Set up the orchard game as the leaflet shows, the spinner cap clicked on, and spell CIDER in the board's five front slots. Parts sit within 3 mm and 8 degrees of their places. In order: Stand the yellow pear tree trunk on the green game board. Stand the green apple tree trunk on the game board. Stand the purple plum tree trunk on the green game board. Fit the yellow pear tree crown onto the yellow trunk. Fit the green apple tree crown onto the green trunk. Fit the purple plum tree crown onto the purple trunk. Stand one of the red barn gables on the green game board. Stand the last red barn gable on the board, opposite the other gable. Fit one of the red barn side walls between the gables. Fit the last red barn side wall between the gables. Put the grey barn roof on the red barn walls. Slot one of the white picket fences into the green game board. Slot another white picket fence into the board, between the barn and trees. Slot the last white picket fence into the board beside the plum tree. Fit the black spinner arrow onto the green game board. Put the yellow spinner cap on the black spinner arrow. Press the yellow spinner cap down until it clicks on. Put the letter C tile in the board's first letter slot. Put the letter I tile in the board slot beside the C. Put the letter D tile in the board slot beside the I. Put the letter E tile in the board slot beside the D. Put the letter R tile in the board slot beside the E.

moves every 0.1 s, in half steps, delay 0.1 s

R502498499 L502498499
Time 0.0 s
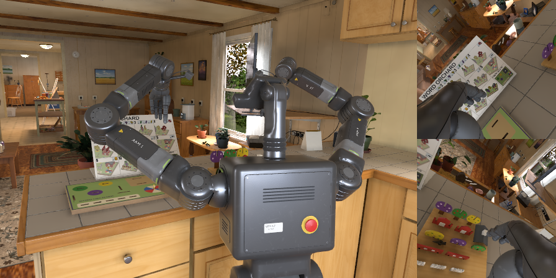C511 R566534569500600500479500598096t515488623i521606624m504606625r487607622l472604602e637524524 L458537544500600500521500402096t515512623i521394624m504394625r487393622l472396602e425532467

hold
Li501500500r500511501l500502501
Li502500500m501500500r500542494l502524507
R502498496 Li502500500m502500500r502564467l506554496
Lr503551448l507561468
Lr502524456l504538454
Lr501504479l502511463
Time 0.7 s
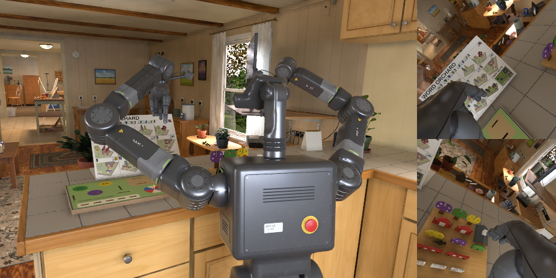C511 R566534569500600500479500598096t515488623i521606624m504606625r487607622l472604602e637524524 L458537544500600500521500402096t515512623i523394624m506394625r489457591l477450598e425532467

Ll500500484
Lr500499495l501500494
R501492497 L502492496e499502506
R501480494e496496508 L503478493e498504516
R503462493503500501500e494486509 L503462493503500501500e500496524
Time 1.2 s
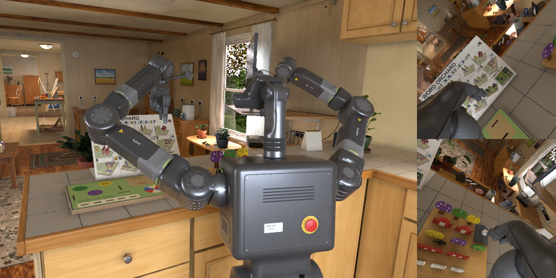C511 R566533569500600500479500598096t515488623i521606624m504606625r487607622l472604602e637524525 L458536544500600500521500402096t515512623i523394624m506394625r490460567l479461559e425532468

R504450495e492474506 L503450493e502484525
R504440495e488462501 L502440496e508474526
R502444496e488462501 L502442496e511470524
R502452499e490462500 L502452499e510470518
R501458502e493464500 L500458500e508470512
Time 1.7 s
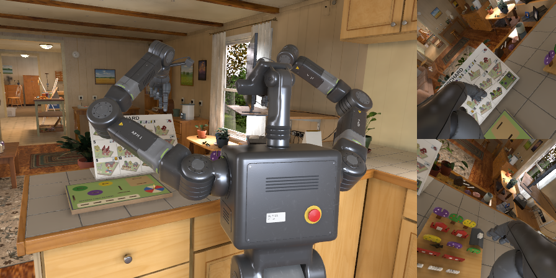C511 R566520568500600501479499598096t515488623i521606624m504606625r487607622l472604602e635515525 L459523543500600501520501402096t515512623i523394624m506394625r490460566l479461559e427526474

R500458500e494462499 L500458500e507470510
R502456499e496460498 L502456499e508470512
R502456499e496460498 L502456499e509470513
R502458499500500500500e494462499 L502458499e508472516
R500460500e494464502 L503460501498500501500e510474518
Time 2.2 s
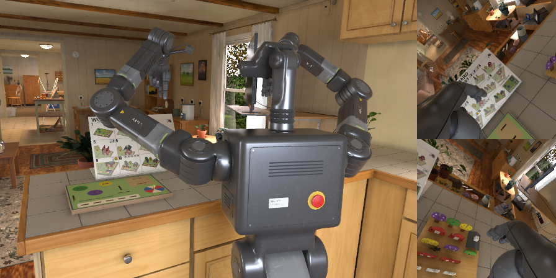C511 R566510568500600501479499598096t515488623i521606624m504606625r487607622l472604602e633505525 L458512544500600501521501402096t515512623i523394624m506394625r490460566l479461559e428519477

R500466500e498466501 L501466502e507478517
R501480502498500501500e501478504 L501478502e505492518
Re501494504 L502492499500500500500e504504517
hold
hold
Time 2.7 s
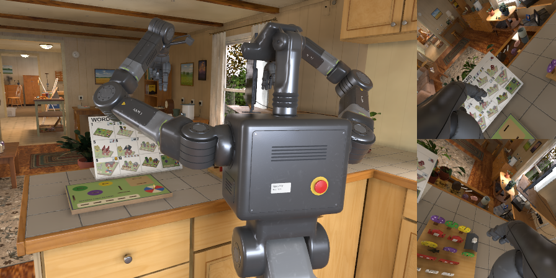C511 R566505569499600500479500598096t515488623i521606624m504606625r487607622l472604602e633501525 L458507544500600500521500402096t515512623i523394624m506394625r490460566l479461559e430517481

hold
hold
hold
B503494498
B509482495
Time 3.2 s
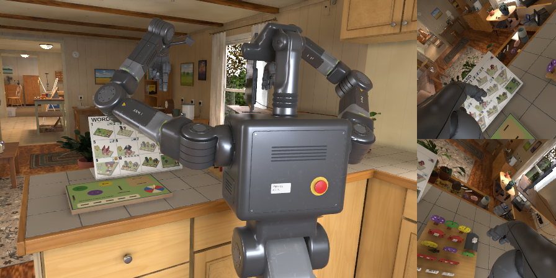C511 R566504569499600500479500598096t515488623i521606624m504606625r487607622l472604602e633501525 L458507544500600500521500402096t515512623i523394624m506394625r490460566l479461559e430517481

R509500503500500500500 B515469491
B520459487
B524451484
B526447484
B526448484
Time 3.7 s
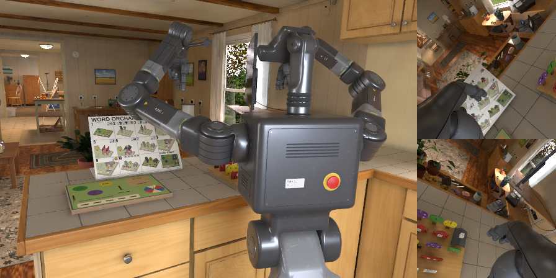C511 R591505582500600500484500599096t515488623i521606624m504606625r487607622l472604602e659501537 L482507562500600500516500401096t515512623i523394624m506394625r490460566l479461559e453517503

B523453486
B519460488
B514471491
B509483494
hold
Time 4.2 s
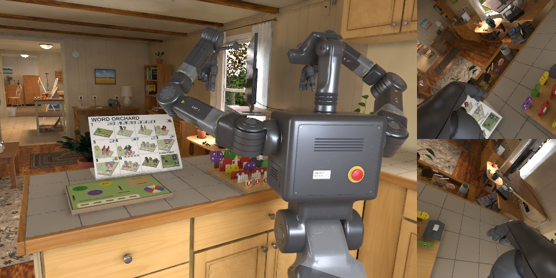C511 R617505595499600500488500599096t515488623i521606624m504606625r487607622l472604602e679501545 L507507580500600500512500401096t515512623i523394624m506394625r490460566l479461559e472517519

hold
hold
hold
hold
hold
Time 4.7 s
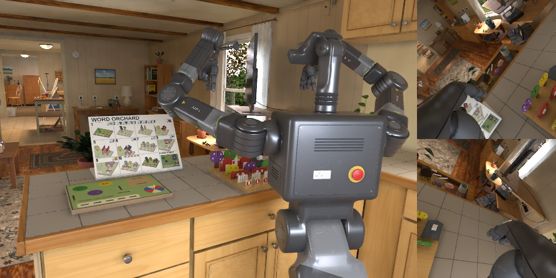C511 R615504594500600500488500599096t515488623i521606624m504606625r487607622l472604602e679501545 L505507580500600500512500401096t515512623i523394624m506394625r490460566l479461559e472517519

hold
hold
hold
hold
hold
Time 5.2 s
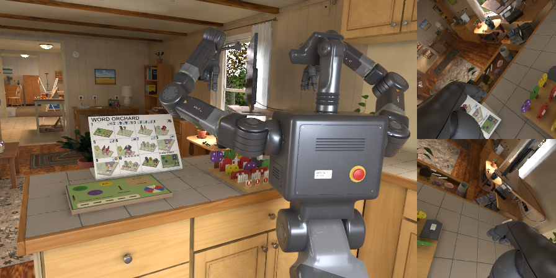C511 R616504595500600500488500599096t515488623i521606624m504606625r487607622l472604602e679501545 L506507580500600500512500401096t515512623i523394624m506394625r490460566l479461559e472517520

R521502498e517498489 L507504503t500495501i501508501m500505500
R539508497e534498479 L511512509500498500500t500490501i501514501m500511500e499500498
R563512496e550510473 L517522515500496500500t500489501i500514501m500512500e497496495
R576514494 L522526519500494500500t500487500i500511500m500512500e497490492
R586516495 L527536525500494500500t500488500i500511500m500512500e499492496
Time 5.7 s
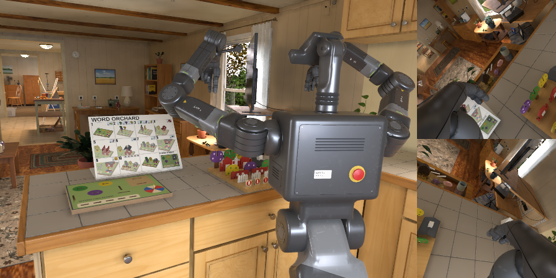C511 R622506595500600500488500599096t515488623i521606624m504606625r487607622l472604602e685501542 L508510582500600500513500401083t515503624i524408626m506404625r490460566l479461559e472517519

R587516496 L531542532500492500500t500487500i500511500m500512500e502492499
R587518496 L532550536500492500500t500487500i500511500m500512500e507504510
R586518495 L534554540500492500500t500488500i500512500m500512500e515510521
R586518495 L534556540500490500500t500490500i500512500m500512500
R583516494 L536554538502490499500t500491500i500513500m500512500
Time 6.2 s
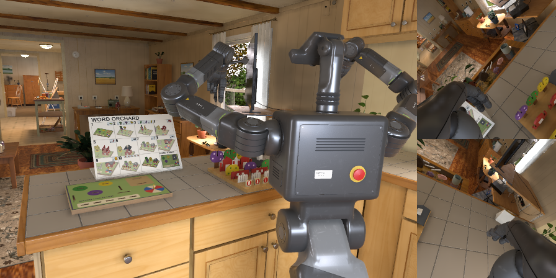C511 R644511594500600500488500599096t515488623i521606624m504606625r487607622l472604602e699509534 L515521591500600499519499402046t515484624i524425626m506422625r490460566l479461559e473516521

R580516494 L535554537503492501500t500491500i500506500m500511500
R573514494 L533554538503492501500t500491500i500505500m500505500
R557510495 L533554538500490500500t500497500m500504500
R539506497 L533556541500490500500t500496500
R521504498 L533554541500490500500t500496499i499503499m500504499r500500499
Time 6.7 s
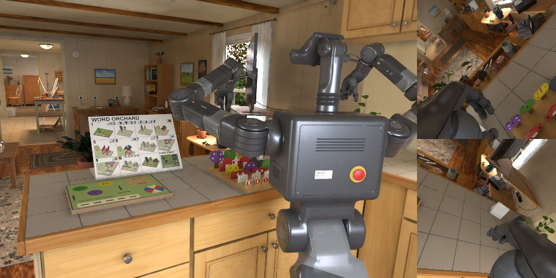C511 R664515594499600500488500599096t515488623i521606624m504606625r487607622l472604602e709517526 L525537603500600500528500404020t515472624i524437626m506436626r490460566l479461559e481522530

L531554539502490499500t500498500i500500499m500501500r500500499
L533554538502492499500t500499500r500501500
L532556536500492500500r500500501e532518526
L533554538500492500500i500499501e539514529
L531552539503490501500e538516527
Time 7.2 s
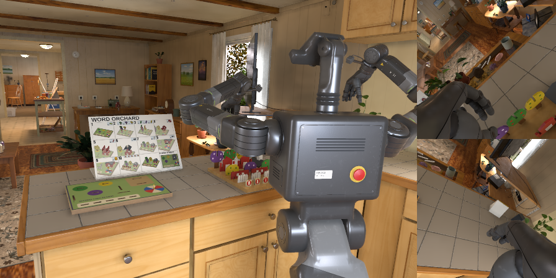C511 R666516594500600500488500599096t515488623i521606624m504606625r487607622l472604602e710517525 L534552613500600499536499407017t515469624i524437625m506438625r490460566l479461559e489527538

L531554539503490501500
L531554539502490499500
L532552536500492500500r500500499
L531550535500492500500
L527544532503492501500
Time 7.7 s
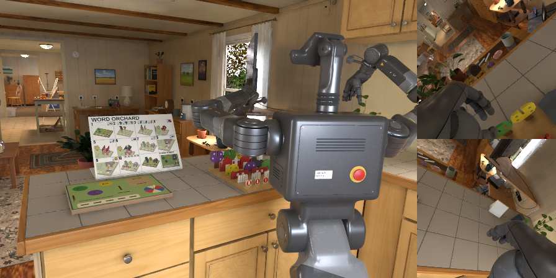C511 R666516594500600500489500599096t515488623i521606624m504606625r487607622l472604602e710518525 L543566624500600499543500410017t515469624i524437626m506438625r490460566l479461559e501533544

L524540527502494499500
L517532522502494499500
L514526517
L511518512501496502500
L508510509
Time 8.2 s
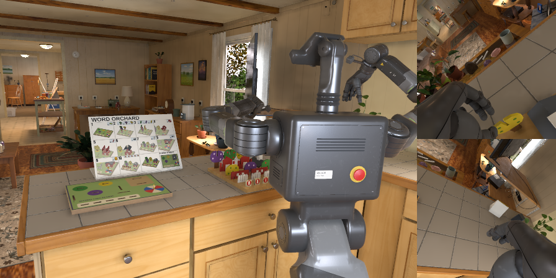C511 R666516594500600500489500599096t515488623i521606624m504606625r487607622l472604602e710518525 L548575630500600500548500412017t515469624i524437626m506438625r490460566l479461559e509537548

L502504503
hold
hold
L498498497
hold
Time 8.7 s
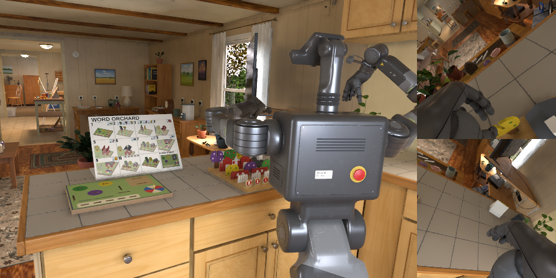C511 R666516594500600500489500599096t515488623i521606624m504606625r487607622l472604602e710518525 L549576632499600500548500412017t515469624i524437626m506438625r490460566l479461559e511537548

R497496495
R497494495 L497496495
hold
L498496497
hold
hold
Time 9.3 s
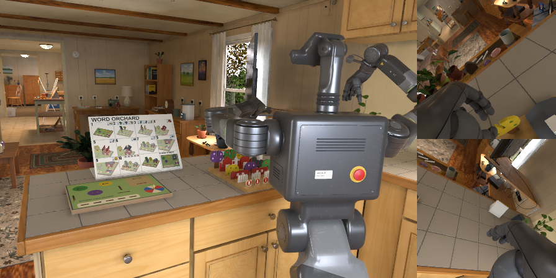C511 R666516593500600500488500599096t515488623i521606624m504606625r487607622l472604602e710517525 L549576631499600500548500412017t515469624i524437626m506438625r490460566l479461559e510537548

L499510498
L499524498
L497538499
L497546499e500518500
L497548499
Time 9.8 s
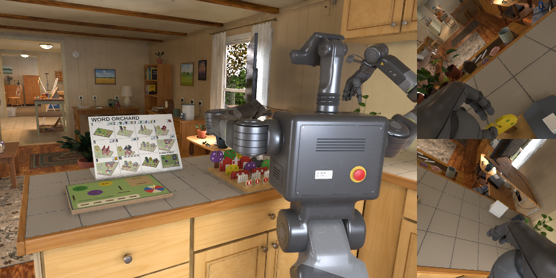C511 R666516593500600500489500599096t515488623i521606624m504606625r487607622l472604602e710517525 L549580632499600500548500412017t515469624i524437626m506438625r490460566l479461559e510539548

L498546497
L498536497
L498526497
L499512498
hold
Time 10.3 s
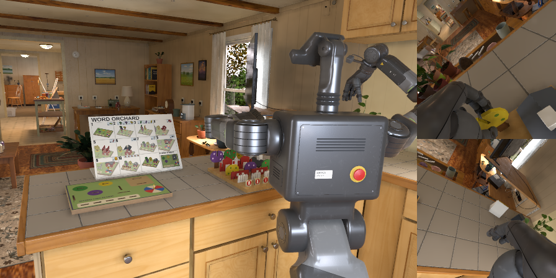C511 R666516593500600500488500599096t515488623i521606624m504606625r487607622l472604602e710517525 L549592632499600500548500412017t515469624i524437626m506438625r490460566l479461559e510545548

hold
Lt500497500i500504500m500503500
Lt500495500i500506500m500505500
Li500507500m500505500
Lt500495500i500507500m500505500
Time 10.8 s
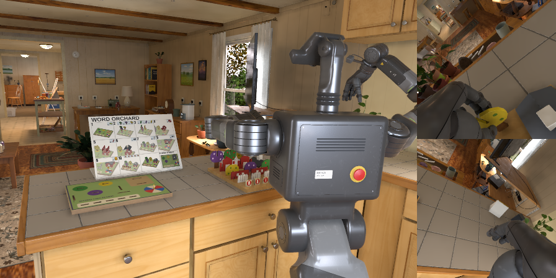C511 R666516593500600500489500599096t515488623i521606624m504606625r487607622l472604602e710517525 L549592632499600500548500412008t515465624i524442626m506442626r490460566l479461559e510545548

Lt500496500i500507500m500505500
Lt500496500i500506499m500505500
Lt500498499i499504498m500501499
Lt500493497i499504498m500502498r500500499
Lt501488496i498505498m500503498r500500497l500500498
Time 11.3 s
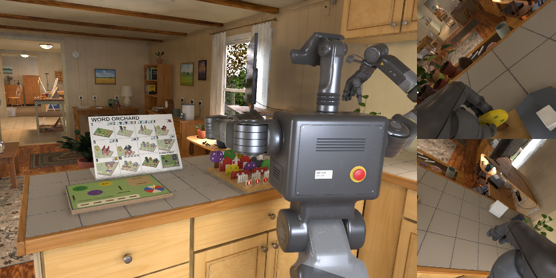C511 R666516593500600500489500599096t515488623i521606624m504606625r487607622l472604602e710517525 L549592632499600500548500412003t515464625i524447626m506445625r490460566l479461559e510545548

Lt501487496i498507498m500504498l501500497
Lr500500497
Lm500505497r500500497l501499497
Lm500505498r500500497
hold
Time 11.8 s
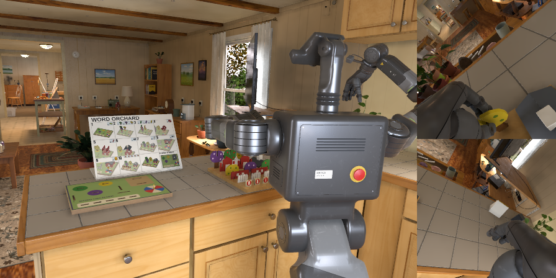C511 R666516593500600500488500599096t515488623i521606624m504606625r487607622l472604602e710517525 L549592632499600500548500412002t515463624i524446626m506446625r490460562l479461555e510545548

Lr500500497l500500498
hold
hold
L498480497r500499498l500499498
L498458497
L499428498
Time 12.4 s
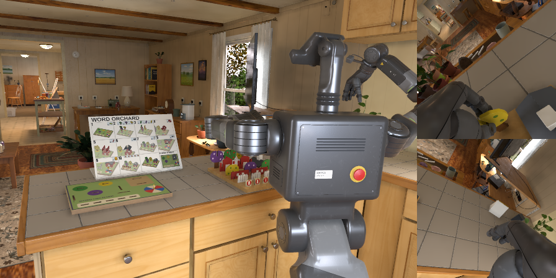C511 R666516593500600500488500599096t515488623i521606624m504606625r487607622l472604602e710517525 L549590632499600500548500412002t515463624i524447626m507446625r490460558l479460552e510543548

L498410497t502488496r499499499l500499499
L495398496e504444499
L487398492499500498500
L465406480r500498499
L440422466498500501500
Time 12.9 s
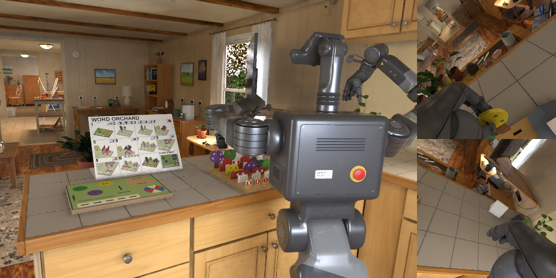C511 R666516593500600500488500599096t515488623i521606624m504606625r487607622l472604602e710517525 L548567631500600500548500412002t515463624i524447626m507446625r490459556l478459551e508531547

L417442453
L404456444
L397474442498500501500e409494451
L395482441498500504500e411496444
L396490440e416500441
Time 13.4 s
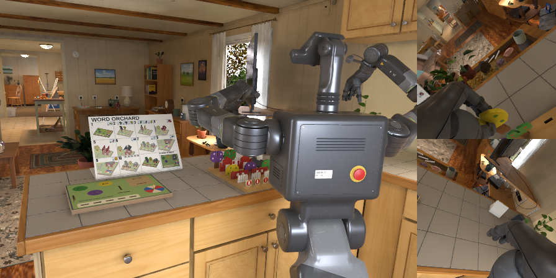C511 R665515593500600500488500599096t515488623i521606624m504606625r487607622l472604602e710517525 L525556619498600500548500412002t515463624i524447626m507446625r490457556l478459551e487528536

L396494440497500502500e421506438
L395498441e425508433
L395500441497500502500
L393506440
R498498497 L396508440
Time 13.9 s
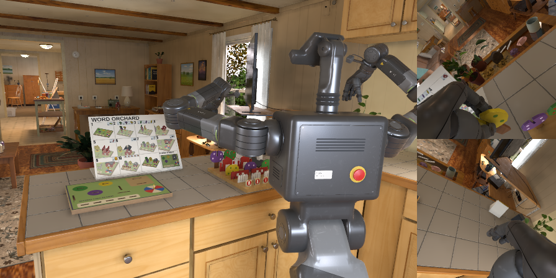C511 R666515593500600500488500599096t515488623i521606624m504606625r487607622l472604602e710517525 L502555605496600498548500412002t515463624i524447626m507446625r490457556l478459551e471530522

L396510440498500504500
L396512440
L397514442e456510418
L397516442498500501500e464508415
L397516442498500504500
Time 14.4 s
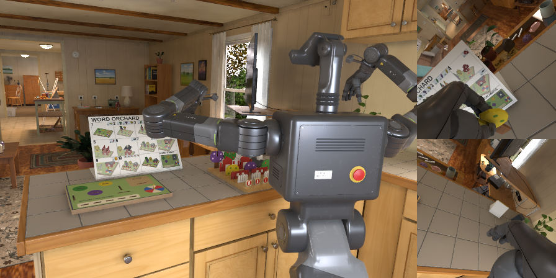C511 R665516593500600500488500599096t515488623i521606624m504606625r487607622l472604602e710517525 L475558591494600497548500412002t515463624i524447626m507446625r490457556l478459551e458534502

L399518441
L397518442
L397520442499498503500
L399524441
L400526442498500504500
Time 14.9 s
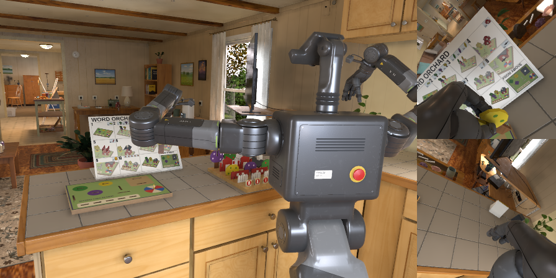C511 R665515593500600500488500599096t515488623i521606624m504606625r487607622l472604602e710517525 L446564574492600496549500413002t515463624i524447626m507446625r490457556l478459551e451537478

L400526442
L398528443
L401530444499500503500
L401534444
L405536446498500504500
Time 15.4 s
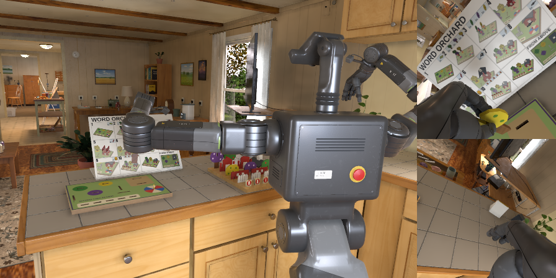C511 R665515593500600500489500599096t515488623i521606624m504606625r487607622l472604602e710517525 L420572560490599494548500412002t515463624i524447626m507446625r490457556l478459551e451538465

L410538450t503488496
L424542455
L440540466
L464534479499500503500
L483528490
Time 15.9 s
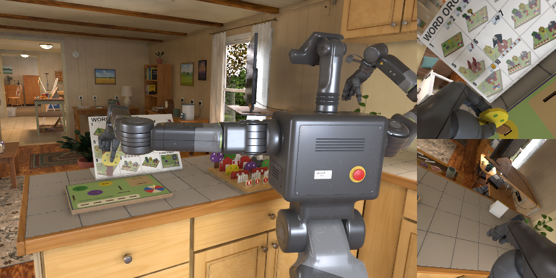C511 R665515593500600500488500599096t515488623i521606624m504606625r487607622l472604602e710517525 L400582549489599493548500412002t516463624i524447626m507446625r490457556l478459551e451538461

L496516498
hold
hold
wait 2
L503498501
L507498503
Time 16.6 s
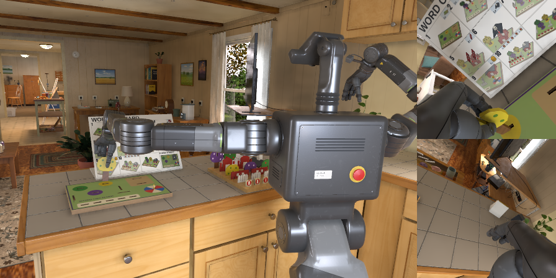C511 R665515593500600500489500599096t515488623i521606624m504606625r487607622l472604602e710517525 L399586548488599493548500412002t516463624i524447626m507446625r490457556l478459551e451538460

hold
L504496502
hold
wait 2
L501502502504496502500
L500506500508494502500
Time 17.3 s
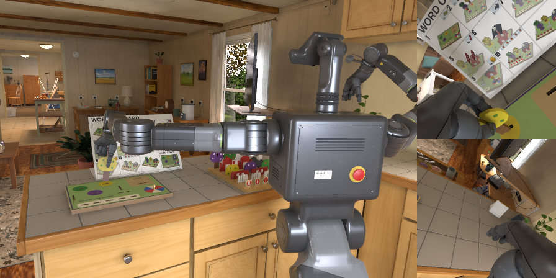C511 R665515593500600500488500599096t515488623i521606624m504606625r487607622l472604602e710517525 L399586549488599493548500412002t516463624i524447626m507446625r490457556l478459551e451538460

L499508498508494502500
L500506500507496503500
L501504502
L501504502
L500506500
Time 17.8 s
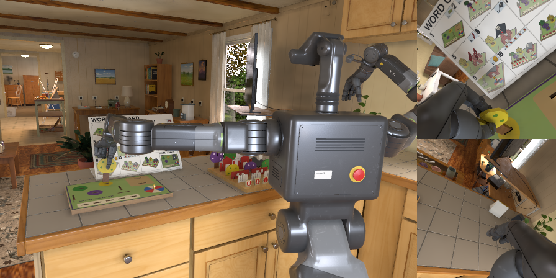C511 R665515593500600500488500599096t515488623i521606624m504606625r487607622l472604602e710517525 L399588549486599498551506414002t516463624i524447626m507446625r490457556l478459551e451538458

L503506501
L503502501502500496500
L502500499504500495500
L495500496505500489500
L492500496507500486500
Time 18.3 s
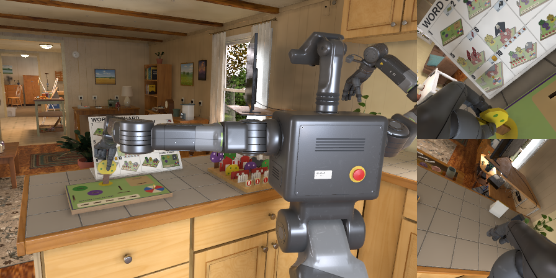C511 R665515593500600500489500599096t515488623i521606624m504606625r487607622l472604602e710517525 L399589549488599499552506415002t516463624i524447626m507446625r490457556l478459551e451538458

L491500494507500486500
L492500496508500490500
L496500498505500494500
hold
hold
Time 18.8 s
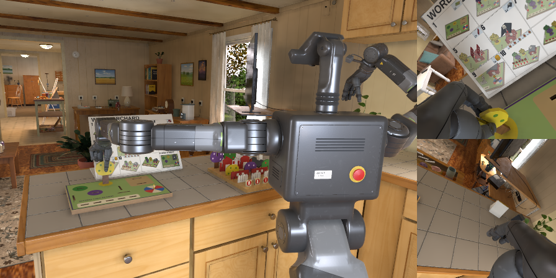C511 R665515593500600500489500599096t515488623i521606624m504606625r487607622l472604602e710517525 L397590548499600505552505415002t516463624i524447626m507446625r490457556l478459551e451538459

hold
L502502499
L502506499
L502508499
L503508501t502491497i499505498m499504498
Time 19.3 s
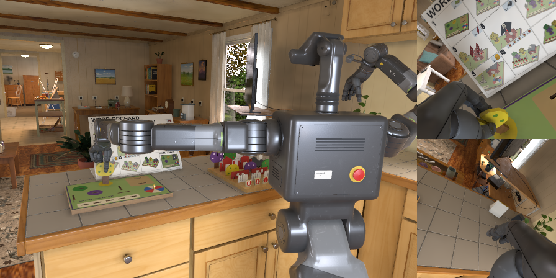C511 R665515593500600500489500599096t515488623i521606624m504606625r487607622l472604602e710517525 L397591548499600505552505415002t516463624i524447626m507446625r490457556l478459551e451538459

Lt501497499i500502499m500501499
Lt500501500i500499500m500499500
Lt500501500i500499500m500498500
Lt500502500i499498500m500498500
Lt500502500i499497500m500497500
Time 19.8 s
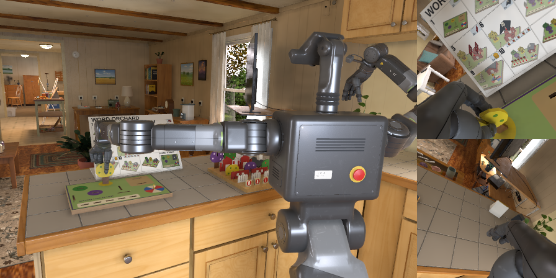C511 R665515593500600500488500599096t515488623i521606624m504606625r487607622l472604602e710517525 L397592548499600505552505415005t515464624i524445626m506444625r490457556l478459551e451538459

Lt500506500i499493500m500494500r500501501l500501501
Lt500505500i500492499m500494500r500501502l501503503
Lt500503500r500502506l500501504
Li501498500r500501504l500501503
Lr500503504l500499504
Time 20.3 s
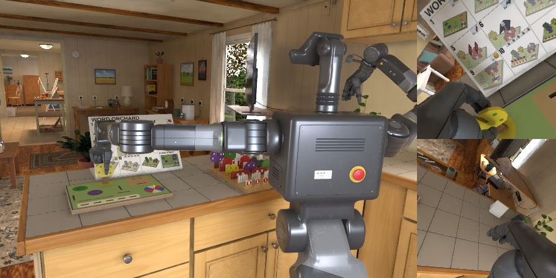C511 R665515593500600500489500599096t515488623i521606624m504606625r487607622l472604602e710517525 L397592548499600505552505415018t515470624i523437625m506437625r490459560l478460554e451538459

Lr500502503l501501504
Lr500501503l501500504
Ll501501502
Lr500499501l500500502
Lr500499501l500500501
L502488499r500499501
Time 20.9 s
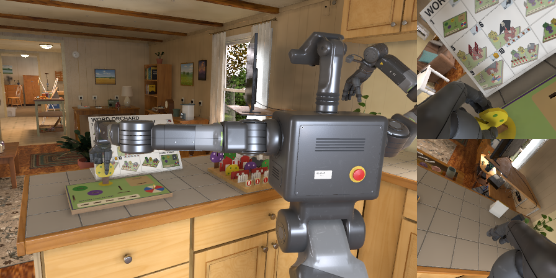C511 R665515593500600500489500599096t515488623i521606624m504606625r487607622l472604602e710517525 L397592548499600505552505415018t515470624i524437626m506437625r490460565l479461560e451538459

L502472499r500499501
L503452501r500500501
L504432502
L516424509
L535424520
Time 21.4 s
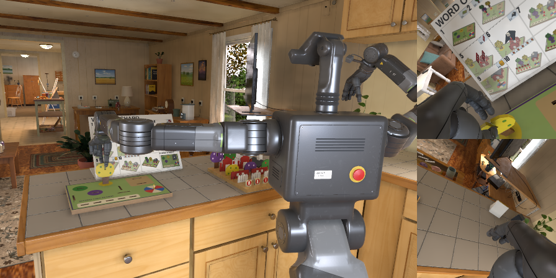C511 R665515593500600500489500599096t515488623i521606624m504606625r487607622l472604602e710517525 L398580548498600505552505415018t515470624i524437626m506437625r490460566l479461560e451538458

L560434534
L581448544
L595460554499502498500
L600470555
L600478555
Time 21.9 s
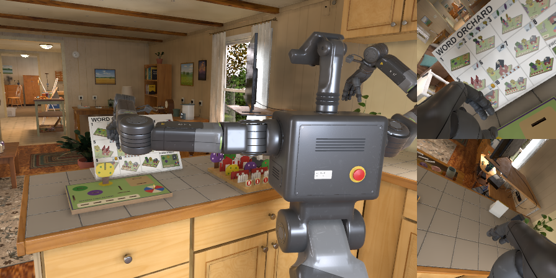C511 R665515593500600500489500599096t515488623i521606624m504606625r487607622l472604602e710517525 L415569558499600505552505415018t515470624i524437626m506437625r490460566l479461560e451538461

L603484556
L602488557497502499500
Re498500501 L602490557e500496553
L602494557
L603494556
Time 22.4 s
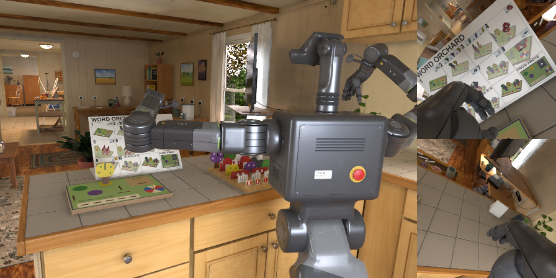C511 R665515593500600500489500599096t515488623i521606624m504606625r487607622l472604602e710517525 L443565573499600504551504414018t515470624i524437626m506437625r490460566l479461560e451538474

L602500554497502499500
L603500556
L602502557
L602502557e520492579
L603502556499502498500
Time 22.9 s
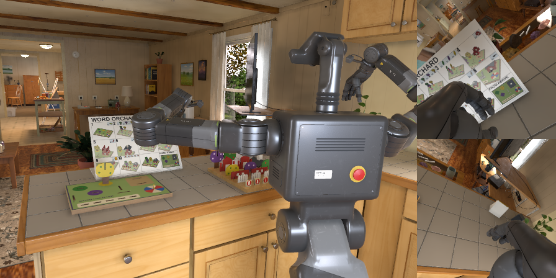C511 R665515593500600500489500599096t515488623i521606624m504606625r487607622l472604602e710517525 L466566586499600503550503414018t515470624i524437626m506437625r490460566l479461560e453538488

L602504554
L602508554
L599508553
L599510553498500501500
L599510553e556492583
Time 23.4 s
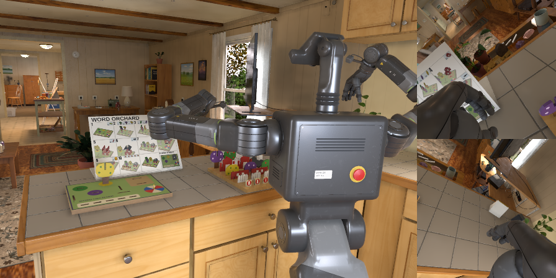C511 R665515593500600500489500599096t515488623i521606624m504606625r487607622l472604602e710518525 L494568602500600502550502413018t515470624i524437626m506437625r490460566l479461560e464537514

L599512553500502500500e560492578
L599512553500502500500
L597518550499502498500
L594520550
L585522543
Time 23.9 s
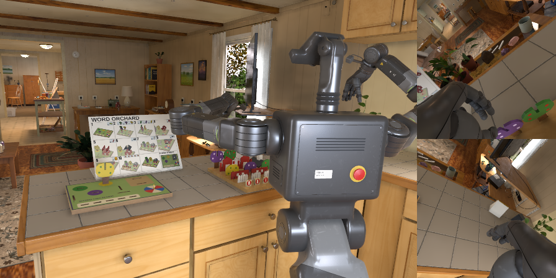C511 R666516593500600500489500599096t515488623i521606624m504606625r487607622l472604602e710517525 L517572614500600500549500413018t515470624i524437626m506437625r490460566l479461560e477536530

L572522538
L552520527e550502534
L534520518
L517514508
L506508501500502500500
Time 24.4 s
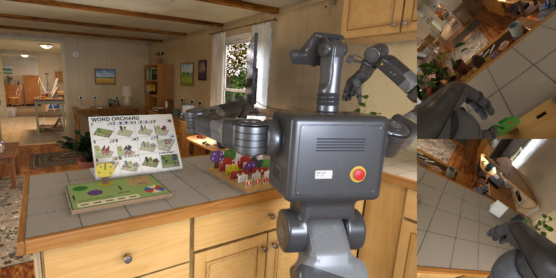C511 R666516593500600500489500599096t515488623i521606624m504606625r487607622l472604602e710518525 L532578623500600500549500413018t515470624i524437626m506437625r490460566l479461560e491538540

L499500498
L496498498500500500500
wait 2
L497508495
L494518495
L494532495
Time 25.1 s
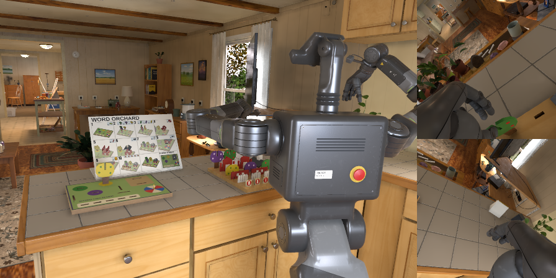C511 R666516593500600500489500599096t515488623i521606624m504606625r487607622l472604602e710518525 L532580622500600500548500412018t515470624i524437626m506437625r490460566l479461560e492539540

L496540498
L499544498
L499538498
L498530497
L498520497
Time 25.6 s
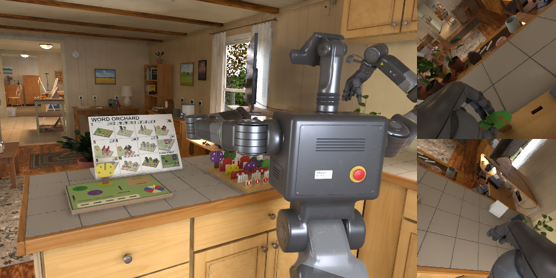C511 R666516593500600500489500599096t515488623i521606624m504606625r487607622l472604602e710518525 L532589622500600500548500413018t515470624i524437626m506437625r490460566l479461560e491544540

L498510497
hold
L499498498
Lt500497500i500505499m500503500
Lt500495500i500507499m500505500
Lm500505500
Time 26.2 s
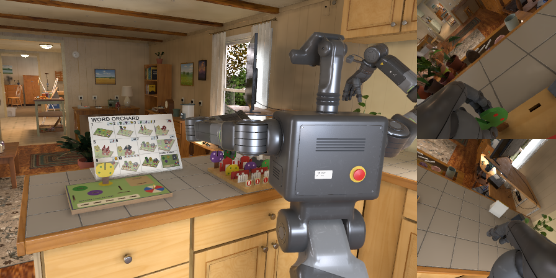C511 R666516593500600500489500599096t515488623i521606624m504606625r487607622l472604602e710518525 L532592622500600500548500412014t515468624i524440626m506438625r490460566l479461560e491545540

Lt500495500i500505500m500505500
Lt500496500i500504500m500505500
Lt500496500i500504500m500505500
Lt499500500i499500500m500506500
Lt500495498i499502499m500501499
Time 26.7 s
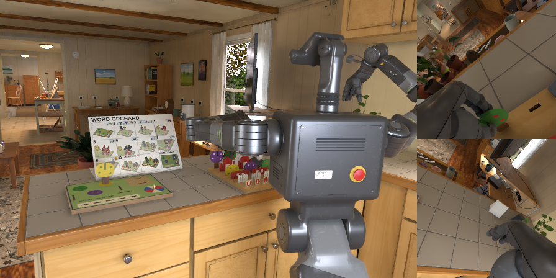C511 R666516593500600500489500599096t515488623i521606624m504606625r487607622l472604602e710518525 L532592622500600500548500412004t515464625i524446626m507445626r490460566l479461560e491545540

Lt501490497i499503499m499502498r500499498l500500498
Lt501486495i499505498m499503497r500500497l501500497
Lt501488496i499506498
Lm500506497r500500497l501499497
Lr500500497
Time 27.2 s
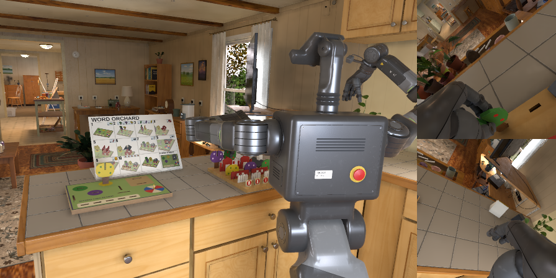C511 R666516593500600500489500599096t515488623i521606624m504606625r487607622l472604602e710518525 L532592622500600500548500412002t515462624i524446625m506445625r490460563l479461557e491545540

Ll500500498
Lr500500497l500500498
hold
Li498506498r500499497l500499498
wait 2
Lr499499499l500499498
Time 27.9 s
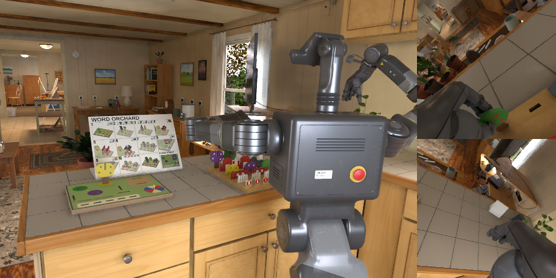C511 R666516593500600500488500599096t515488623i521606624m504606625r487607622l472604602e710518525 L532592622500600500548500412002t515462624i524446626m507445625r491459558l479460553e491545540

L495498496
L494498495
Lr500499499
hold
hold
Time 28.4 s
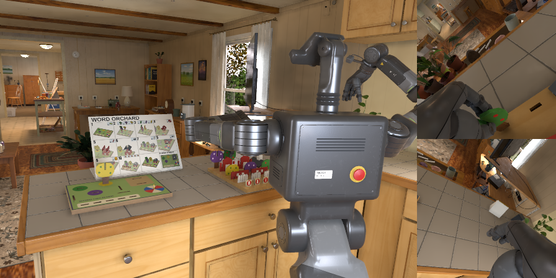C511 R666516593500600500489500599096t515488623i521606624m504606625r487607622l472604602e710518525 L531592622500600500548500412002t515462624i523446626m507445625r490458557l478459551e491545539

L498482497
L498462497e501480502
L499436498e501464502
L499416498e505456504
L499402498e508452504
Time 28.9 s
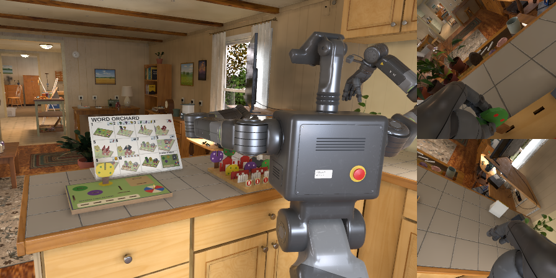C511 R666516593500600500488500599096t515488623i521606624m504606625r487607622l472604602e710517525 L531581622500600500548500413002t515462624i523446626m507445625r490458556l478459551e491539540

L495394496e507452503
L482400484e493452493
L467412469
L446428450498500501500
L429444435
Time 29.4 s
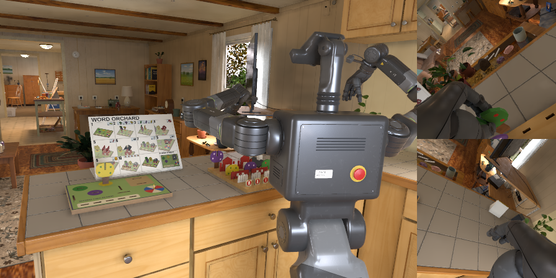C511 R666516593500600500488500599096t515488623i521606624m504606625r487607622l472604602e710517525 L525558617500600500548500412002t515462624i523446626m507445625r490458556l478459551e487529536

L418458430498500501500
L413468426499500503500
L412478427498500504500
L410484428e435502426
L408488429e438500419
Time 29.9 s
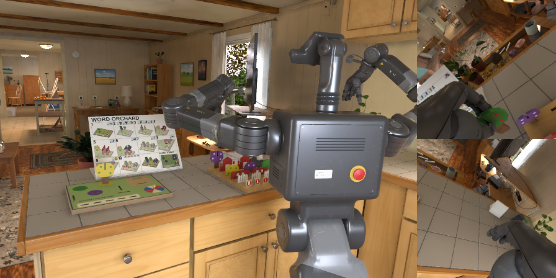C511 R666516593500600500489500599096t515488623i521606624m504606625r487607622l472604602e710517525 L506551601498600499548501412002t515462624i523446626m507445625r490458556l478459551e472528524

L407492428497500502500
L407496431
L407500431497500502500
L406502433
L404502434499500503500
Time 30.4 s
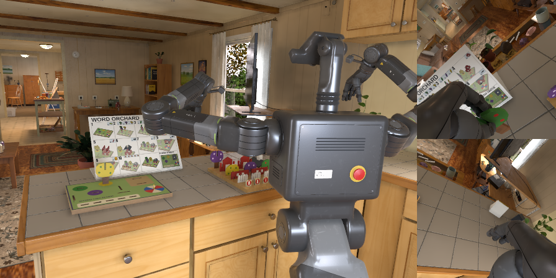C511 R665516593500600500488500599096t515488623i521606624m504606625r487607622l472604602e710517525 L480550582496600498548500412002t515462624i523446626m507445625r490458556l478459551e456531498

L404504437499500503500
L404506437498500504500
L405510442
L403512443
L401512444498500501500
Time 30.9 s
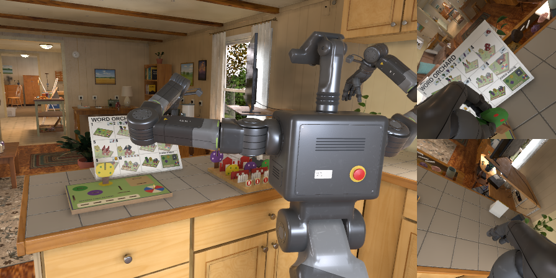C511 R665515593500600500488500599096t515488623i521606624m504606625r487607622l472604602e710517525 L455553566494600497548500412002t515462624i523446626m507445625r490458556l478459551e451535476

L402514446498500504500
L402516448
L400520449499498503500
L400522449499498503500
L400522452
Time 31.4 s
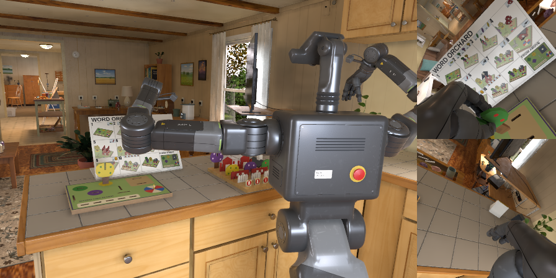C511 R665515593500600500488500599096t515488623i521606624m504606625r487607622l472604602e710517525 L432557554492600496549500413002t515462624i523446626m507445625r490458556l478459551e451537463

L399524455499500503500e502508467
L400528457498500504500e501508477
L401530458e502506484
L401532461499500503500e500502490
L402538463499500503500e500502500
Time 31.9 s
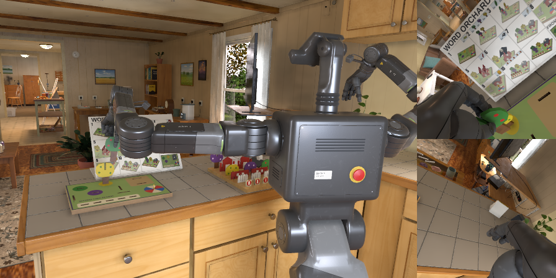C511 R665515593500600500488500599096t515488623i521606624m504606625r487607622l472604602e710518525 L404565542490599494548500413002t515462624i523446626m507445625r490458556l478459551e452538456

L405542463
L410548467498500504500
L419552473
L435554479
L454552485t500490497r500499499
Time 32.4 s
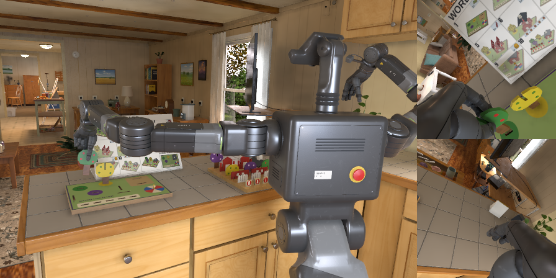C511 R665515593500600500489500599096t515488623i521606624m504606625r487607622l472604602e710518525 L382578534489599493548499412002t515462624i523446626m507445625r490458556l478459551e451539460

L476544492499498503500
L491532497
L500518500
hold
hold
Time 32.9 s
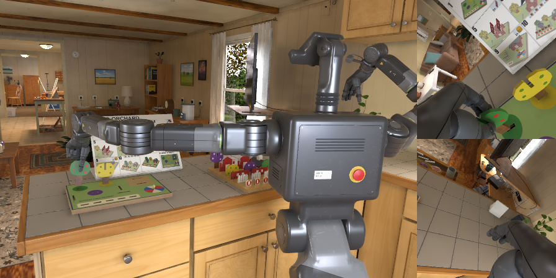C511 R665515593500600500489500599096t515488623i521606624m504606625r487607622l472604602e710518525 L378586532488599493549500413002t515463624i523446626m507446625r490457556l478459551e451539462

hold
hold
hold
L505496504
L506496505
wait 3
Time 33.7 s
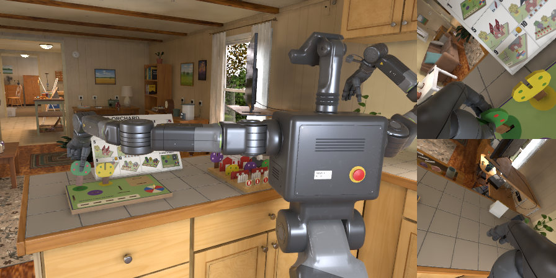C511 R665515593500600500488500599096t515488623i521606624m504606625r487607622l472604602e710518525 L379586533488599493549500413002t515463624i523446626m507446625r490457556l478459551e451539462

L503502501503500501500
L503504501507498500500
L502506499507496500500
L502504499506496501500
L503504501
L503504501
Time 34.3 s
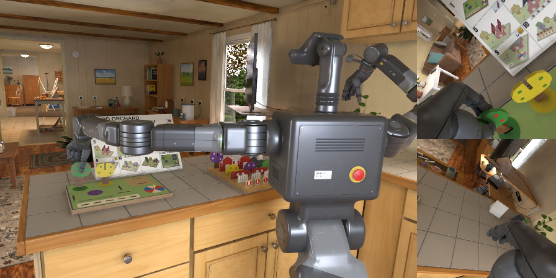C511 R665515593500600500489500599096t515488623i521606624m504606625r487607622l472604602e710518525 L379587533488599497551503414002t515463624i523446626m507446625r490457556l478459551e451539460

L503506501
L503506501
L503502501502500496500
L501500502504500492500
L496500498505500489500
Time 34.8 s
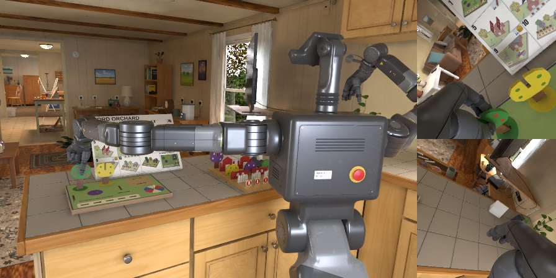C511 R665515593500600500489500599096t515488623i521606624m504606625r487607622l472604602e710518525 L379589533489599498551504414002t515463624i523446626m507446625r490457556l478459551e451539460

L492500496507500486500
L491500494508500487500
L492500496508500490500
hold
hold
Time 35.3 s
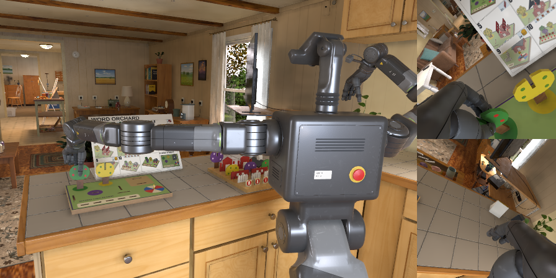C511 R665515593500600500488500599096t515488623i521606624m504606625r487607622l472604602e710518525 L377590532500600504552504414002t515463624i523446626m507446625r490457556l478459551e451540464

L503496501
hold
hold
L503506501
L502512499t501492497i499504498m499504498
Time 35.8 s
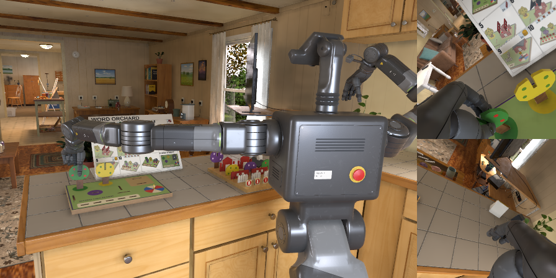C511 R665515593500600500489500599096t515488623i521606624m504606625r487607622l472604602e710518525 L377591532500600504552504414002t515463624i523446626m507446625r490457556l478459551e451540464

L502510499t500497499i500502499m500501499
Lt500501500i500499500m500499500
Lt500501500i500499500m500499500
Lt500502500i500498500m500498500
Lt500502500i500497500m500497500
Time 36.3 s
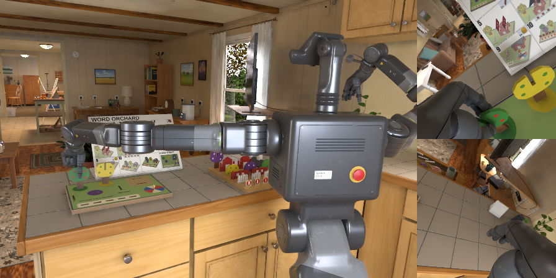C511 R665515593500600500489500599096t515488623i521606624m504606625r487607622l472604602e710518525 L377592532500600504551504414005t515464624i524445625m506444625r490457556l478459551e451540464

Lt500506500i500493500m500494500r500501501l500501501
Lt500504500m500494500r500501502l501503503
Lr500502506l500501504
Li500498500r500501504l500501504
Lr500503504l500499504
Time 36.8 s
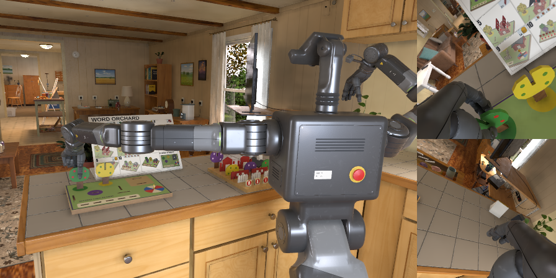C511 R665515593500600500488500599096t515488623i521606624m504606625r487607622l472604602e710518525 L377592532500600504552504414017t515469624i524438625m506437625r490459560l478460554e451540464

Lr500502504l501501504
Ll501500504
hold
Lr500499501
Lr500499501
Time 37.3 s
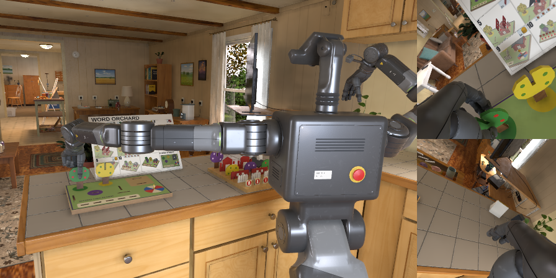C511 R665515593500600500489500599096t515488623i521606624m504606625r487607622l472604602e710518525 L377592532500600504552504414017t515469624i524437625m506437625r490461565l479461559e451540464

L503488501r500499501
L503472501
L503450501r500500501
L505432504
L521424513
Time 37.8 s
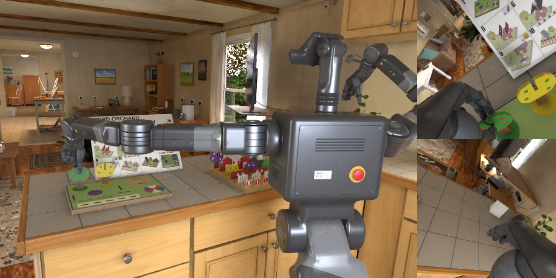C511 R665515593500600500489500599096t515488623i521606624m504606625r487607622l472604602e710518525 L377584532500600504552504414017t515469624i524437625m506437625r490460566l479461560e451539464

L544428526
L568438539
L587450550
L597462557499502498500
L600474558
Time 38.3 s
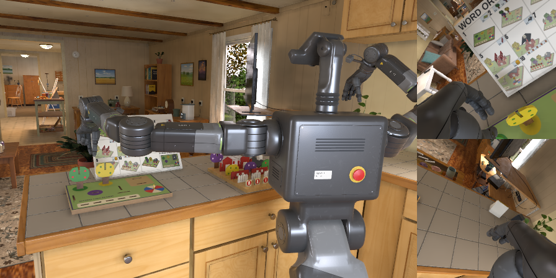C511 R665515593500600500489500599096t515488623i521606624m504606625r487607622l472604602e710518525 L394570542499600504551504414017t515469624i524437625m506437625r490460566l479461560e451538459

L602480561
L604484560
L604488560499502498500
L604492560
L604494560
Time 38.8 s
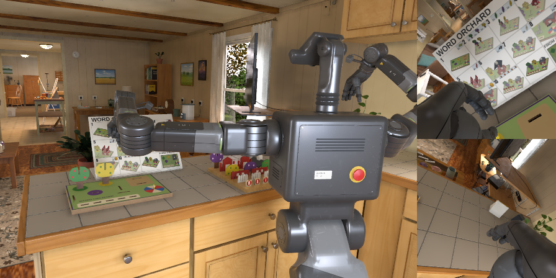C511 R665515593500600500488500599096t515488623i521606624m504606625r487607622l472604602e710518525 L420566557500600503550503414017t515469624i524437625m506437625r490460566l479461560e451538461

L601494559
L602496561498502501500
Re498500501 L604500560e500492553
L603502558
L601500559
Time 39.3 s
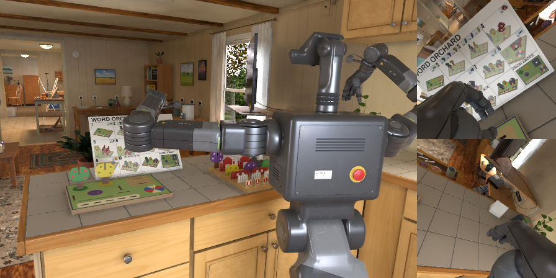C511 R665515593500600500488500599096t515488623i521606624m504606625r487607622l472604602e709518526 L445566572500600503550503413017t515469624i524437625m506437625r490460566l479461560e451537473

L603504558
L603504558499502498500
L601506559
L601508559e521490585
L603508558e527486586
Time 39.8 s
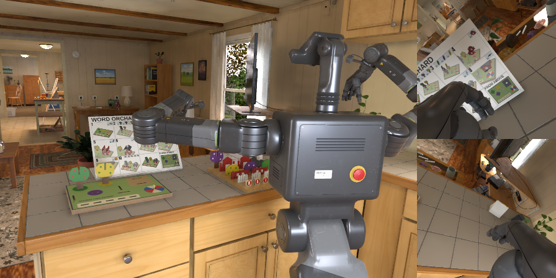C511 R665515593500600500489500599096t515488623i521606624m504606625r487607622l472604602e710518526 L468568586500600502549501413017t515469624i524437625m506437625r490460566l479461560e453536488

Re501492494 L602510557498500501500
L602512557
L600514558500502500500
L599516556
L596518556500502500500
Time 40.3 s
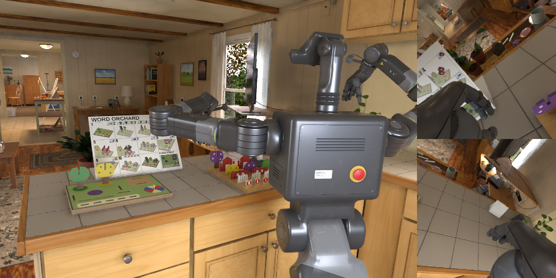C511 R665516593500600500489500599096t515488623i521606624m504606625r487607622l472604602e710517525 L496572603500600501548501413017t515469624i524437625m506437625r490460566l479461560e465534515

L589520548
L576522540
L555520530
L537520518
L518514509
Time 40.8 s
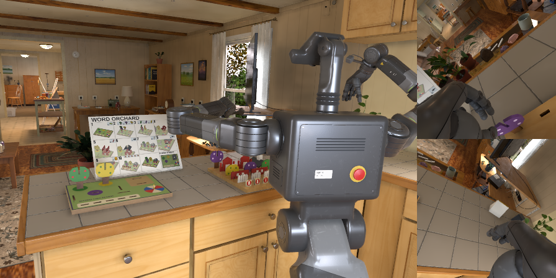C511 R666516593500600500489500599096t515488623i521606624m504606625r487607622l472604602e710517525 L513577612500600500548500412017t515469624i524437625m506437625r490460566l479461560e475536527

L506506501
hold
hold
L499498498
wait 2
L498498497
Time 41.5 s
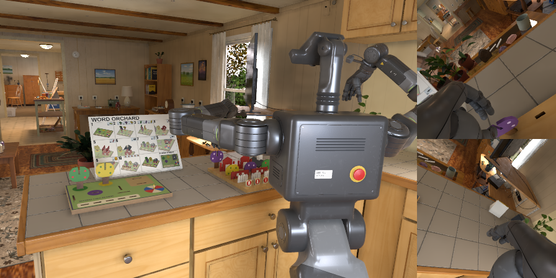C511 R666516593500600500489500599096t515488623i521606624m504606625r487607622l472604602e710517525 L515578613500600501548501412017t515469624i524437625m506437625r490460566l479461560e477537529

L497498495
hold
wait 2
L498510497499500498500
L498520497
L498534497e501508502
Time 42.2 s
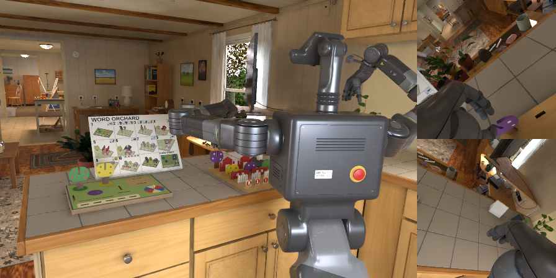C511 R666516593500600500489500599096t515488623i521606624m504606625r487607622l472604602e710517525 L515580613500600500548500412017t515469624i524437625m506437625r490460566l479461560e476538528

L499540498
L498542497
L498538497
L498530497
L499520498
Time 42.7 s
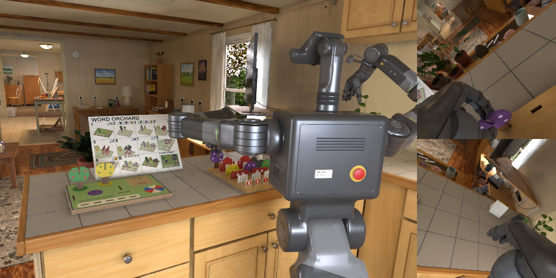C511 R666516593500600500488500599096t515488623i521606624m504606625r487607622l472604602e710517525 L514590613500600500548500412017t515469624i524437625m506437625r490460566l479461560e476542528

L499510498
hold
hold
Lt500497500i500503500m500503500
Lt500495500i500505500m500505500
Li500505500m500505500
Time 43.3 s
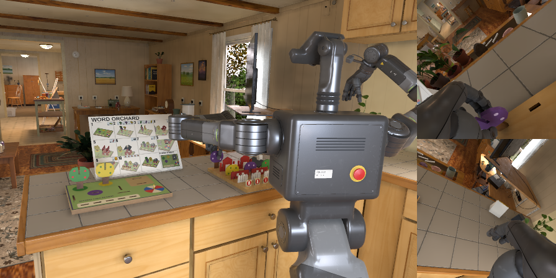C511 R666516593500600500489500599096t515488623i521606624m504606625r487607622l472604602e710517525 L514592613500600500548500412015t515468624i524439625m506438625r490460566l479461560e476542528

Lt500495500i500505500m500505500
Lt500496500i500505500m500505500
Lt500496500i500505500m500505500
Lt500501500i500504500m500503500
Lt501495498i499502499m500501499
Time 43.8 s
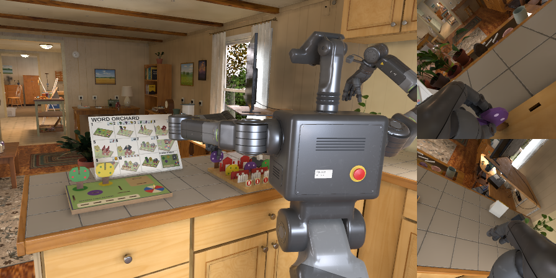C511 R666516593500600500489500599096t515488623i521606624m504606625r487607622l472604602e710517525 L514592613500600500548500412004t515463625i524445626m507445626r490460566l479461560e476542528

Lt501490496i499503498m499503498r500500498l500500498
Lt501485495i499503498m499504497r500500497
Lt501488496i499505498l501500497
Lr500500497
Li499506498m500505498r500500497l501500498
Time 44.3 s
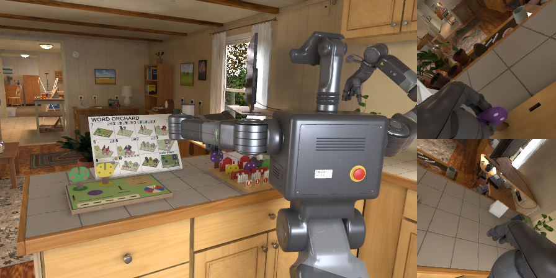C511 R666516593500600500489500599096t515488623i521606624m504606625r487607622l472604602e710517525 L514592613500600500548500412002t515462624i524445625m506445625r490460563l479460557e476542528

Ll500500498
Lr500500497l500500498
hold
Lr500500497l500500498
hold
L499490498r499499498l500499498
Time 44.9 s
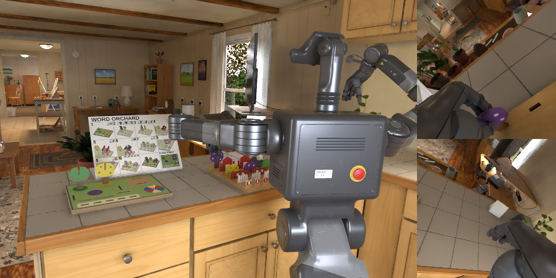C511 R666516593500600500488500599096t515488623i521606624m504606625r487607622l472604602e710517525 L514592613500600500548500412002t515462624i524445625m506445625r491461559l479460554e476542528

L499474498
L494454495
L485442486r500498499l500499499
L465440470498498501500
L441446453e461470457
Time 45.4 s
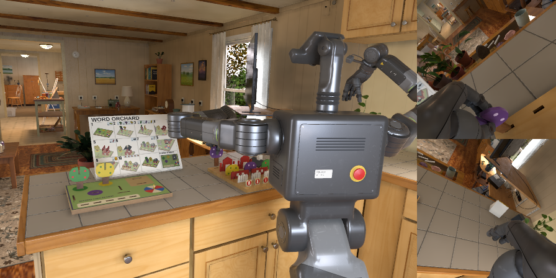C511 R666516593500600500489500599096t515488623i521606624m504606625r487607622l472604602e710517525 L513584612500600500548500412002t515462624i524445625m506445625r490459557l479459552e475539527

L421454440499500503500
L413462433499500503500r500499499
L411472430498500504500
L409476431
L408482429497500502500
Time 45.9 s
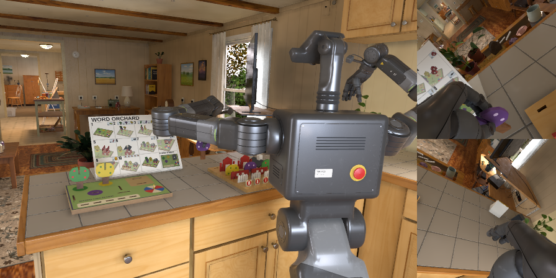C511 R665515593500600500489500599096t515488623i521606624m504606625r487607622l472604602e710516524 L492573596498600499549500413002t515462624i524445625m506445625r490457556l478459551e460535507

L410484428497500502500
L409486427
L407488428498500504500
L407492428
L408494429498500504500
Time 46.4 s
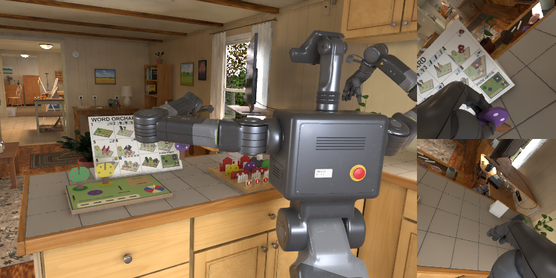C511 R665515593500600500488500599096t515488623i521606624m504606625r487607622l472604602e710516524 L469570578495600497549500413002t515462624i524445625m506445625r490457556l478459551e452536483

L408496429
L408496429497500502500
L408498429497500502500
L408500429498500504500e503510423
L411502430e505514426
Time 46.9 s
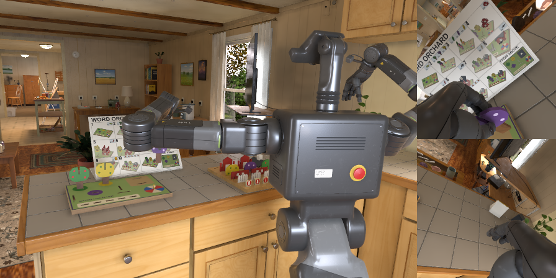C511 R665515593500600500489500599096t515488623i521606624m504606625r487607622l472604602e710517525 L445570560493600496548499413002t515462624i524445625m506445625r490457556l478459551e451538462

L409504431499500503500e508512434
L409506431498500504500e508510441
L409510431e510506447
L412512432499500503500e511508452
L411516430498500504500
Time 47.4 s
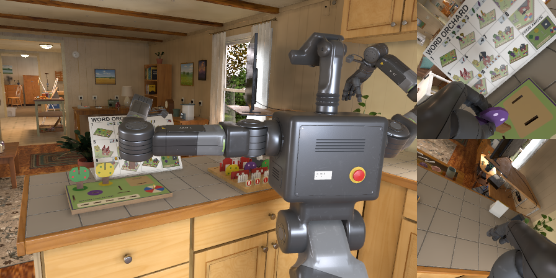C511 R665515593500600500488500599096t515488623i521606624m504606625r487607622l472604602e710517525 L422572542491599494548500412002t515462624i524445625m506445625r490457556l478459551e454540447

L413522433t501490497m500506497
L416528437498500504500
L426534444
L442540455
L464538472
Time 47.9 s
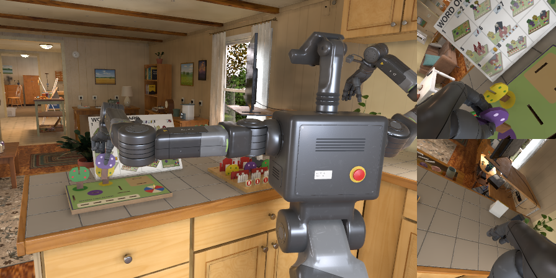C511 R665515593500600500488500599096t515488623i521606624m504606625r487607622l472604602e710517525 L402578527489599493548499412002t515462624i524446625m507445625r490457556l478459551e456541441

L481534486
L494524495499500503500
L500510500
hold
hold
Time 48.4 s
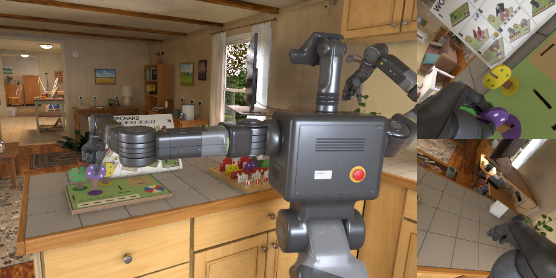C511 R665515593500600500489500599096t515488623i521606624m504606625r487607622l472604602e710517525 L397586523488599493548500412002t515462624i524446625m507445625r490457556l478459551e456541440

hold
hold
L503496505
L505496507
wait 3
L500506500504496502500e502508492
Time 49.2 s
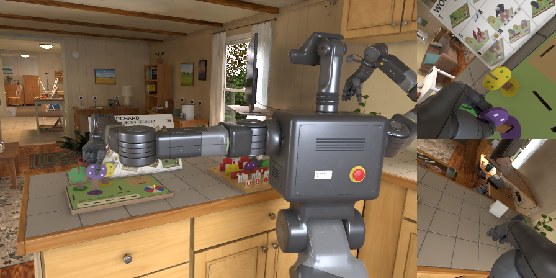C511 R665515593500600500488500599096t515488623i521606624m504606625r487607622l472604602e710517525 L397586523488599493548500412002t515462624i524446625m507445625r490457556l478459551e456541440

L500512500507492503500
L502512499
L503508501
L501508502
L501506502
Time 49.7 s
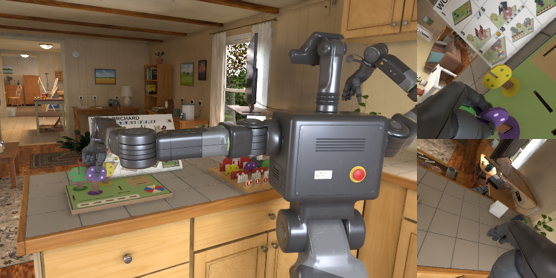C511 R665515593500600500488500599096t515488623i521606624m504606625r487607622l472604602e710517525 L397588523487599496551503414002t515462624i524446625m507445625r490457556l478459551e457542439

L501502502502500499500
L501500502504500495500
L496500498507500488500
L492500496509500484500t502490497m499506497
L491500494508500487500
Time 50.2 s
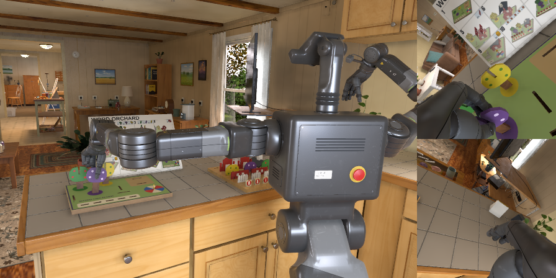C511 R665515593500600500489500599096t515488623i521606624m504606625r487607622l472604602e710517525 L396590523492600499551503414002t515462624i524446625m507445625r490457556l478459551e456542439

L492500496508500490500
hold
hold
L502498503
hold
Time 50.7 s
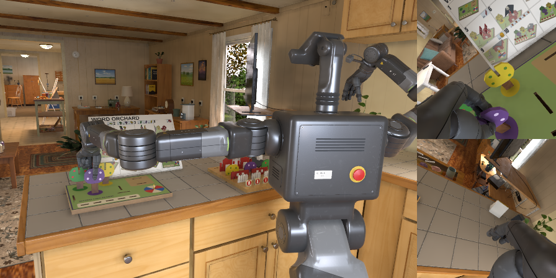C511 R665515593500600500489500599096t515488623i521606624m504606625r487607622l472604602e710517525 L395590522498600503552504414002t515462624i524445625m507445625r490457556l478459551e456543439

hold
hold
hold
L502500499499500498500
hold
hold
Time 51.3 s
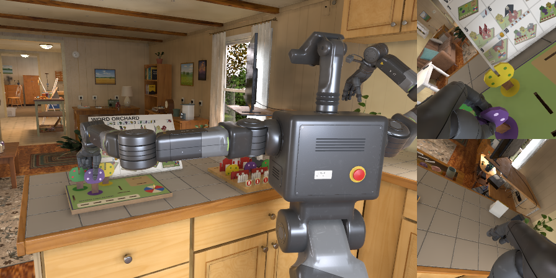C511 R665515593500600500489500599096t515488623i521606624m504606625r487607622l472604602e710517525 L395590522499600503552503414002t515462624i524445625m507445625r490457556l478459551e456543440

hold
L501504502
L500510500500502500500t501492498i499505498m499504498
L500510500t500497499i500502499m500501499
Lt500501500i500499500m500499500
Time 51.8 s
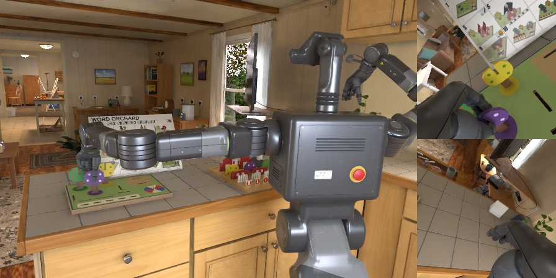C511 R665515593500600500488500599096t515488623i521606624m504606625r487607622l472604602e710517525 L395592522499600503551503414002t515462624i524446625m506445625r490457556l478459551e456543440

L503500501t500501500i500498500m500499500
Lt500502500i500498500m500498500
Lt500502500i500497500m500497500
Lt500505500i500494500m500494500r500501502l500501501
Lr500503503l500501504
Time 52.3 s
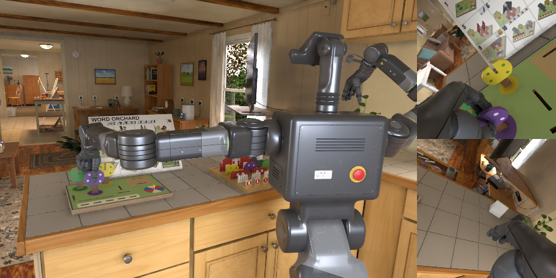C511 R665515593500600500489500599096t515488623i521606624m504606625r487607622l472604602e710517525 L395592522499600503551503414010t515466624i524441625m507441625r490458556l478459551e456543440

Lr500502506l500501503
Lr500501504l501501506
hold
Lr500499504
Lr500500504l500500502
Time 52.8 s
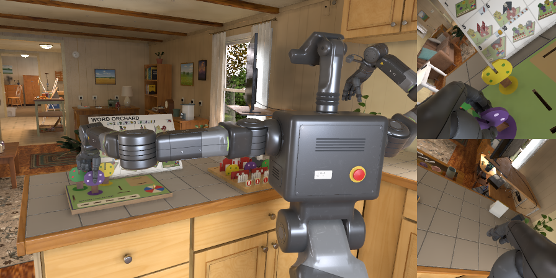C511 R665515593500600500489500599096t515488623i521606624m504606625r487607622l472604602e710517525 L395592522499600503551503414016t515469624i524438625m507438625r490460562l479460558e456543440

hold
Lr500500502
hold
L501488502
L501472502
L503450501
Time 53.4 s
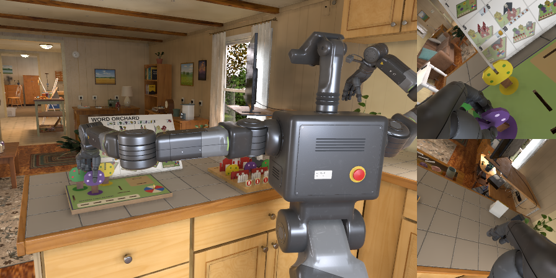C511 R665515593500600500489500599096t515488623i521606624m504606625r487607622l472604602e710517525 L395590522499600503551503414016t515469624i524438625m507437625r490460566l479460559e456543440

L504430502
L516422509499500498500
L535428520501500497500
L562442530501502497500e499502498
L585458539502502496500e501506494
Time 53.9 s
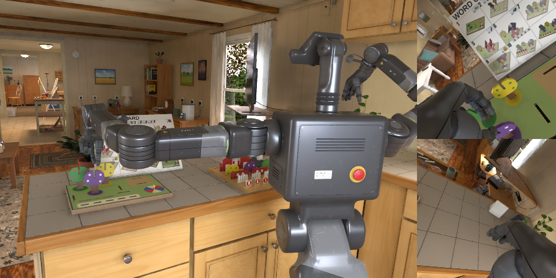C511 R665515593500600500489500599096t515488623i521606624m504606625r487607622l472604602e710517525 L401574525501600503551503414016t515469624i524438625m507437625r490460566l479460559e456542440

L600472548501500494500
L605486552501500494500
L607494553503502493500
L608500552503502493500
L607504553503500493500
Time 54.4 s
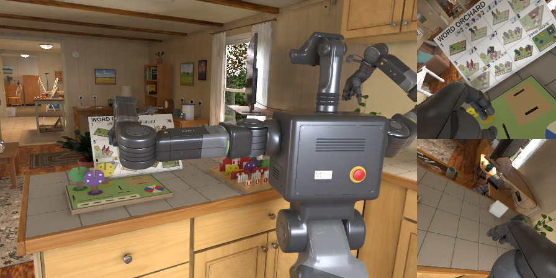C511 R665515593500600500489500599096t515488623i521606624m504606625r487607622l472604602e710517525 L427570537505600505550502414016t515469624i524438625m507437625r490460566l479460559e456541440

L607508553503500493500e490500524
L605508552503502493500e490502531
L605510552501502494500
L604514550501502494500
L605516552503500493500
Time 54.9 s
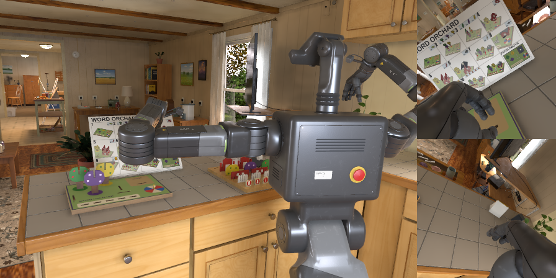C511 R665515593500600500489500599096t515488623i521606624m504606625r487607622l472604602e710517525 L454573550510599507550501413016t515469624i524438625m507437625r490460566l479460559e453540448

L605516552503500493500
L607518550503500493500
L604518550
L604518550502502496500
L605520552503502493500
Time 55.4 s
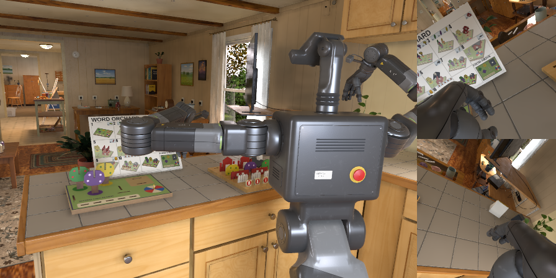C511 R665515593500600500489500599096t515488623i521606624m504606625r487607622l472604602e710517525 L481578563514599509549501413016t515469624i524438625m507437625r490460566l479460559e451539467

L604520550503502493500e503496597
L603522548503500493500e510492600
L604522550504500495500e518494604
L603524548502500496500
L600522548502502496500
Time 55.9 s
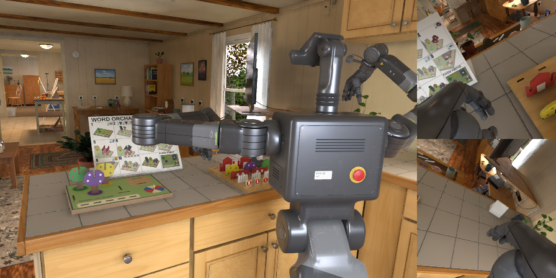C511 R665515593500600500489500599096t515488623i521606624m504606625r487607622l472604602e710517525 L508584576519598511549500413016t515469624i524438625m507437625r490460566l479460559e454538493

L590520543502502496500
L578518536504500495500
L562514528502500496500
L544510518
L527506511501500497500
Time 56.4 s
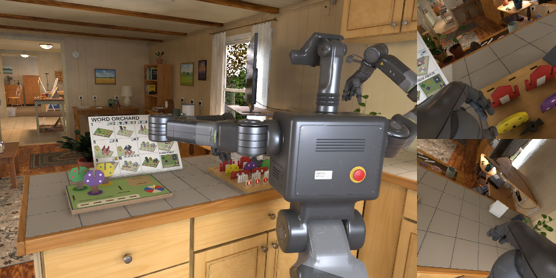C511 R666516593500600500489500599096t515488623i521606624m504606625r487607622l472604602e710517525 L526588585522597512548500412016t515469624i524438625m507437625r490460566l479460559e462541511

hold
hold
hold
hold
hold
L498498497
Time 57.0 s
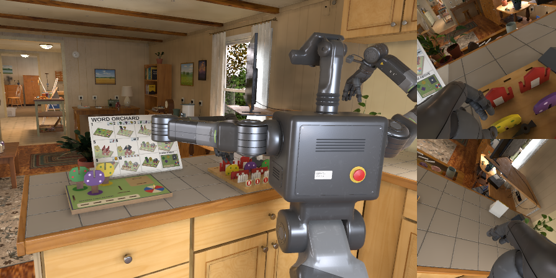C511 R666516593500600500489500599096t515488623i521606624m504606625r487607622l472604602e710517525 L528589586523597512548500412016t515469624i524438625m507437625r490460566l479460559e463541512

hold
L496498498
hold
L498498497
hold
hold
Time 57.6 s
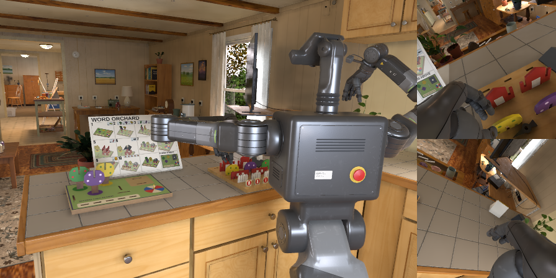C511 R666516593500600500489500599096t515488623i521606624m504606625r487607622l472604602e710517525 L527589585523597512548500412016t515469624i524438625m507437625r490460566l479460559e463541512

L500510500
L498524501501502502500
L499538498
L499544498
L499538498e499512498
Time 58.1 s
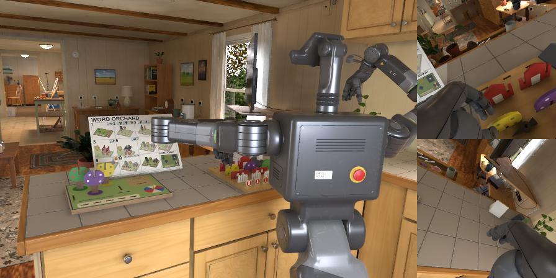C511 R666516593500600500489500599096t515488623i521606624m504606625r487607622l472604602e710517525 L527593586522597512548500412016t515469624i524438625m507437625r490460566l479460559e463543512

L499530498e500504500
L499516498e500502500
hold
hold
Lt500497500i500502500m500502500
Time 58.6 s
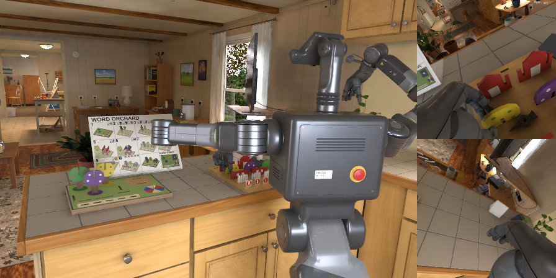C511 R666516593500600500489500599096t515488623i521606624m504606625r487607622l472604602e710517525 L527600586522597512548500412016t515469624i524438625m507437625r490460566l479460559e463545512

Lt500495500i500505500m500505500
Lt500495500
Lt500495500i499505500m500505500
Lt500495500i499505500m500505500
Lt500495500i500505500m500505500
Lt500499500i500501500m500501500
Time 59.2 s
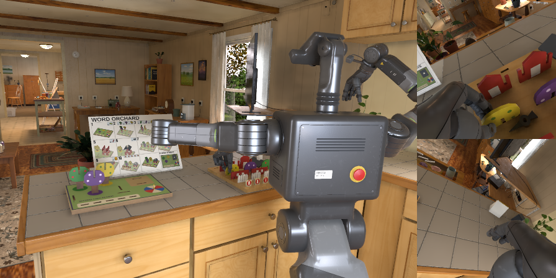C511 R666516593500600500489500599096t515488623i521606624m504606625r487607622l472604602e710517525 L527600586522597512548500412004t515463625i524444626m507444626r490460566l479460559e463545512

Lt501494498i499502499m499502499r500500499
Lt501489496i499504498m499503498r500500497l500500497
Lt501490496l501500497
Lt501490497i499506498m500505498r500500497
Lr500500497l501499498
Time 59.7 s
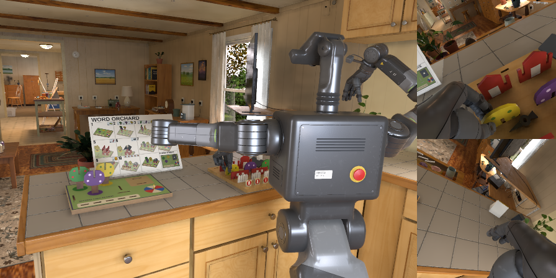C511 R666516593500600500489500599096t515488623i521606624m504606625r487607622l472604602e710517525 L527600586522597512548500412002t515462624i524445626m506445626r491460563l479460557e463545512

Ll500500498
Lr499500497l500500498
Lr499500497l500500498
hold
Lr500499497l500499498
hold
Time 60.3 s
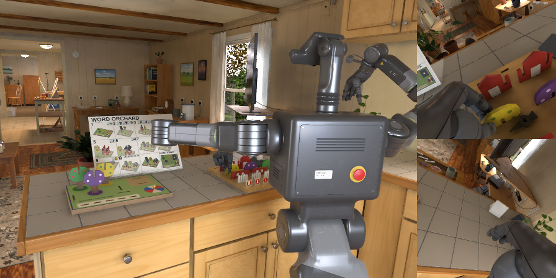C511 R666516593500600500488500599096t515488623i521606624m504606625r487607622l472604602e710517525 L527600586522597512548500412002t515462625i524445626m506445626r490460559l479460553e463545512

L499490498
L499474498r500499499l500499499
L495456496500498500500
L483440492500494500500
L463432484500486500500r500499499l500500499
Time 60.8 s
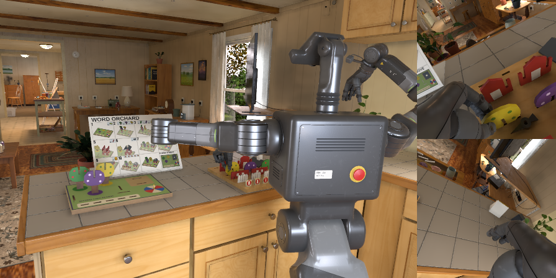C511 R666516593500600500489500599096t515488623i521606624m504606625r487607622l472604602e710517525 L526594585522597513549500413002t515462625i524445626m506445626r490458556l478458551e462542511

L435432476500478500500
L414438469500470500500
L402446463500466500500e468480432
L399454462500464500500e474482433
L396458462500462500500e475484432
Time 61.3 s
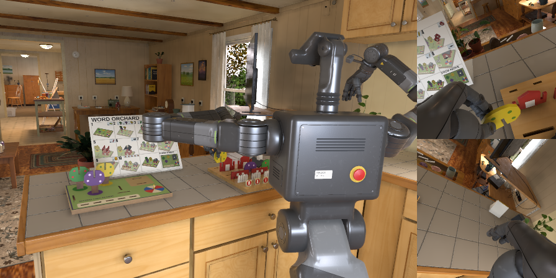C511 R665516593500600500489500599096t515488623i521606624m504606625r487607622l472604602e710517525 L507579579519597518567500426002t515462625i524445626m506445626r490458556l478458551e456537497

L395462463500462500500
L394468461500462500500
L394468461500462500500
L394470461498462501500
L395474463498462501500
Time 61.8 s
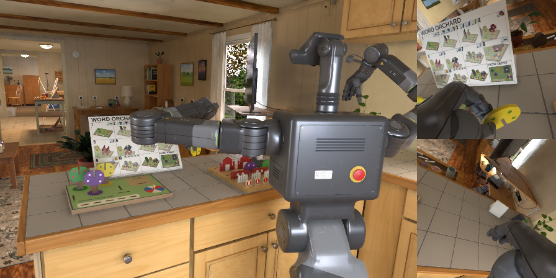C511 R665515593500600500489500599096t515488623i521606624m504606625r487607622l472604602e710517525 L480570569513596523588500452002t515462625i524445626m506445626r490458556l478458551e452536480

L393476464500462500500
L393478464500460500500
L392478462501460502500
L394482461499460503500
L392484462498460501500
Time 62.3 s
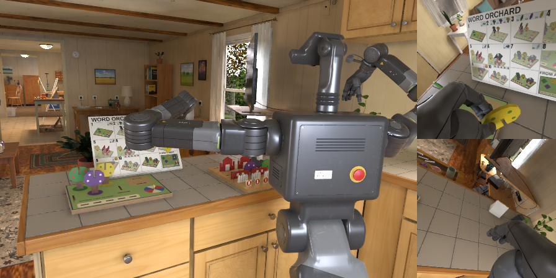C511 R665515593500600500488500599096t515488623i521606624m504606625r487607622l472604602e710517525 L453565560504596526599500484002t515462625i524445626m506445626r490458556l478458551e451537470

L392486462500462500500
L392490462501462502500
L391494461499460503500
L393498464498460501500
L396502464500460500500
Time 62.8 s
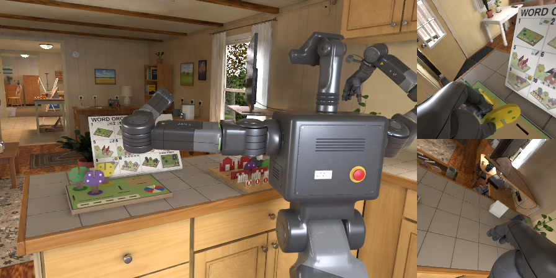C511 R665515593500600500489500599096t515488623i521606624m504606625r487607622l472604602e710517525 L424563550495597526598500519002t515462625i524445626m506445626r490458556l478458551e451538466

L400508467501462502500
L412516470499468503500
L429526478499474503500
L453532484499482503500
L476534492501490502500
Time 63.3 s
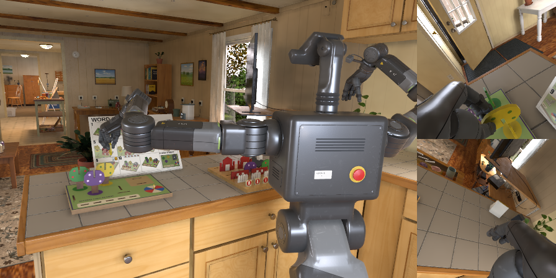C511 R665515593500600500489500599096t515488623i521606624m504606625r487607622l472604602e710517525 L402567542488597523589500546002t515462625i524445626m506445626r490458556l478458551e451538468

L492524496
L500512500
hold
L503498501
hold
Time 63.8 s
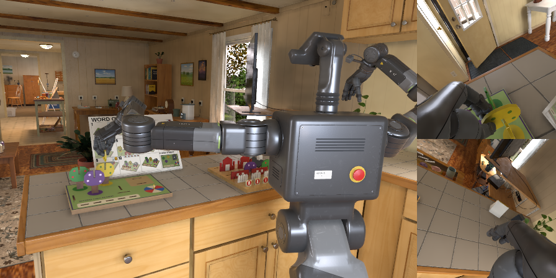C511 R665515593500600500489500599096t515488623i521606624m504606625r487607622l472604602e710517525 L399572542487596523588500548002t515462625i524445626m506445626r490458556l478458551e451538468

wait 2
L504496502
hold
L504496502
hold
L503498501
Lt500490497m500506497
hold
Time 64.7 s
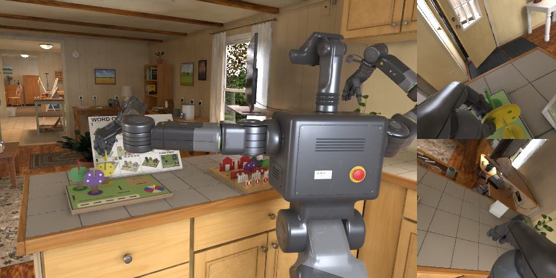C511 R665515593500600500488500599096t515488623i521606624m504606625r487607622l472604602e710517525 L400572542487596523588500548002t515462625i524445626m506445626r490458556l478458551e451538468

L503504501499498503500
L504512499499498506500
L503520501499498506500
L502522499
L502524499
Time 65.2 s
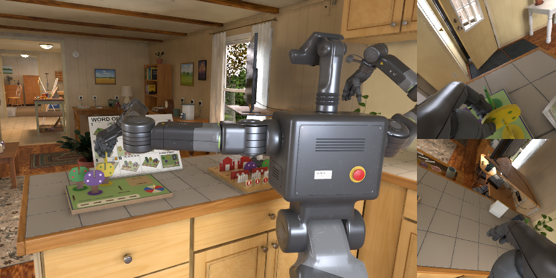C511 R665515593500600500488500599096t515488623i521606624m504606625r487607622l472604602e710517525 L400574542484596522587503549002t515462625i524445625m507445625r490458556l478458551e451539468

L502524499
L501524502
L501522502
L503520501
L502516499
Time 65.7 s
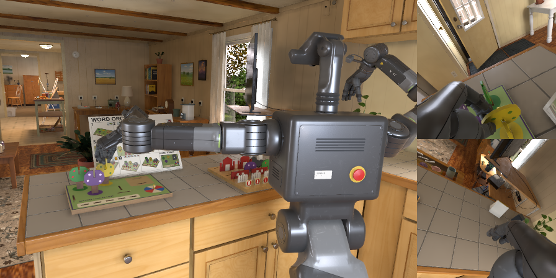C511 R665515593500600500489500599096t515488623i521606624m504606625r487607622l472604602e710517525 L400582542484596522587503549002t515462625i524445625m507445625r490458556l478458551e451539467

hold
hold
hold
L503506501
L502516499
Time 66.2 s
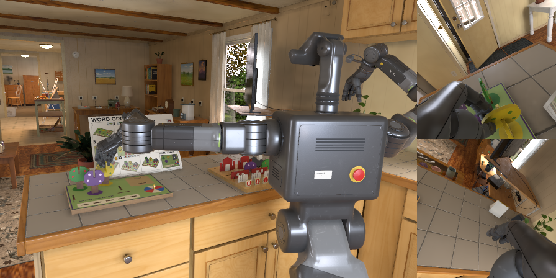C511 R665515593500600500489500599096t515488623i521606624m504606625r487607622l472604602e710517525 L400583542484596523587503549002t515462625i524445625m507445625r490458556l478458551e451539467

L500524500
L500524500502500499500
L500520500
L502516499t501492498i499503499m499504498
Lt500497499i500501499m500501499
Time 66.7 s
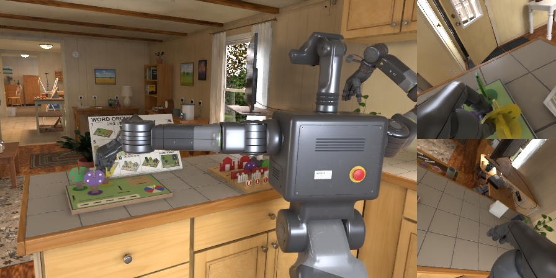C511 R665515593500600500489500599096t515488623i521606624m504606625r487607622l472604602e710517525 L400589542484596523587502549002t515462625i524445625m507445625r490458556l478458551e451540467

Lt500501500i500499500m500499500
Lt500501500i500499500m500499500
Lt500502500i500498500m500498500
Lt500502500i500497500m500497500
Lt500505500i500494500m500495500r500501502l500501501
L501498502500498500500t500505500i500494500m500494500r500503503
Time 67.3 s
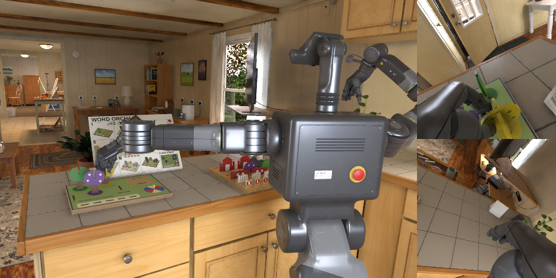C511 R665515593500600500489500599096t515488623i521606624m504606625r487607622l472604602e710517525 L400590542484596523587502549007t515464625i524443625m507443625r490458556l478458551e451540467

Li500496500r500502506l500501504
Lr500501504l501502505
Lm499500500r500500503l501501506
Lr500499504
Ll501500503
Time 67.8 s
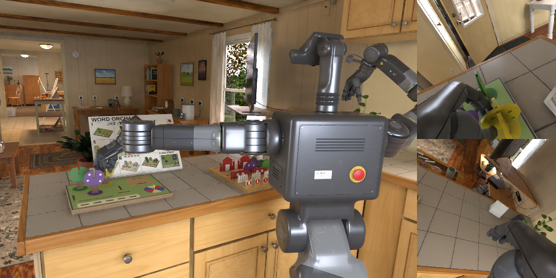C511 R665515593500600500489500599096t515488623i521606624m504606625r487607622l472604602e710517525 L400590542484596523587502550017t515469625i524437625m507437625r490460562l478461557e451540467

hold
Lr500500502
Ll500500501
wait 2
L502480499
L503460501
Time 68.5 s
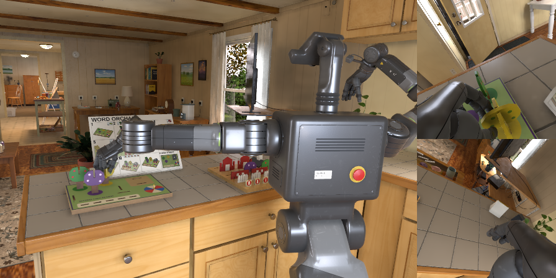C511 R665515593500600500489500599096t515488623i521606624m504606625r487607622l472604602e710517525 L400590542484596523587502550017t515469625i524437625m506437625r490459566l479461560e451540467

L509438503500502500500
L523428509500506500500
L548428518500514500500
L575436529500520500500
L595452537500524500500
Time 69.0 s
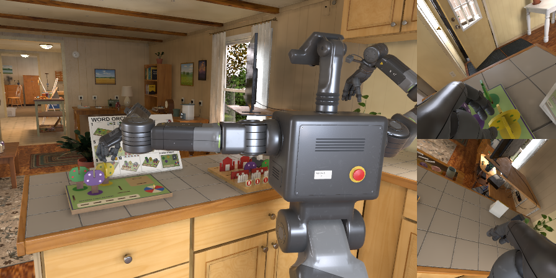C511 R665515593500600500489500599096t515488623i521606624m504606625r487607622l472604602e710517525 L404576544486596524589502546017t515469625i524437625m506437625r490459566l479461560e451539467

L603466541499526498500
L607478543499528498500
L610484544499530498500
L610492544499530498500
L610496544499528498500
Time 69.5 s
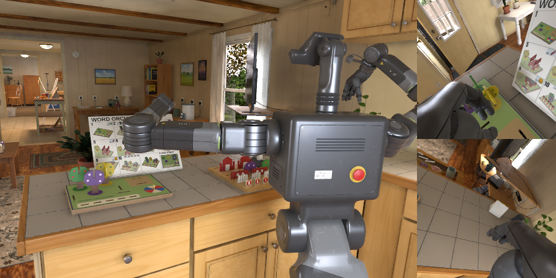C511 R665515593500600500489500599096t515488623i521606624m504606625r487607622l472604602e710517525 L430568554491596526597502524017t515469625i524437625m506437625r490459566l479461560e451539470

L610500544500528500500e501496540
L607502543502528499500e503494544
L609502542501530497500e507494549
L609506542499530498500e508500555
L610506544499530498500e512500560
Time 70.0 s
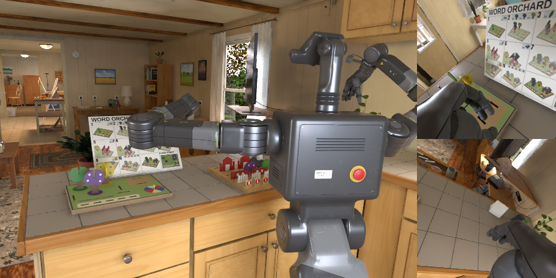C511 R665516593500600500489500599096t515488623i521606624m504606625r487607622l472604602e710517525 L460568566499596527600501497017t515469625i524437625m506437625r490459566l479461560e452538484

L610510544499528498500e515498565
L609510542499528498500
L609512542500530500500
L609512542500530500500
L607512543500528500500
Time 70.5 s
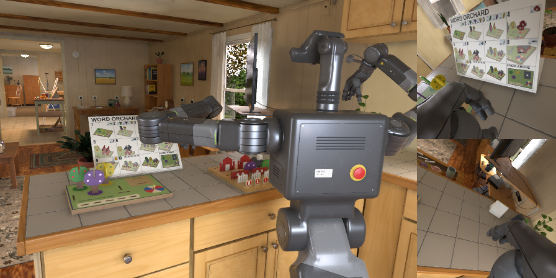C511 R665515593500600500488500599096t515488623i521606624m504606625r487607622l472604602e710516524 L486571576506596526597501474017t515469625i524437625m506437625r490459566l479461560e456538498

L607514543499528498500e539500575
L606516542499528498500
L607516540502530499500
L606514542502528499500
L606516542502528499500e554506565
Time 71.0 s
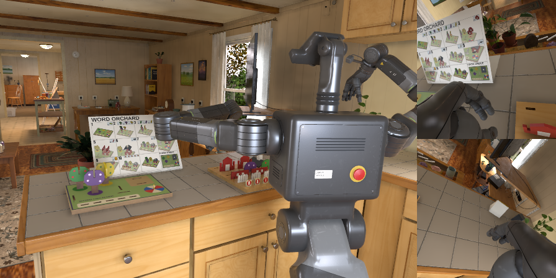C511 R666516593500600500489500599096t515488623i521606624m504606625r487607622l472604602e710517525 L513575587512597523587501451017t515469625i524437625m506437625r490459566l479461560e466540517

L606518542500528500500e557504563
L605520540500528500500e558506557
L605520540499528498500e564510555
L605520540501528497500e563510549
L605522540502528499500e569512548
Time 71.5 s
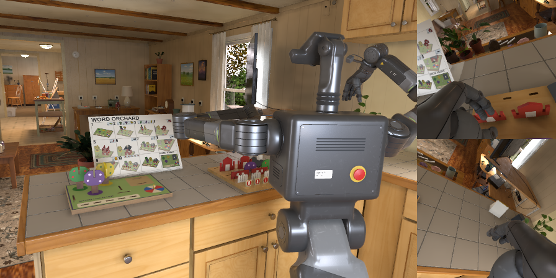C511 R666516593500600500488500599096t515488623i521606624m504606625r487607622l472604602e710517525 L543581599518597518571500429017t515469625i524437625m506437625r490459566l479461560e485542536

L602522539502528499500e571514544
L595520537500526500500e566508537
L582518531502524499500
L566516525502518499500
L547514519502514499500
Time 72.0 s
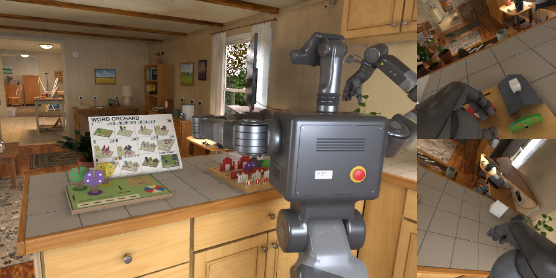C511 R666516593500600500489500599096t515488623i521606624m504606625r487607622l472604602e710517525 L568587609522597513553500415017t515469625i524437625m506437625r490459566l479461560e501545545

L531510513502508499500
L513504505502504499500
hold
L498498497
L498498497500500500500
hold
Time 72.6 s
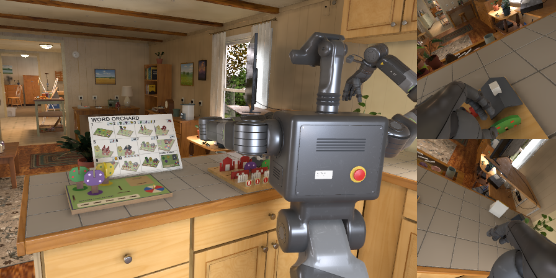C511 R666516593500600500488500599096t515488623i521606624m504606625r487607622l472604602e710517525 L574589611523597513548500412017t515469625i524437625m506437625r490459566l479461560e504546546

L496504498
L495516496
L495532496
L496542498
L498542497
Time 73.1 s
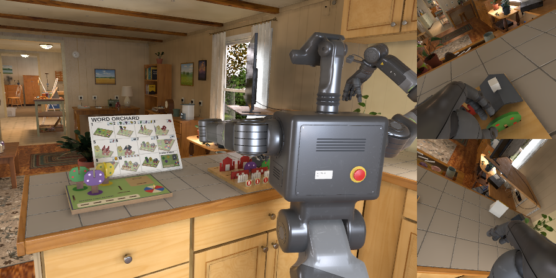C511 R666516593500600500489500599096t515488623i521606624m504606625r487607622l472604602e710517525 L573593611522597513548500412017t515469625i524437625m506437625r490459566l479461560e504548545

L498534497
L498520497e502506499
L499508498
hold
hold
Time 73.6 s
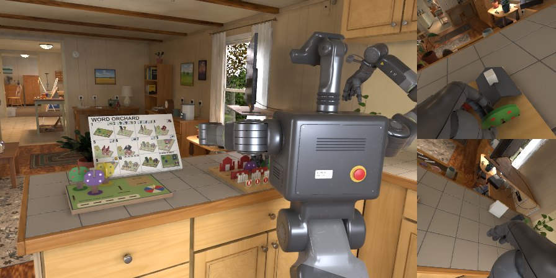C511 R666516593500600500488500599096t515488623i521606624m504606625r487607622l472604602e710517525 L573600611523597513548500412017t515469625i524437625m506437625r490459566l479461560e504551545

Lt500493499i500505500m500505500
hold
Li500505500m500505500
Lt500496500i500506500m500505500
Lt500497500i500505500m500505500
Lt500500501i500506500m500506500
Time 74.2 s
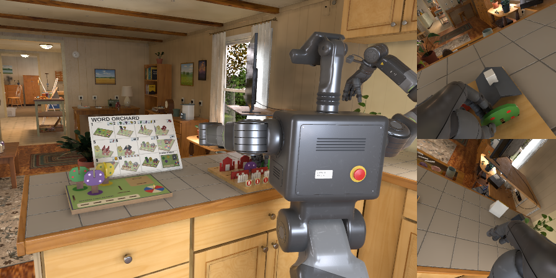C511 R666516593500600500489500599096t515488623i521606624m504606625r487607622l472604602e710517525 L573600611523597512548500412005t515463624i524443626m506443626r490459566l479461560e504551545

Lt501497499i499502499m500501499
Lt501491497i499503498m500502498r500500498l500500498
Lt501489496r500500497l501500497
Lt501489497i499505499m500505498
Lt501491497i499506498r500500497l501499497
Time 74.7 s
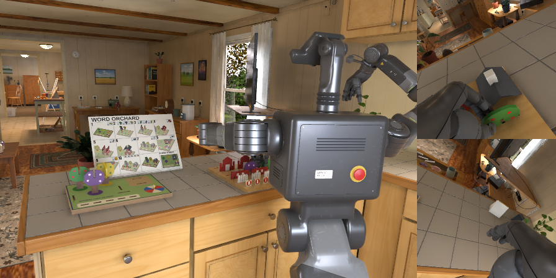C511 R666516593500600500489500599096t515488623i521606624m504606625r487607622l472604602e710517525 L573600611522597512548500412002t515462624i524445626m506444626r490459564l479461558e504551545

Lr500500497
Ll500500498
Lr500500497l500500498
hold
Li499505499r500499497l500499498
hold
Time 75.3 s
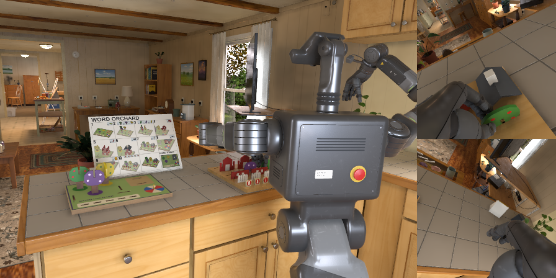C511 R666516593500600500488500599096t515488623i521606624m504606625r487607622l472604602e710517525 L573600611522597513548500412002t515462624i524446626m507445626r491459559l479460554e504551545

L497498495
L495498496i498505498r499499498l500499498
L495498496
hold
hold
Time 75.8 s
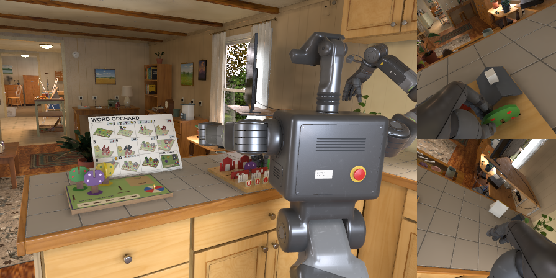C511 R666516593500600500489500599096t515488623i521606624m504606625r487607622l472604602e710517525 L573600611522597513548500412002t515462624i524445626m507445626r490458556l478458551e504551545

hold
L498480497
L498460497
L499436498
L495424496
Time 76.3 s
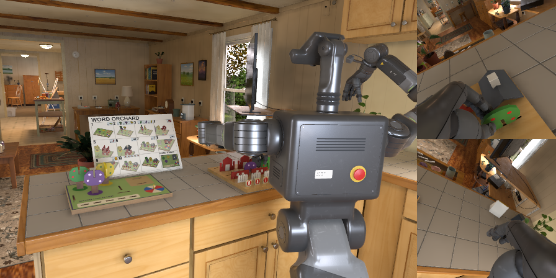C511 R666516593500600500489500599096t515488623i521606624m504606625r487607622l472604602e710517525 L573593611523597513548500413002t515462624i524446626m507445626r490458556l478458551e503548545

L476420490500496500500e481456496
L454424478500490500500e466454489
L427434467500484500500
L411442459500480500500
L399450455497478499500
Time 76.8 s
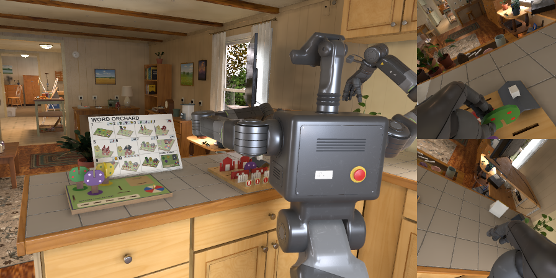C511 R666516593500600500488500599096t515488623i521606624m504606625r487607622l472604602e710517525 L560576605521597515557501418002t515462624i524446626m507445626r490458556l478458551e493539541

L398458453497476499500
L395464453500476500500e429480449
L395468453500476500500
L392470452498476501500
L391474451498474501500
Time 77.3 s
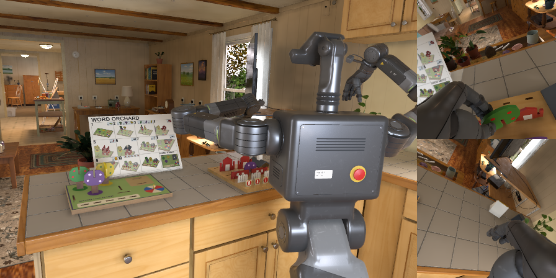C511 R666516593500600500489500599096t515488623i521606624m504606625r487607622l472604602e710517525 L534567594518597519573500431002t515462624i524446626m507445626r490458556l478458551e476535528

L391476451498474501500
L392476452500476500500e442492428
L392478452500476500500e448490427
L391480451498474501500
L394482451498474501500
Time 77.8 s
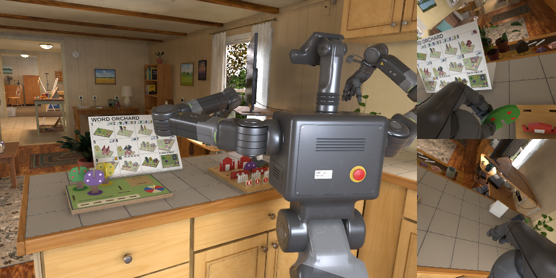C511 R665516593500600500489500599096t515488623i521606624m504606625r487607622l472604602e710517525 L506561582513597522586500449002t515462624i524446626m507445626r490458556l478458551e462534510

L392484452500476500500
L391486451500476500500
L391486451498474501500
L392486452498474501500
L394488454500474500500
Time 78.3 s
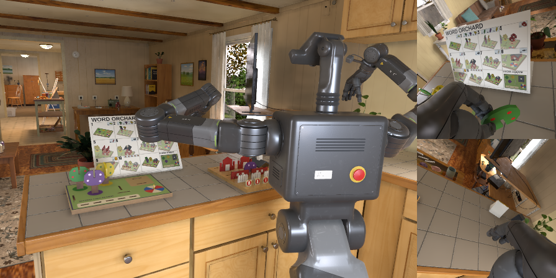C511 R665515593500600500488500599096t515488623i521606624m504606625r487607622l472604602e710517525 L482558571509597524594500467002t515462624i524446626m507445626r490458556l478458551e455535494

L394490454500476500500
L392490452500474500500
L394492451498474501500
L392494452498474501500
L394494454501476502500
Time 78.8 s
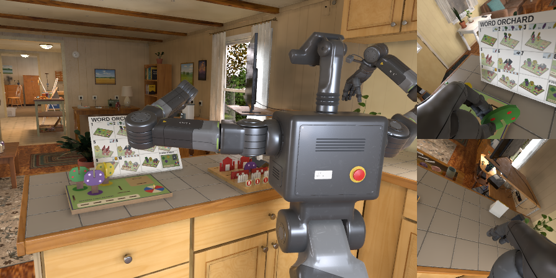C511 R665515593500600500488500599096t515488623i521606624m504606625r487607622l472604602e710517525 L451556558503597525600499491002t515462624i524446626m507445626r490458556l478458551e451537474

L394496454501476502500
L395498453500474500500
L394498454500474500500
L394500454499474503500
L396504454499476503500i500504499r500499500
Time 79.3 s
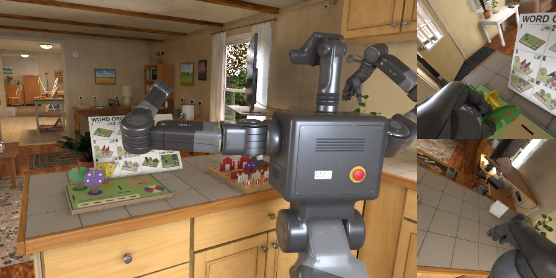C511 R665515593500600500489500599096t515488623i521606624m504606625r487607622l472604602e710517525 L426556547498597525599499510002t515462624i524446626m507445626r490458556l478458551e451537465

L396506454500476500500
L394508454500474500500
L395512456499474503500
L397516456499474503500
L401522458501476502500
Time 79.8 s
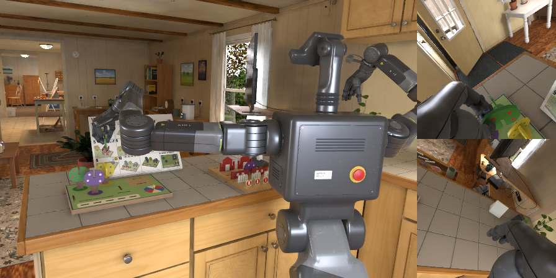C511 R665515593500600500489500599096t515488623i521606624m504606625r487607622l472604602e710517525 L396559534492597523594499534002t515462624i525445626m507445626r490457556l478458551e451538461

L409530463501478502500
L425538469499482503500
L447542478498486501500
L470540489
L488532496
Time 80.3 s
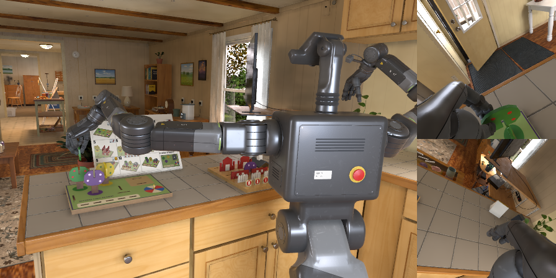C511 R665515593500600500489500599096t515488623i521606624m504606625r487607622l472604602e710517525 L379569527489597522588499547002t515462624i525445626m507445626r490457556l478458551e451538464

L500516500
L503504501
hold
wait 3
L505498504
hold
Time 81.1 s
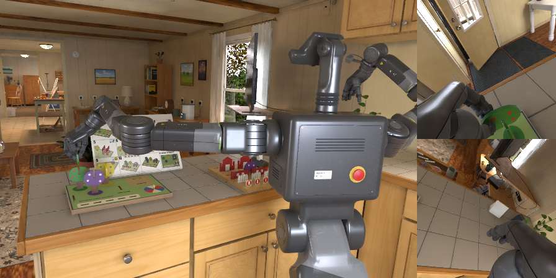C511 R665515593500600500489500599096t515488623i521606624m504606625r487607622l472604602e710517525 L378572527489597522588500547002t515462624i525445626m507445626r490457556l478458551e451538464

L505496504
hold
L503496501
hold
L503500501501498502500
L504506499501494509500
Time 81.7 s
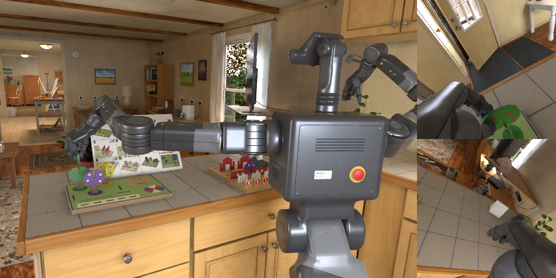C511 R665515593500600500488500599096t515488623i521606624m504606625r487607622l472604602e710517525 L379572527488597522588500547002t515462624i525445626m507445626r490457556l478458551e451538464

L507514500502492513500
L506520498
L504522499
L503522501
L503522501
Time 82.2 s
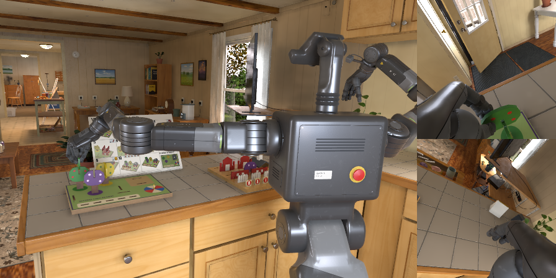C511 R665515593500600500489500599096t515488623i521606624m504606625r487607622l472604602e710517525 L379577527482596522586504550002t515462624i525445626m507445626r490457556l478458551e451538461

L503524501
L503522501
L503518501
L502512499
L500506500
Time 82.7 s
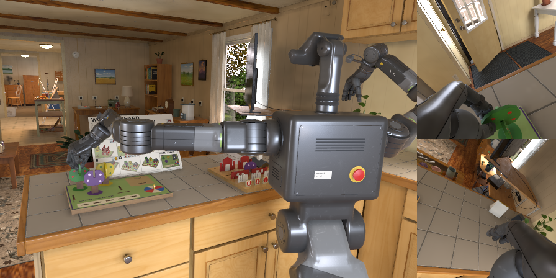C511 R665515593500600500489500599096t515488623i521606624m504606625r487607622l472604602e710517525 L379583527482596522586504550002t515462624i525445626m507445626r490457556l478458551e451538461

L501500502t502491497i498505498
hold
hold
L503506501
L504514499
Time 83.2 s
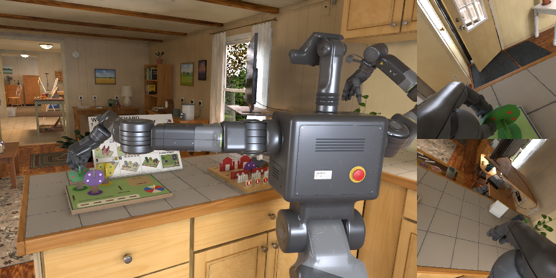C511 R665515593500600500489500599096t515488623i521606624m504606625r487607622l472604602e710517525 L379584527482596522586504550002t515462624i524445626m507445626r490457556l478458551e451538461

L504522499501500502500
L503522498501498502500
L503520501
L503514501t501493498i499504498m499503498
L503508501t500498500i500501500m500501500
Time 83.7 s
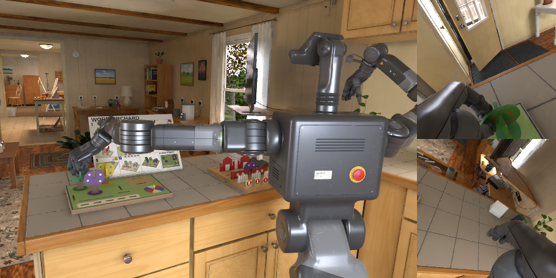C511 R665515593500600500489500599096t515488623i521606624m504606625r487607622l472604602e710517525 L379589527481596523586505551002t515462624i524445626m507445626r490457556l478458551e451539461

Lt500501500i500499500m500499500
Lt500501500i500499500m500499500
Lt500502500i500498500m500498500
Lt500502500i500497500m500497500
Lt500505500i500493500m500493500r500501501l500501501
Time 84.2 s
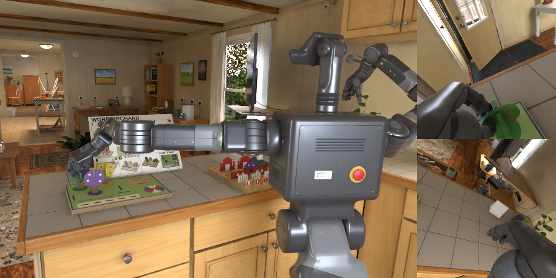C511 R665515593500600500489500599096t515488623i521606624m504606625r487607622l472604602e710517525 L380590527481596523586505551006t515464625i524443626m506443626r490457556l478458551e451539461

Lr500502504
Lr500501504l500502505
Lr500501507l500501504
Ll501502504
Lr500501505l501501503
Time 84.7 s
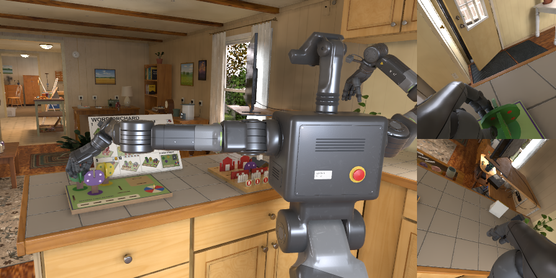C511 R665515593500600500489500599096t515488623i521606624m504606625r487607622l472604602e710517525 L379590527481596523586505551017t515469625i524437626m506437626r490459563l478461556e451539461

Lr500500502
Lr500500502l500500502
hold
Ll500500501
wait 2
L503480501
L503460501
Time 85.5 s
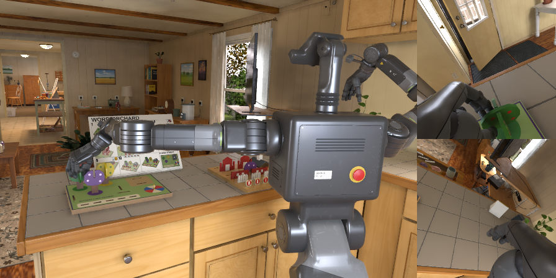C511 R665515593500600500489500599096t515488623i521606624m504606625r487607622l472604602e710517525 L380589527481596523586505551017t515469625i524437626m506437626r490460566l478461559e451539461

L509438503501502502500
L520426508500504500500
L544426518500512500500
L571436529500520500500
L592450539500524500500
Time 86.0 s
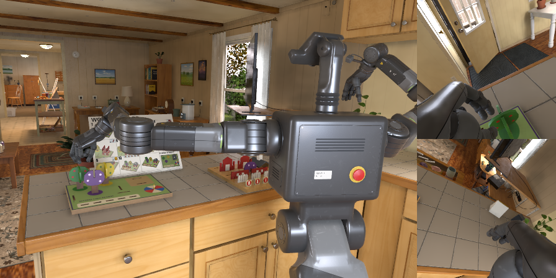C511 R665515593500600500489500599096t515488623i521606624m504606625r487607622l472604602e710517525 L388573530483595525590505544017t515469625i524437626m506437626r490460566l478461559e452537458

L601464542499526498500
L608478545499528498500
L608486545499530498500
L608492545499530498500
L609496547499530498500
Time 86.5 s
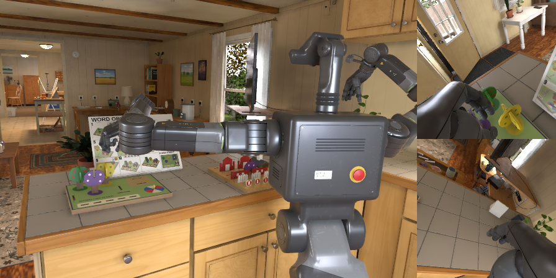C511 R665515593500600500489500599096t515488623i521606624m504606625r487607622l472604602e710517525 L411567540489596527597505524017t515469625i524437626m506437626r490460566l478461559e452536456

L609500547501530497500
L609502547499530496500
L609506547498530497500
L608508545499530498500
L606508546499530498500
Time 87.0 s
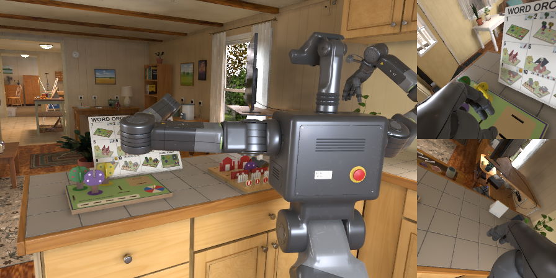C511 R665515593500600500489500599096t515488623i521606624m504606625r487607622l472604602e710517525 L442568553498596528600504495017t515469625i524437626m506437626r490460566l478461559e451538462

L606508546499528498500
L608510545499528498500
Re500502500 L608512545499530498500e501506558
L605512544499530498500
L604512546499530498500
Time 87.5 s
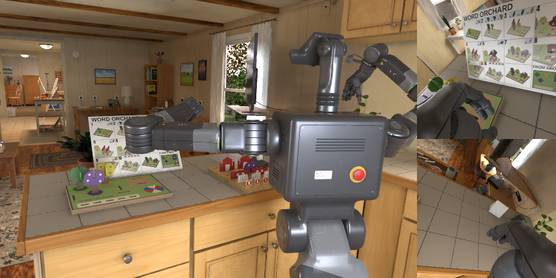C511 R665515593500600500489500599096t515488623i521606624m504606625r487607622l472604602e710517525 L469571564506596527595503470017t515469625i524437626m506437626r490460566l478461559e451540477

L605516544499528498500
L605516544499528498500
L605516544499528498500
L605518544500530500500
L608518545500530500500e531512581
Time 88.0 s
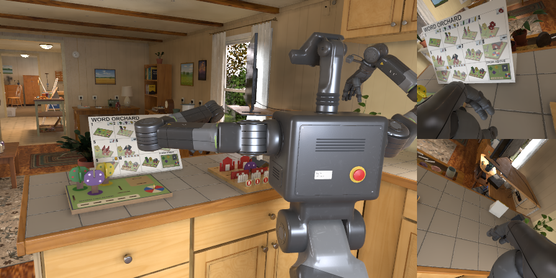C511 R665515593500600500489500599096t515488623i521606624m504606625r487607622l472604602e710517525 L493575575512596524586502450017t515469625i524437626m506437626r490460566l478461559e454543493

L607518543499530498500e533510577
L604518543501528497500e539512575
L603520544499528498500e542518573
L604522543500528500500e550516573
L604522543500528500500e552516569
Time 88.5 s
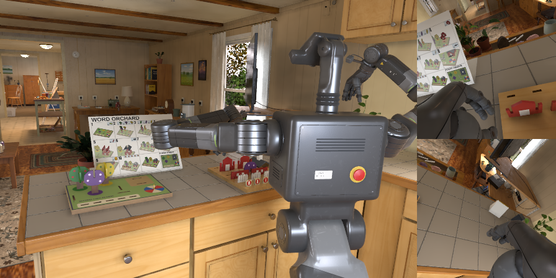C511 R665515593500600500488500599096t515488623i521606624m504606625r487607622l472604602e710517525 L523581587518597518569501428017t515469625i524437626m506437626r490460566l478461559e467547517

L600522541500528500500e557514565
L595522540499526498500e554514558
L581520534501522497500e549512547
L567518527502518499500
L547514519502514499500
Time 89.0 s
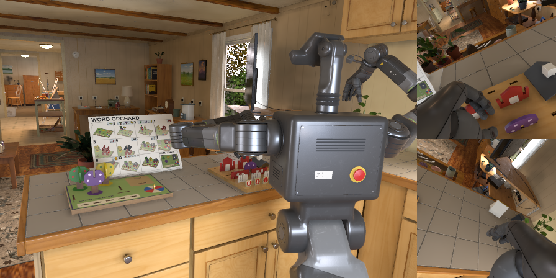C511 R666516593500600500489500599096t515488623i521606624m504606625r487607622l472604602e710517525 L546587597522597513552500415017t515469625i524437626m506437626r490460566l478461559e479551530

L531510510500510500500
L515504504
hold
L499498498502500499500
L498498497
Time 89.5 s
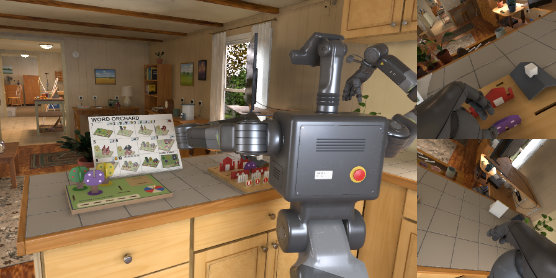C511 R666516593500600500488500599096t515488623i521606624m504606625r487607622l472604602e710517525 L551589599522597512548500412017t515469625i524437626m506437626r490460566l478461559e482552533

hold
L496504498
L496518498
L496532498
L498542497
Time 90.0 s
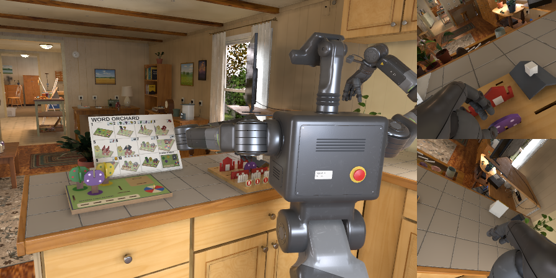C511 R666516593500600500489500599096t515488623i521606624m504606625r487607622l472604602e710517525 L551592599523597512548500412017t515469625i524437626m506437626r490460566l478461559e482554532

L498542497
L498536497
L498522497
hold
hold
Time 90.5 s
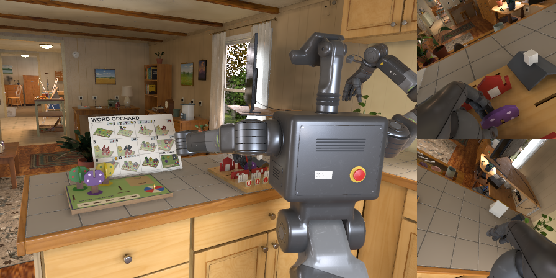C511 R666516593500600500489500599096t515488623i521606624m504606625r487607622l472604602e710517525 L550600598523597512548500412017t515469625i524437626m506437626r490460566l478461559e482558531

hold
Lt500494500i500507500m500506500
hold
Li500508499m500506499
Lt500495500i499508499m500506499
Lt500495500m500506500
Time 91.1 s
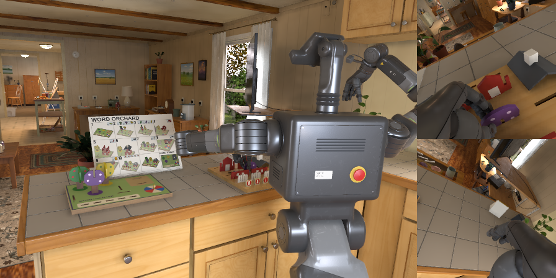C511 R666516593500600500488500599096t515488623i521606624m504606625r487607622l472604602e710517525 L550600598523597512548500412005t515464625i524444626m506443625r490460566l478461559e482558531

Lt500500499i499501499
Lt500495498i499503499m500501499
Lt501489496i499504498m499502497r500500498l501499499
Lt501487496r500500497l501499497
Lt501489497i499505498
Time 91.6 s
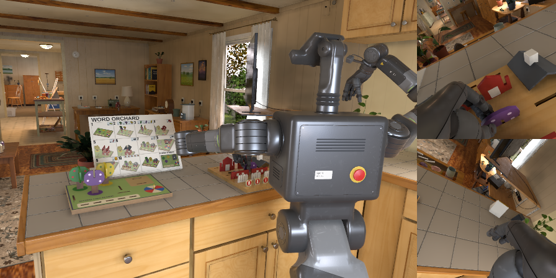C511 R666516593500600500488500599096t515488623i521606624m504606625r487607622l472604602e710517525 L550600598523597512548500412003t515464625i524446626m506446625r490460566l479461559e482558531

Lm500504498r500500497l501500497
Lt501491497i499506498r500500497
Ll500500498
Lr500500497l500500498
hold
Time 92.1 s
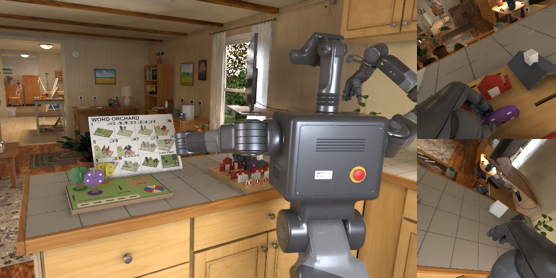C511 R666516593500600500489500599096t515488623i521606624m504606625r487607622l472604602e710517525 L550600598523597513548500412002t515462624i524446626m506445625r490460560l479461554e482558531

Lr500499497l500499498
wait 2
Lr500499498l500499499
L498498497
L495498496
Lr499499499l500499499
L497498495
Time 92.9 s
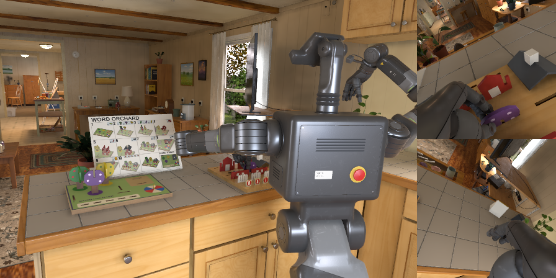C511 R666516593500600500489500599096t515488623i521606624m504606625r487607622l472604602e710517525 L550600598523597513548500412002t515462624i524446626m506445625r490458556l478459551e482558531

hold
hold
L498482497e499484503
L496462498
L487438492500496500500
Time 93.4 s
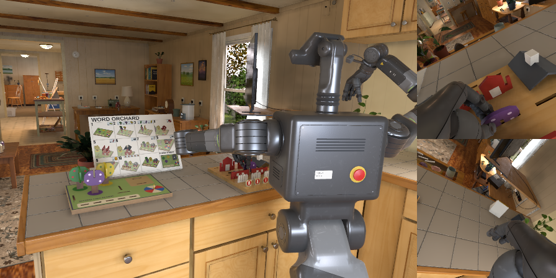C511 R666516593500600500488500599096t515488623i521606624m504606625r487607622l472604602e710517525 L550597598523597513548500412002t515462624i524446626m506445625r490458556l478458551e481555531

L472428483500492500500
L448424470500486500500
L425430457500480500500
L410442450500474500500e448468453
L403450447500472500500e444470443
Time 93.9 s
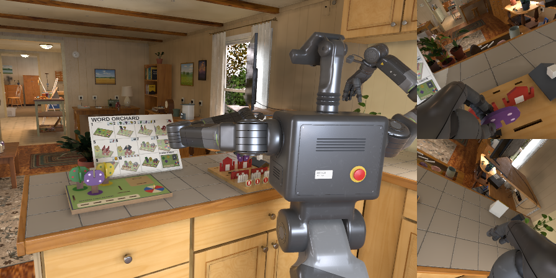C511 R666516593500600500488500599096t515488623i521606624m504606625r487607622l472604602e710517525 L536580590521597516560500420002t515463624i524446626m506445625r490458556l478458551e473548524

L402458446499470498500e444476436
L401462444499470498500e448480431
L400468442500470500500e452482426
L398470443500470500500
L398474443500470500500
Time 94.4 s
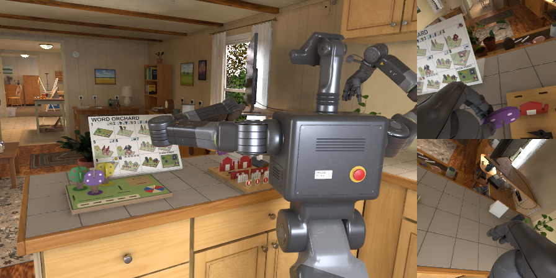C511 R665515593500600500488500599096t515488623i521606624m504606625r487607622l472604602e710517525 L513572578517596521577500436002t515463624i524446626m506445625r490458556l478458551e462543510

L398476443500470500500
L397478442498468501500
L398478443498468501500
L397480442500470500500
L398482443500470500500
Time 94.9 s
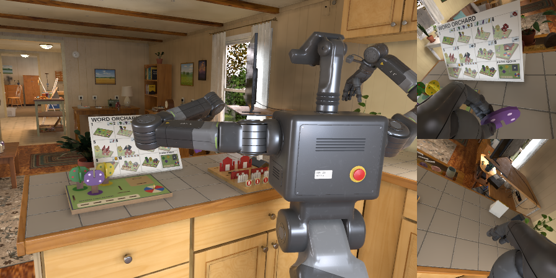C511 R665515593500600500489500599096t515488623i521606624m504606625r487607622l472604602e710517525 L484565563511596525592500462002t515463624i524446626m506445625r490458556l478458551e452540484

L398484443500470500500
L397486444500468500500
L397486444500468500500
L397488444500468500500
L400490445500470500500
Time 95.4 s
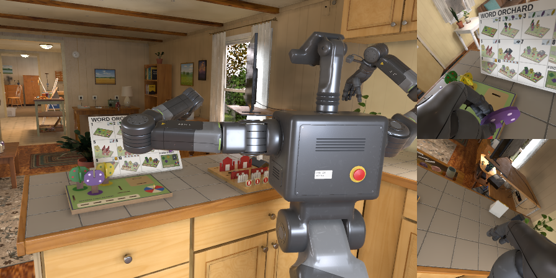C511 R665515593500600500488500599096t515488623i521606624m504606625r487607622l472604602e710517525 L458562548504596527599499488002t515463624i524446626m506445625r490458556l478458551e451537462

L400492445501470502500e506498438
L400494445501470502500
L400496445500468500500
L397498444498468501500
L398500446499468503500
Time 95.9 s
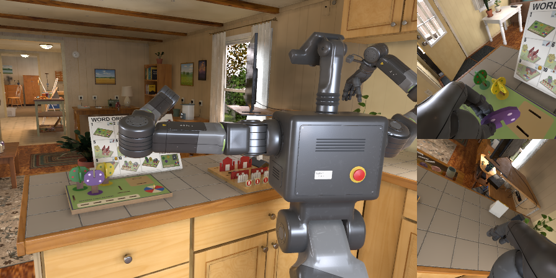C511 R665515593500600500489500599096t515488623i521606624m504606625r487607622l472604602e710517525 L434561535498596528599499513002t515463624i524446626m506445625r490458556l478458551e453537450

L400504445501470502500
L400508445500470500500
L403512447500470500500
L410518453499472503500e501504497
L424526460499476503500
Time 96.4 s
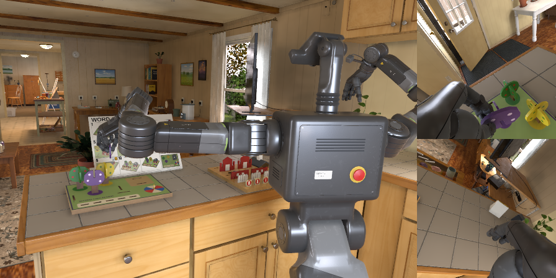C511 R665515593500600500488500599096t515488623i521606624m504606625r487607622l472604602e710517525 L406564520490596526592499540002t515463624i524446626m506445625r490458556l478458551e455535443

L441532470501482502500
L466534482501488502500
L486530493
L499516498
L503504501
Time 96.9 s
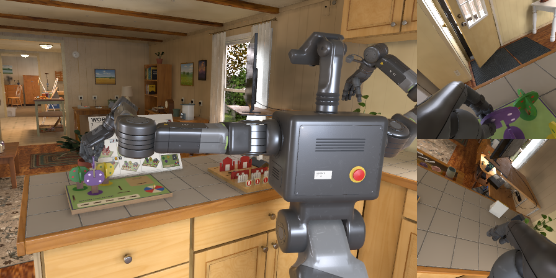C511 R665515593500600500489500599096t515488623i521606624m504606625r487607622l472604602e710517525 L397572515487596525587499549002t515463624i524446626m506445625r490458556l478458551e455535442

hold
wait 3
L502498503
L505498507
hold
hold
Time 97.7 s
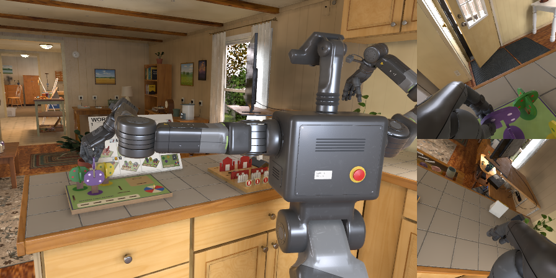C511 R665515593500600500489500599096t515488623i521606624m504606625r487607622l472604602e710517525 L397572516486596525587500549002t515463624i524446626m506445625r490458556l478458551e455535443

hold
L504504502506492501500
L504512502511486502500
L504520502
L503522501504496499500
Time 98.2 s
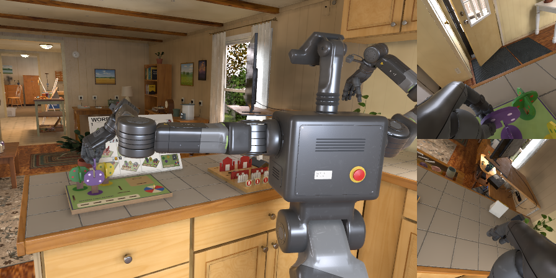C511 R665515593500600500488500599096t515488623i521606624m504606625r487607622l472604602e710517525 L398574516484594529585498553002t515463624i524446626m506445625r490458556l478458551e455536442

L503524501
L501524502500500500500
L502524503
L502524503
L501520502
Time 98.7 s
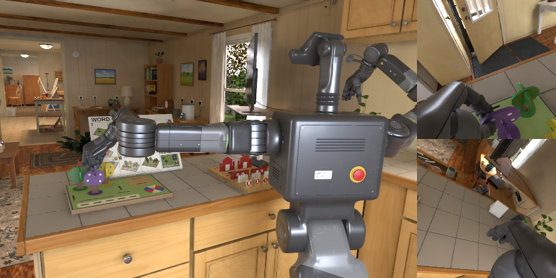C511 R665515593500600500489500599096t515488623i521606624m504606625r487607622l472604602e710517525 L398580516484594529584497554002t515463624i524446626m506445625r490458556l478458551e455535442

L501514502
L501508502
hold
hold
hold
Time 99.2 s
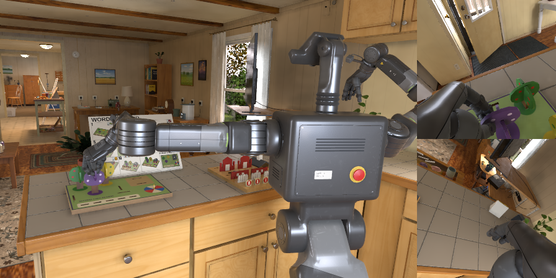C511 R665515593500600500489500599096t515488623i521606624m504606625r487607622l472604602e710517525 L398583517484594529584498554002t515463624i524446626m506445625r490458556l478458551e455535442

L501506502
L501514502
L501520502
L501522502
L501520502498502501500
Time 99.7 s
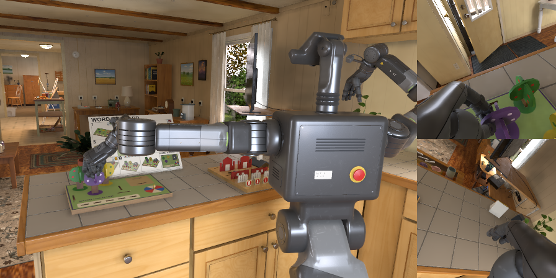C511 R665515593500600500489500599096t515488623i521606624m504606625r487607622l472604602e710517525 L398587517484594529584498554002t515463624i524446626m506445625r490458556l478458551e455535443

L501516504t501493498i499505498m500503499
Lt500498500i500502500m500501500
L501502502t500501500i500499500m500499500
Lt500501500i500498500m500499500
Lt500502500i500498500m500498500
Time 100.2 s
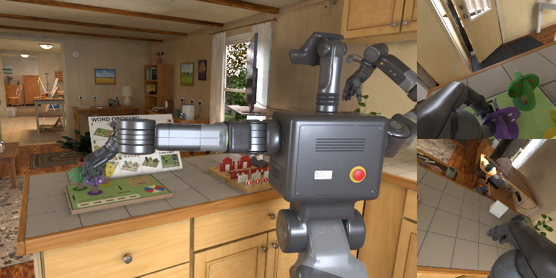C511 R665515593500600500489500599096t515488623i521606624m504606625r487607622l472604602e710517525 L398590517484594529585498553005t515464625i524445626m507444625r490458556l478458551e455535443

Lt500502500i500497500m500497500
Lt500505500i500493500m500494500r500501501l500501501
Li499493500r501503503
Lr500502506l501502505
Ll501501504
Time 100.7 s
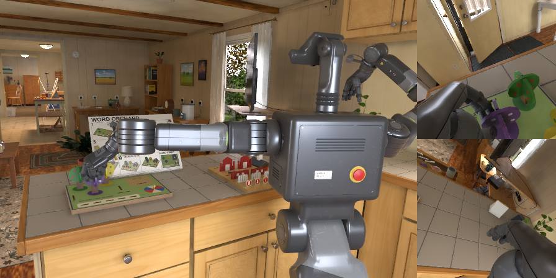C511 R665515593500600500489500599096t515488623i521606624m504606625r487607622l472604602e710517525 L398590517484594529585498553017t515469625i524438626m507438625r490460559l478459552e455535443

Ll501501506
Lr500500502
Lr500500502l500501504
Lr500500502l500500502
Lr500500502l500500501
Lr500500502
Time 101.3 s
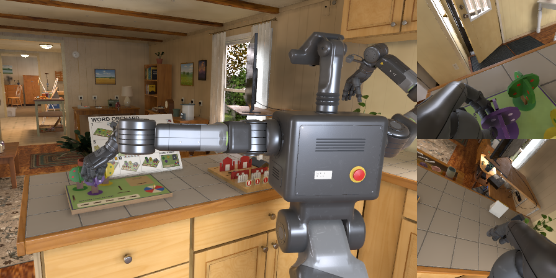C511 R665515593500600500489500599096t515488623i521606624m504606625r487607622l472604602e710517525 L398590517484594529585498553017t515470625i524437626m507438625r490460565l478461559e455535443

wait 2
L501482502
L503462501
L507438503
L514424510499504498500
L534420525497512499500
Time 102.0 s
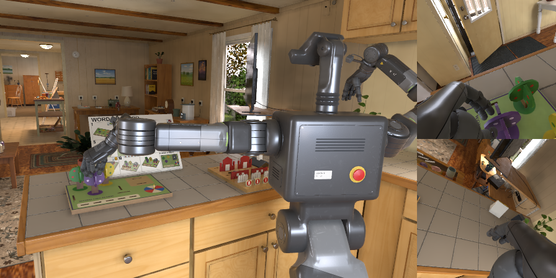C511 R665515593500600500489500599096t515488623i521606624m504606625r487607622l472604602e710517525 L398583517484594529585498553017t515470625i524437626m507438625r490460566l478461559e455535442

L556428539496520498500
L574444551494526499500e494508519
L585458558493532497500e492508527
L593472565493534497500e490510531
L596480566493534497500
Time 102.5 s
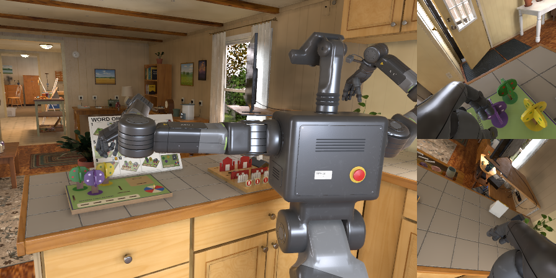C511 R665515593500600500489500599096t515488623i521606624m504606625r487607622l472604602e710517525 L412567527490596528593499537017t515470625i524437626m507438625r490460566l478461559e454536446

L596488566492534498500
L596492566492536498500
L594496564493536500500
L594498564494534499500
L596504566493534500500
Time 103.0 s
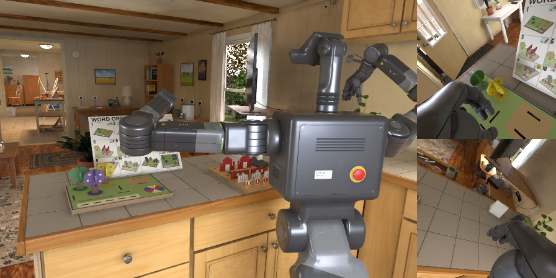C511 R665515593500600500489500599096t515488623i521606624m504606625r487607622l472604602e710517525 L439565544499597523600500504017t515470625i524437626m507438625r490460566l478461559e451537461

L596506566493534500500
L598508566493536500500
L597508564493536500500
L594510564494536502500
L594512564494534502500
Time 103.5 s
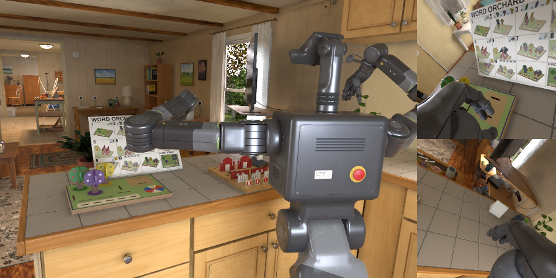C511 R665515593500600500489500599096t515488623i521606624m504606625r487607622l472604602e710517525 L463567561505599515597499474017t515470625i524437626m507438625r490460566l478461559e452540480

L594514564494534502500e518506587
L594514564494534502500e523500584
L596514563495534503500
L596516563495534503500
L596522563495534503500
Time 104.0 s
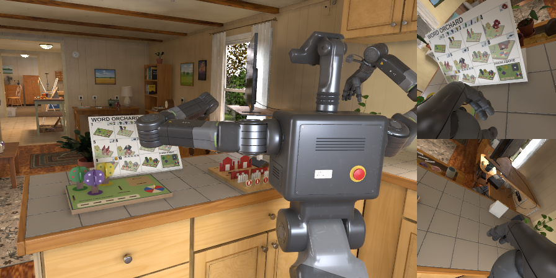C511 R665515593500600500488500599096t515488623i521606624m504606625r487607622l472604602e710516525 L488570577506599508585499447017t515470625i524437626m507438625r490460566l478461559e458541502

L595520561496534505500
L595522561496534505500e545506576
L594522559496534505500
L588522558496532505500
L582522553498530504500
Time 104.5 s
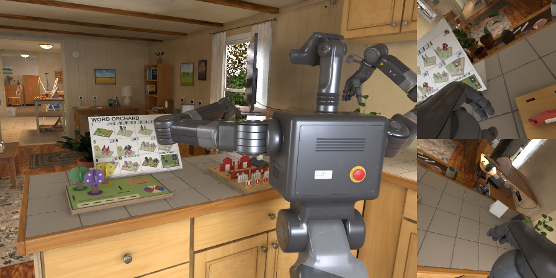C511 R666516593500600500489500599096t515488623i521606624m504606625r487607622l472604602e710517525 L512577593503600502565499424017t515470625i524437626m507438625r490460566l478461559e470544522

L571524544499526503500
L557522534499522503500
L539518525499516503500
L525516515501510502500
L511510505
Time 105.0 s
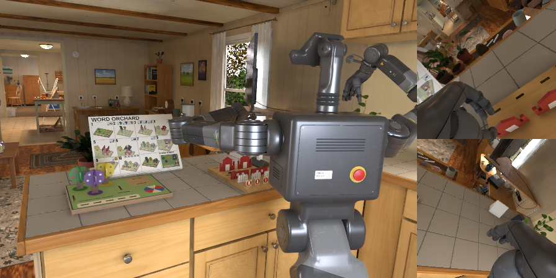C511 R666516593500600500489500599096t515488623i521606624m504606625r487607622l472604602e710517525 L527582603500600499549500413017t515470625i524437626m507438625r490460566l478461559e479546530

L503502501
hold
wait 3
L498498497
L495498493
hold
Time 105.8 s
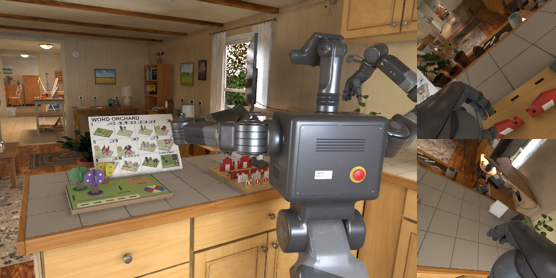C511 R666516593500600500489500599096t515488623i521606624m504606625r487607622l472604602e710517525 L528583603500600500548500412017t515470625i524437626m507438625r490460566l478461559e479547530

L497498495
hold
hold
L496514498e499500498
L496528498e498506497
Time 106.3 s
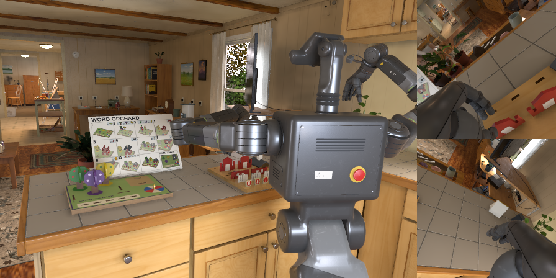C511 R666516593500600500488500599096t515488623i521606624m504606625r487607622l472604602e710517525 L527584603500600500548500413017t515470625i524437626m507438625r490460566l478461559e478547530

L498544497
L498548497
L498544497
L498530497
L499516498
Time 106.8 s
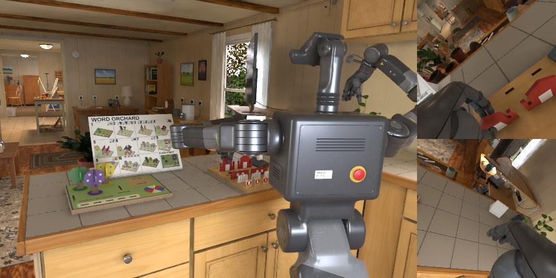C511 R666516593500600500489500599096t515488623i521606624m504606625r487607622l472604602e710517525 L527595603500600500548500413017t515470625i524437626m507438625r490460566l478461559e478551529

hold
hold
Lt500496500i500504500m500503500
Lt500494499i500507499m500505500
Lt500494499
Lt500495500i500506500m500505500
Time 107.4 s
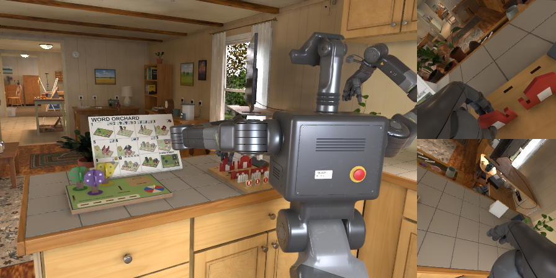C511 R666516593500600500488500599096t515488623i521606624m504606625r487607622l472604602e710517525 L527596603500600500548500413009t515465624i524442625m507441625r490460566l478461559e478552529

Li500504500m500505500
Lt500497500i500505500m500505500
Lt500499500i500502500m500501500
Lt501494498i499503499m499501499
Lt501489496i499504498m499503498r500500497l501500498
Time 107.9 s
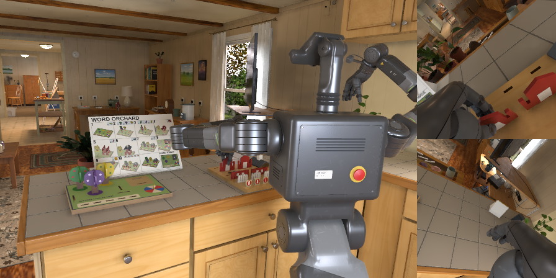C511 R666516593500600500489500599096t515488623i521606624m504606625r487607622l472604602e710517525 L527596603500600500548500413004t515464625i524446626m507445626r490460566l478461559e478552529

Lt502486495i498506497m499505497
Lt501488496r500500497l501500497
Li498507497m500506497r500500497
Li499507498l501500498
Lr500500497l500500498
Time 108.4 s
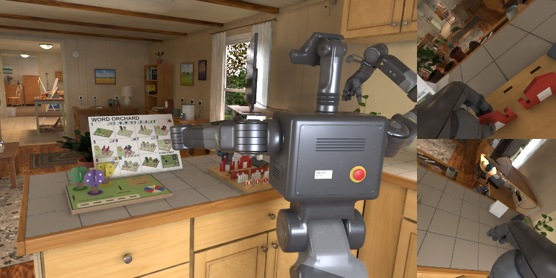C511 R666516593500600500488500599096t515488623i521606624m504606625r487607622l472604602e710517525 L527596603500600500548500413002t515462624i523446625m506445625r490460562l479461556e478552529

hold
Lr500499497l500500498
hold
Lr500499498l500499498
L498490497
L498474497
L495456496r500499499l500499499
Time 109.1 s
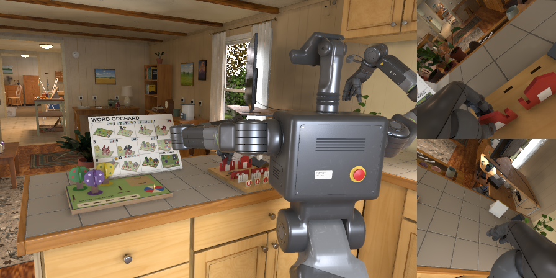C511 R666516593500600500489500599096t515488623i521606624m504606625r487607622l472604602e710517525 L527595603500600500548500413002t515462624i524446626m506445625r490459558l478460552e478552529

L486442493
L464438486498500501500
L437444475r499499499l500499499e462470465
L415454468498500501500e446470445
L400464464
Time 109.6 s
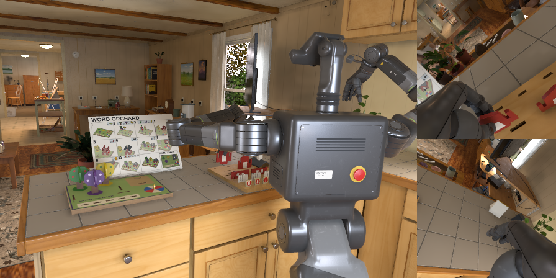C511 R666516593500600500489500599096t515488623i521606624m504606625r487607622l472604602e710517525 L518582599499600499549500413002t515462624i524446626m507445625r490458556l478458551e471544523

L396474462498500501500
L396480462
L396486462498500504500
L395488460
L395492460
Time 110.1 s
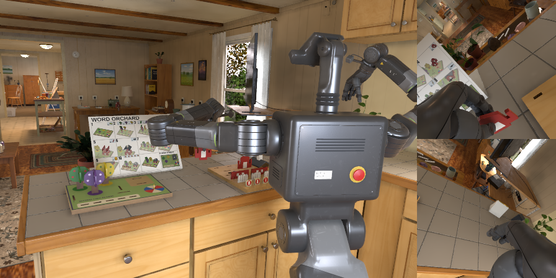C511 R665515593500600500488500599096t515488623i521606624m504606625r487607622l472604602e710517525 L492576590497600498548500413002t515462624i524446626m507445625r489458556l478458551e458542504

L395496460498500501500
L395500460498500504500e474492423
L396502462e479488427
L396504462
L396506462499500503500
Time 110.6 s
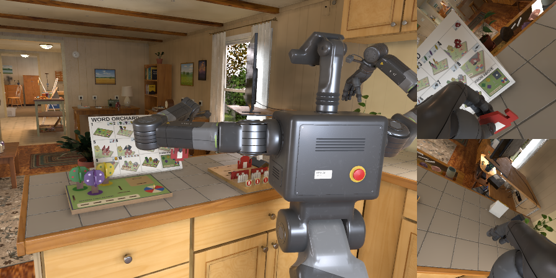C511 R665515593500600500488500599096t515488623i521606624m504606625r487607622l472604602e710517525 L468576581496600497548500412002t515462624i524446626m507445625r489458556l478458551e453541488

L396510462
L396514462499500503500
L399518462499498503500
L404522466
L416528470499500503500
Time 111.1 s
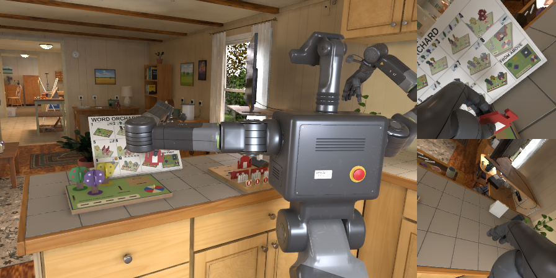C511 R665515593500600500489500599096t515488623i521606624m504606625r487607622l472604602e710517525 L439580571494600496549500413002t515462624i524446626m507445625r489458556l478458551e451540472

L432534474
L454534483
L477530491
L493522497
hold
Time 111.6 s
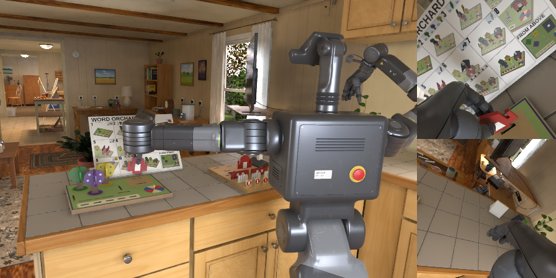C511 R665515593500600500489500599096t515488623i521606624m504606625r487607622l472604602e710517525 L426589566493600496548500413002t515462624i524446626m507445625r489458556l478458551e451540468

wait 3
L502498499
L503498501
hold
L504498502
hold
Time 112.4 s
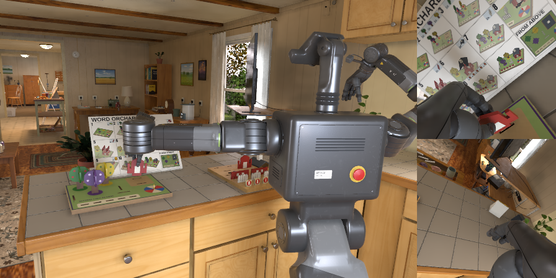C511 R665515593500600500488500599096t515488623i521606624m504606625r487607622l472604602e710517525 L426590566493600496549500413002t515462624i524446626m507445625r489458556l478458551e451540469

hold
L502498499
hold
L499506498503496501500
L498512497506492501500
L498512497
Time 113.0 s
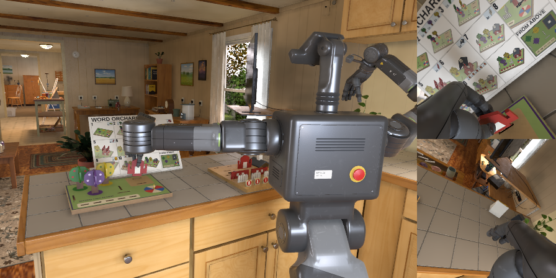C511 R665515593500600500488500599096t515488623i521606624m504606625r487607622l472604602e710517525 L426591566492600497550501413002t515462624i524446626m507445625r489458556l478458551e451540468

L501508497
L503506501
L503506501
L503502501502500499500
L503500501502500496500
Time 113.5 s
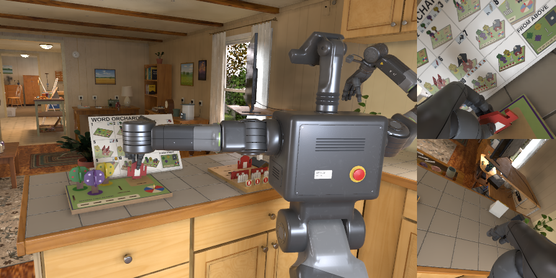C511 R665515593500600500489500599096t515488623i521606624m504606625r487607622l472604602e710517525 L426593566493600499552503414002t515462624i524446626m507445625r489458556l478458551e451540467

L499500498504500492500
L496502498506500491500i498507497m499505498r500499500
L495502496506500491500
L497502495504500492500
L498500497
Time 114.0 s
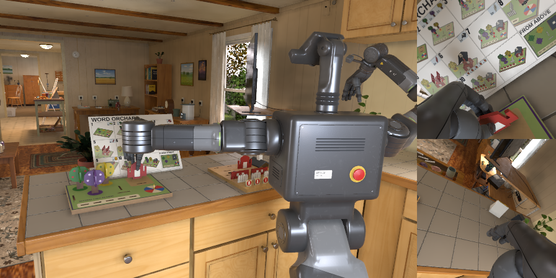C511 R665515593500600500488500599096t515488623i521606624m504606625r487607622l472604602e710517525 L425594566500600503552503414002t514462624i524446626m506445625r490457556l478458551e451540466

hold
hold
L503502501
L502506499498498501500
L502508499
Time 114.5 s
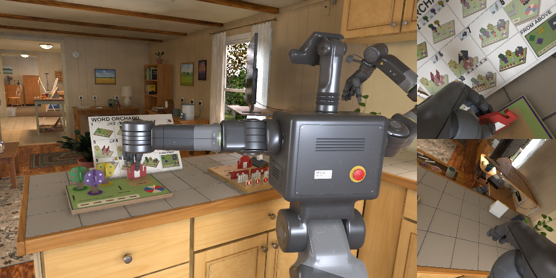C511 R665515593500600500489500599096t515488623i521606624m504606625r487607622l472604602e710517525 L425595566500600503552502415002t514462624i524446625m506445625r490457556l478458551e451540466

L500508500498500501500t502491497i499505498m500504498
Lt501497499i500502499m500501499
Lt500501500i500499500m500499500
Lt500501500i500499500m500498500
Lt500502500i499498500m500498500
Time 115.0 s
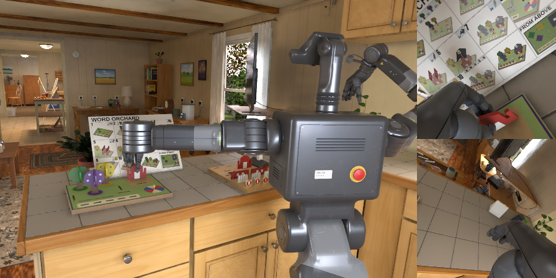C511 R665515593500600500489500599096t515488623i521606624m504606625r487607622l472604602e710517525 L425596566500600502552502415005t514464624i524445626m506444625r490457556l478458551e451540466

Lt500502500i500498500m500497500
Lt500505500i500493500m500495500r500501501l500501501
Lm500495500r500500503l501502504
Lr500501504l500501503
Lr501503504l501502505
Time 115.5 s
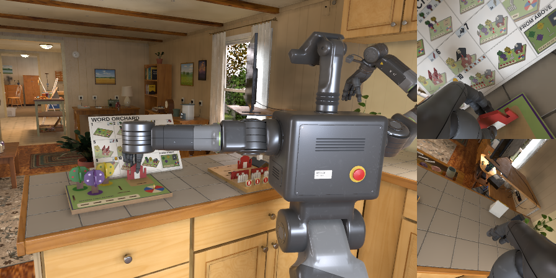C511 R665515593500600500489500599096t515488623i521606624m504606625r487607622l472604602e710517525 L425596565500600502552502415016t514469624i524438626m506438625r490458559l478459554e451540466

Lr500502505l500500503
Lr500501505l500500503
Ll500500502
Lr500500502
Lr500500502l501500501
Ll501500501
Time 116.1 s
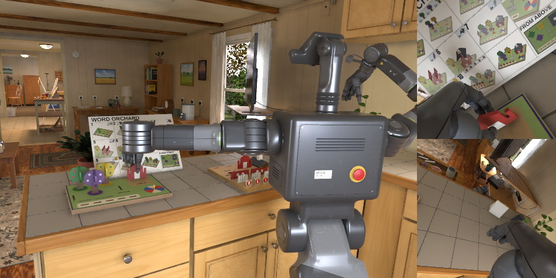C511 R665515593500600500489500599096t515488623i521606624m504606625r487607622l472604602e710517525 L425596566500600502552502415017t514469624i524437626m506437625r490460566l478460558e451540466

L503488501
L503472501
L503454501l500501501
L504438499
L519432506
L543438517
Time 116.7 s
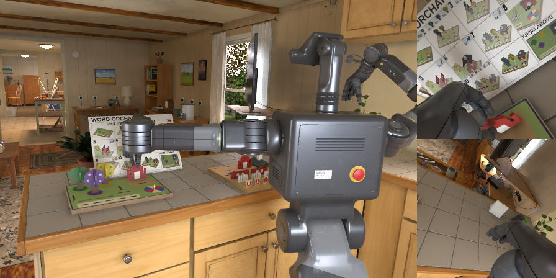C511 R665515593500600500489500599096t515488623i521606624m504606625r487607622l472604602e710517525 L425586566499600502552502415017t514469624i524437626m506437625r490460566l478461560e451539466

L572452528
L592462536
L603472541497502499500
L607480543e501504555
L610486544e505500560
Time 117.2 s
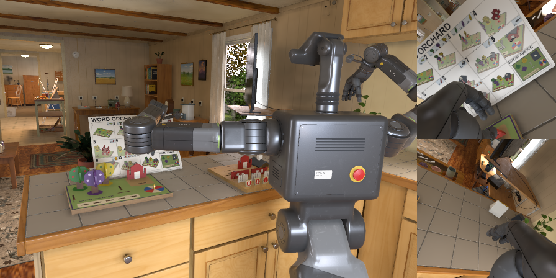C511 R665515593500600500489500599096t515488623i521606624m504606625r487607622l472604602e710517525 L446576574500600501552501414017t514469624i524437626m506437625r490460566l478461560e451540476

L609488542
L610492541500502500500
L609496542
L609498542
L609500542
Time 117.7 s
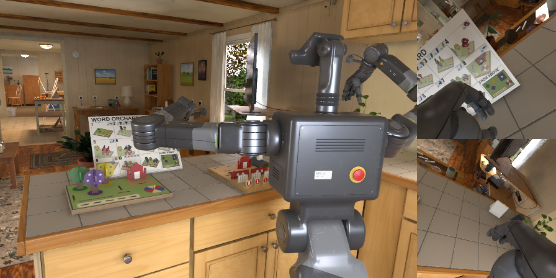C511 R665515593500600500489500599096t515488623i521606624m504606625r487607622l472604602e710517525 L473575585499600501551501414017t514469624i524437626m506437625r490460566l478461560e454541494

L609500542500502500500
L609502542e540500587
L609504542499502498500e546498585
L607504540e553500585
L607506540500502500500e559502583
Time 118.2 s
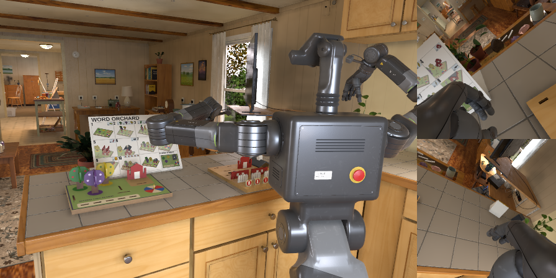C511 R665515593500600500488500599096t515488623i521606624m504606625r487607622l472604602e710517525 L501575596500600501550500413017t514469624i524437626m506437625r490460566l478461560e465542515

L607508540e565504581
L606508539e568502575
L606508539500502500500
L604512538
L604514538
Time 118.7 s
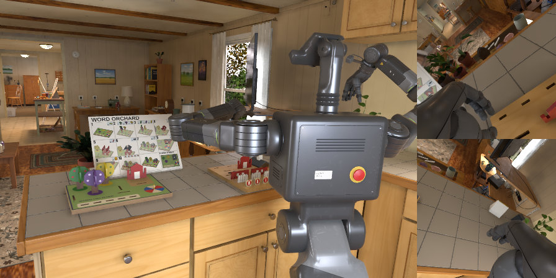C511 R666516593500600500489500599096t515488623i521606624m504606625r487607622l472604602e710517525 L525578606500600500549500413017t514469624i524437626m506437625r490460566l478461560e479543531

L593514533
L580514528
L558514521e551500526
L539516515
L520510508
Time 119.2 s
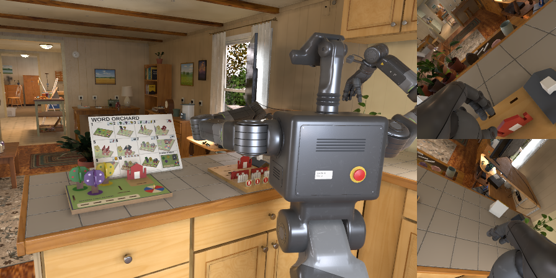C511 R666516593500600500488500599096t515488623i521606624m504606625r487607622l472604602e710517525 L549582615499600500549500413017t514469624i524437626m506437625r490460566l478461560e499544544

L508506502499502498500
hold
L498498497
hold
hold
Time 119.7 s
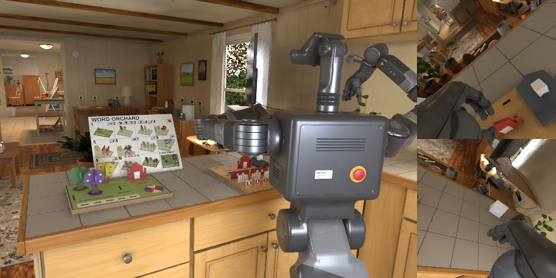C511 R666516593500600500488500599096t515488623i521606624m504606625r487607622l472604602e710517525 L551584615500600499548499412017t514469624i524437626m506437625r490460566l478461560e500544544

hold
L496498498
L495496496
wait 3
L499512498
L499528498502498499500
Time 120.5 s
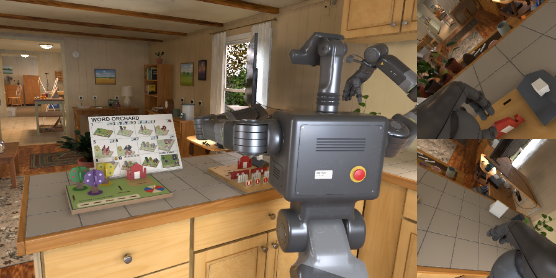C511 R666516593500600500489500599096t515488623i521606624m504606625r487607622l472604602e710517525 L550583615500600499548499412017t514469624i524437626m506437625r490460566l478461560e500545544

L498544497
L496548498
L496544498
L497530499
L499514498
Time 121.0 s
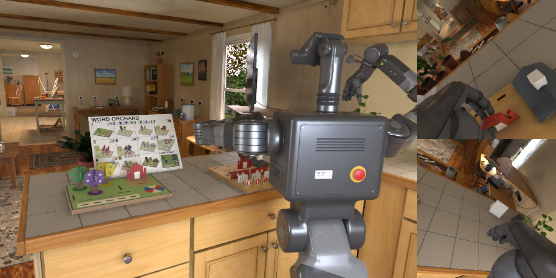C511 R666516593500600500489500599096t515488623i521606624m504606625r487607622l472604602e710517525 L550594615500600500549500413017t514469624i524437626m506437625r490460566l478461560e500551543

L501504497
hold
L498498497t501497500i500504500m500503500
Lt501495500i500506500m500505500
Li500506500
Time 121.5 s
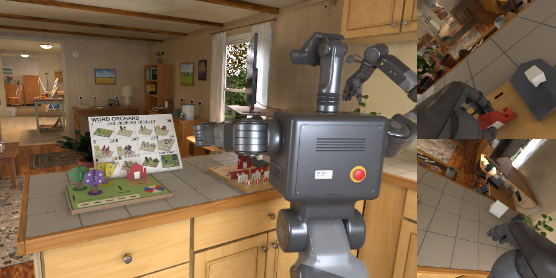C511 R666516593500600500488500599096t515488623i521606624m504606625r487607622l472604602e710517525 L550596615500600500549500413014t515468624i524439626m506439625r490460566l478461560e500551543

Lt500495500i500506500m500505500
Lt500496500i500506500m500505500
Lt500496500i500506500m500505500
Lt500500499i499501499m500503500
Lt500494498i499504498m500501499r500500499l501500499
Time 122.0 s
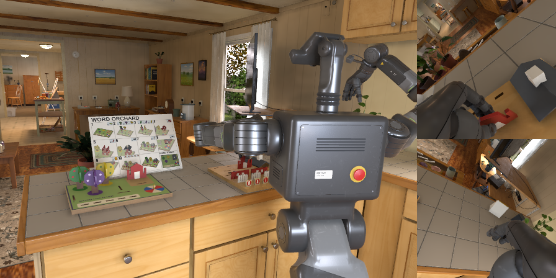C511 R666516593500600500489500599096t515488623i521606624m504606625r487607622l472604602e710517525 L550596615500600500549500413003t515464625i525446627m506445626r490460566l478461560e500551543

Lt501489496i498506497m500503497r500500497l501499498
Lt501484495i499505497m500504497l501500497
Li499504498r500500497l501500497
Lt501486496i499504498m500502499r500500497l501500497
Li499504498r500500497
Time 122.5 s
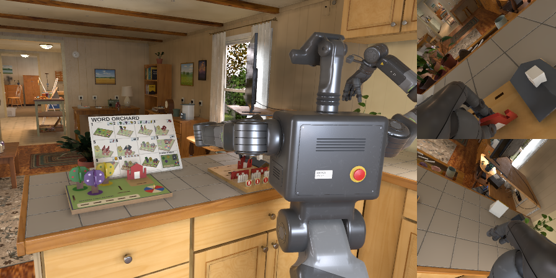C511 R666516593500600500489500599096t515488623i521606624m504606625r487607622l472604602e710517525 L550596615500600500549500413002t515464625i524448626m506447624r490460563l479461557e500551543

Li499504498r500500497l500500498
Li499504498r500500497l500500498
hold
Li499504498r500499497l500499498
hold
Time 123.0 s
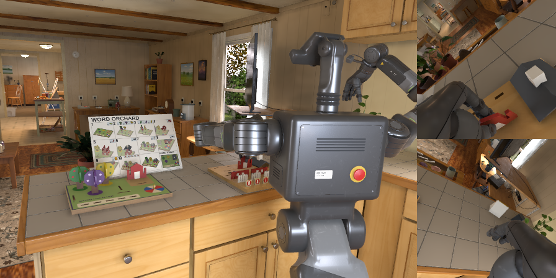C511 R666516593500600500489500599096t515488623i521606624m504606625r487607622l472604602e710517525 L550596615500600500549500413002t515464625i524448626m506447624r490460559l479460553e500551543

L499490498
L499474498
L494456495i499504498r500499499l500499499e497476502
L485442489e487464499
L463440477499500503500
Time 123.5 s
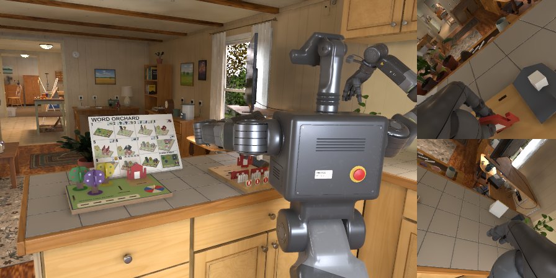C511 R666516593500600500488500599096t515488623i521606624m504606625r487607622l472604602e710517525 L549588615500600500549500413002t514464625i523449626m506445625r490459557l478459551e498547543

L438446465t504487495i499502498m499505498r499499499
L416456455
L406466448
L402474446498500501500
L401480444
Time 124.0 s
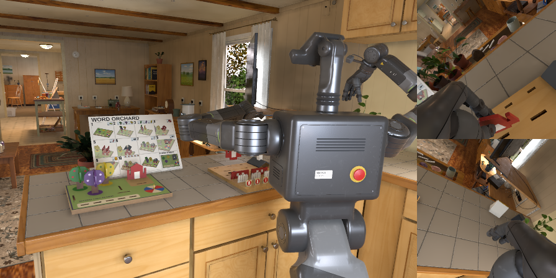C511 R665516593500600500488500599096t515488623i521606624m504606625r487607622l472604602e710517525 L532579605499600500549501413002t514464624i523449626m506446625r490458556l478459551e485543536

L402486446497500502500e425490430
L401488444e428490423
L401490444497500502500e436492420
L401492444e439496414
L401496444499500503500
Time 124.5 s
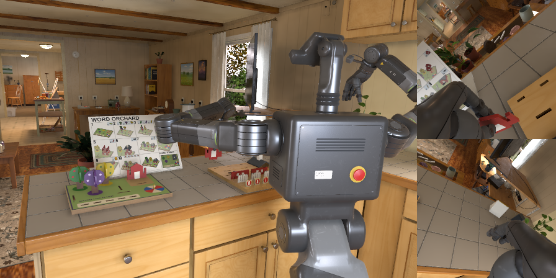C511 R666515593500600500488500599096t515488623i521606624m504606625r487607622l472604602e710517525 L507576591497600498549500413002t514464624i523449626m506446625r490458556l478459551e466542517

L401500444
L401498444498500501500
L401500444497500502500
L400502445
L402504446
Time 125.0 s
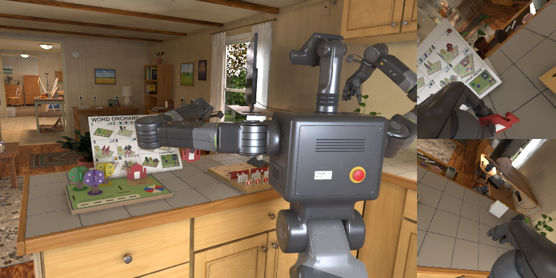C511 R665515593500600500488500599096t515488623i521606624m504606625r487607622l472604602e710517525 L479576576495600497549500413002t514464624i523449626m506446625r490458556l478459551e453541489

L402506446499500503500
L402508446
L404512444
L402514446498500501500
L406518448
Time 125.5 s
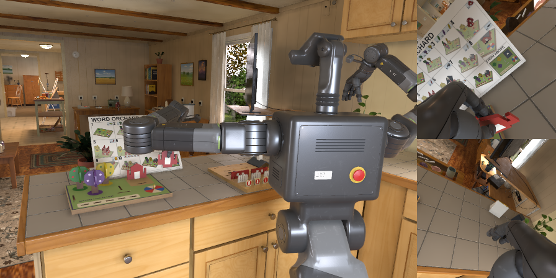C511 R665515593500600500488500599096t515488623i521606624m504606625r487607622l472604602e710517525 L454579562494600497548500413002t514464624i523449626m506446625r490458556l478459551e451539466

L410522450499500503500
L421526455
L434530463499498503500
L453532474
L477530487
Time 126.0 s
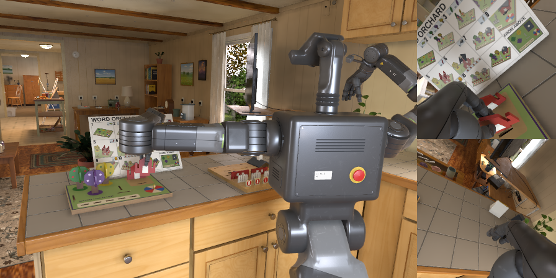C511 R665515593500600500489500599096t515488623i521606624m504606625r487607622l472604602e710517525 L436586552493600496549500413002t514464624i523449626m506446625r490458556l478459551e452537455

L492520496
L500508500
hold
hold
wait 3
L505500504
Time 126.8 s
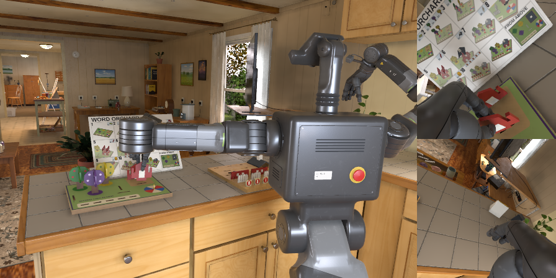C511 R665515593500600500489500599096t515488623i521606624m504606625r487607622l472604602e710517525 L434589551492600496549500413002t514464624i523449626m506446625r490458556l478459551e452536453

hold
hold
hold
L499502503501492502500
L499506503502484503500t505486496i500502498r500499500
L499508503504482502500
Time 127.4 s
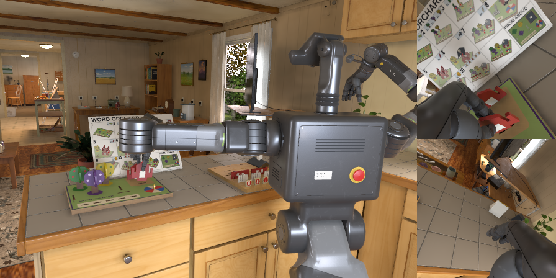C511 R665515593500600500488500599096t515488623i521606624m504606625r487607622l472604602e710517525 L435590552492600496551501414002t514464624i523449626m506446625r490458556l478459551e452537454

L499506503503484501500
L499504503
L501506502
L500506500
L503506501
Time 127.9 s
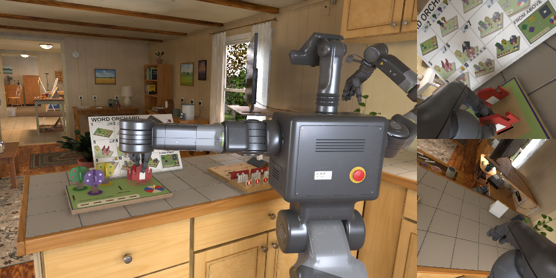C511 R665515593500600500489500599096t515488623i521606624m504606625r487607622l472604602e710517525 L434592552492600497559502420002t515464624i524449626m506446625r490457556l478459551e452537455

hold
L503502501502500496500
L500502500504500492500
L496504498506500491500
L495506496504500492500
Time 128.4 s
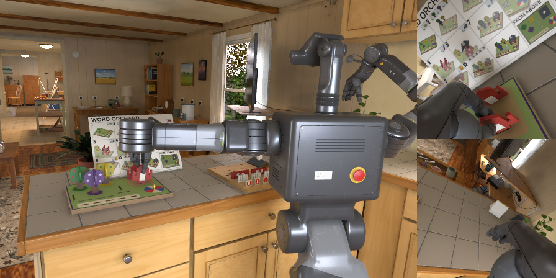C511 R665515593500600500488500599096t515488623i521606624m504606625r487607622l472604602e710517525 L434593552495600499559502420002t515464624i523449626m506446625r490457556l478459551e452537454

L495506496503500493500
L497506499
hold
hold
hold
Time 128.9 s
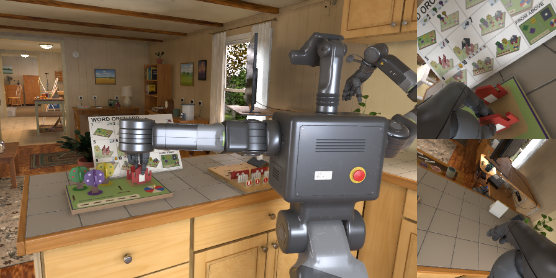C511 R665515593500600500489500599096t515488623i521606624m504606625r487607622l472604602e710517525 L433594552499600501559502420002t515464624i524449626m506446625r490457556l478459551e452536453

hold
L500502500502500499500
L500506500
L499508498
L500508500t503490497i500501499m500503499
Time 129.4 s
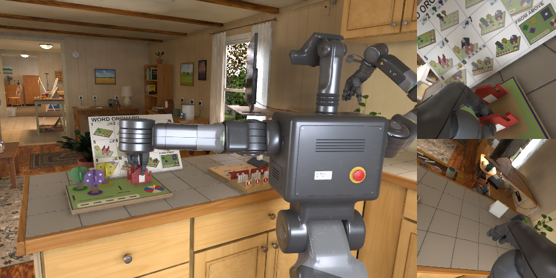C511 R665515593500600500489500599096t515488623i521606624m504606625r487607622l472604602e710517525 L433595552499600502559502420002t515464624i524449626m506446625r490457556l478459551e452536453

L500506500502500499500t501496499i500501500m500501500
Lt500501500i500499500m500499500
Lt500501500i500498501m500499500
Lt500502500m500498500
Lt500502500i500496501m500497500
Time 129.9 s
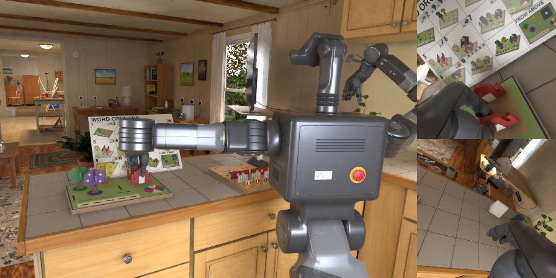C511 R665515593500600500489500599096t515488623i521606624m504606625r487607622l472604602e710517525 L433596552500600502559502420005t514466625i523448626m506445625r490457556l478459551e452536453

Lt501505500i500490501m500494500r500501501l500501501
Lt501505499i500486500m500494500r500502504l501502503
Lt501503499i500490499l501502505
Lt500499500i501494498r500501507
Li501499498
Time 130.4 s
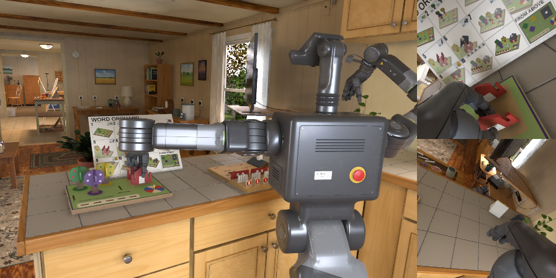C511 R665515593500600500489500599096t515488623i521606624m504606625r487607622l472604602e710517525 L433596552500600502559502420019t515471624i523437626m506438625r490459560l479461555e452536453

Lr500500504l500500502
Li500501500r500500502l500500502
Lr500500502
Ll500500502
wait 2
L501480502
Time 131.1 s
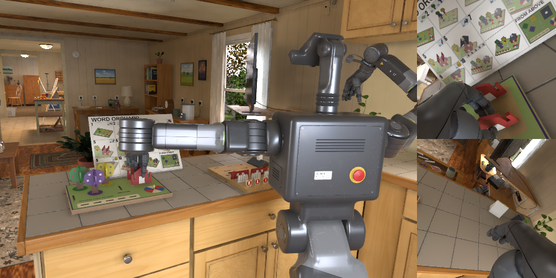C511 R665515593500600500489500599096t515488623i521606624m504606625r487607622l472604602e710517525 L433596552500600502559502420017t515469625i524437625m506438625r490460566l478461559e452536453

L501462502
L503440501
L510432500e499504496
L532432507500502500500e498510504
L559442515498504501500
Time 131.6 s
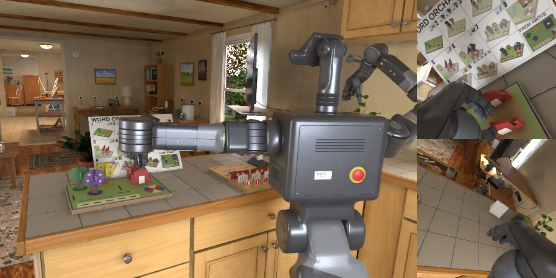C511 R665515593500600500488500599096t515488623i521606624m504606625r487607622l472604602e710517525 L434586552500600502560502420017t515469625i524437625m506438625r490460566l478461559e453536452

L585460522497504499500
L603472527
L614484529499504498500
L616492528500504500500
L616500528498504501500
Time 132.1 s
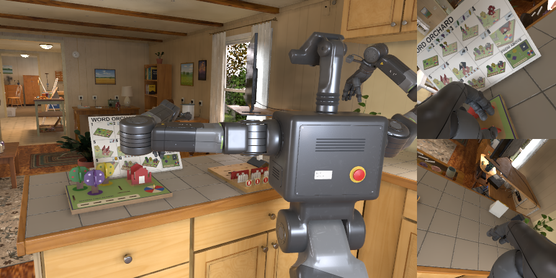C511 R665515593500600500489500599096t515488623i521606624m504606625r487607622l472604602e710517525 L458576558500600502557501418017t515469625i524437625m506438625r490460566l478461559e451538462

L616502528498504501500
L617506529499504498500
L614508529499504498500
L613510527499504498500e513510597
L615514526500504500500e523506605
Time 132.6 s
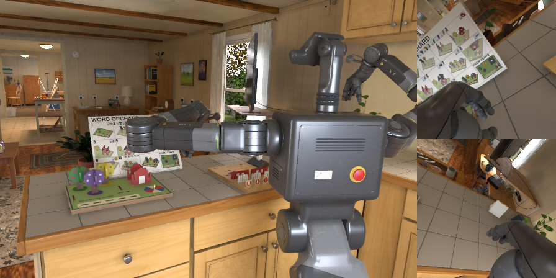C511 R665515593500600500489500599096t515488623i521606624m504606625r487607622l472604602e710517525 L484577564500600501554501416017t515469625i524437625m506438625r490460566l478461559e451541479

L613516527500504500500
L615518526500506500500
L612522525
L612522525499504498500
L609526525499504498500
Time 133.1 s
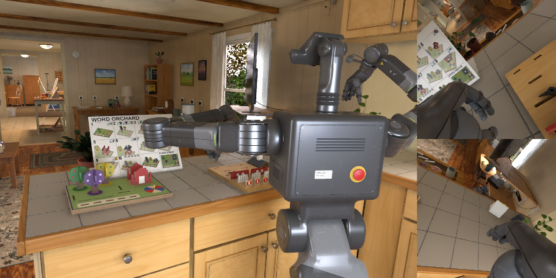C511 R665516593500600500489500599096t515488623i521606624m504606625r487607622l472604602e710517525 L516583572500600501551501414017t515469625i524437625m506438625r490460566l478461559e463545511

L605528523e570516592
L590530521500504500500
L572528516
L547528509
L527524504
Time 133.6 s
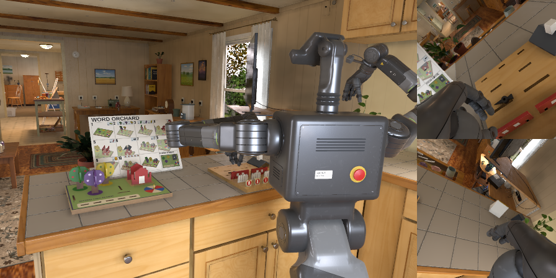C511 R666516593500600500489500599096t515488623i521606624m504606625r487607622l472604602e710517525 L539590577500600500549500413017t515469625i524437625m506438625r490460566l478461559e477550529

L510514500
hold
hold
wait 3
L497498495
L494498495
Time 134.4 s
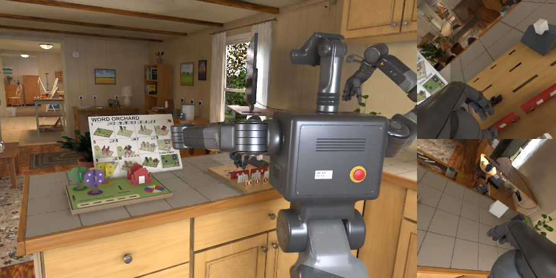C511 R666516593500600500488500599096t515488623i521606624m504606625r487607622l472604602e710517525 L541593578500600500549500413017t515469625i524437625m506438625r490460566l478461559e479551530

hold
hold
hold
L499508498
L499520498
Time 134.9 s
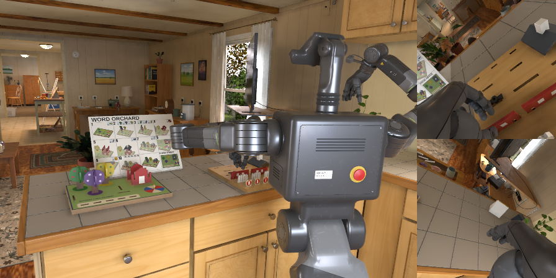C511 R666516593500600500489500599096t515488623i521606624m504606625r487607622l472604602e710517525 L541593577500600500549500413017t515469625i524437625m506438625r490460566l478461559e478551529

L498530497500502500500
L498532497
L499528498500500500500
L499522498
hold
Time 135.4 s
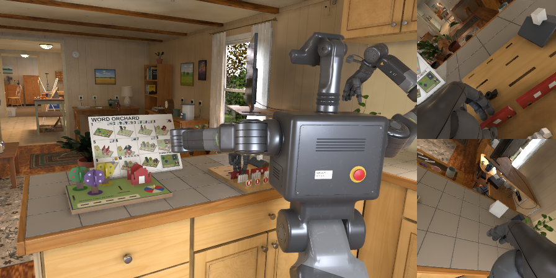C511 R666516593500600500489500599096t515488623i521606624m504606625r487607622l472604602e710517525 L541601577500600500548500412017t515469625i524437625m506438625r490460566l478461559e478555528

hold
hold
Lt500494500i500505500m500504500
hold
Lt500494500i500506500m500505500
Lt500495500i500506500m500505500
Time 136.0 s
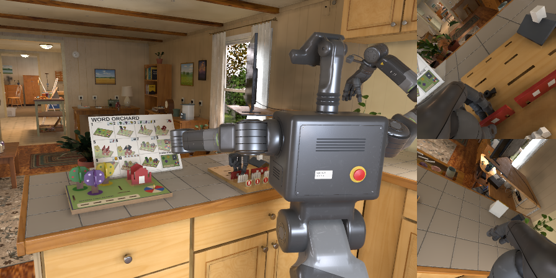C511 R666516593500600500489500599096t515488623i521606624m504606625r487607622l472604602e710517525 L541601577500600500548500412007t515464625i524442626m506442625r490460566l478461559e478556528

Lt500495500i500506500m500505500
Lt500499500i500503500m500505500
Lt500496498i499503498m500501499
Lt501491497i499504498m500502498r500500498l501500499
Lt501486495i498506498m500503498r500500497l501500497
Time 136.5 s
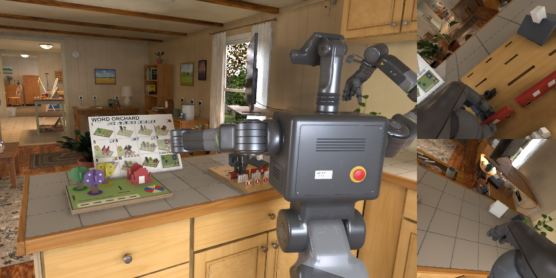C511 R666516593500600500489500599096t515488623i521606624m504606625r487607622l472604602e710517525 L541601577500600500548500412003t515463625i524445626m506445625r490460566l478461559e478556528

Lm500504498
Li498507498m500505498r500500497l501500497
Lr500500497l501499498
Li499507497l501499498
Lr500500497l500500498
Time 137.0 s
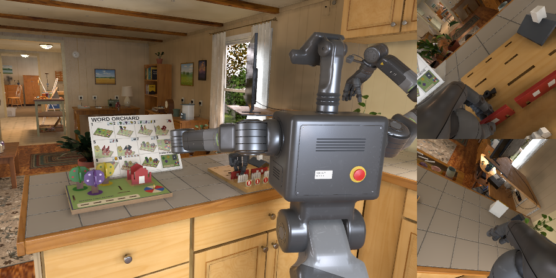C511 R666516593500600500489500599096t515488623i521606624m504606625r487607622l472604602e710517525 L541601577500600500548500412002t515461624i524445626m506445625r490460561l479460555e478556528

hold
Lr500499497l500500498
hold
L499496498
L499482498r500499498l500499499
L496464498e498476504
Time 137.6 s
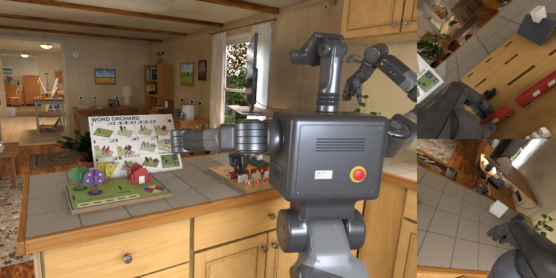C511 R666516593500600500489500599096t515488623i521606624m504606625r487607622l472604602e710517525 L541600577500600500548500412002t515461624i524445626m506445625r490459558l479460552e478555528

L485446503500496500500
L468436510500490500500r499499499l500499499
L444436521500482500500
L420440528500474500500
L402448530500466500500
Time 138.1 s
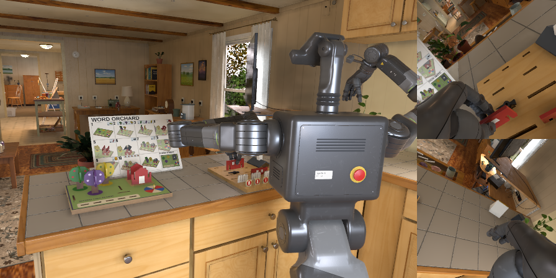C511 R666516593500600500489500599096t515488623i521606624m504606625r487607622l472604602e710517525 L531586581500600500558500419002t515461624i524445626m506445625r490458556l478458551e474547526

L393454532500464500500e471472471
L390460527500462500500e474474472
L388462521500460500500e476478473
L388468513500460500500e475486471
L387470509501460502500e480486475
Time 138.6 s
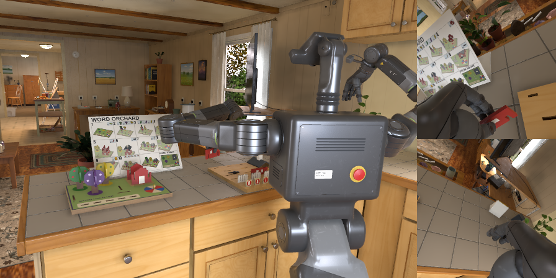C511 R666516593500600500489500599096t515488623i521606624m504606625r487607622l472604602e710517525 L503576588501600500582499442002t515461624i524445626m506445625r490458556l478458551e468542519

L389474501501460502500e478480471
L389474493501458502500e480468470
L391480485500458500500
L393480481500460500500
L394484473501460502500
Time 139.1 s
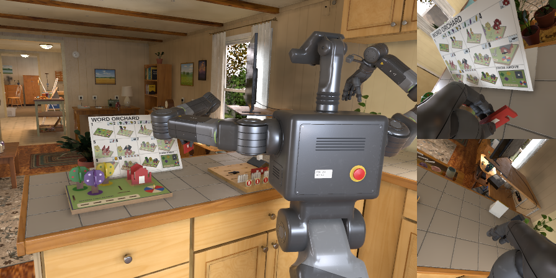C511 R665515593500600500488500599096t515488623i521606624m504606625r487607622l472604602e710517525 L475571587501600500597499475002t515461624i524445626m506445625r490458556l478458551e463537512

L395486467501460502500t502488496m499506497
L398488461501460502500
L398490453498458501500
L400494445498458501500e482494464
L401498439500458500500e482494459
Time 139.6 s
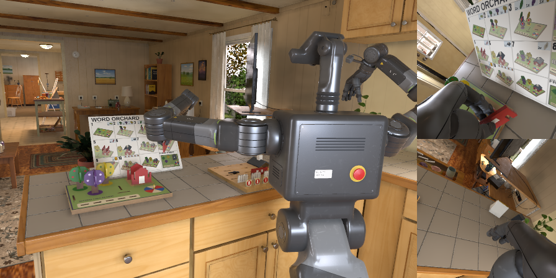C511 R665516593500600500489500599096t515488623i521606624m504606625r487607622l472604602e710517525 L449568576500600500599500511002t515461624i524445626m506445625r490458556l478458551e458537504

L404504434501460502500e481498455
L408508429501462502500e482498456
L416516429500464500500
L429524435500468500500
L448538448498476501500
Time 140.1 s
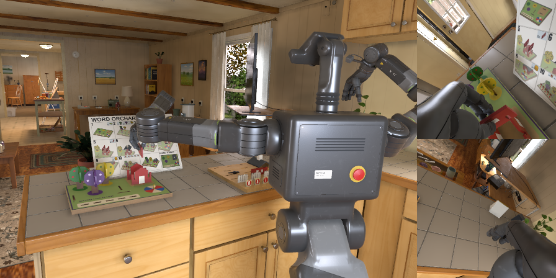C511 R665515593500600500488500599096t515488623i521606624m504606625r487607622l472604602e710517525 L426572559501600500591499542002t515461624i524445626m506445625r490458556l478458551e454537493

L467546466498486501500
L486544483
L497534495501498502500
L502518499
L502504499500500500500
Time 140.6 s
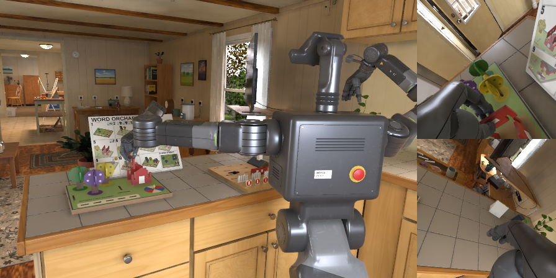C511 R665515593500600500489500599096t515488623i521606624m504606625r487607622l472604602e710517525 L422581555500600500588500548002t515461624i524445626m506445625r490458556l478458551e453540489

hold
hold
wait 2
L503498501
L506498501
hold
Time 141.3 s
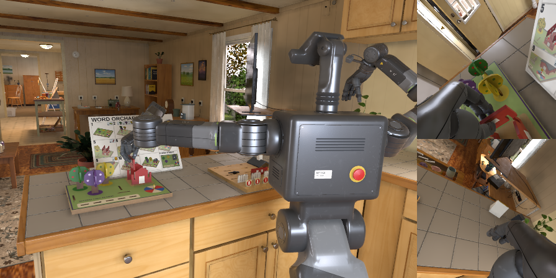C511 R665515593500600500489500599096t515488623i521606624m504606625r487607622l472604602e710517525 L422582555500600500588500548002t515461624i524445626m506445625r490458556l478458551e453540489

hold
hold
L502506499498496504500
L502514499495494506500
L503522501
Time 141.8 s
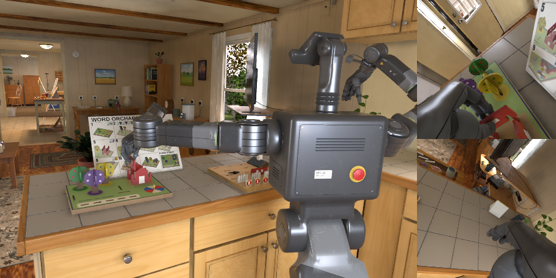C511 R665515593500600500489500599096t515488623i521606624m504606625r487607622l472604602e710517525 L422583555498600498586503550002t515461624i524445626m506445625r490458556l478458551e454540490

L503526501498498501500
L502528499
L501524497
L501520497
L502514499
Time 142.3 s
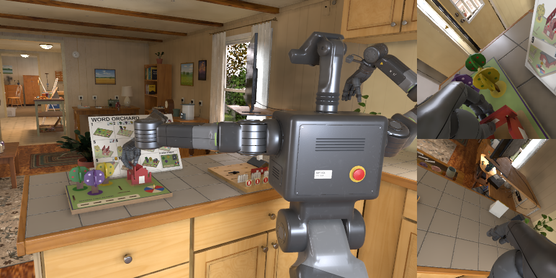C511 R665515593500600500489500599096t515488623i521606624m504606625r487607622l472604602e710517525 L422590555498600497586503551002t515461624i524445626m506445625r490458556l478458551e454542491

L503510501
L503510501
L502512499
L502512499
hold
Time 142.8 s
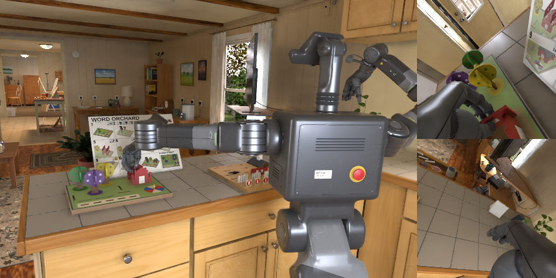C511 R665515593500600500489500599096t515488623i521606624m504606625r487607622l472604602e710517525 L423593555498600497586503551002t515461624i524445626m506445625r490458556l478458551e454543491

hold
L502498499
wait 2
L500508500
L500518500
L501522497
L501518497t502491497i498505498m500504497
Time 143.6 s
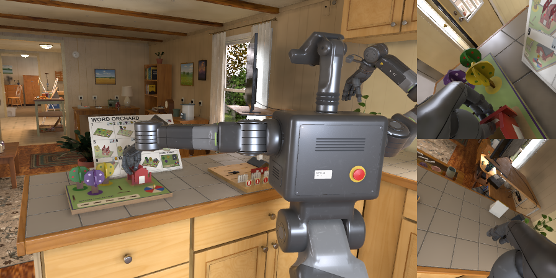C511 R665515593500600500489500599096t515488623i521606624m504606625r487607622l472604602e710517525 L423597555498600497586503551002t515461624i524445626m506445625r490458556l478458551e454544491

L502510499t501497499i499502499m500502499
Lt500501500i500499500m500499500
Lt500501500i501499500m500499500
Lt500502500i500498500m500498500
Lt500502500i500498500m500497500
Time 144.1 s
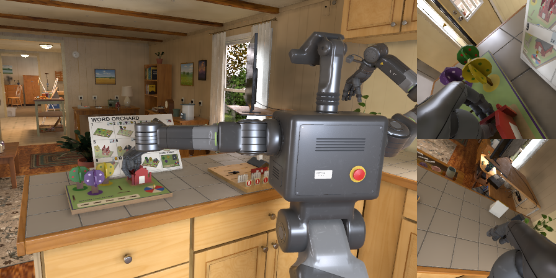C511 R665515593500600500488500599096t515488623i521606624m504606625r487607622l472604602e710517525 L423599555498600497586503551005t515463625i524444626m506443625r490458556l478458551e454545491

Lt500506500i500493500m500494500r500501501l500501501
Li500494500r501503503
Lr500502506l501502505
Ll501501504
Lr500500503
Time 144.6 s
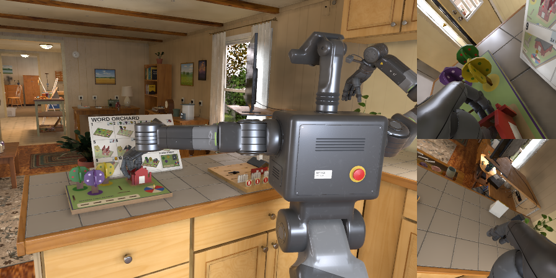C511 R665515593500600500489500599096t515488623i521606624m504606625r487607622l472604602e710517525 L423599555498600497586503551017t515469625i524437626m506437625r490460559l478460553e454545491

Lr500500502l500500502
Lr500500502
Lr500500502l500500502
Lr500500502
Lr500500502l500500502
L499488498r500500502
L499472498
L502452499l501500501e498480501
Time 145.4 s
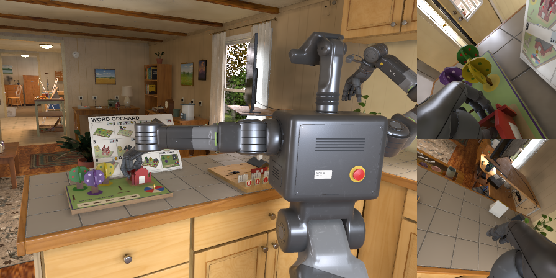C511 R665515593500600500488500599096t515488623i521606624m504606625r487607622l472604602e710517525 L422598555498600497586503551018t515469625i524437626m506437625r490460565l478461559e454545491

L503434501
L510426510501504502500
L522430529500508500500
L538442552500514500500
L552454573500522500500
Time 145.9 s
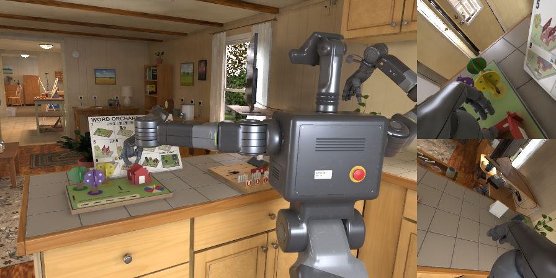C511 R665515593500600500489500599096t515488623i521606624m504606625r487607622l472604602e710517525 L424583558497600498587503549018t515469625i524437626m506437625r490460566l479461559e454540493

L566466586500526500500
L572474589500528500500
L577482585500530500500e531486563
L581488583502532499500
L585492578502532499500
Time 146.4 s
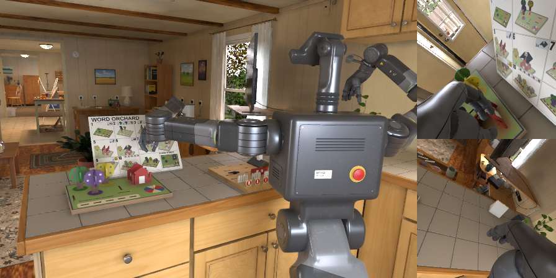C511 R665516593500600500489500599096t515488623i521606624m504606625r487607622l472604602e710517525 L442575581497600498597503526018t515469625i524437626m506437625r490460566l479461559e462537511

L588494573502532499500
L593498569502534499500
L596500563502534499500
L599502556502534499500e534500540
L603504548500534500500e534496535
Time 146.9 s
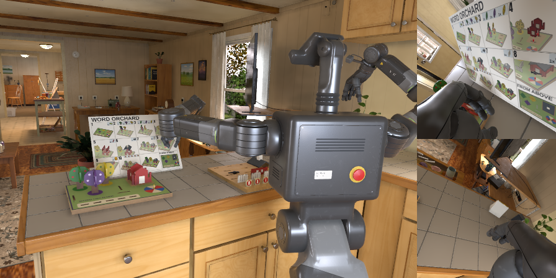C511 R665516593500600500489500599096t515488623i521606624m504606625r487607622l472604602e710517525 L463575598498600499600502500018t515469625i524437626m506437625r490460566l479461559e470537521

L607508540500536500500
L609510532502536499500
L609508525501536497500
L612510518501536497500
L615514509501536497500e530502526
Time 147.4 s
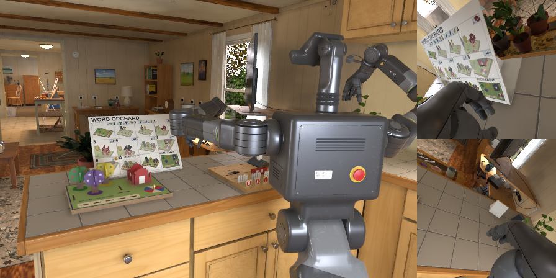C511 R666516593500600500489500599096t515488623i521606624m504606625r487607622l472604602e710517525 L493577609498600500594502466018t515469625i524437626m506437625r490460566l479461559e480538532

L614514500502536499500
L613514491500534500500
L614516486499534498500
L612516479499532498500
L610516473501532497500e531506520
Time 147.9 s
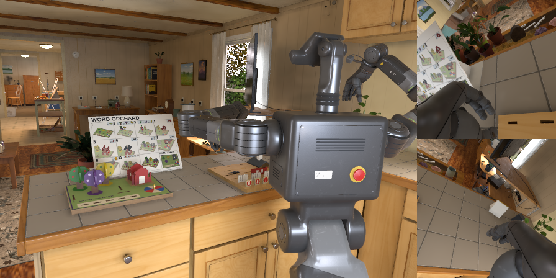C511 R666516593500600500489500599096t515488623i521606624m504606625r487607622l472604602e710517525 L519581608499600500581501441018t515469625i524437626m506437625r490460566l479461559e486540536

L610518466501532497500e533504521
L607518461499530498500
L602520457499528498500
L598520455500528500500
L586518456500524500500
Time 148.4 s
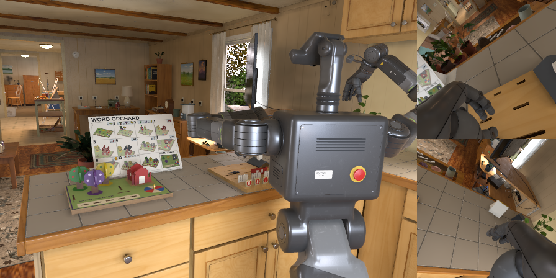C511 R666516593500600500489500599096t515488623i521606624m504606625r487607622l472604602e710517525 L550587599500600500561500421018t515469625i524437626m506437625r490460566l479461559e496543542

L572518460499520498500
L553516468499516498500e524506510
L536514478499510498500
L520510486500506500500
hold
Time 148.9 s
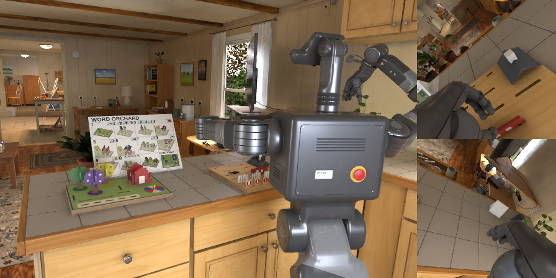C511 R666516593500600500489500599096t515488623i521606624m504606625r487607622l472604602e710517525 L565591592500600500549500413018t515469625i524437626m506437625r490460566l479461559e502545545

L499500496
hold
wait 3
L496498498
hold
L496498498
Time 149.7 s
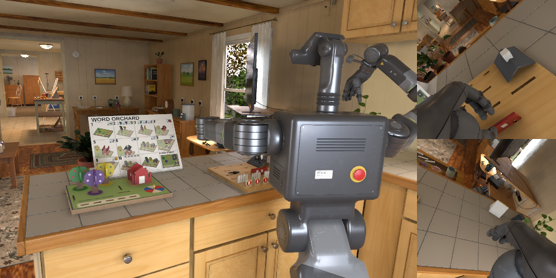C511 R666516593500600500488500599096t515488623i521606624m504606625r487607622l472604602e710517525 L565592591500600500548500412018t515469625i524437626m506437625r490460566l479461559e502546545

hold
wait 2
L498508497
L498518497
L498528497
L499530498501498497500
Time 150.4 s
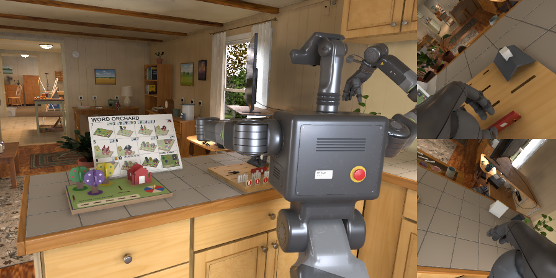C511 R666516593500600500489500599096t515488623i521606624m504606625r487607622l472604602e710517525 L565594591499600500548500412018t515469625i524437626m506437625r490460566l479461559e502547545

L499528498
L499520498
L498510497
hold
hold
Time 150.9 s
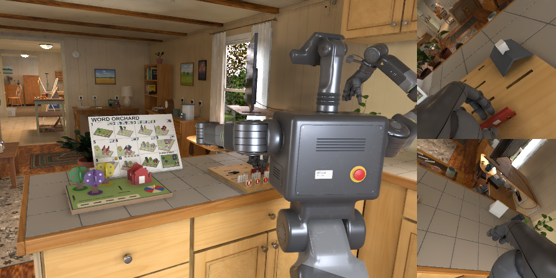C511 R666516593500600500488500599096t515488623i521606624m504606625r487607622l472604602e710517525 L565600591501600500549500413018t515469625i524437626m506437625r490460566l479461559e502550544

L499498498t500497500i500504500m500502501
Lt500494500i500506500m500504501
Li499506500m500505500
Lt500495500i499506500m500506500
Lt500495500i500506500m500506500
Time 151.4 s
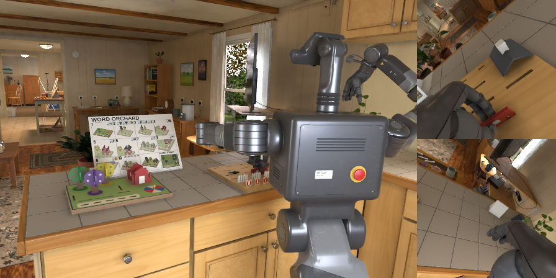C511 R666516593500600500489500599096t515488623i521606624m504606625r487607622l472604602e710517525 L565600591501600500549500413007t515464625i524443626m506441626r490460566l479461559e502550544

Lt500495500i500506500m500505500
Lt500498499i500503499
Lt501494498i499504498m500502498r500500499
Lt501489496i498506497m500504497r500500497l500500498
Lt502484494i499504497m500504497
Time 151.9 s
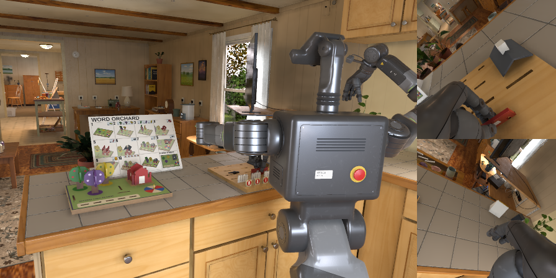C511 R666516593500600500489500599096t515488623i521606624m504606625r487607622l472604602e710517525 L565600591501600500549500413003t515465625i524448626m506446625r490460566l479461559e502550544

Lm500503499r500500497l501500497
Lt502486495i499505497r500500497
Lt501488496i498507497m500505498r500500497l501499498
Li498508497r500500497l500500498
hold
Lr500499497l500500498
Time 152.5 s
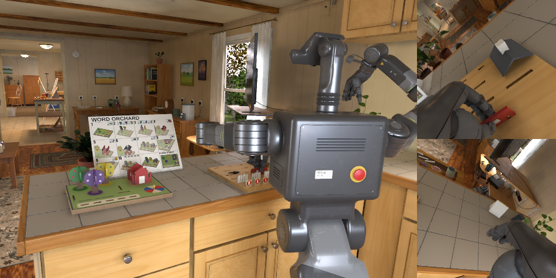C511 R666516593500600500488500599096t515488623i521606624m504606625r487607622l472604602e710517525 L565600591501600500549500413002t515462624i524445626m507445625r490460560l479460555e502550544

hold
hold
L498480497r500499498l500499498
L496462498
L485446503500496500500e494466502
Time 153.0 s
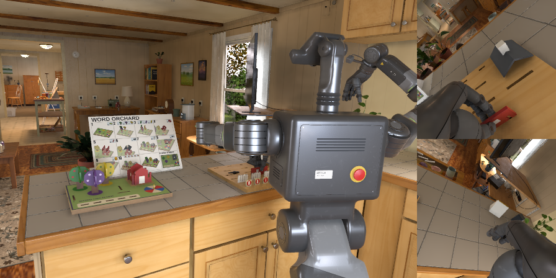C511 R666516593500600500489500599096t515488623i521606624m504606625r487607622l472604602e710517525 L565598591501600500549500413002t515462624i524446626m507445625r490459557l479459552e502550544

L467440508500490500500r499499499l500499499
L439440517500482500500
L412446524500474500500
L395454528500468500500e453462477
L389460525500466500500e453450474
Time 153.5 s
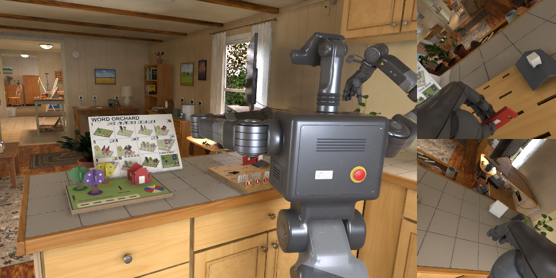C511 R666516593500600500489500599096t515488623i521606624m504606625r487607622l472604602e710517525 L549583596501600500563500422002t515462624i524446626m507445625r490458556l478458551e493541541

L385466520501464502500
L382470515501462502500
L383476510500462500500e457478469
L381478503500462500500e457470466
L380480497500460500500t502488496r500499500e459474465
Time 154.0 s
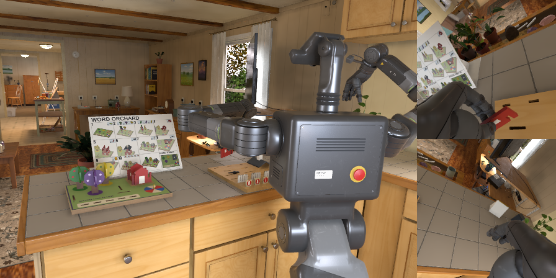C511 R666516593500600500489500599096t515488623i521606624m504606625r487607622l472604602e710517525 L523577600501600500583500444002t515462624i524446626m507445625r490458556l478458551e484535535

L380480490498460501500e462484465
Re500500500 L382484483498460501500e464478464
L383486478501460502500e465482463
L383488471501460502500e463492460
L384490465500460500500e466494460
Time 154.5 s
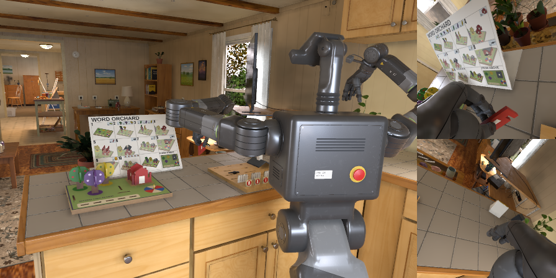C511 R666516593500600500488500599096t515488623i521606624m504606625r487607622l472604602e710517525 L490573596500600500598500479002t515462624i524446626m507445625r490457556l478458551e472529524

L387492458500460500500e467488459
L390494452500460500500e468490457
L392494445501460502500e467492452
L393500440498462501500
L400500435500462500500
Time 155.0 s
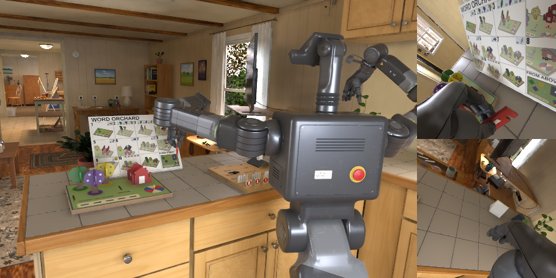C511 R665516593500600500489500599096t515488623i521606624m504606625r487607622l472604602e710517525 L462572584500600500599500514002t515462624i524446626m507445625r490457556l478458551e464527512

L403504433500462500500
L408508429501464502500
L416514429498468501500
L430520436498472501500
L448524448500478500500
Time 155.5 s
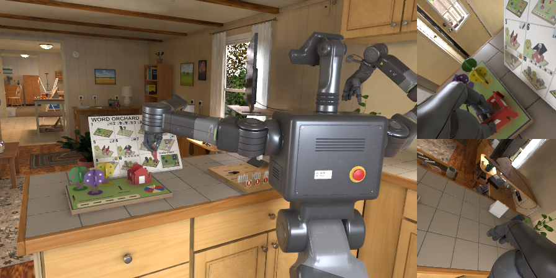C511 R665515593500600500488500599096t515488623i521606624m504606625r487607622l472604602e710517525 L441575569500600500591500541002t515462624i524446626m507445625r490457556l478458551e458530501

L467526466501486502500
L484524484
L497516495498498501500
Lt503488496m499506497
L502498499
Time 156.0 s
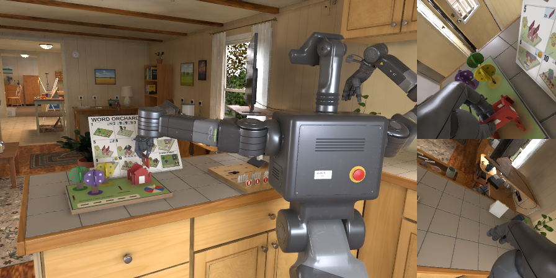C511 R665515593500600500489500599096t515488623i521606624m504606625r487607622l472604602e710517525 L435581563500600500587500549002t516462624i524446626m507445625r490457556l478458551e456533496

hold
hold
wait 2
L504498499
hold
hold
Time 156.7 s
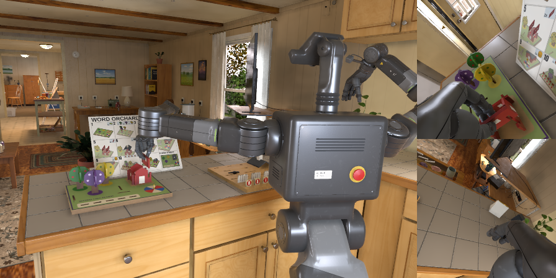C511 R665515593500600500489500599096t515488623i521606624m504606625r487607622l472604602e710517525 L435580563500600500587500549002t516462624i524446626m507445625r490457556l478458551e456533496

hold
L502506499496502501500
L503514501491502501500e507496514
L503522501491502501500
L500524500
L501528497
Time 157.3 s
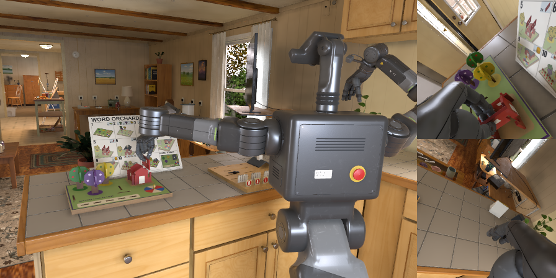C511 R665515593500600500488500599096t515488623i521606624m504606625r487607622l472604602e710517525 L436583563499600496588503547002t516462624i524446626m507445625r490457556l478458551e456533498

L502524499
L502520499
L502514499
L501512497
L499510498
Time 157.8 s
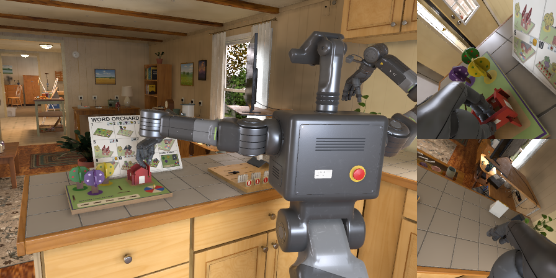C511 R665515593500600500489500599096t515488623i521606624m504606625r487607622l472604602e710517525 L436590563499600495588503547002t516462624i524446626m507445625r490457556l478458551e456535499

L499512498
L499512498
hold
hold
L502498499
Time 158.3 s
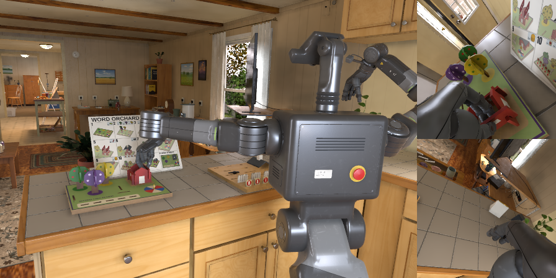C511 R665515593500600500489500599096t515488623i521606624m504606625r487607622l472604602e710517525 L435593563499600495588503547002t516462624i524446626m507445625r490457556l478458551e456536499

hold
hold
L501506497m499505498
L501516497
L501522497500498500500
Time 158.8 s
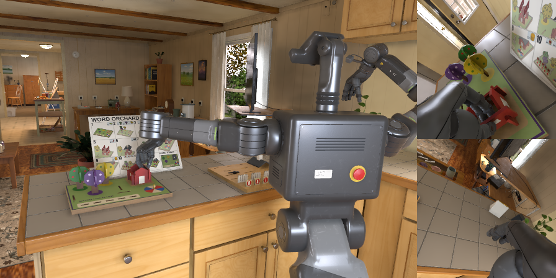C511 R665515593500600500488500599096t515488623i521606624m504606625r487607622l472604602e710517525 L435594563499600495588503547002t516462624i524446626m506445625r490457556l478458551e456537499

L502518499t501491497i498506498m500504498
L502510499t500497499i499502499m500501499
Lt500501500i500499500m500499500
Lt500501500i500499500m500499500
Lt500502500i500498500m500498500
Lt500502500i500498500m500497500
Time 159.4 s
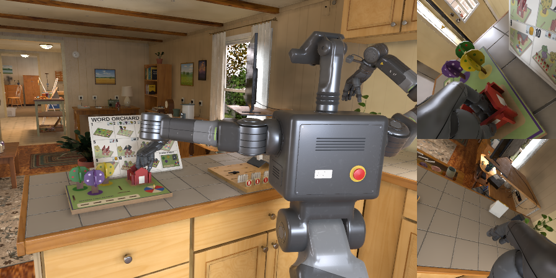C511 R665515593500600500488500599096t515488623i521606624m504606625r487607622l472604602e710517525 L435597563499600495588503548005t515464624i524444626m506444625r490457556l478458551e457538499

L500498500t500506500i500493500m500494500r500501501l500501501
Lt500505500r500502504l500500503
Lm500496500r500501504l500501504
Lr500501507l501503504
Ll501502505
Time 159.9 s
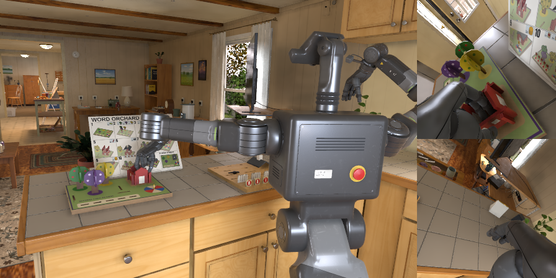C511 R665515593500600500489500599096t515488623i521606624m504606625r487607622l472604602e710517525 L435597563499600495588503548017t515469624i524437626m506437625r490459561l478460555e457538499

Lr500501505
Lr500500502
Lr500500501l500500502
Lr500500501
hold
L501488497
L501472497
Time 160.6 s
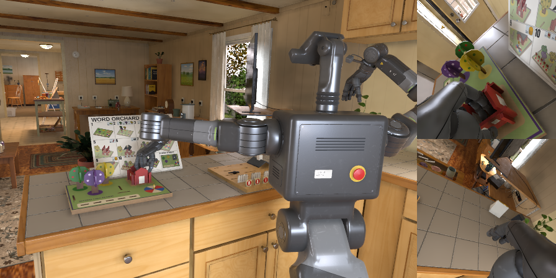C511 R665515593500600500489500599096t515488623i521606624m504606625r487607622l472604602e710517525 L435597563499600495588503548018t515469624i524437626m506437625r490460566l478461560e457538499

L502452503t500505500i499495499m500495500
L506432513500504500500t500508500i499492499m500492500e503476508
L515424533500508500500e511470524
L526428560500514500500i500496500m500496500e524470546
L536440582501520502500e534472564
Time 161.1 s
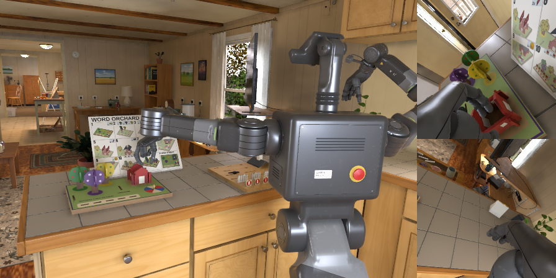C511 R665515593500600500488500599096t515488623i521606624m504606625r487607622l472604602e710517525 L437583567499600495589503545032t515477624i523429625m506430625r490460566l478461560e459532504

L544452593501524502500
L552462598501526502500
L556472597502528499500
L560478595502528499500
L563482595503530501500
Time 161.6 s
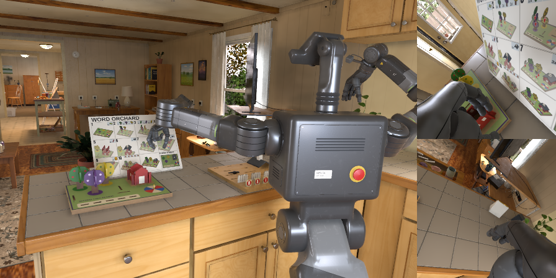C511 R665516593500600500489500599096t515488623i521606624m504606625r487607622l472604602e710517525 L449573592499600496597502524033t515477624i523429625m506429625r490460566l478461560e471528522

L569486591503530501500
L574490587503532501500e567490559
L578494582502532499500
L583494579502532499500
L588498576502534499500
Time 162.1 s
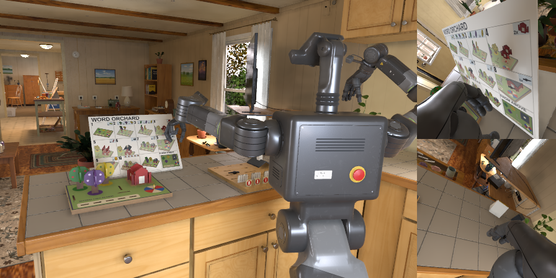C511 R665516593500600500489500599096t515488623i521606624m504606625r487607622l472604602e710517525 L465571613498600497600502500033t515477624i523429625m506429625r490460566l478461560e485527534

L592500568503534501500
L598504562503534501500
L599504553502534499500
L605506547502534499500
L605508540502532499500e557500519
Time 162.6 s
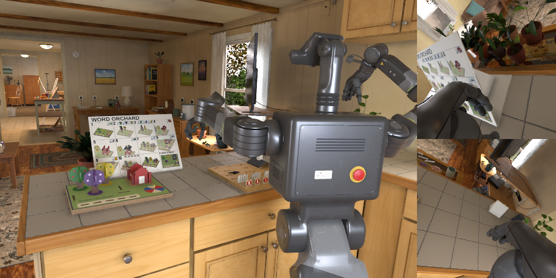C511 R666516593500600500489500599096t515488623i521606624m504606625r487607622l472604602e710517525 L490572630498600498596501470033t515477624i523429625m506429625r490460566l478461560e503528545

L607512533502532499500
L609510525502534499500
L613512517502534499500
L613514510501532497500
L613516505501530497500
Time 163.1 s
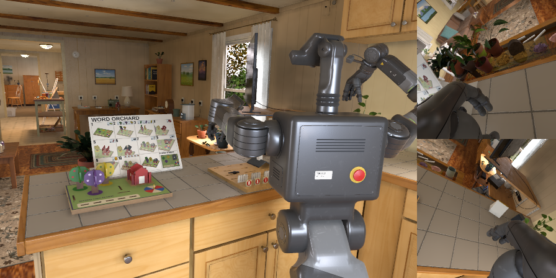C511 R666516593500600500489500599096t515488623i521606624m504606625r487607622l472604602e710517525 L518575639498600499583501444033t515477624i523429625m506429625r490460566l478461560e515529549

L614516500501530497500e537504504
L614518493502530499500
L610518488502528499500
L610522483501526497500
L604520482501526497500
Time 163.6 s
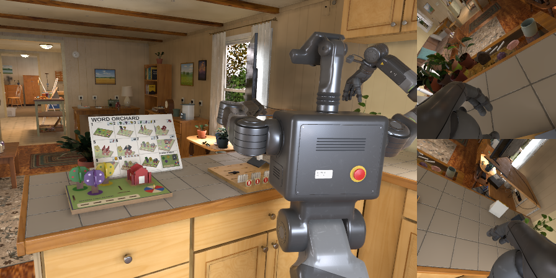C511 R666516593500600500488500599096t515488623i521606624m504606625r487607622l472604602e710517525 L550580639499600500564501423033t515477624i523429625m506429625r490460566l478461560e526532550

L596522481501522497500
L579522480499518498500
L559520484500514500500
L538518489500510500500
L520514491
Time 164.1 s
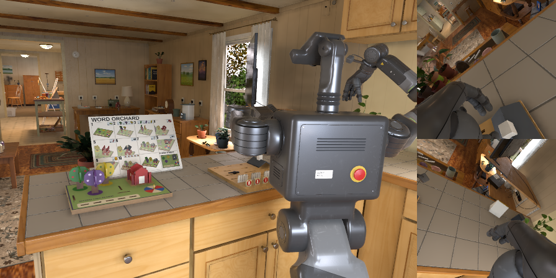C511 R666516593500600500489500599096t515488623i521606624m504606625r487607622l472604602e710517525 L571586635500600500550500413033t515477624i523429625m506429625r490460566l478461560e533536551

hold
L499500496
hold
hold
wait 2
L495498496
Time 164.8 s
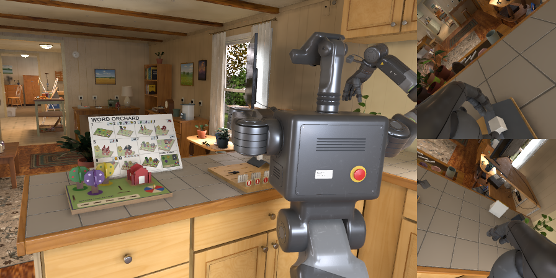C511 R666516593500600500488500599096t515488623i521606624m504606625r487607622l472604602e710517525 L573588634500600500549500413033t515477624i523429625m506429625r490460566l478461560e533536551

hold
hold
hold
L496506498502502499500
L496516498
L496524498
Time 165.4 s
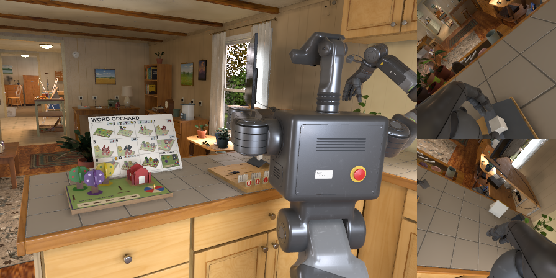C511 R666516593500600500488500599096t515488623i521606624m504606625r487607622l472604602e710517525 L572588634500600500549500413033t515477624i523429625m506429625r490460566l478461560e532537551

L499526498
L499524498
L498518497
L498508497
hold
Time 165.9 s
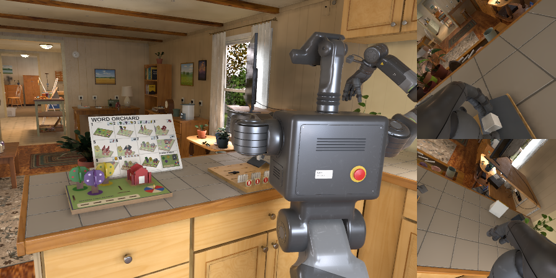C511 R666516593500600500488500599096t515488623i521606624m504606625r487607622l472604602e710517525 L572595634500600500548500412033t515477624i523429625m506429625r490460566l478461560e532540551

hold
Lt500497500i500502500m500503500
Lt500494500i500504500m500505500
Lm500505500
Lt500495500i500504500m500505500
Lt500496500i500504500m500505500
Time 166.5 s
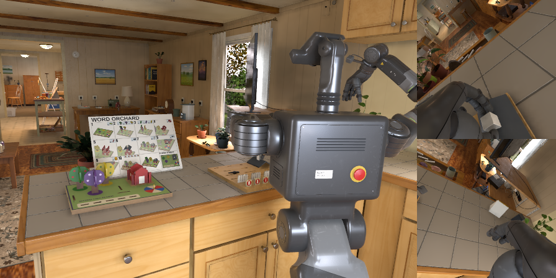C511 R666516593500600500489500599096t515488623i521606624m504606625r487607622l472604602e710517525 L572595634500600500548500412024t515472624i523433625m506434625r490460566l478461560e532540551

Lt500496500i500504500m500505500
Lt500501500i500504500m500501500
Li500504500m500500499
Lt500495499i500501500m500503499l501500499
Lt500489497i500501499m500505498r500500497l501500498
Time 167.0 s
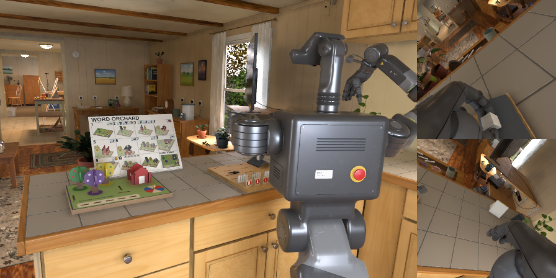C511 R666516593500600500489500599096t515488623i521606624m504606625r487607622l472604602e710517525 L572595634500600500548500412021t515472625i524437626m506436625r490460566l478461560e532540551

Lt501485496i499502499m499507498l501500497
Li499504499r500500497
Lt501489497i499505499r500500497l501500497
Lr500500497
Lr500500497l501499498
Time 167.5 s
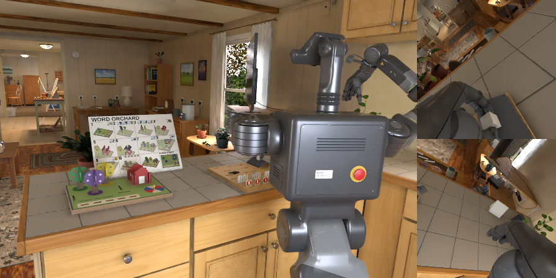C511 R666516593500600500489500599096t515488623i521606624m504606625r487607622l472604602e710517525 L572595634500600500548500412018t515469624i523436625m506437625r490460562l479461556e532540551

Lr500500497l500500498
hold
Lt500489497r500499497l500500498
L496490498
L495474496
L480460489r500499499l500499499
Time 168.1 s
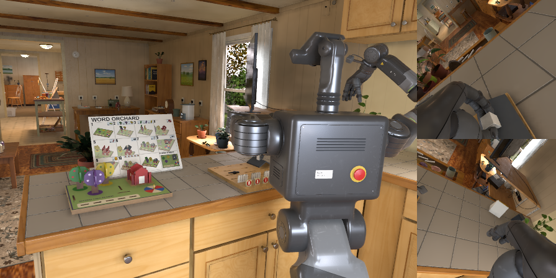C511 R666516593500600500488500599096t515488623i521606624m504606625r487607622l472604602e710517525 L572595634500600500548500412018t515470624i523437625m506437625r490459558l479460553e532540551

L459454475
L434454463
L412456453r499499499l500499499
L402460448
L400464445e390478463
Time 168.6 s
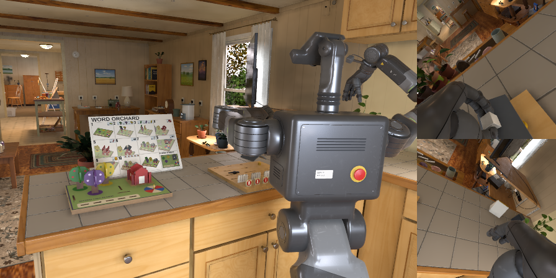C511 R666516593500600500488500599096t515488623i521606624m504606625r487607622l472604602e710517525 L560585628500600501548501413018t515469624i523437625m506437626r490458557l478459552e515535549

L400468445e400480459
L400472445e400482449
L397474444
L397476444
L396476443
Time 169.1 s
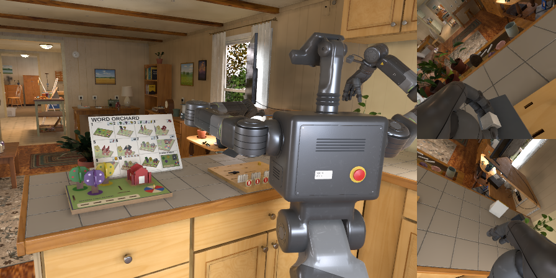C511 R666516593500600500489500599096t515488623i521606624m504606625r487607622l472604602e710517525 L535578615500600501548501412018t515469624i523437625m506437626r490458556l478459551e488530537

L397478444e423494429
L397480444e427494424
L397482444e430500419
L397482444e435506416
L398486443e445506416
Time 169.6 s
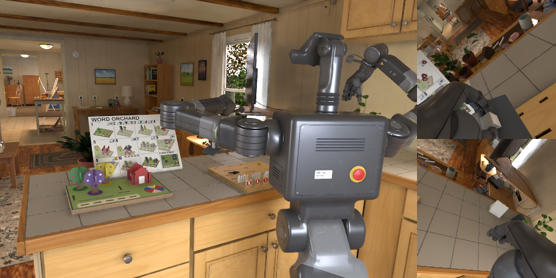C511 R666515593500600500488500599096t515488623i521606624m504606625r487607622l472604602e710517525 L506572599501600501548500412018t515469624i523437625m506437626r490458556l478459551e465530514

L397486444e450508413
L398488443e457508413
L400486445
L397488444
L397492444
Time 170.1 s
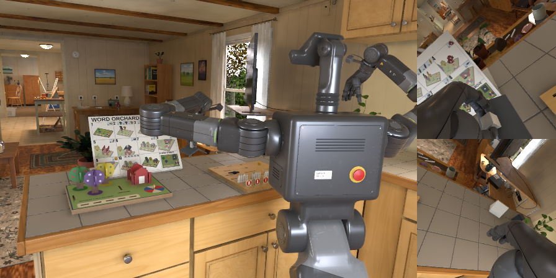C511 R665516593500600500489500599096t515488623i521606624m504606625r487607622l472604602e710517525 L483570587501600501548500412018t515469624i523437625m506437626r490458556l478459551e456532496

L397494444
L397494444
L400496445
L397500444
L397506444
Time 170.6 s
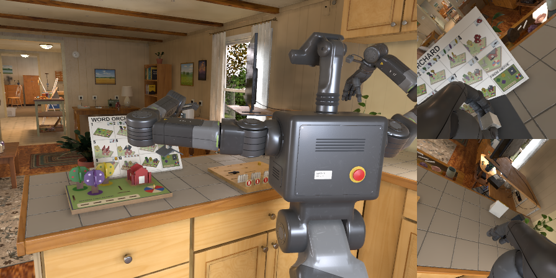C511 R665515593500600500488500599096t515488623i521606624m504606625r487607622l472604602e710517525 L457568573501600500548500412018t515469624i523437625m506437626r490458556l478459551e451536476

L401512447t499490497m500507497r500499499
L407520449
L427530460
L449540472
L473544485
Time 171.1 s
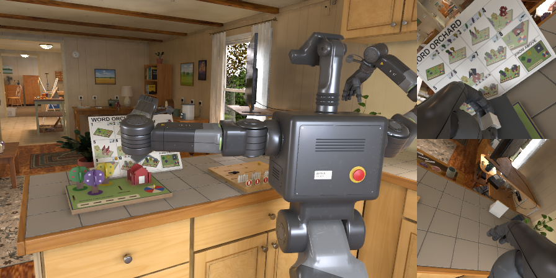C511 R665515593500600500488500599096t515488623i521606624m504606625r487607622l472604602e710517525 L433573560501600500548500412018t515470624i523437625m506437625r490457556l478459551e451539462

L489538495
L500524500
L503510501
hold
hold
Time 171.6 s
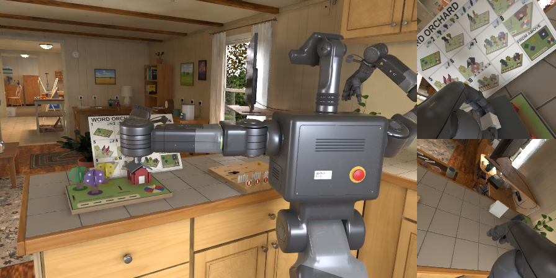C511 R665515593500600500489500599096t515488623i521606624m504606625r487607622l472604602e710517525 L429581558501600500548500412018t515470624i523437625m506437625r490457556l478459551e451539459

hold
hold
L504498502
L505498504
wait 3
L502502499
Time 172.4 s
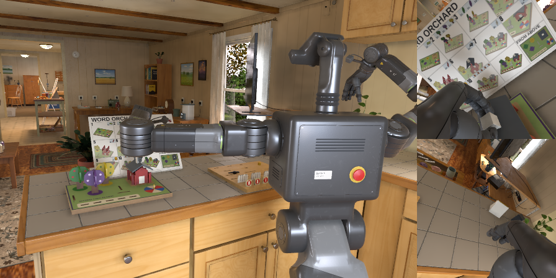C511 R665515593500600500488500599096t515488623i521606624m504606625r487607622l472604602e710517525 L429581559501600500548500412018t515470624i523437625m506437625r490457556l478459551e451539459

L502508499
L502510499502500499500
L503508501
hold
hold
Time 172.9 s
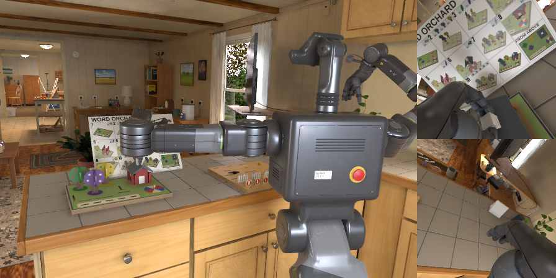C511 R665515593500600500489500599096t515488623i521606624m504606625r487607622l472604602e710517525 L430584559501600501548500412018t515470624i523437625m506437625r490457556l478459551e451539459

L500500500
hold
Lt501489497
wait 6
L502500499t500495499i500502499m500503499
Lt500501500i500501500m500501500
Li500499500m500499500
Lt500501500i500498500m500498500
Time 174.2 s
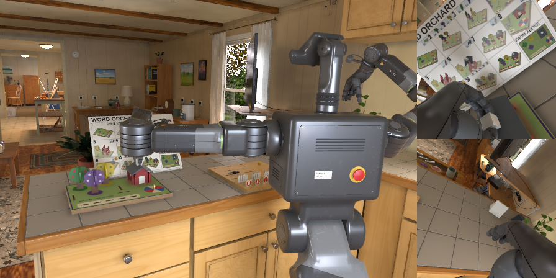C511 R665515593500600500489500599096t515488623i521606624m504606625r487607622l472604602e710517525 L429584558501600501548501412020t515472624i523437625m506437625r490457556l478459551e451539459

Lt500501500i500497500m500497500
Lt500503500i500497500m500497500
Lt500506500i500494500m500493500r500501504l500500502
Lr500501503l500501503
Lm500496500r500502507l501502506
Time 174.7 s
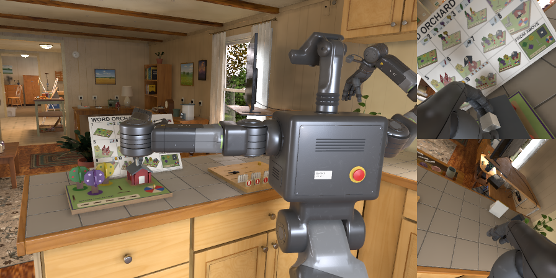C511 R665515593500600500489500599096t515488623i521606624m504606625r487607622l472604602e710517525 L429584558501600501548500412032t514477624i523430625m506430625r490458558l478459553e451540459

Lr500501504
Ll500500503
Lr500500502l500500502
Lr500500502
Lr500500502
Lr500500502l501500501
L503494501
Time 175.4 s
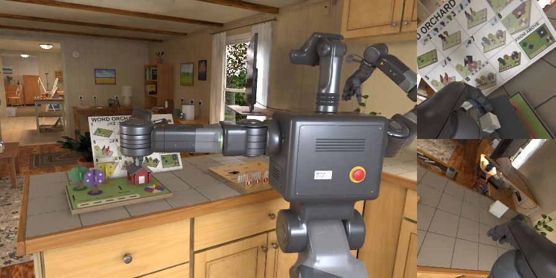C511 R665515593500600500489500599096t515488623i521606624m504606625r487607622l472604602e710517525 L429584558501600501548500412034t514478624i523429625m506429625r490459564l478461558e451540459

L503482501l500500501
L503464501t501497500i500502500m500503500
L511446502t501495500i500504500m500505500
L525436505i500504500m500505500
L556440511t500496500i500504500m500505500
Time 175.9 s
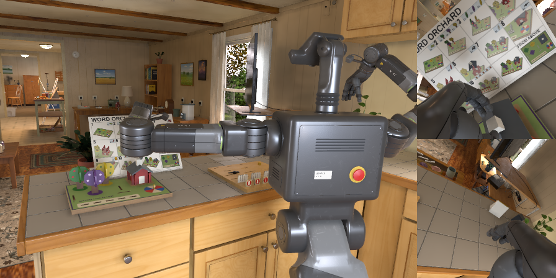C511 R665515593500600500489500599096t515488623i521606624m504606625r487607622l472604602e710517525 L432575559501600501548501412026t515474624i523432625m506433625r490459565l478461559e451539460

L582452514t500496500i500504500m500504500
L601466516498500501500t500499500i500501500m500501500
L611480517t500495499i500503500m500503499r500500499l501500499
L613490517t499500500i501500500m500501500r500501501l501500500
L613496517t500496499i500502499m500503499r500501500
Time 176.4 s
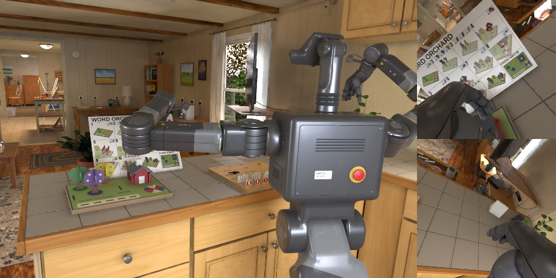C511 R665515593500600500489500599096t515488623i521606624m504606625r487607622l472604602e710517525 L453567562500600501548501413018t515470624i523436625m506437625r490459565l479461559e451538464

Re498500501 L612500518t500500501i500501500m501500500r500500501e499486549
L613504517t500498500i500502500m500501500
L612506518t500495498i500503499m500503499r500499498l500500498
L613512517t500501500i500500501m500499500r500500501l500500501
L612514518i500499501r500500501l500500501
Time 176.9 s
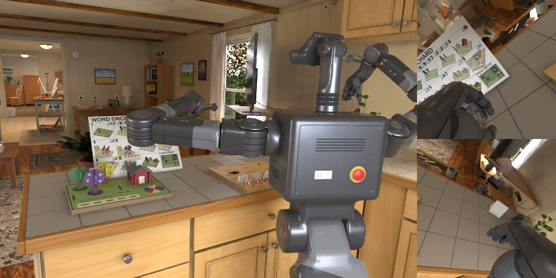C511 R665515593500600500488500599096t515488623i521606624m504606625r487607622l472604602e710517525 L484569567500600501549500413012t515466623i524439625m506440624r490459565l479461558e452535481

L612514518e522484589
L613516517e527482593
L612516515e538480598
L611518517
L611520517
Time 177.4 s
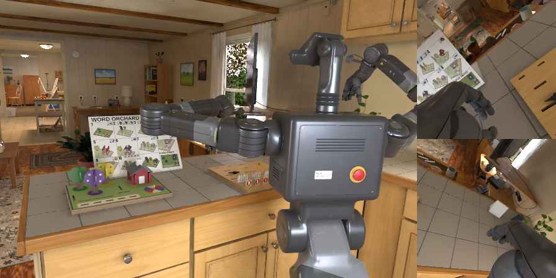C511 R665516593500600500489500599096t515488623i521606624m504606625r487607622l472604602e710517525 L513573572500600501549500413017t515469624i524437626m506437625r490460567l479461560e459531504

L611522517
L609524515
L609524515e576498594
L609526515e584494588
L607528514e587500578
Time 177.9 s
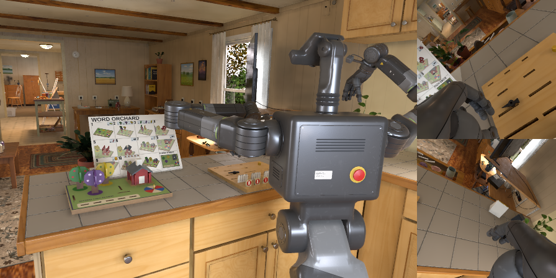C511 R666515593500600500488500599096t515488623i521606624m504606625r487607622l472604602e710517525 L538579576501600501548500413017t515469624i524437626m506437625r490460567l479461560e473530525

L604530514
L602530515500502500500
L597532514
L582532510500500500500
L565530507
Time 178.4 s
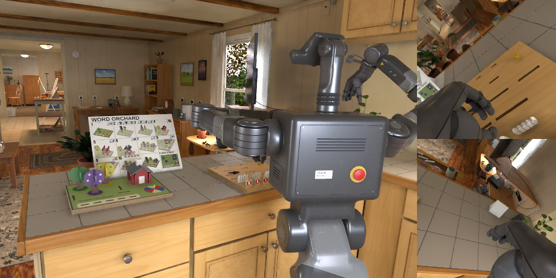C511 R666516593500600500489500599096t515488623i521606624m504606625r487607622l472604602e710517525 L566588580500600500548500412017t515469624i524437626m506437625r490460567l479461560e500534544

L544526504
L526522502e530510511
L510512500e515502504
hold
L499498498
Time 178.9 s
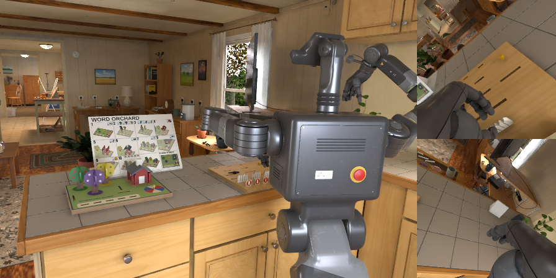C511 R666515593500600500488500599096t515488623i521606624m504606625r487607622l472604602e710516525 L573592581500600500548500412017t515469624i524437626m506437625r490460567l479461560e507536547

hold
hold
hold
L498496497
L495496496
L495496496
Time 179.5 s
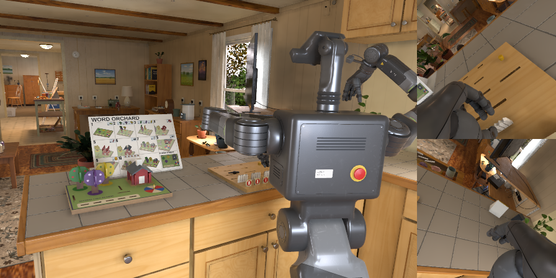C511 R666516593500600500489500599096t515488623i521606624m504606625r487607622l472604602e710517525 L573593581500600500548500412017t515469624i524437626m506437625r490460567l479461560e507537547

hold
hold
L498508497
L499520496
L501532497
L499534498
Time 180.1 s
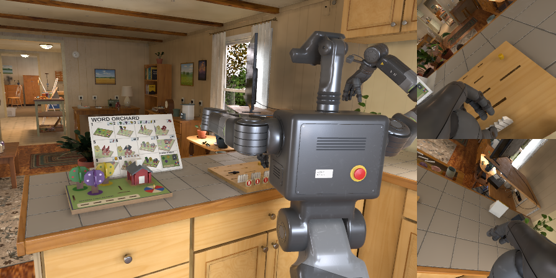C511 R666516593500600500488500599096t515488623i521606624m504606625r487607622l472604602e710517525 L573595581500600500548500412017t515469624i524437626m506437625r490460567l479461560e507538547

L499530498
L498522497
L499512498
hold
hold
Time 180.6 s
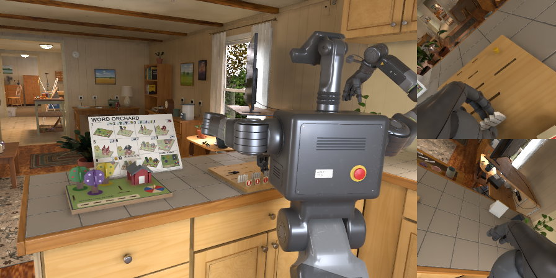C511 R666516593500600500488500599096t515488623i521606624m504606625r487607622l472604602e710517525 L573602581500600500548500412017t515469624i524437626m506437625r490460567l479461560e507542547

Lt500497500i500504499m500502500
Lt500495500i500506499m500504500
Lt500495500i500506500m500504500
Lt500496500i500504500m500504500
Lt500496500i500505500m500504500
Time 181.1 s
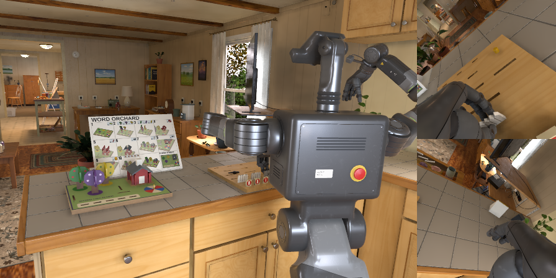C511 R666516593500600500489500599096t515488623i521606624m504606625r487607622l472604602e710517525 L573602581500600500548500412007t515464624i524444626m506441625r490460567l479461560e507542547

Lt500496500i500505500m500504500
Lt500501500i500501500m500505500
Li499500499m500505500
L498498497t500496499i499503499m500500499
Lt501489497i499506499m500500499r500500498l500500499
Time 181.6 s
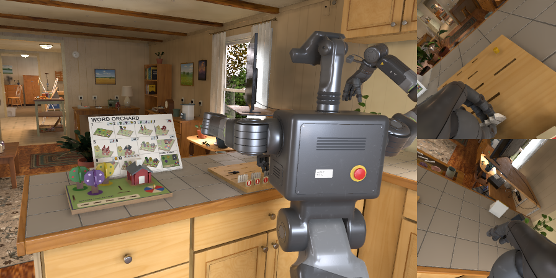C511 R666516593500600500489500599096t515488623i521606624m504606625r487607622l472604602e710517525 L573601581500600500548500412004t515465625i524446625m507446625r490460567l479461560e507542547

Lt501485496i499507498m499502498r500500497l500500497
Li498508497m499505498l501500497
Lr500500497
Lr500500497l501499498
Ll500500498
Lr500500497l500500498
Ll500500498
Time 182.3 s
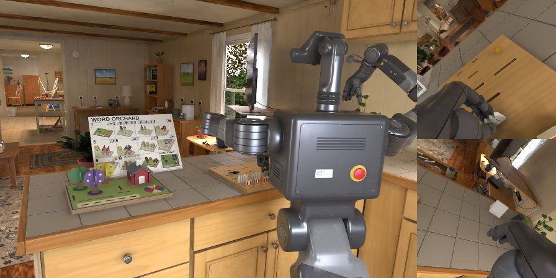C511 R666516593500600500489500599096t515488623i521606624m504606625r487607622l472604602e710517525 L573601581500600500548500412002t515462625i524446626m506445625r490460560l479460555e507542547

hold
Lr500499497l500499498
hold
L499488498
L499472498i498509497m500504498r500499498l500499498
L499448498e498468501
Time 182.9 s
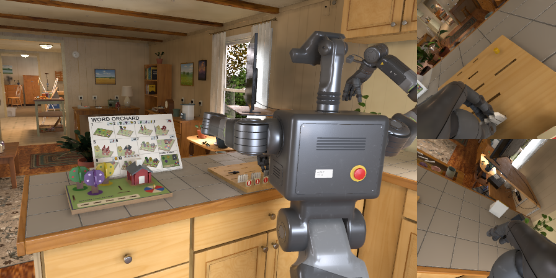C511 R666516593500600500489500599096t515488623i521606624m504606625r487607622l472604602e710517525 L573599581500600500548500412002t515462625i524446626m506445625r490459557l478459552e507541547

L498426497e497454499
L485414496i499508497r499498499e488444493
Re500498500 L465410495e470426481
L437418492e447428468
L413434486498500501500
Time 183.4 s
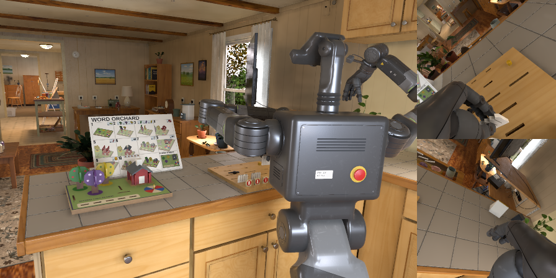C511 R666516593500600500488500599096t515488623i521606624m504606625r487607622l472604602e710517525 L569581581500600500548500412002t514462625i524447626m506445625r490457556l478458551e504530545

L397450483
L390460481
L388470477499500503500
L387478476e412496424
L387486473e414504416
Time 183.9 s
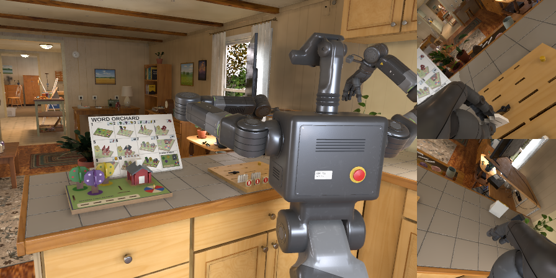C511 R666516593500600500488500599096t515488623i521606624m504606625r487607622l472604602e710517525 L540570576499600500548500412002t514462625i524447626m506445625r490457556l478458551e477523527

L386490471498500501500e418510408
L384494468e426518403
L387496468498500501500e433520398
L387498466499500503500t503488496i497508497
L389500465
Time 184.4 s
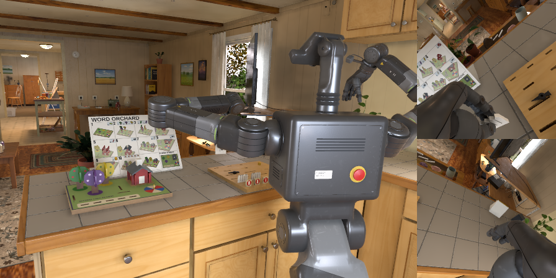C511 R665515593500600500488500599096t515488623i521606624m504606625r487607622l472604602e710517525 L514569569498600499548500412002t514462625i524447626m506445625r490457556l478458551e461526507

L389504462499498503500
L388506460
L391508458498500501500
L390510456
L392512455499500503500
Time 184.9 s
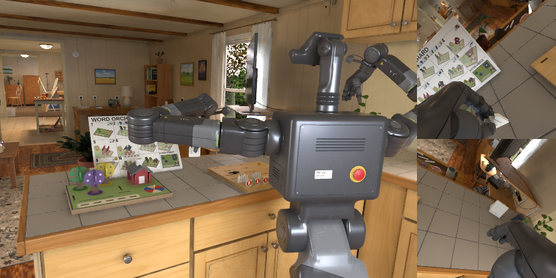C511 R665515593500600500488500599096t515488623i521606624m504606625r487607622l472604602e710517525 L483571558497600498548500412002t515462625i523447626m506445625r490457556l478458551e451536473

L394516454
L397518452
L397518449
L399520448499500503500e519522417
L399524448e521522428
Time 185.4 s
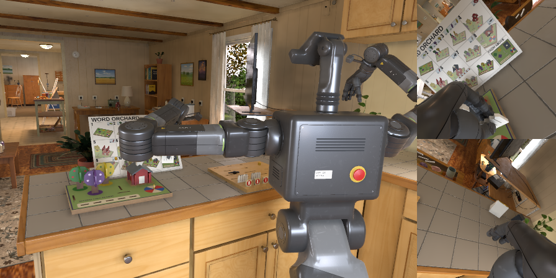C511 R665515593500600500488500599096t515488623i521606624m504606625r487607622l472604602e710517525 L459575547496600498548500412002t515462625i523447626m506445625r490457556l478458551e452540453

L402528448e521522432
L402530446498500501500e521514442
L407536445e521512449
L412540446e520510455
L423544451499500503500e518512463
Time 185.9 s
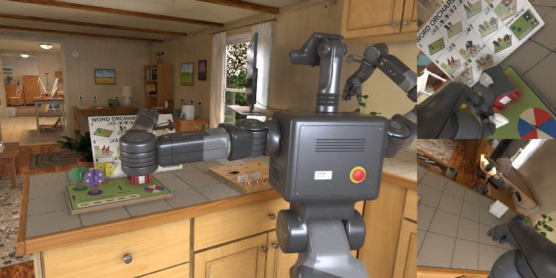C511 R665515593500600500488500599096t515488623i521606624m504606625r487607622l472604602e710517525 L432585531495600497548500412002t515462625i523447626m506445625r490457556l478458551e458545435

L439546460
L461542475
L479538487
L493526497
hold
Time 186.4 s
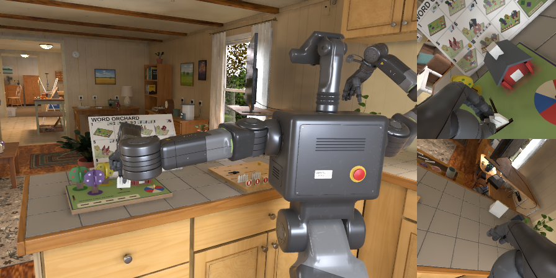C511 R665515593500600500489500599096t515488623i521606624m504606625r487607622l472604602e710517525 L422595525494600496548500412002t515462625i523447626m506445625r490457556l478458551e460547431

hold
hold
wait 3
L503500505
hold
hold
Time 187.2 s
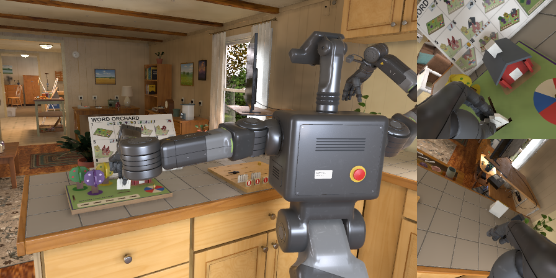C511 R665515593500600500489500599096t515488623i521606624m504606625r487607622l472604602e710517525 L422595525493600497548500412002t515462625i523447626m506445625r490457556l478458551e460546431

hold
L501504502504488499500
L500512500508478502500
L500514500506480501500
L501508502503492501500
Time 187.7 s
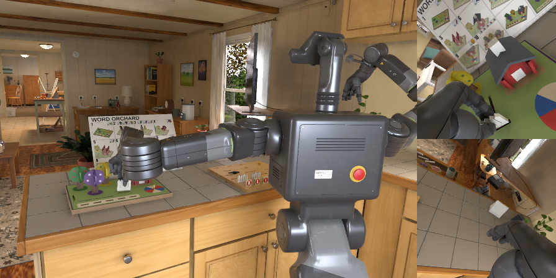C511 R665515593500600500488500599096t515488623i521606624m504606625r487607622l472604602e710517525 L422597525493600500557504418002t515462625i523447626m506445625r490457556l478458551e461547430

L501506502t504489496i498509496
L501506502
L501504502
L502502503501500497500
L502500503504500495500
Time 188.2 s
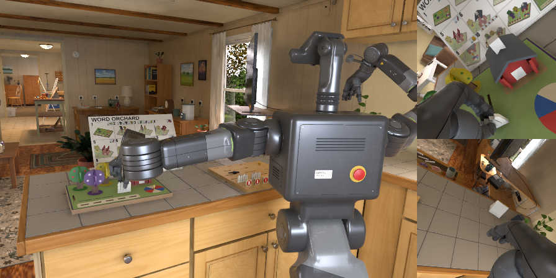C511 R665515593500600500488500599096t515488623i521606624m504606625r487607622l472604602e710517525 L422599526494600500557503418002t515463624i523447625m506445625r490457556l478458551e461547430

L498502501504500492500
L497502499504500492500
L497502499503500493500
hold
L501500502502500499500
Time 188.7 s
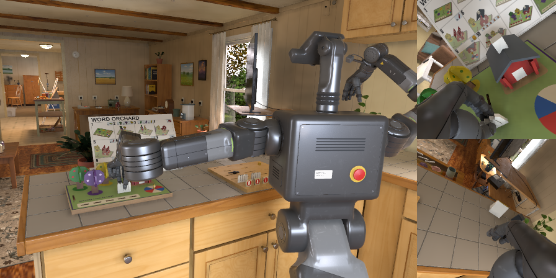C511 R665515593500600500488500599096t515488623i521606624m504606625r487607622l472604602e710517525 L422600525500600503558503418002t515463624i523448625m506445625r490457556l478458551e461547430

hold
hold
hold
L501504502
L501508502
L501510502500502500500
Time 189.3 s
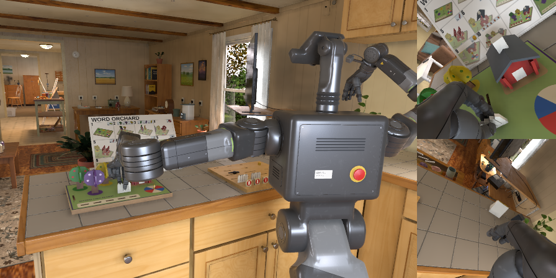C511 R665515593500600500489500599096t515488623i521606624m504606625r487607622l472604602e710517525 L422600525500600504558503418002t515463624i523448625m506445625r490457556l478458551e461547430

L501508502t502491498i499506498m500503499
Lt501497499i500502499m500501499
Lt500501500i500499500m500499500
L500502500t500501500m500498500
Lt500502500i499498500m500498500
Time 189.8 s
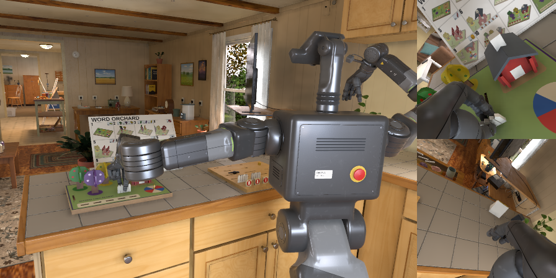C511 R665515593500600500489500599096t515488623i521606624m504606625r487607622l472604602e710517525 L422602525500600504557503418004t515464625i524446626m507444625r490457556l478458551e461547430

Lt500502500i500497500m500497500
L501498502t500504500i500496500m500497500
Lt500502500i500494500m500497500r500501502l500501501
Li500496500r501504504l501503503
Lt500499500r500501505l501502505
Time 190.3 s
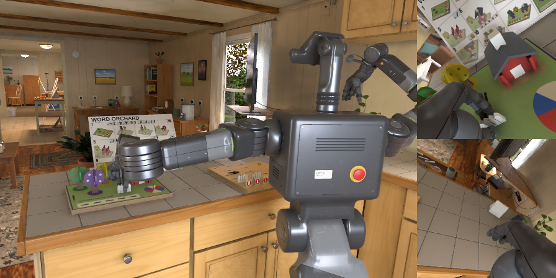C511 R665515593500600500489500599096t515488623i521606624m504606625r487607622l472604602e710517525 L422602525500600504557503418012t515468625i523441625m507440625r490457557l478459551e461547430

Lr500501503
Lr500500506l500500502
Ll500499503
Lr500501504
Lr500500502
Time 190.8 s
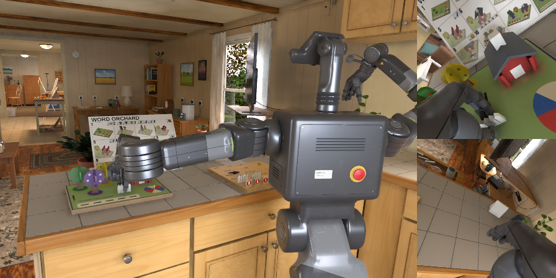C511 R665515593500600500489500599096t515488623i521606624m504606625r487607622l472604602e710517525 L422602525500600504557503418012t515467625i523440625m507440625r490460564l478461556e461547430

Ll500500501
L501490502e502506496
L501474502l500501501e502506496
L505452504t500502500i500498500m500497501e502504496
L513432508e498498504
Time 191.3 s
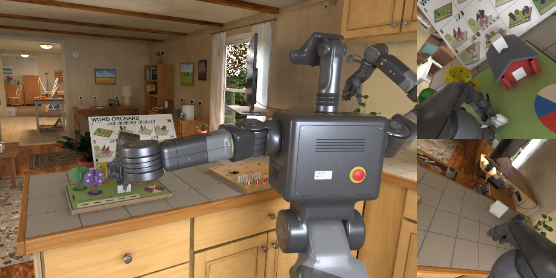C511 R665515593500600500489500599096t515488623i521606624m504606625r487607622l472604602e710517525 L422597525500600504557503418013t515467625i523439625m507439625r490460566l478461559e461548429

L528422520m500498500l501500501e494492509
L551424536e487490521
L572436548500502500500e484492530
L587450557e481494540
L593462558498502501500
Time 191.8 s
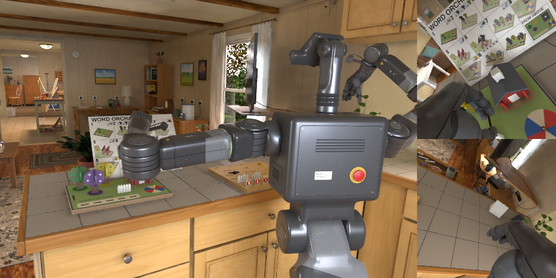C511 R665515593500600500488500599096t515488623i521606624m504606625r487607622l472604602e710517525 L436580534500600504556504417017t514469625i523438625m507437625r490460566l479461560e458546435

L597474557497504499500
L602482557
L602488554
L604492553500502500500
L604494550
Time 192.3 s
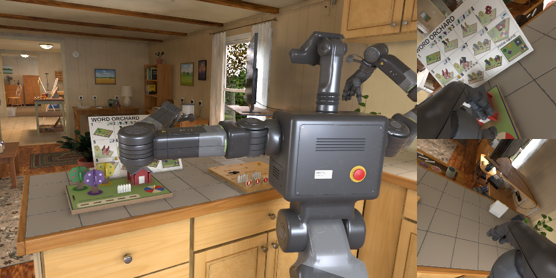C511 R665515593500600500489500599096t515488623i521606624m504606625r487607622l472604602e710517525 L458576547499600503555503416017t515469625i523438625m507437625r490460566l479461560e454542447

L608498548497504499500
L607502543
L606504542
L606504539500502500500
Re500502500 L610506537500504500500e512478610
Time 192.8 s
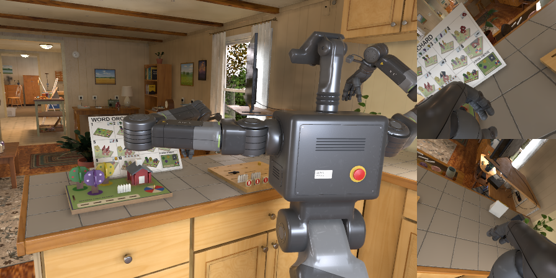C511 R665515593500600500489500599096t515488623i521606624m504606625r487607622l472604602e710517525 L488577559499600502553502415017t515469625i523438625m507437625r490460566l479461560e451537475

L610510534499504498500
L611510531
L608514528497502499500
L609514525e551484618
L610516522500504500500e559488612
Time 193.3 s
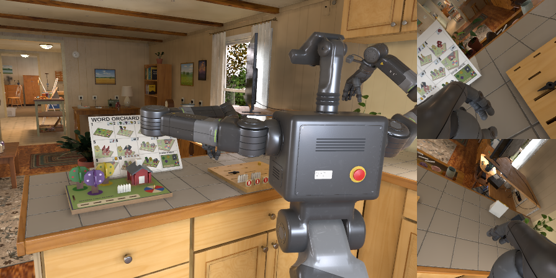C511 R665515593500600500489500599096t515488623i521606624m504606625r487607622l472604602e710517525 L513580566500600501551501414017t515469625i523438625m507437625r490460566l479461560e457533499

L610518519e569492608
L609522518499502498500e577502602
L608522516499502498500e584504595
L606526513e585508585
L595526508500502500500e580510571
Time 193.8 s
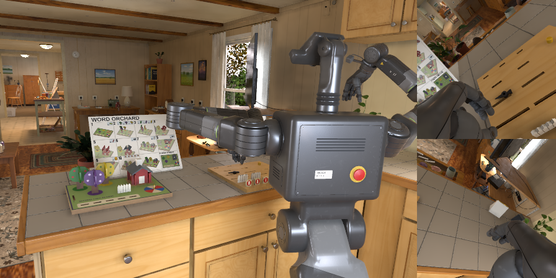C511 R666515593500600500488500599096t515488623i521606624m504606625r487607622l472604602e710517525 L544586572500600500549500413017t515469625i523438625m507437625r490460566l479461560e479532531

L580528504500502500500e573516557
L559526501e556518539
L536520502e536514524
L517514500e520504511
Le508506504
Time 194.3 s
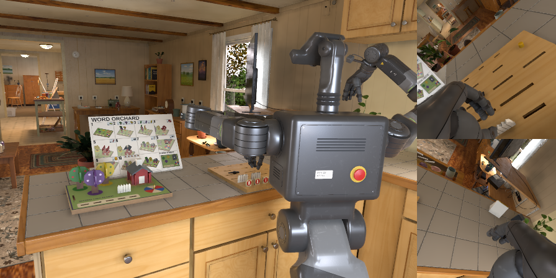C511 R666516593500600500488500599096t515488623i521606624m504606625r487607622l472604602e710517525 L558593573500600500549500413017t515469625i523438626m507437625r490460566l479461560e492535540

L501498497
hold
L499498498500502500500
hold
hold
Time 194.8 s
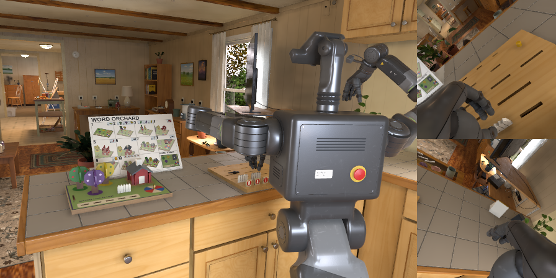C511 R666516593500600500489500599096t515488623i521606624m504606625r487607622l472604602e710517525 L558593573500600500548500412017t515469625i523438626m507437625r490460566l479461560e492535540

hold
hold
L497498495
L495498493
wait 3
L498510497
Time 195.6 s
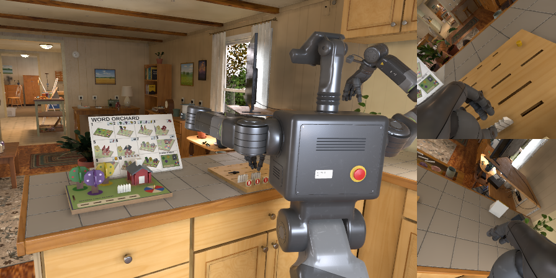C511 R666516593500600500488500599096t515488623i521606624m504606625r487607622l472604602e710517525 L557593572500600500548500412017t515469625i523438626m507437625r490460566l479461560e492535540

L498522497499498498500
L498532497
L499534498
L499530498
L499522498
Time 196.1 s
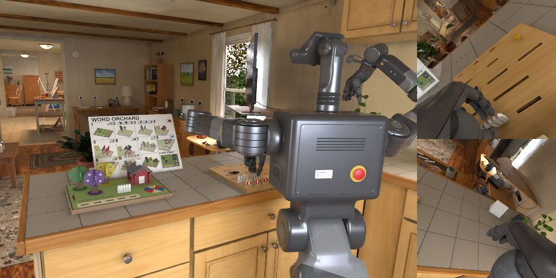C511 R666516593500600500489500599096t515488623i521606624m504606625r487607622l472604602e710517525 L557600572500600499549499413017t515469625i523438626m507437625r490460566l479461560e492540540

L498510497
hold
hold
Lt500495500i500503500m500502500
Lt500493500i500505500m500504500
Li500505500m500504501
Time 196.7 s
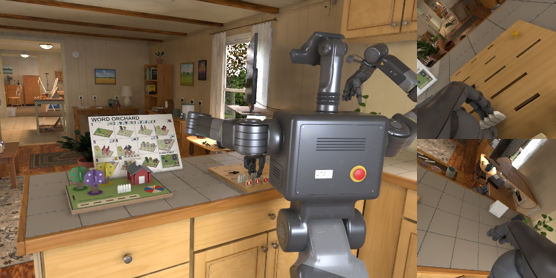C511 R666516593500600500488500599096t515488623i521606624m504606625r487607622l472604602e710517525 L557602572500600500549499413015t515468625i523438626m507438625r490460566l479461560e492541540

Lt500494500i500506500m500505501
Lt500494500i500506500m500505500
Lt500498500i500503500m500506500
L499500498t501495499i500503499m500502499
Lt501491497i499504498m499503498r500500499l500500499
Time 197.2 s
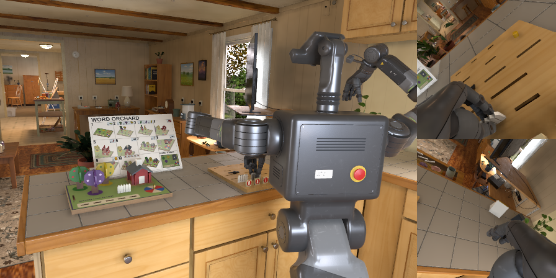C511 R666516593500600500489500599096t515488623i521606624m504606625r487607622l472604602e710517525 L557601572500600500549500413003t514462626i524444626m507444626r490460566l479461560e492541540

Lt501486495i499506498m499504497r500500497l500500497
Lt502484494i498507497m499506497
Lt502486495r500500497l501500497
Li498508497r500500497l501499498
Ll501499498
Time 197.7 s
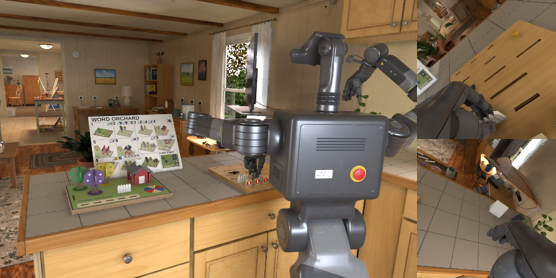C511 R666516593500600500489500599096t515488623i521606624m504606625r487607622l472604602e710517525 L557602572500600500549500413001t515460625i524444626m506444626r490460562l479460556e492541540

Lr500500497l500500498
hold
Lr500500497l500500498
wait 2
L499480498t501486495r499499498l500499498
L497462499
L486446505500496500500e492464496
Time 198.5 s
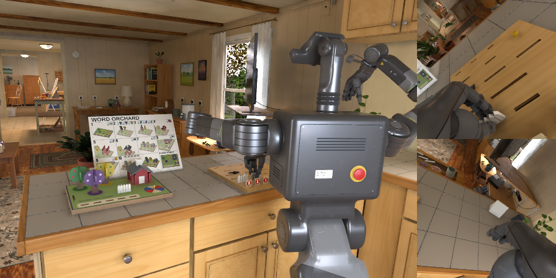C511 R666516593500600500489500599096t515488623i521606624m504606625r487607622l472604602e710517525 L558599572500600500549500413001t514460625i524444626m506444626r490459557l479459552e492539540

L469440511500492500500r500498499l500499499
L446434524500486500500
L424434535502482499500
L409440540502478499500
L401446539502474499500e452474458
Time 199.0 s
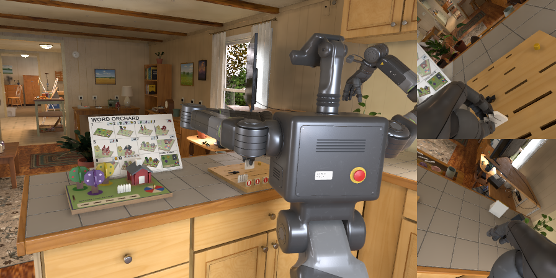C511 R666516593500600500488500599096t515488623i521606624m504606625r487607622l472604602e709517525 L546585578501600500558500418001t514460625i524445626m506444626r490457556l478458551e483531533

L399450537500472500500
L397452534500472500500
L394456529502472499500
L390456524503470501500
L389460518503470501500e470486463
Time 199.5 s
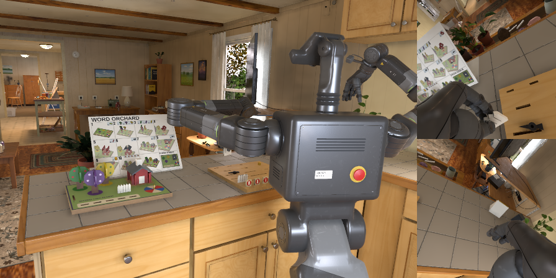C511 R666516593500600500489500599096t515488623i521606624m504606625r487607622l472604602e710517525 L520573587502600501576499435001t514460625i524445626m506444626r490457556l478458551e472528523

L386460514503468501500e472484463
L388464506502468499500
L387466497502466499500
L387468490503466501500
L387470483503466501500
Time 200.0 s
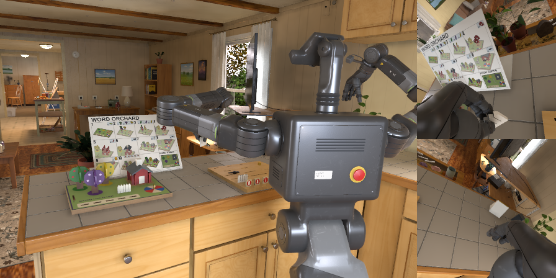C511 R666516593500600500489500599096t515488623i521606624m504606625r487607622l472604602e710517525 L491564590502600502591499459001t514460625i524445626m506444626r490457556l478458551e465526514

L388474475501464502500e478496464
L387478466501464502500e477496460
L390482456501464502500e476498454
L393486450503464501500
L397490442503464501500
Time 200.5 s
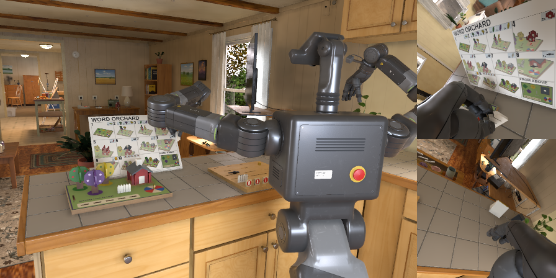C511 R665516593500600500489500599096t515488623i521606624m504606625r487607622l472604602e710517525 L463558582501600504599500489001t514460625i524445626m506444626r490457556l478458551e459526503

L402496434501466502500
L406502426501466502500
L411508423503468501500
L417516421503468501500
L422522418500470500500
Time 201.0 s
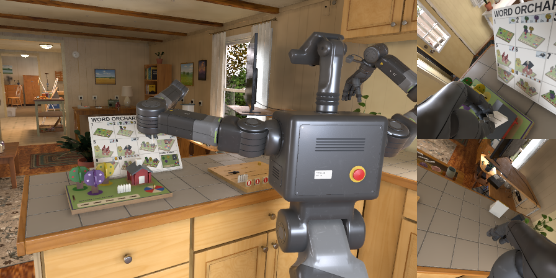C511 R665515593500600500488500599096t515488623i521606624m504606625r487607622l472604602e710517525 L441559567499600506599500515001t514460625i524445626m506444626r490457556l478458551e455529492

L428532416500472500500
L433542415501474502500
L439556418501474502500
L448568427498478501500
L458582439500482500500
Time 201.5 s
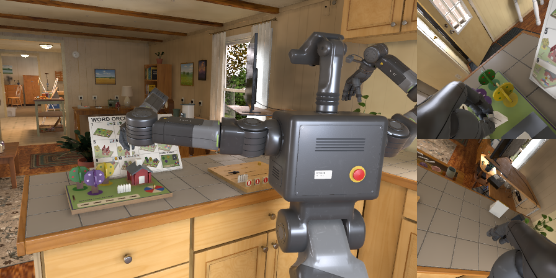C511 R665515593500600500488500599096t515488623i521606624m504606625r487607622l472604602e710517525 L421570544497600507591500541001t514460625i524445626m506444626r490457556l478458551e451537472

L470590453500488500500
L484588470501492502500
L494578485
L499556496500498500500
L500538500
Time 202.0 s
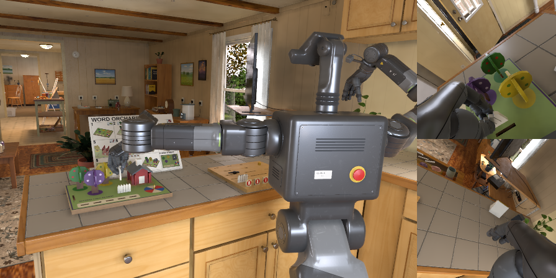C511 R665515593500600500489500599096t515488623i521606624m504606625r487607622l472604602e710517525 L415592535496600507588500548001t514460625i524445626m506444626r490457556l478458551e451539466

L501518502
hold
hold
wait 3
L504496502
L505496504
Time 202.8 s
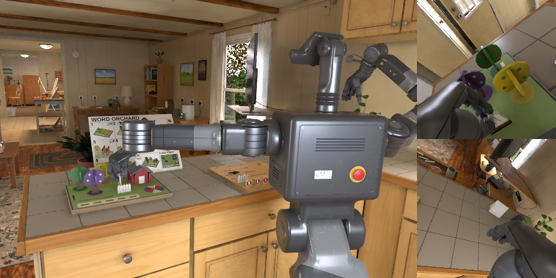C511 R665515593500600500488500599096t515488623i521606624m504606625r487607622l472604602e710517525 L415596535497600506587500549001t514460625i524445626m506444626r490457556l478458551e451540466

hold
hold
hold
L504506502501496504500
L505514504498492508500
L502514503497492507500
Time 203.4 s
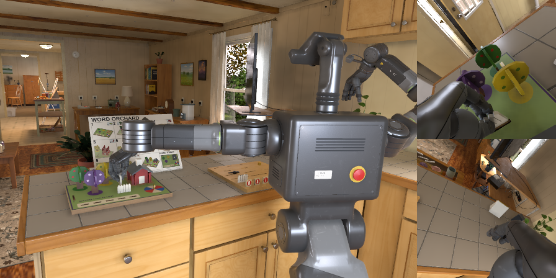C511 R665515593500600500488500599096t515488623i521606624m504606625r487607622l472604602e710517525 L415596536495600507586501550001t514460625i524445626m506444626r490457556l478458551e451540468

L501508502
L500506500
L502506499
L503504498
L503500498499500498500
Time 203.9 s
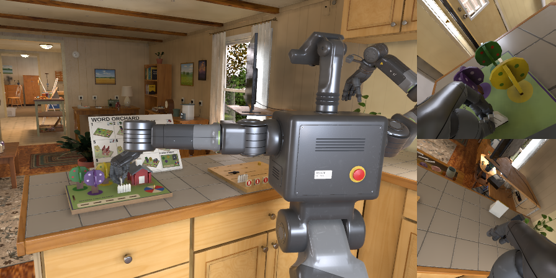C511 R665515593500600500488500599096t515488623i521606624m504606625r487607622l472604602e710517525 L415599536493600505585504553001t514460625i524445626m506444626r490457556l478458551e451540469

L502500499495500496500
L499500503492500496500
L501502504492500496500
L501502504493500497500
hold
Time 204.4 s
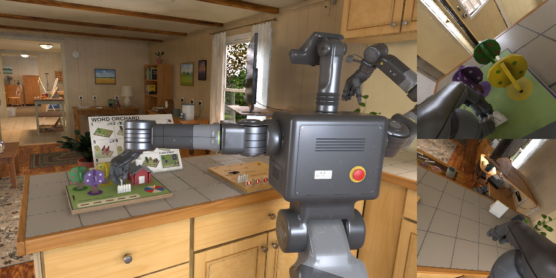C511 R665515593500600500489500599096t515488623i521606624m504606625r487607622l472604602e710517525 L416600536496600501585503553001t514460625i524445626m506444626r490457556l478458551e451540472

hold
L500498500
hold
hold
L502502499
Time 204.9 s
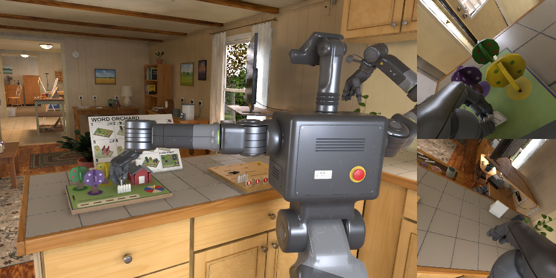C511 R665515593500600500489500599096t515488623i521606624m504606625r487607622l472604602e710517525 L415600536496600499585504552001t514460625i524445626m506444626r490457556l478458551e451540473

L502508499t502487496i498509497
L499510498501500497500
L499508498t502490497i499507498m500504498
Lt501496499i500502499m500501499
Lt500500499i500499500m500499500
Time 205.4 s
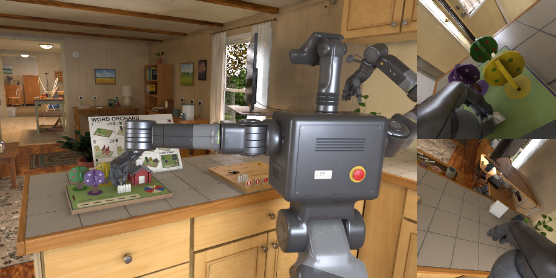C511 R665515593500600500489500599096t515488623i521606624m504606625r487607622l472604602e710517525 L415602536497600500585503552002t514461625i523445626m506444626r490457556l478458551e451540473

Lt500501500i500498500m500499500
Lt500502500i500498500m500498500
Lt500502500i500497500m500497500
Lt500506500i500495500m500495500r500501502l500501501
Lt501505500i500497500m500497500r500503503
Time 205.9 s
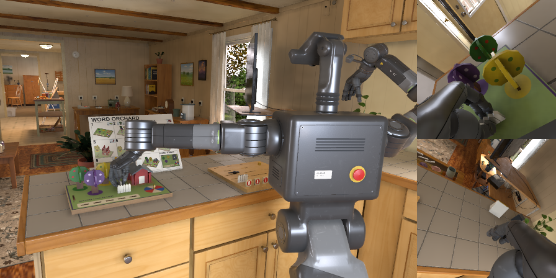C511 R665515593500600500489500599096t515488623i521606624m504606625r487607622l472604602e710517525 L415602536497600500585502552007t514463625i524442626m506441626r490457556l478458551e451540473

Lt501503500m500499500r500502506l501502505
Lm500501500r500501504l501501504
Lr500500503l501501506
Lr500500502
Lr500500502l500501504
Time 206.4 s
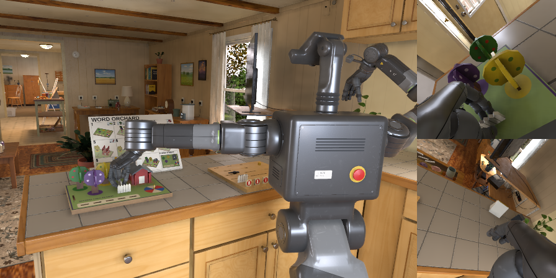C511 R665515593500600500489500599096t515488623i521606624m504606625r487607622l472604602e710517525 L415602536497600500585503552014t515468625i524439626m506439626r490460562l479460556e451540473

Lr500500502l500500502
Lr500500502l500500501
Lr500500502
L503488501r500500502
L503472501
L503450501t500502500i500498500m500498500
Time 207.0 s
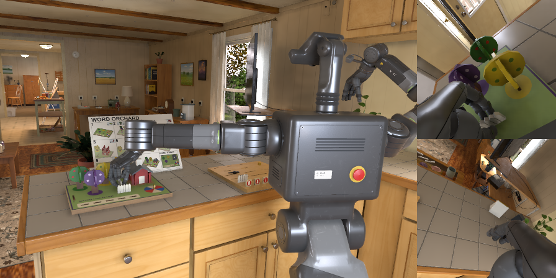C511 R665515593500600500489500599096t515488623i521606624m504606625r487607622l472604602e710517525 L415601536497600500585503552014t515468625i524439626m506439626r490460566l479461559e451540473

L503428501
L516420502500504500500
L537422508500514500500
L565434514500524500500
L590448518500532500500
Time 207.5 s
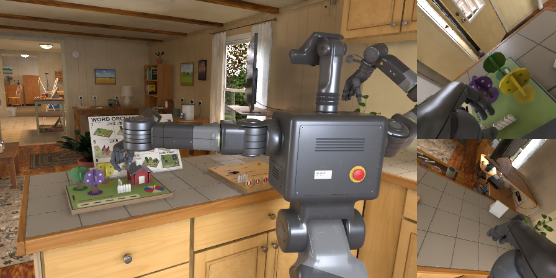C511 R665515593500600500489500599096t515488623i521606624m504606625r487607622l472604602e710517525 L420584537497600500588502547017t515470625i524437626m506437626r490460566l479461559e451539471

L607464522500538500500
L613474524499540498500
L613484524499542498500
L615492526499542498500
L612498525499542498500
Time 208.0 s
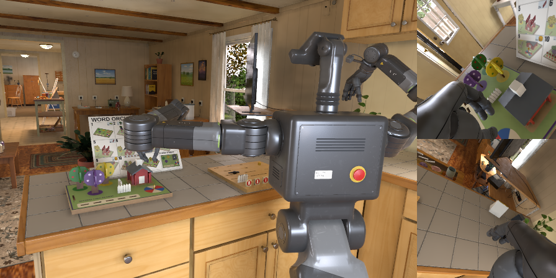C511 R665515593500600500489500599096t515488623i521606624m504606625r487607622l472604602e710517525 L450576543497600501599503512018t515470625i524437626m506437626r490460566l479461559e451538472

Re500500500 L612500525498542497500e503490537
L612502525499542498500e505488543
L612504525501540497500e507490549
L613508524499540498500e509492556
L612510523499542498500
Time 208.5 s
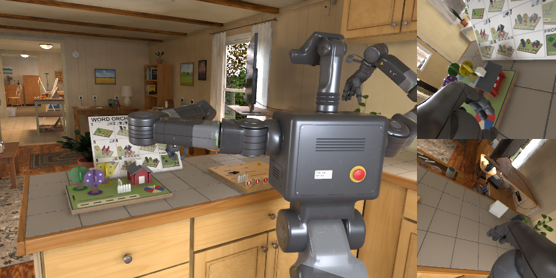C511 R665515593500600500489500599096t515488623i521606624m504606625r487607622l472604602e710517525 L478577550498600501597502476018t515470625i524437626m506437626r490460566l479461559e452536484

L612512523499542498500
L611512524499540498500
L611514524499540498500
L611516524499542498500e534496581
L609518525501542497500e539492578
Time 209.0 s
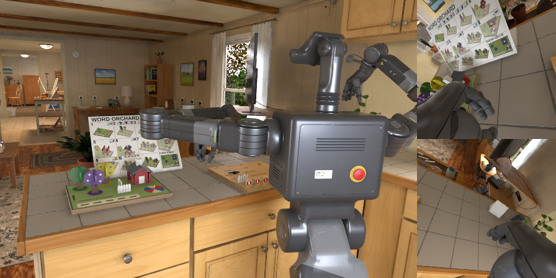C511 R665516593500600500489500599096t515488623i521606624m504606625r487607622l472604602e710517525 L506581556499600501582501443018t515470625i524437626m506437626r490460566l479461559e458535503

L611520524499542498500
L610524522499540498500
L604528521499538498500
L590528518499534498500
L575526514501528497500e545508549
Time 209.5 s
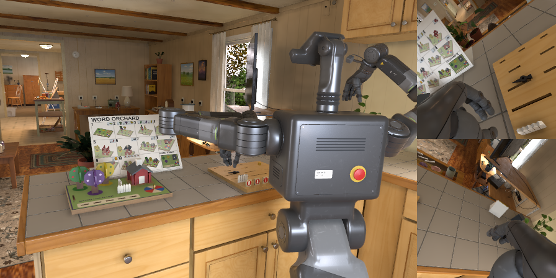C511 R666516593500600500489500599096t515488623i521606624m504606625r487607622l472604602e710517525 L531587561500600500560500420018t515470625i524437626m506437626r490460566l479461559e469536520

L556524511502522499500
L533522506502514499500
L517518503
L504508499
L499500498500502500500
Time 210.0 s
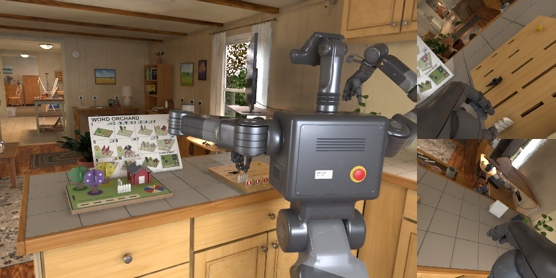C511 R666516593500600500489500599096t515488623i521606624m504606625r487607622l472604602e710517525 L542593564500600500549500413018t515470625i524437626m506437626r490460566l479461559e476539529

hold
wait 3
L498500497
L495500496
hold
hold
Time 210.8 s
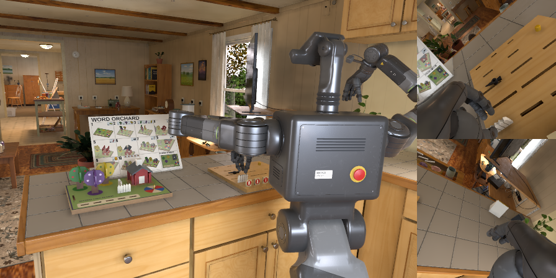C511 R666516593500600500488500599096t515488623i521606624m504606625r487607622l472604602e710517525 L542593564500600500548500412018t515470625i524437626m506437626r490460566l479461559e476539528

hold
L501510497
L501522497502498499500
L499532498
L497534499
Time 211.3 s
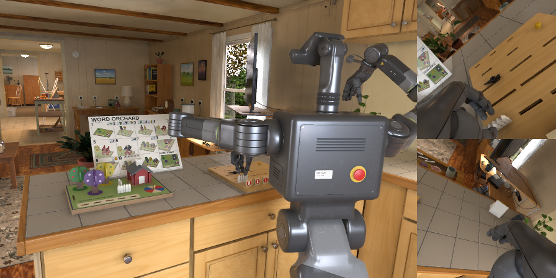C511 R666516593500600500489500599096t515488623i521606624m504606625r487607622l472604602e710517525 L542597564500600500549500413018t515470625i524437626m506437626r490460566l479461559e476541528

L499530498
L499522498
L499512498
hold
hold
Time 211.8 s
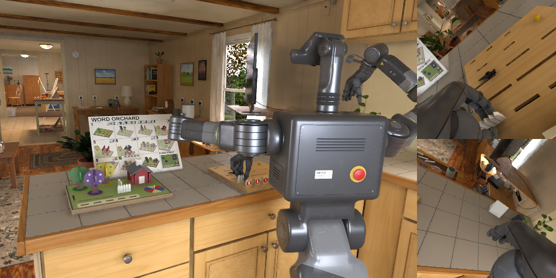C511 R666516593500600500489500599096t515488623i521606624m504606625r487607622l472604602e710517525 L542602564500600500549500413018t515470625i524437626m506437626r490460566l479461559e476544528

Lt500495499i500505499m500504499
Lt500493500i500507500m500506500
hold
Lt500495500i500506500m500505500
Lt500494500i500507500m500506500
Lt500498499i500502499
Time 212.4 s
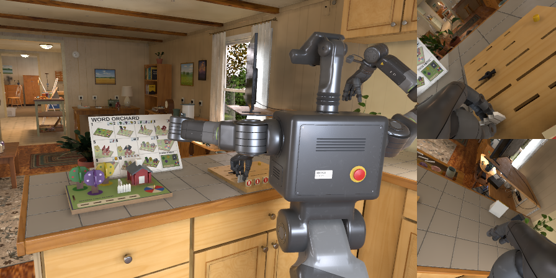C511 R666516593500600500489500599096t515488623i521606624m504606625r487607622l472604602e710517525 L542602564500600500549500413005t515463625i524444626m506443626r490460566l479461559e476544528

Lt500496498i499503498m500501499
Lt501491497i498504498m500502498r500500499l500500499
Lt502486495i498506498m500503497r500500497l501500497
Lt502486496i498507498m500505498
Lm500505497r500500497
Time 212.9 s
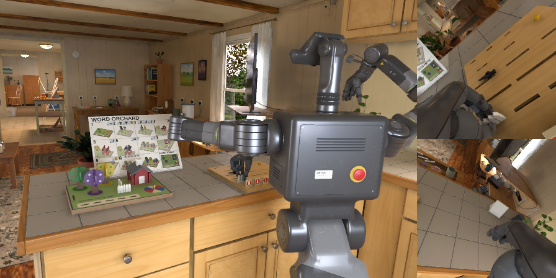C511 R666516593500600500489500599096t515488623i521606624m504606625r487607622l472604602e710517525 L542602564500600500549500413002t515462624i524445626m506445625r490460564l479461558e476544528

Lt501488496r500500497l501500498
Lm499506497l500500498
Lr500500497l500500498
Lr500500497l500500498
hold
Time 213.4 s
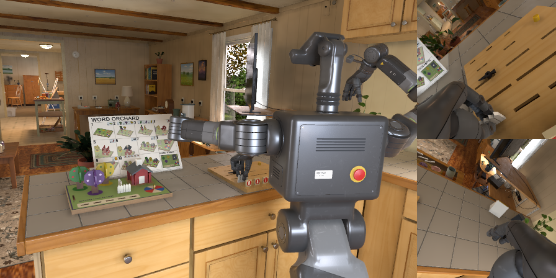C511 R666516593500600500489500599096t515488623i521606624m504606625r487607622l472604602e710517525 L542602564500600500549500413002t515462625i524445626m506445625r490460560l479461554e476544528

Lm500505498r500499498l500499498
hold
L498488497
L499472498r499499499l500499499
L492452498500498500500e495468496
L479436497500496500500e485458486
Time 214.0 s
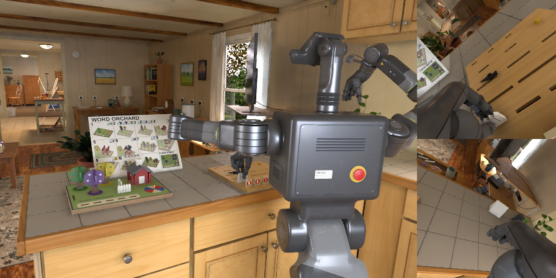C511 R666516593500600500489500599096t515488623i521606624m504606625r487607622l472604602e710517525 L542598564500600500549500413002t515461624i524445626m507445625r490459557l478459552e476543528

L457426493500490500500m499506497r500499499l500499499
L430428490498482501500
L406436487498476501500
L395444484498474501500t502488496r500499499
L391452482498472501500
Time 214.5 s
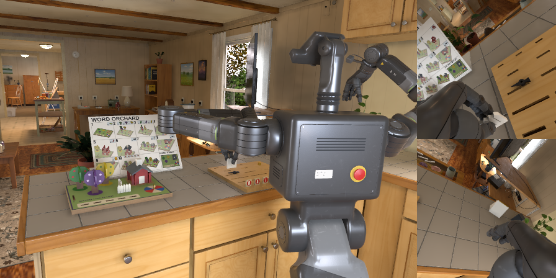C511 R666516593500600500488500599096t515488623i521606624m504606625r487607622l472604602e710517525 L526582562500600500560500420002t514461624i524446626m506445625r490458556l478458551e468534519

L390458481498470501500e453486413
L389464479498470501500
L388468477498470501500
L387470476499470503500
L387472473499470503500
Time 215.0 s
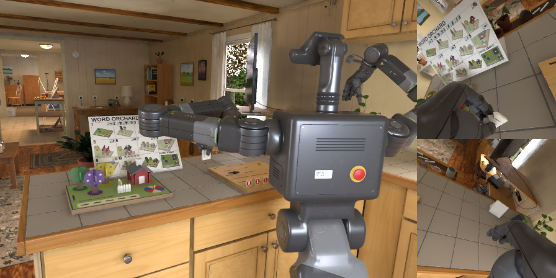C511 R665515593500600500488500599096t515488623i521606624m504606625r487607622l472604602e710517525 L495572556500600498580499440002t515461625i524445626m506445625r490457556l478458551e454533493

L389474472499470503500
L390478471498470501500
L389480469498468501500
L389480469498468501500
L387482466498468501500
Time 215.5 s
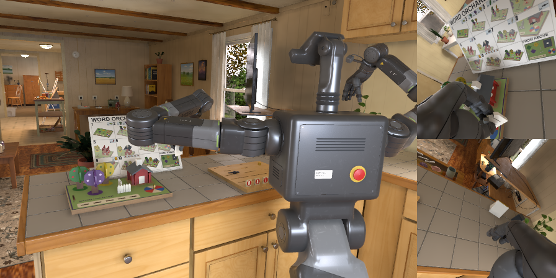C511 R665515593500600500488500599096t515488623i521606624m504606625r487607622l472604602e710517525 L470567549500600497592499462002t515461625i524446626m506445625r490457556l478458551e451535478

L390486463498470501500
L391488461499470503500
L393488460499470503500
L391490458498468501500
L393492457498468501500
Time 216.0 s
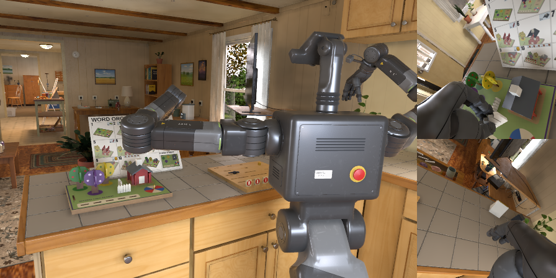C511 R665515593500600500488500599096t515488623i521606624m504606625r487607622l472604602e710517525 L439563538501600496600499490002t515461625i524446626m506445625r490457556l478458551e451538463

L393496457497468502500
L394496454498468501500
L395500453498470501500
L396502450499470503500
L397506449499470503500
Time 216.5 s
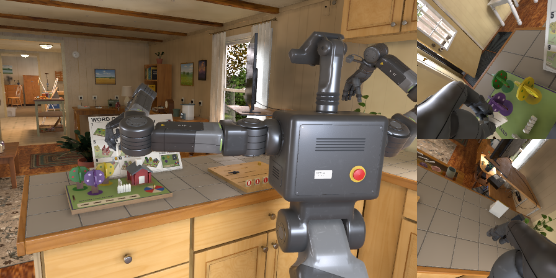C511 R665515593500600500488500599096t515488623i521606624m504606625r487607622l472604602e710517525 L414563527502600494599499515002t515461625i524446626m506445625r490457556l478458551e451538460

L398510446498468501500
L401518447498470501500
L403524447498472501500
L415536454499474503500
L430548461499478503500
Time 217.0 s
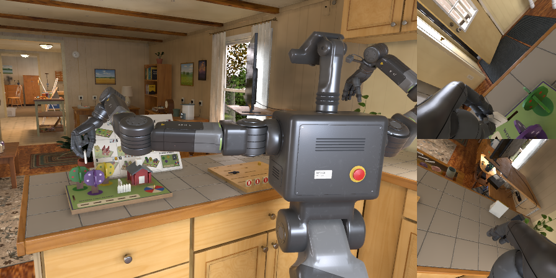C511 R665515593500600500489500599096t515488623i521606624m504606625r487607622l472604602e710517525 L388568513504600494591499540002t515461624i524445626m506445625r490457556l478458551e451538461

L454564476499486503500
L480576489
L496584498498498501500
L502580499
L501566502
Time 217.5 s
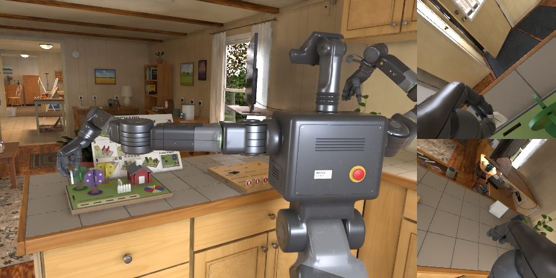C511 R665515593500600500488500599096t515488623i521606624m504606625r487607622l472604602e710517525 L380588508504600493587500549002t515461625i524446626m506445625r490457556l478458551e451539462

L502548503501500502500
L502528503
L503510501
hold
L503496501
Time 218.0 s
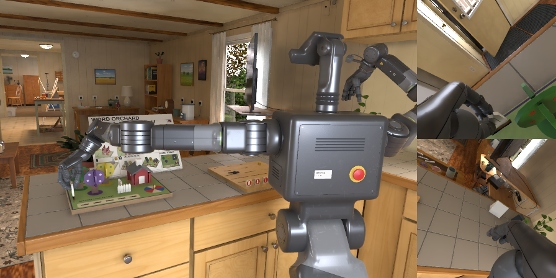C511 R665515593500600500488500599096t515488623i521606624m504606625r487607622l472604602e710517525 L380596508504600494587500549002t515461625i524446626m506445625r490457556l478458551e451539463

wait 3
L504496502
L505496504
L505496504
hold
hold
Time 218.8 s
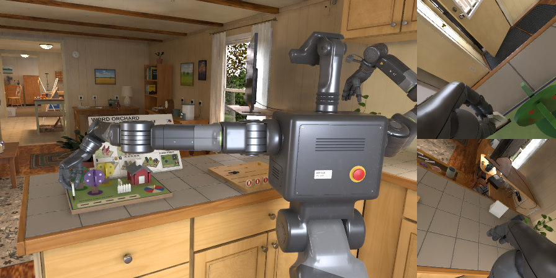C511 R665515593500600500489500599096t515488623i521606624m504606625r487607622l472604602e710517525 L380595509504600494587500549002t515461625i524446626m506445625r490457556l478458551e451539463

L504504499499496506500
L506512498498494508500
L506516498498494508500
L504514499
L501508502
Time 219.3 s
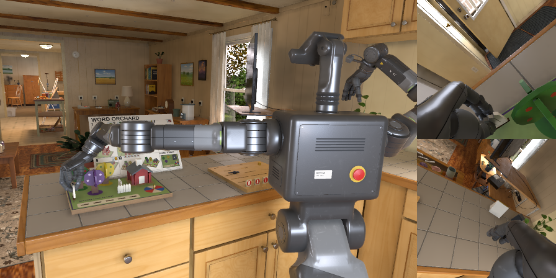C511 R665515593500600500488500599096t515488623i521606624m504606625r487607622l472604602e710517525 L381598509499600493586504552002t515461625i524446626m506445625r490457556l478458551e451539462

L501502504503500501500
L501500502507500503500
L503500498508500504500
L505502497508500504500
L505502497507500503500
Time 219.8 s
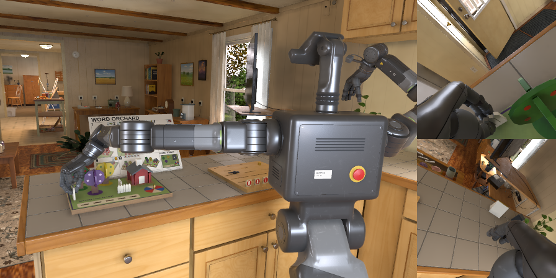C511 R665515593500600500488500599096t515488623i521606624m504606625r487607622l472604602e710517525 L381600509497600497585504552002t515461625i524446626m506445625r490457556l478458551e451539461

L503500498504500502500
hold
hold
L503502501
L503506501
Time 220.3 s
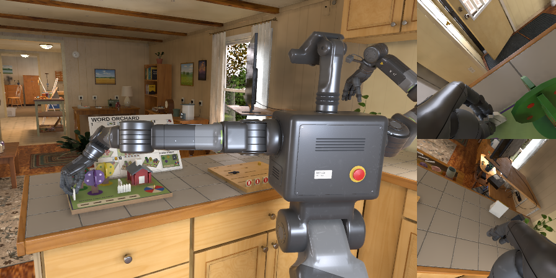C511 R665515593500600500489500599096t515488623i521606624m504606625r487607622l472604602e710517525 L381600508496600500585504552002t515461625i524446626m506445625r490457556l478458551e451539459

L502508499501500502500
L500506500t501492497i499505498m500504498
Lt500497499i500502499m500501499
Lt500501500i500499500m500499500
Lt500501500i500498500m500498500
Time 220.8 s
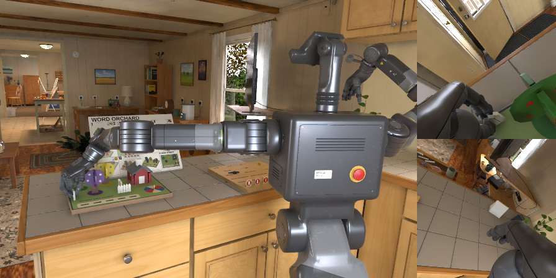C511 R665515593500600500489500599096t515488623i521606624m504606625r487607622l472604602e710517525 L381602508495600500585504552005t514463625i524444626m506443625r490457556l478458551e451539459

Lt500502500i500498500m500498500
L503498501t500502500i500497500m500498500
Lt500504500i500494500m500496500r500501502l500501501
Lt501503500i500496500m500497500r500503503
Lr500502506l501502505
Lr500501504l501501503
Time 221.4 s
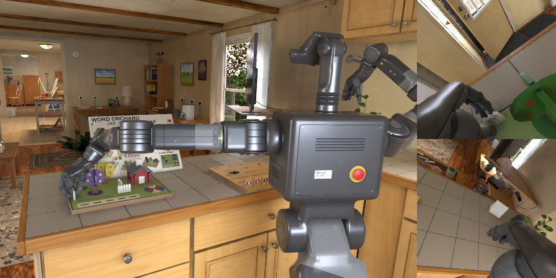C511 R665515593500600500489500599096t515488623i521606624m504606625r487607622l472604602e710517525 L381602508495600500585504552013t515467625i524439626m506439625r490460559l478459553e451539459

Lr500500503l501501506
Lr500500502l500501504
Lr500500502l500501504
Lr500500502
Lr500500502
Lr500500502
L501488502r500500502
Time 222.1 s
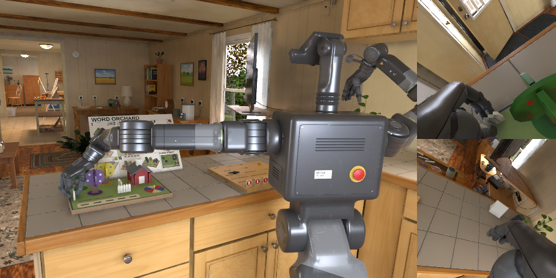C511 R665515593500600500489500599096t515488623i521606624m504606625r487607622l472604602e710517525 L381602508495600500585504552013t515467625i524439626m506439625r490460564l478461559e451539459

L501472502
L503446501t500505500i500495499m500495500
L503420501t500509500i500492499m500491500
L509406503500502500500
L518406509500504500500m500496500
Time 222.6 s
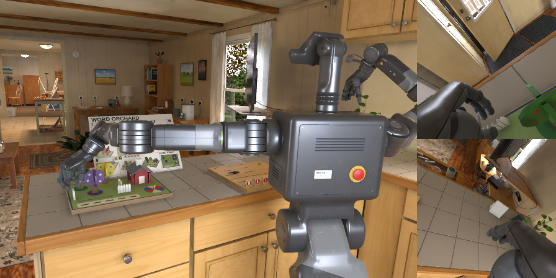C511 R665515593500600500489500599096t515488623i521606624m504606625r487607622l472604602e710517525 L381593508495600500585504552021t515471625i524435625m506435625r490460566l478461559e452538457

L539416522500512500500
L565428535500522500500
L588446547499528498500
L599460553499532498500
L604474557499534498500
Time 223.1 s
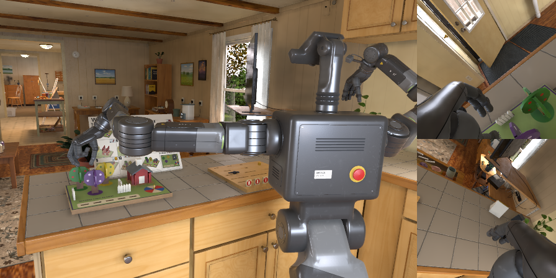C511 R665515593500600500488500599096t515488623i521606624m504606625r487607622l472604602e710517525 L392573515495600501591504540030t515476625i524431625m506431625r490460566l478461559e452537453

L607484558499536498500
L607492558499536498500
L608496559501536497500
L611500560499536496500
L608504559498534497500
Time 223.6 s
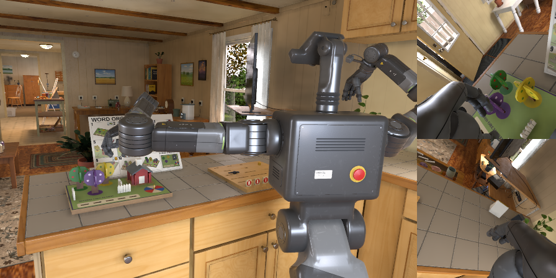C511 R665515593500600500489500599096t515488623i521606624m504606625r487607622l472604602e710517525 L421569530496600502600504508030t515476625i524431625m506431625r490460566l478461559e452537454

L608506559499534498500
L605508559499536498500
L606510556499536498500
L606512556499536498500
L604514557501534497500
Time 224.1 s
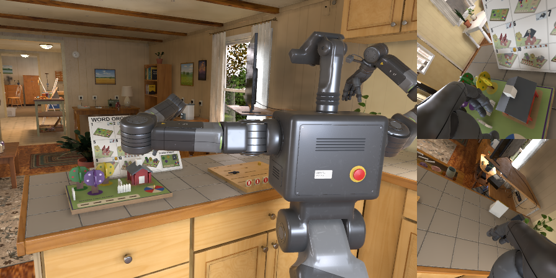C511 R665515593500600500489500599096t515488623i521606624m504606625r487607622l472604602e710517525 L448571545497600502597503477030t515476625i524431625m506431625r490460566l478461559e451538465

L604514557501534497500e498504564
L604516557499534498500e502502571
L604516557499534498500e506498576
L603520556499534498500e510504575
L603520556500536500500
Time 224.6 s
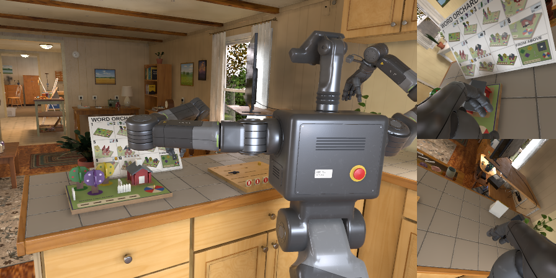C511 R665515593500600500489500599096t515488623i521606624m504606625r487607622l472604602e710517525 L472575558499600501588502452030t515476625i524431625m506431625r490460566l478461559e451539480

L603522556500536500500
L605524554499534498500
L603526556499534498500
L602526554499534498500e535510580
L599530553500534500500e536510575
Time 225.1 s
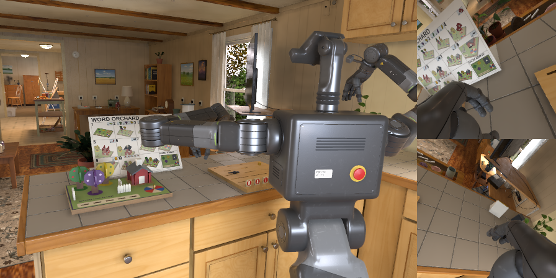C511 R665515593500600500489500599096t515488623i521606624m504606625r487607622l472604602e710517525 L501582574500600500567500425030t515476625i524431625m506431625r490460566l478461559e459542505

L601530552502534499500e542514573
L598534552502532499500e548518571
L594534550500530500500
L583538543500528500500
L568536536502524499500
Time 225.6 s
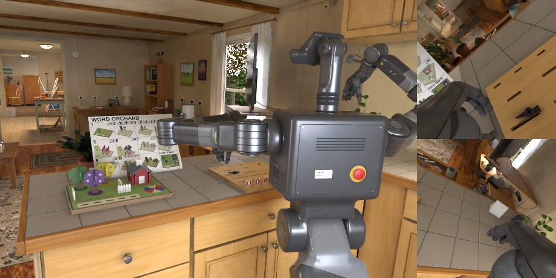C511 R666515593500600500488500599096t515488623i521606624m504606625r487607622l472604602e710517525 L524590586500600500545500411030t515476625i524431625m506431625r490460566l478461559e469546520

L547534523502516499500
L529530514502510499500
L513522505
hold
hold
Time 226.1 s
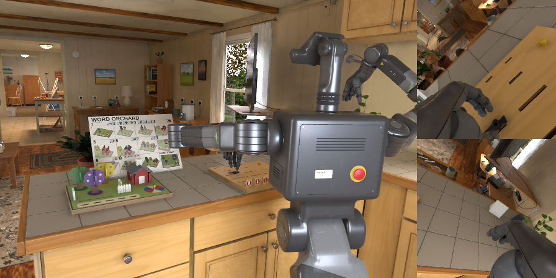C511 R666516593500600500488500599096t515488623i521606624m504606625r487607622l472604602e710517525 L536599593500600500533500406030t515476625i524431625m506431625r490460566l478461559e476551527

hold
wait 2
L497498495
L495498493
hold
hold
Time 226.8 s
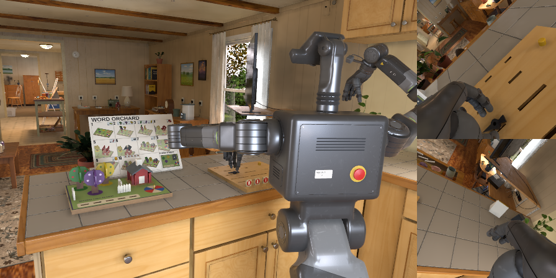C511 R666516593500600500489500599096t515488623i521606624m504606625r487607622l472604602e710517525 L536599592500600500533500406030t515476625i524431625m506431625r490460566l478461559e476551527

hold
L497508499
L498518501
L498524501
L499520498
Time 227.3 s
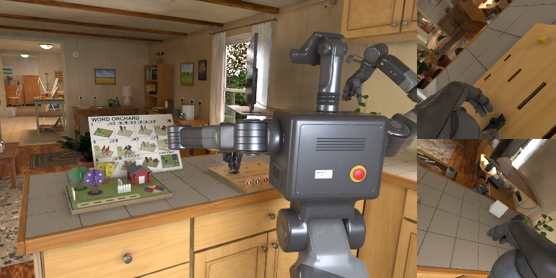C511 R666516593500600500488500599096t515488623i521606624m504606625r487607622l472604602e710517525 L535602592500600500533500406030t515476625i524431625m506431625r490460566l478461559e476552526

hold
L499502498
hold
Lt500494500i500504500m500505500
hold
Lt500494500m500505500
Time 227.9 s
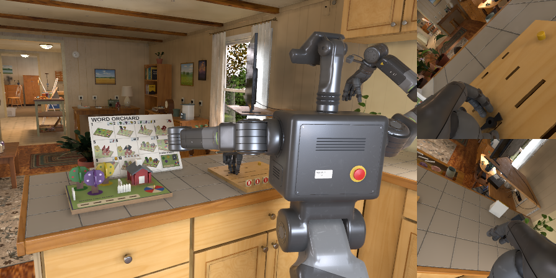C511 R666516593500600500488500599096t515488623i521606624m504606625r487607622l472604602e710517525 L535603592500600500533500406023t515472625i524434625m506434625r490460566l478461559e476553526

Lt500495500i500504500m500505500
Lt500495500m500505500
Lt500495500i500504501m500505500
Lt500495500i500504501m500505500
Li500505500m500505500
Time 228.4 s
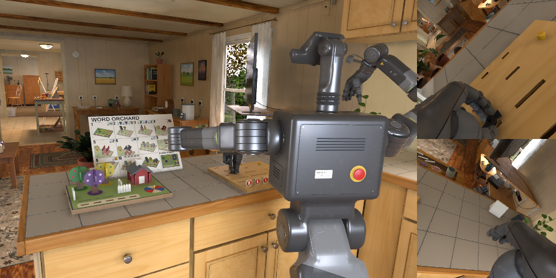C511 R666516593500600500489500599096t515488623i521606624m504606625r487607622l472604602e710517525 L535603592500600500533500406013t515467625i524438626m506440625r490460566l478461559e476553526

Lt500498499i500502499m500501499
Lt500493497i499503498m500502498r500500499
Lt501489496i499504498m500503498r500500497l501500497
Li499505499
Lr500500497
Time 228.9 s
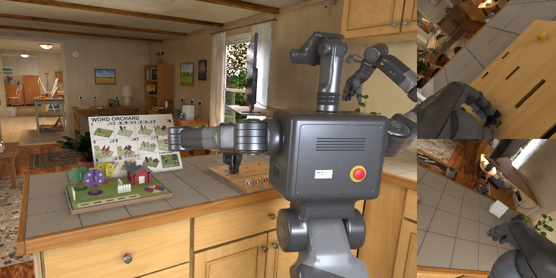C511 R666516593500600500489500599096t515488623i521606624m504606625r487607622l472604602e710517525 L535604593500600500533500406010t515465624i524439625m506442625r490460564l479461558e476553526

Lr500500497l501499497
Lm500504498
Li499506498r500500497
Lt501492498r500500497l500500498
hold
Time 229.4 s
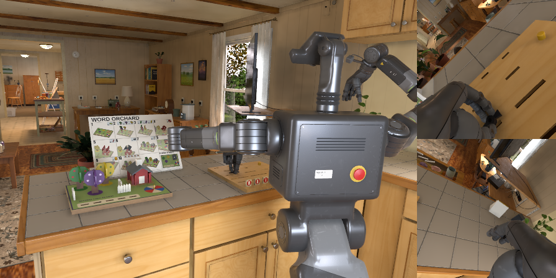C511 R666516593500600500489500599096t515488623i521606624m504606625r487607622l472604602e710517525 L535603593500600500533500406010t515465624i524440626m507442625r490460560l479460554e476553526

hold
L497482495t501491498r500499498l500499498e494484499
L493466493500504500500
L479456483500516500500
L463458474499530498500r499498499l500499499
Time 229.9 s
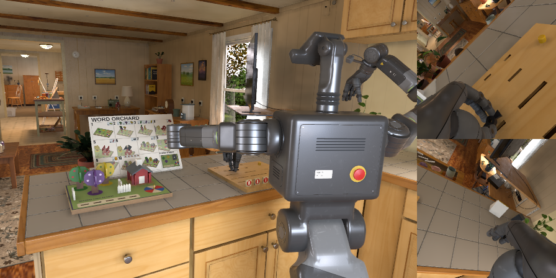C511 R666516593500600500489500599096t515488623i521606624m504606625r487607622l472604602e710517525 L535600592500600500531500405010t515466625i524440626m507442625r491460557l479459551e475551526

L451464468499538498500
L449472464500540500500
L449478464500540500500
L450480466500540500500
L450484466500542500500
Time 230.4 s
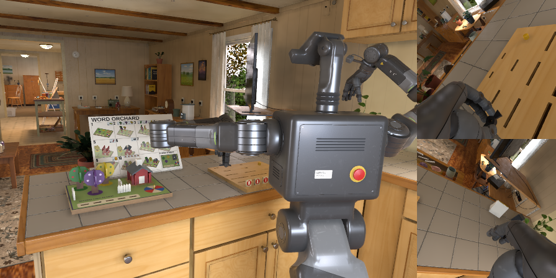C511 R665515593500600500488500599096t515488623i521606624m504606625r487607622l472604602e710517525 L522592583500600500495500400010t515466625i524440626m507442625r490458556l478458551e460545506

L449486464500542500500
L447488466499542498500
L449488464499540498500
L450490466500540500500
L450490466500542500500
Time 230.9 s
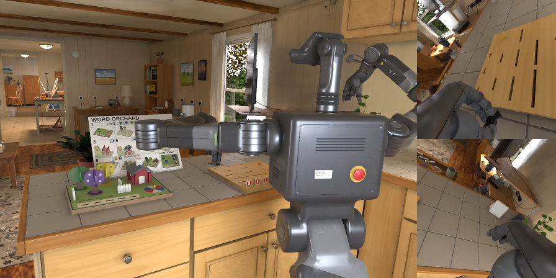C511 R665515593500600500488500599096t515488623i521606624m504606625r487607622l472604602e710517525 L509589574500600500460500408010t515466625i524440626m507442625r490458556l478458551e453543489

L450492466500542500500
L450492466500542500500
L449494464500542500500
L450494466500542500500
L450494466500542500500
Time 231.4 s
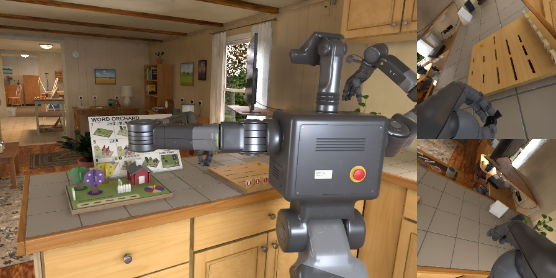C511 R665515593500600500488500599096t515488623i521606624m504606625r487607622l472604602e710517525 L496587566500600500430500429010t515466625i524440626m507442625r490458556l478458551e451541478

L450496466500542500500
L450496466500542500500
L451496468498540501500
L451498468498542501500t502490497m499503499r500499500
L451500468498542501500
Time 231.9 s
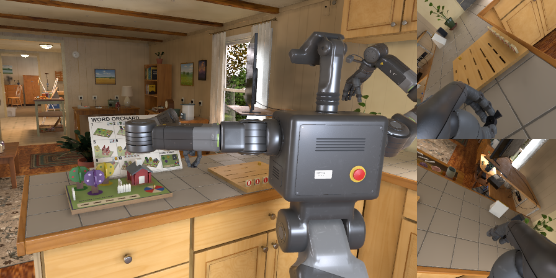C511 R665515593500600500489500599096t515488623i521606624m504606625r487607622l472604602e710517525 L483587557500600500409500458010t515466625i524440626m506442625r490458556l478458551e451541474

L450500466500542500500
L450500466500542500500
L450500466498540501500
L453502467498540501500
L453502467498542501500
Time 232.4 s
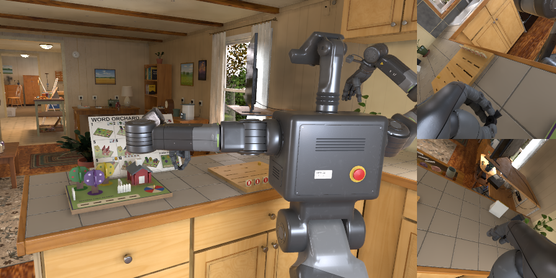C511 R665515593500600500488500599096t515488623i521606624m504606625r487607622l472604602e710517525 L472587550500600500401500490010t516465625i524439626m506442625r490457556l478458551e451541475

L450504466500542500500
L450506466500542500500e500496510
L450508466498540501500
L451510468499540503500
L453514467499540503500
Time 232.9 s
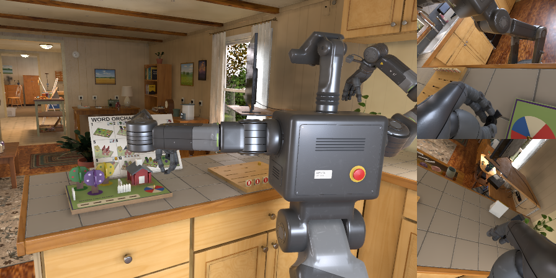C511 R665515593500600500488500599096t515488623i521606624m504606625r487607622l472604602e710517525 L458589540500600500404500529010t516465625i524439626m506442625r490457556l478458551e451541477

L457518469500538500500
L462524473500534500500
L473528482498522501500t500492497m500502499
L486528490498512501500t500494498i499505499m500502500r500500501l500500501
hold
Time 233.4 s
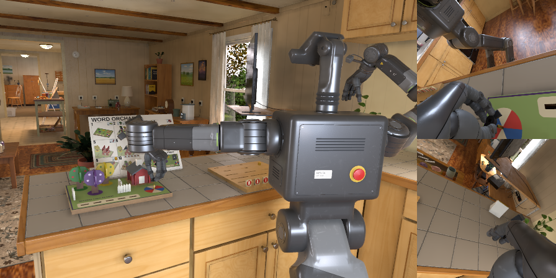C511 R665515593500600500489500599096t515488623i521606624m504606625r487607622l472604602e710517525 L450596535500600500414500551010t515465624i524439626m506442625r490457556l478458551e451543479

L500506500l501501502
Lr500501501
L502498499
hold
L501498502501506502500
L499500503503516501500
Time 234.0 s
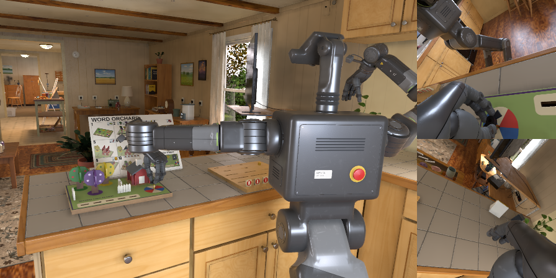C511 R665515593500600500489500599096t515488623i521606624m504606625r487607622l472604602e710517525 L449597534500600500415500552010t515465624i524440626m506442626r490458558l479459553e451543479

L501502504503524501500
L502502503502524499500
L501502502502518499500
L500502500
L500506500
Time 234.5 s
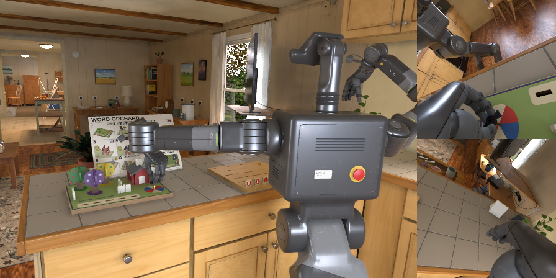C511 R665515593500600500489500599096t515488623i521606624m504606625r487607622l472604602e710517525 L449597535501600502424499565010t515465624i524440626m506442626r490458558l479459553e452543481

L502510499
L502508499
L502504499
hold
hold
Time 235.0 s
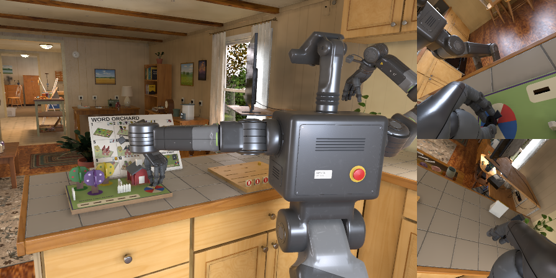C511 R665515593500600500489500599096t515488623i521606624m504606625r487607622l472604602e710517525 L449599535501600502425499566010t515465624i524440626m506442626r490458558l479459553e452544481

hold
hold
hold
L504498502
hold
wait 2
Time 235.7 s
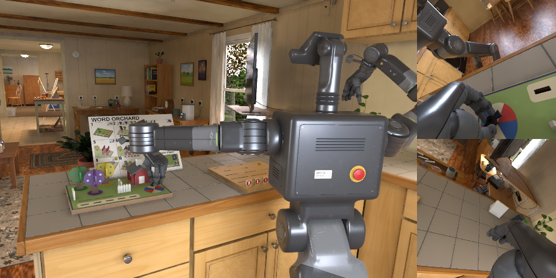C511 R665515593500600500488500599096t515488623i521606624m504606625r487607622l472604602e710517525 L450600536501600502424499565010t515465624i524440626m506442626r490458558l479459553e452544482

L502506499
L502514499
L502518499
L503516501t501495499i499504499m500502499
Lt500498500i500501500m500501500
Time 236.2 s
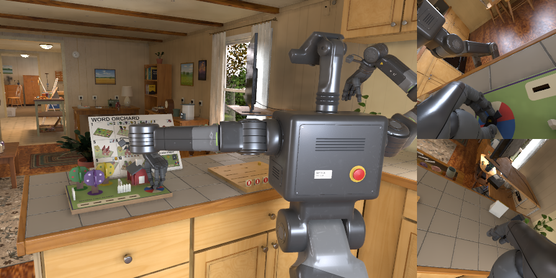C511 R665515593500600500488500599096t515488623i521606624m504606625r487607622l472604602e710517525 L450603536501600502424499565010t515466624i524440626m506442626r490458558l479459553e452545482

L502502499t500501500i500499500m500499500
Li500498500m500498500
Lt500501499i500497500m500497500
Lt500502499i500496500m500497500
Lt500505500i500492500m500493500r500500501l500500501
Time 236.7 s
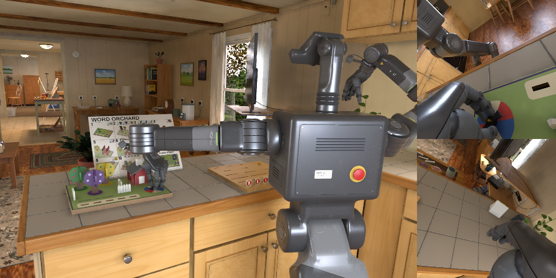C511 R665515593500600500489500599096t515488623i521606624m504606625r487607622l472604602e710517525 L450603535501600502424499566014t515468624i524439626m506440626r490458558l479459553e452545482

Lt500508500i500489500m500491500r500502503l500501504
Lt500506500i500489500r500503504
Li499492500r500502504
Ll500500502
Lr500500502
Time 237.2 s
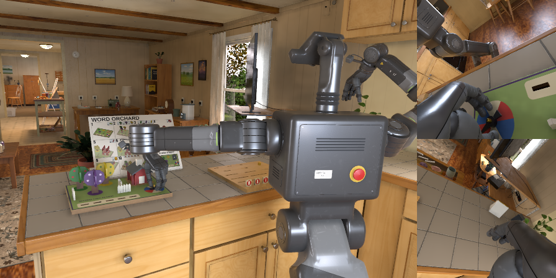C511 R665515593500600500489500599096t515488623i521606624m504606625r487607622l472604602e710517525 L450603535501600502424499566032t515475624i523427625m506431626r490461563l478460557e452545482

Li500499500r500500502l500500502
Li501501500
Lm501500499r500499501
Li501502500r500499501l501500501
Li500503501r500499501
Li500503500
L501490502i500503500
L505476504501498502500i500503500m500500501l500501500
L521458510500494500500i500501500
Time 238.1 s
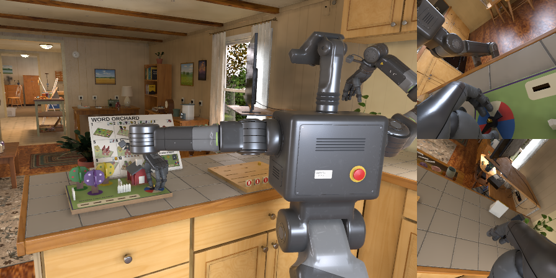C511 R665515593500600500489500599096t515488623i521606624m504606625r487607622l472604602e710517525 L450602536500600502424499565030t515476624i524431625m507431625r490460566l479461559e452544482

L543446517500486500500t501495499i499503499m499502499r500500499l500500499
L566446530500478500500t501500500i500502500m499501500r500500501l500500501
L585454539500470500500t501496499i500503499m500502499r500500499l500500499e500486507
L598462547500466500500t500494499i500504499m500503499r500500497l500500497
L603470551500464500500t500501500i500499500m500500501r499500500l501500500
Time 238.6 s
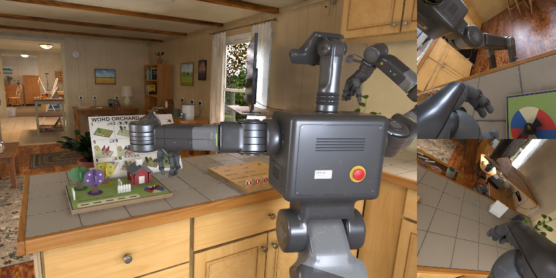C511 R665515593500600500489500599096t515488623i521606624m504606625r487607622l472604602e710517525 L467590544499600502413499549023t516472623i524435624m506433624r490460565l479461558e452542483

L605478554499464498500t500501501i500499501m500500501r500500501l500500501
L604484557501462497500t500504501i500497501m500498501
L603488558502462499500r500500501
L601490559502462499500
L600492562500462500500
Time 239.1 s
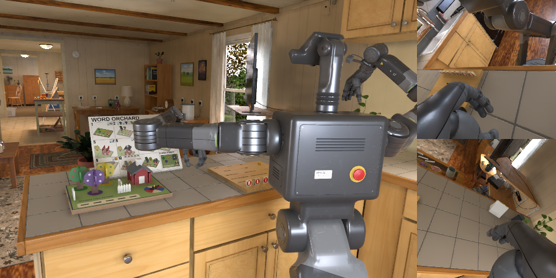C511 R665515593500600500489500599096t515488623i521606624m504606625r487607622l472604602e710517525 L490586557499600501402499522027t515474624i524433625m506432625r490460566l478461559e453543490

L598496566500462500500e517498549
L598498569502462499500
L596500570502462499500
L593500569502462499500
L593502572502460499500
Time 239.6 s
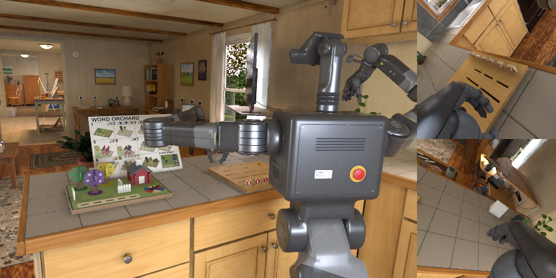C511 R665516593500600500489500599096t515488623i521606624m504606625r487607622l472604602e710517525 L517586575499600500401499485027t515474624i524432625m506432625r490460566l478461559e460543506

L591504573502462499500
L591506576502462499500e545492569
L587508578503462501500
L586508580503462501500
L584510581503462501500
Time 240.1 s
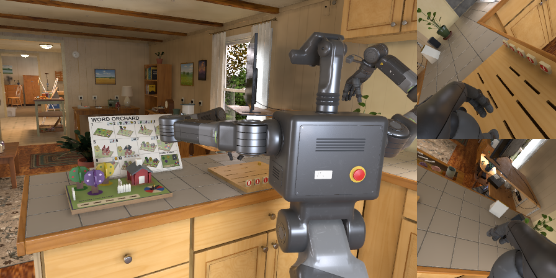C511 R666516593500600500489500599096t515488623i521606624m504606625r487607622l472604602e710517525 L540587595499600499411499454027t515474624i524432625m506432625r490460566l478461559e472542524

L582510582502462499500
L581512583503462501500
L577516585503462501500e586492562
L575518585503462501500e593492558
L568518582503464501500e595498551
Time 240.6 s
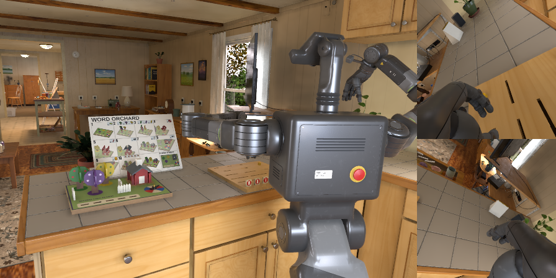C511 R666515593500600500488500599096t515488623i521606624m504606625r487607622l472604602e710517525 L561591616500600498431499428027t515474624i524432625m506432625r490460566l478461559e493541541

L560520573503470501500e595504544
L550522563503474501500
L534520547503480501500
L520522530503486501500
L508518516
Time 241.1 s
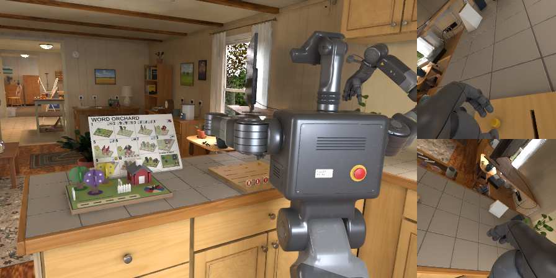C511 R666516593500600500489500599096t515488623i521606624m504606625r487607622l472604602e710517525 L573596630500600499447499415027t515474624i524432625m506432625r490460566l478461559e512543548

L502508506
hold
hold
hold
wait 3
L496498498
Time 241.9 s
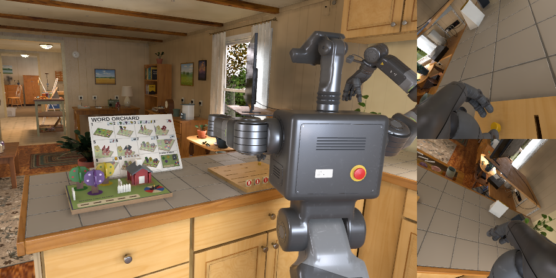C511 R666516593500600500489500599096t515488623i521606624m504606625r487607622l472604602e710517525 L573598632500600500448500415027t515474624i524432625m506432625r490460566l478461559e513543548

hold
L496498498500498500500
hold
L498496497
L498498497
L496504498
L494512499
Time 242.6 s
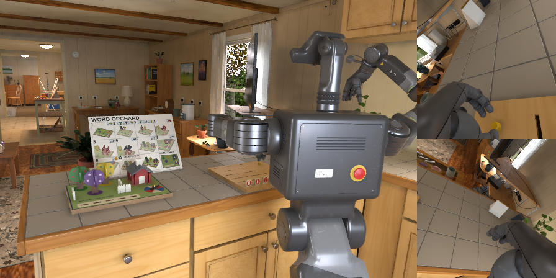C511 R666516593500600500489500599096t515488623i521606624m504606625r487607622l472604602e710517525 L573598631500600500448500414027t515474624i524432625m506432625r490460566l478461559e513543548

L493516497
L495518496
L496518498
L499516498
L499508498
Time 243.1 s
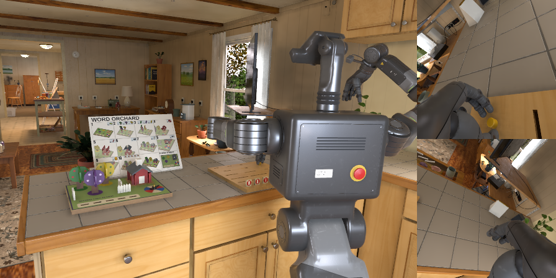C511 R666516593500600500489500599096t515488623i521606624m504606625r487607622l472604602e710517525 L572603632500600499448500414027t515474624i524432625m506432625r490460566l478461559e513546548

hold
hold
Lt500496500i500505500m500505500
hold
Li500505500m500505500
Lt500497500i500505500m500505500
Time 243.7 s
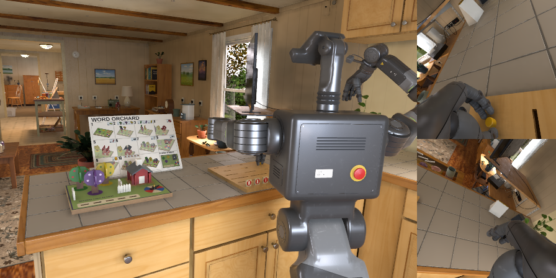C511 R666516593500600500489500599096t515488623i521606624m504606625r487607622l472604602e710517525 L572603632500600500448500414019t515470624i524437625m506436625r490460566l478461559e513547548

Lt500497500i500505500m500505500
Li500505500m500505500
Lt499497501i500506500m500505500
Lt499499501i500506500m500505500
Li500502500m500501500
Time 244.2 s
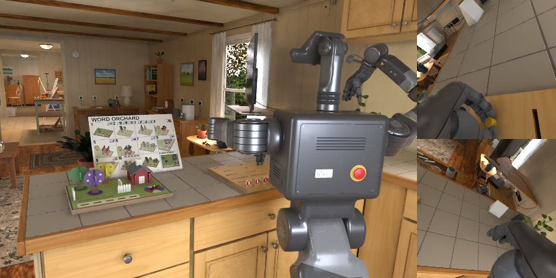C511 R666516593500600500489500599096t515488623i521606624m504606625r487607622l472604602e710517525 L572603632500600500448500414010t515469625i524444626m506443626r490460566l478461559e513546548

Lt501494498i499502499m500502499r500500499
Lt501490496i499503498m500503498r500500497l501500497
hold
Lt501490497i499506498m500506498r500500497
Lt501491498r500500497l501499498
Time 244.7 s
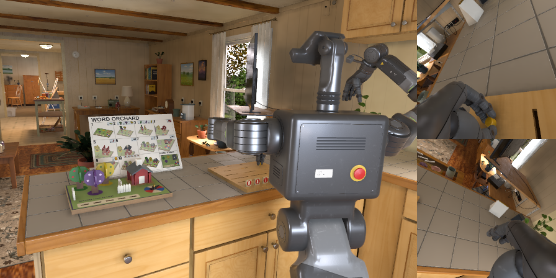C511 R666516593500600500489500599096t515488623i521606624m504606625r487607622l472604602e710517525 L572603632500600500448500414009t515467624i524444626m506443626r490460563l479461557e513547548

Ll501499498
Lr500500497l500499498
hold
Lr500499497l500500498
hold
L498494497
L497482495r500499499l500499499
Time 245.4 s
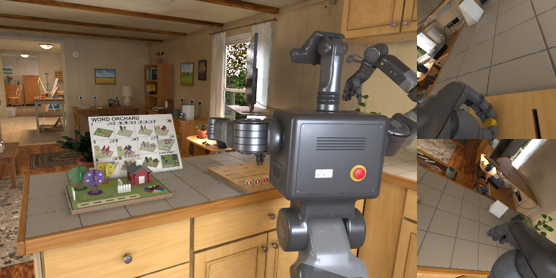C511 R666516593500600500488500599096t515488623i521606624m504606625r487607622l472604602e710517525 L572603632500600500448500414008t515468624i524445626m507444626r490459558l479460553e513546548

L492468491
L473460478
L450458462r499499499l500499499e430470480
L428462445e411470469
L416468434e402476456
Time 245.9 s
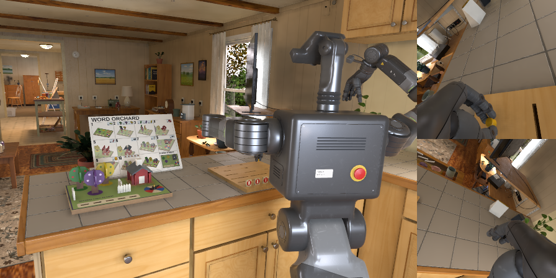C511 R666516593500600500489500599096t515488623i521606624m504606625r487607622l472604602e710517525 L565596626500600500448500414008t516468624i524445626m507444626r490458557l478458552e500541544

L410472428e400482445
L409480427e405486439
L409482427
L409482427
L408488425
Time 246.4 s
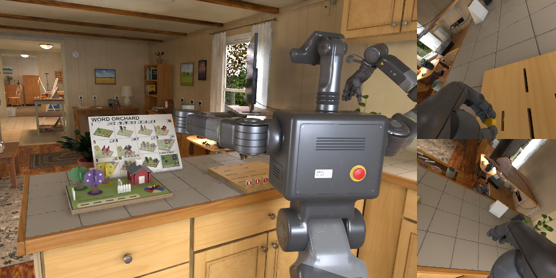C511 R666515593500600500488500599096t515488623i521606624m504606625r487607622l472604602e710517525 L545590611500600500449500414008t516468624i524445626m507444626r490458557l478458551e480537532

L406488426
L406490426
L409490427
L408492425e445496402
L406492426
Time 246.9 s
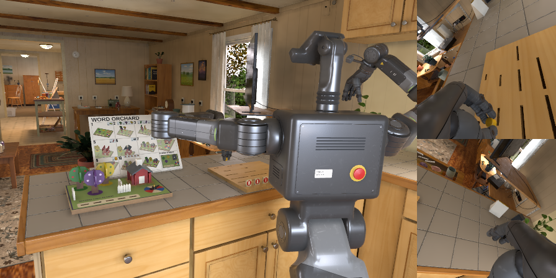C511 R665516593500600500488500599096t515488623i521606624m504606625r487607622l472604602e710517525 L520587591500600500448500414008t516468624i524445626m507444626r490458557l478458551e459538505

L409494427
L410494428
L409496427
L410498428
L410500428
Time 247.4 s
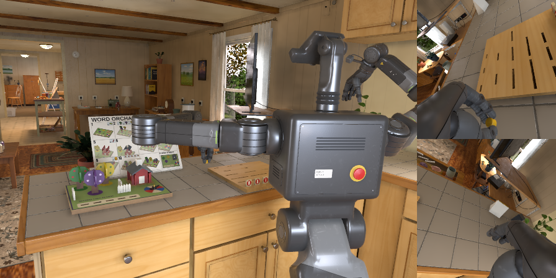C511 R665515593500600500488500599096t515488623i521606624m504606625r487607622l472604602e710517525 L496586572500600500448500414008t516468624i524445626m507444626r490458557l478458551e451538479

L410500428
L410502428
L408504429
L408506429e508506422
L410508428e509508428
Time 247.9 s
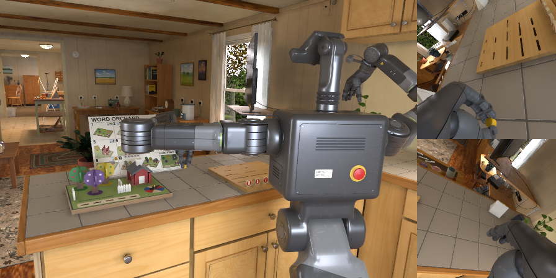C511 R665515593500600500488500599096t515488623i521606624m504606625r487607622l472604602e710517525 L476587556500600500448500414008t516468624i524445626m507444626r490458557l478458551e451538460

L411512430e512510436
L417514435
L428524445
L444526456
L465528473
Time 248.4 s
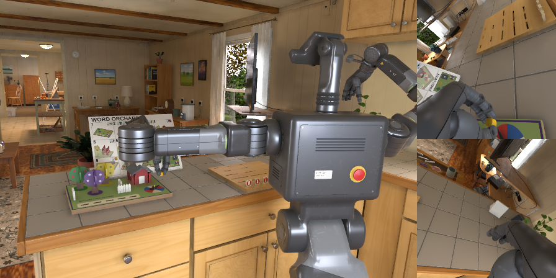C511 R665515593500600500488500599096t515488623i521606624m504606625r487607622l472604602e710517525 L453592538500600500448500414008t516468624i524445626m507444626r490458557l478458551e455540443

L484526487
L496518498
hold
hold
hold
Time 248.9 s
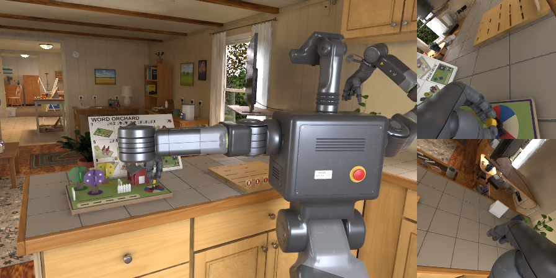C511 R665515593500600500489500599096t515488623i521606624m504606625r487607622l472604602e710517525 L449596535500600500448500414008t516468624i524445626m507444626r490458557l478458551e455540443

hold
Lt501490498i499504499m499505497r500499500
L504498502
L505498504
hold
hold
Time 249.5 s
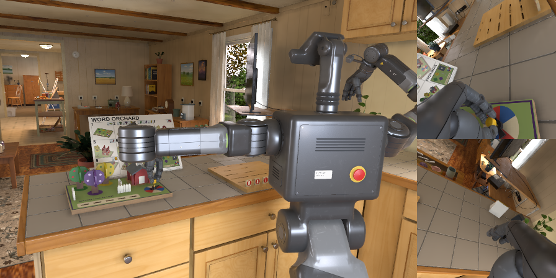C511 R665515593500600500489500599096t515488623i521606624m504606625r487607622l472604602e710517525 L450596535500600500448500414008t516467625i524444626m506445625r490457557l478458551e455540443

hold
L499502503498500497500
L499504503497500495500
L499506503
L501506502499500498500
L503508501
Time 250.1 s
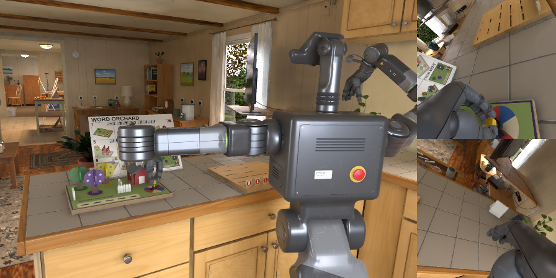C511 R665515593500600500489500599096t515488623i521606624m504606625r487607622l472604602e710517525 L450598536502600498448500414008t516467625i524444626m506445625r490457557l478458551e455540444

L503508501
hold
hold
Lt500490497i499505498m500504499
hold
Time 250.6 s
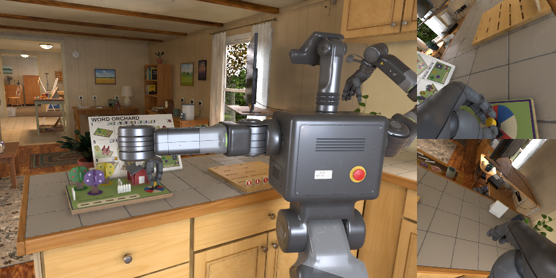C511 R665515593500600500488500599096t515488623i521606624m504606625r487607622l472604602e710517525 L450599535503600498448500414008t516467625i524444626m506445625r490457557l478458551e455540444

hold
L503500501502500503500
L503502501503500505500
L503502501505500507500
L503502501505500507500t500492498i499503499m500503498
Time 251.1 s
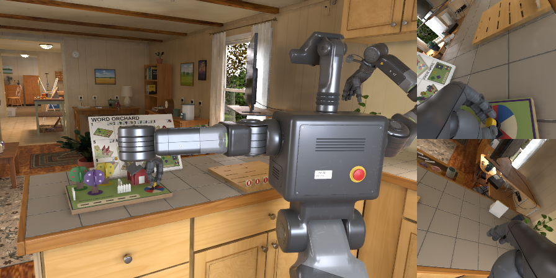C511 R665515593500600500488500599096t515488623i521606624m504606625r487607622l472604602e710517525 L450599535500600500448500414008t516468625i524445626m506444626r490457557l478458551e455540443

Lt500497500i500501500m500501500
Lt500501500i500499500m500499500
Lt500501500i500499500m500499500
Lt500502500i500498500m500498500
Lt500502500i500497500m500497500
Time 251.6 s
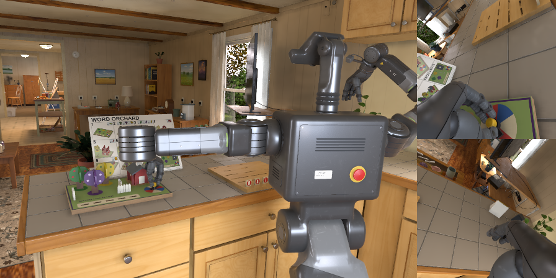C511 R665515593500600500489500599096t515488623i521606624m504606625r487607622l472604602e710517525 L450600535498600501448500414012t516470625i524443626m506443626r490457557l478458551e455540442

Lt500505500i500493500m500493500r500501501l500501501
Lt500507499i500490499m500490499r500502504
Lt500503499r500501503l500501503
Li499495500r500502504l501502506
Lr500501506
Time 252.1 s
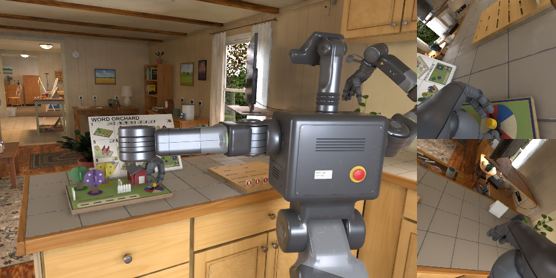C511 R665515593500600500489500599096t515488623i521606624m504606625r487607622l472604602e710517525 L450600535498600501448500414028t515475624i524433625m506433625r490459560l478459554e455540442

Ll500500503
Lr500499503l500500502
Lr500500502
Lr500500501
Ll501500501
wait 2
L500490500
L500482500
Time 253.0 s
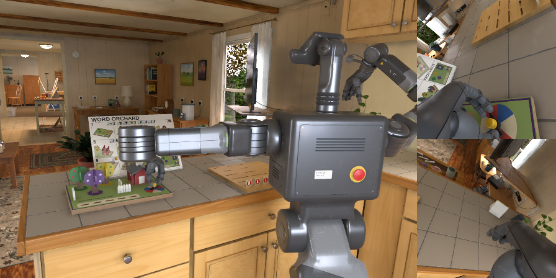C511 R665515593500600500489500599096t515488623i521606624m504606625r487607622l472604602e710517525 L450600535498600501448500414028t516475624i523432626m506432625r490460566l479461560e455540442

L501478502
L504478502
hold
hold
L501498502
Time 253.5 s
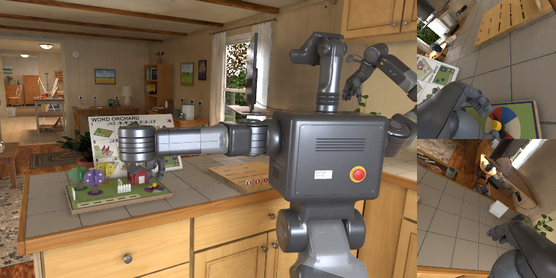C511 R665515593500600500489500599096t515488623i521606624m504606625r487607622l472604602e710517525 L450595535498600501448500414028t516475624i523432626m506432625r490460566l479461560e455540442

Lt499495500i500506500m500505500
hold
Li500506500
Lt500496500i500506500m500505500
Lt500496500i500506500m500505500
Li500506500m500505500
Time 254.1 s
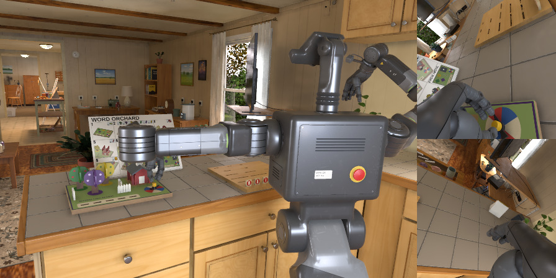C511 R665515593500600500489500599096t515488623i521606624m504606625r487607622l472604602e710517525 L450595536498600501448500414017t515469624i523439626m506437625r490460566l479461560e455540442

Lt500496500i500506499m500505500
Lt500496500i500506499m500505500
Lt500496500i500505500m500505500
Lt500496500m500505500
Lt500496500m500504500
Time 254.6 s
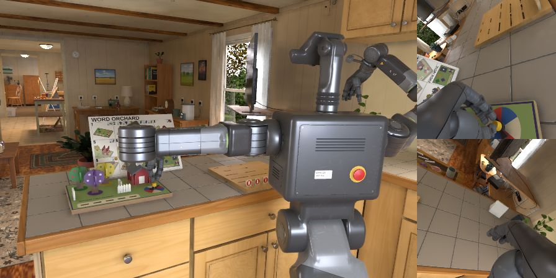C511 R665515593500600500489500599096t515488623i521606624m504606625r487607622l472604602e710517525 L450595536498600501448500414002t515463624i524448625m506446625r490460566l479461560e455540442

Lt500496500
L501502502t500495500
L503506505t500496499i500503499m500502499r500500499
L503512505t501492497i499504498m500504498r500500497l500500498
L502514503t501494497
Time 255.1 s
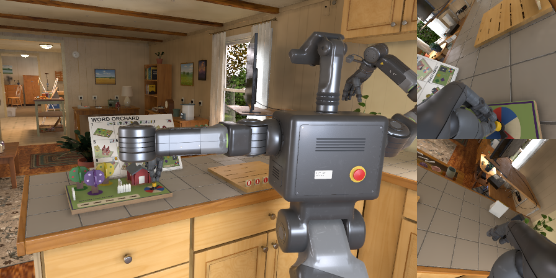C511 R665515593500600500489500599096t515488623i521606624m504606625r487607622l472604602e710517525 L450596536498600501448500414000t515459625i524450626m506449625r490460566l479461560e455540443

L501514502t500497499i499502499m500502499r500500497l500500497
L501518502t500493498i499503499m499503499r500500497
L499520503t501489496i499505498m499505497l501499498
Lr500500497l501499498
L499520503l501499498
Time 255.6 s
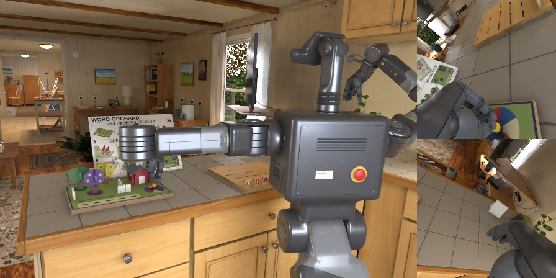C511 R666515592500600500488500599096t515488623i521606624m504606625r487607622l472604602e710517525 L450597536498600502449500414000t515458624i524451625m506451625r490460561l479460556e455539443

Lm500504498r500499497l500500498
L499516503r500499497l500500498
L499506503l500500498
L499494503r500499498l500499498
L501480502
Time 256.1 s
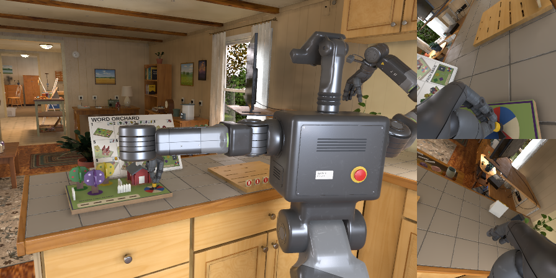C511 R666515593500600500489500599096t515488623i521606624m504606625r487607622l472604602e710517525 L450597536498600501448500414000t515458624i524451625m506451624r490459557l478459552e455539443

L501474502r500499499l500499499
L502480499t501494498i499503499m500502499r500499499l500499498
Lt500497500i499501500m500501500r499499500l501500500
Lr500500502l501501502
Lt500497499r500500503l501501503
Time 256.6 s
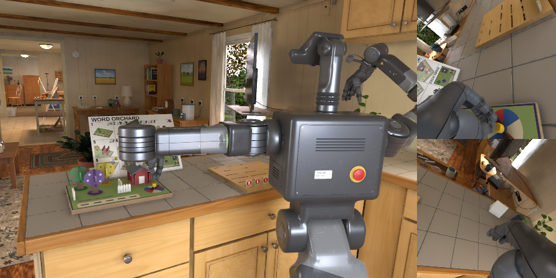C511 R665515593500600500489500599096t515488623i521606624m504606625r487607622l472604602e710517525 L450594536498600501448500414000t515459624i524450625m507450625r490458556l478458551e455539442

Lt500497499r500501503l500501503
Lr500501502l500501502
L501498502
L501492502r500500501e498508501
L501484502
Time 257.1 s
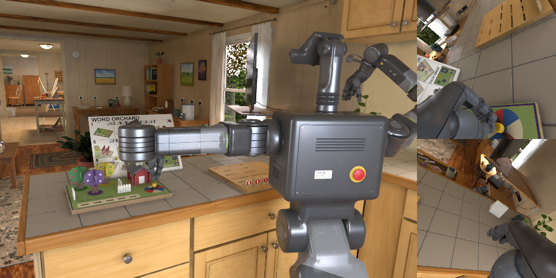C511 R665515593500600500489500599096t515488623i521606624m504606625r487607622l472604602e710517525 L450594536498600501448500414000t515459624i524450626m507450625r490459560l478460554e455540442

L501478502
L503480501
hold
hold
L500498500
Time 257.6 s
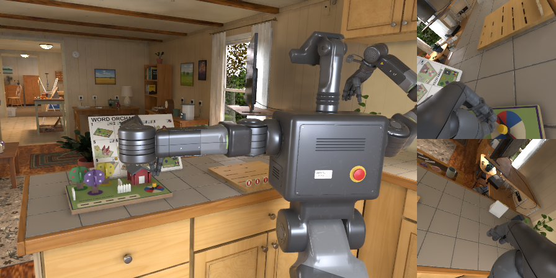C511 R665515593500600500489500599096t515488623i521606624m504606625r487607622l472604602e710517525 L450590536498600501448500414000t515459624i524450626m507450625r490459560l478460555e455540442

hold
hold
hold
B495498500
B484494500
B470488500
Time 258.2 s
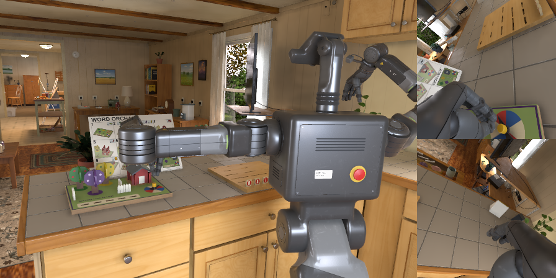C511 R666516592500600500488500599096t515488623i521606624m504606625r487607622l472604602e711517522 L451591535498600501448500414000t515459624i524450626m507450625r490459561l478460555e457540439

B459484500
B456484500
B462486500
B473490500
B489495500
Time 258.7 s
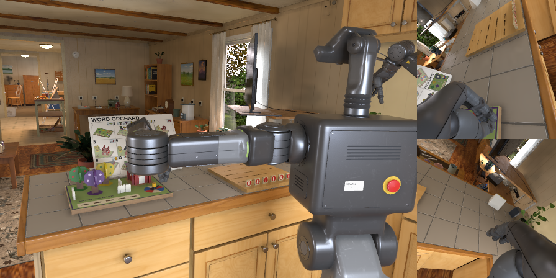C511 R678514568499600501489499599096t515488623i521606624m504606625r487607622l472604602e721517503 L463589512497600502448501414000t515459624i524450626m507450625r490459561l478460555e466540420

L494508519
hold
hold
hold
hold
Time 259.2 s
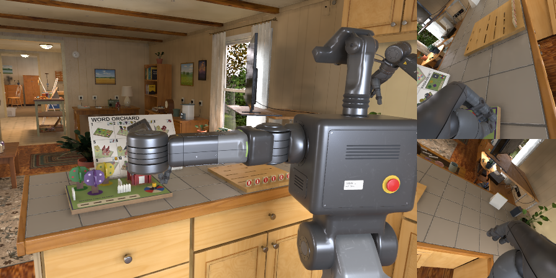C511 R676516572500600500488500599096t515488623i521606624m504606625r487607622l472604602e721517503 L461590515498600501448500414000t515459624i524450626m507450625r490459561l478460555e467540420

hold
hold
hold
hold
hold
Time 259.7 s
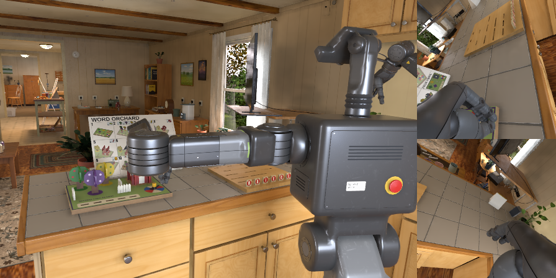C511 R677515571500600500489500599096t515488623i521606624m504606625r487607622l472604602e721517503 L462590514498600501448500414000t515459624i524450626m507450625r490459561l478460555e467540420

hold
hold
L514496507500496500500
L533496516500492500500t500499499i500500499m500499499r500500501l501500501
L554494526500488500500t500504500i501493500m500493500r500500502l500500502
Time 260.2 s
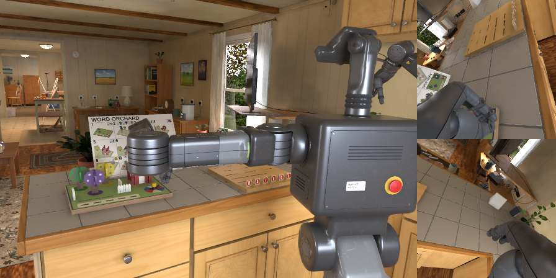C511 R677515571500600500489500599096t515488623i521606624m504606625r487607622l472604602e721517503 L464590515498600501450500413000t515459624i524450625m507450625r490459561l478460555e467540420

L571492534500484500500t500510500i501487501m500488500r500502503
L590492543500478500500t500511501i500488501m500488501r500502503l500500502
L600492548500476500500t500508500i499492500r500501503
L605492552500474500500l500500502
L604492550501474497500
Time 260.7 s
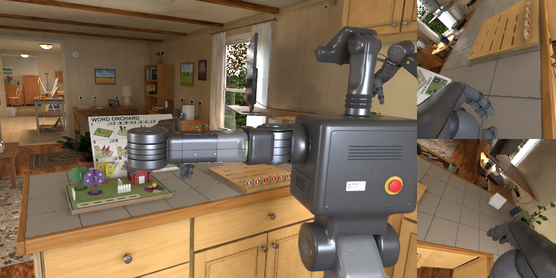C511 R677515571500600500489500599096t515488623i521606624m504606625r487607622l472604602e721517503 L486588526497600500467500406018t515470624i524437626m507437626r490460565l478460558e465538427

L607494550501474497500r500499501
L604492550500474500500
L604494550500474500500l501501501
L603494548502474499500
L604496550501474497500e512500632
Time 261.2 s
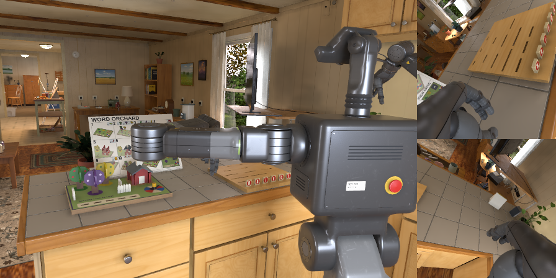C511 R677515571500600500489500599096t515488623i521606624m504606625r487607622l472604602e721517503 L513587538498600500489500401019t515470624i523436625m507436626r490460566l479461559e462540452

L604496550499474498500e521494638
L603496548500474500500e538494644
L605496547500474500500e552498644
L603498548502474499500e569500640
L604498550502474499500e581498633
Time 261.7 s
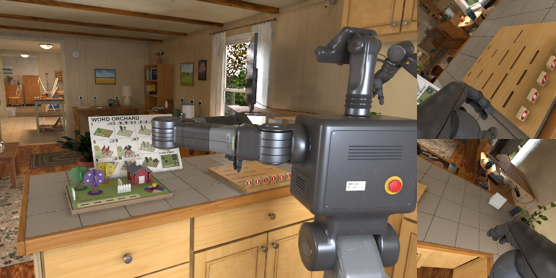C511 R677516571500600500489500599096t515488623i521606624m504606625r487607622l472604602e721517503 L537586550499600499509499400019t515470624i523436625m507436626r490460566l479461560e469539481

L602500547500474500500e591500622
L604500546500474500500e601500613
L604504546502474499500e606504599
L602506547502474499500e616504588
L599510546502476499500e613506573
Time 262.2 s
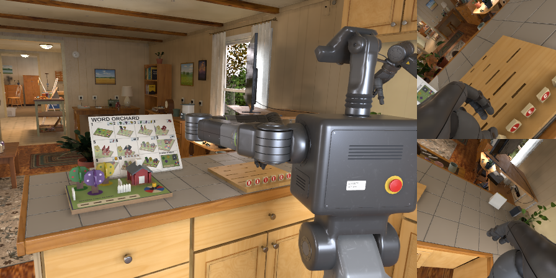C511 R677516571500600500489500599096t515488623i521606624m504606625r487607622l472604602e721517503 L566588564500600499534500406019t515470624i523436625m507436626r490460566l479461560e499539515

L593514541502478499500
L579518534502482499500
L561520526502484499500
L538522517500490500500
L520522508500494500500
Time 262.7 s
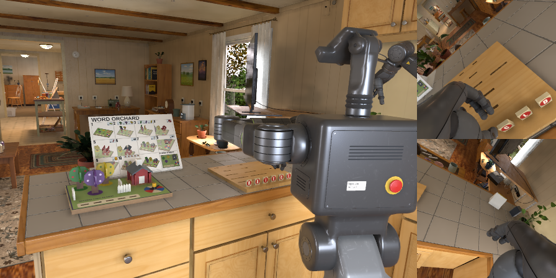C511 R677516571500600500489500599096t515488623i521606624m504606625r487607622l472604602e721517503 L584592572500600500548500412019t515470624i523436625m507436626r490460566l479461560e519542525

L508514502
L502504499502500499500
hold
hold
hold
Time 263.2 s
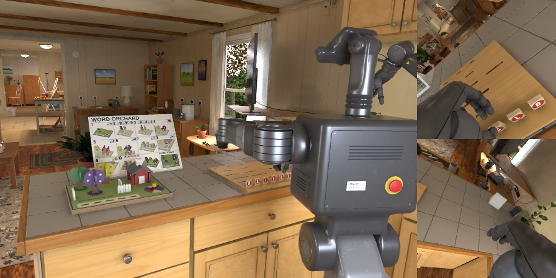C511 R677516571500600500489500599096t515488623i521606624m504606625r487607622l472604602e721517503 L586595573500600500549500413019t515470624i523436625m507436626r490460566l479461560e522544526

hold
hold
L495498493
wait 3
L498506497
L497516495
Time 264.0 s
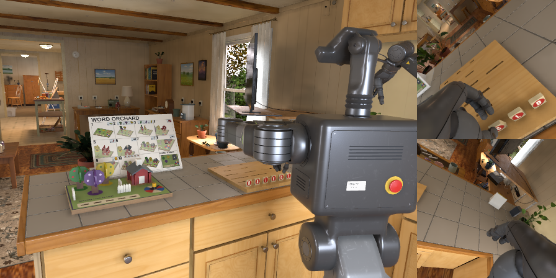C511 R677516571500600500489500599096t515488623i521606624m504606625r487607622l472604602e721517503 L586595573500600500549500413019t515470624i523436625m507436626r490460566l479461560e522544526

L495526493
L497528495
L496526498500502500500e499508498
L497518499
L499508498
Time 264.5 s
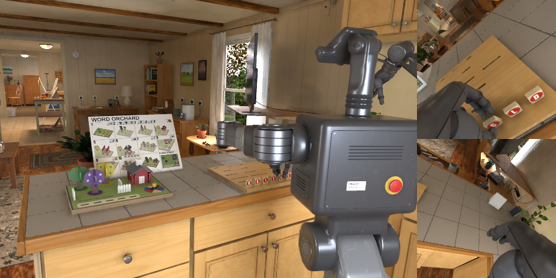C511 R677516571500600500488500599096t515488623i521606624m504606625r487607622l472604602e721517503 L585601572500600500548500413019t515470624i523436625m507436626r490460566l479461560e522547526

hold
hold
Lt500498500i500503500m500504500
R498496497 Lt500496500i500505500m500506500
Li500505500
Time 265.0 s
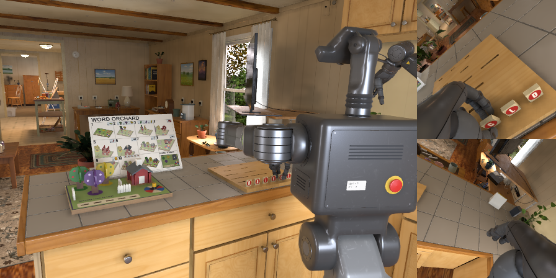C511 R677516571500600500489500599096t515488623i521606624m504606625r487607622l472604602e721517503 L585602572500600500548500412015t515469624i523438626m507440626r490460566l479461560e522547525

Lt500496501i500505500m500506500
Lt500496501i500505500m500506500
Lt500496500i500506500m500506500
Lt500498499i500506500m500501499
L498500497t500495498i500501499m499503498
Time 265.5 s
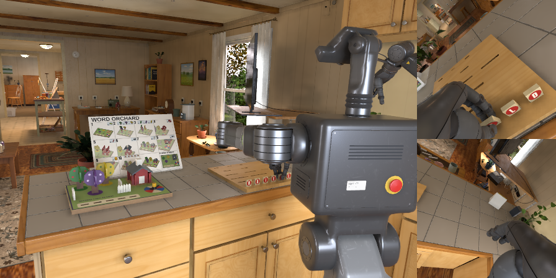C511 R677515571500600500489500599096t515488623i521606624m504606625r487607622l472604602e721517503 L585602572500600500548500412006t515465625i524445626m507445627r490460566l479461560e522547525

Lt500490497i499502498m499505497r500500498l500500499
Lr500500497l500500497
Li499503499
Lt501492498r500500497l501500497
Li499504499r500500497l501499498
hold
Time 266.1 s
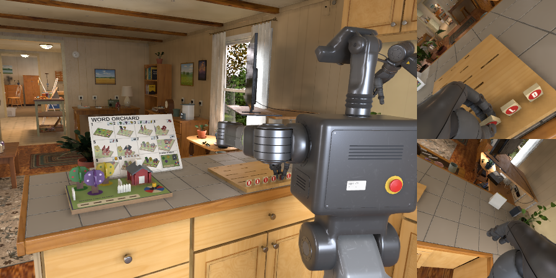C511 R677515571500600500489500599096t515488623i521606624m504606625r487607622l472604602e721517503 L585602572500600500548500412004t515464625i523445626m506445626r490460562l479461556e522547525

Lr500500497l500499498
hold
hold
L499480498r499499499l500499499
L499462498
L495436496
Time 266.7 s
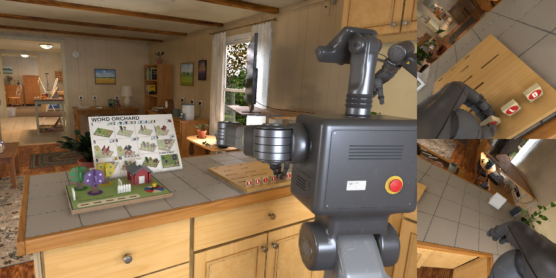C511 R677516571500600500489500599096t515488623i521606624m504606625r487607622l472604602e721517503 L585600572500600500548500412004t515464625i523445626m506445626r490459559l479459553e522546526

L488422493
L465418485e467454491
L440426476
L417438467498500501500
L403452460e416458458
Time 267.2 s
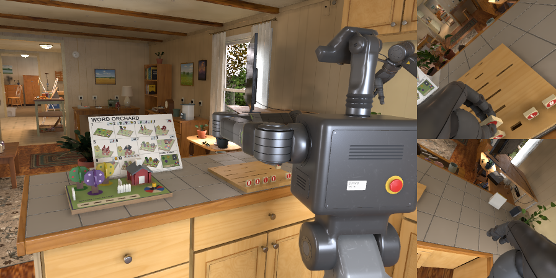C511 R677515571500600500489500599096t515488623i521606624m504606625r487607622l472604602e721517503 L577582569500600500548500412004t515464625i523445626m506446626r490459559l478459553e511536522

L397464456499500503500e412456449
L394472454499500503500e409464438
L394480454497500502500
L392484455497500502500
L391490453
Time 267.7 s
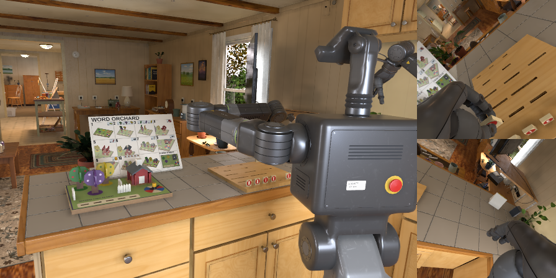C511 R677515571500600500488500599096t515488623i521606624m504606625r487607622l472604602e721517503 L551575558498600499548500412004t515464625i523445626m506446626r490459559l478459553e487530505

L391490453499500503500
L391492453499498503500
L392496455
Re500502500 L392498455497500502500e442508387
L392500455
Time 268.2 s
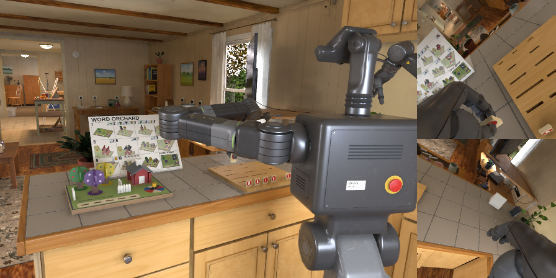C511 R677515571500600500489500599096t515488623i521606624m504606625r487607622l472604602e721517503 L523573547497600498549500413004t515464625i523445626m506446626r490459559l478459553e469533480

L391500453498500504500
L391502453t499492498m500504499r500499499
L392504455
L393506457499500503500
L393506457
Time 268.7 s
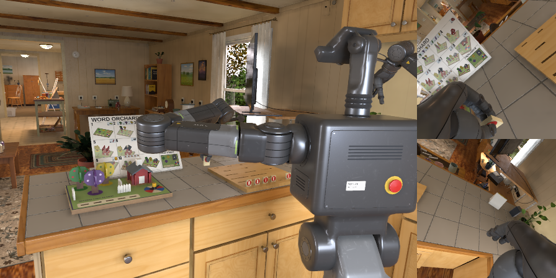C511 R677515571500600500489500599096t515488623i521606624m504606625r487607622l472604602e721517503 L496574535495600497548500412004t515464625i523445626m506445626r490458558l478459553e462537449

L393508457498500504500
L393508457
L395510456
L392510455499498503500
L393512457e515510437
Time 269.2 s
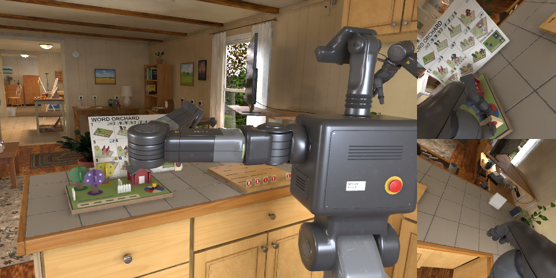C511 R677515571500600500489500599096t515488623i521606624m504606625r487607622l472604602e721517503 L468577524493600496548500412004t515464625i523445626m506445627r490458558l478459553e465539427

L394512458499500503500e516512448
L394514458e515508458
L394516458499500503500e512504465
L394518458498500504500e509506474
L393518457
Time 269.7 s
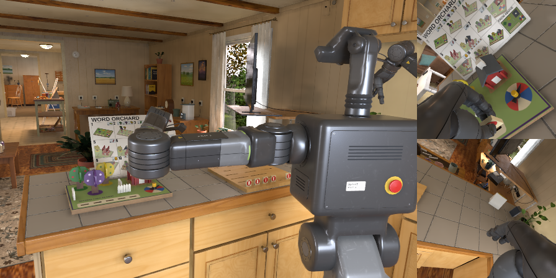C511 R677515571500600500488500599096t515488623i521606624m504606625r487607622l472604602e721517503 L441581513491599495548500412004t515464625i523445626m506445627r490458558l478459553e468541416

L395520456499500503500t501492498i500504498m500505497
L396522457499500503500
L397524459
L398526461498500504500
L405530463
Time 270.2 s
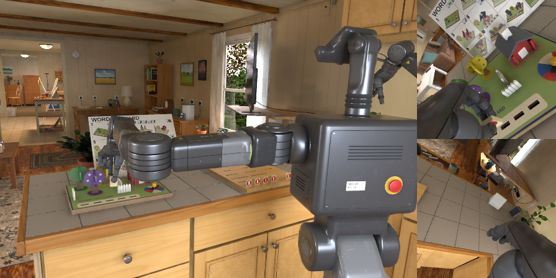C511 R677515571500600500489500599096t515488623i521606624m504606625r487607622l472604602e721517503 L417586503490599494548500412004t515464625i524445625m507445626r490458558l478459553e469541415

L420532468e492506520
L437532475e491508518
L460530484499500503500e495506513
L481524494e496502508
L494514499e499500503
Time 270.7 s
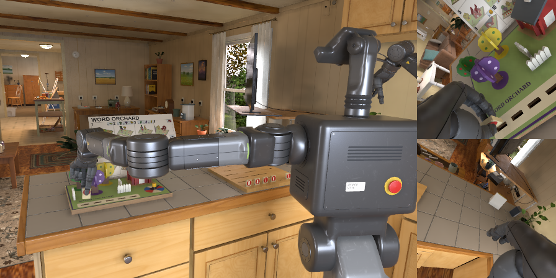C511 R677515571500600500489500599096t515488623i521606624m504606625r487607622l472604602e721517503 L397595495488599493548500412004t515464625i524445625m507445626r490458558l478459553e467542421

L500504500e500500500
Le500500500
hold
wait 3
L505498504
L506498505
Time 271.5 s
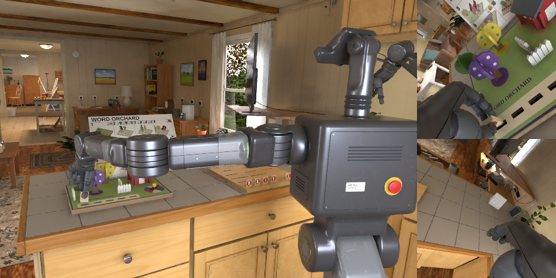C511 R677515571500600500489500599096t515488623i521606624m504606625r487607622l472604602e721517503 L396597495488599493548500412004t515464625i524445625m507445626r490458558l478459553e467542421

hold
hold
hold
L502502503491502501500
L501506504484504501500
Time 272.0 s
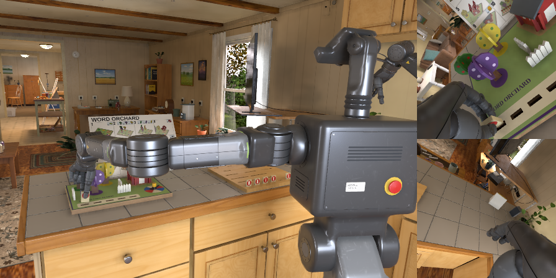C511 R677515571500600500489500599096t515488623i521606624m504606625r487607622l472604602e721517503 L397597495488599491548498412004t515464625i524445625m507445626r490458558l478459553e466542422

L501506504487504502500
L502506503
L501504502
L501504502
R503500501 L503502501501500497500
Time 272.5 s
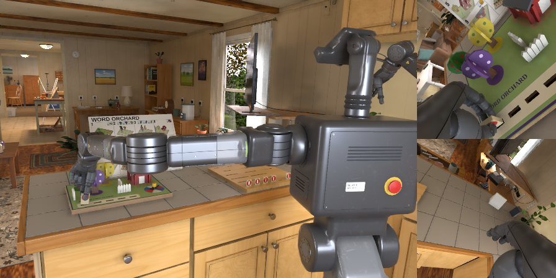C511 R677515571500600500489500599096t515488623i521606624m504606625r487607622l472604602e721517503 L397599495487598486546493412004t515464625i524445625m507445626r490458558l478459553e466541424

L504502502503500493500
L501500502505500489500
L497500499508500487500
L496500498508500487500t501491497
L496502498507500488500
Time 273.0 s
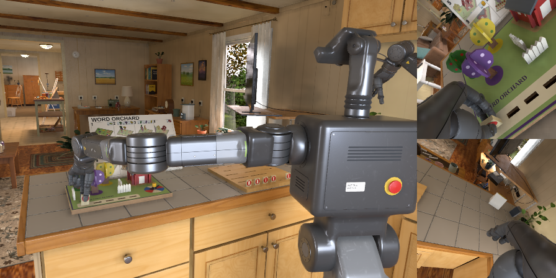C511 R677515571500600500489500599096t515488623i521606624m504606625r487607622l472604602e721517503 L396600495496599491546494411004t515464625i524445625m507446626r490458558l478459553e465542426

hold
hold
L503496501500500500500
hold
hold
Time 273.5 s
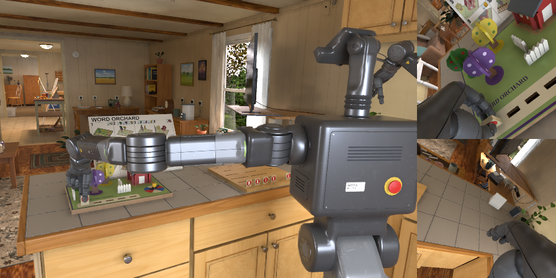C511 R677515571500600500489500599096t515488623i521606624m504606625r487607622l472604602e721517503 L396600495499600492545493411004t516464625i524445625m507446626r490458558l478459553e465542427

L501502502502500499500
L500506500503500498500
L500508500505500497500
L502506499t501493498i499503499m499504498
L503504501503500501500t500498500i500501500m500501500
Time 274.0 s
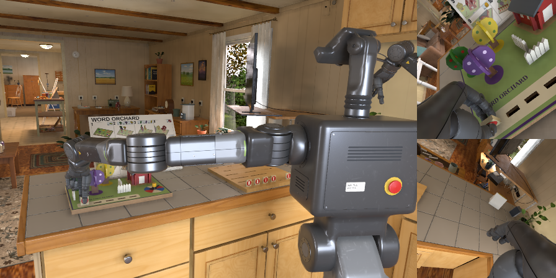C511 R677515571500600500489500599096t515488623i521606624m504606625r487607622l472604602e721517503 L396602495501600495545495411004t516464625i524445625m507446626r490458558l478459553e465542428

L503500501t500501500i500499500m500499500
Lt500501500m500498500
Lt500502500i500498500m500498500
Lt500502500i500497500m500497500
Lt500505500i500494500m500493500r500500501l500500501
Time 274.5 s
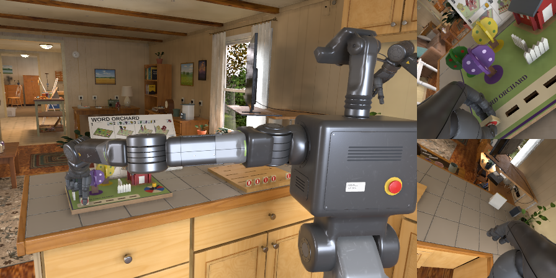C511 R677515571500600500489500599096t515488623i521606624m504606625r487607622l472604602e721517503 L396602495500600496545496411009t515467625i524443625m507443626r490458558l478459553e465542427

Lt500504499i500494500m500493499r500501504l500500502
Lr500501504l501502505
Lr500500504l501502504
Lr500499503
Lm499500500r500500502l500500502
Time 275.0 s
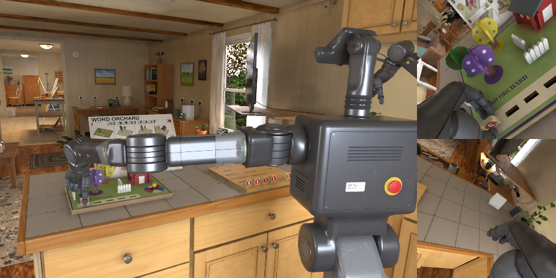C511 R677515571500600500489500599096t515488623i521606624m504606625r487607622l472604602e721517503 L396602495500600496545496411019t515471624i524437625m507436625r490459563l479461558e465542427

Lr500500502l500500502
hold
Lt500499500r500501501
Lr500501501
L504488502
L506472501
L513454505
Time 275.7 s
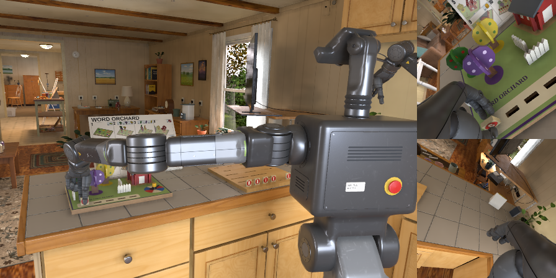C511 R677515571500600500488500599096t515488623i521606624m504606625r487607622l472604602e721517503 L396600495500600496545496411019t515470624i524437625m506436625r490460566l479461560e465542426

L527436511
L547426519
L568426526e507500468
L585434532e509502470
L595446540e509504474
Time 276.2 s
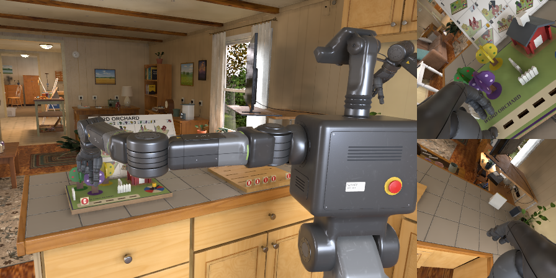C511 R677515571500600500489500599096t515488623i521606624m504606625r487607622l472604602e721517503 L407585499500600496545496411019t515470624i524437625m506436625r490460566l479461560e466541421

L601460542502498499500
L603470541
L606476542
L606480542
L607486543
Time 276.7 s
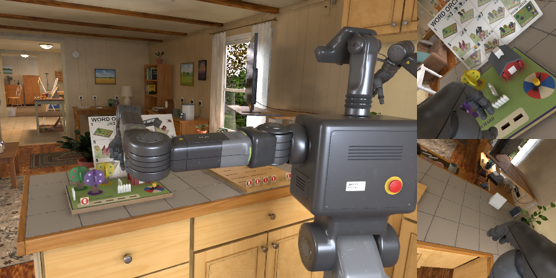C511 R677515571500600500489500599096t515488623i521606624m504606625r487607622l472604602e721517503 L435576510500600496546497411019t515470624i524437625m506436625r490460566l479461560e468541416

L607490543e493500514
L607494543502500499500e491502523
L607496543e489500530
L606498542e487496541
L608500545
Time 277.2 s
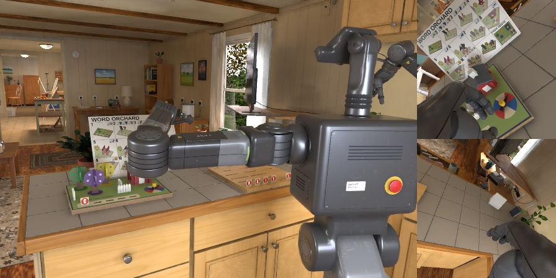C511 R677515571500600500488500599096t515488623i521606624m504606625r487607622l472604602e721517503 L462575520500600497547498412019t515470624i524437625m506436625r490460566l479461560e466540423

L608502545
L607504543
L606506542502500499500
L606508542
L606508542
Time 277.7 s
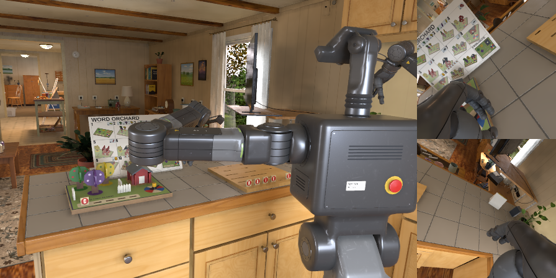C511 R677515571500600500489500599096t515488623i521606624m504606625r487607622l472604602e721517503 L489576531500600498547498412019t515470624i524437625m506436625r490460566l479461560e462538441

L606510542500498500500
L607512540
Re500500500 L607514540e519490620
L606514542
L604514543503500501500
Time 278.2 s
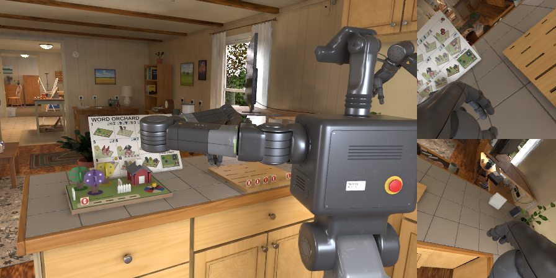C511 R677515571500600500489500599096t515488623i521606624m504606625r487607622l472604602e721517503 L513579541500600498548498412019t515470624i524437625m506436625r490460566l479461560e464537465

L605516540
L604518538
L604520538e567504609
L604522538e574502602
L599522539e579506591
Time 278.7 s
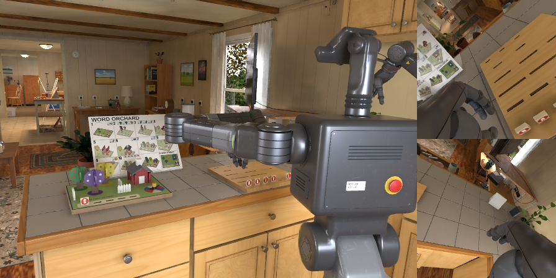C511 R677516571500600500489500599096t515488623i521606624m504606625r487607622l472604602e721517503 L542585552500600499548499412019t515470624i524437625m506436625r490460566l479461560e481538500

L598524537502500499500e582512582
L587528532e578516568
L574528527
L554524519
L534520511
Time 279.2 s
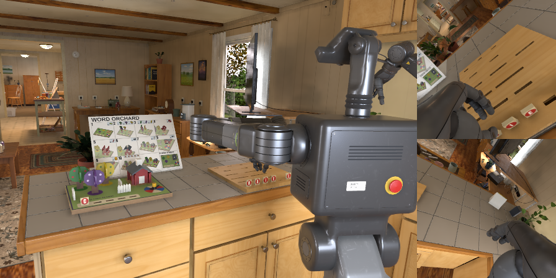C511 R677516571500600500489500599096t515488623i521606624m504606625r487607622l472604602e721517503 L562591560500600499548499412019t515470624i524437625m506436625r490460566l479461560e497540514

L518514505
L506506501502500499500
hold
hold
L498500497
hold
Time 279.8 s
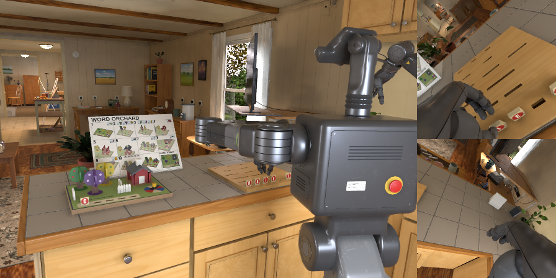C511 R677515571500600500488500599096t515488623i521606624m504606625r487607622l472604602e721517503 L566594562500600500548500412019t515470624i524437625m506436625r490460566l479461560e502543517

L498508497
L498516497501498502500
L498526497
L498530497
L496526498
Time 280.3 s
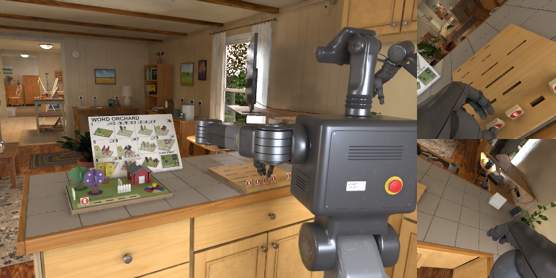C511 R677516571500600500489500599096t515488623i521606624m504606625r487607622l472604602e721517503 L566597561499600500549500413019t515470624i524437625m506436625r490460566l479461560e502545517

L496520498
L497510499
hold
hold
Lt500498500i500502500m500502500
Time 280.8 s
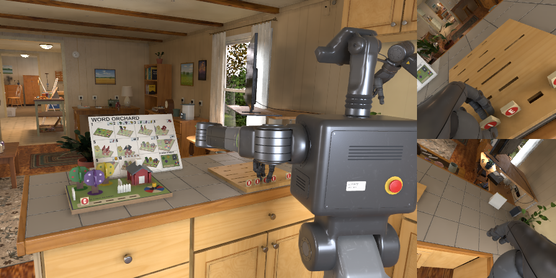C511 R677516571500600500489500599096t515488623i521606624m504606625r487607622l472604602e721517503 L566602562499600500549500413019t515470624i524437625m506436625r490460566l479461560e502547517

Lt500496500i500504500m500504500
Li500504500m500504500
L498498497t499496500i500505500m500504500
Lt499497500i500505500m500504500
Lt500497500i500505500m500504500
Lt500496500i499505500m500505500
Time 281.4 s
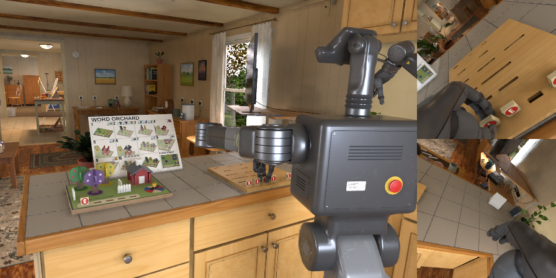C511 R677516571500600500489500599096t515488623i521606624m504606625r487607622l472604602e721517503 L566602561499600500549500413008t515465624i524443625m506442625r490460566l479461560e502547517

Lt500501500i499500500m500505500
Lt500497499i499502499m500501499
Lt501493497i499503498m500501498r500500498l500500498
Lr500500497l501500497
Lt501493498m500502499
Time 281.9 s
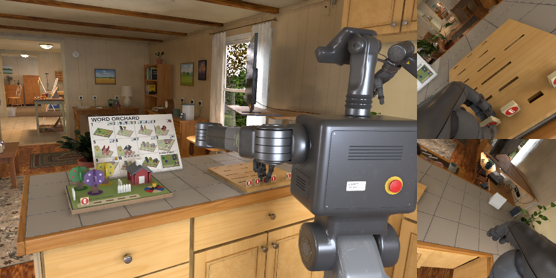C511 R677516571500600500489500599096t515488623i521606624m504606625r487607622l472604602e721517503 L566602561499600500549500413005t515464624i524445625m506444625r490460565l478461559e502547517

Li500504499m500503499r500500497l501499497
Lr500500497
Lt500494499l500500498
Lr500499498l500500498
hold
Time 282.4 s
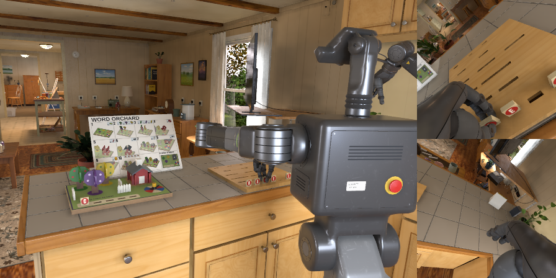C511 R677516571500600500489500599096t515488623i521606624m504606625r487607622l472604602e721517503 L566602561499600500549500413005t515464624i524445625m506444625r490460560l479460554e502547517

hold
Lr500499498l500499499
hold
L497498495
L495500493
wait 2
L498482497e498482501
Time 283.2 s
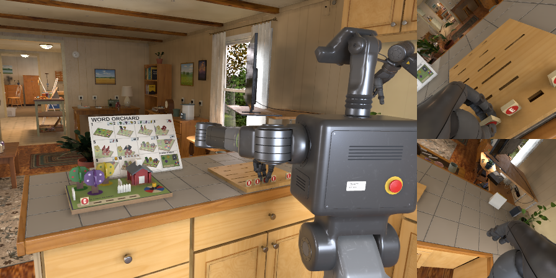C511 R677516571500600500489500599096t515488623i521606624m504606625r487607622l472604602e721517503 L566602561500600500549500413005t515464624i524445625m506444625r490458558l478459553e502547517

L498464497
L497438499
L495426496
L479420490
L459428482
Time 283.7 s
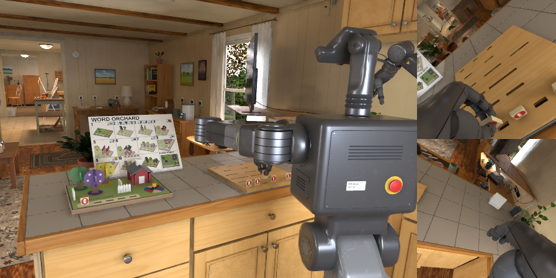C511 R677515571500600500488500599096t515488623i521606624m504606625r487607622l472604602e721517503 L565592561500600500549500413005t515464624i524445625m506444625r490458558l478459553e501541517

L432440474498500501500e442464457
L411450466
L400462459498500501500
L394472458
L391480458498500504500
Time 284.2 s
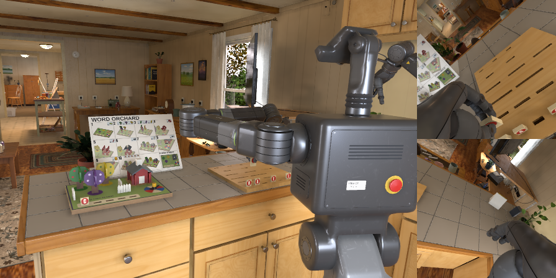C511 R677515571500600500488500599096t515488623i521606624m504606625r487607622l472604602e721517503 L548578554499600500549500413005t515464624i524445625m506444625r490458558l478459553e486534505

L394484458
L393488457
L393490457499500503500e445500387
L393492457498500504500
L394494458
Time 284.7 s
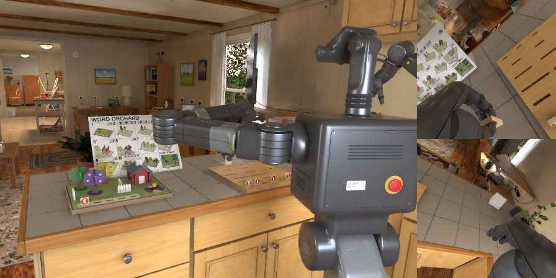C511 R677515571500600500489500599096t515488623i521606624m504606625r487607622l472604602e721517503 L518574543496600499548500413005t515464624i524445625m506444625r490458558l478459553e466535473

L394498458497500502500
L394500458
L394502458499500503500
L391502458499498503500
L391504458499498503500
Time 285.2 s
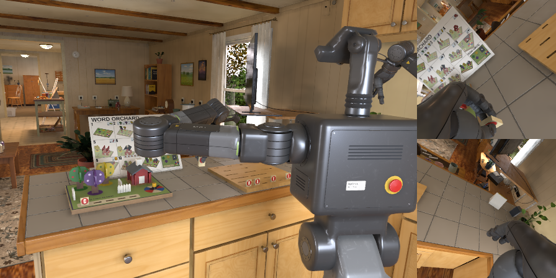C511 R677515571500600500489500599096t515488623i521606624m504606625r487607622l472604602e721517503 L494574533495600497548500412005t515464624i524445625m506444625r490458558l478459553e462537449

L394506458499500503500
L395508460498500504500e511510420
L395508460e513514431
L396510462499500503500
L394512461499500503500t501493498i499503499
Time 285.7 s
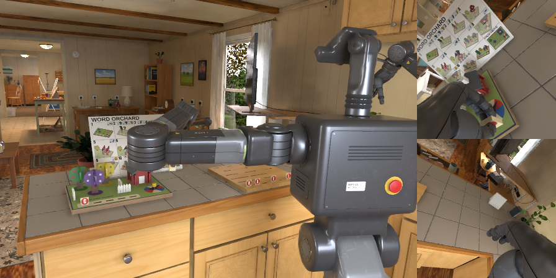C511 R677515571500600500489500599096t515488623i521606624m504606625r487607622l472604602e721517503 L467576522493600496549500413005t515464624i524445625m506444625r490458558l478459553e465540427

L395514460498500504500
L395516460
L398518461499500503500e509506474
L396520462499500503500e508508480
L396522462e505506487
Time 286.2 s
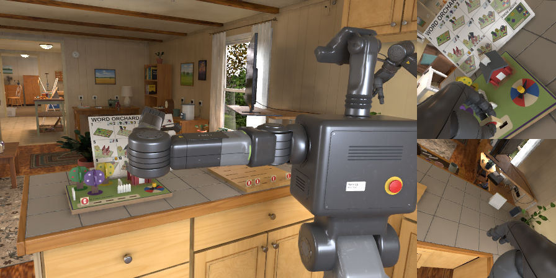C511 R677515571500600500488500599096t515488623i521606624m504606625r487607622l472604602e721517503 L437581511491599495548500413005t515464624i524445625m506444625r490458558l478459553e469541416

L398528461498500504500e503502493
L402532463e498504504
L410536467
L426540473499498503500
L445542479
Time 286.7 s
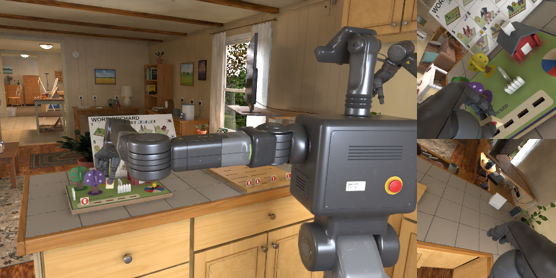C511 R677515571500600500489500599096t515488623i521606624m504606625r487607622l472604602e721517503 L414588502490599494548499412005t515464624i524445625m506444625r490458558l478459553e468541416

L468538488499500503500
L488530496
L498516501
hold
hold
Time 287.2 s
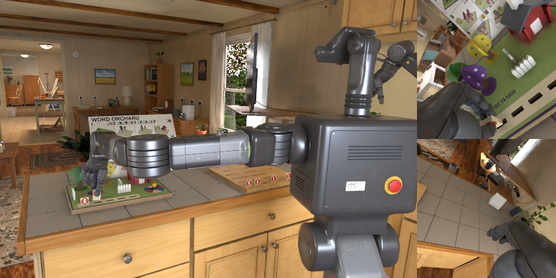C511 R677515571500600500489500599096t515488623i521606624m504606625r487607622l472604602e721517503 L406597499488599493549500413005t515464624i524445625m506444625r490458558l478459553e468541418

hold
hold
hold
L505498504
hold
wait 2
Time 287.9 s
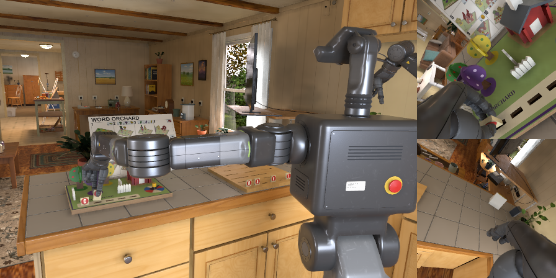C511 R677515571500600500489500599096t515488623i521606624m504606625r487607622l472604602e721517503 L406597499488599493549500413005t515464624i524445625m506444625r490458558l478459553e468541418

L502500503499496503500
L502504506501494504500
L502506506499494503500
L502506503
L503508501
L503506501
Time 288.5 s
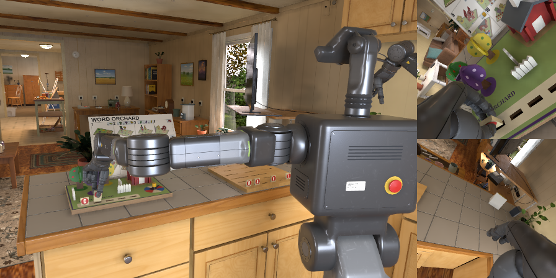C511 R677515571500600500489500599096t515488623i521606624m504606625r487607622l472604602e721517503 L406598500487599493552501414005t515464624i524445625m506444625r490458558l478459553e467541419

L503504501501500497500
L502500503504500495500
L500500500505500489500
L497500499507500486500
L496502498507500486500
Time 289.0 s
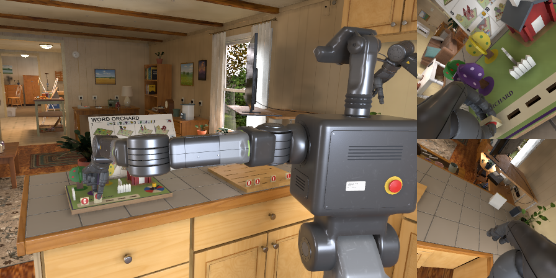C511 R677515571500600500489500599096t515488623i521606624m504606625r487607622l472604602e721517503 L406600500492600495552500414005t515464624i524445625m506444625r490458558l478459553e467541419

L496502498508500490500
L497500499
hold
L501496502500500500500
hold
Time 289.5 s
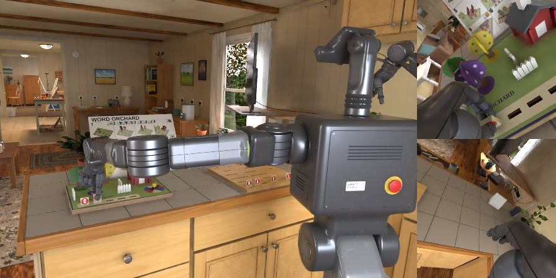C511 R677515571500600500489500599096t515488623i521606624m504606625r487607622l472604602e721517503 L405600500498600499552500414005t515464624i524445625m506444625r490458558l478459553e467542420

hold
L501502502
L501508502502500499500
L503510501
L503508501502502499500t501495498i499502499m500502499
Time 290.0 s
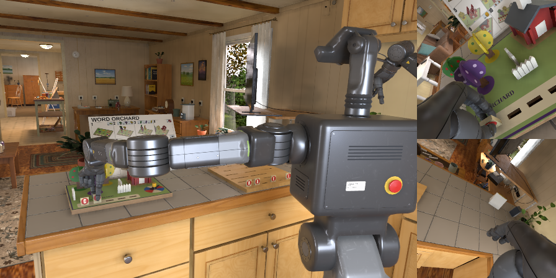C511 R677515571500600500489500599096t515488623i521606624m504606625r487607622l472604602e721517503 L405602500499600500552501414005t515464624i524445625m506444625r490458558l478459553e467542420

Lt500498500i500501500m500501500
Lt500501500i500499500m500499500
Lt500501500i500499500m500498500
Lt500502500i500498500m500498500
Lt500503500i500497500m500497500
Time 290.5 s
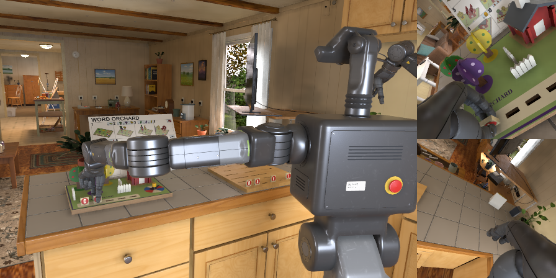C511 R677515571500600500489500599096t515488623i521606624m504606625r487607622l472604602e721517503 L405602500499600500551501414007t515465624i524443626m506442625r490458558l478459553e467542420

L501498502t500506500i500493500m500494500r500500501l500500501
Lt500504500r500501504
Lr500501504l500501502
Lr500500504l501502503
Lr499499503l501502503
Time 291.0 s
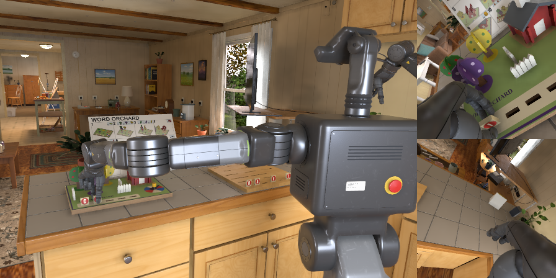C511 R677515571500600500489500599096t515488623i521606624m504606625r487607622l472604602e721517503 L405603500499600500551501414019t515470625i524437626m506436625r490459561l478459554e467542420

Lr500500502l501501503
Lr500500502l500500502
Ll500500502
Lr500500502
Lr500501501
L501488502l500500501
L501472502
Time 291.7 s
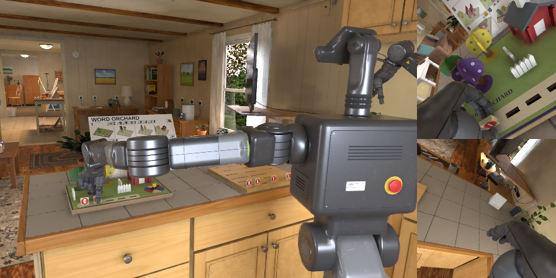C511 R677515571500600500489500599096t515488623i521606624m504606625r487607622l472604602e721517503 L405602500499600500551501414019t515470625i524436626m506436625r490459566l479461559e467542420

L508452504
L519438506
L543434517
L570440528e505502482
L592450539
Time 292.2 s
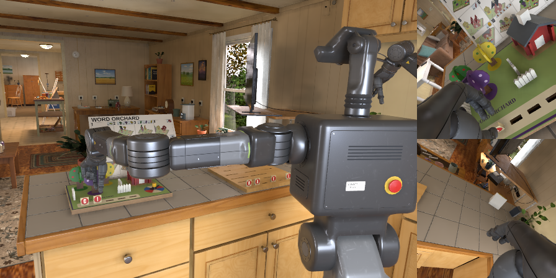C511 R677515571500600500489500599096t515488623i521606624m504606625r487607622l472604602e721517503 L411590502499600501551501414019t515470625i524436626m506436625r490460566l479461560e468541417

L604460546
L609470547
L610478548
L610482548e493502514
L612486547499502498500
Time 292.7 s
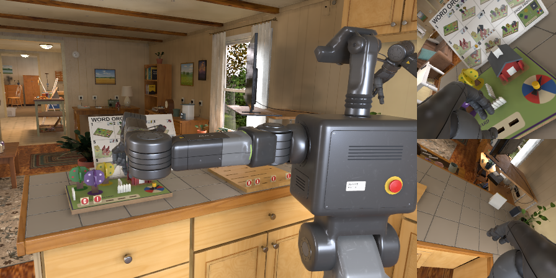C511 R677515571500600500489500599096t515488623i521606624m504606625r487607622l472604602e721517503 L437582513499600500551501414019t515470625i524436626m506436625r490460566l479461560e468540416

L612488547
L612490547
L613492549
L610492548
L610494548
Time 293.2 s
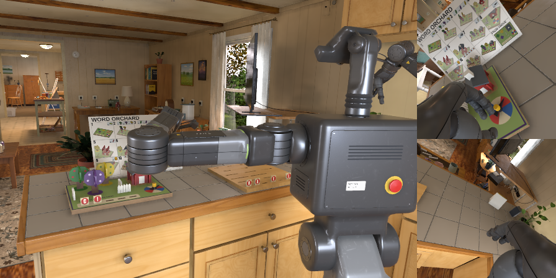C511 R677515571500600500489500599096t515488623i521606624m504606625r487607622l472604602e721517503 L465579525499600500551501414019t515470625i524436626m506436625r490460566l479461560e465539427

L612496547
L612498547
L609498547500502500500
L609498547
L611500545e509492620
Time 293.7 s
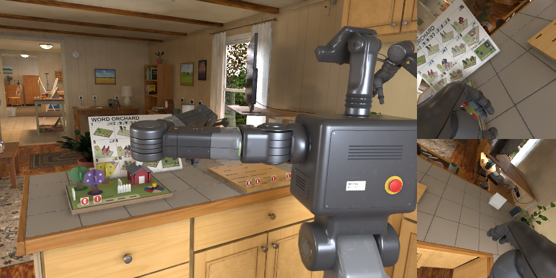C511 R677515571500600500489500599096t515488623i521606624m504606625r487607622l472604602e721517503 L493578536499600500550501413019t515470625i524436626m506436625r490460566l479461560e462538452

L611502545e517488621
L611502545e530488625
L611504545e538492624
L612502547499502498500
L611504545
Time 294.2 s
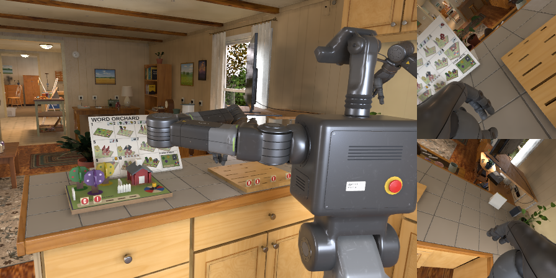C511 R677515571500600500489500599096t515488623i521606624m504606625r487607622l472604602e721517503 L519579547499600500550501413019t515470625i524436626m506436625r490460566l479461560e468536477

L610506544
L610506544e578498604
L610506544e584496595
L610508544e591500588
L607510543e593502577
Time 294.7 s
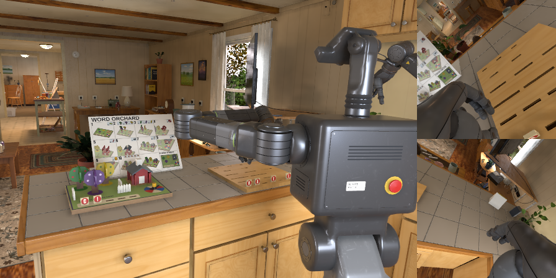C511 R677515571500600500489500599096t515488623i521606624m504606625r487607622l472604602e721517503 L550581560500600499549500413019t515470625i524436626m506436625r490460566l479461560e491535510

L610512544e598504569
L610510544e605504562
L607512543502502499500e605508552
L607514543e607510543
L606518542e609510535
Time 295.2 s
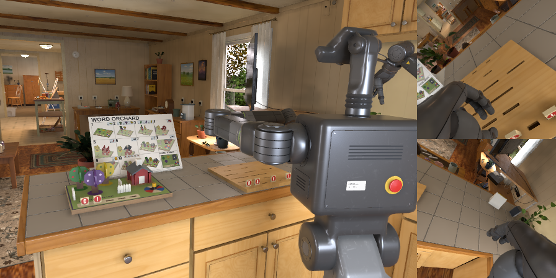C511 R677516571500600500489500599096t515488623i521606624m504606625r487607622l472604602e721517503 L575584571499600499549500413019t515470625i524436626m506436625r490460566l479461560e513536523

L602520539
L592522536
L577526532
L559526525
L536524514
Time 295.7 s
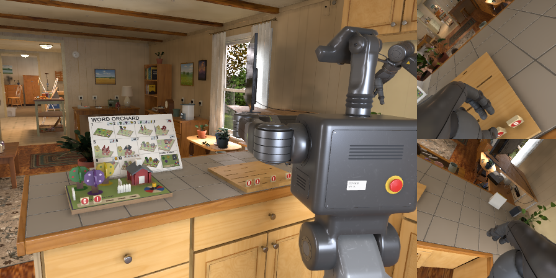C511 R677516571500600500489500599096t515488623i521606624m504606625r487607622l472604602e721517503 L602591582499600499549499413019t515470625i524436626m506436625r490460566l479461560e542541529

L516518506
hold
L499500498
hold
hold
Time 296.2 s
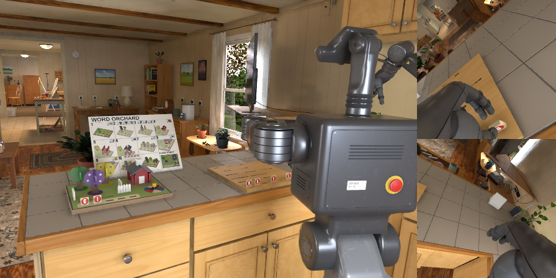C511 R677515571500600500488500599096t515488623i521606624m504606625r487607622l472604602e721517503 L606594583500600500548500413019t515470625i524436626m506436625r490460566l479461560e545542529

hold
hold
L496498498
L494498495
hold
hold
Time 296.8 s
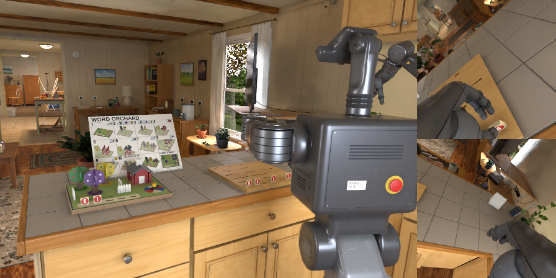C511 R677516571500600500489500599096t515488623i521606624m504606625r487607622l472604602e721517503 L605594583500600500548500412019t515470625i524436626m506436625r490460566l479461560e544542529

hold
L496508498
L498518497
L498526497e502512499
L498528497e504510499
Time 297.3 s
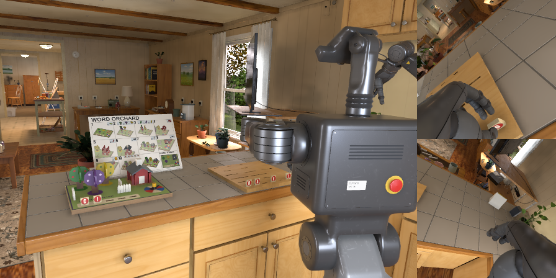C511 R677516571500600500489500599096t515488623i521606624m504606625r487607622l472604602e721517503 L605598583500600500548500412019t515470625i524436626m506436625r490460566l479461560e544544529

L498526497e504510499
L499520498
L499510498
hold
hold
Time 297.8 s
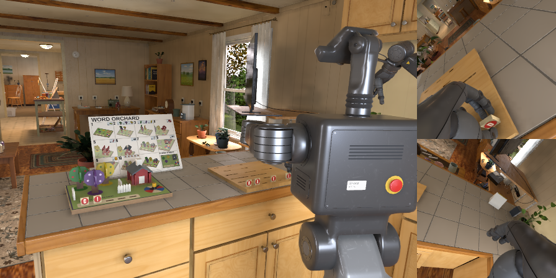C511 R677516571500600500489500599096t515488623i521606624m504606625r487607622l472604602e721517503 L605602583500600500548500412019t515470625i524436626m506436625r490460566l479461560e544546529

Lt500494500i500506500m500505500
hold
Lt500494500i499506500m500505500
Lt500495500i499506500m500505500
Lt500495500i500506500m500505500
Lt500499500m500505500
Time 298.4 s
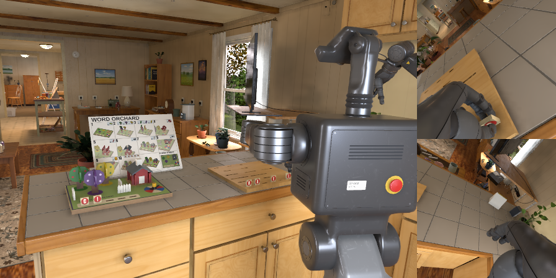C511 R677516571500600500489500599096t515488623i521606624m504606625r487607622l472604602e721517503 L605602583500600500548500412006t515464625i524444626m507443626r490460566l479461560e544546529

Lt501495498i500503498m500501499
Lt501491497i499504498m499502498r500500498l500499498
Lr500500497l501500497
Lt501491498i498505499m500503499l501500497
Lr500500497l501500498
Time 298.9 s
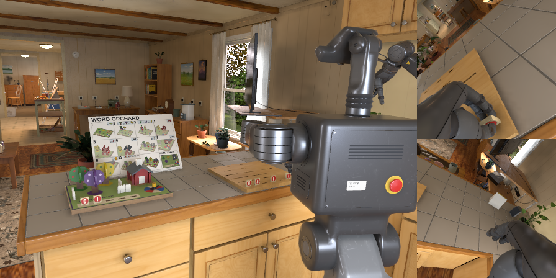C511 R677516571500600500489500599096t515488623i521606624m504606625r487607622l472604602e721517503 L605602583500600500548500413004t515463625i524444626m506443625r490460564l479461557e544546529

Lr500500497l500500498
hold
Lr500499498l500499498
hold
L498496497
L498482497t501492497r499499498l500499499
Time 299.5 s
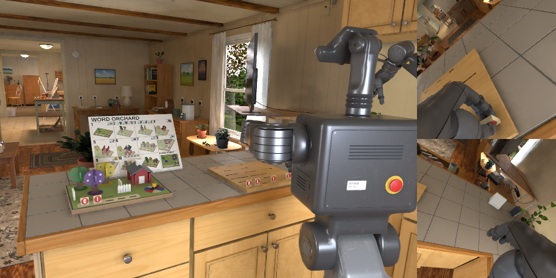C511 R677516571500600500489500599096t515488623i521606624m504606625r487607622l472604602e721517503 L605602583500600500548500412004t515463625i524444626m507443625r491459560l479460554e544546529

L498462497
L498438497
L493420497
L477412491e478452500
L456418482e457450498
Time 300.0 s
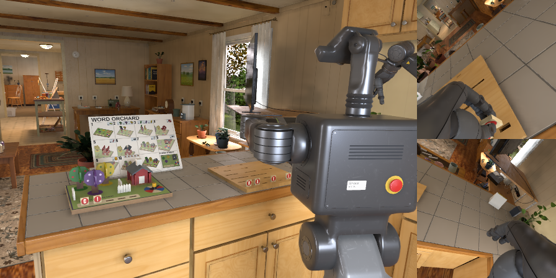C511 R677516571500600500489500599096t515488623i521606624m504606625r487607622l472604602e721517503 L604587582500600500548500412004t515463625i524445626m507443625r490459558l478459553e542538529

L431428470
L412438463498500501500
L401454458
L399464458498500504500e407466474
L395472456e405458463
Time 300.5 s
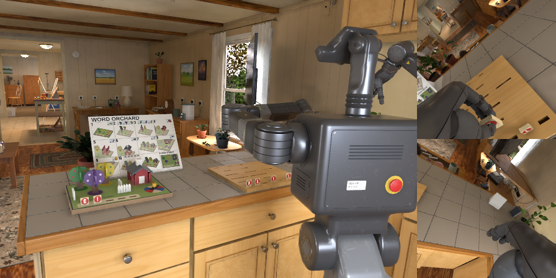C511 R677515571500600500488500599096t515488623i521606624m504606625r487607622l472604602e721517503 L583573574499600500548500412004t515463625i524445626m507443625r490459558l478459553e520530525

L395476456e406468458
L394482454497498502500e401488451
L392484455e405498446
L391488453497500502500e407500438
L392490455e412502432
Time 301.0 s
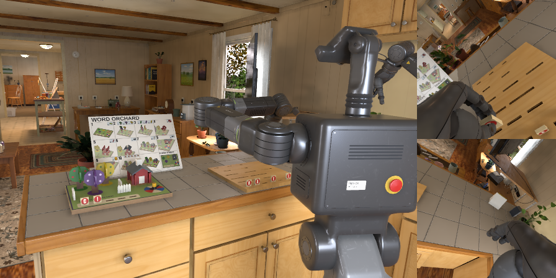C511 R677516571500600500489500599096t515488623i521606624m504606625r487607622l472604602e721517503 L556568563497600499549500413004t515463624i524445626m507443625r490459558l478459553e495526512

L394492454498500504500e415504425
L394494454e420508419
L394498454e425512411
L392496455498500501500
L392498455
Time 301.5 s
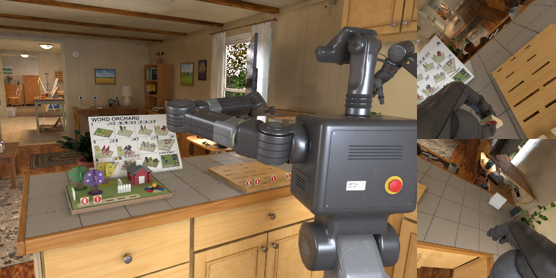C511 R677515571500600500488500599096t515488623i521606624m504606625r487607622l472604602e721517503 L528567551495600498549500413004t515463624i524445626m507443625r490459558l478459553e475528490

L394500454498500504500
L394502454
L395504456
L395506456498500501500
L395506456498500504500
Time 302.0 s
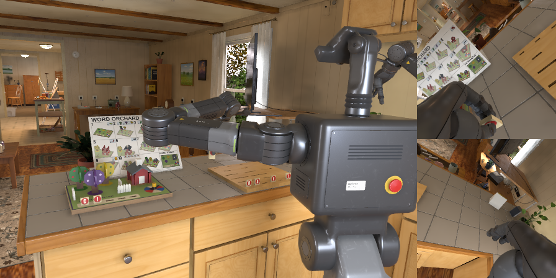C511 R677515571500600500489500599096t515488623i521606624m504606625r487607622l472604602e721517503 L501569540494600497548500412004t515463624i524445626m507443625r490459558l478459553e464534462

L395508456
L393510457
L393512457499500503500
L396512457
L396514457499500503500
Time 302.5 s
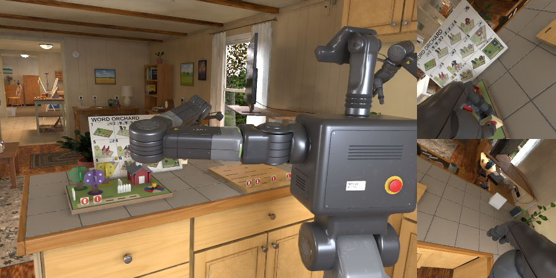C511 R677515571500600500489500599096t515488623i521606624m504606625r487607622l472604602e721517503 L474571529492600496548500412004t515463624i524445626m507443625r490459558l478459553e463538437

L396516457e511514432
L397518459499498503500e511514442
L399520458e514512449
L399522458499500503500e513506455
L399526458e512506465
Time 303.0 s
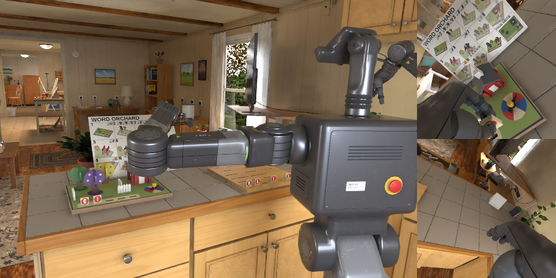C511 R677515571500600500488500599096t515488623i521606624m504606625r487607622l472604602e721517503 L448577518490599495549500413004t515463624i524445626m507443625r490459558l478459553e466541421

L397530459498500504500e510504472
L401534461i499506498m499504498e505504479
L406540462
L413546465499500503500
L430548472
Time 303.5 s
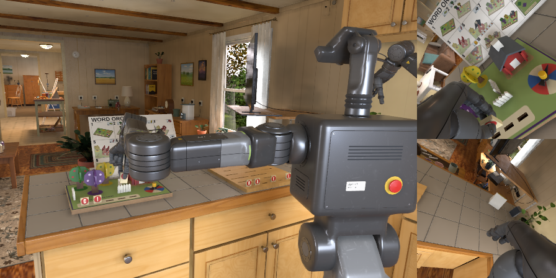C511 R677515571500600500489500599096t515488623i521606624m504606625r487607622l472604602e721517503 L423586508489599494548500412004t515463625i524445626m506444625r490459558l478459553e468542417

L449548479
L473544489
L491534497
L498518501
L501504502
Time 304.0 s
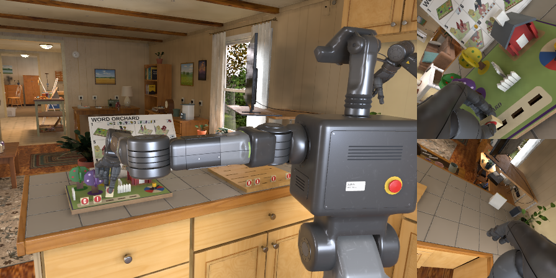C511 R677515571500600500489500599096t515488623i521606624m504606625r487607622l472604602e721517503 L415596505488599493548500412004t515463625i524445626m506444625r490459558l478459553e468541417

hold
hold
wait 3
L505498504
hold
L503498505
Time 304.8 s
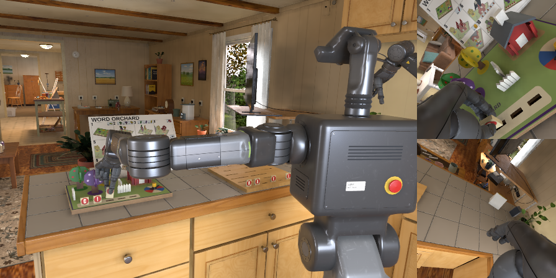C511 R677515571500600500489500599096t515488623i521606624m504606625r487607622l472604602e721517503 L416597505488599494548500413004t515463625i524445626m506444625r490459558l478459553e468541417

hold
hold
hold
L499502498507498500500
L499508498513496501500
L501510497511496502500
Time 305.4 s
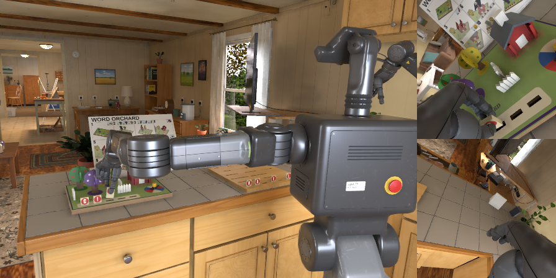C511 R677515571500600500489500599096t515488623i521606624m504606625r487607622l472604602e721517503 L415597505488599496549503413004t515463625i524445626m506444625r490459558l478459553e468542416

L502506499
L500506500
L501506502
L502504503501500497500e499506498
L504500502503500493500e501508502
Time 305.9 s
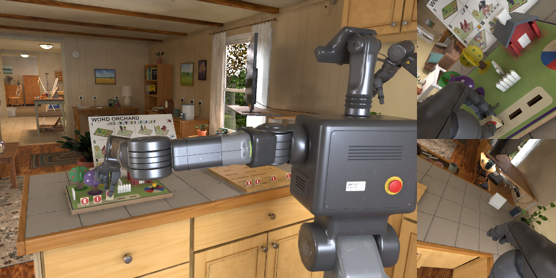C511 R677515571500600500489500599096t515488623i521606624m504606625r487607622l472604602e721517503 L415599505487599500550506414004t515463625i524445626m506444625r490459558l478459553e469542415

L500500500507500488500e499508503
L496502498508500487500
L494502499508500487500
L494500499507500488500
hold
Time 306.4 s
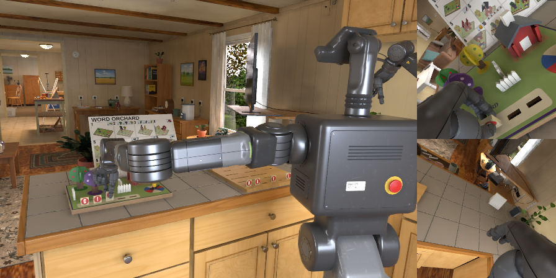C511 R677515571500600500489500599096t515488623i521606624m504606625r487607622l472604602e721517503 L415600505497600506551506414004t515463625i524445626m506444625r490459558l478459553e469543416

hold
hold
L503504501502500499500
L503510501
L500512500502500499500
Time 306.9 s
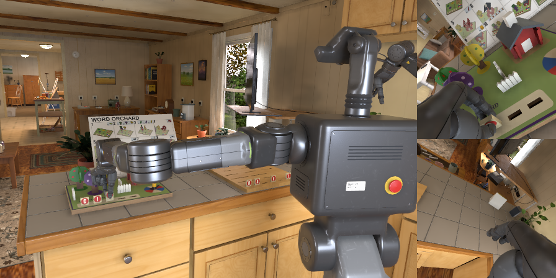C511 R677515571500600500489500599096t515488623i521606624m504606625r487607622l472604602e721517503 L415601505500600507551506414004t515463625i524445626m506444625r490459558l478459553e469544416

L500508500502500499500t501494499i499505498m500502499
L501504502t500498500i500502500m500501500
Lt500501500i500499500m500499500
Li500498500m500498500
Lt500502500i500498500m500498500
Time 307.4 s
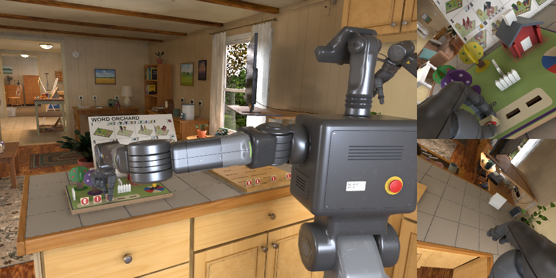C511 R677515571500600500489500599096t515488623i521606624m504606625r487607622l472604602e721517503 L415602505500600508551507414006t514465625i524444626m506443625r490459558l478459553e469544416

Lt500502500i500497500m500497500
Lt500505500i499493500m500494500r500500501l500500501
Li500492499r500500502
Li500495499l500501502
Lr500500502l501502504
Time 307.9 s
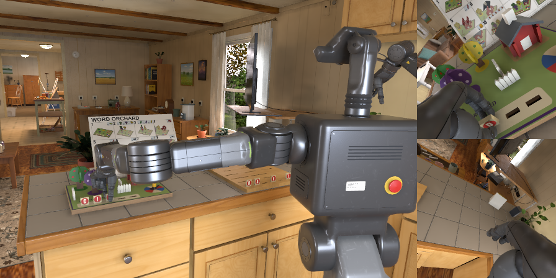C511 R677515571500600500489500599096t515488623i521606624m504606625r487607622l472604602e721517503 L415603505500600508551507414018t514470625i524437626m506437625r490459560l478459554e469544416

Lr500500502
Lr500500502l501501504
Lr500500502l500500502
Lr500500502l500500502
Lr500500502
Lr500500502
hold
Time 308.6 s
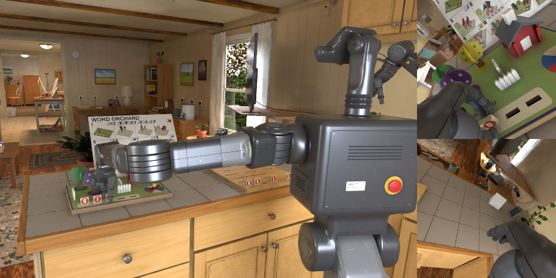C511 R677515571500600500489500599096t515488623i521606624m504606625r487607622l472604602e721517503 L415603505500600508551507414019t514470625i524436625m506436625r490459565l478461560e469544416

Lr500501501
L503490501r500501501
L503474501
L509452503
L524434510
L547428519
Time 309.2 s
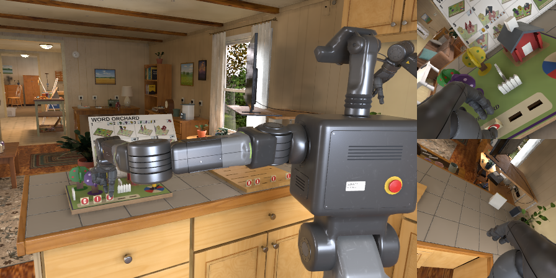C511 R677515571500600500489500599096t515488623i521606624m504606625r487607622l472604602e721517503 L416595505500600508551507414019t514470625i524436625m506436625r490460566l478461560e469543414

L571434529e503498491
L590446536497500499500e502500496
L600458541e499498503
L604468543497502499500e496496508
L606476542
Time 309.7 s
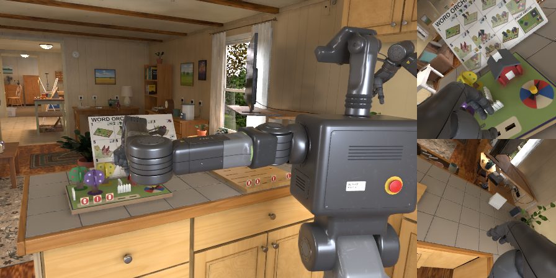C511 R677515571500600500488500599096t515488623i521606624m504606625r487607622l472604602e721517503 L438582514500600507551506414019t514470625i524436625m506436625r490460566l478461560e469542414

L607482543
L607486543
L610490544497502499500
L610492544
L607494543
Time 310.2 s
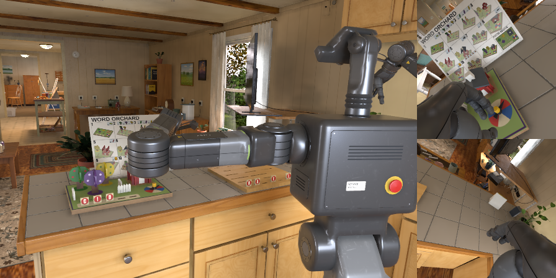C511 R677515571500600500489500599096t515488623i521606624m504606625r487607622l472604602e721517503 L465579524500600505550505414019t514470625i524436625m506436625r490460566l478461560e466540422

L609498542
L606500542497500499500
L609502542
L607502543
L607504543
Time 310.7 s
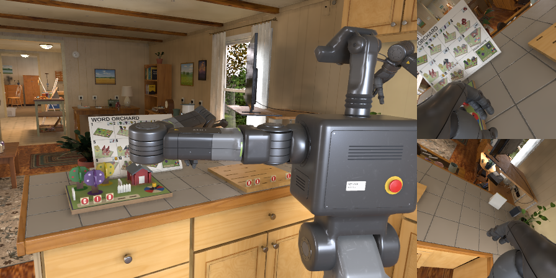C511 R677515571500600500489500599096t515488623i521606624m504606625r487607622l472604602e721517503 L493579535500600504550504413019t514470625i524436625m506436625r490460566l478461560e462538444

L606504542497502499500e506488619
L607506540e518486626
L606506542e527486625
L607512540e537494625
L605510540e549490622
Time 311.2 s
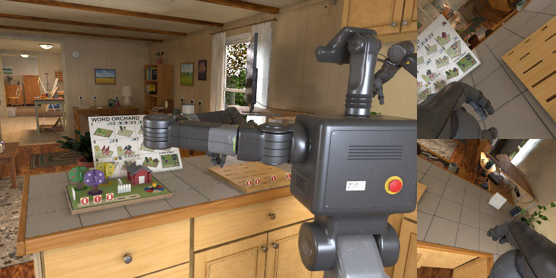C511 R677516571500600500489500599096t515488623i521606624m504606625r487607622l472604602e721517503 L517581544500600503549503413019t514470625i524436625m506436625r490460566l478461560e465536469

L606510539497502499500
L605512540
L606516539
L605516540500500500500
L605518540e588504590
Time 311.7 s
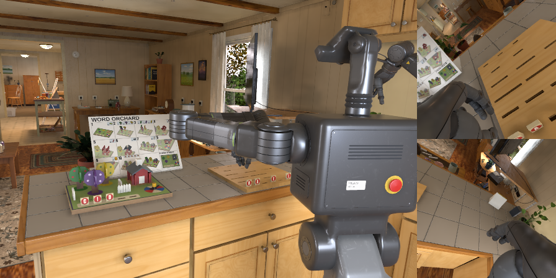C511 R677516571500600500489500599096t515488623i521606624m504606625r487607622l472604602e721517503 L544584555500600501549501413019t514470625i524436625m506436625r490460566l478461560e481536499

L601520538498500501500e590504579
L600520536e591508569
L589522531499502498500e586514555
L574524527e571514541
L554522519
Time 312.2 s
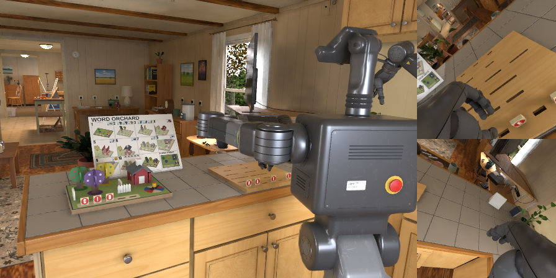C511 R678516571500600500489500599096t515488623i521606624m504606625r487607622l472604602e721517503 L569590564500600500548500412019t514470625i524436625m506436625r490460566l478461560e503538518

L534520511
L518514505
hold
hold
L499498498500500500500
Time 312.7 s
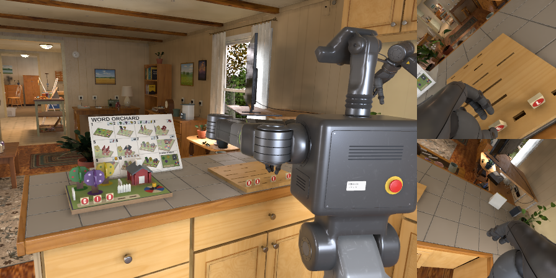C511 R677515571500600500488500599096t515488623i521606624m504606625r487607622l472604602e721517503 L576594567500600500548500412019t514470625i524436625m506436625r490460566l478461560e512540522

hold
hold
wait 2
L497498495
L494498495
hold
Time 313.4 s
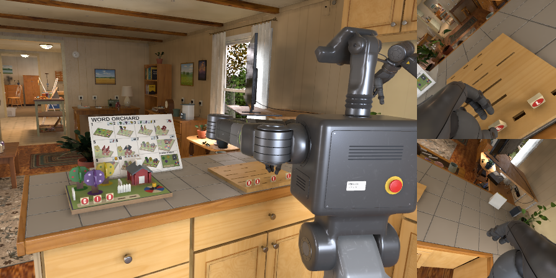C511 R677516571500600500489500599096t515488623i521606624m504606625r487607622l472604602e721517503 L576594567500600500548500412019t514470625i524436625m506436625r490460566l478461560e512540522

hold
hold
L498508497
L498518497
L498528497
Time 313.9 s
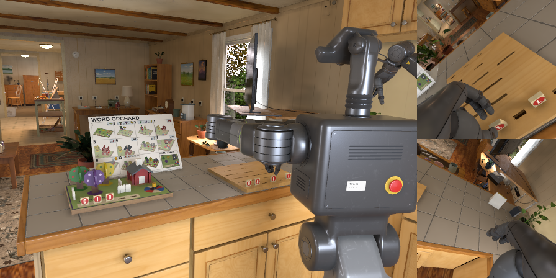C511 R677516571500600500489500599096t515488623i521606624m504606625r487607622l472604602e721517503 L575595567500600500548500412019t514470625i524436625m506436625r490460566l478461560e511541522

L499528498
L499524498
L499520498
hold
hold
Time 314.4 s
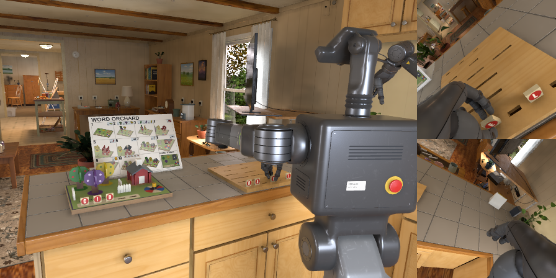C511 R677516571500600500489500599096t515488623i521606624m504606625r487607622l472604602e721517503 L576602567500600500548500412019t514470625i524436625m506436625r490460566l478461560e512545522

L498498497
Lt501493499i500505500m500505500
hold
Li500505500m500505500
Lt500496500i500505500m500505500
Li500505500m500505500
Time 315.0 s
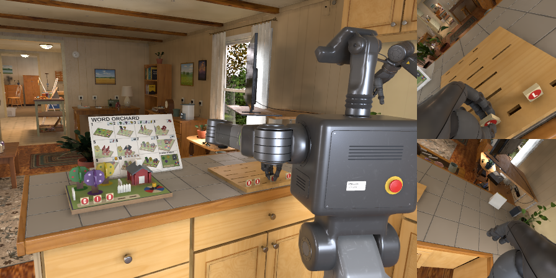C511 R677516571500600500489500599096t515488623i521606624m504606625r487607622l472604602e721517503 L575602567500600500548500412008t515464624i524441625m506441625r490460566l478461560e512545522

Lt500501500i500506500m500505500
Lt500498499i500501499m500501499
Lt501492497i499502498m500502498r500500498l501500498
Li499501499r500500497
Li499503499l501500497
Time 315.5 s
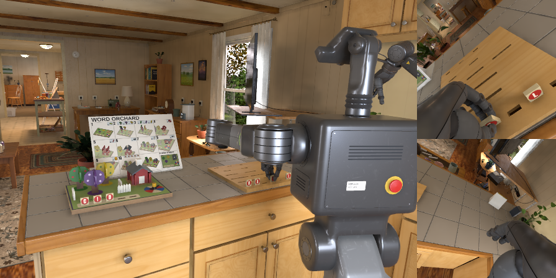C511 R677516571500600500489500599096t515488623i521606624m504606625r487607622l472604602e721517503 L575602567500600500548500412005t516463624i524443625m506444625r490460564l479461558e512545522

Lm500503499r500500497
Lt500494499r500500497l500500497
hold
Lr500499497l500499498
hold
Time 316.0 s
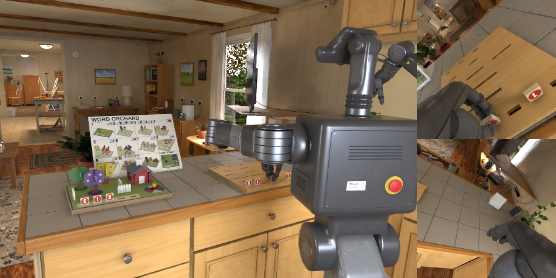C511 R677516571500600500489500599096t515488623i521606624m504606625r487607622l472604602e721517503 L575602567500600500548500412005t515463624i524444625m506444625r490459560l479460554e512545522

L499496498
L499480498r500499499l500499499
L496462498
L483448497e491468497
L467442494e472462488
L437444490498500501500
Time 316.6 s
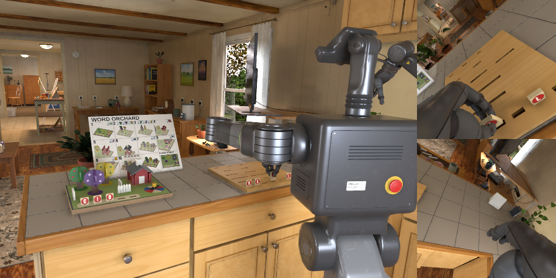C511 R677516571500600500489500599096t515488623i521606624m504606625r487607622l472604602e721517503 L575596567500600500548500412005t515463624i524444625m506444625r490458559l478459553e510542522

L411452486
L394462483499500503500
L387470480499500503500e416480437
L385474477498500504500
L385478474
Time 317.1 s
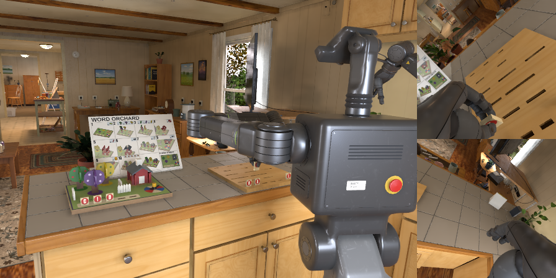C511 R677515571500600500488500599096t515488623i521606624m504606625r487607622l472604602e721517503 L550585563498600499548500412005t515463624i524444625m506444625r490458558l478459553e488534507

L386484471
L386486471499500503500
L387488468498500504500
L388490467e445496405
L389492465498500504500
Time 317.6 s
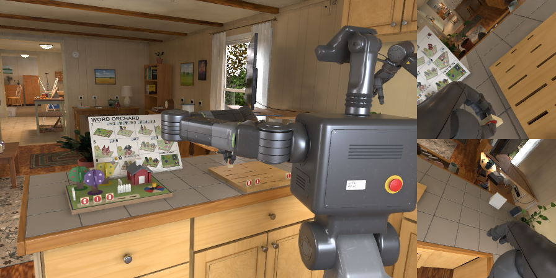C511 R677515571500600500489500599096t515488623i521606624m504606625r487607622l472604602e721517503 L521581556496600498548500412005t515463624i524444625m506444625r490458558l478459553e471535483

L388494463
L389492462499500503500
L390496459499498503500
L390498456
L392500455498500504500
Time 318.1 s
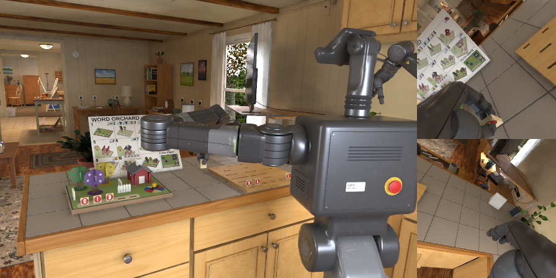C511 R677515571500600500488500599096t515488623i521606624m504606625r487607622l472604602e721517503 L495580547494600497548500412005t515463624i524444625m506444625r490458558l478459553e464537463

L392502452
L394504451498500504500
L396506450
L395508448499500503500
L398510446499500503500
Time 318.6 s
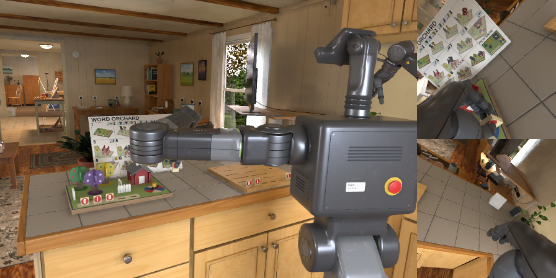C511 R677515571500600500489500599096t515488623i521606624m504606625r487607622l472604602e721517503 L465581534491600495548500412005t515463624i524444625m506444625r490458558l478459553e463540436

L400510445
L400514445498500504500
L401520444e511506452
L406526443e511508456
L414530445499498503500e511508463
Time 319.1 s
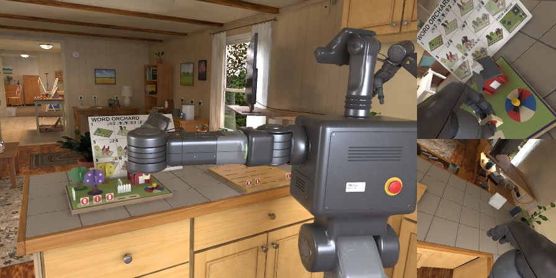C511 R677515571500600500488500599096t515488623i521606624m504606625r487607622l472604602e721517503 L439586519489599494548500412005t515463624i524444625m506444625r490458558l478459553e466541422

L427536453
L445538462
L468536478
L486530490
L497518499
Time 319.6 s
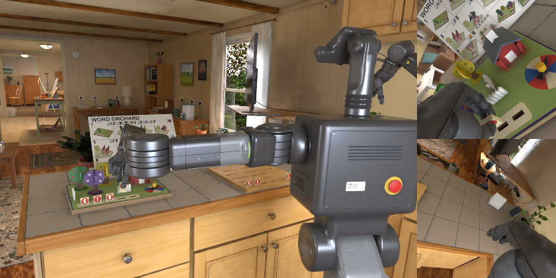C511 R677515571500600500489500599096t515488623i521606624m504606625r487607622l472604602e721517503 L425594510488599494549500413005t515463624i524444625m506444625r490458558l478459553e468541418

hold
hold
hold
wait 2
L505498504
L506498505t501493498i500503500
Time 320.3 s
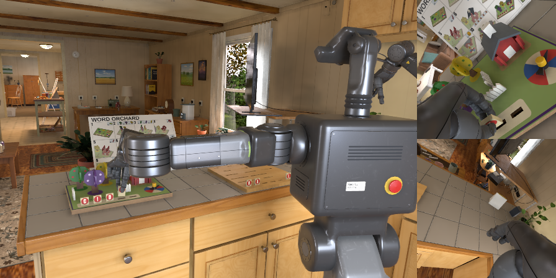C511 R677515571500600500489500599096t515488623i521606624m504606625r487607622l472604602e721517503 L424597510488599494549500413005t515463624i524444625m506444625r490458558l478459553e468541418

hold
hold
hold
L500500500498502501500
L497502499499504503500
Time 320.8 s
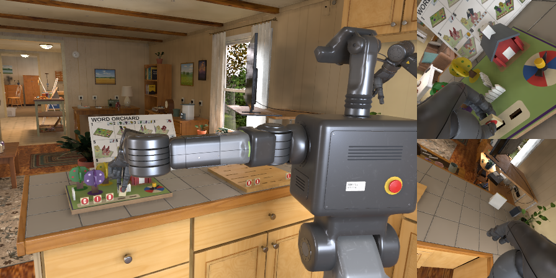C511 R677515571500600500489500599096t515488623i521606624m504606625r487607622l472604602e721517503 L425597510488599494549500413005t516463624i524443626m507444625r490458558l478459553e468541418

L497504499501506502500
L499504498
L500504500
L501506502
L501506502
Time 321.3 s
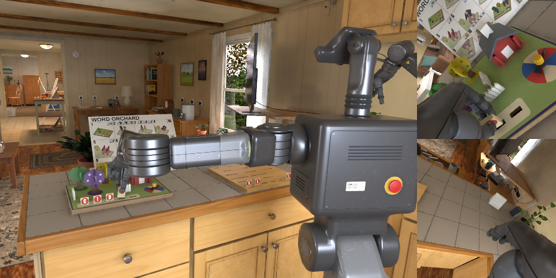C511 R677515571500600500489500599096t515488623i521606624m504606625r487607622l472604602e721517503 L424598510487599494546501411005t516463624i524443626m507444625r490458558l478459553e468541418

L503506501
L504504502501500497500
L504500502504500495500
L500500500507500488500
L496500498507500486500
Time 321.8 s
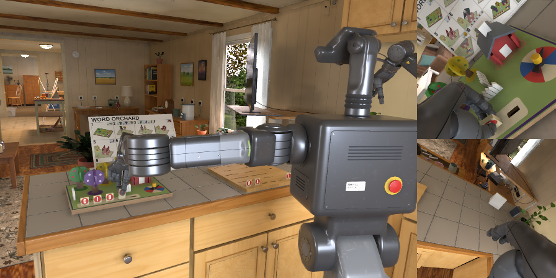C511 R677515571500600500489500599096t515488623i521606624m504606625r487607622l472604602e721517503 L425600510490599496546501411005t516463624i524443626m507444625r490458558l478459553e468541418

L493502497508500487500
L494502499508500490500
hold
hold
hold
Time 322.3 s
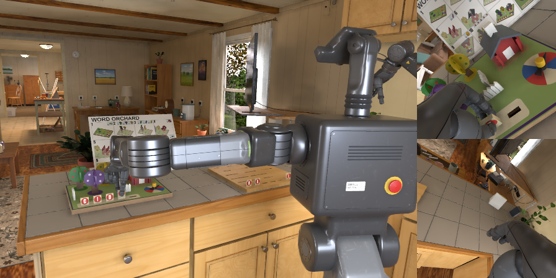C511 R677515571500600500489500599096t515488623i521606624m504606625r487607622l472604602e721517503 L424600510498600501546502411005t516463624i524443626m507443625r490458558l478459553e468541418

L500502500501500497500
L500508500502500496500
L500510500505500497500
L500508500503500498500t501495498m500502499
L500504500t500498500i500501500m500501500
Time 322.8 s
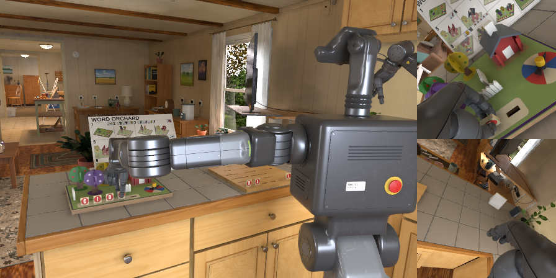C511 R677515571500600500489500599096t515488623i521606624m504606625r487607622l472604602e721517503 L423602509501600503546503411005t516463624i524443626m507443625r490458558l478459553e468542417

Lt500501500i500499500m500499500
Lt500501500i500498500m500498500
Lt500502500i500498500m500498500
Lt500502500i500497500m500497500
Lt500506500i500493500m500495500r500500501l500500501
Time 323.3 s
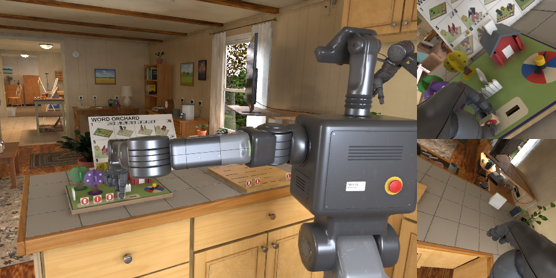C511 R677515571500600500489500599096t515488623i521606624m504606625r487607622l472604602e721517503 L423603509501600503546502411009t516465625i524441626m507441626r490458558l478459553e468542418

Li499494499m500495500r500500503l501502503
Li499496499r500500504
Lt499501500i500499499r500500504l500500502
Ll500500502
Li500501500r500500502
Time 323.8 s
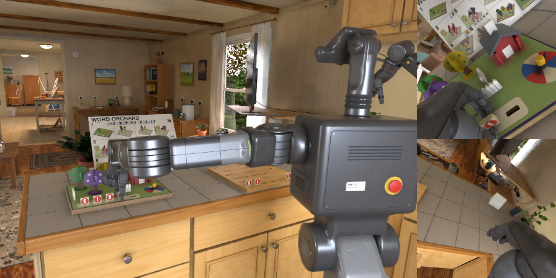C511 R677515571500600500489500599096t515488623i521606624m504606625r487607622l472604602e721517503 L423603509501600503546502411020t515470625i524435625m507436626r490459563l479460556e468542418

Lr500500502l500500502
Ll500500502
Lr500501501
Lr500501501
L503488501
L504472502
L512450504e503504491
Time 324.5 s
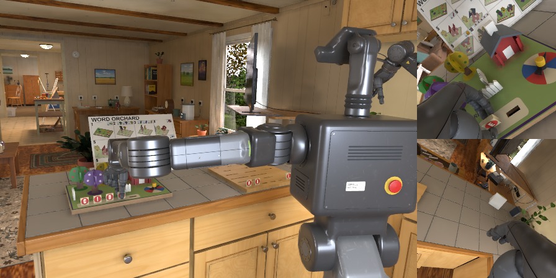C511 R677515571500600500489500599096t515488623i521606624m504606625r487607622l472604602e721517503 L424600509501600503546502411019t515470625i524436625m507436626r490460566l478461559e468542417

L524430510e503506491
L545418516
L569418523
L588432530
L601448535
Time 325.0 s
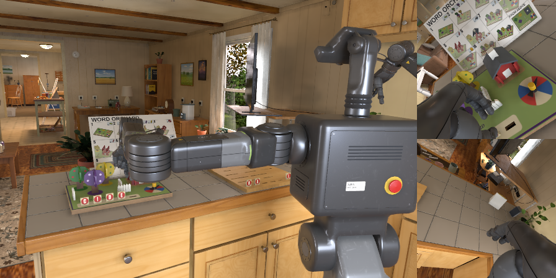C511 R677515571500600500489500599096t515488623i521606624m504606625r487607622l472604602e721517503 L437582514501600504546503411019t515470625i524436625m507436626r490460566l478461559e469541416

L606464539e491500518
L611474538497500499500e489500527
L612484540e488498535
L614492539
L614498539
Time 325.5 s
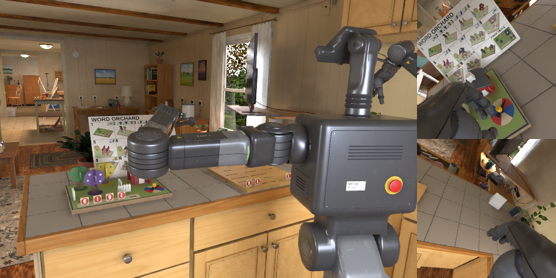C511 R677515571500600500489500599096t515488623i521606624m504606625r487607622l472604602e721517503 L464576523501600502547502412019t515470625i524436625m507436626r490460566l478461559e466541423

L614500539
L612506540498498501500
L612510540
L614514539
L612516537499500498500
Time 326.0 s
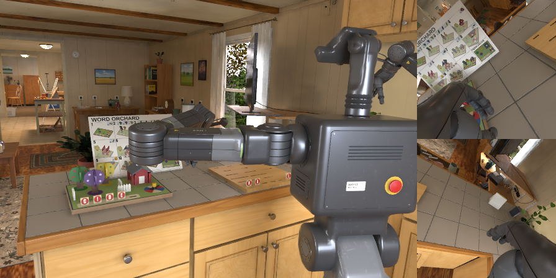C511 R677515571500600500489500599096t515488623i521606624m504606625r487607622l472604602e721517503 L493578533500600502547502412019t515470625i524436625m507436626r490460566l478461559e462538443

L612518537e503492619
L610520537e518490626
L610522537498500501500e526492630
L610526537e536500631
L607528536e548504627
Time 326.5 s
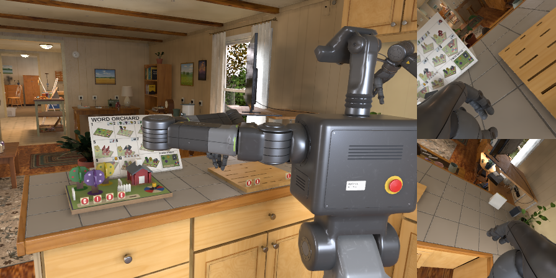C511 R677515571500600500489500599096t515488623i521606624m504606625r487607622l472604602e721517503 L521584542500600501548501412019t515470625i524436625m507436626r490460566l478461559e467537475

L603530534
L595532530
L580530525500498500500
L561526519
L540522512
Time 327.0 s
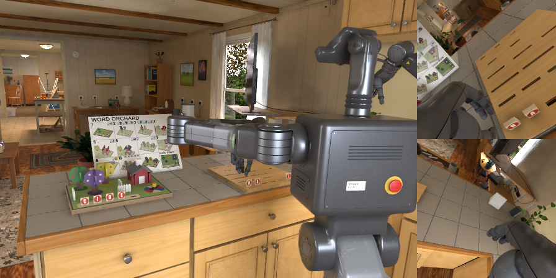C511 R677516571500600500489500599096t515488623i521606624m504606625r487607622l472604602e721517503 L543592550499600500548500413019t515470625i524436625m507436626r490460566l478461559e481541500

L521516505
hold
hold
hold
hold
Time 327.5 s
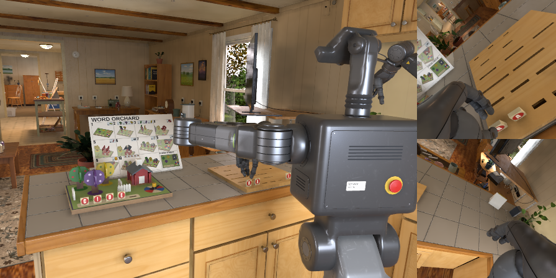C511 R677515571500600500488500599096t515488623i521606624m504606625r487607622l472604602e721517503 L546594551500600500548500413019t515470625i524436625m507436626r490460566l478461559e484542502

hold
hold
L498498497
L497498495
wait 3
L499508498
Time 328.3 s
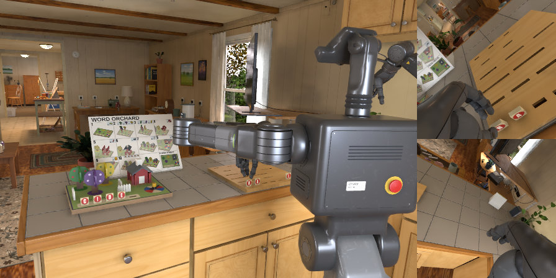C511 R677515571500600500489500599096t515488623i521606624m504606625r487607622l472604602e721517503 L546594550500600500548500412019t515470625i524436625m507436626r490460566l478461559e483542502

L499518498499500498500e503502501
L499528498
L499530498
L499528496500500500500
L499520498
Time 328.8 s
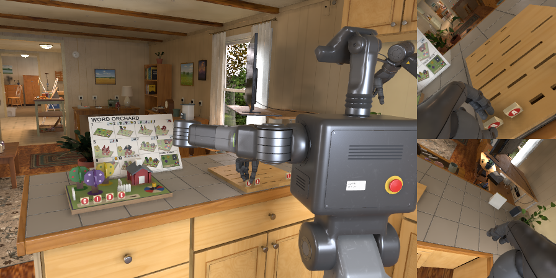C511 R677516571500600500489500599096t515488623i521606624m504606625r487607622l472604602e721517503 L546601550500600500548500412019t515470625i524436625m507436626r490460566l478461559e483544502

L499510498
hold
hold
Lt500497500i500503500m500504500
Lt500494500i500505500m500506500
Li500505500
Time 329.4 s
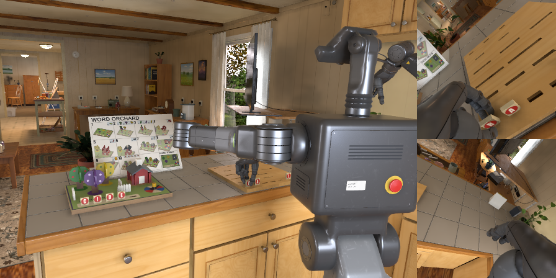C511 R677515571500600500489500599096t515488623i521606624m504606625r487607622l472604602e721517503 L546602550500600500548500412014t515468625i524439625m507439626r490460566l478461559e484545502

Lt500495500i500505500m500506500
Lt500495500i500505500m500506500
Lt500495500i500505500m500506500
Lt500498499i500501500m499502499
Lt501493497i499502498m499503497r500500499l500500499
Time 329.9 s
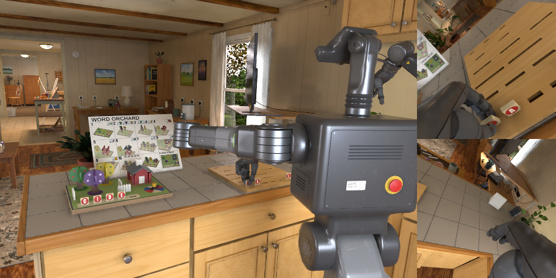C511 R677515571500600500489500599096t515488623i521606624m504606625r487607622l472604602e721517503 L546602550500600500548500412005t515464625i524444626m507444627r490460566l478461559e484545502

Lt501491497i499503498m499504497r500500497l501500497
Li499504499m500505498
Lr500500497
Lr500500497l500500498
hold
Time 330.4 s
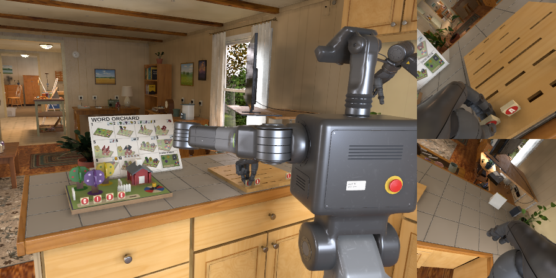C511 R677515571500600500489500599096t515488623i521606624m504606625r487607622l472604602e721517503 L546602550500600500548500412004t515463625i524444626m507444626r490460562l479460556e484545502

Lr500500497l500500498
hold
hold
L499482498r499499499l500499499
L498466497
L489448495
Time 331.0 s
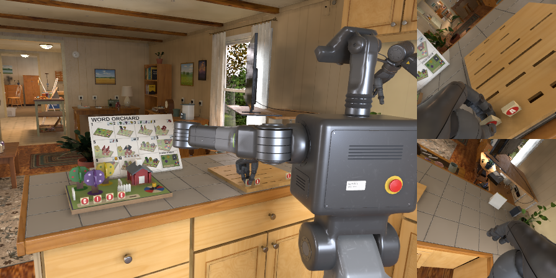C511 R677516571500600500489500599096t515488623i521606624m504606625r487607622l472604602e721517503 L546599550500600500548500412004t515463625i524444626m507445626r490459559l478460553e483544502

L476440490
L449438482498500501500e465464456
L423446475498500504500e448468431
L404456469e440480408
L397466466499500503500e441490395
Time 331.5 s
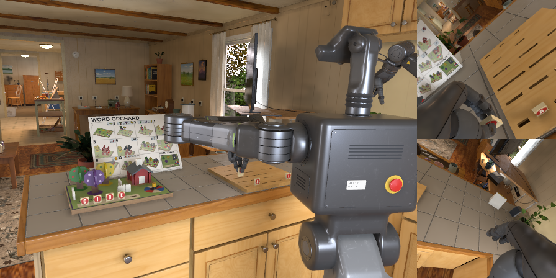C511 R677516571500600500489500599096t515488623i521606624m504606625r487607622l472604602e721517503 L532586546498600499548500412004t515463625i524444626m507445626r490459559l478459553e473537488

L395474467498500504500e448494392
L395478467e459496390
L394484466498500504500
L394488466498500504500
L394492466498500504500
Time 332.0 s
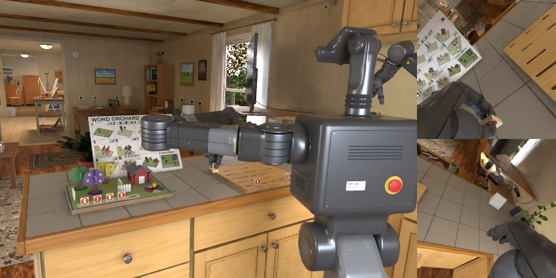C511 R677515571500600500489500599096t515488623i521606624m504606625r487607622l472604602e721517503 L508581538496600498548500412004t515463625i524444626m507445626r490459559l478459553e464536466

L393494467498498504500
L393496467498498504500
L393498467498500504500
L395502467
L395504467498500504500
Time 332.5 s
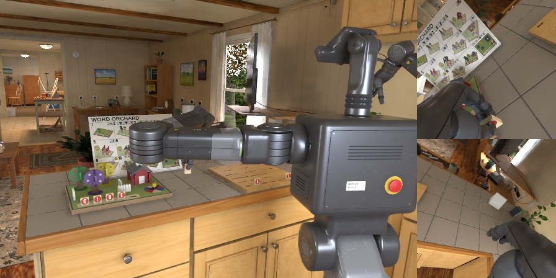C511 R677515571500600500489500599096t515488623i521606624m504606625r487607622l472604602e721517503 L478580529493600496548500412004t515463625i524444626m507445626r490459559l478459553e463539436

L395508467498500504500e510508440
L395512467499500506500e511508444
L395516467e512508453
L398520468499500503500e511504463
L402528470498500504500e508504473
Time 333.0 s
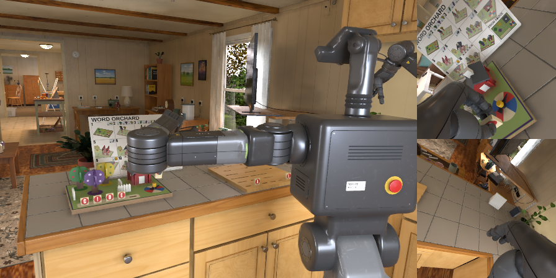C511 R677515571500600500488500599096t515488623i521606624m504606625r487607622l472604602e721517503 L451584520490599494548500412004t515463625i524444626m507445626r490459559l478459553e466540423

L410534474
L428540479499500503500
L447544483499498503500
L472538490
L491530497
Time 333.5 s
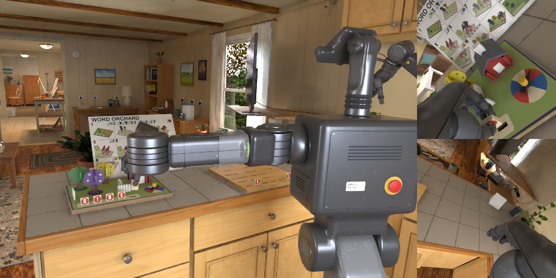C511 R677515571500600500489500599096t515488623i521606624m504606625r487607622l472604602e721517503 L434594515488599493549500413004t515463625i524444626m507445626r490459559l478459553e467540420

L500516500
hold
L501498502
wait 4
L503498505
hold
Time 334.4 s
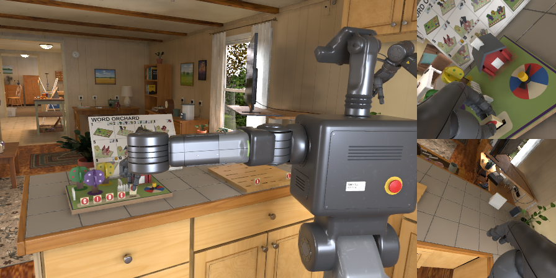C511 R677515571500600500489500599096t515488623i521606624m504606625r487607622l472604602e721517503 L434597515488599493549500413004t515463625i524444626m507445626r490459559l478459553e467540421

hold
hold
L500502500503506501500
L498506501504508499500
L498508501504506499500
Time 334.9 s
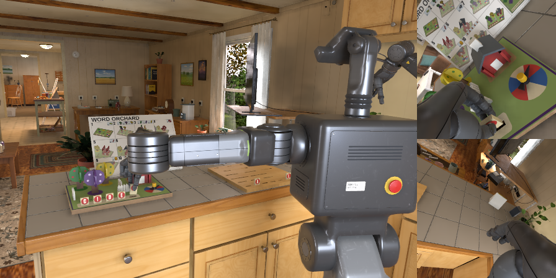C511 R677515571500600500489500599096t515488623i521606624m504606625r487607622l472604602e721517503 L434597515488599495546501411004t515463625i524444626m507445626r490459559l478459553e467540420

L501508502t500492497r500499499
L503506501
L501506502
L502504503501500497500
L502500503503500493500
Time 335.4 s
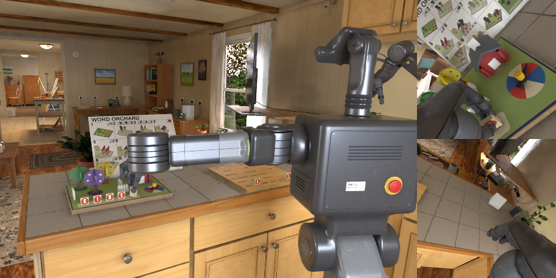C511 R677515571500600500489500599096t515488623i521606624m504606625r487607622l472604602e721517503 L434600516489599496545502411004t515463624i524444626m507445626r490458558l478459553e467540420

L500500500505500489500
L498502497507500486500
L496502498507500486500
L496502498507500488500
L497500499
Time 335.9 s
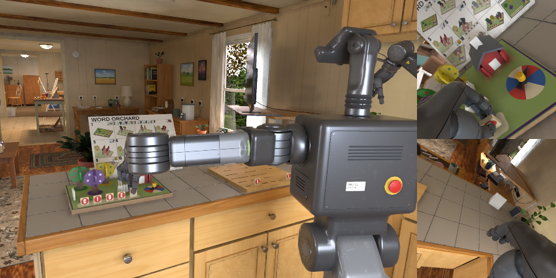C511 R677515571500600500489500599096t515488623i521606624m504606625r487607622l472604602e721517503 L433600515499600502545502411004t515463624i524444626m507445626r490458558l478459553e467540419

hold
hold
L500502500503500501500
L502508499504500499500
L501510497504500499500
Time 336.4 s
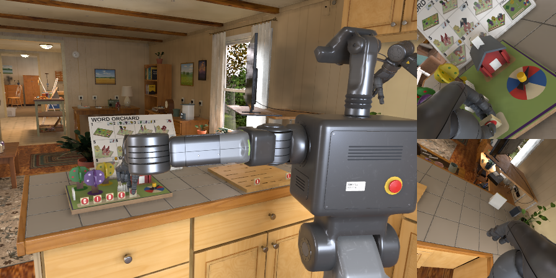C511 R677515571500600500489500599096t515488623i521606624m504606625r487607622l472604602e721517503 L433601515500600504545503411004t515463624i524444626m507445626r490458558l478459553e467540418

L499508498t500494499m500503499
L500504500502500499500t500498500i500501500m500501500
Lt500501500i500499500m500499500
Li500498500
Lt500502500i500498500m500498500
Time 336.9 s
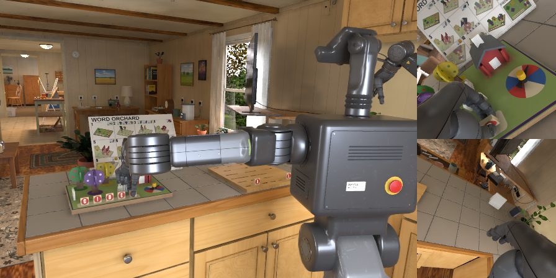C511 R677515571500600500489500599096t515488623i521606624m504606625r487607622l472604602e721517503 L433602515501600505545504411006t514465625i524443626m507444626r490458558l478459553e468540418

Lt500502500i500497500m500497500
Lt500506500i500494500m500493500r500500501l500500501
Lt500505500i500494500r500501504l500500502
Lt501503500m500495500r500501504l500500503
Lm500498500r500500504l500500503
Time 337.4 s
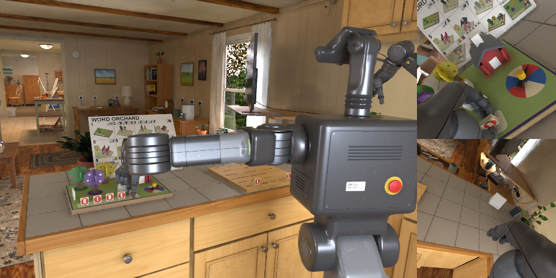C511 R677515571500600500489500599096t515488623i521606624m504606625r487607622l472604602e721517503 L433603515501600505545504411019t514470625i524437626m507437626r490459560l478459555e468540418

Lm500500499r500499503
Lr500500502l500500502
Lr500500502
hold
Lr500501501
Lr500501501l501501501
hold
Lr500500501
L501490502
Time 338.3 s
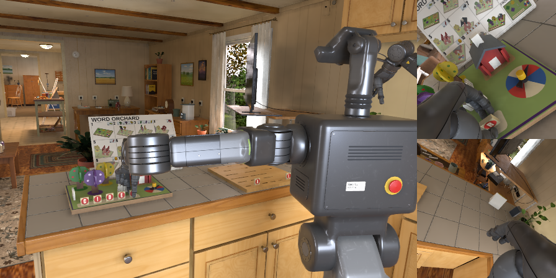C511 R677515571500600500489500599096t515488623i521606624m504606625r487607622l472604602e721517503 L433602515501600505545504411019t515470625i524436626m507436625r490460566l479460559e468540418

L501474502e502508492
L502450499t500505500i500496499m500495500
L503428498t500510500i500490499m500489500l500500501
L507412493t500515500i500486500m500485500
L511400488i500489500
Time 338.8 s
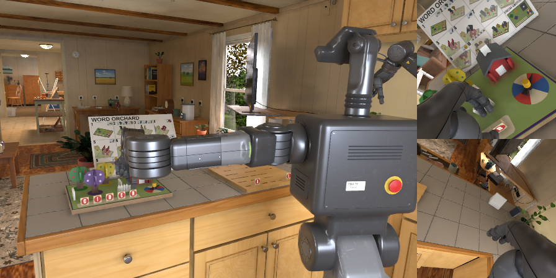C511 R677515571500600500489500599096t515488623i521606624m504606625r487607622l472604602e721517503 L433591514501600505545504411033t515477625i524429625m507429625r490460566l478461559e468541416

L513404479
L516418474
L516440474e508508483
L514460478
L510478486
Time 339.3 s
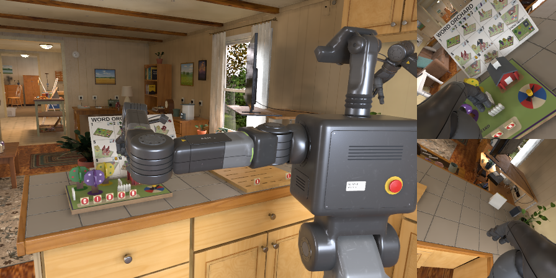C511 R677515571500600500489500599096t515488623i521606624m504606625r487607622l472604602e721517503 L437571508501600506545505411050t515486625i524421625m507421625r490460566l478461560e470542412

L505490494
hold
hold
hold
hold
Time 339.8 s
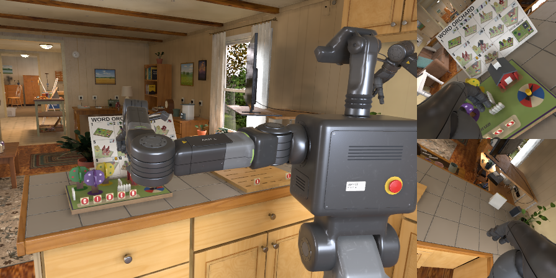C511 R677515571500600500489500599096t515488623i521606624m504606625r487607622l472604602e721517503 L437570507501600505545504411050t515486625i524421625m507421625r490460566l478461560e471542411

hold
hold
hold
hold
hold
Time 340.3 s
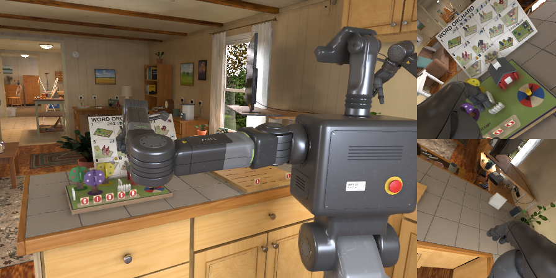C511 R677515571500600500489500599096t515488623i521606624m504606625r487607622l472604602e721517503 L437570507501600505545504411050t515486625i524421625m507421625r490460566l478461560e471542411

done
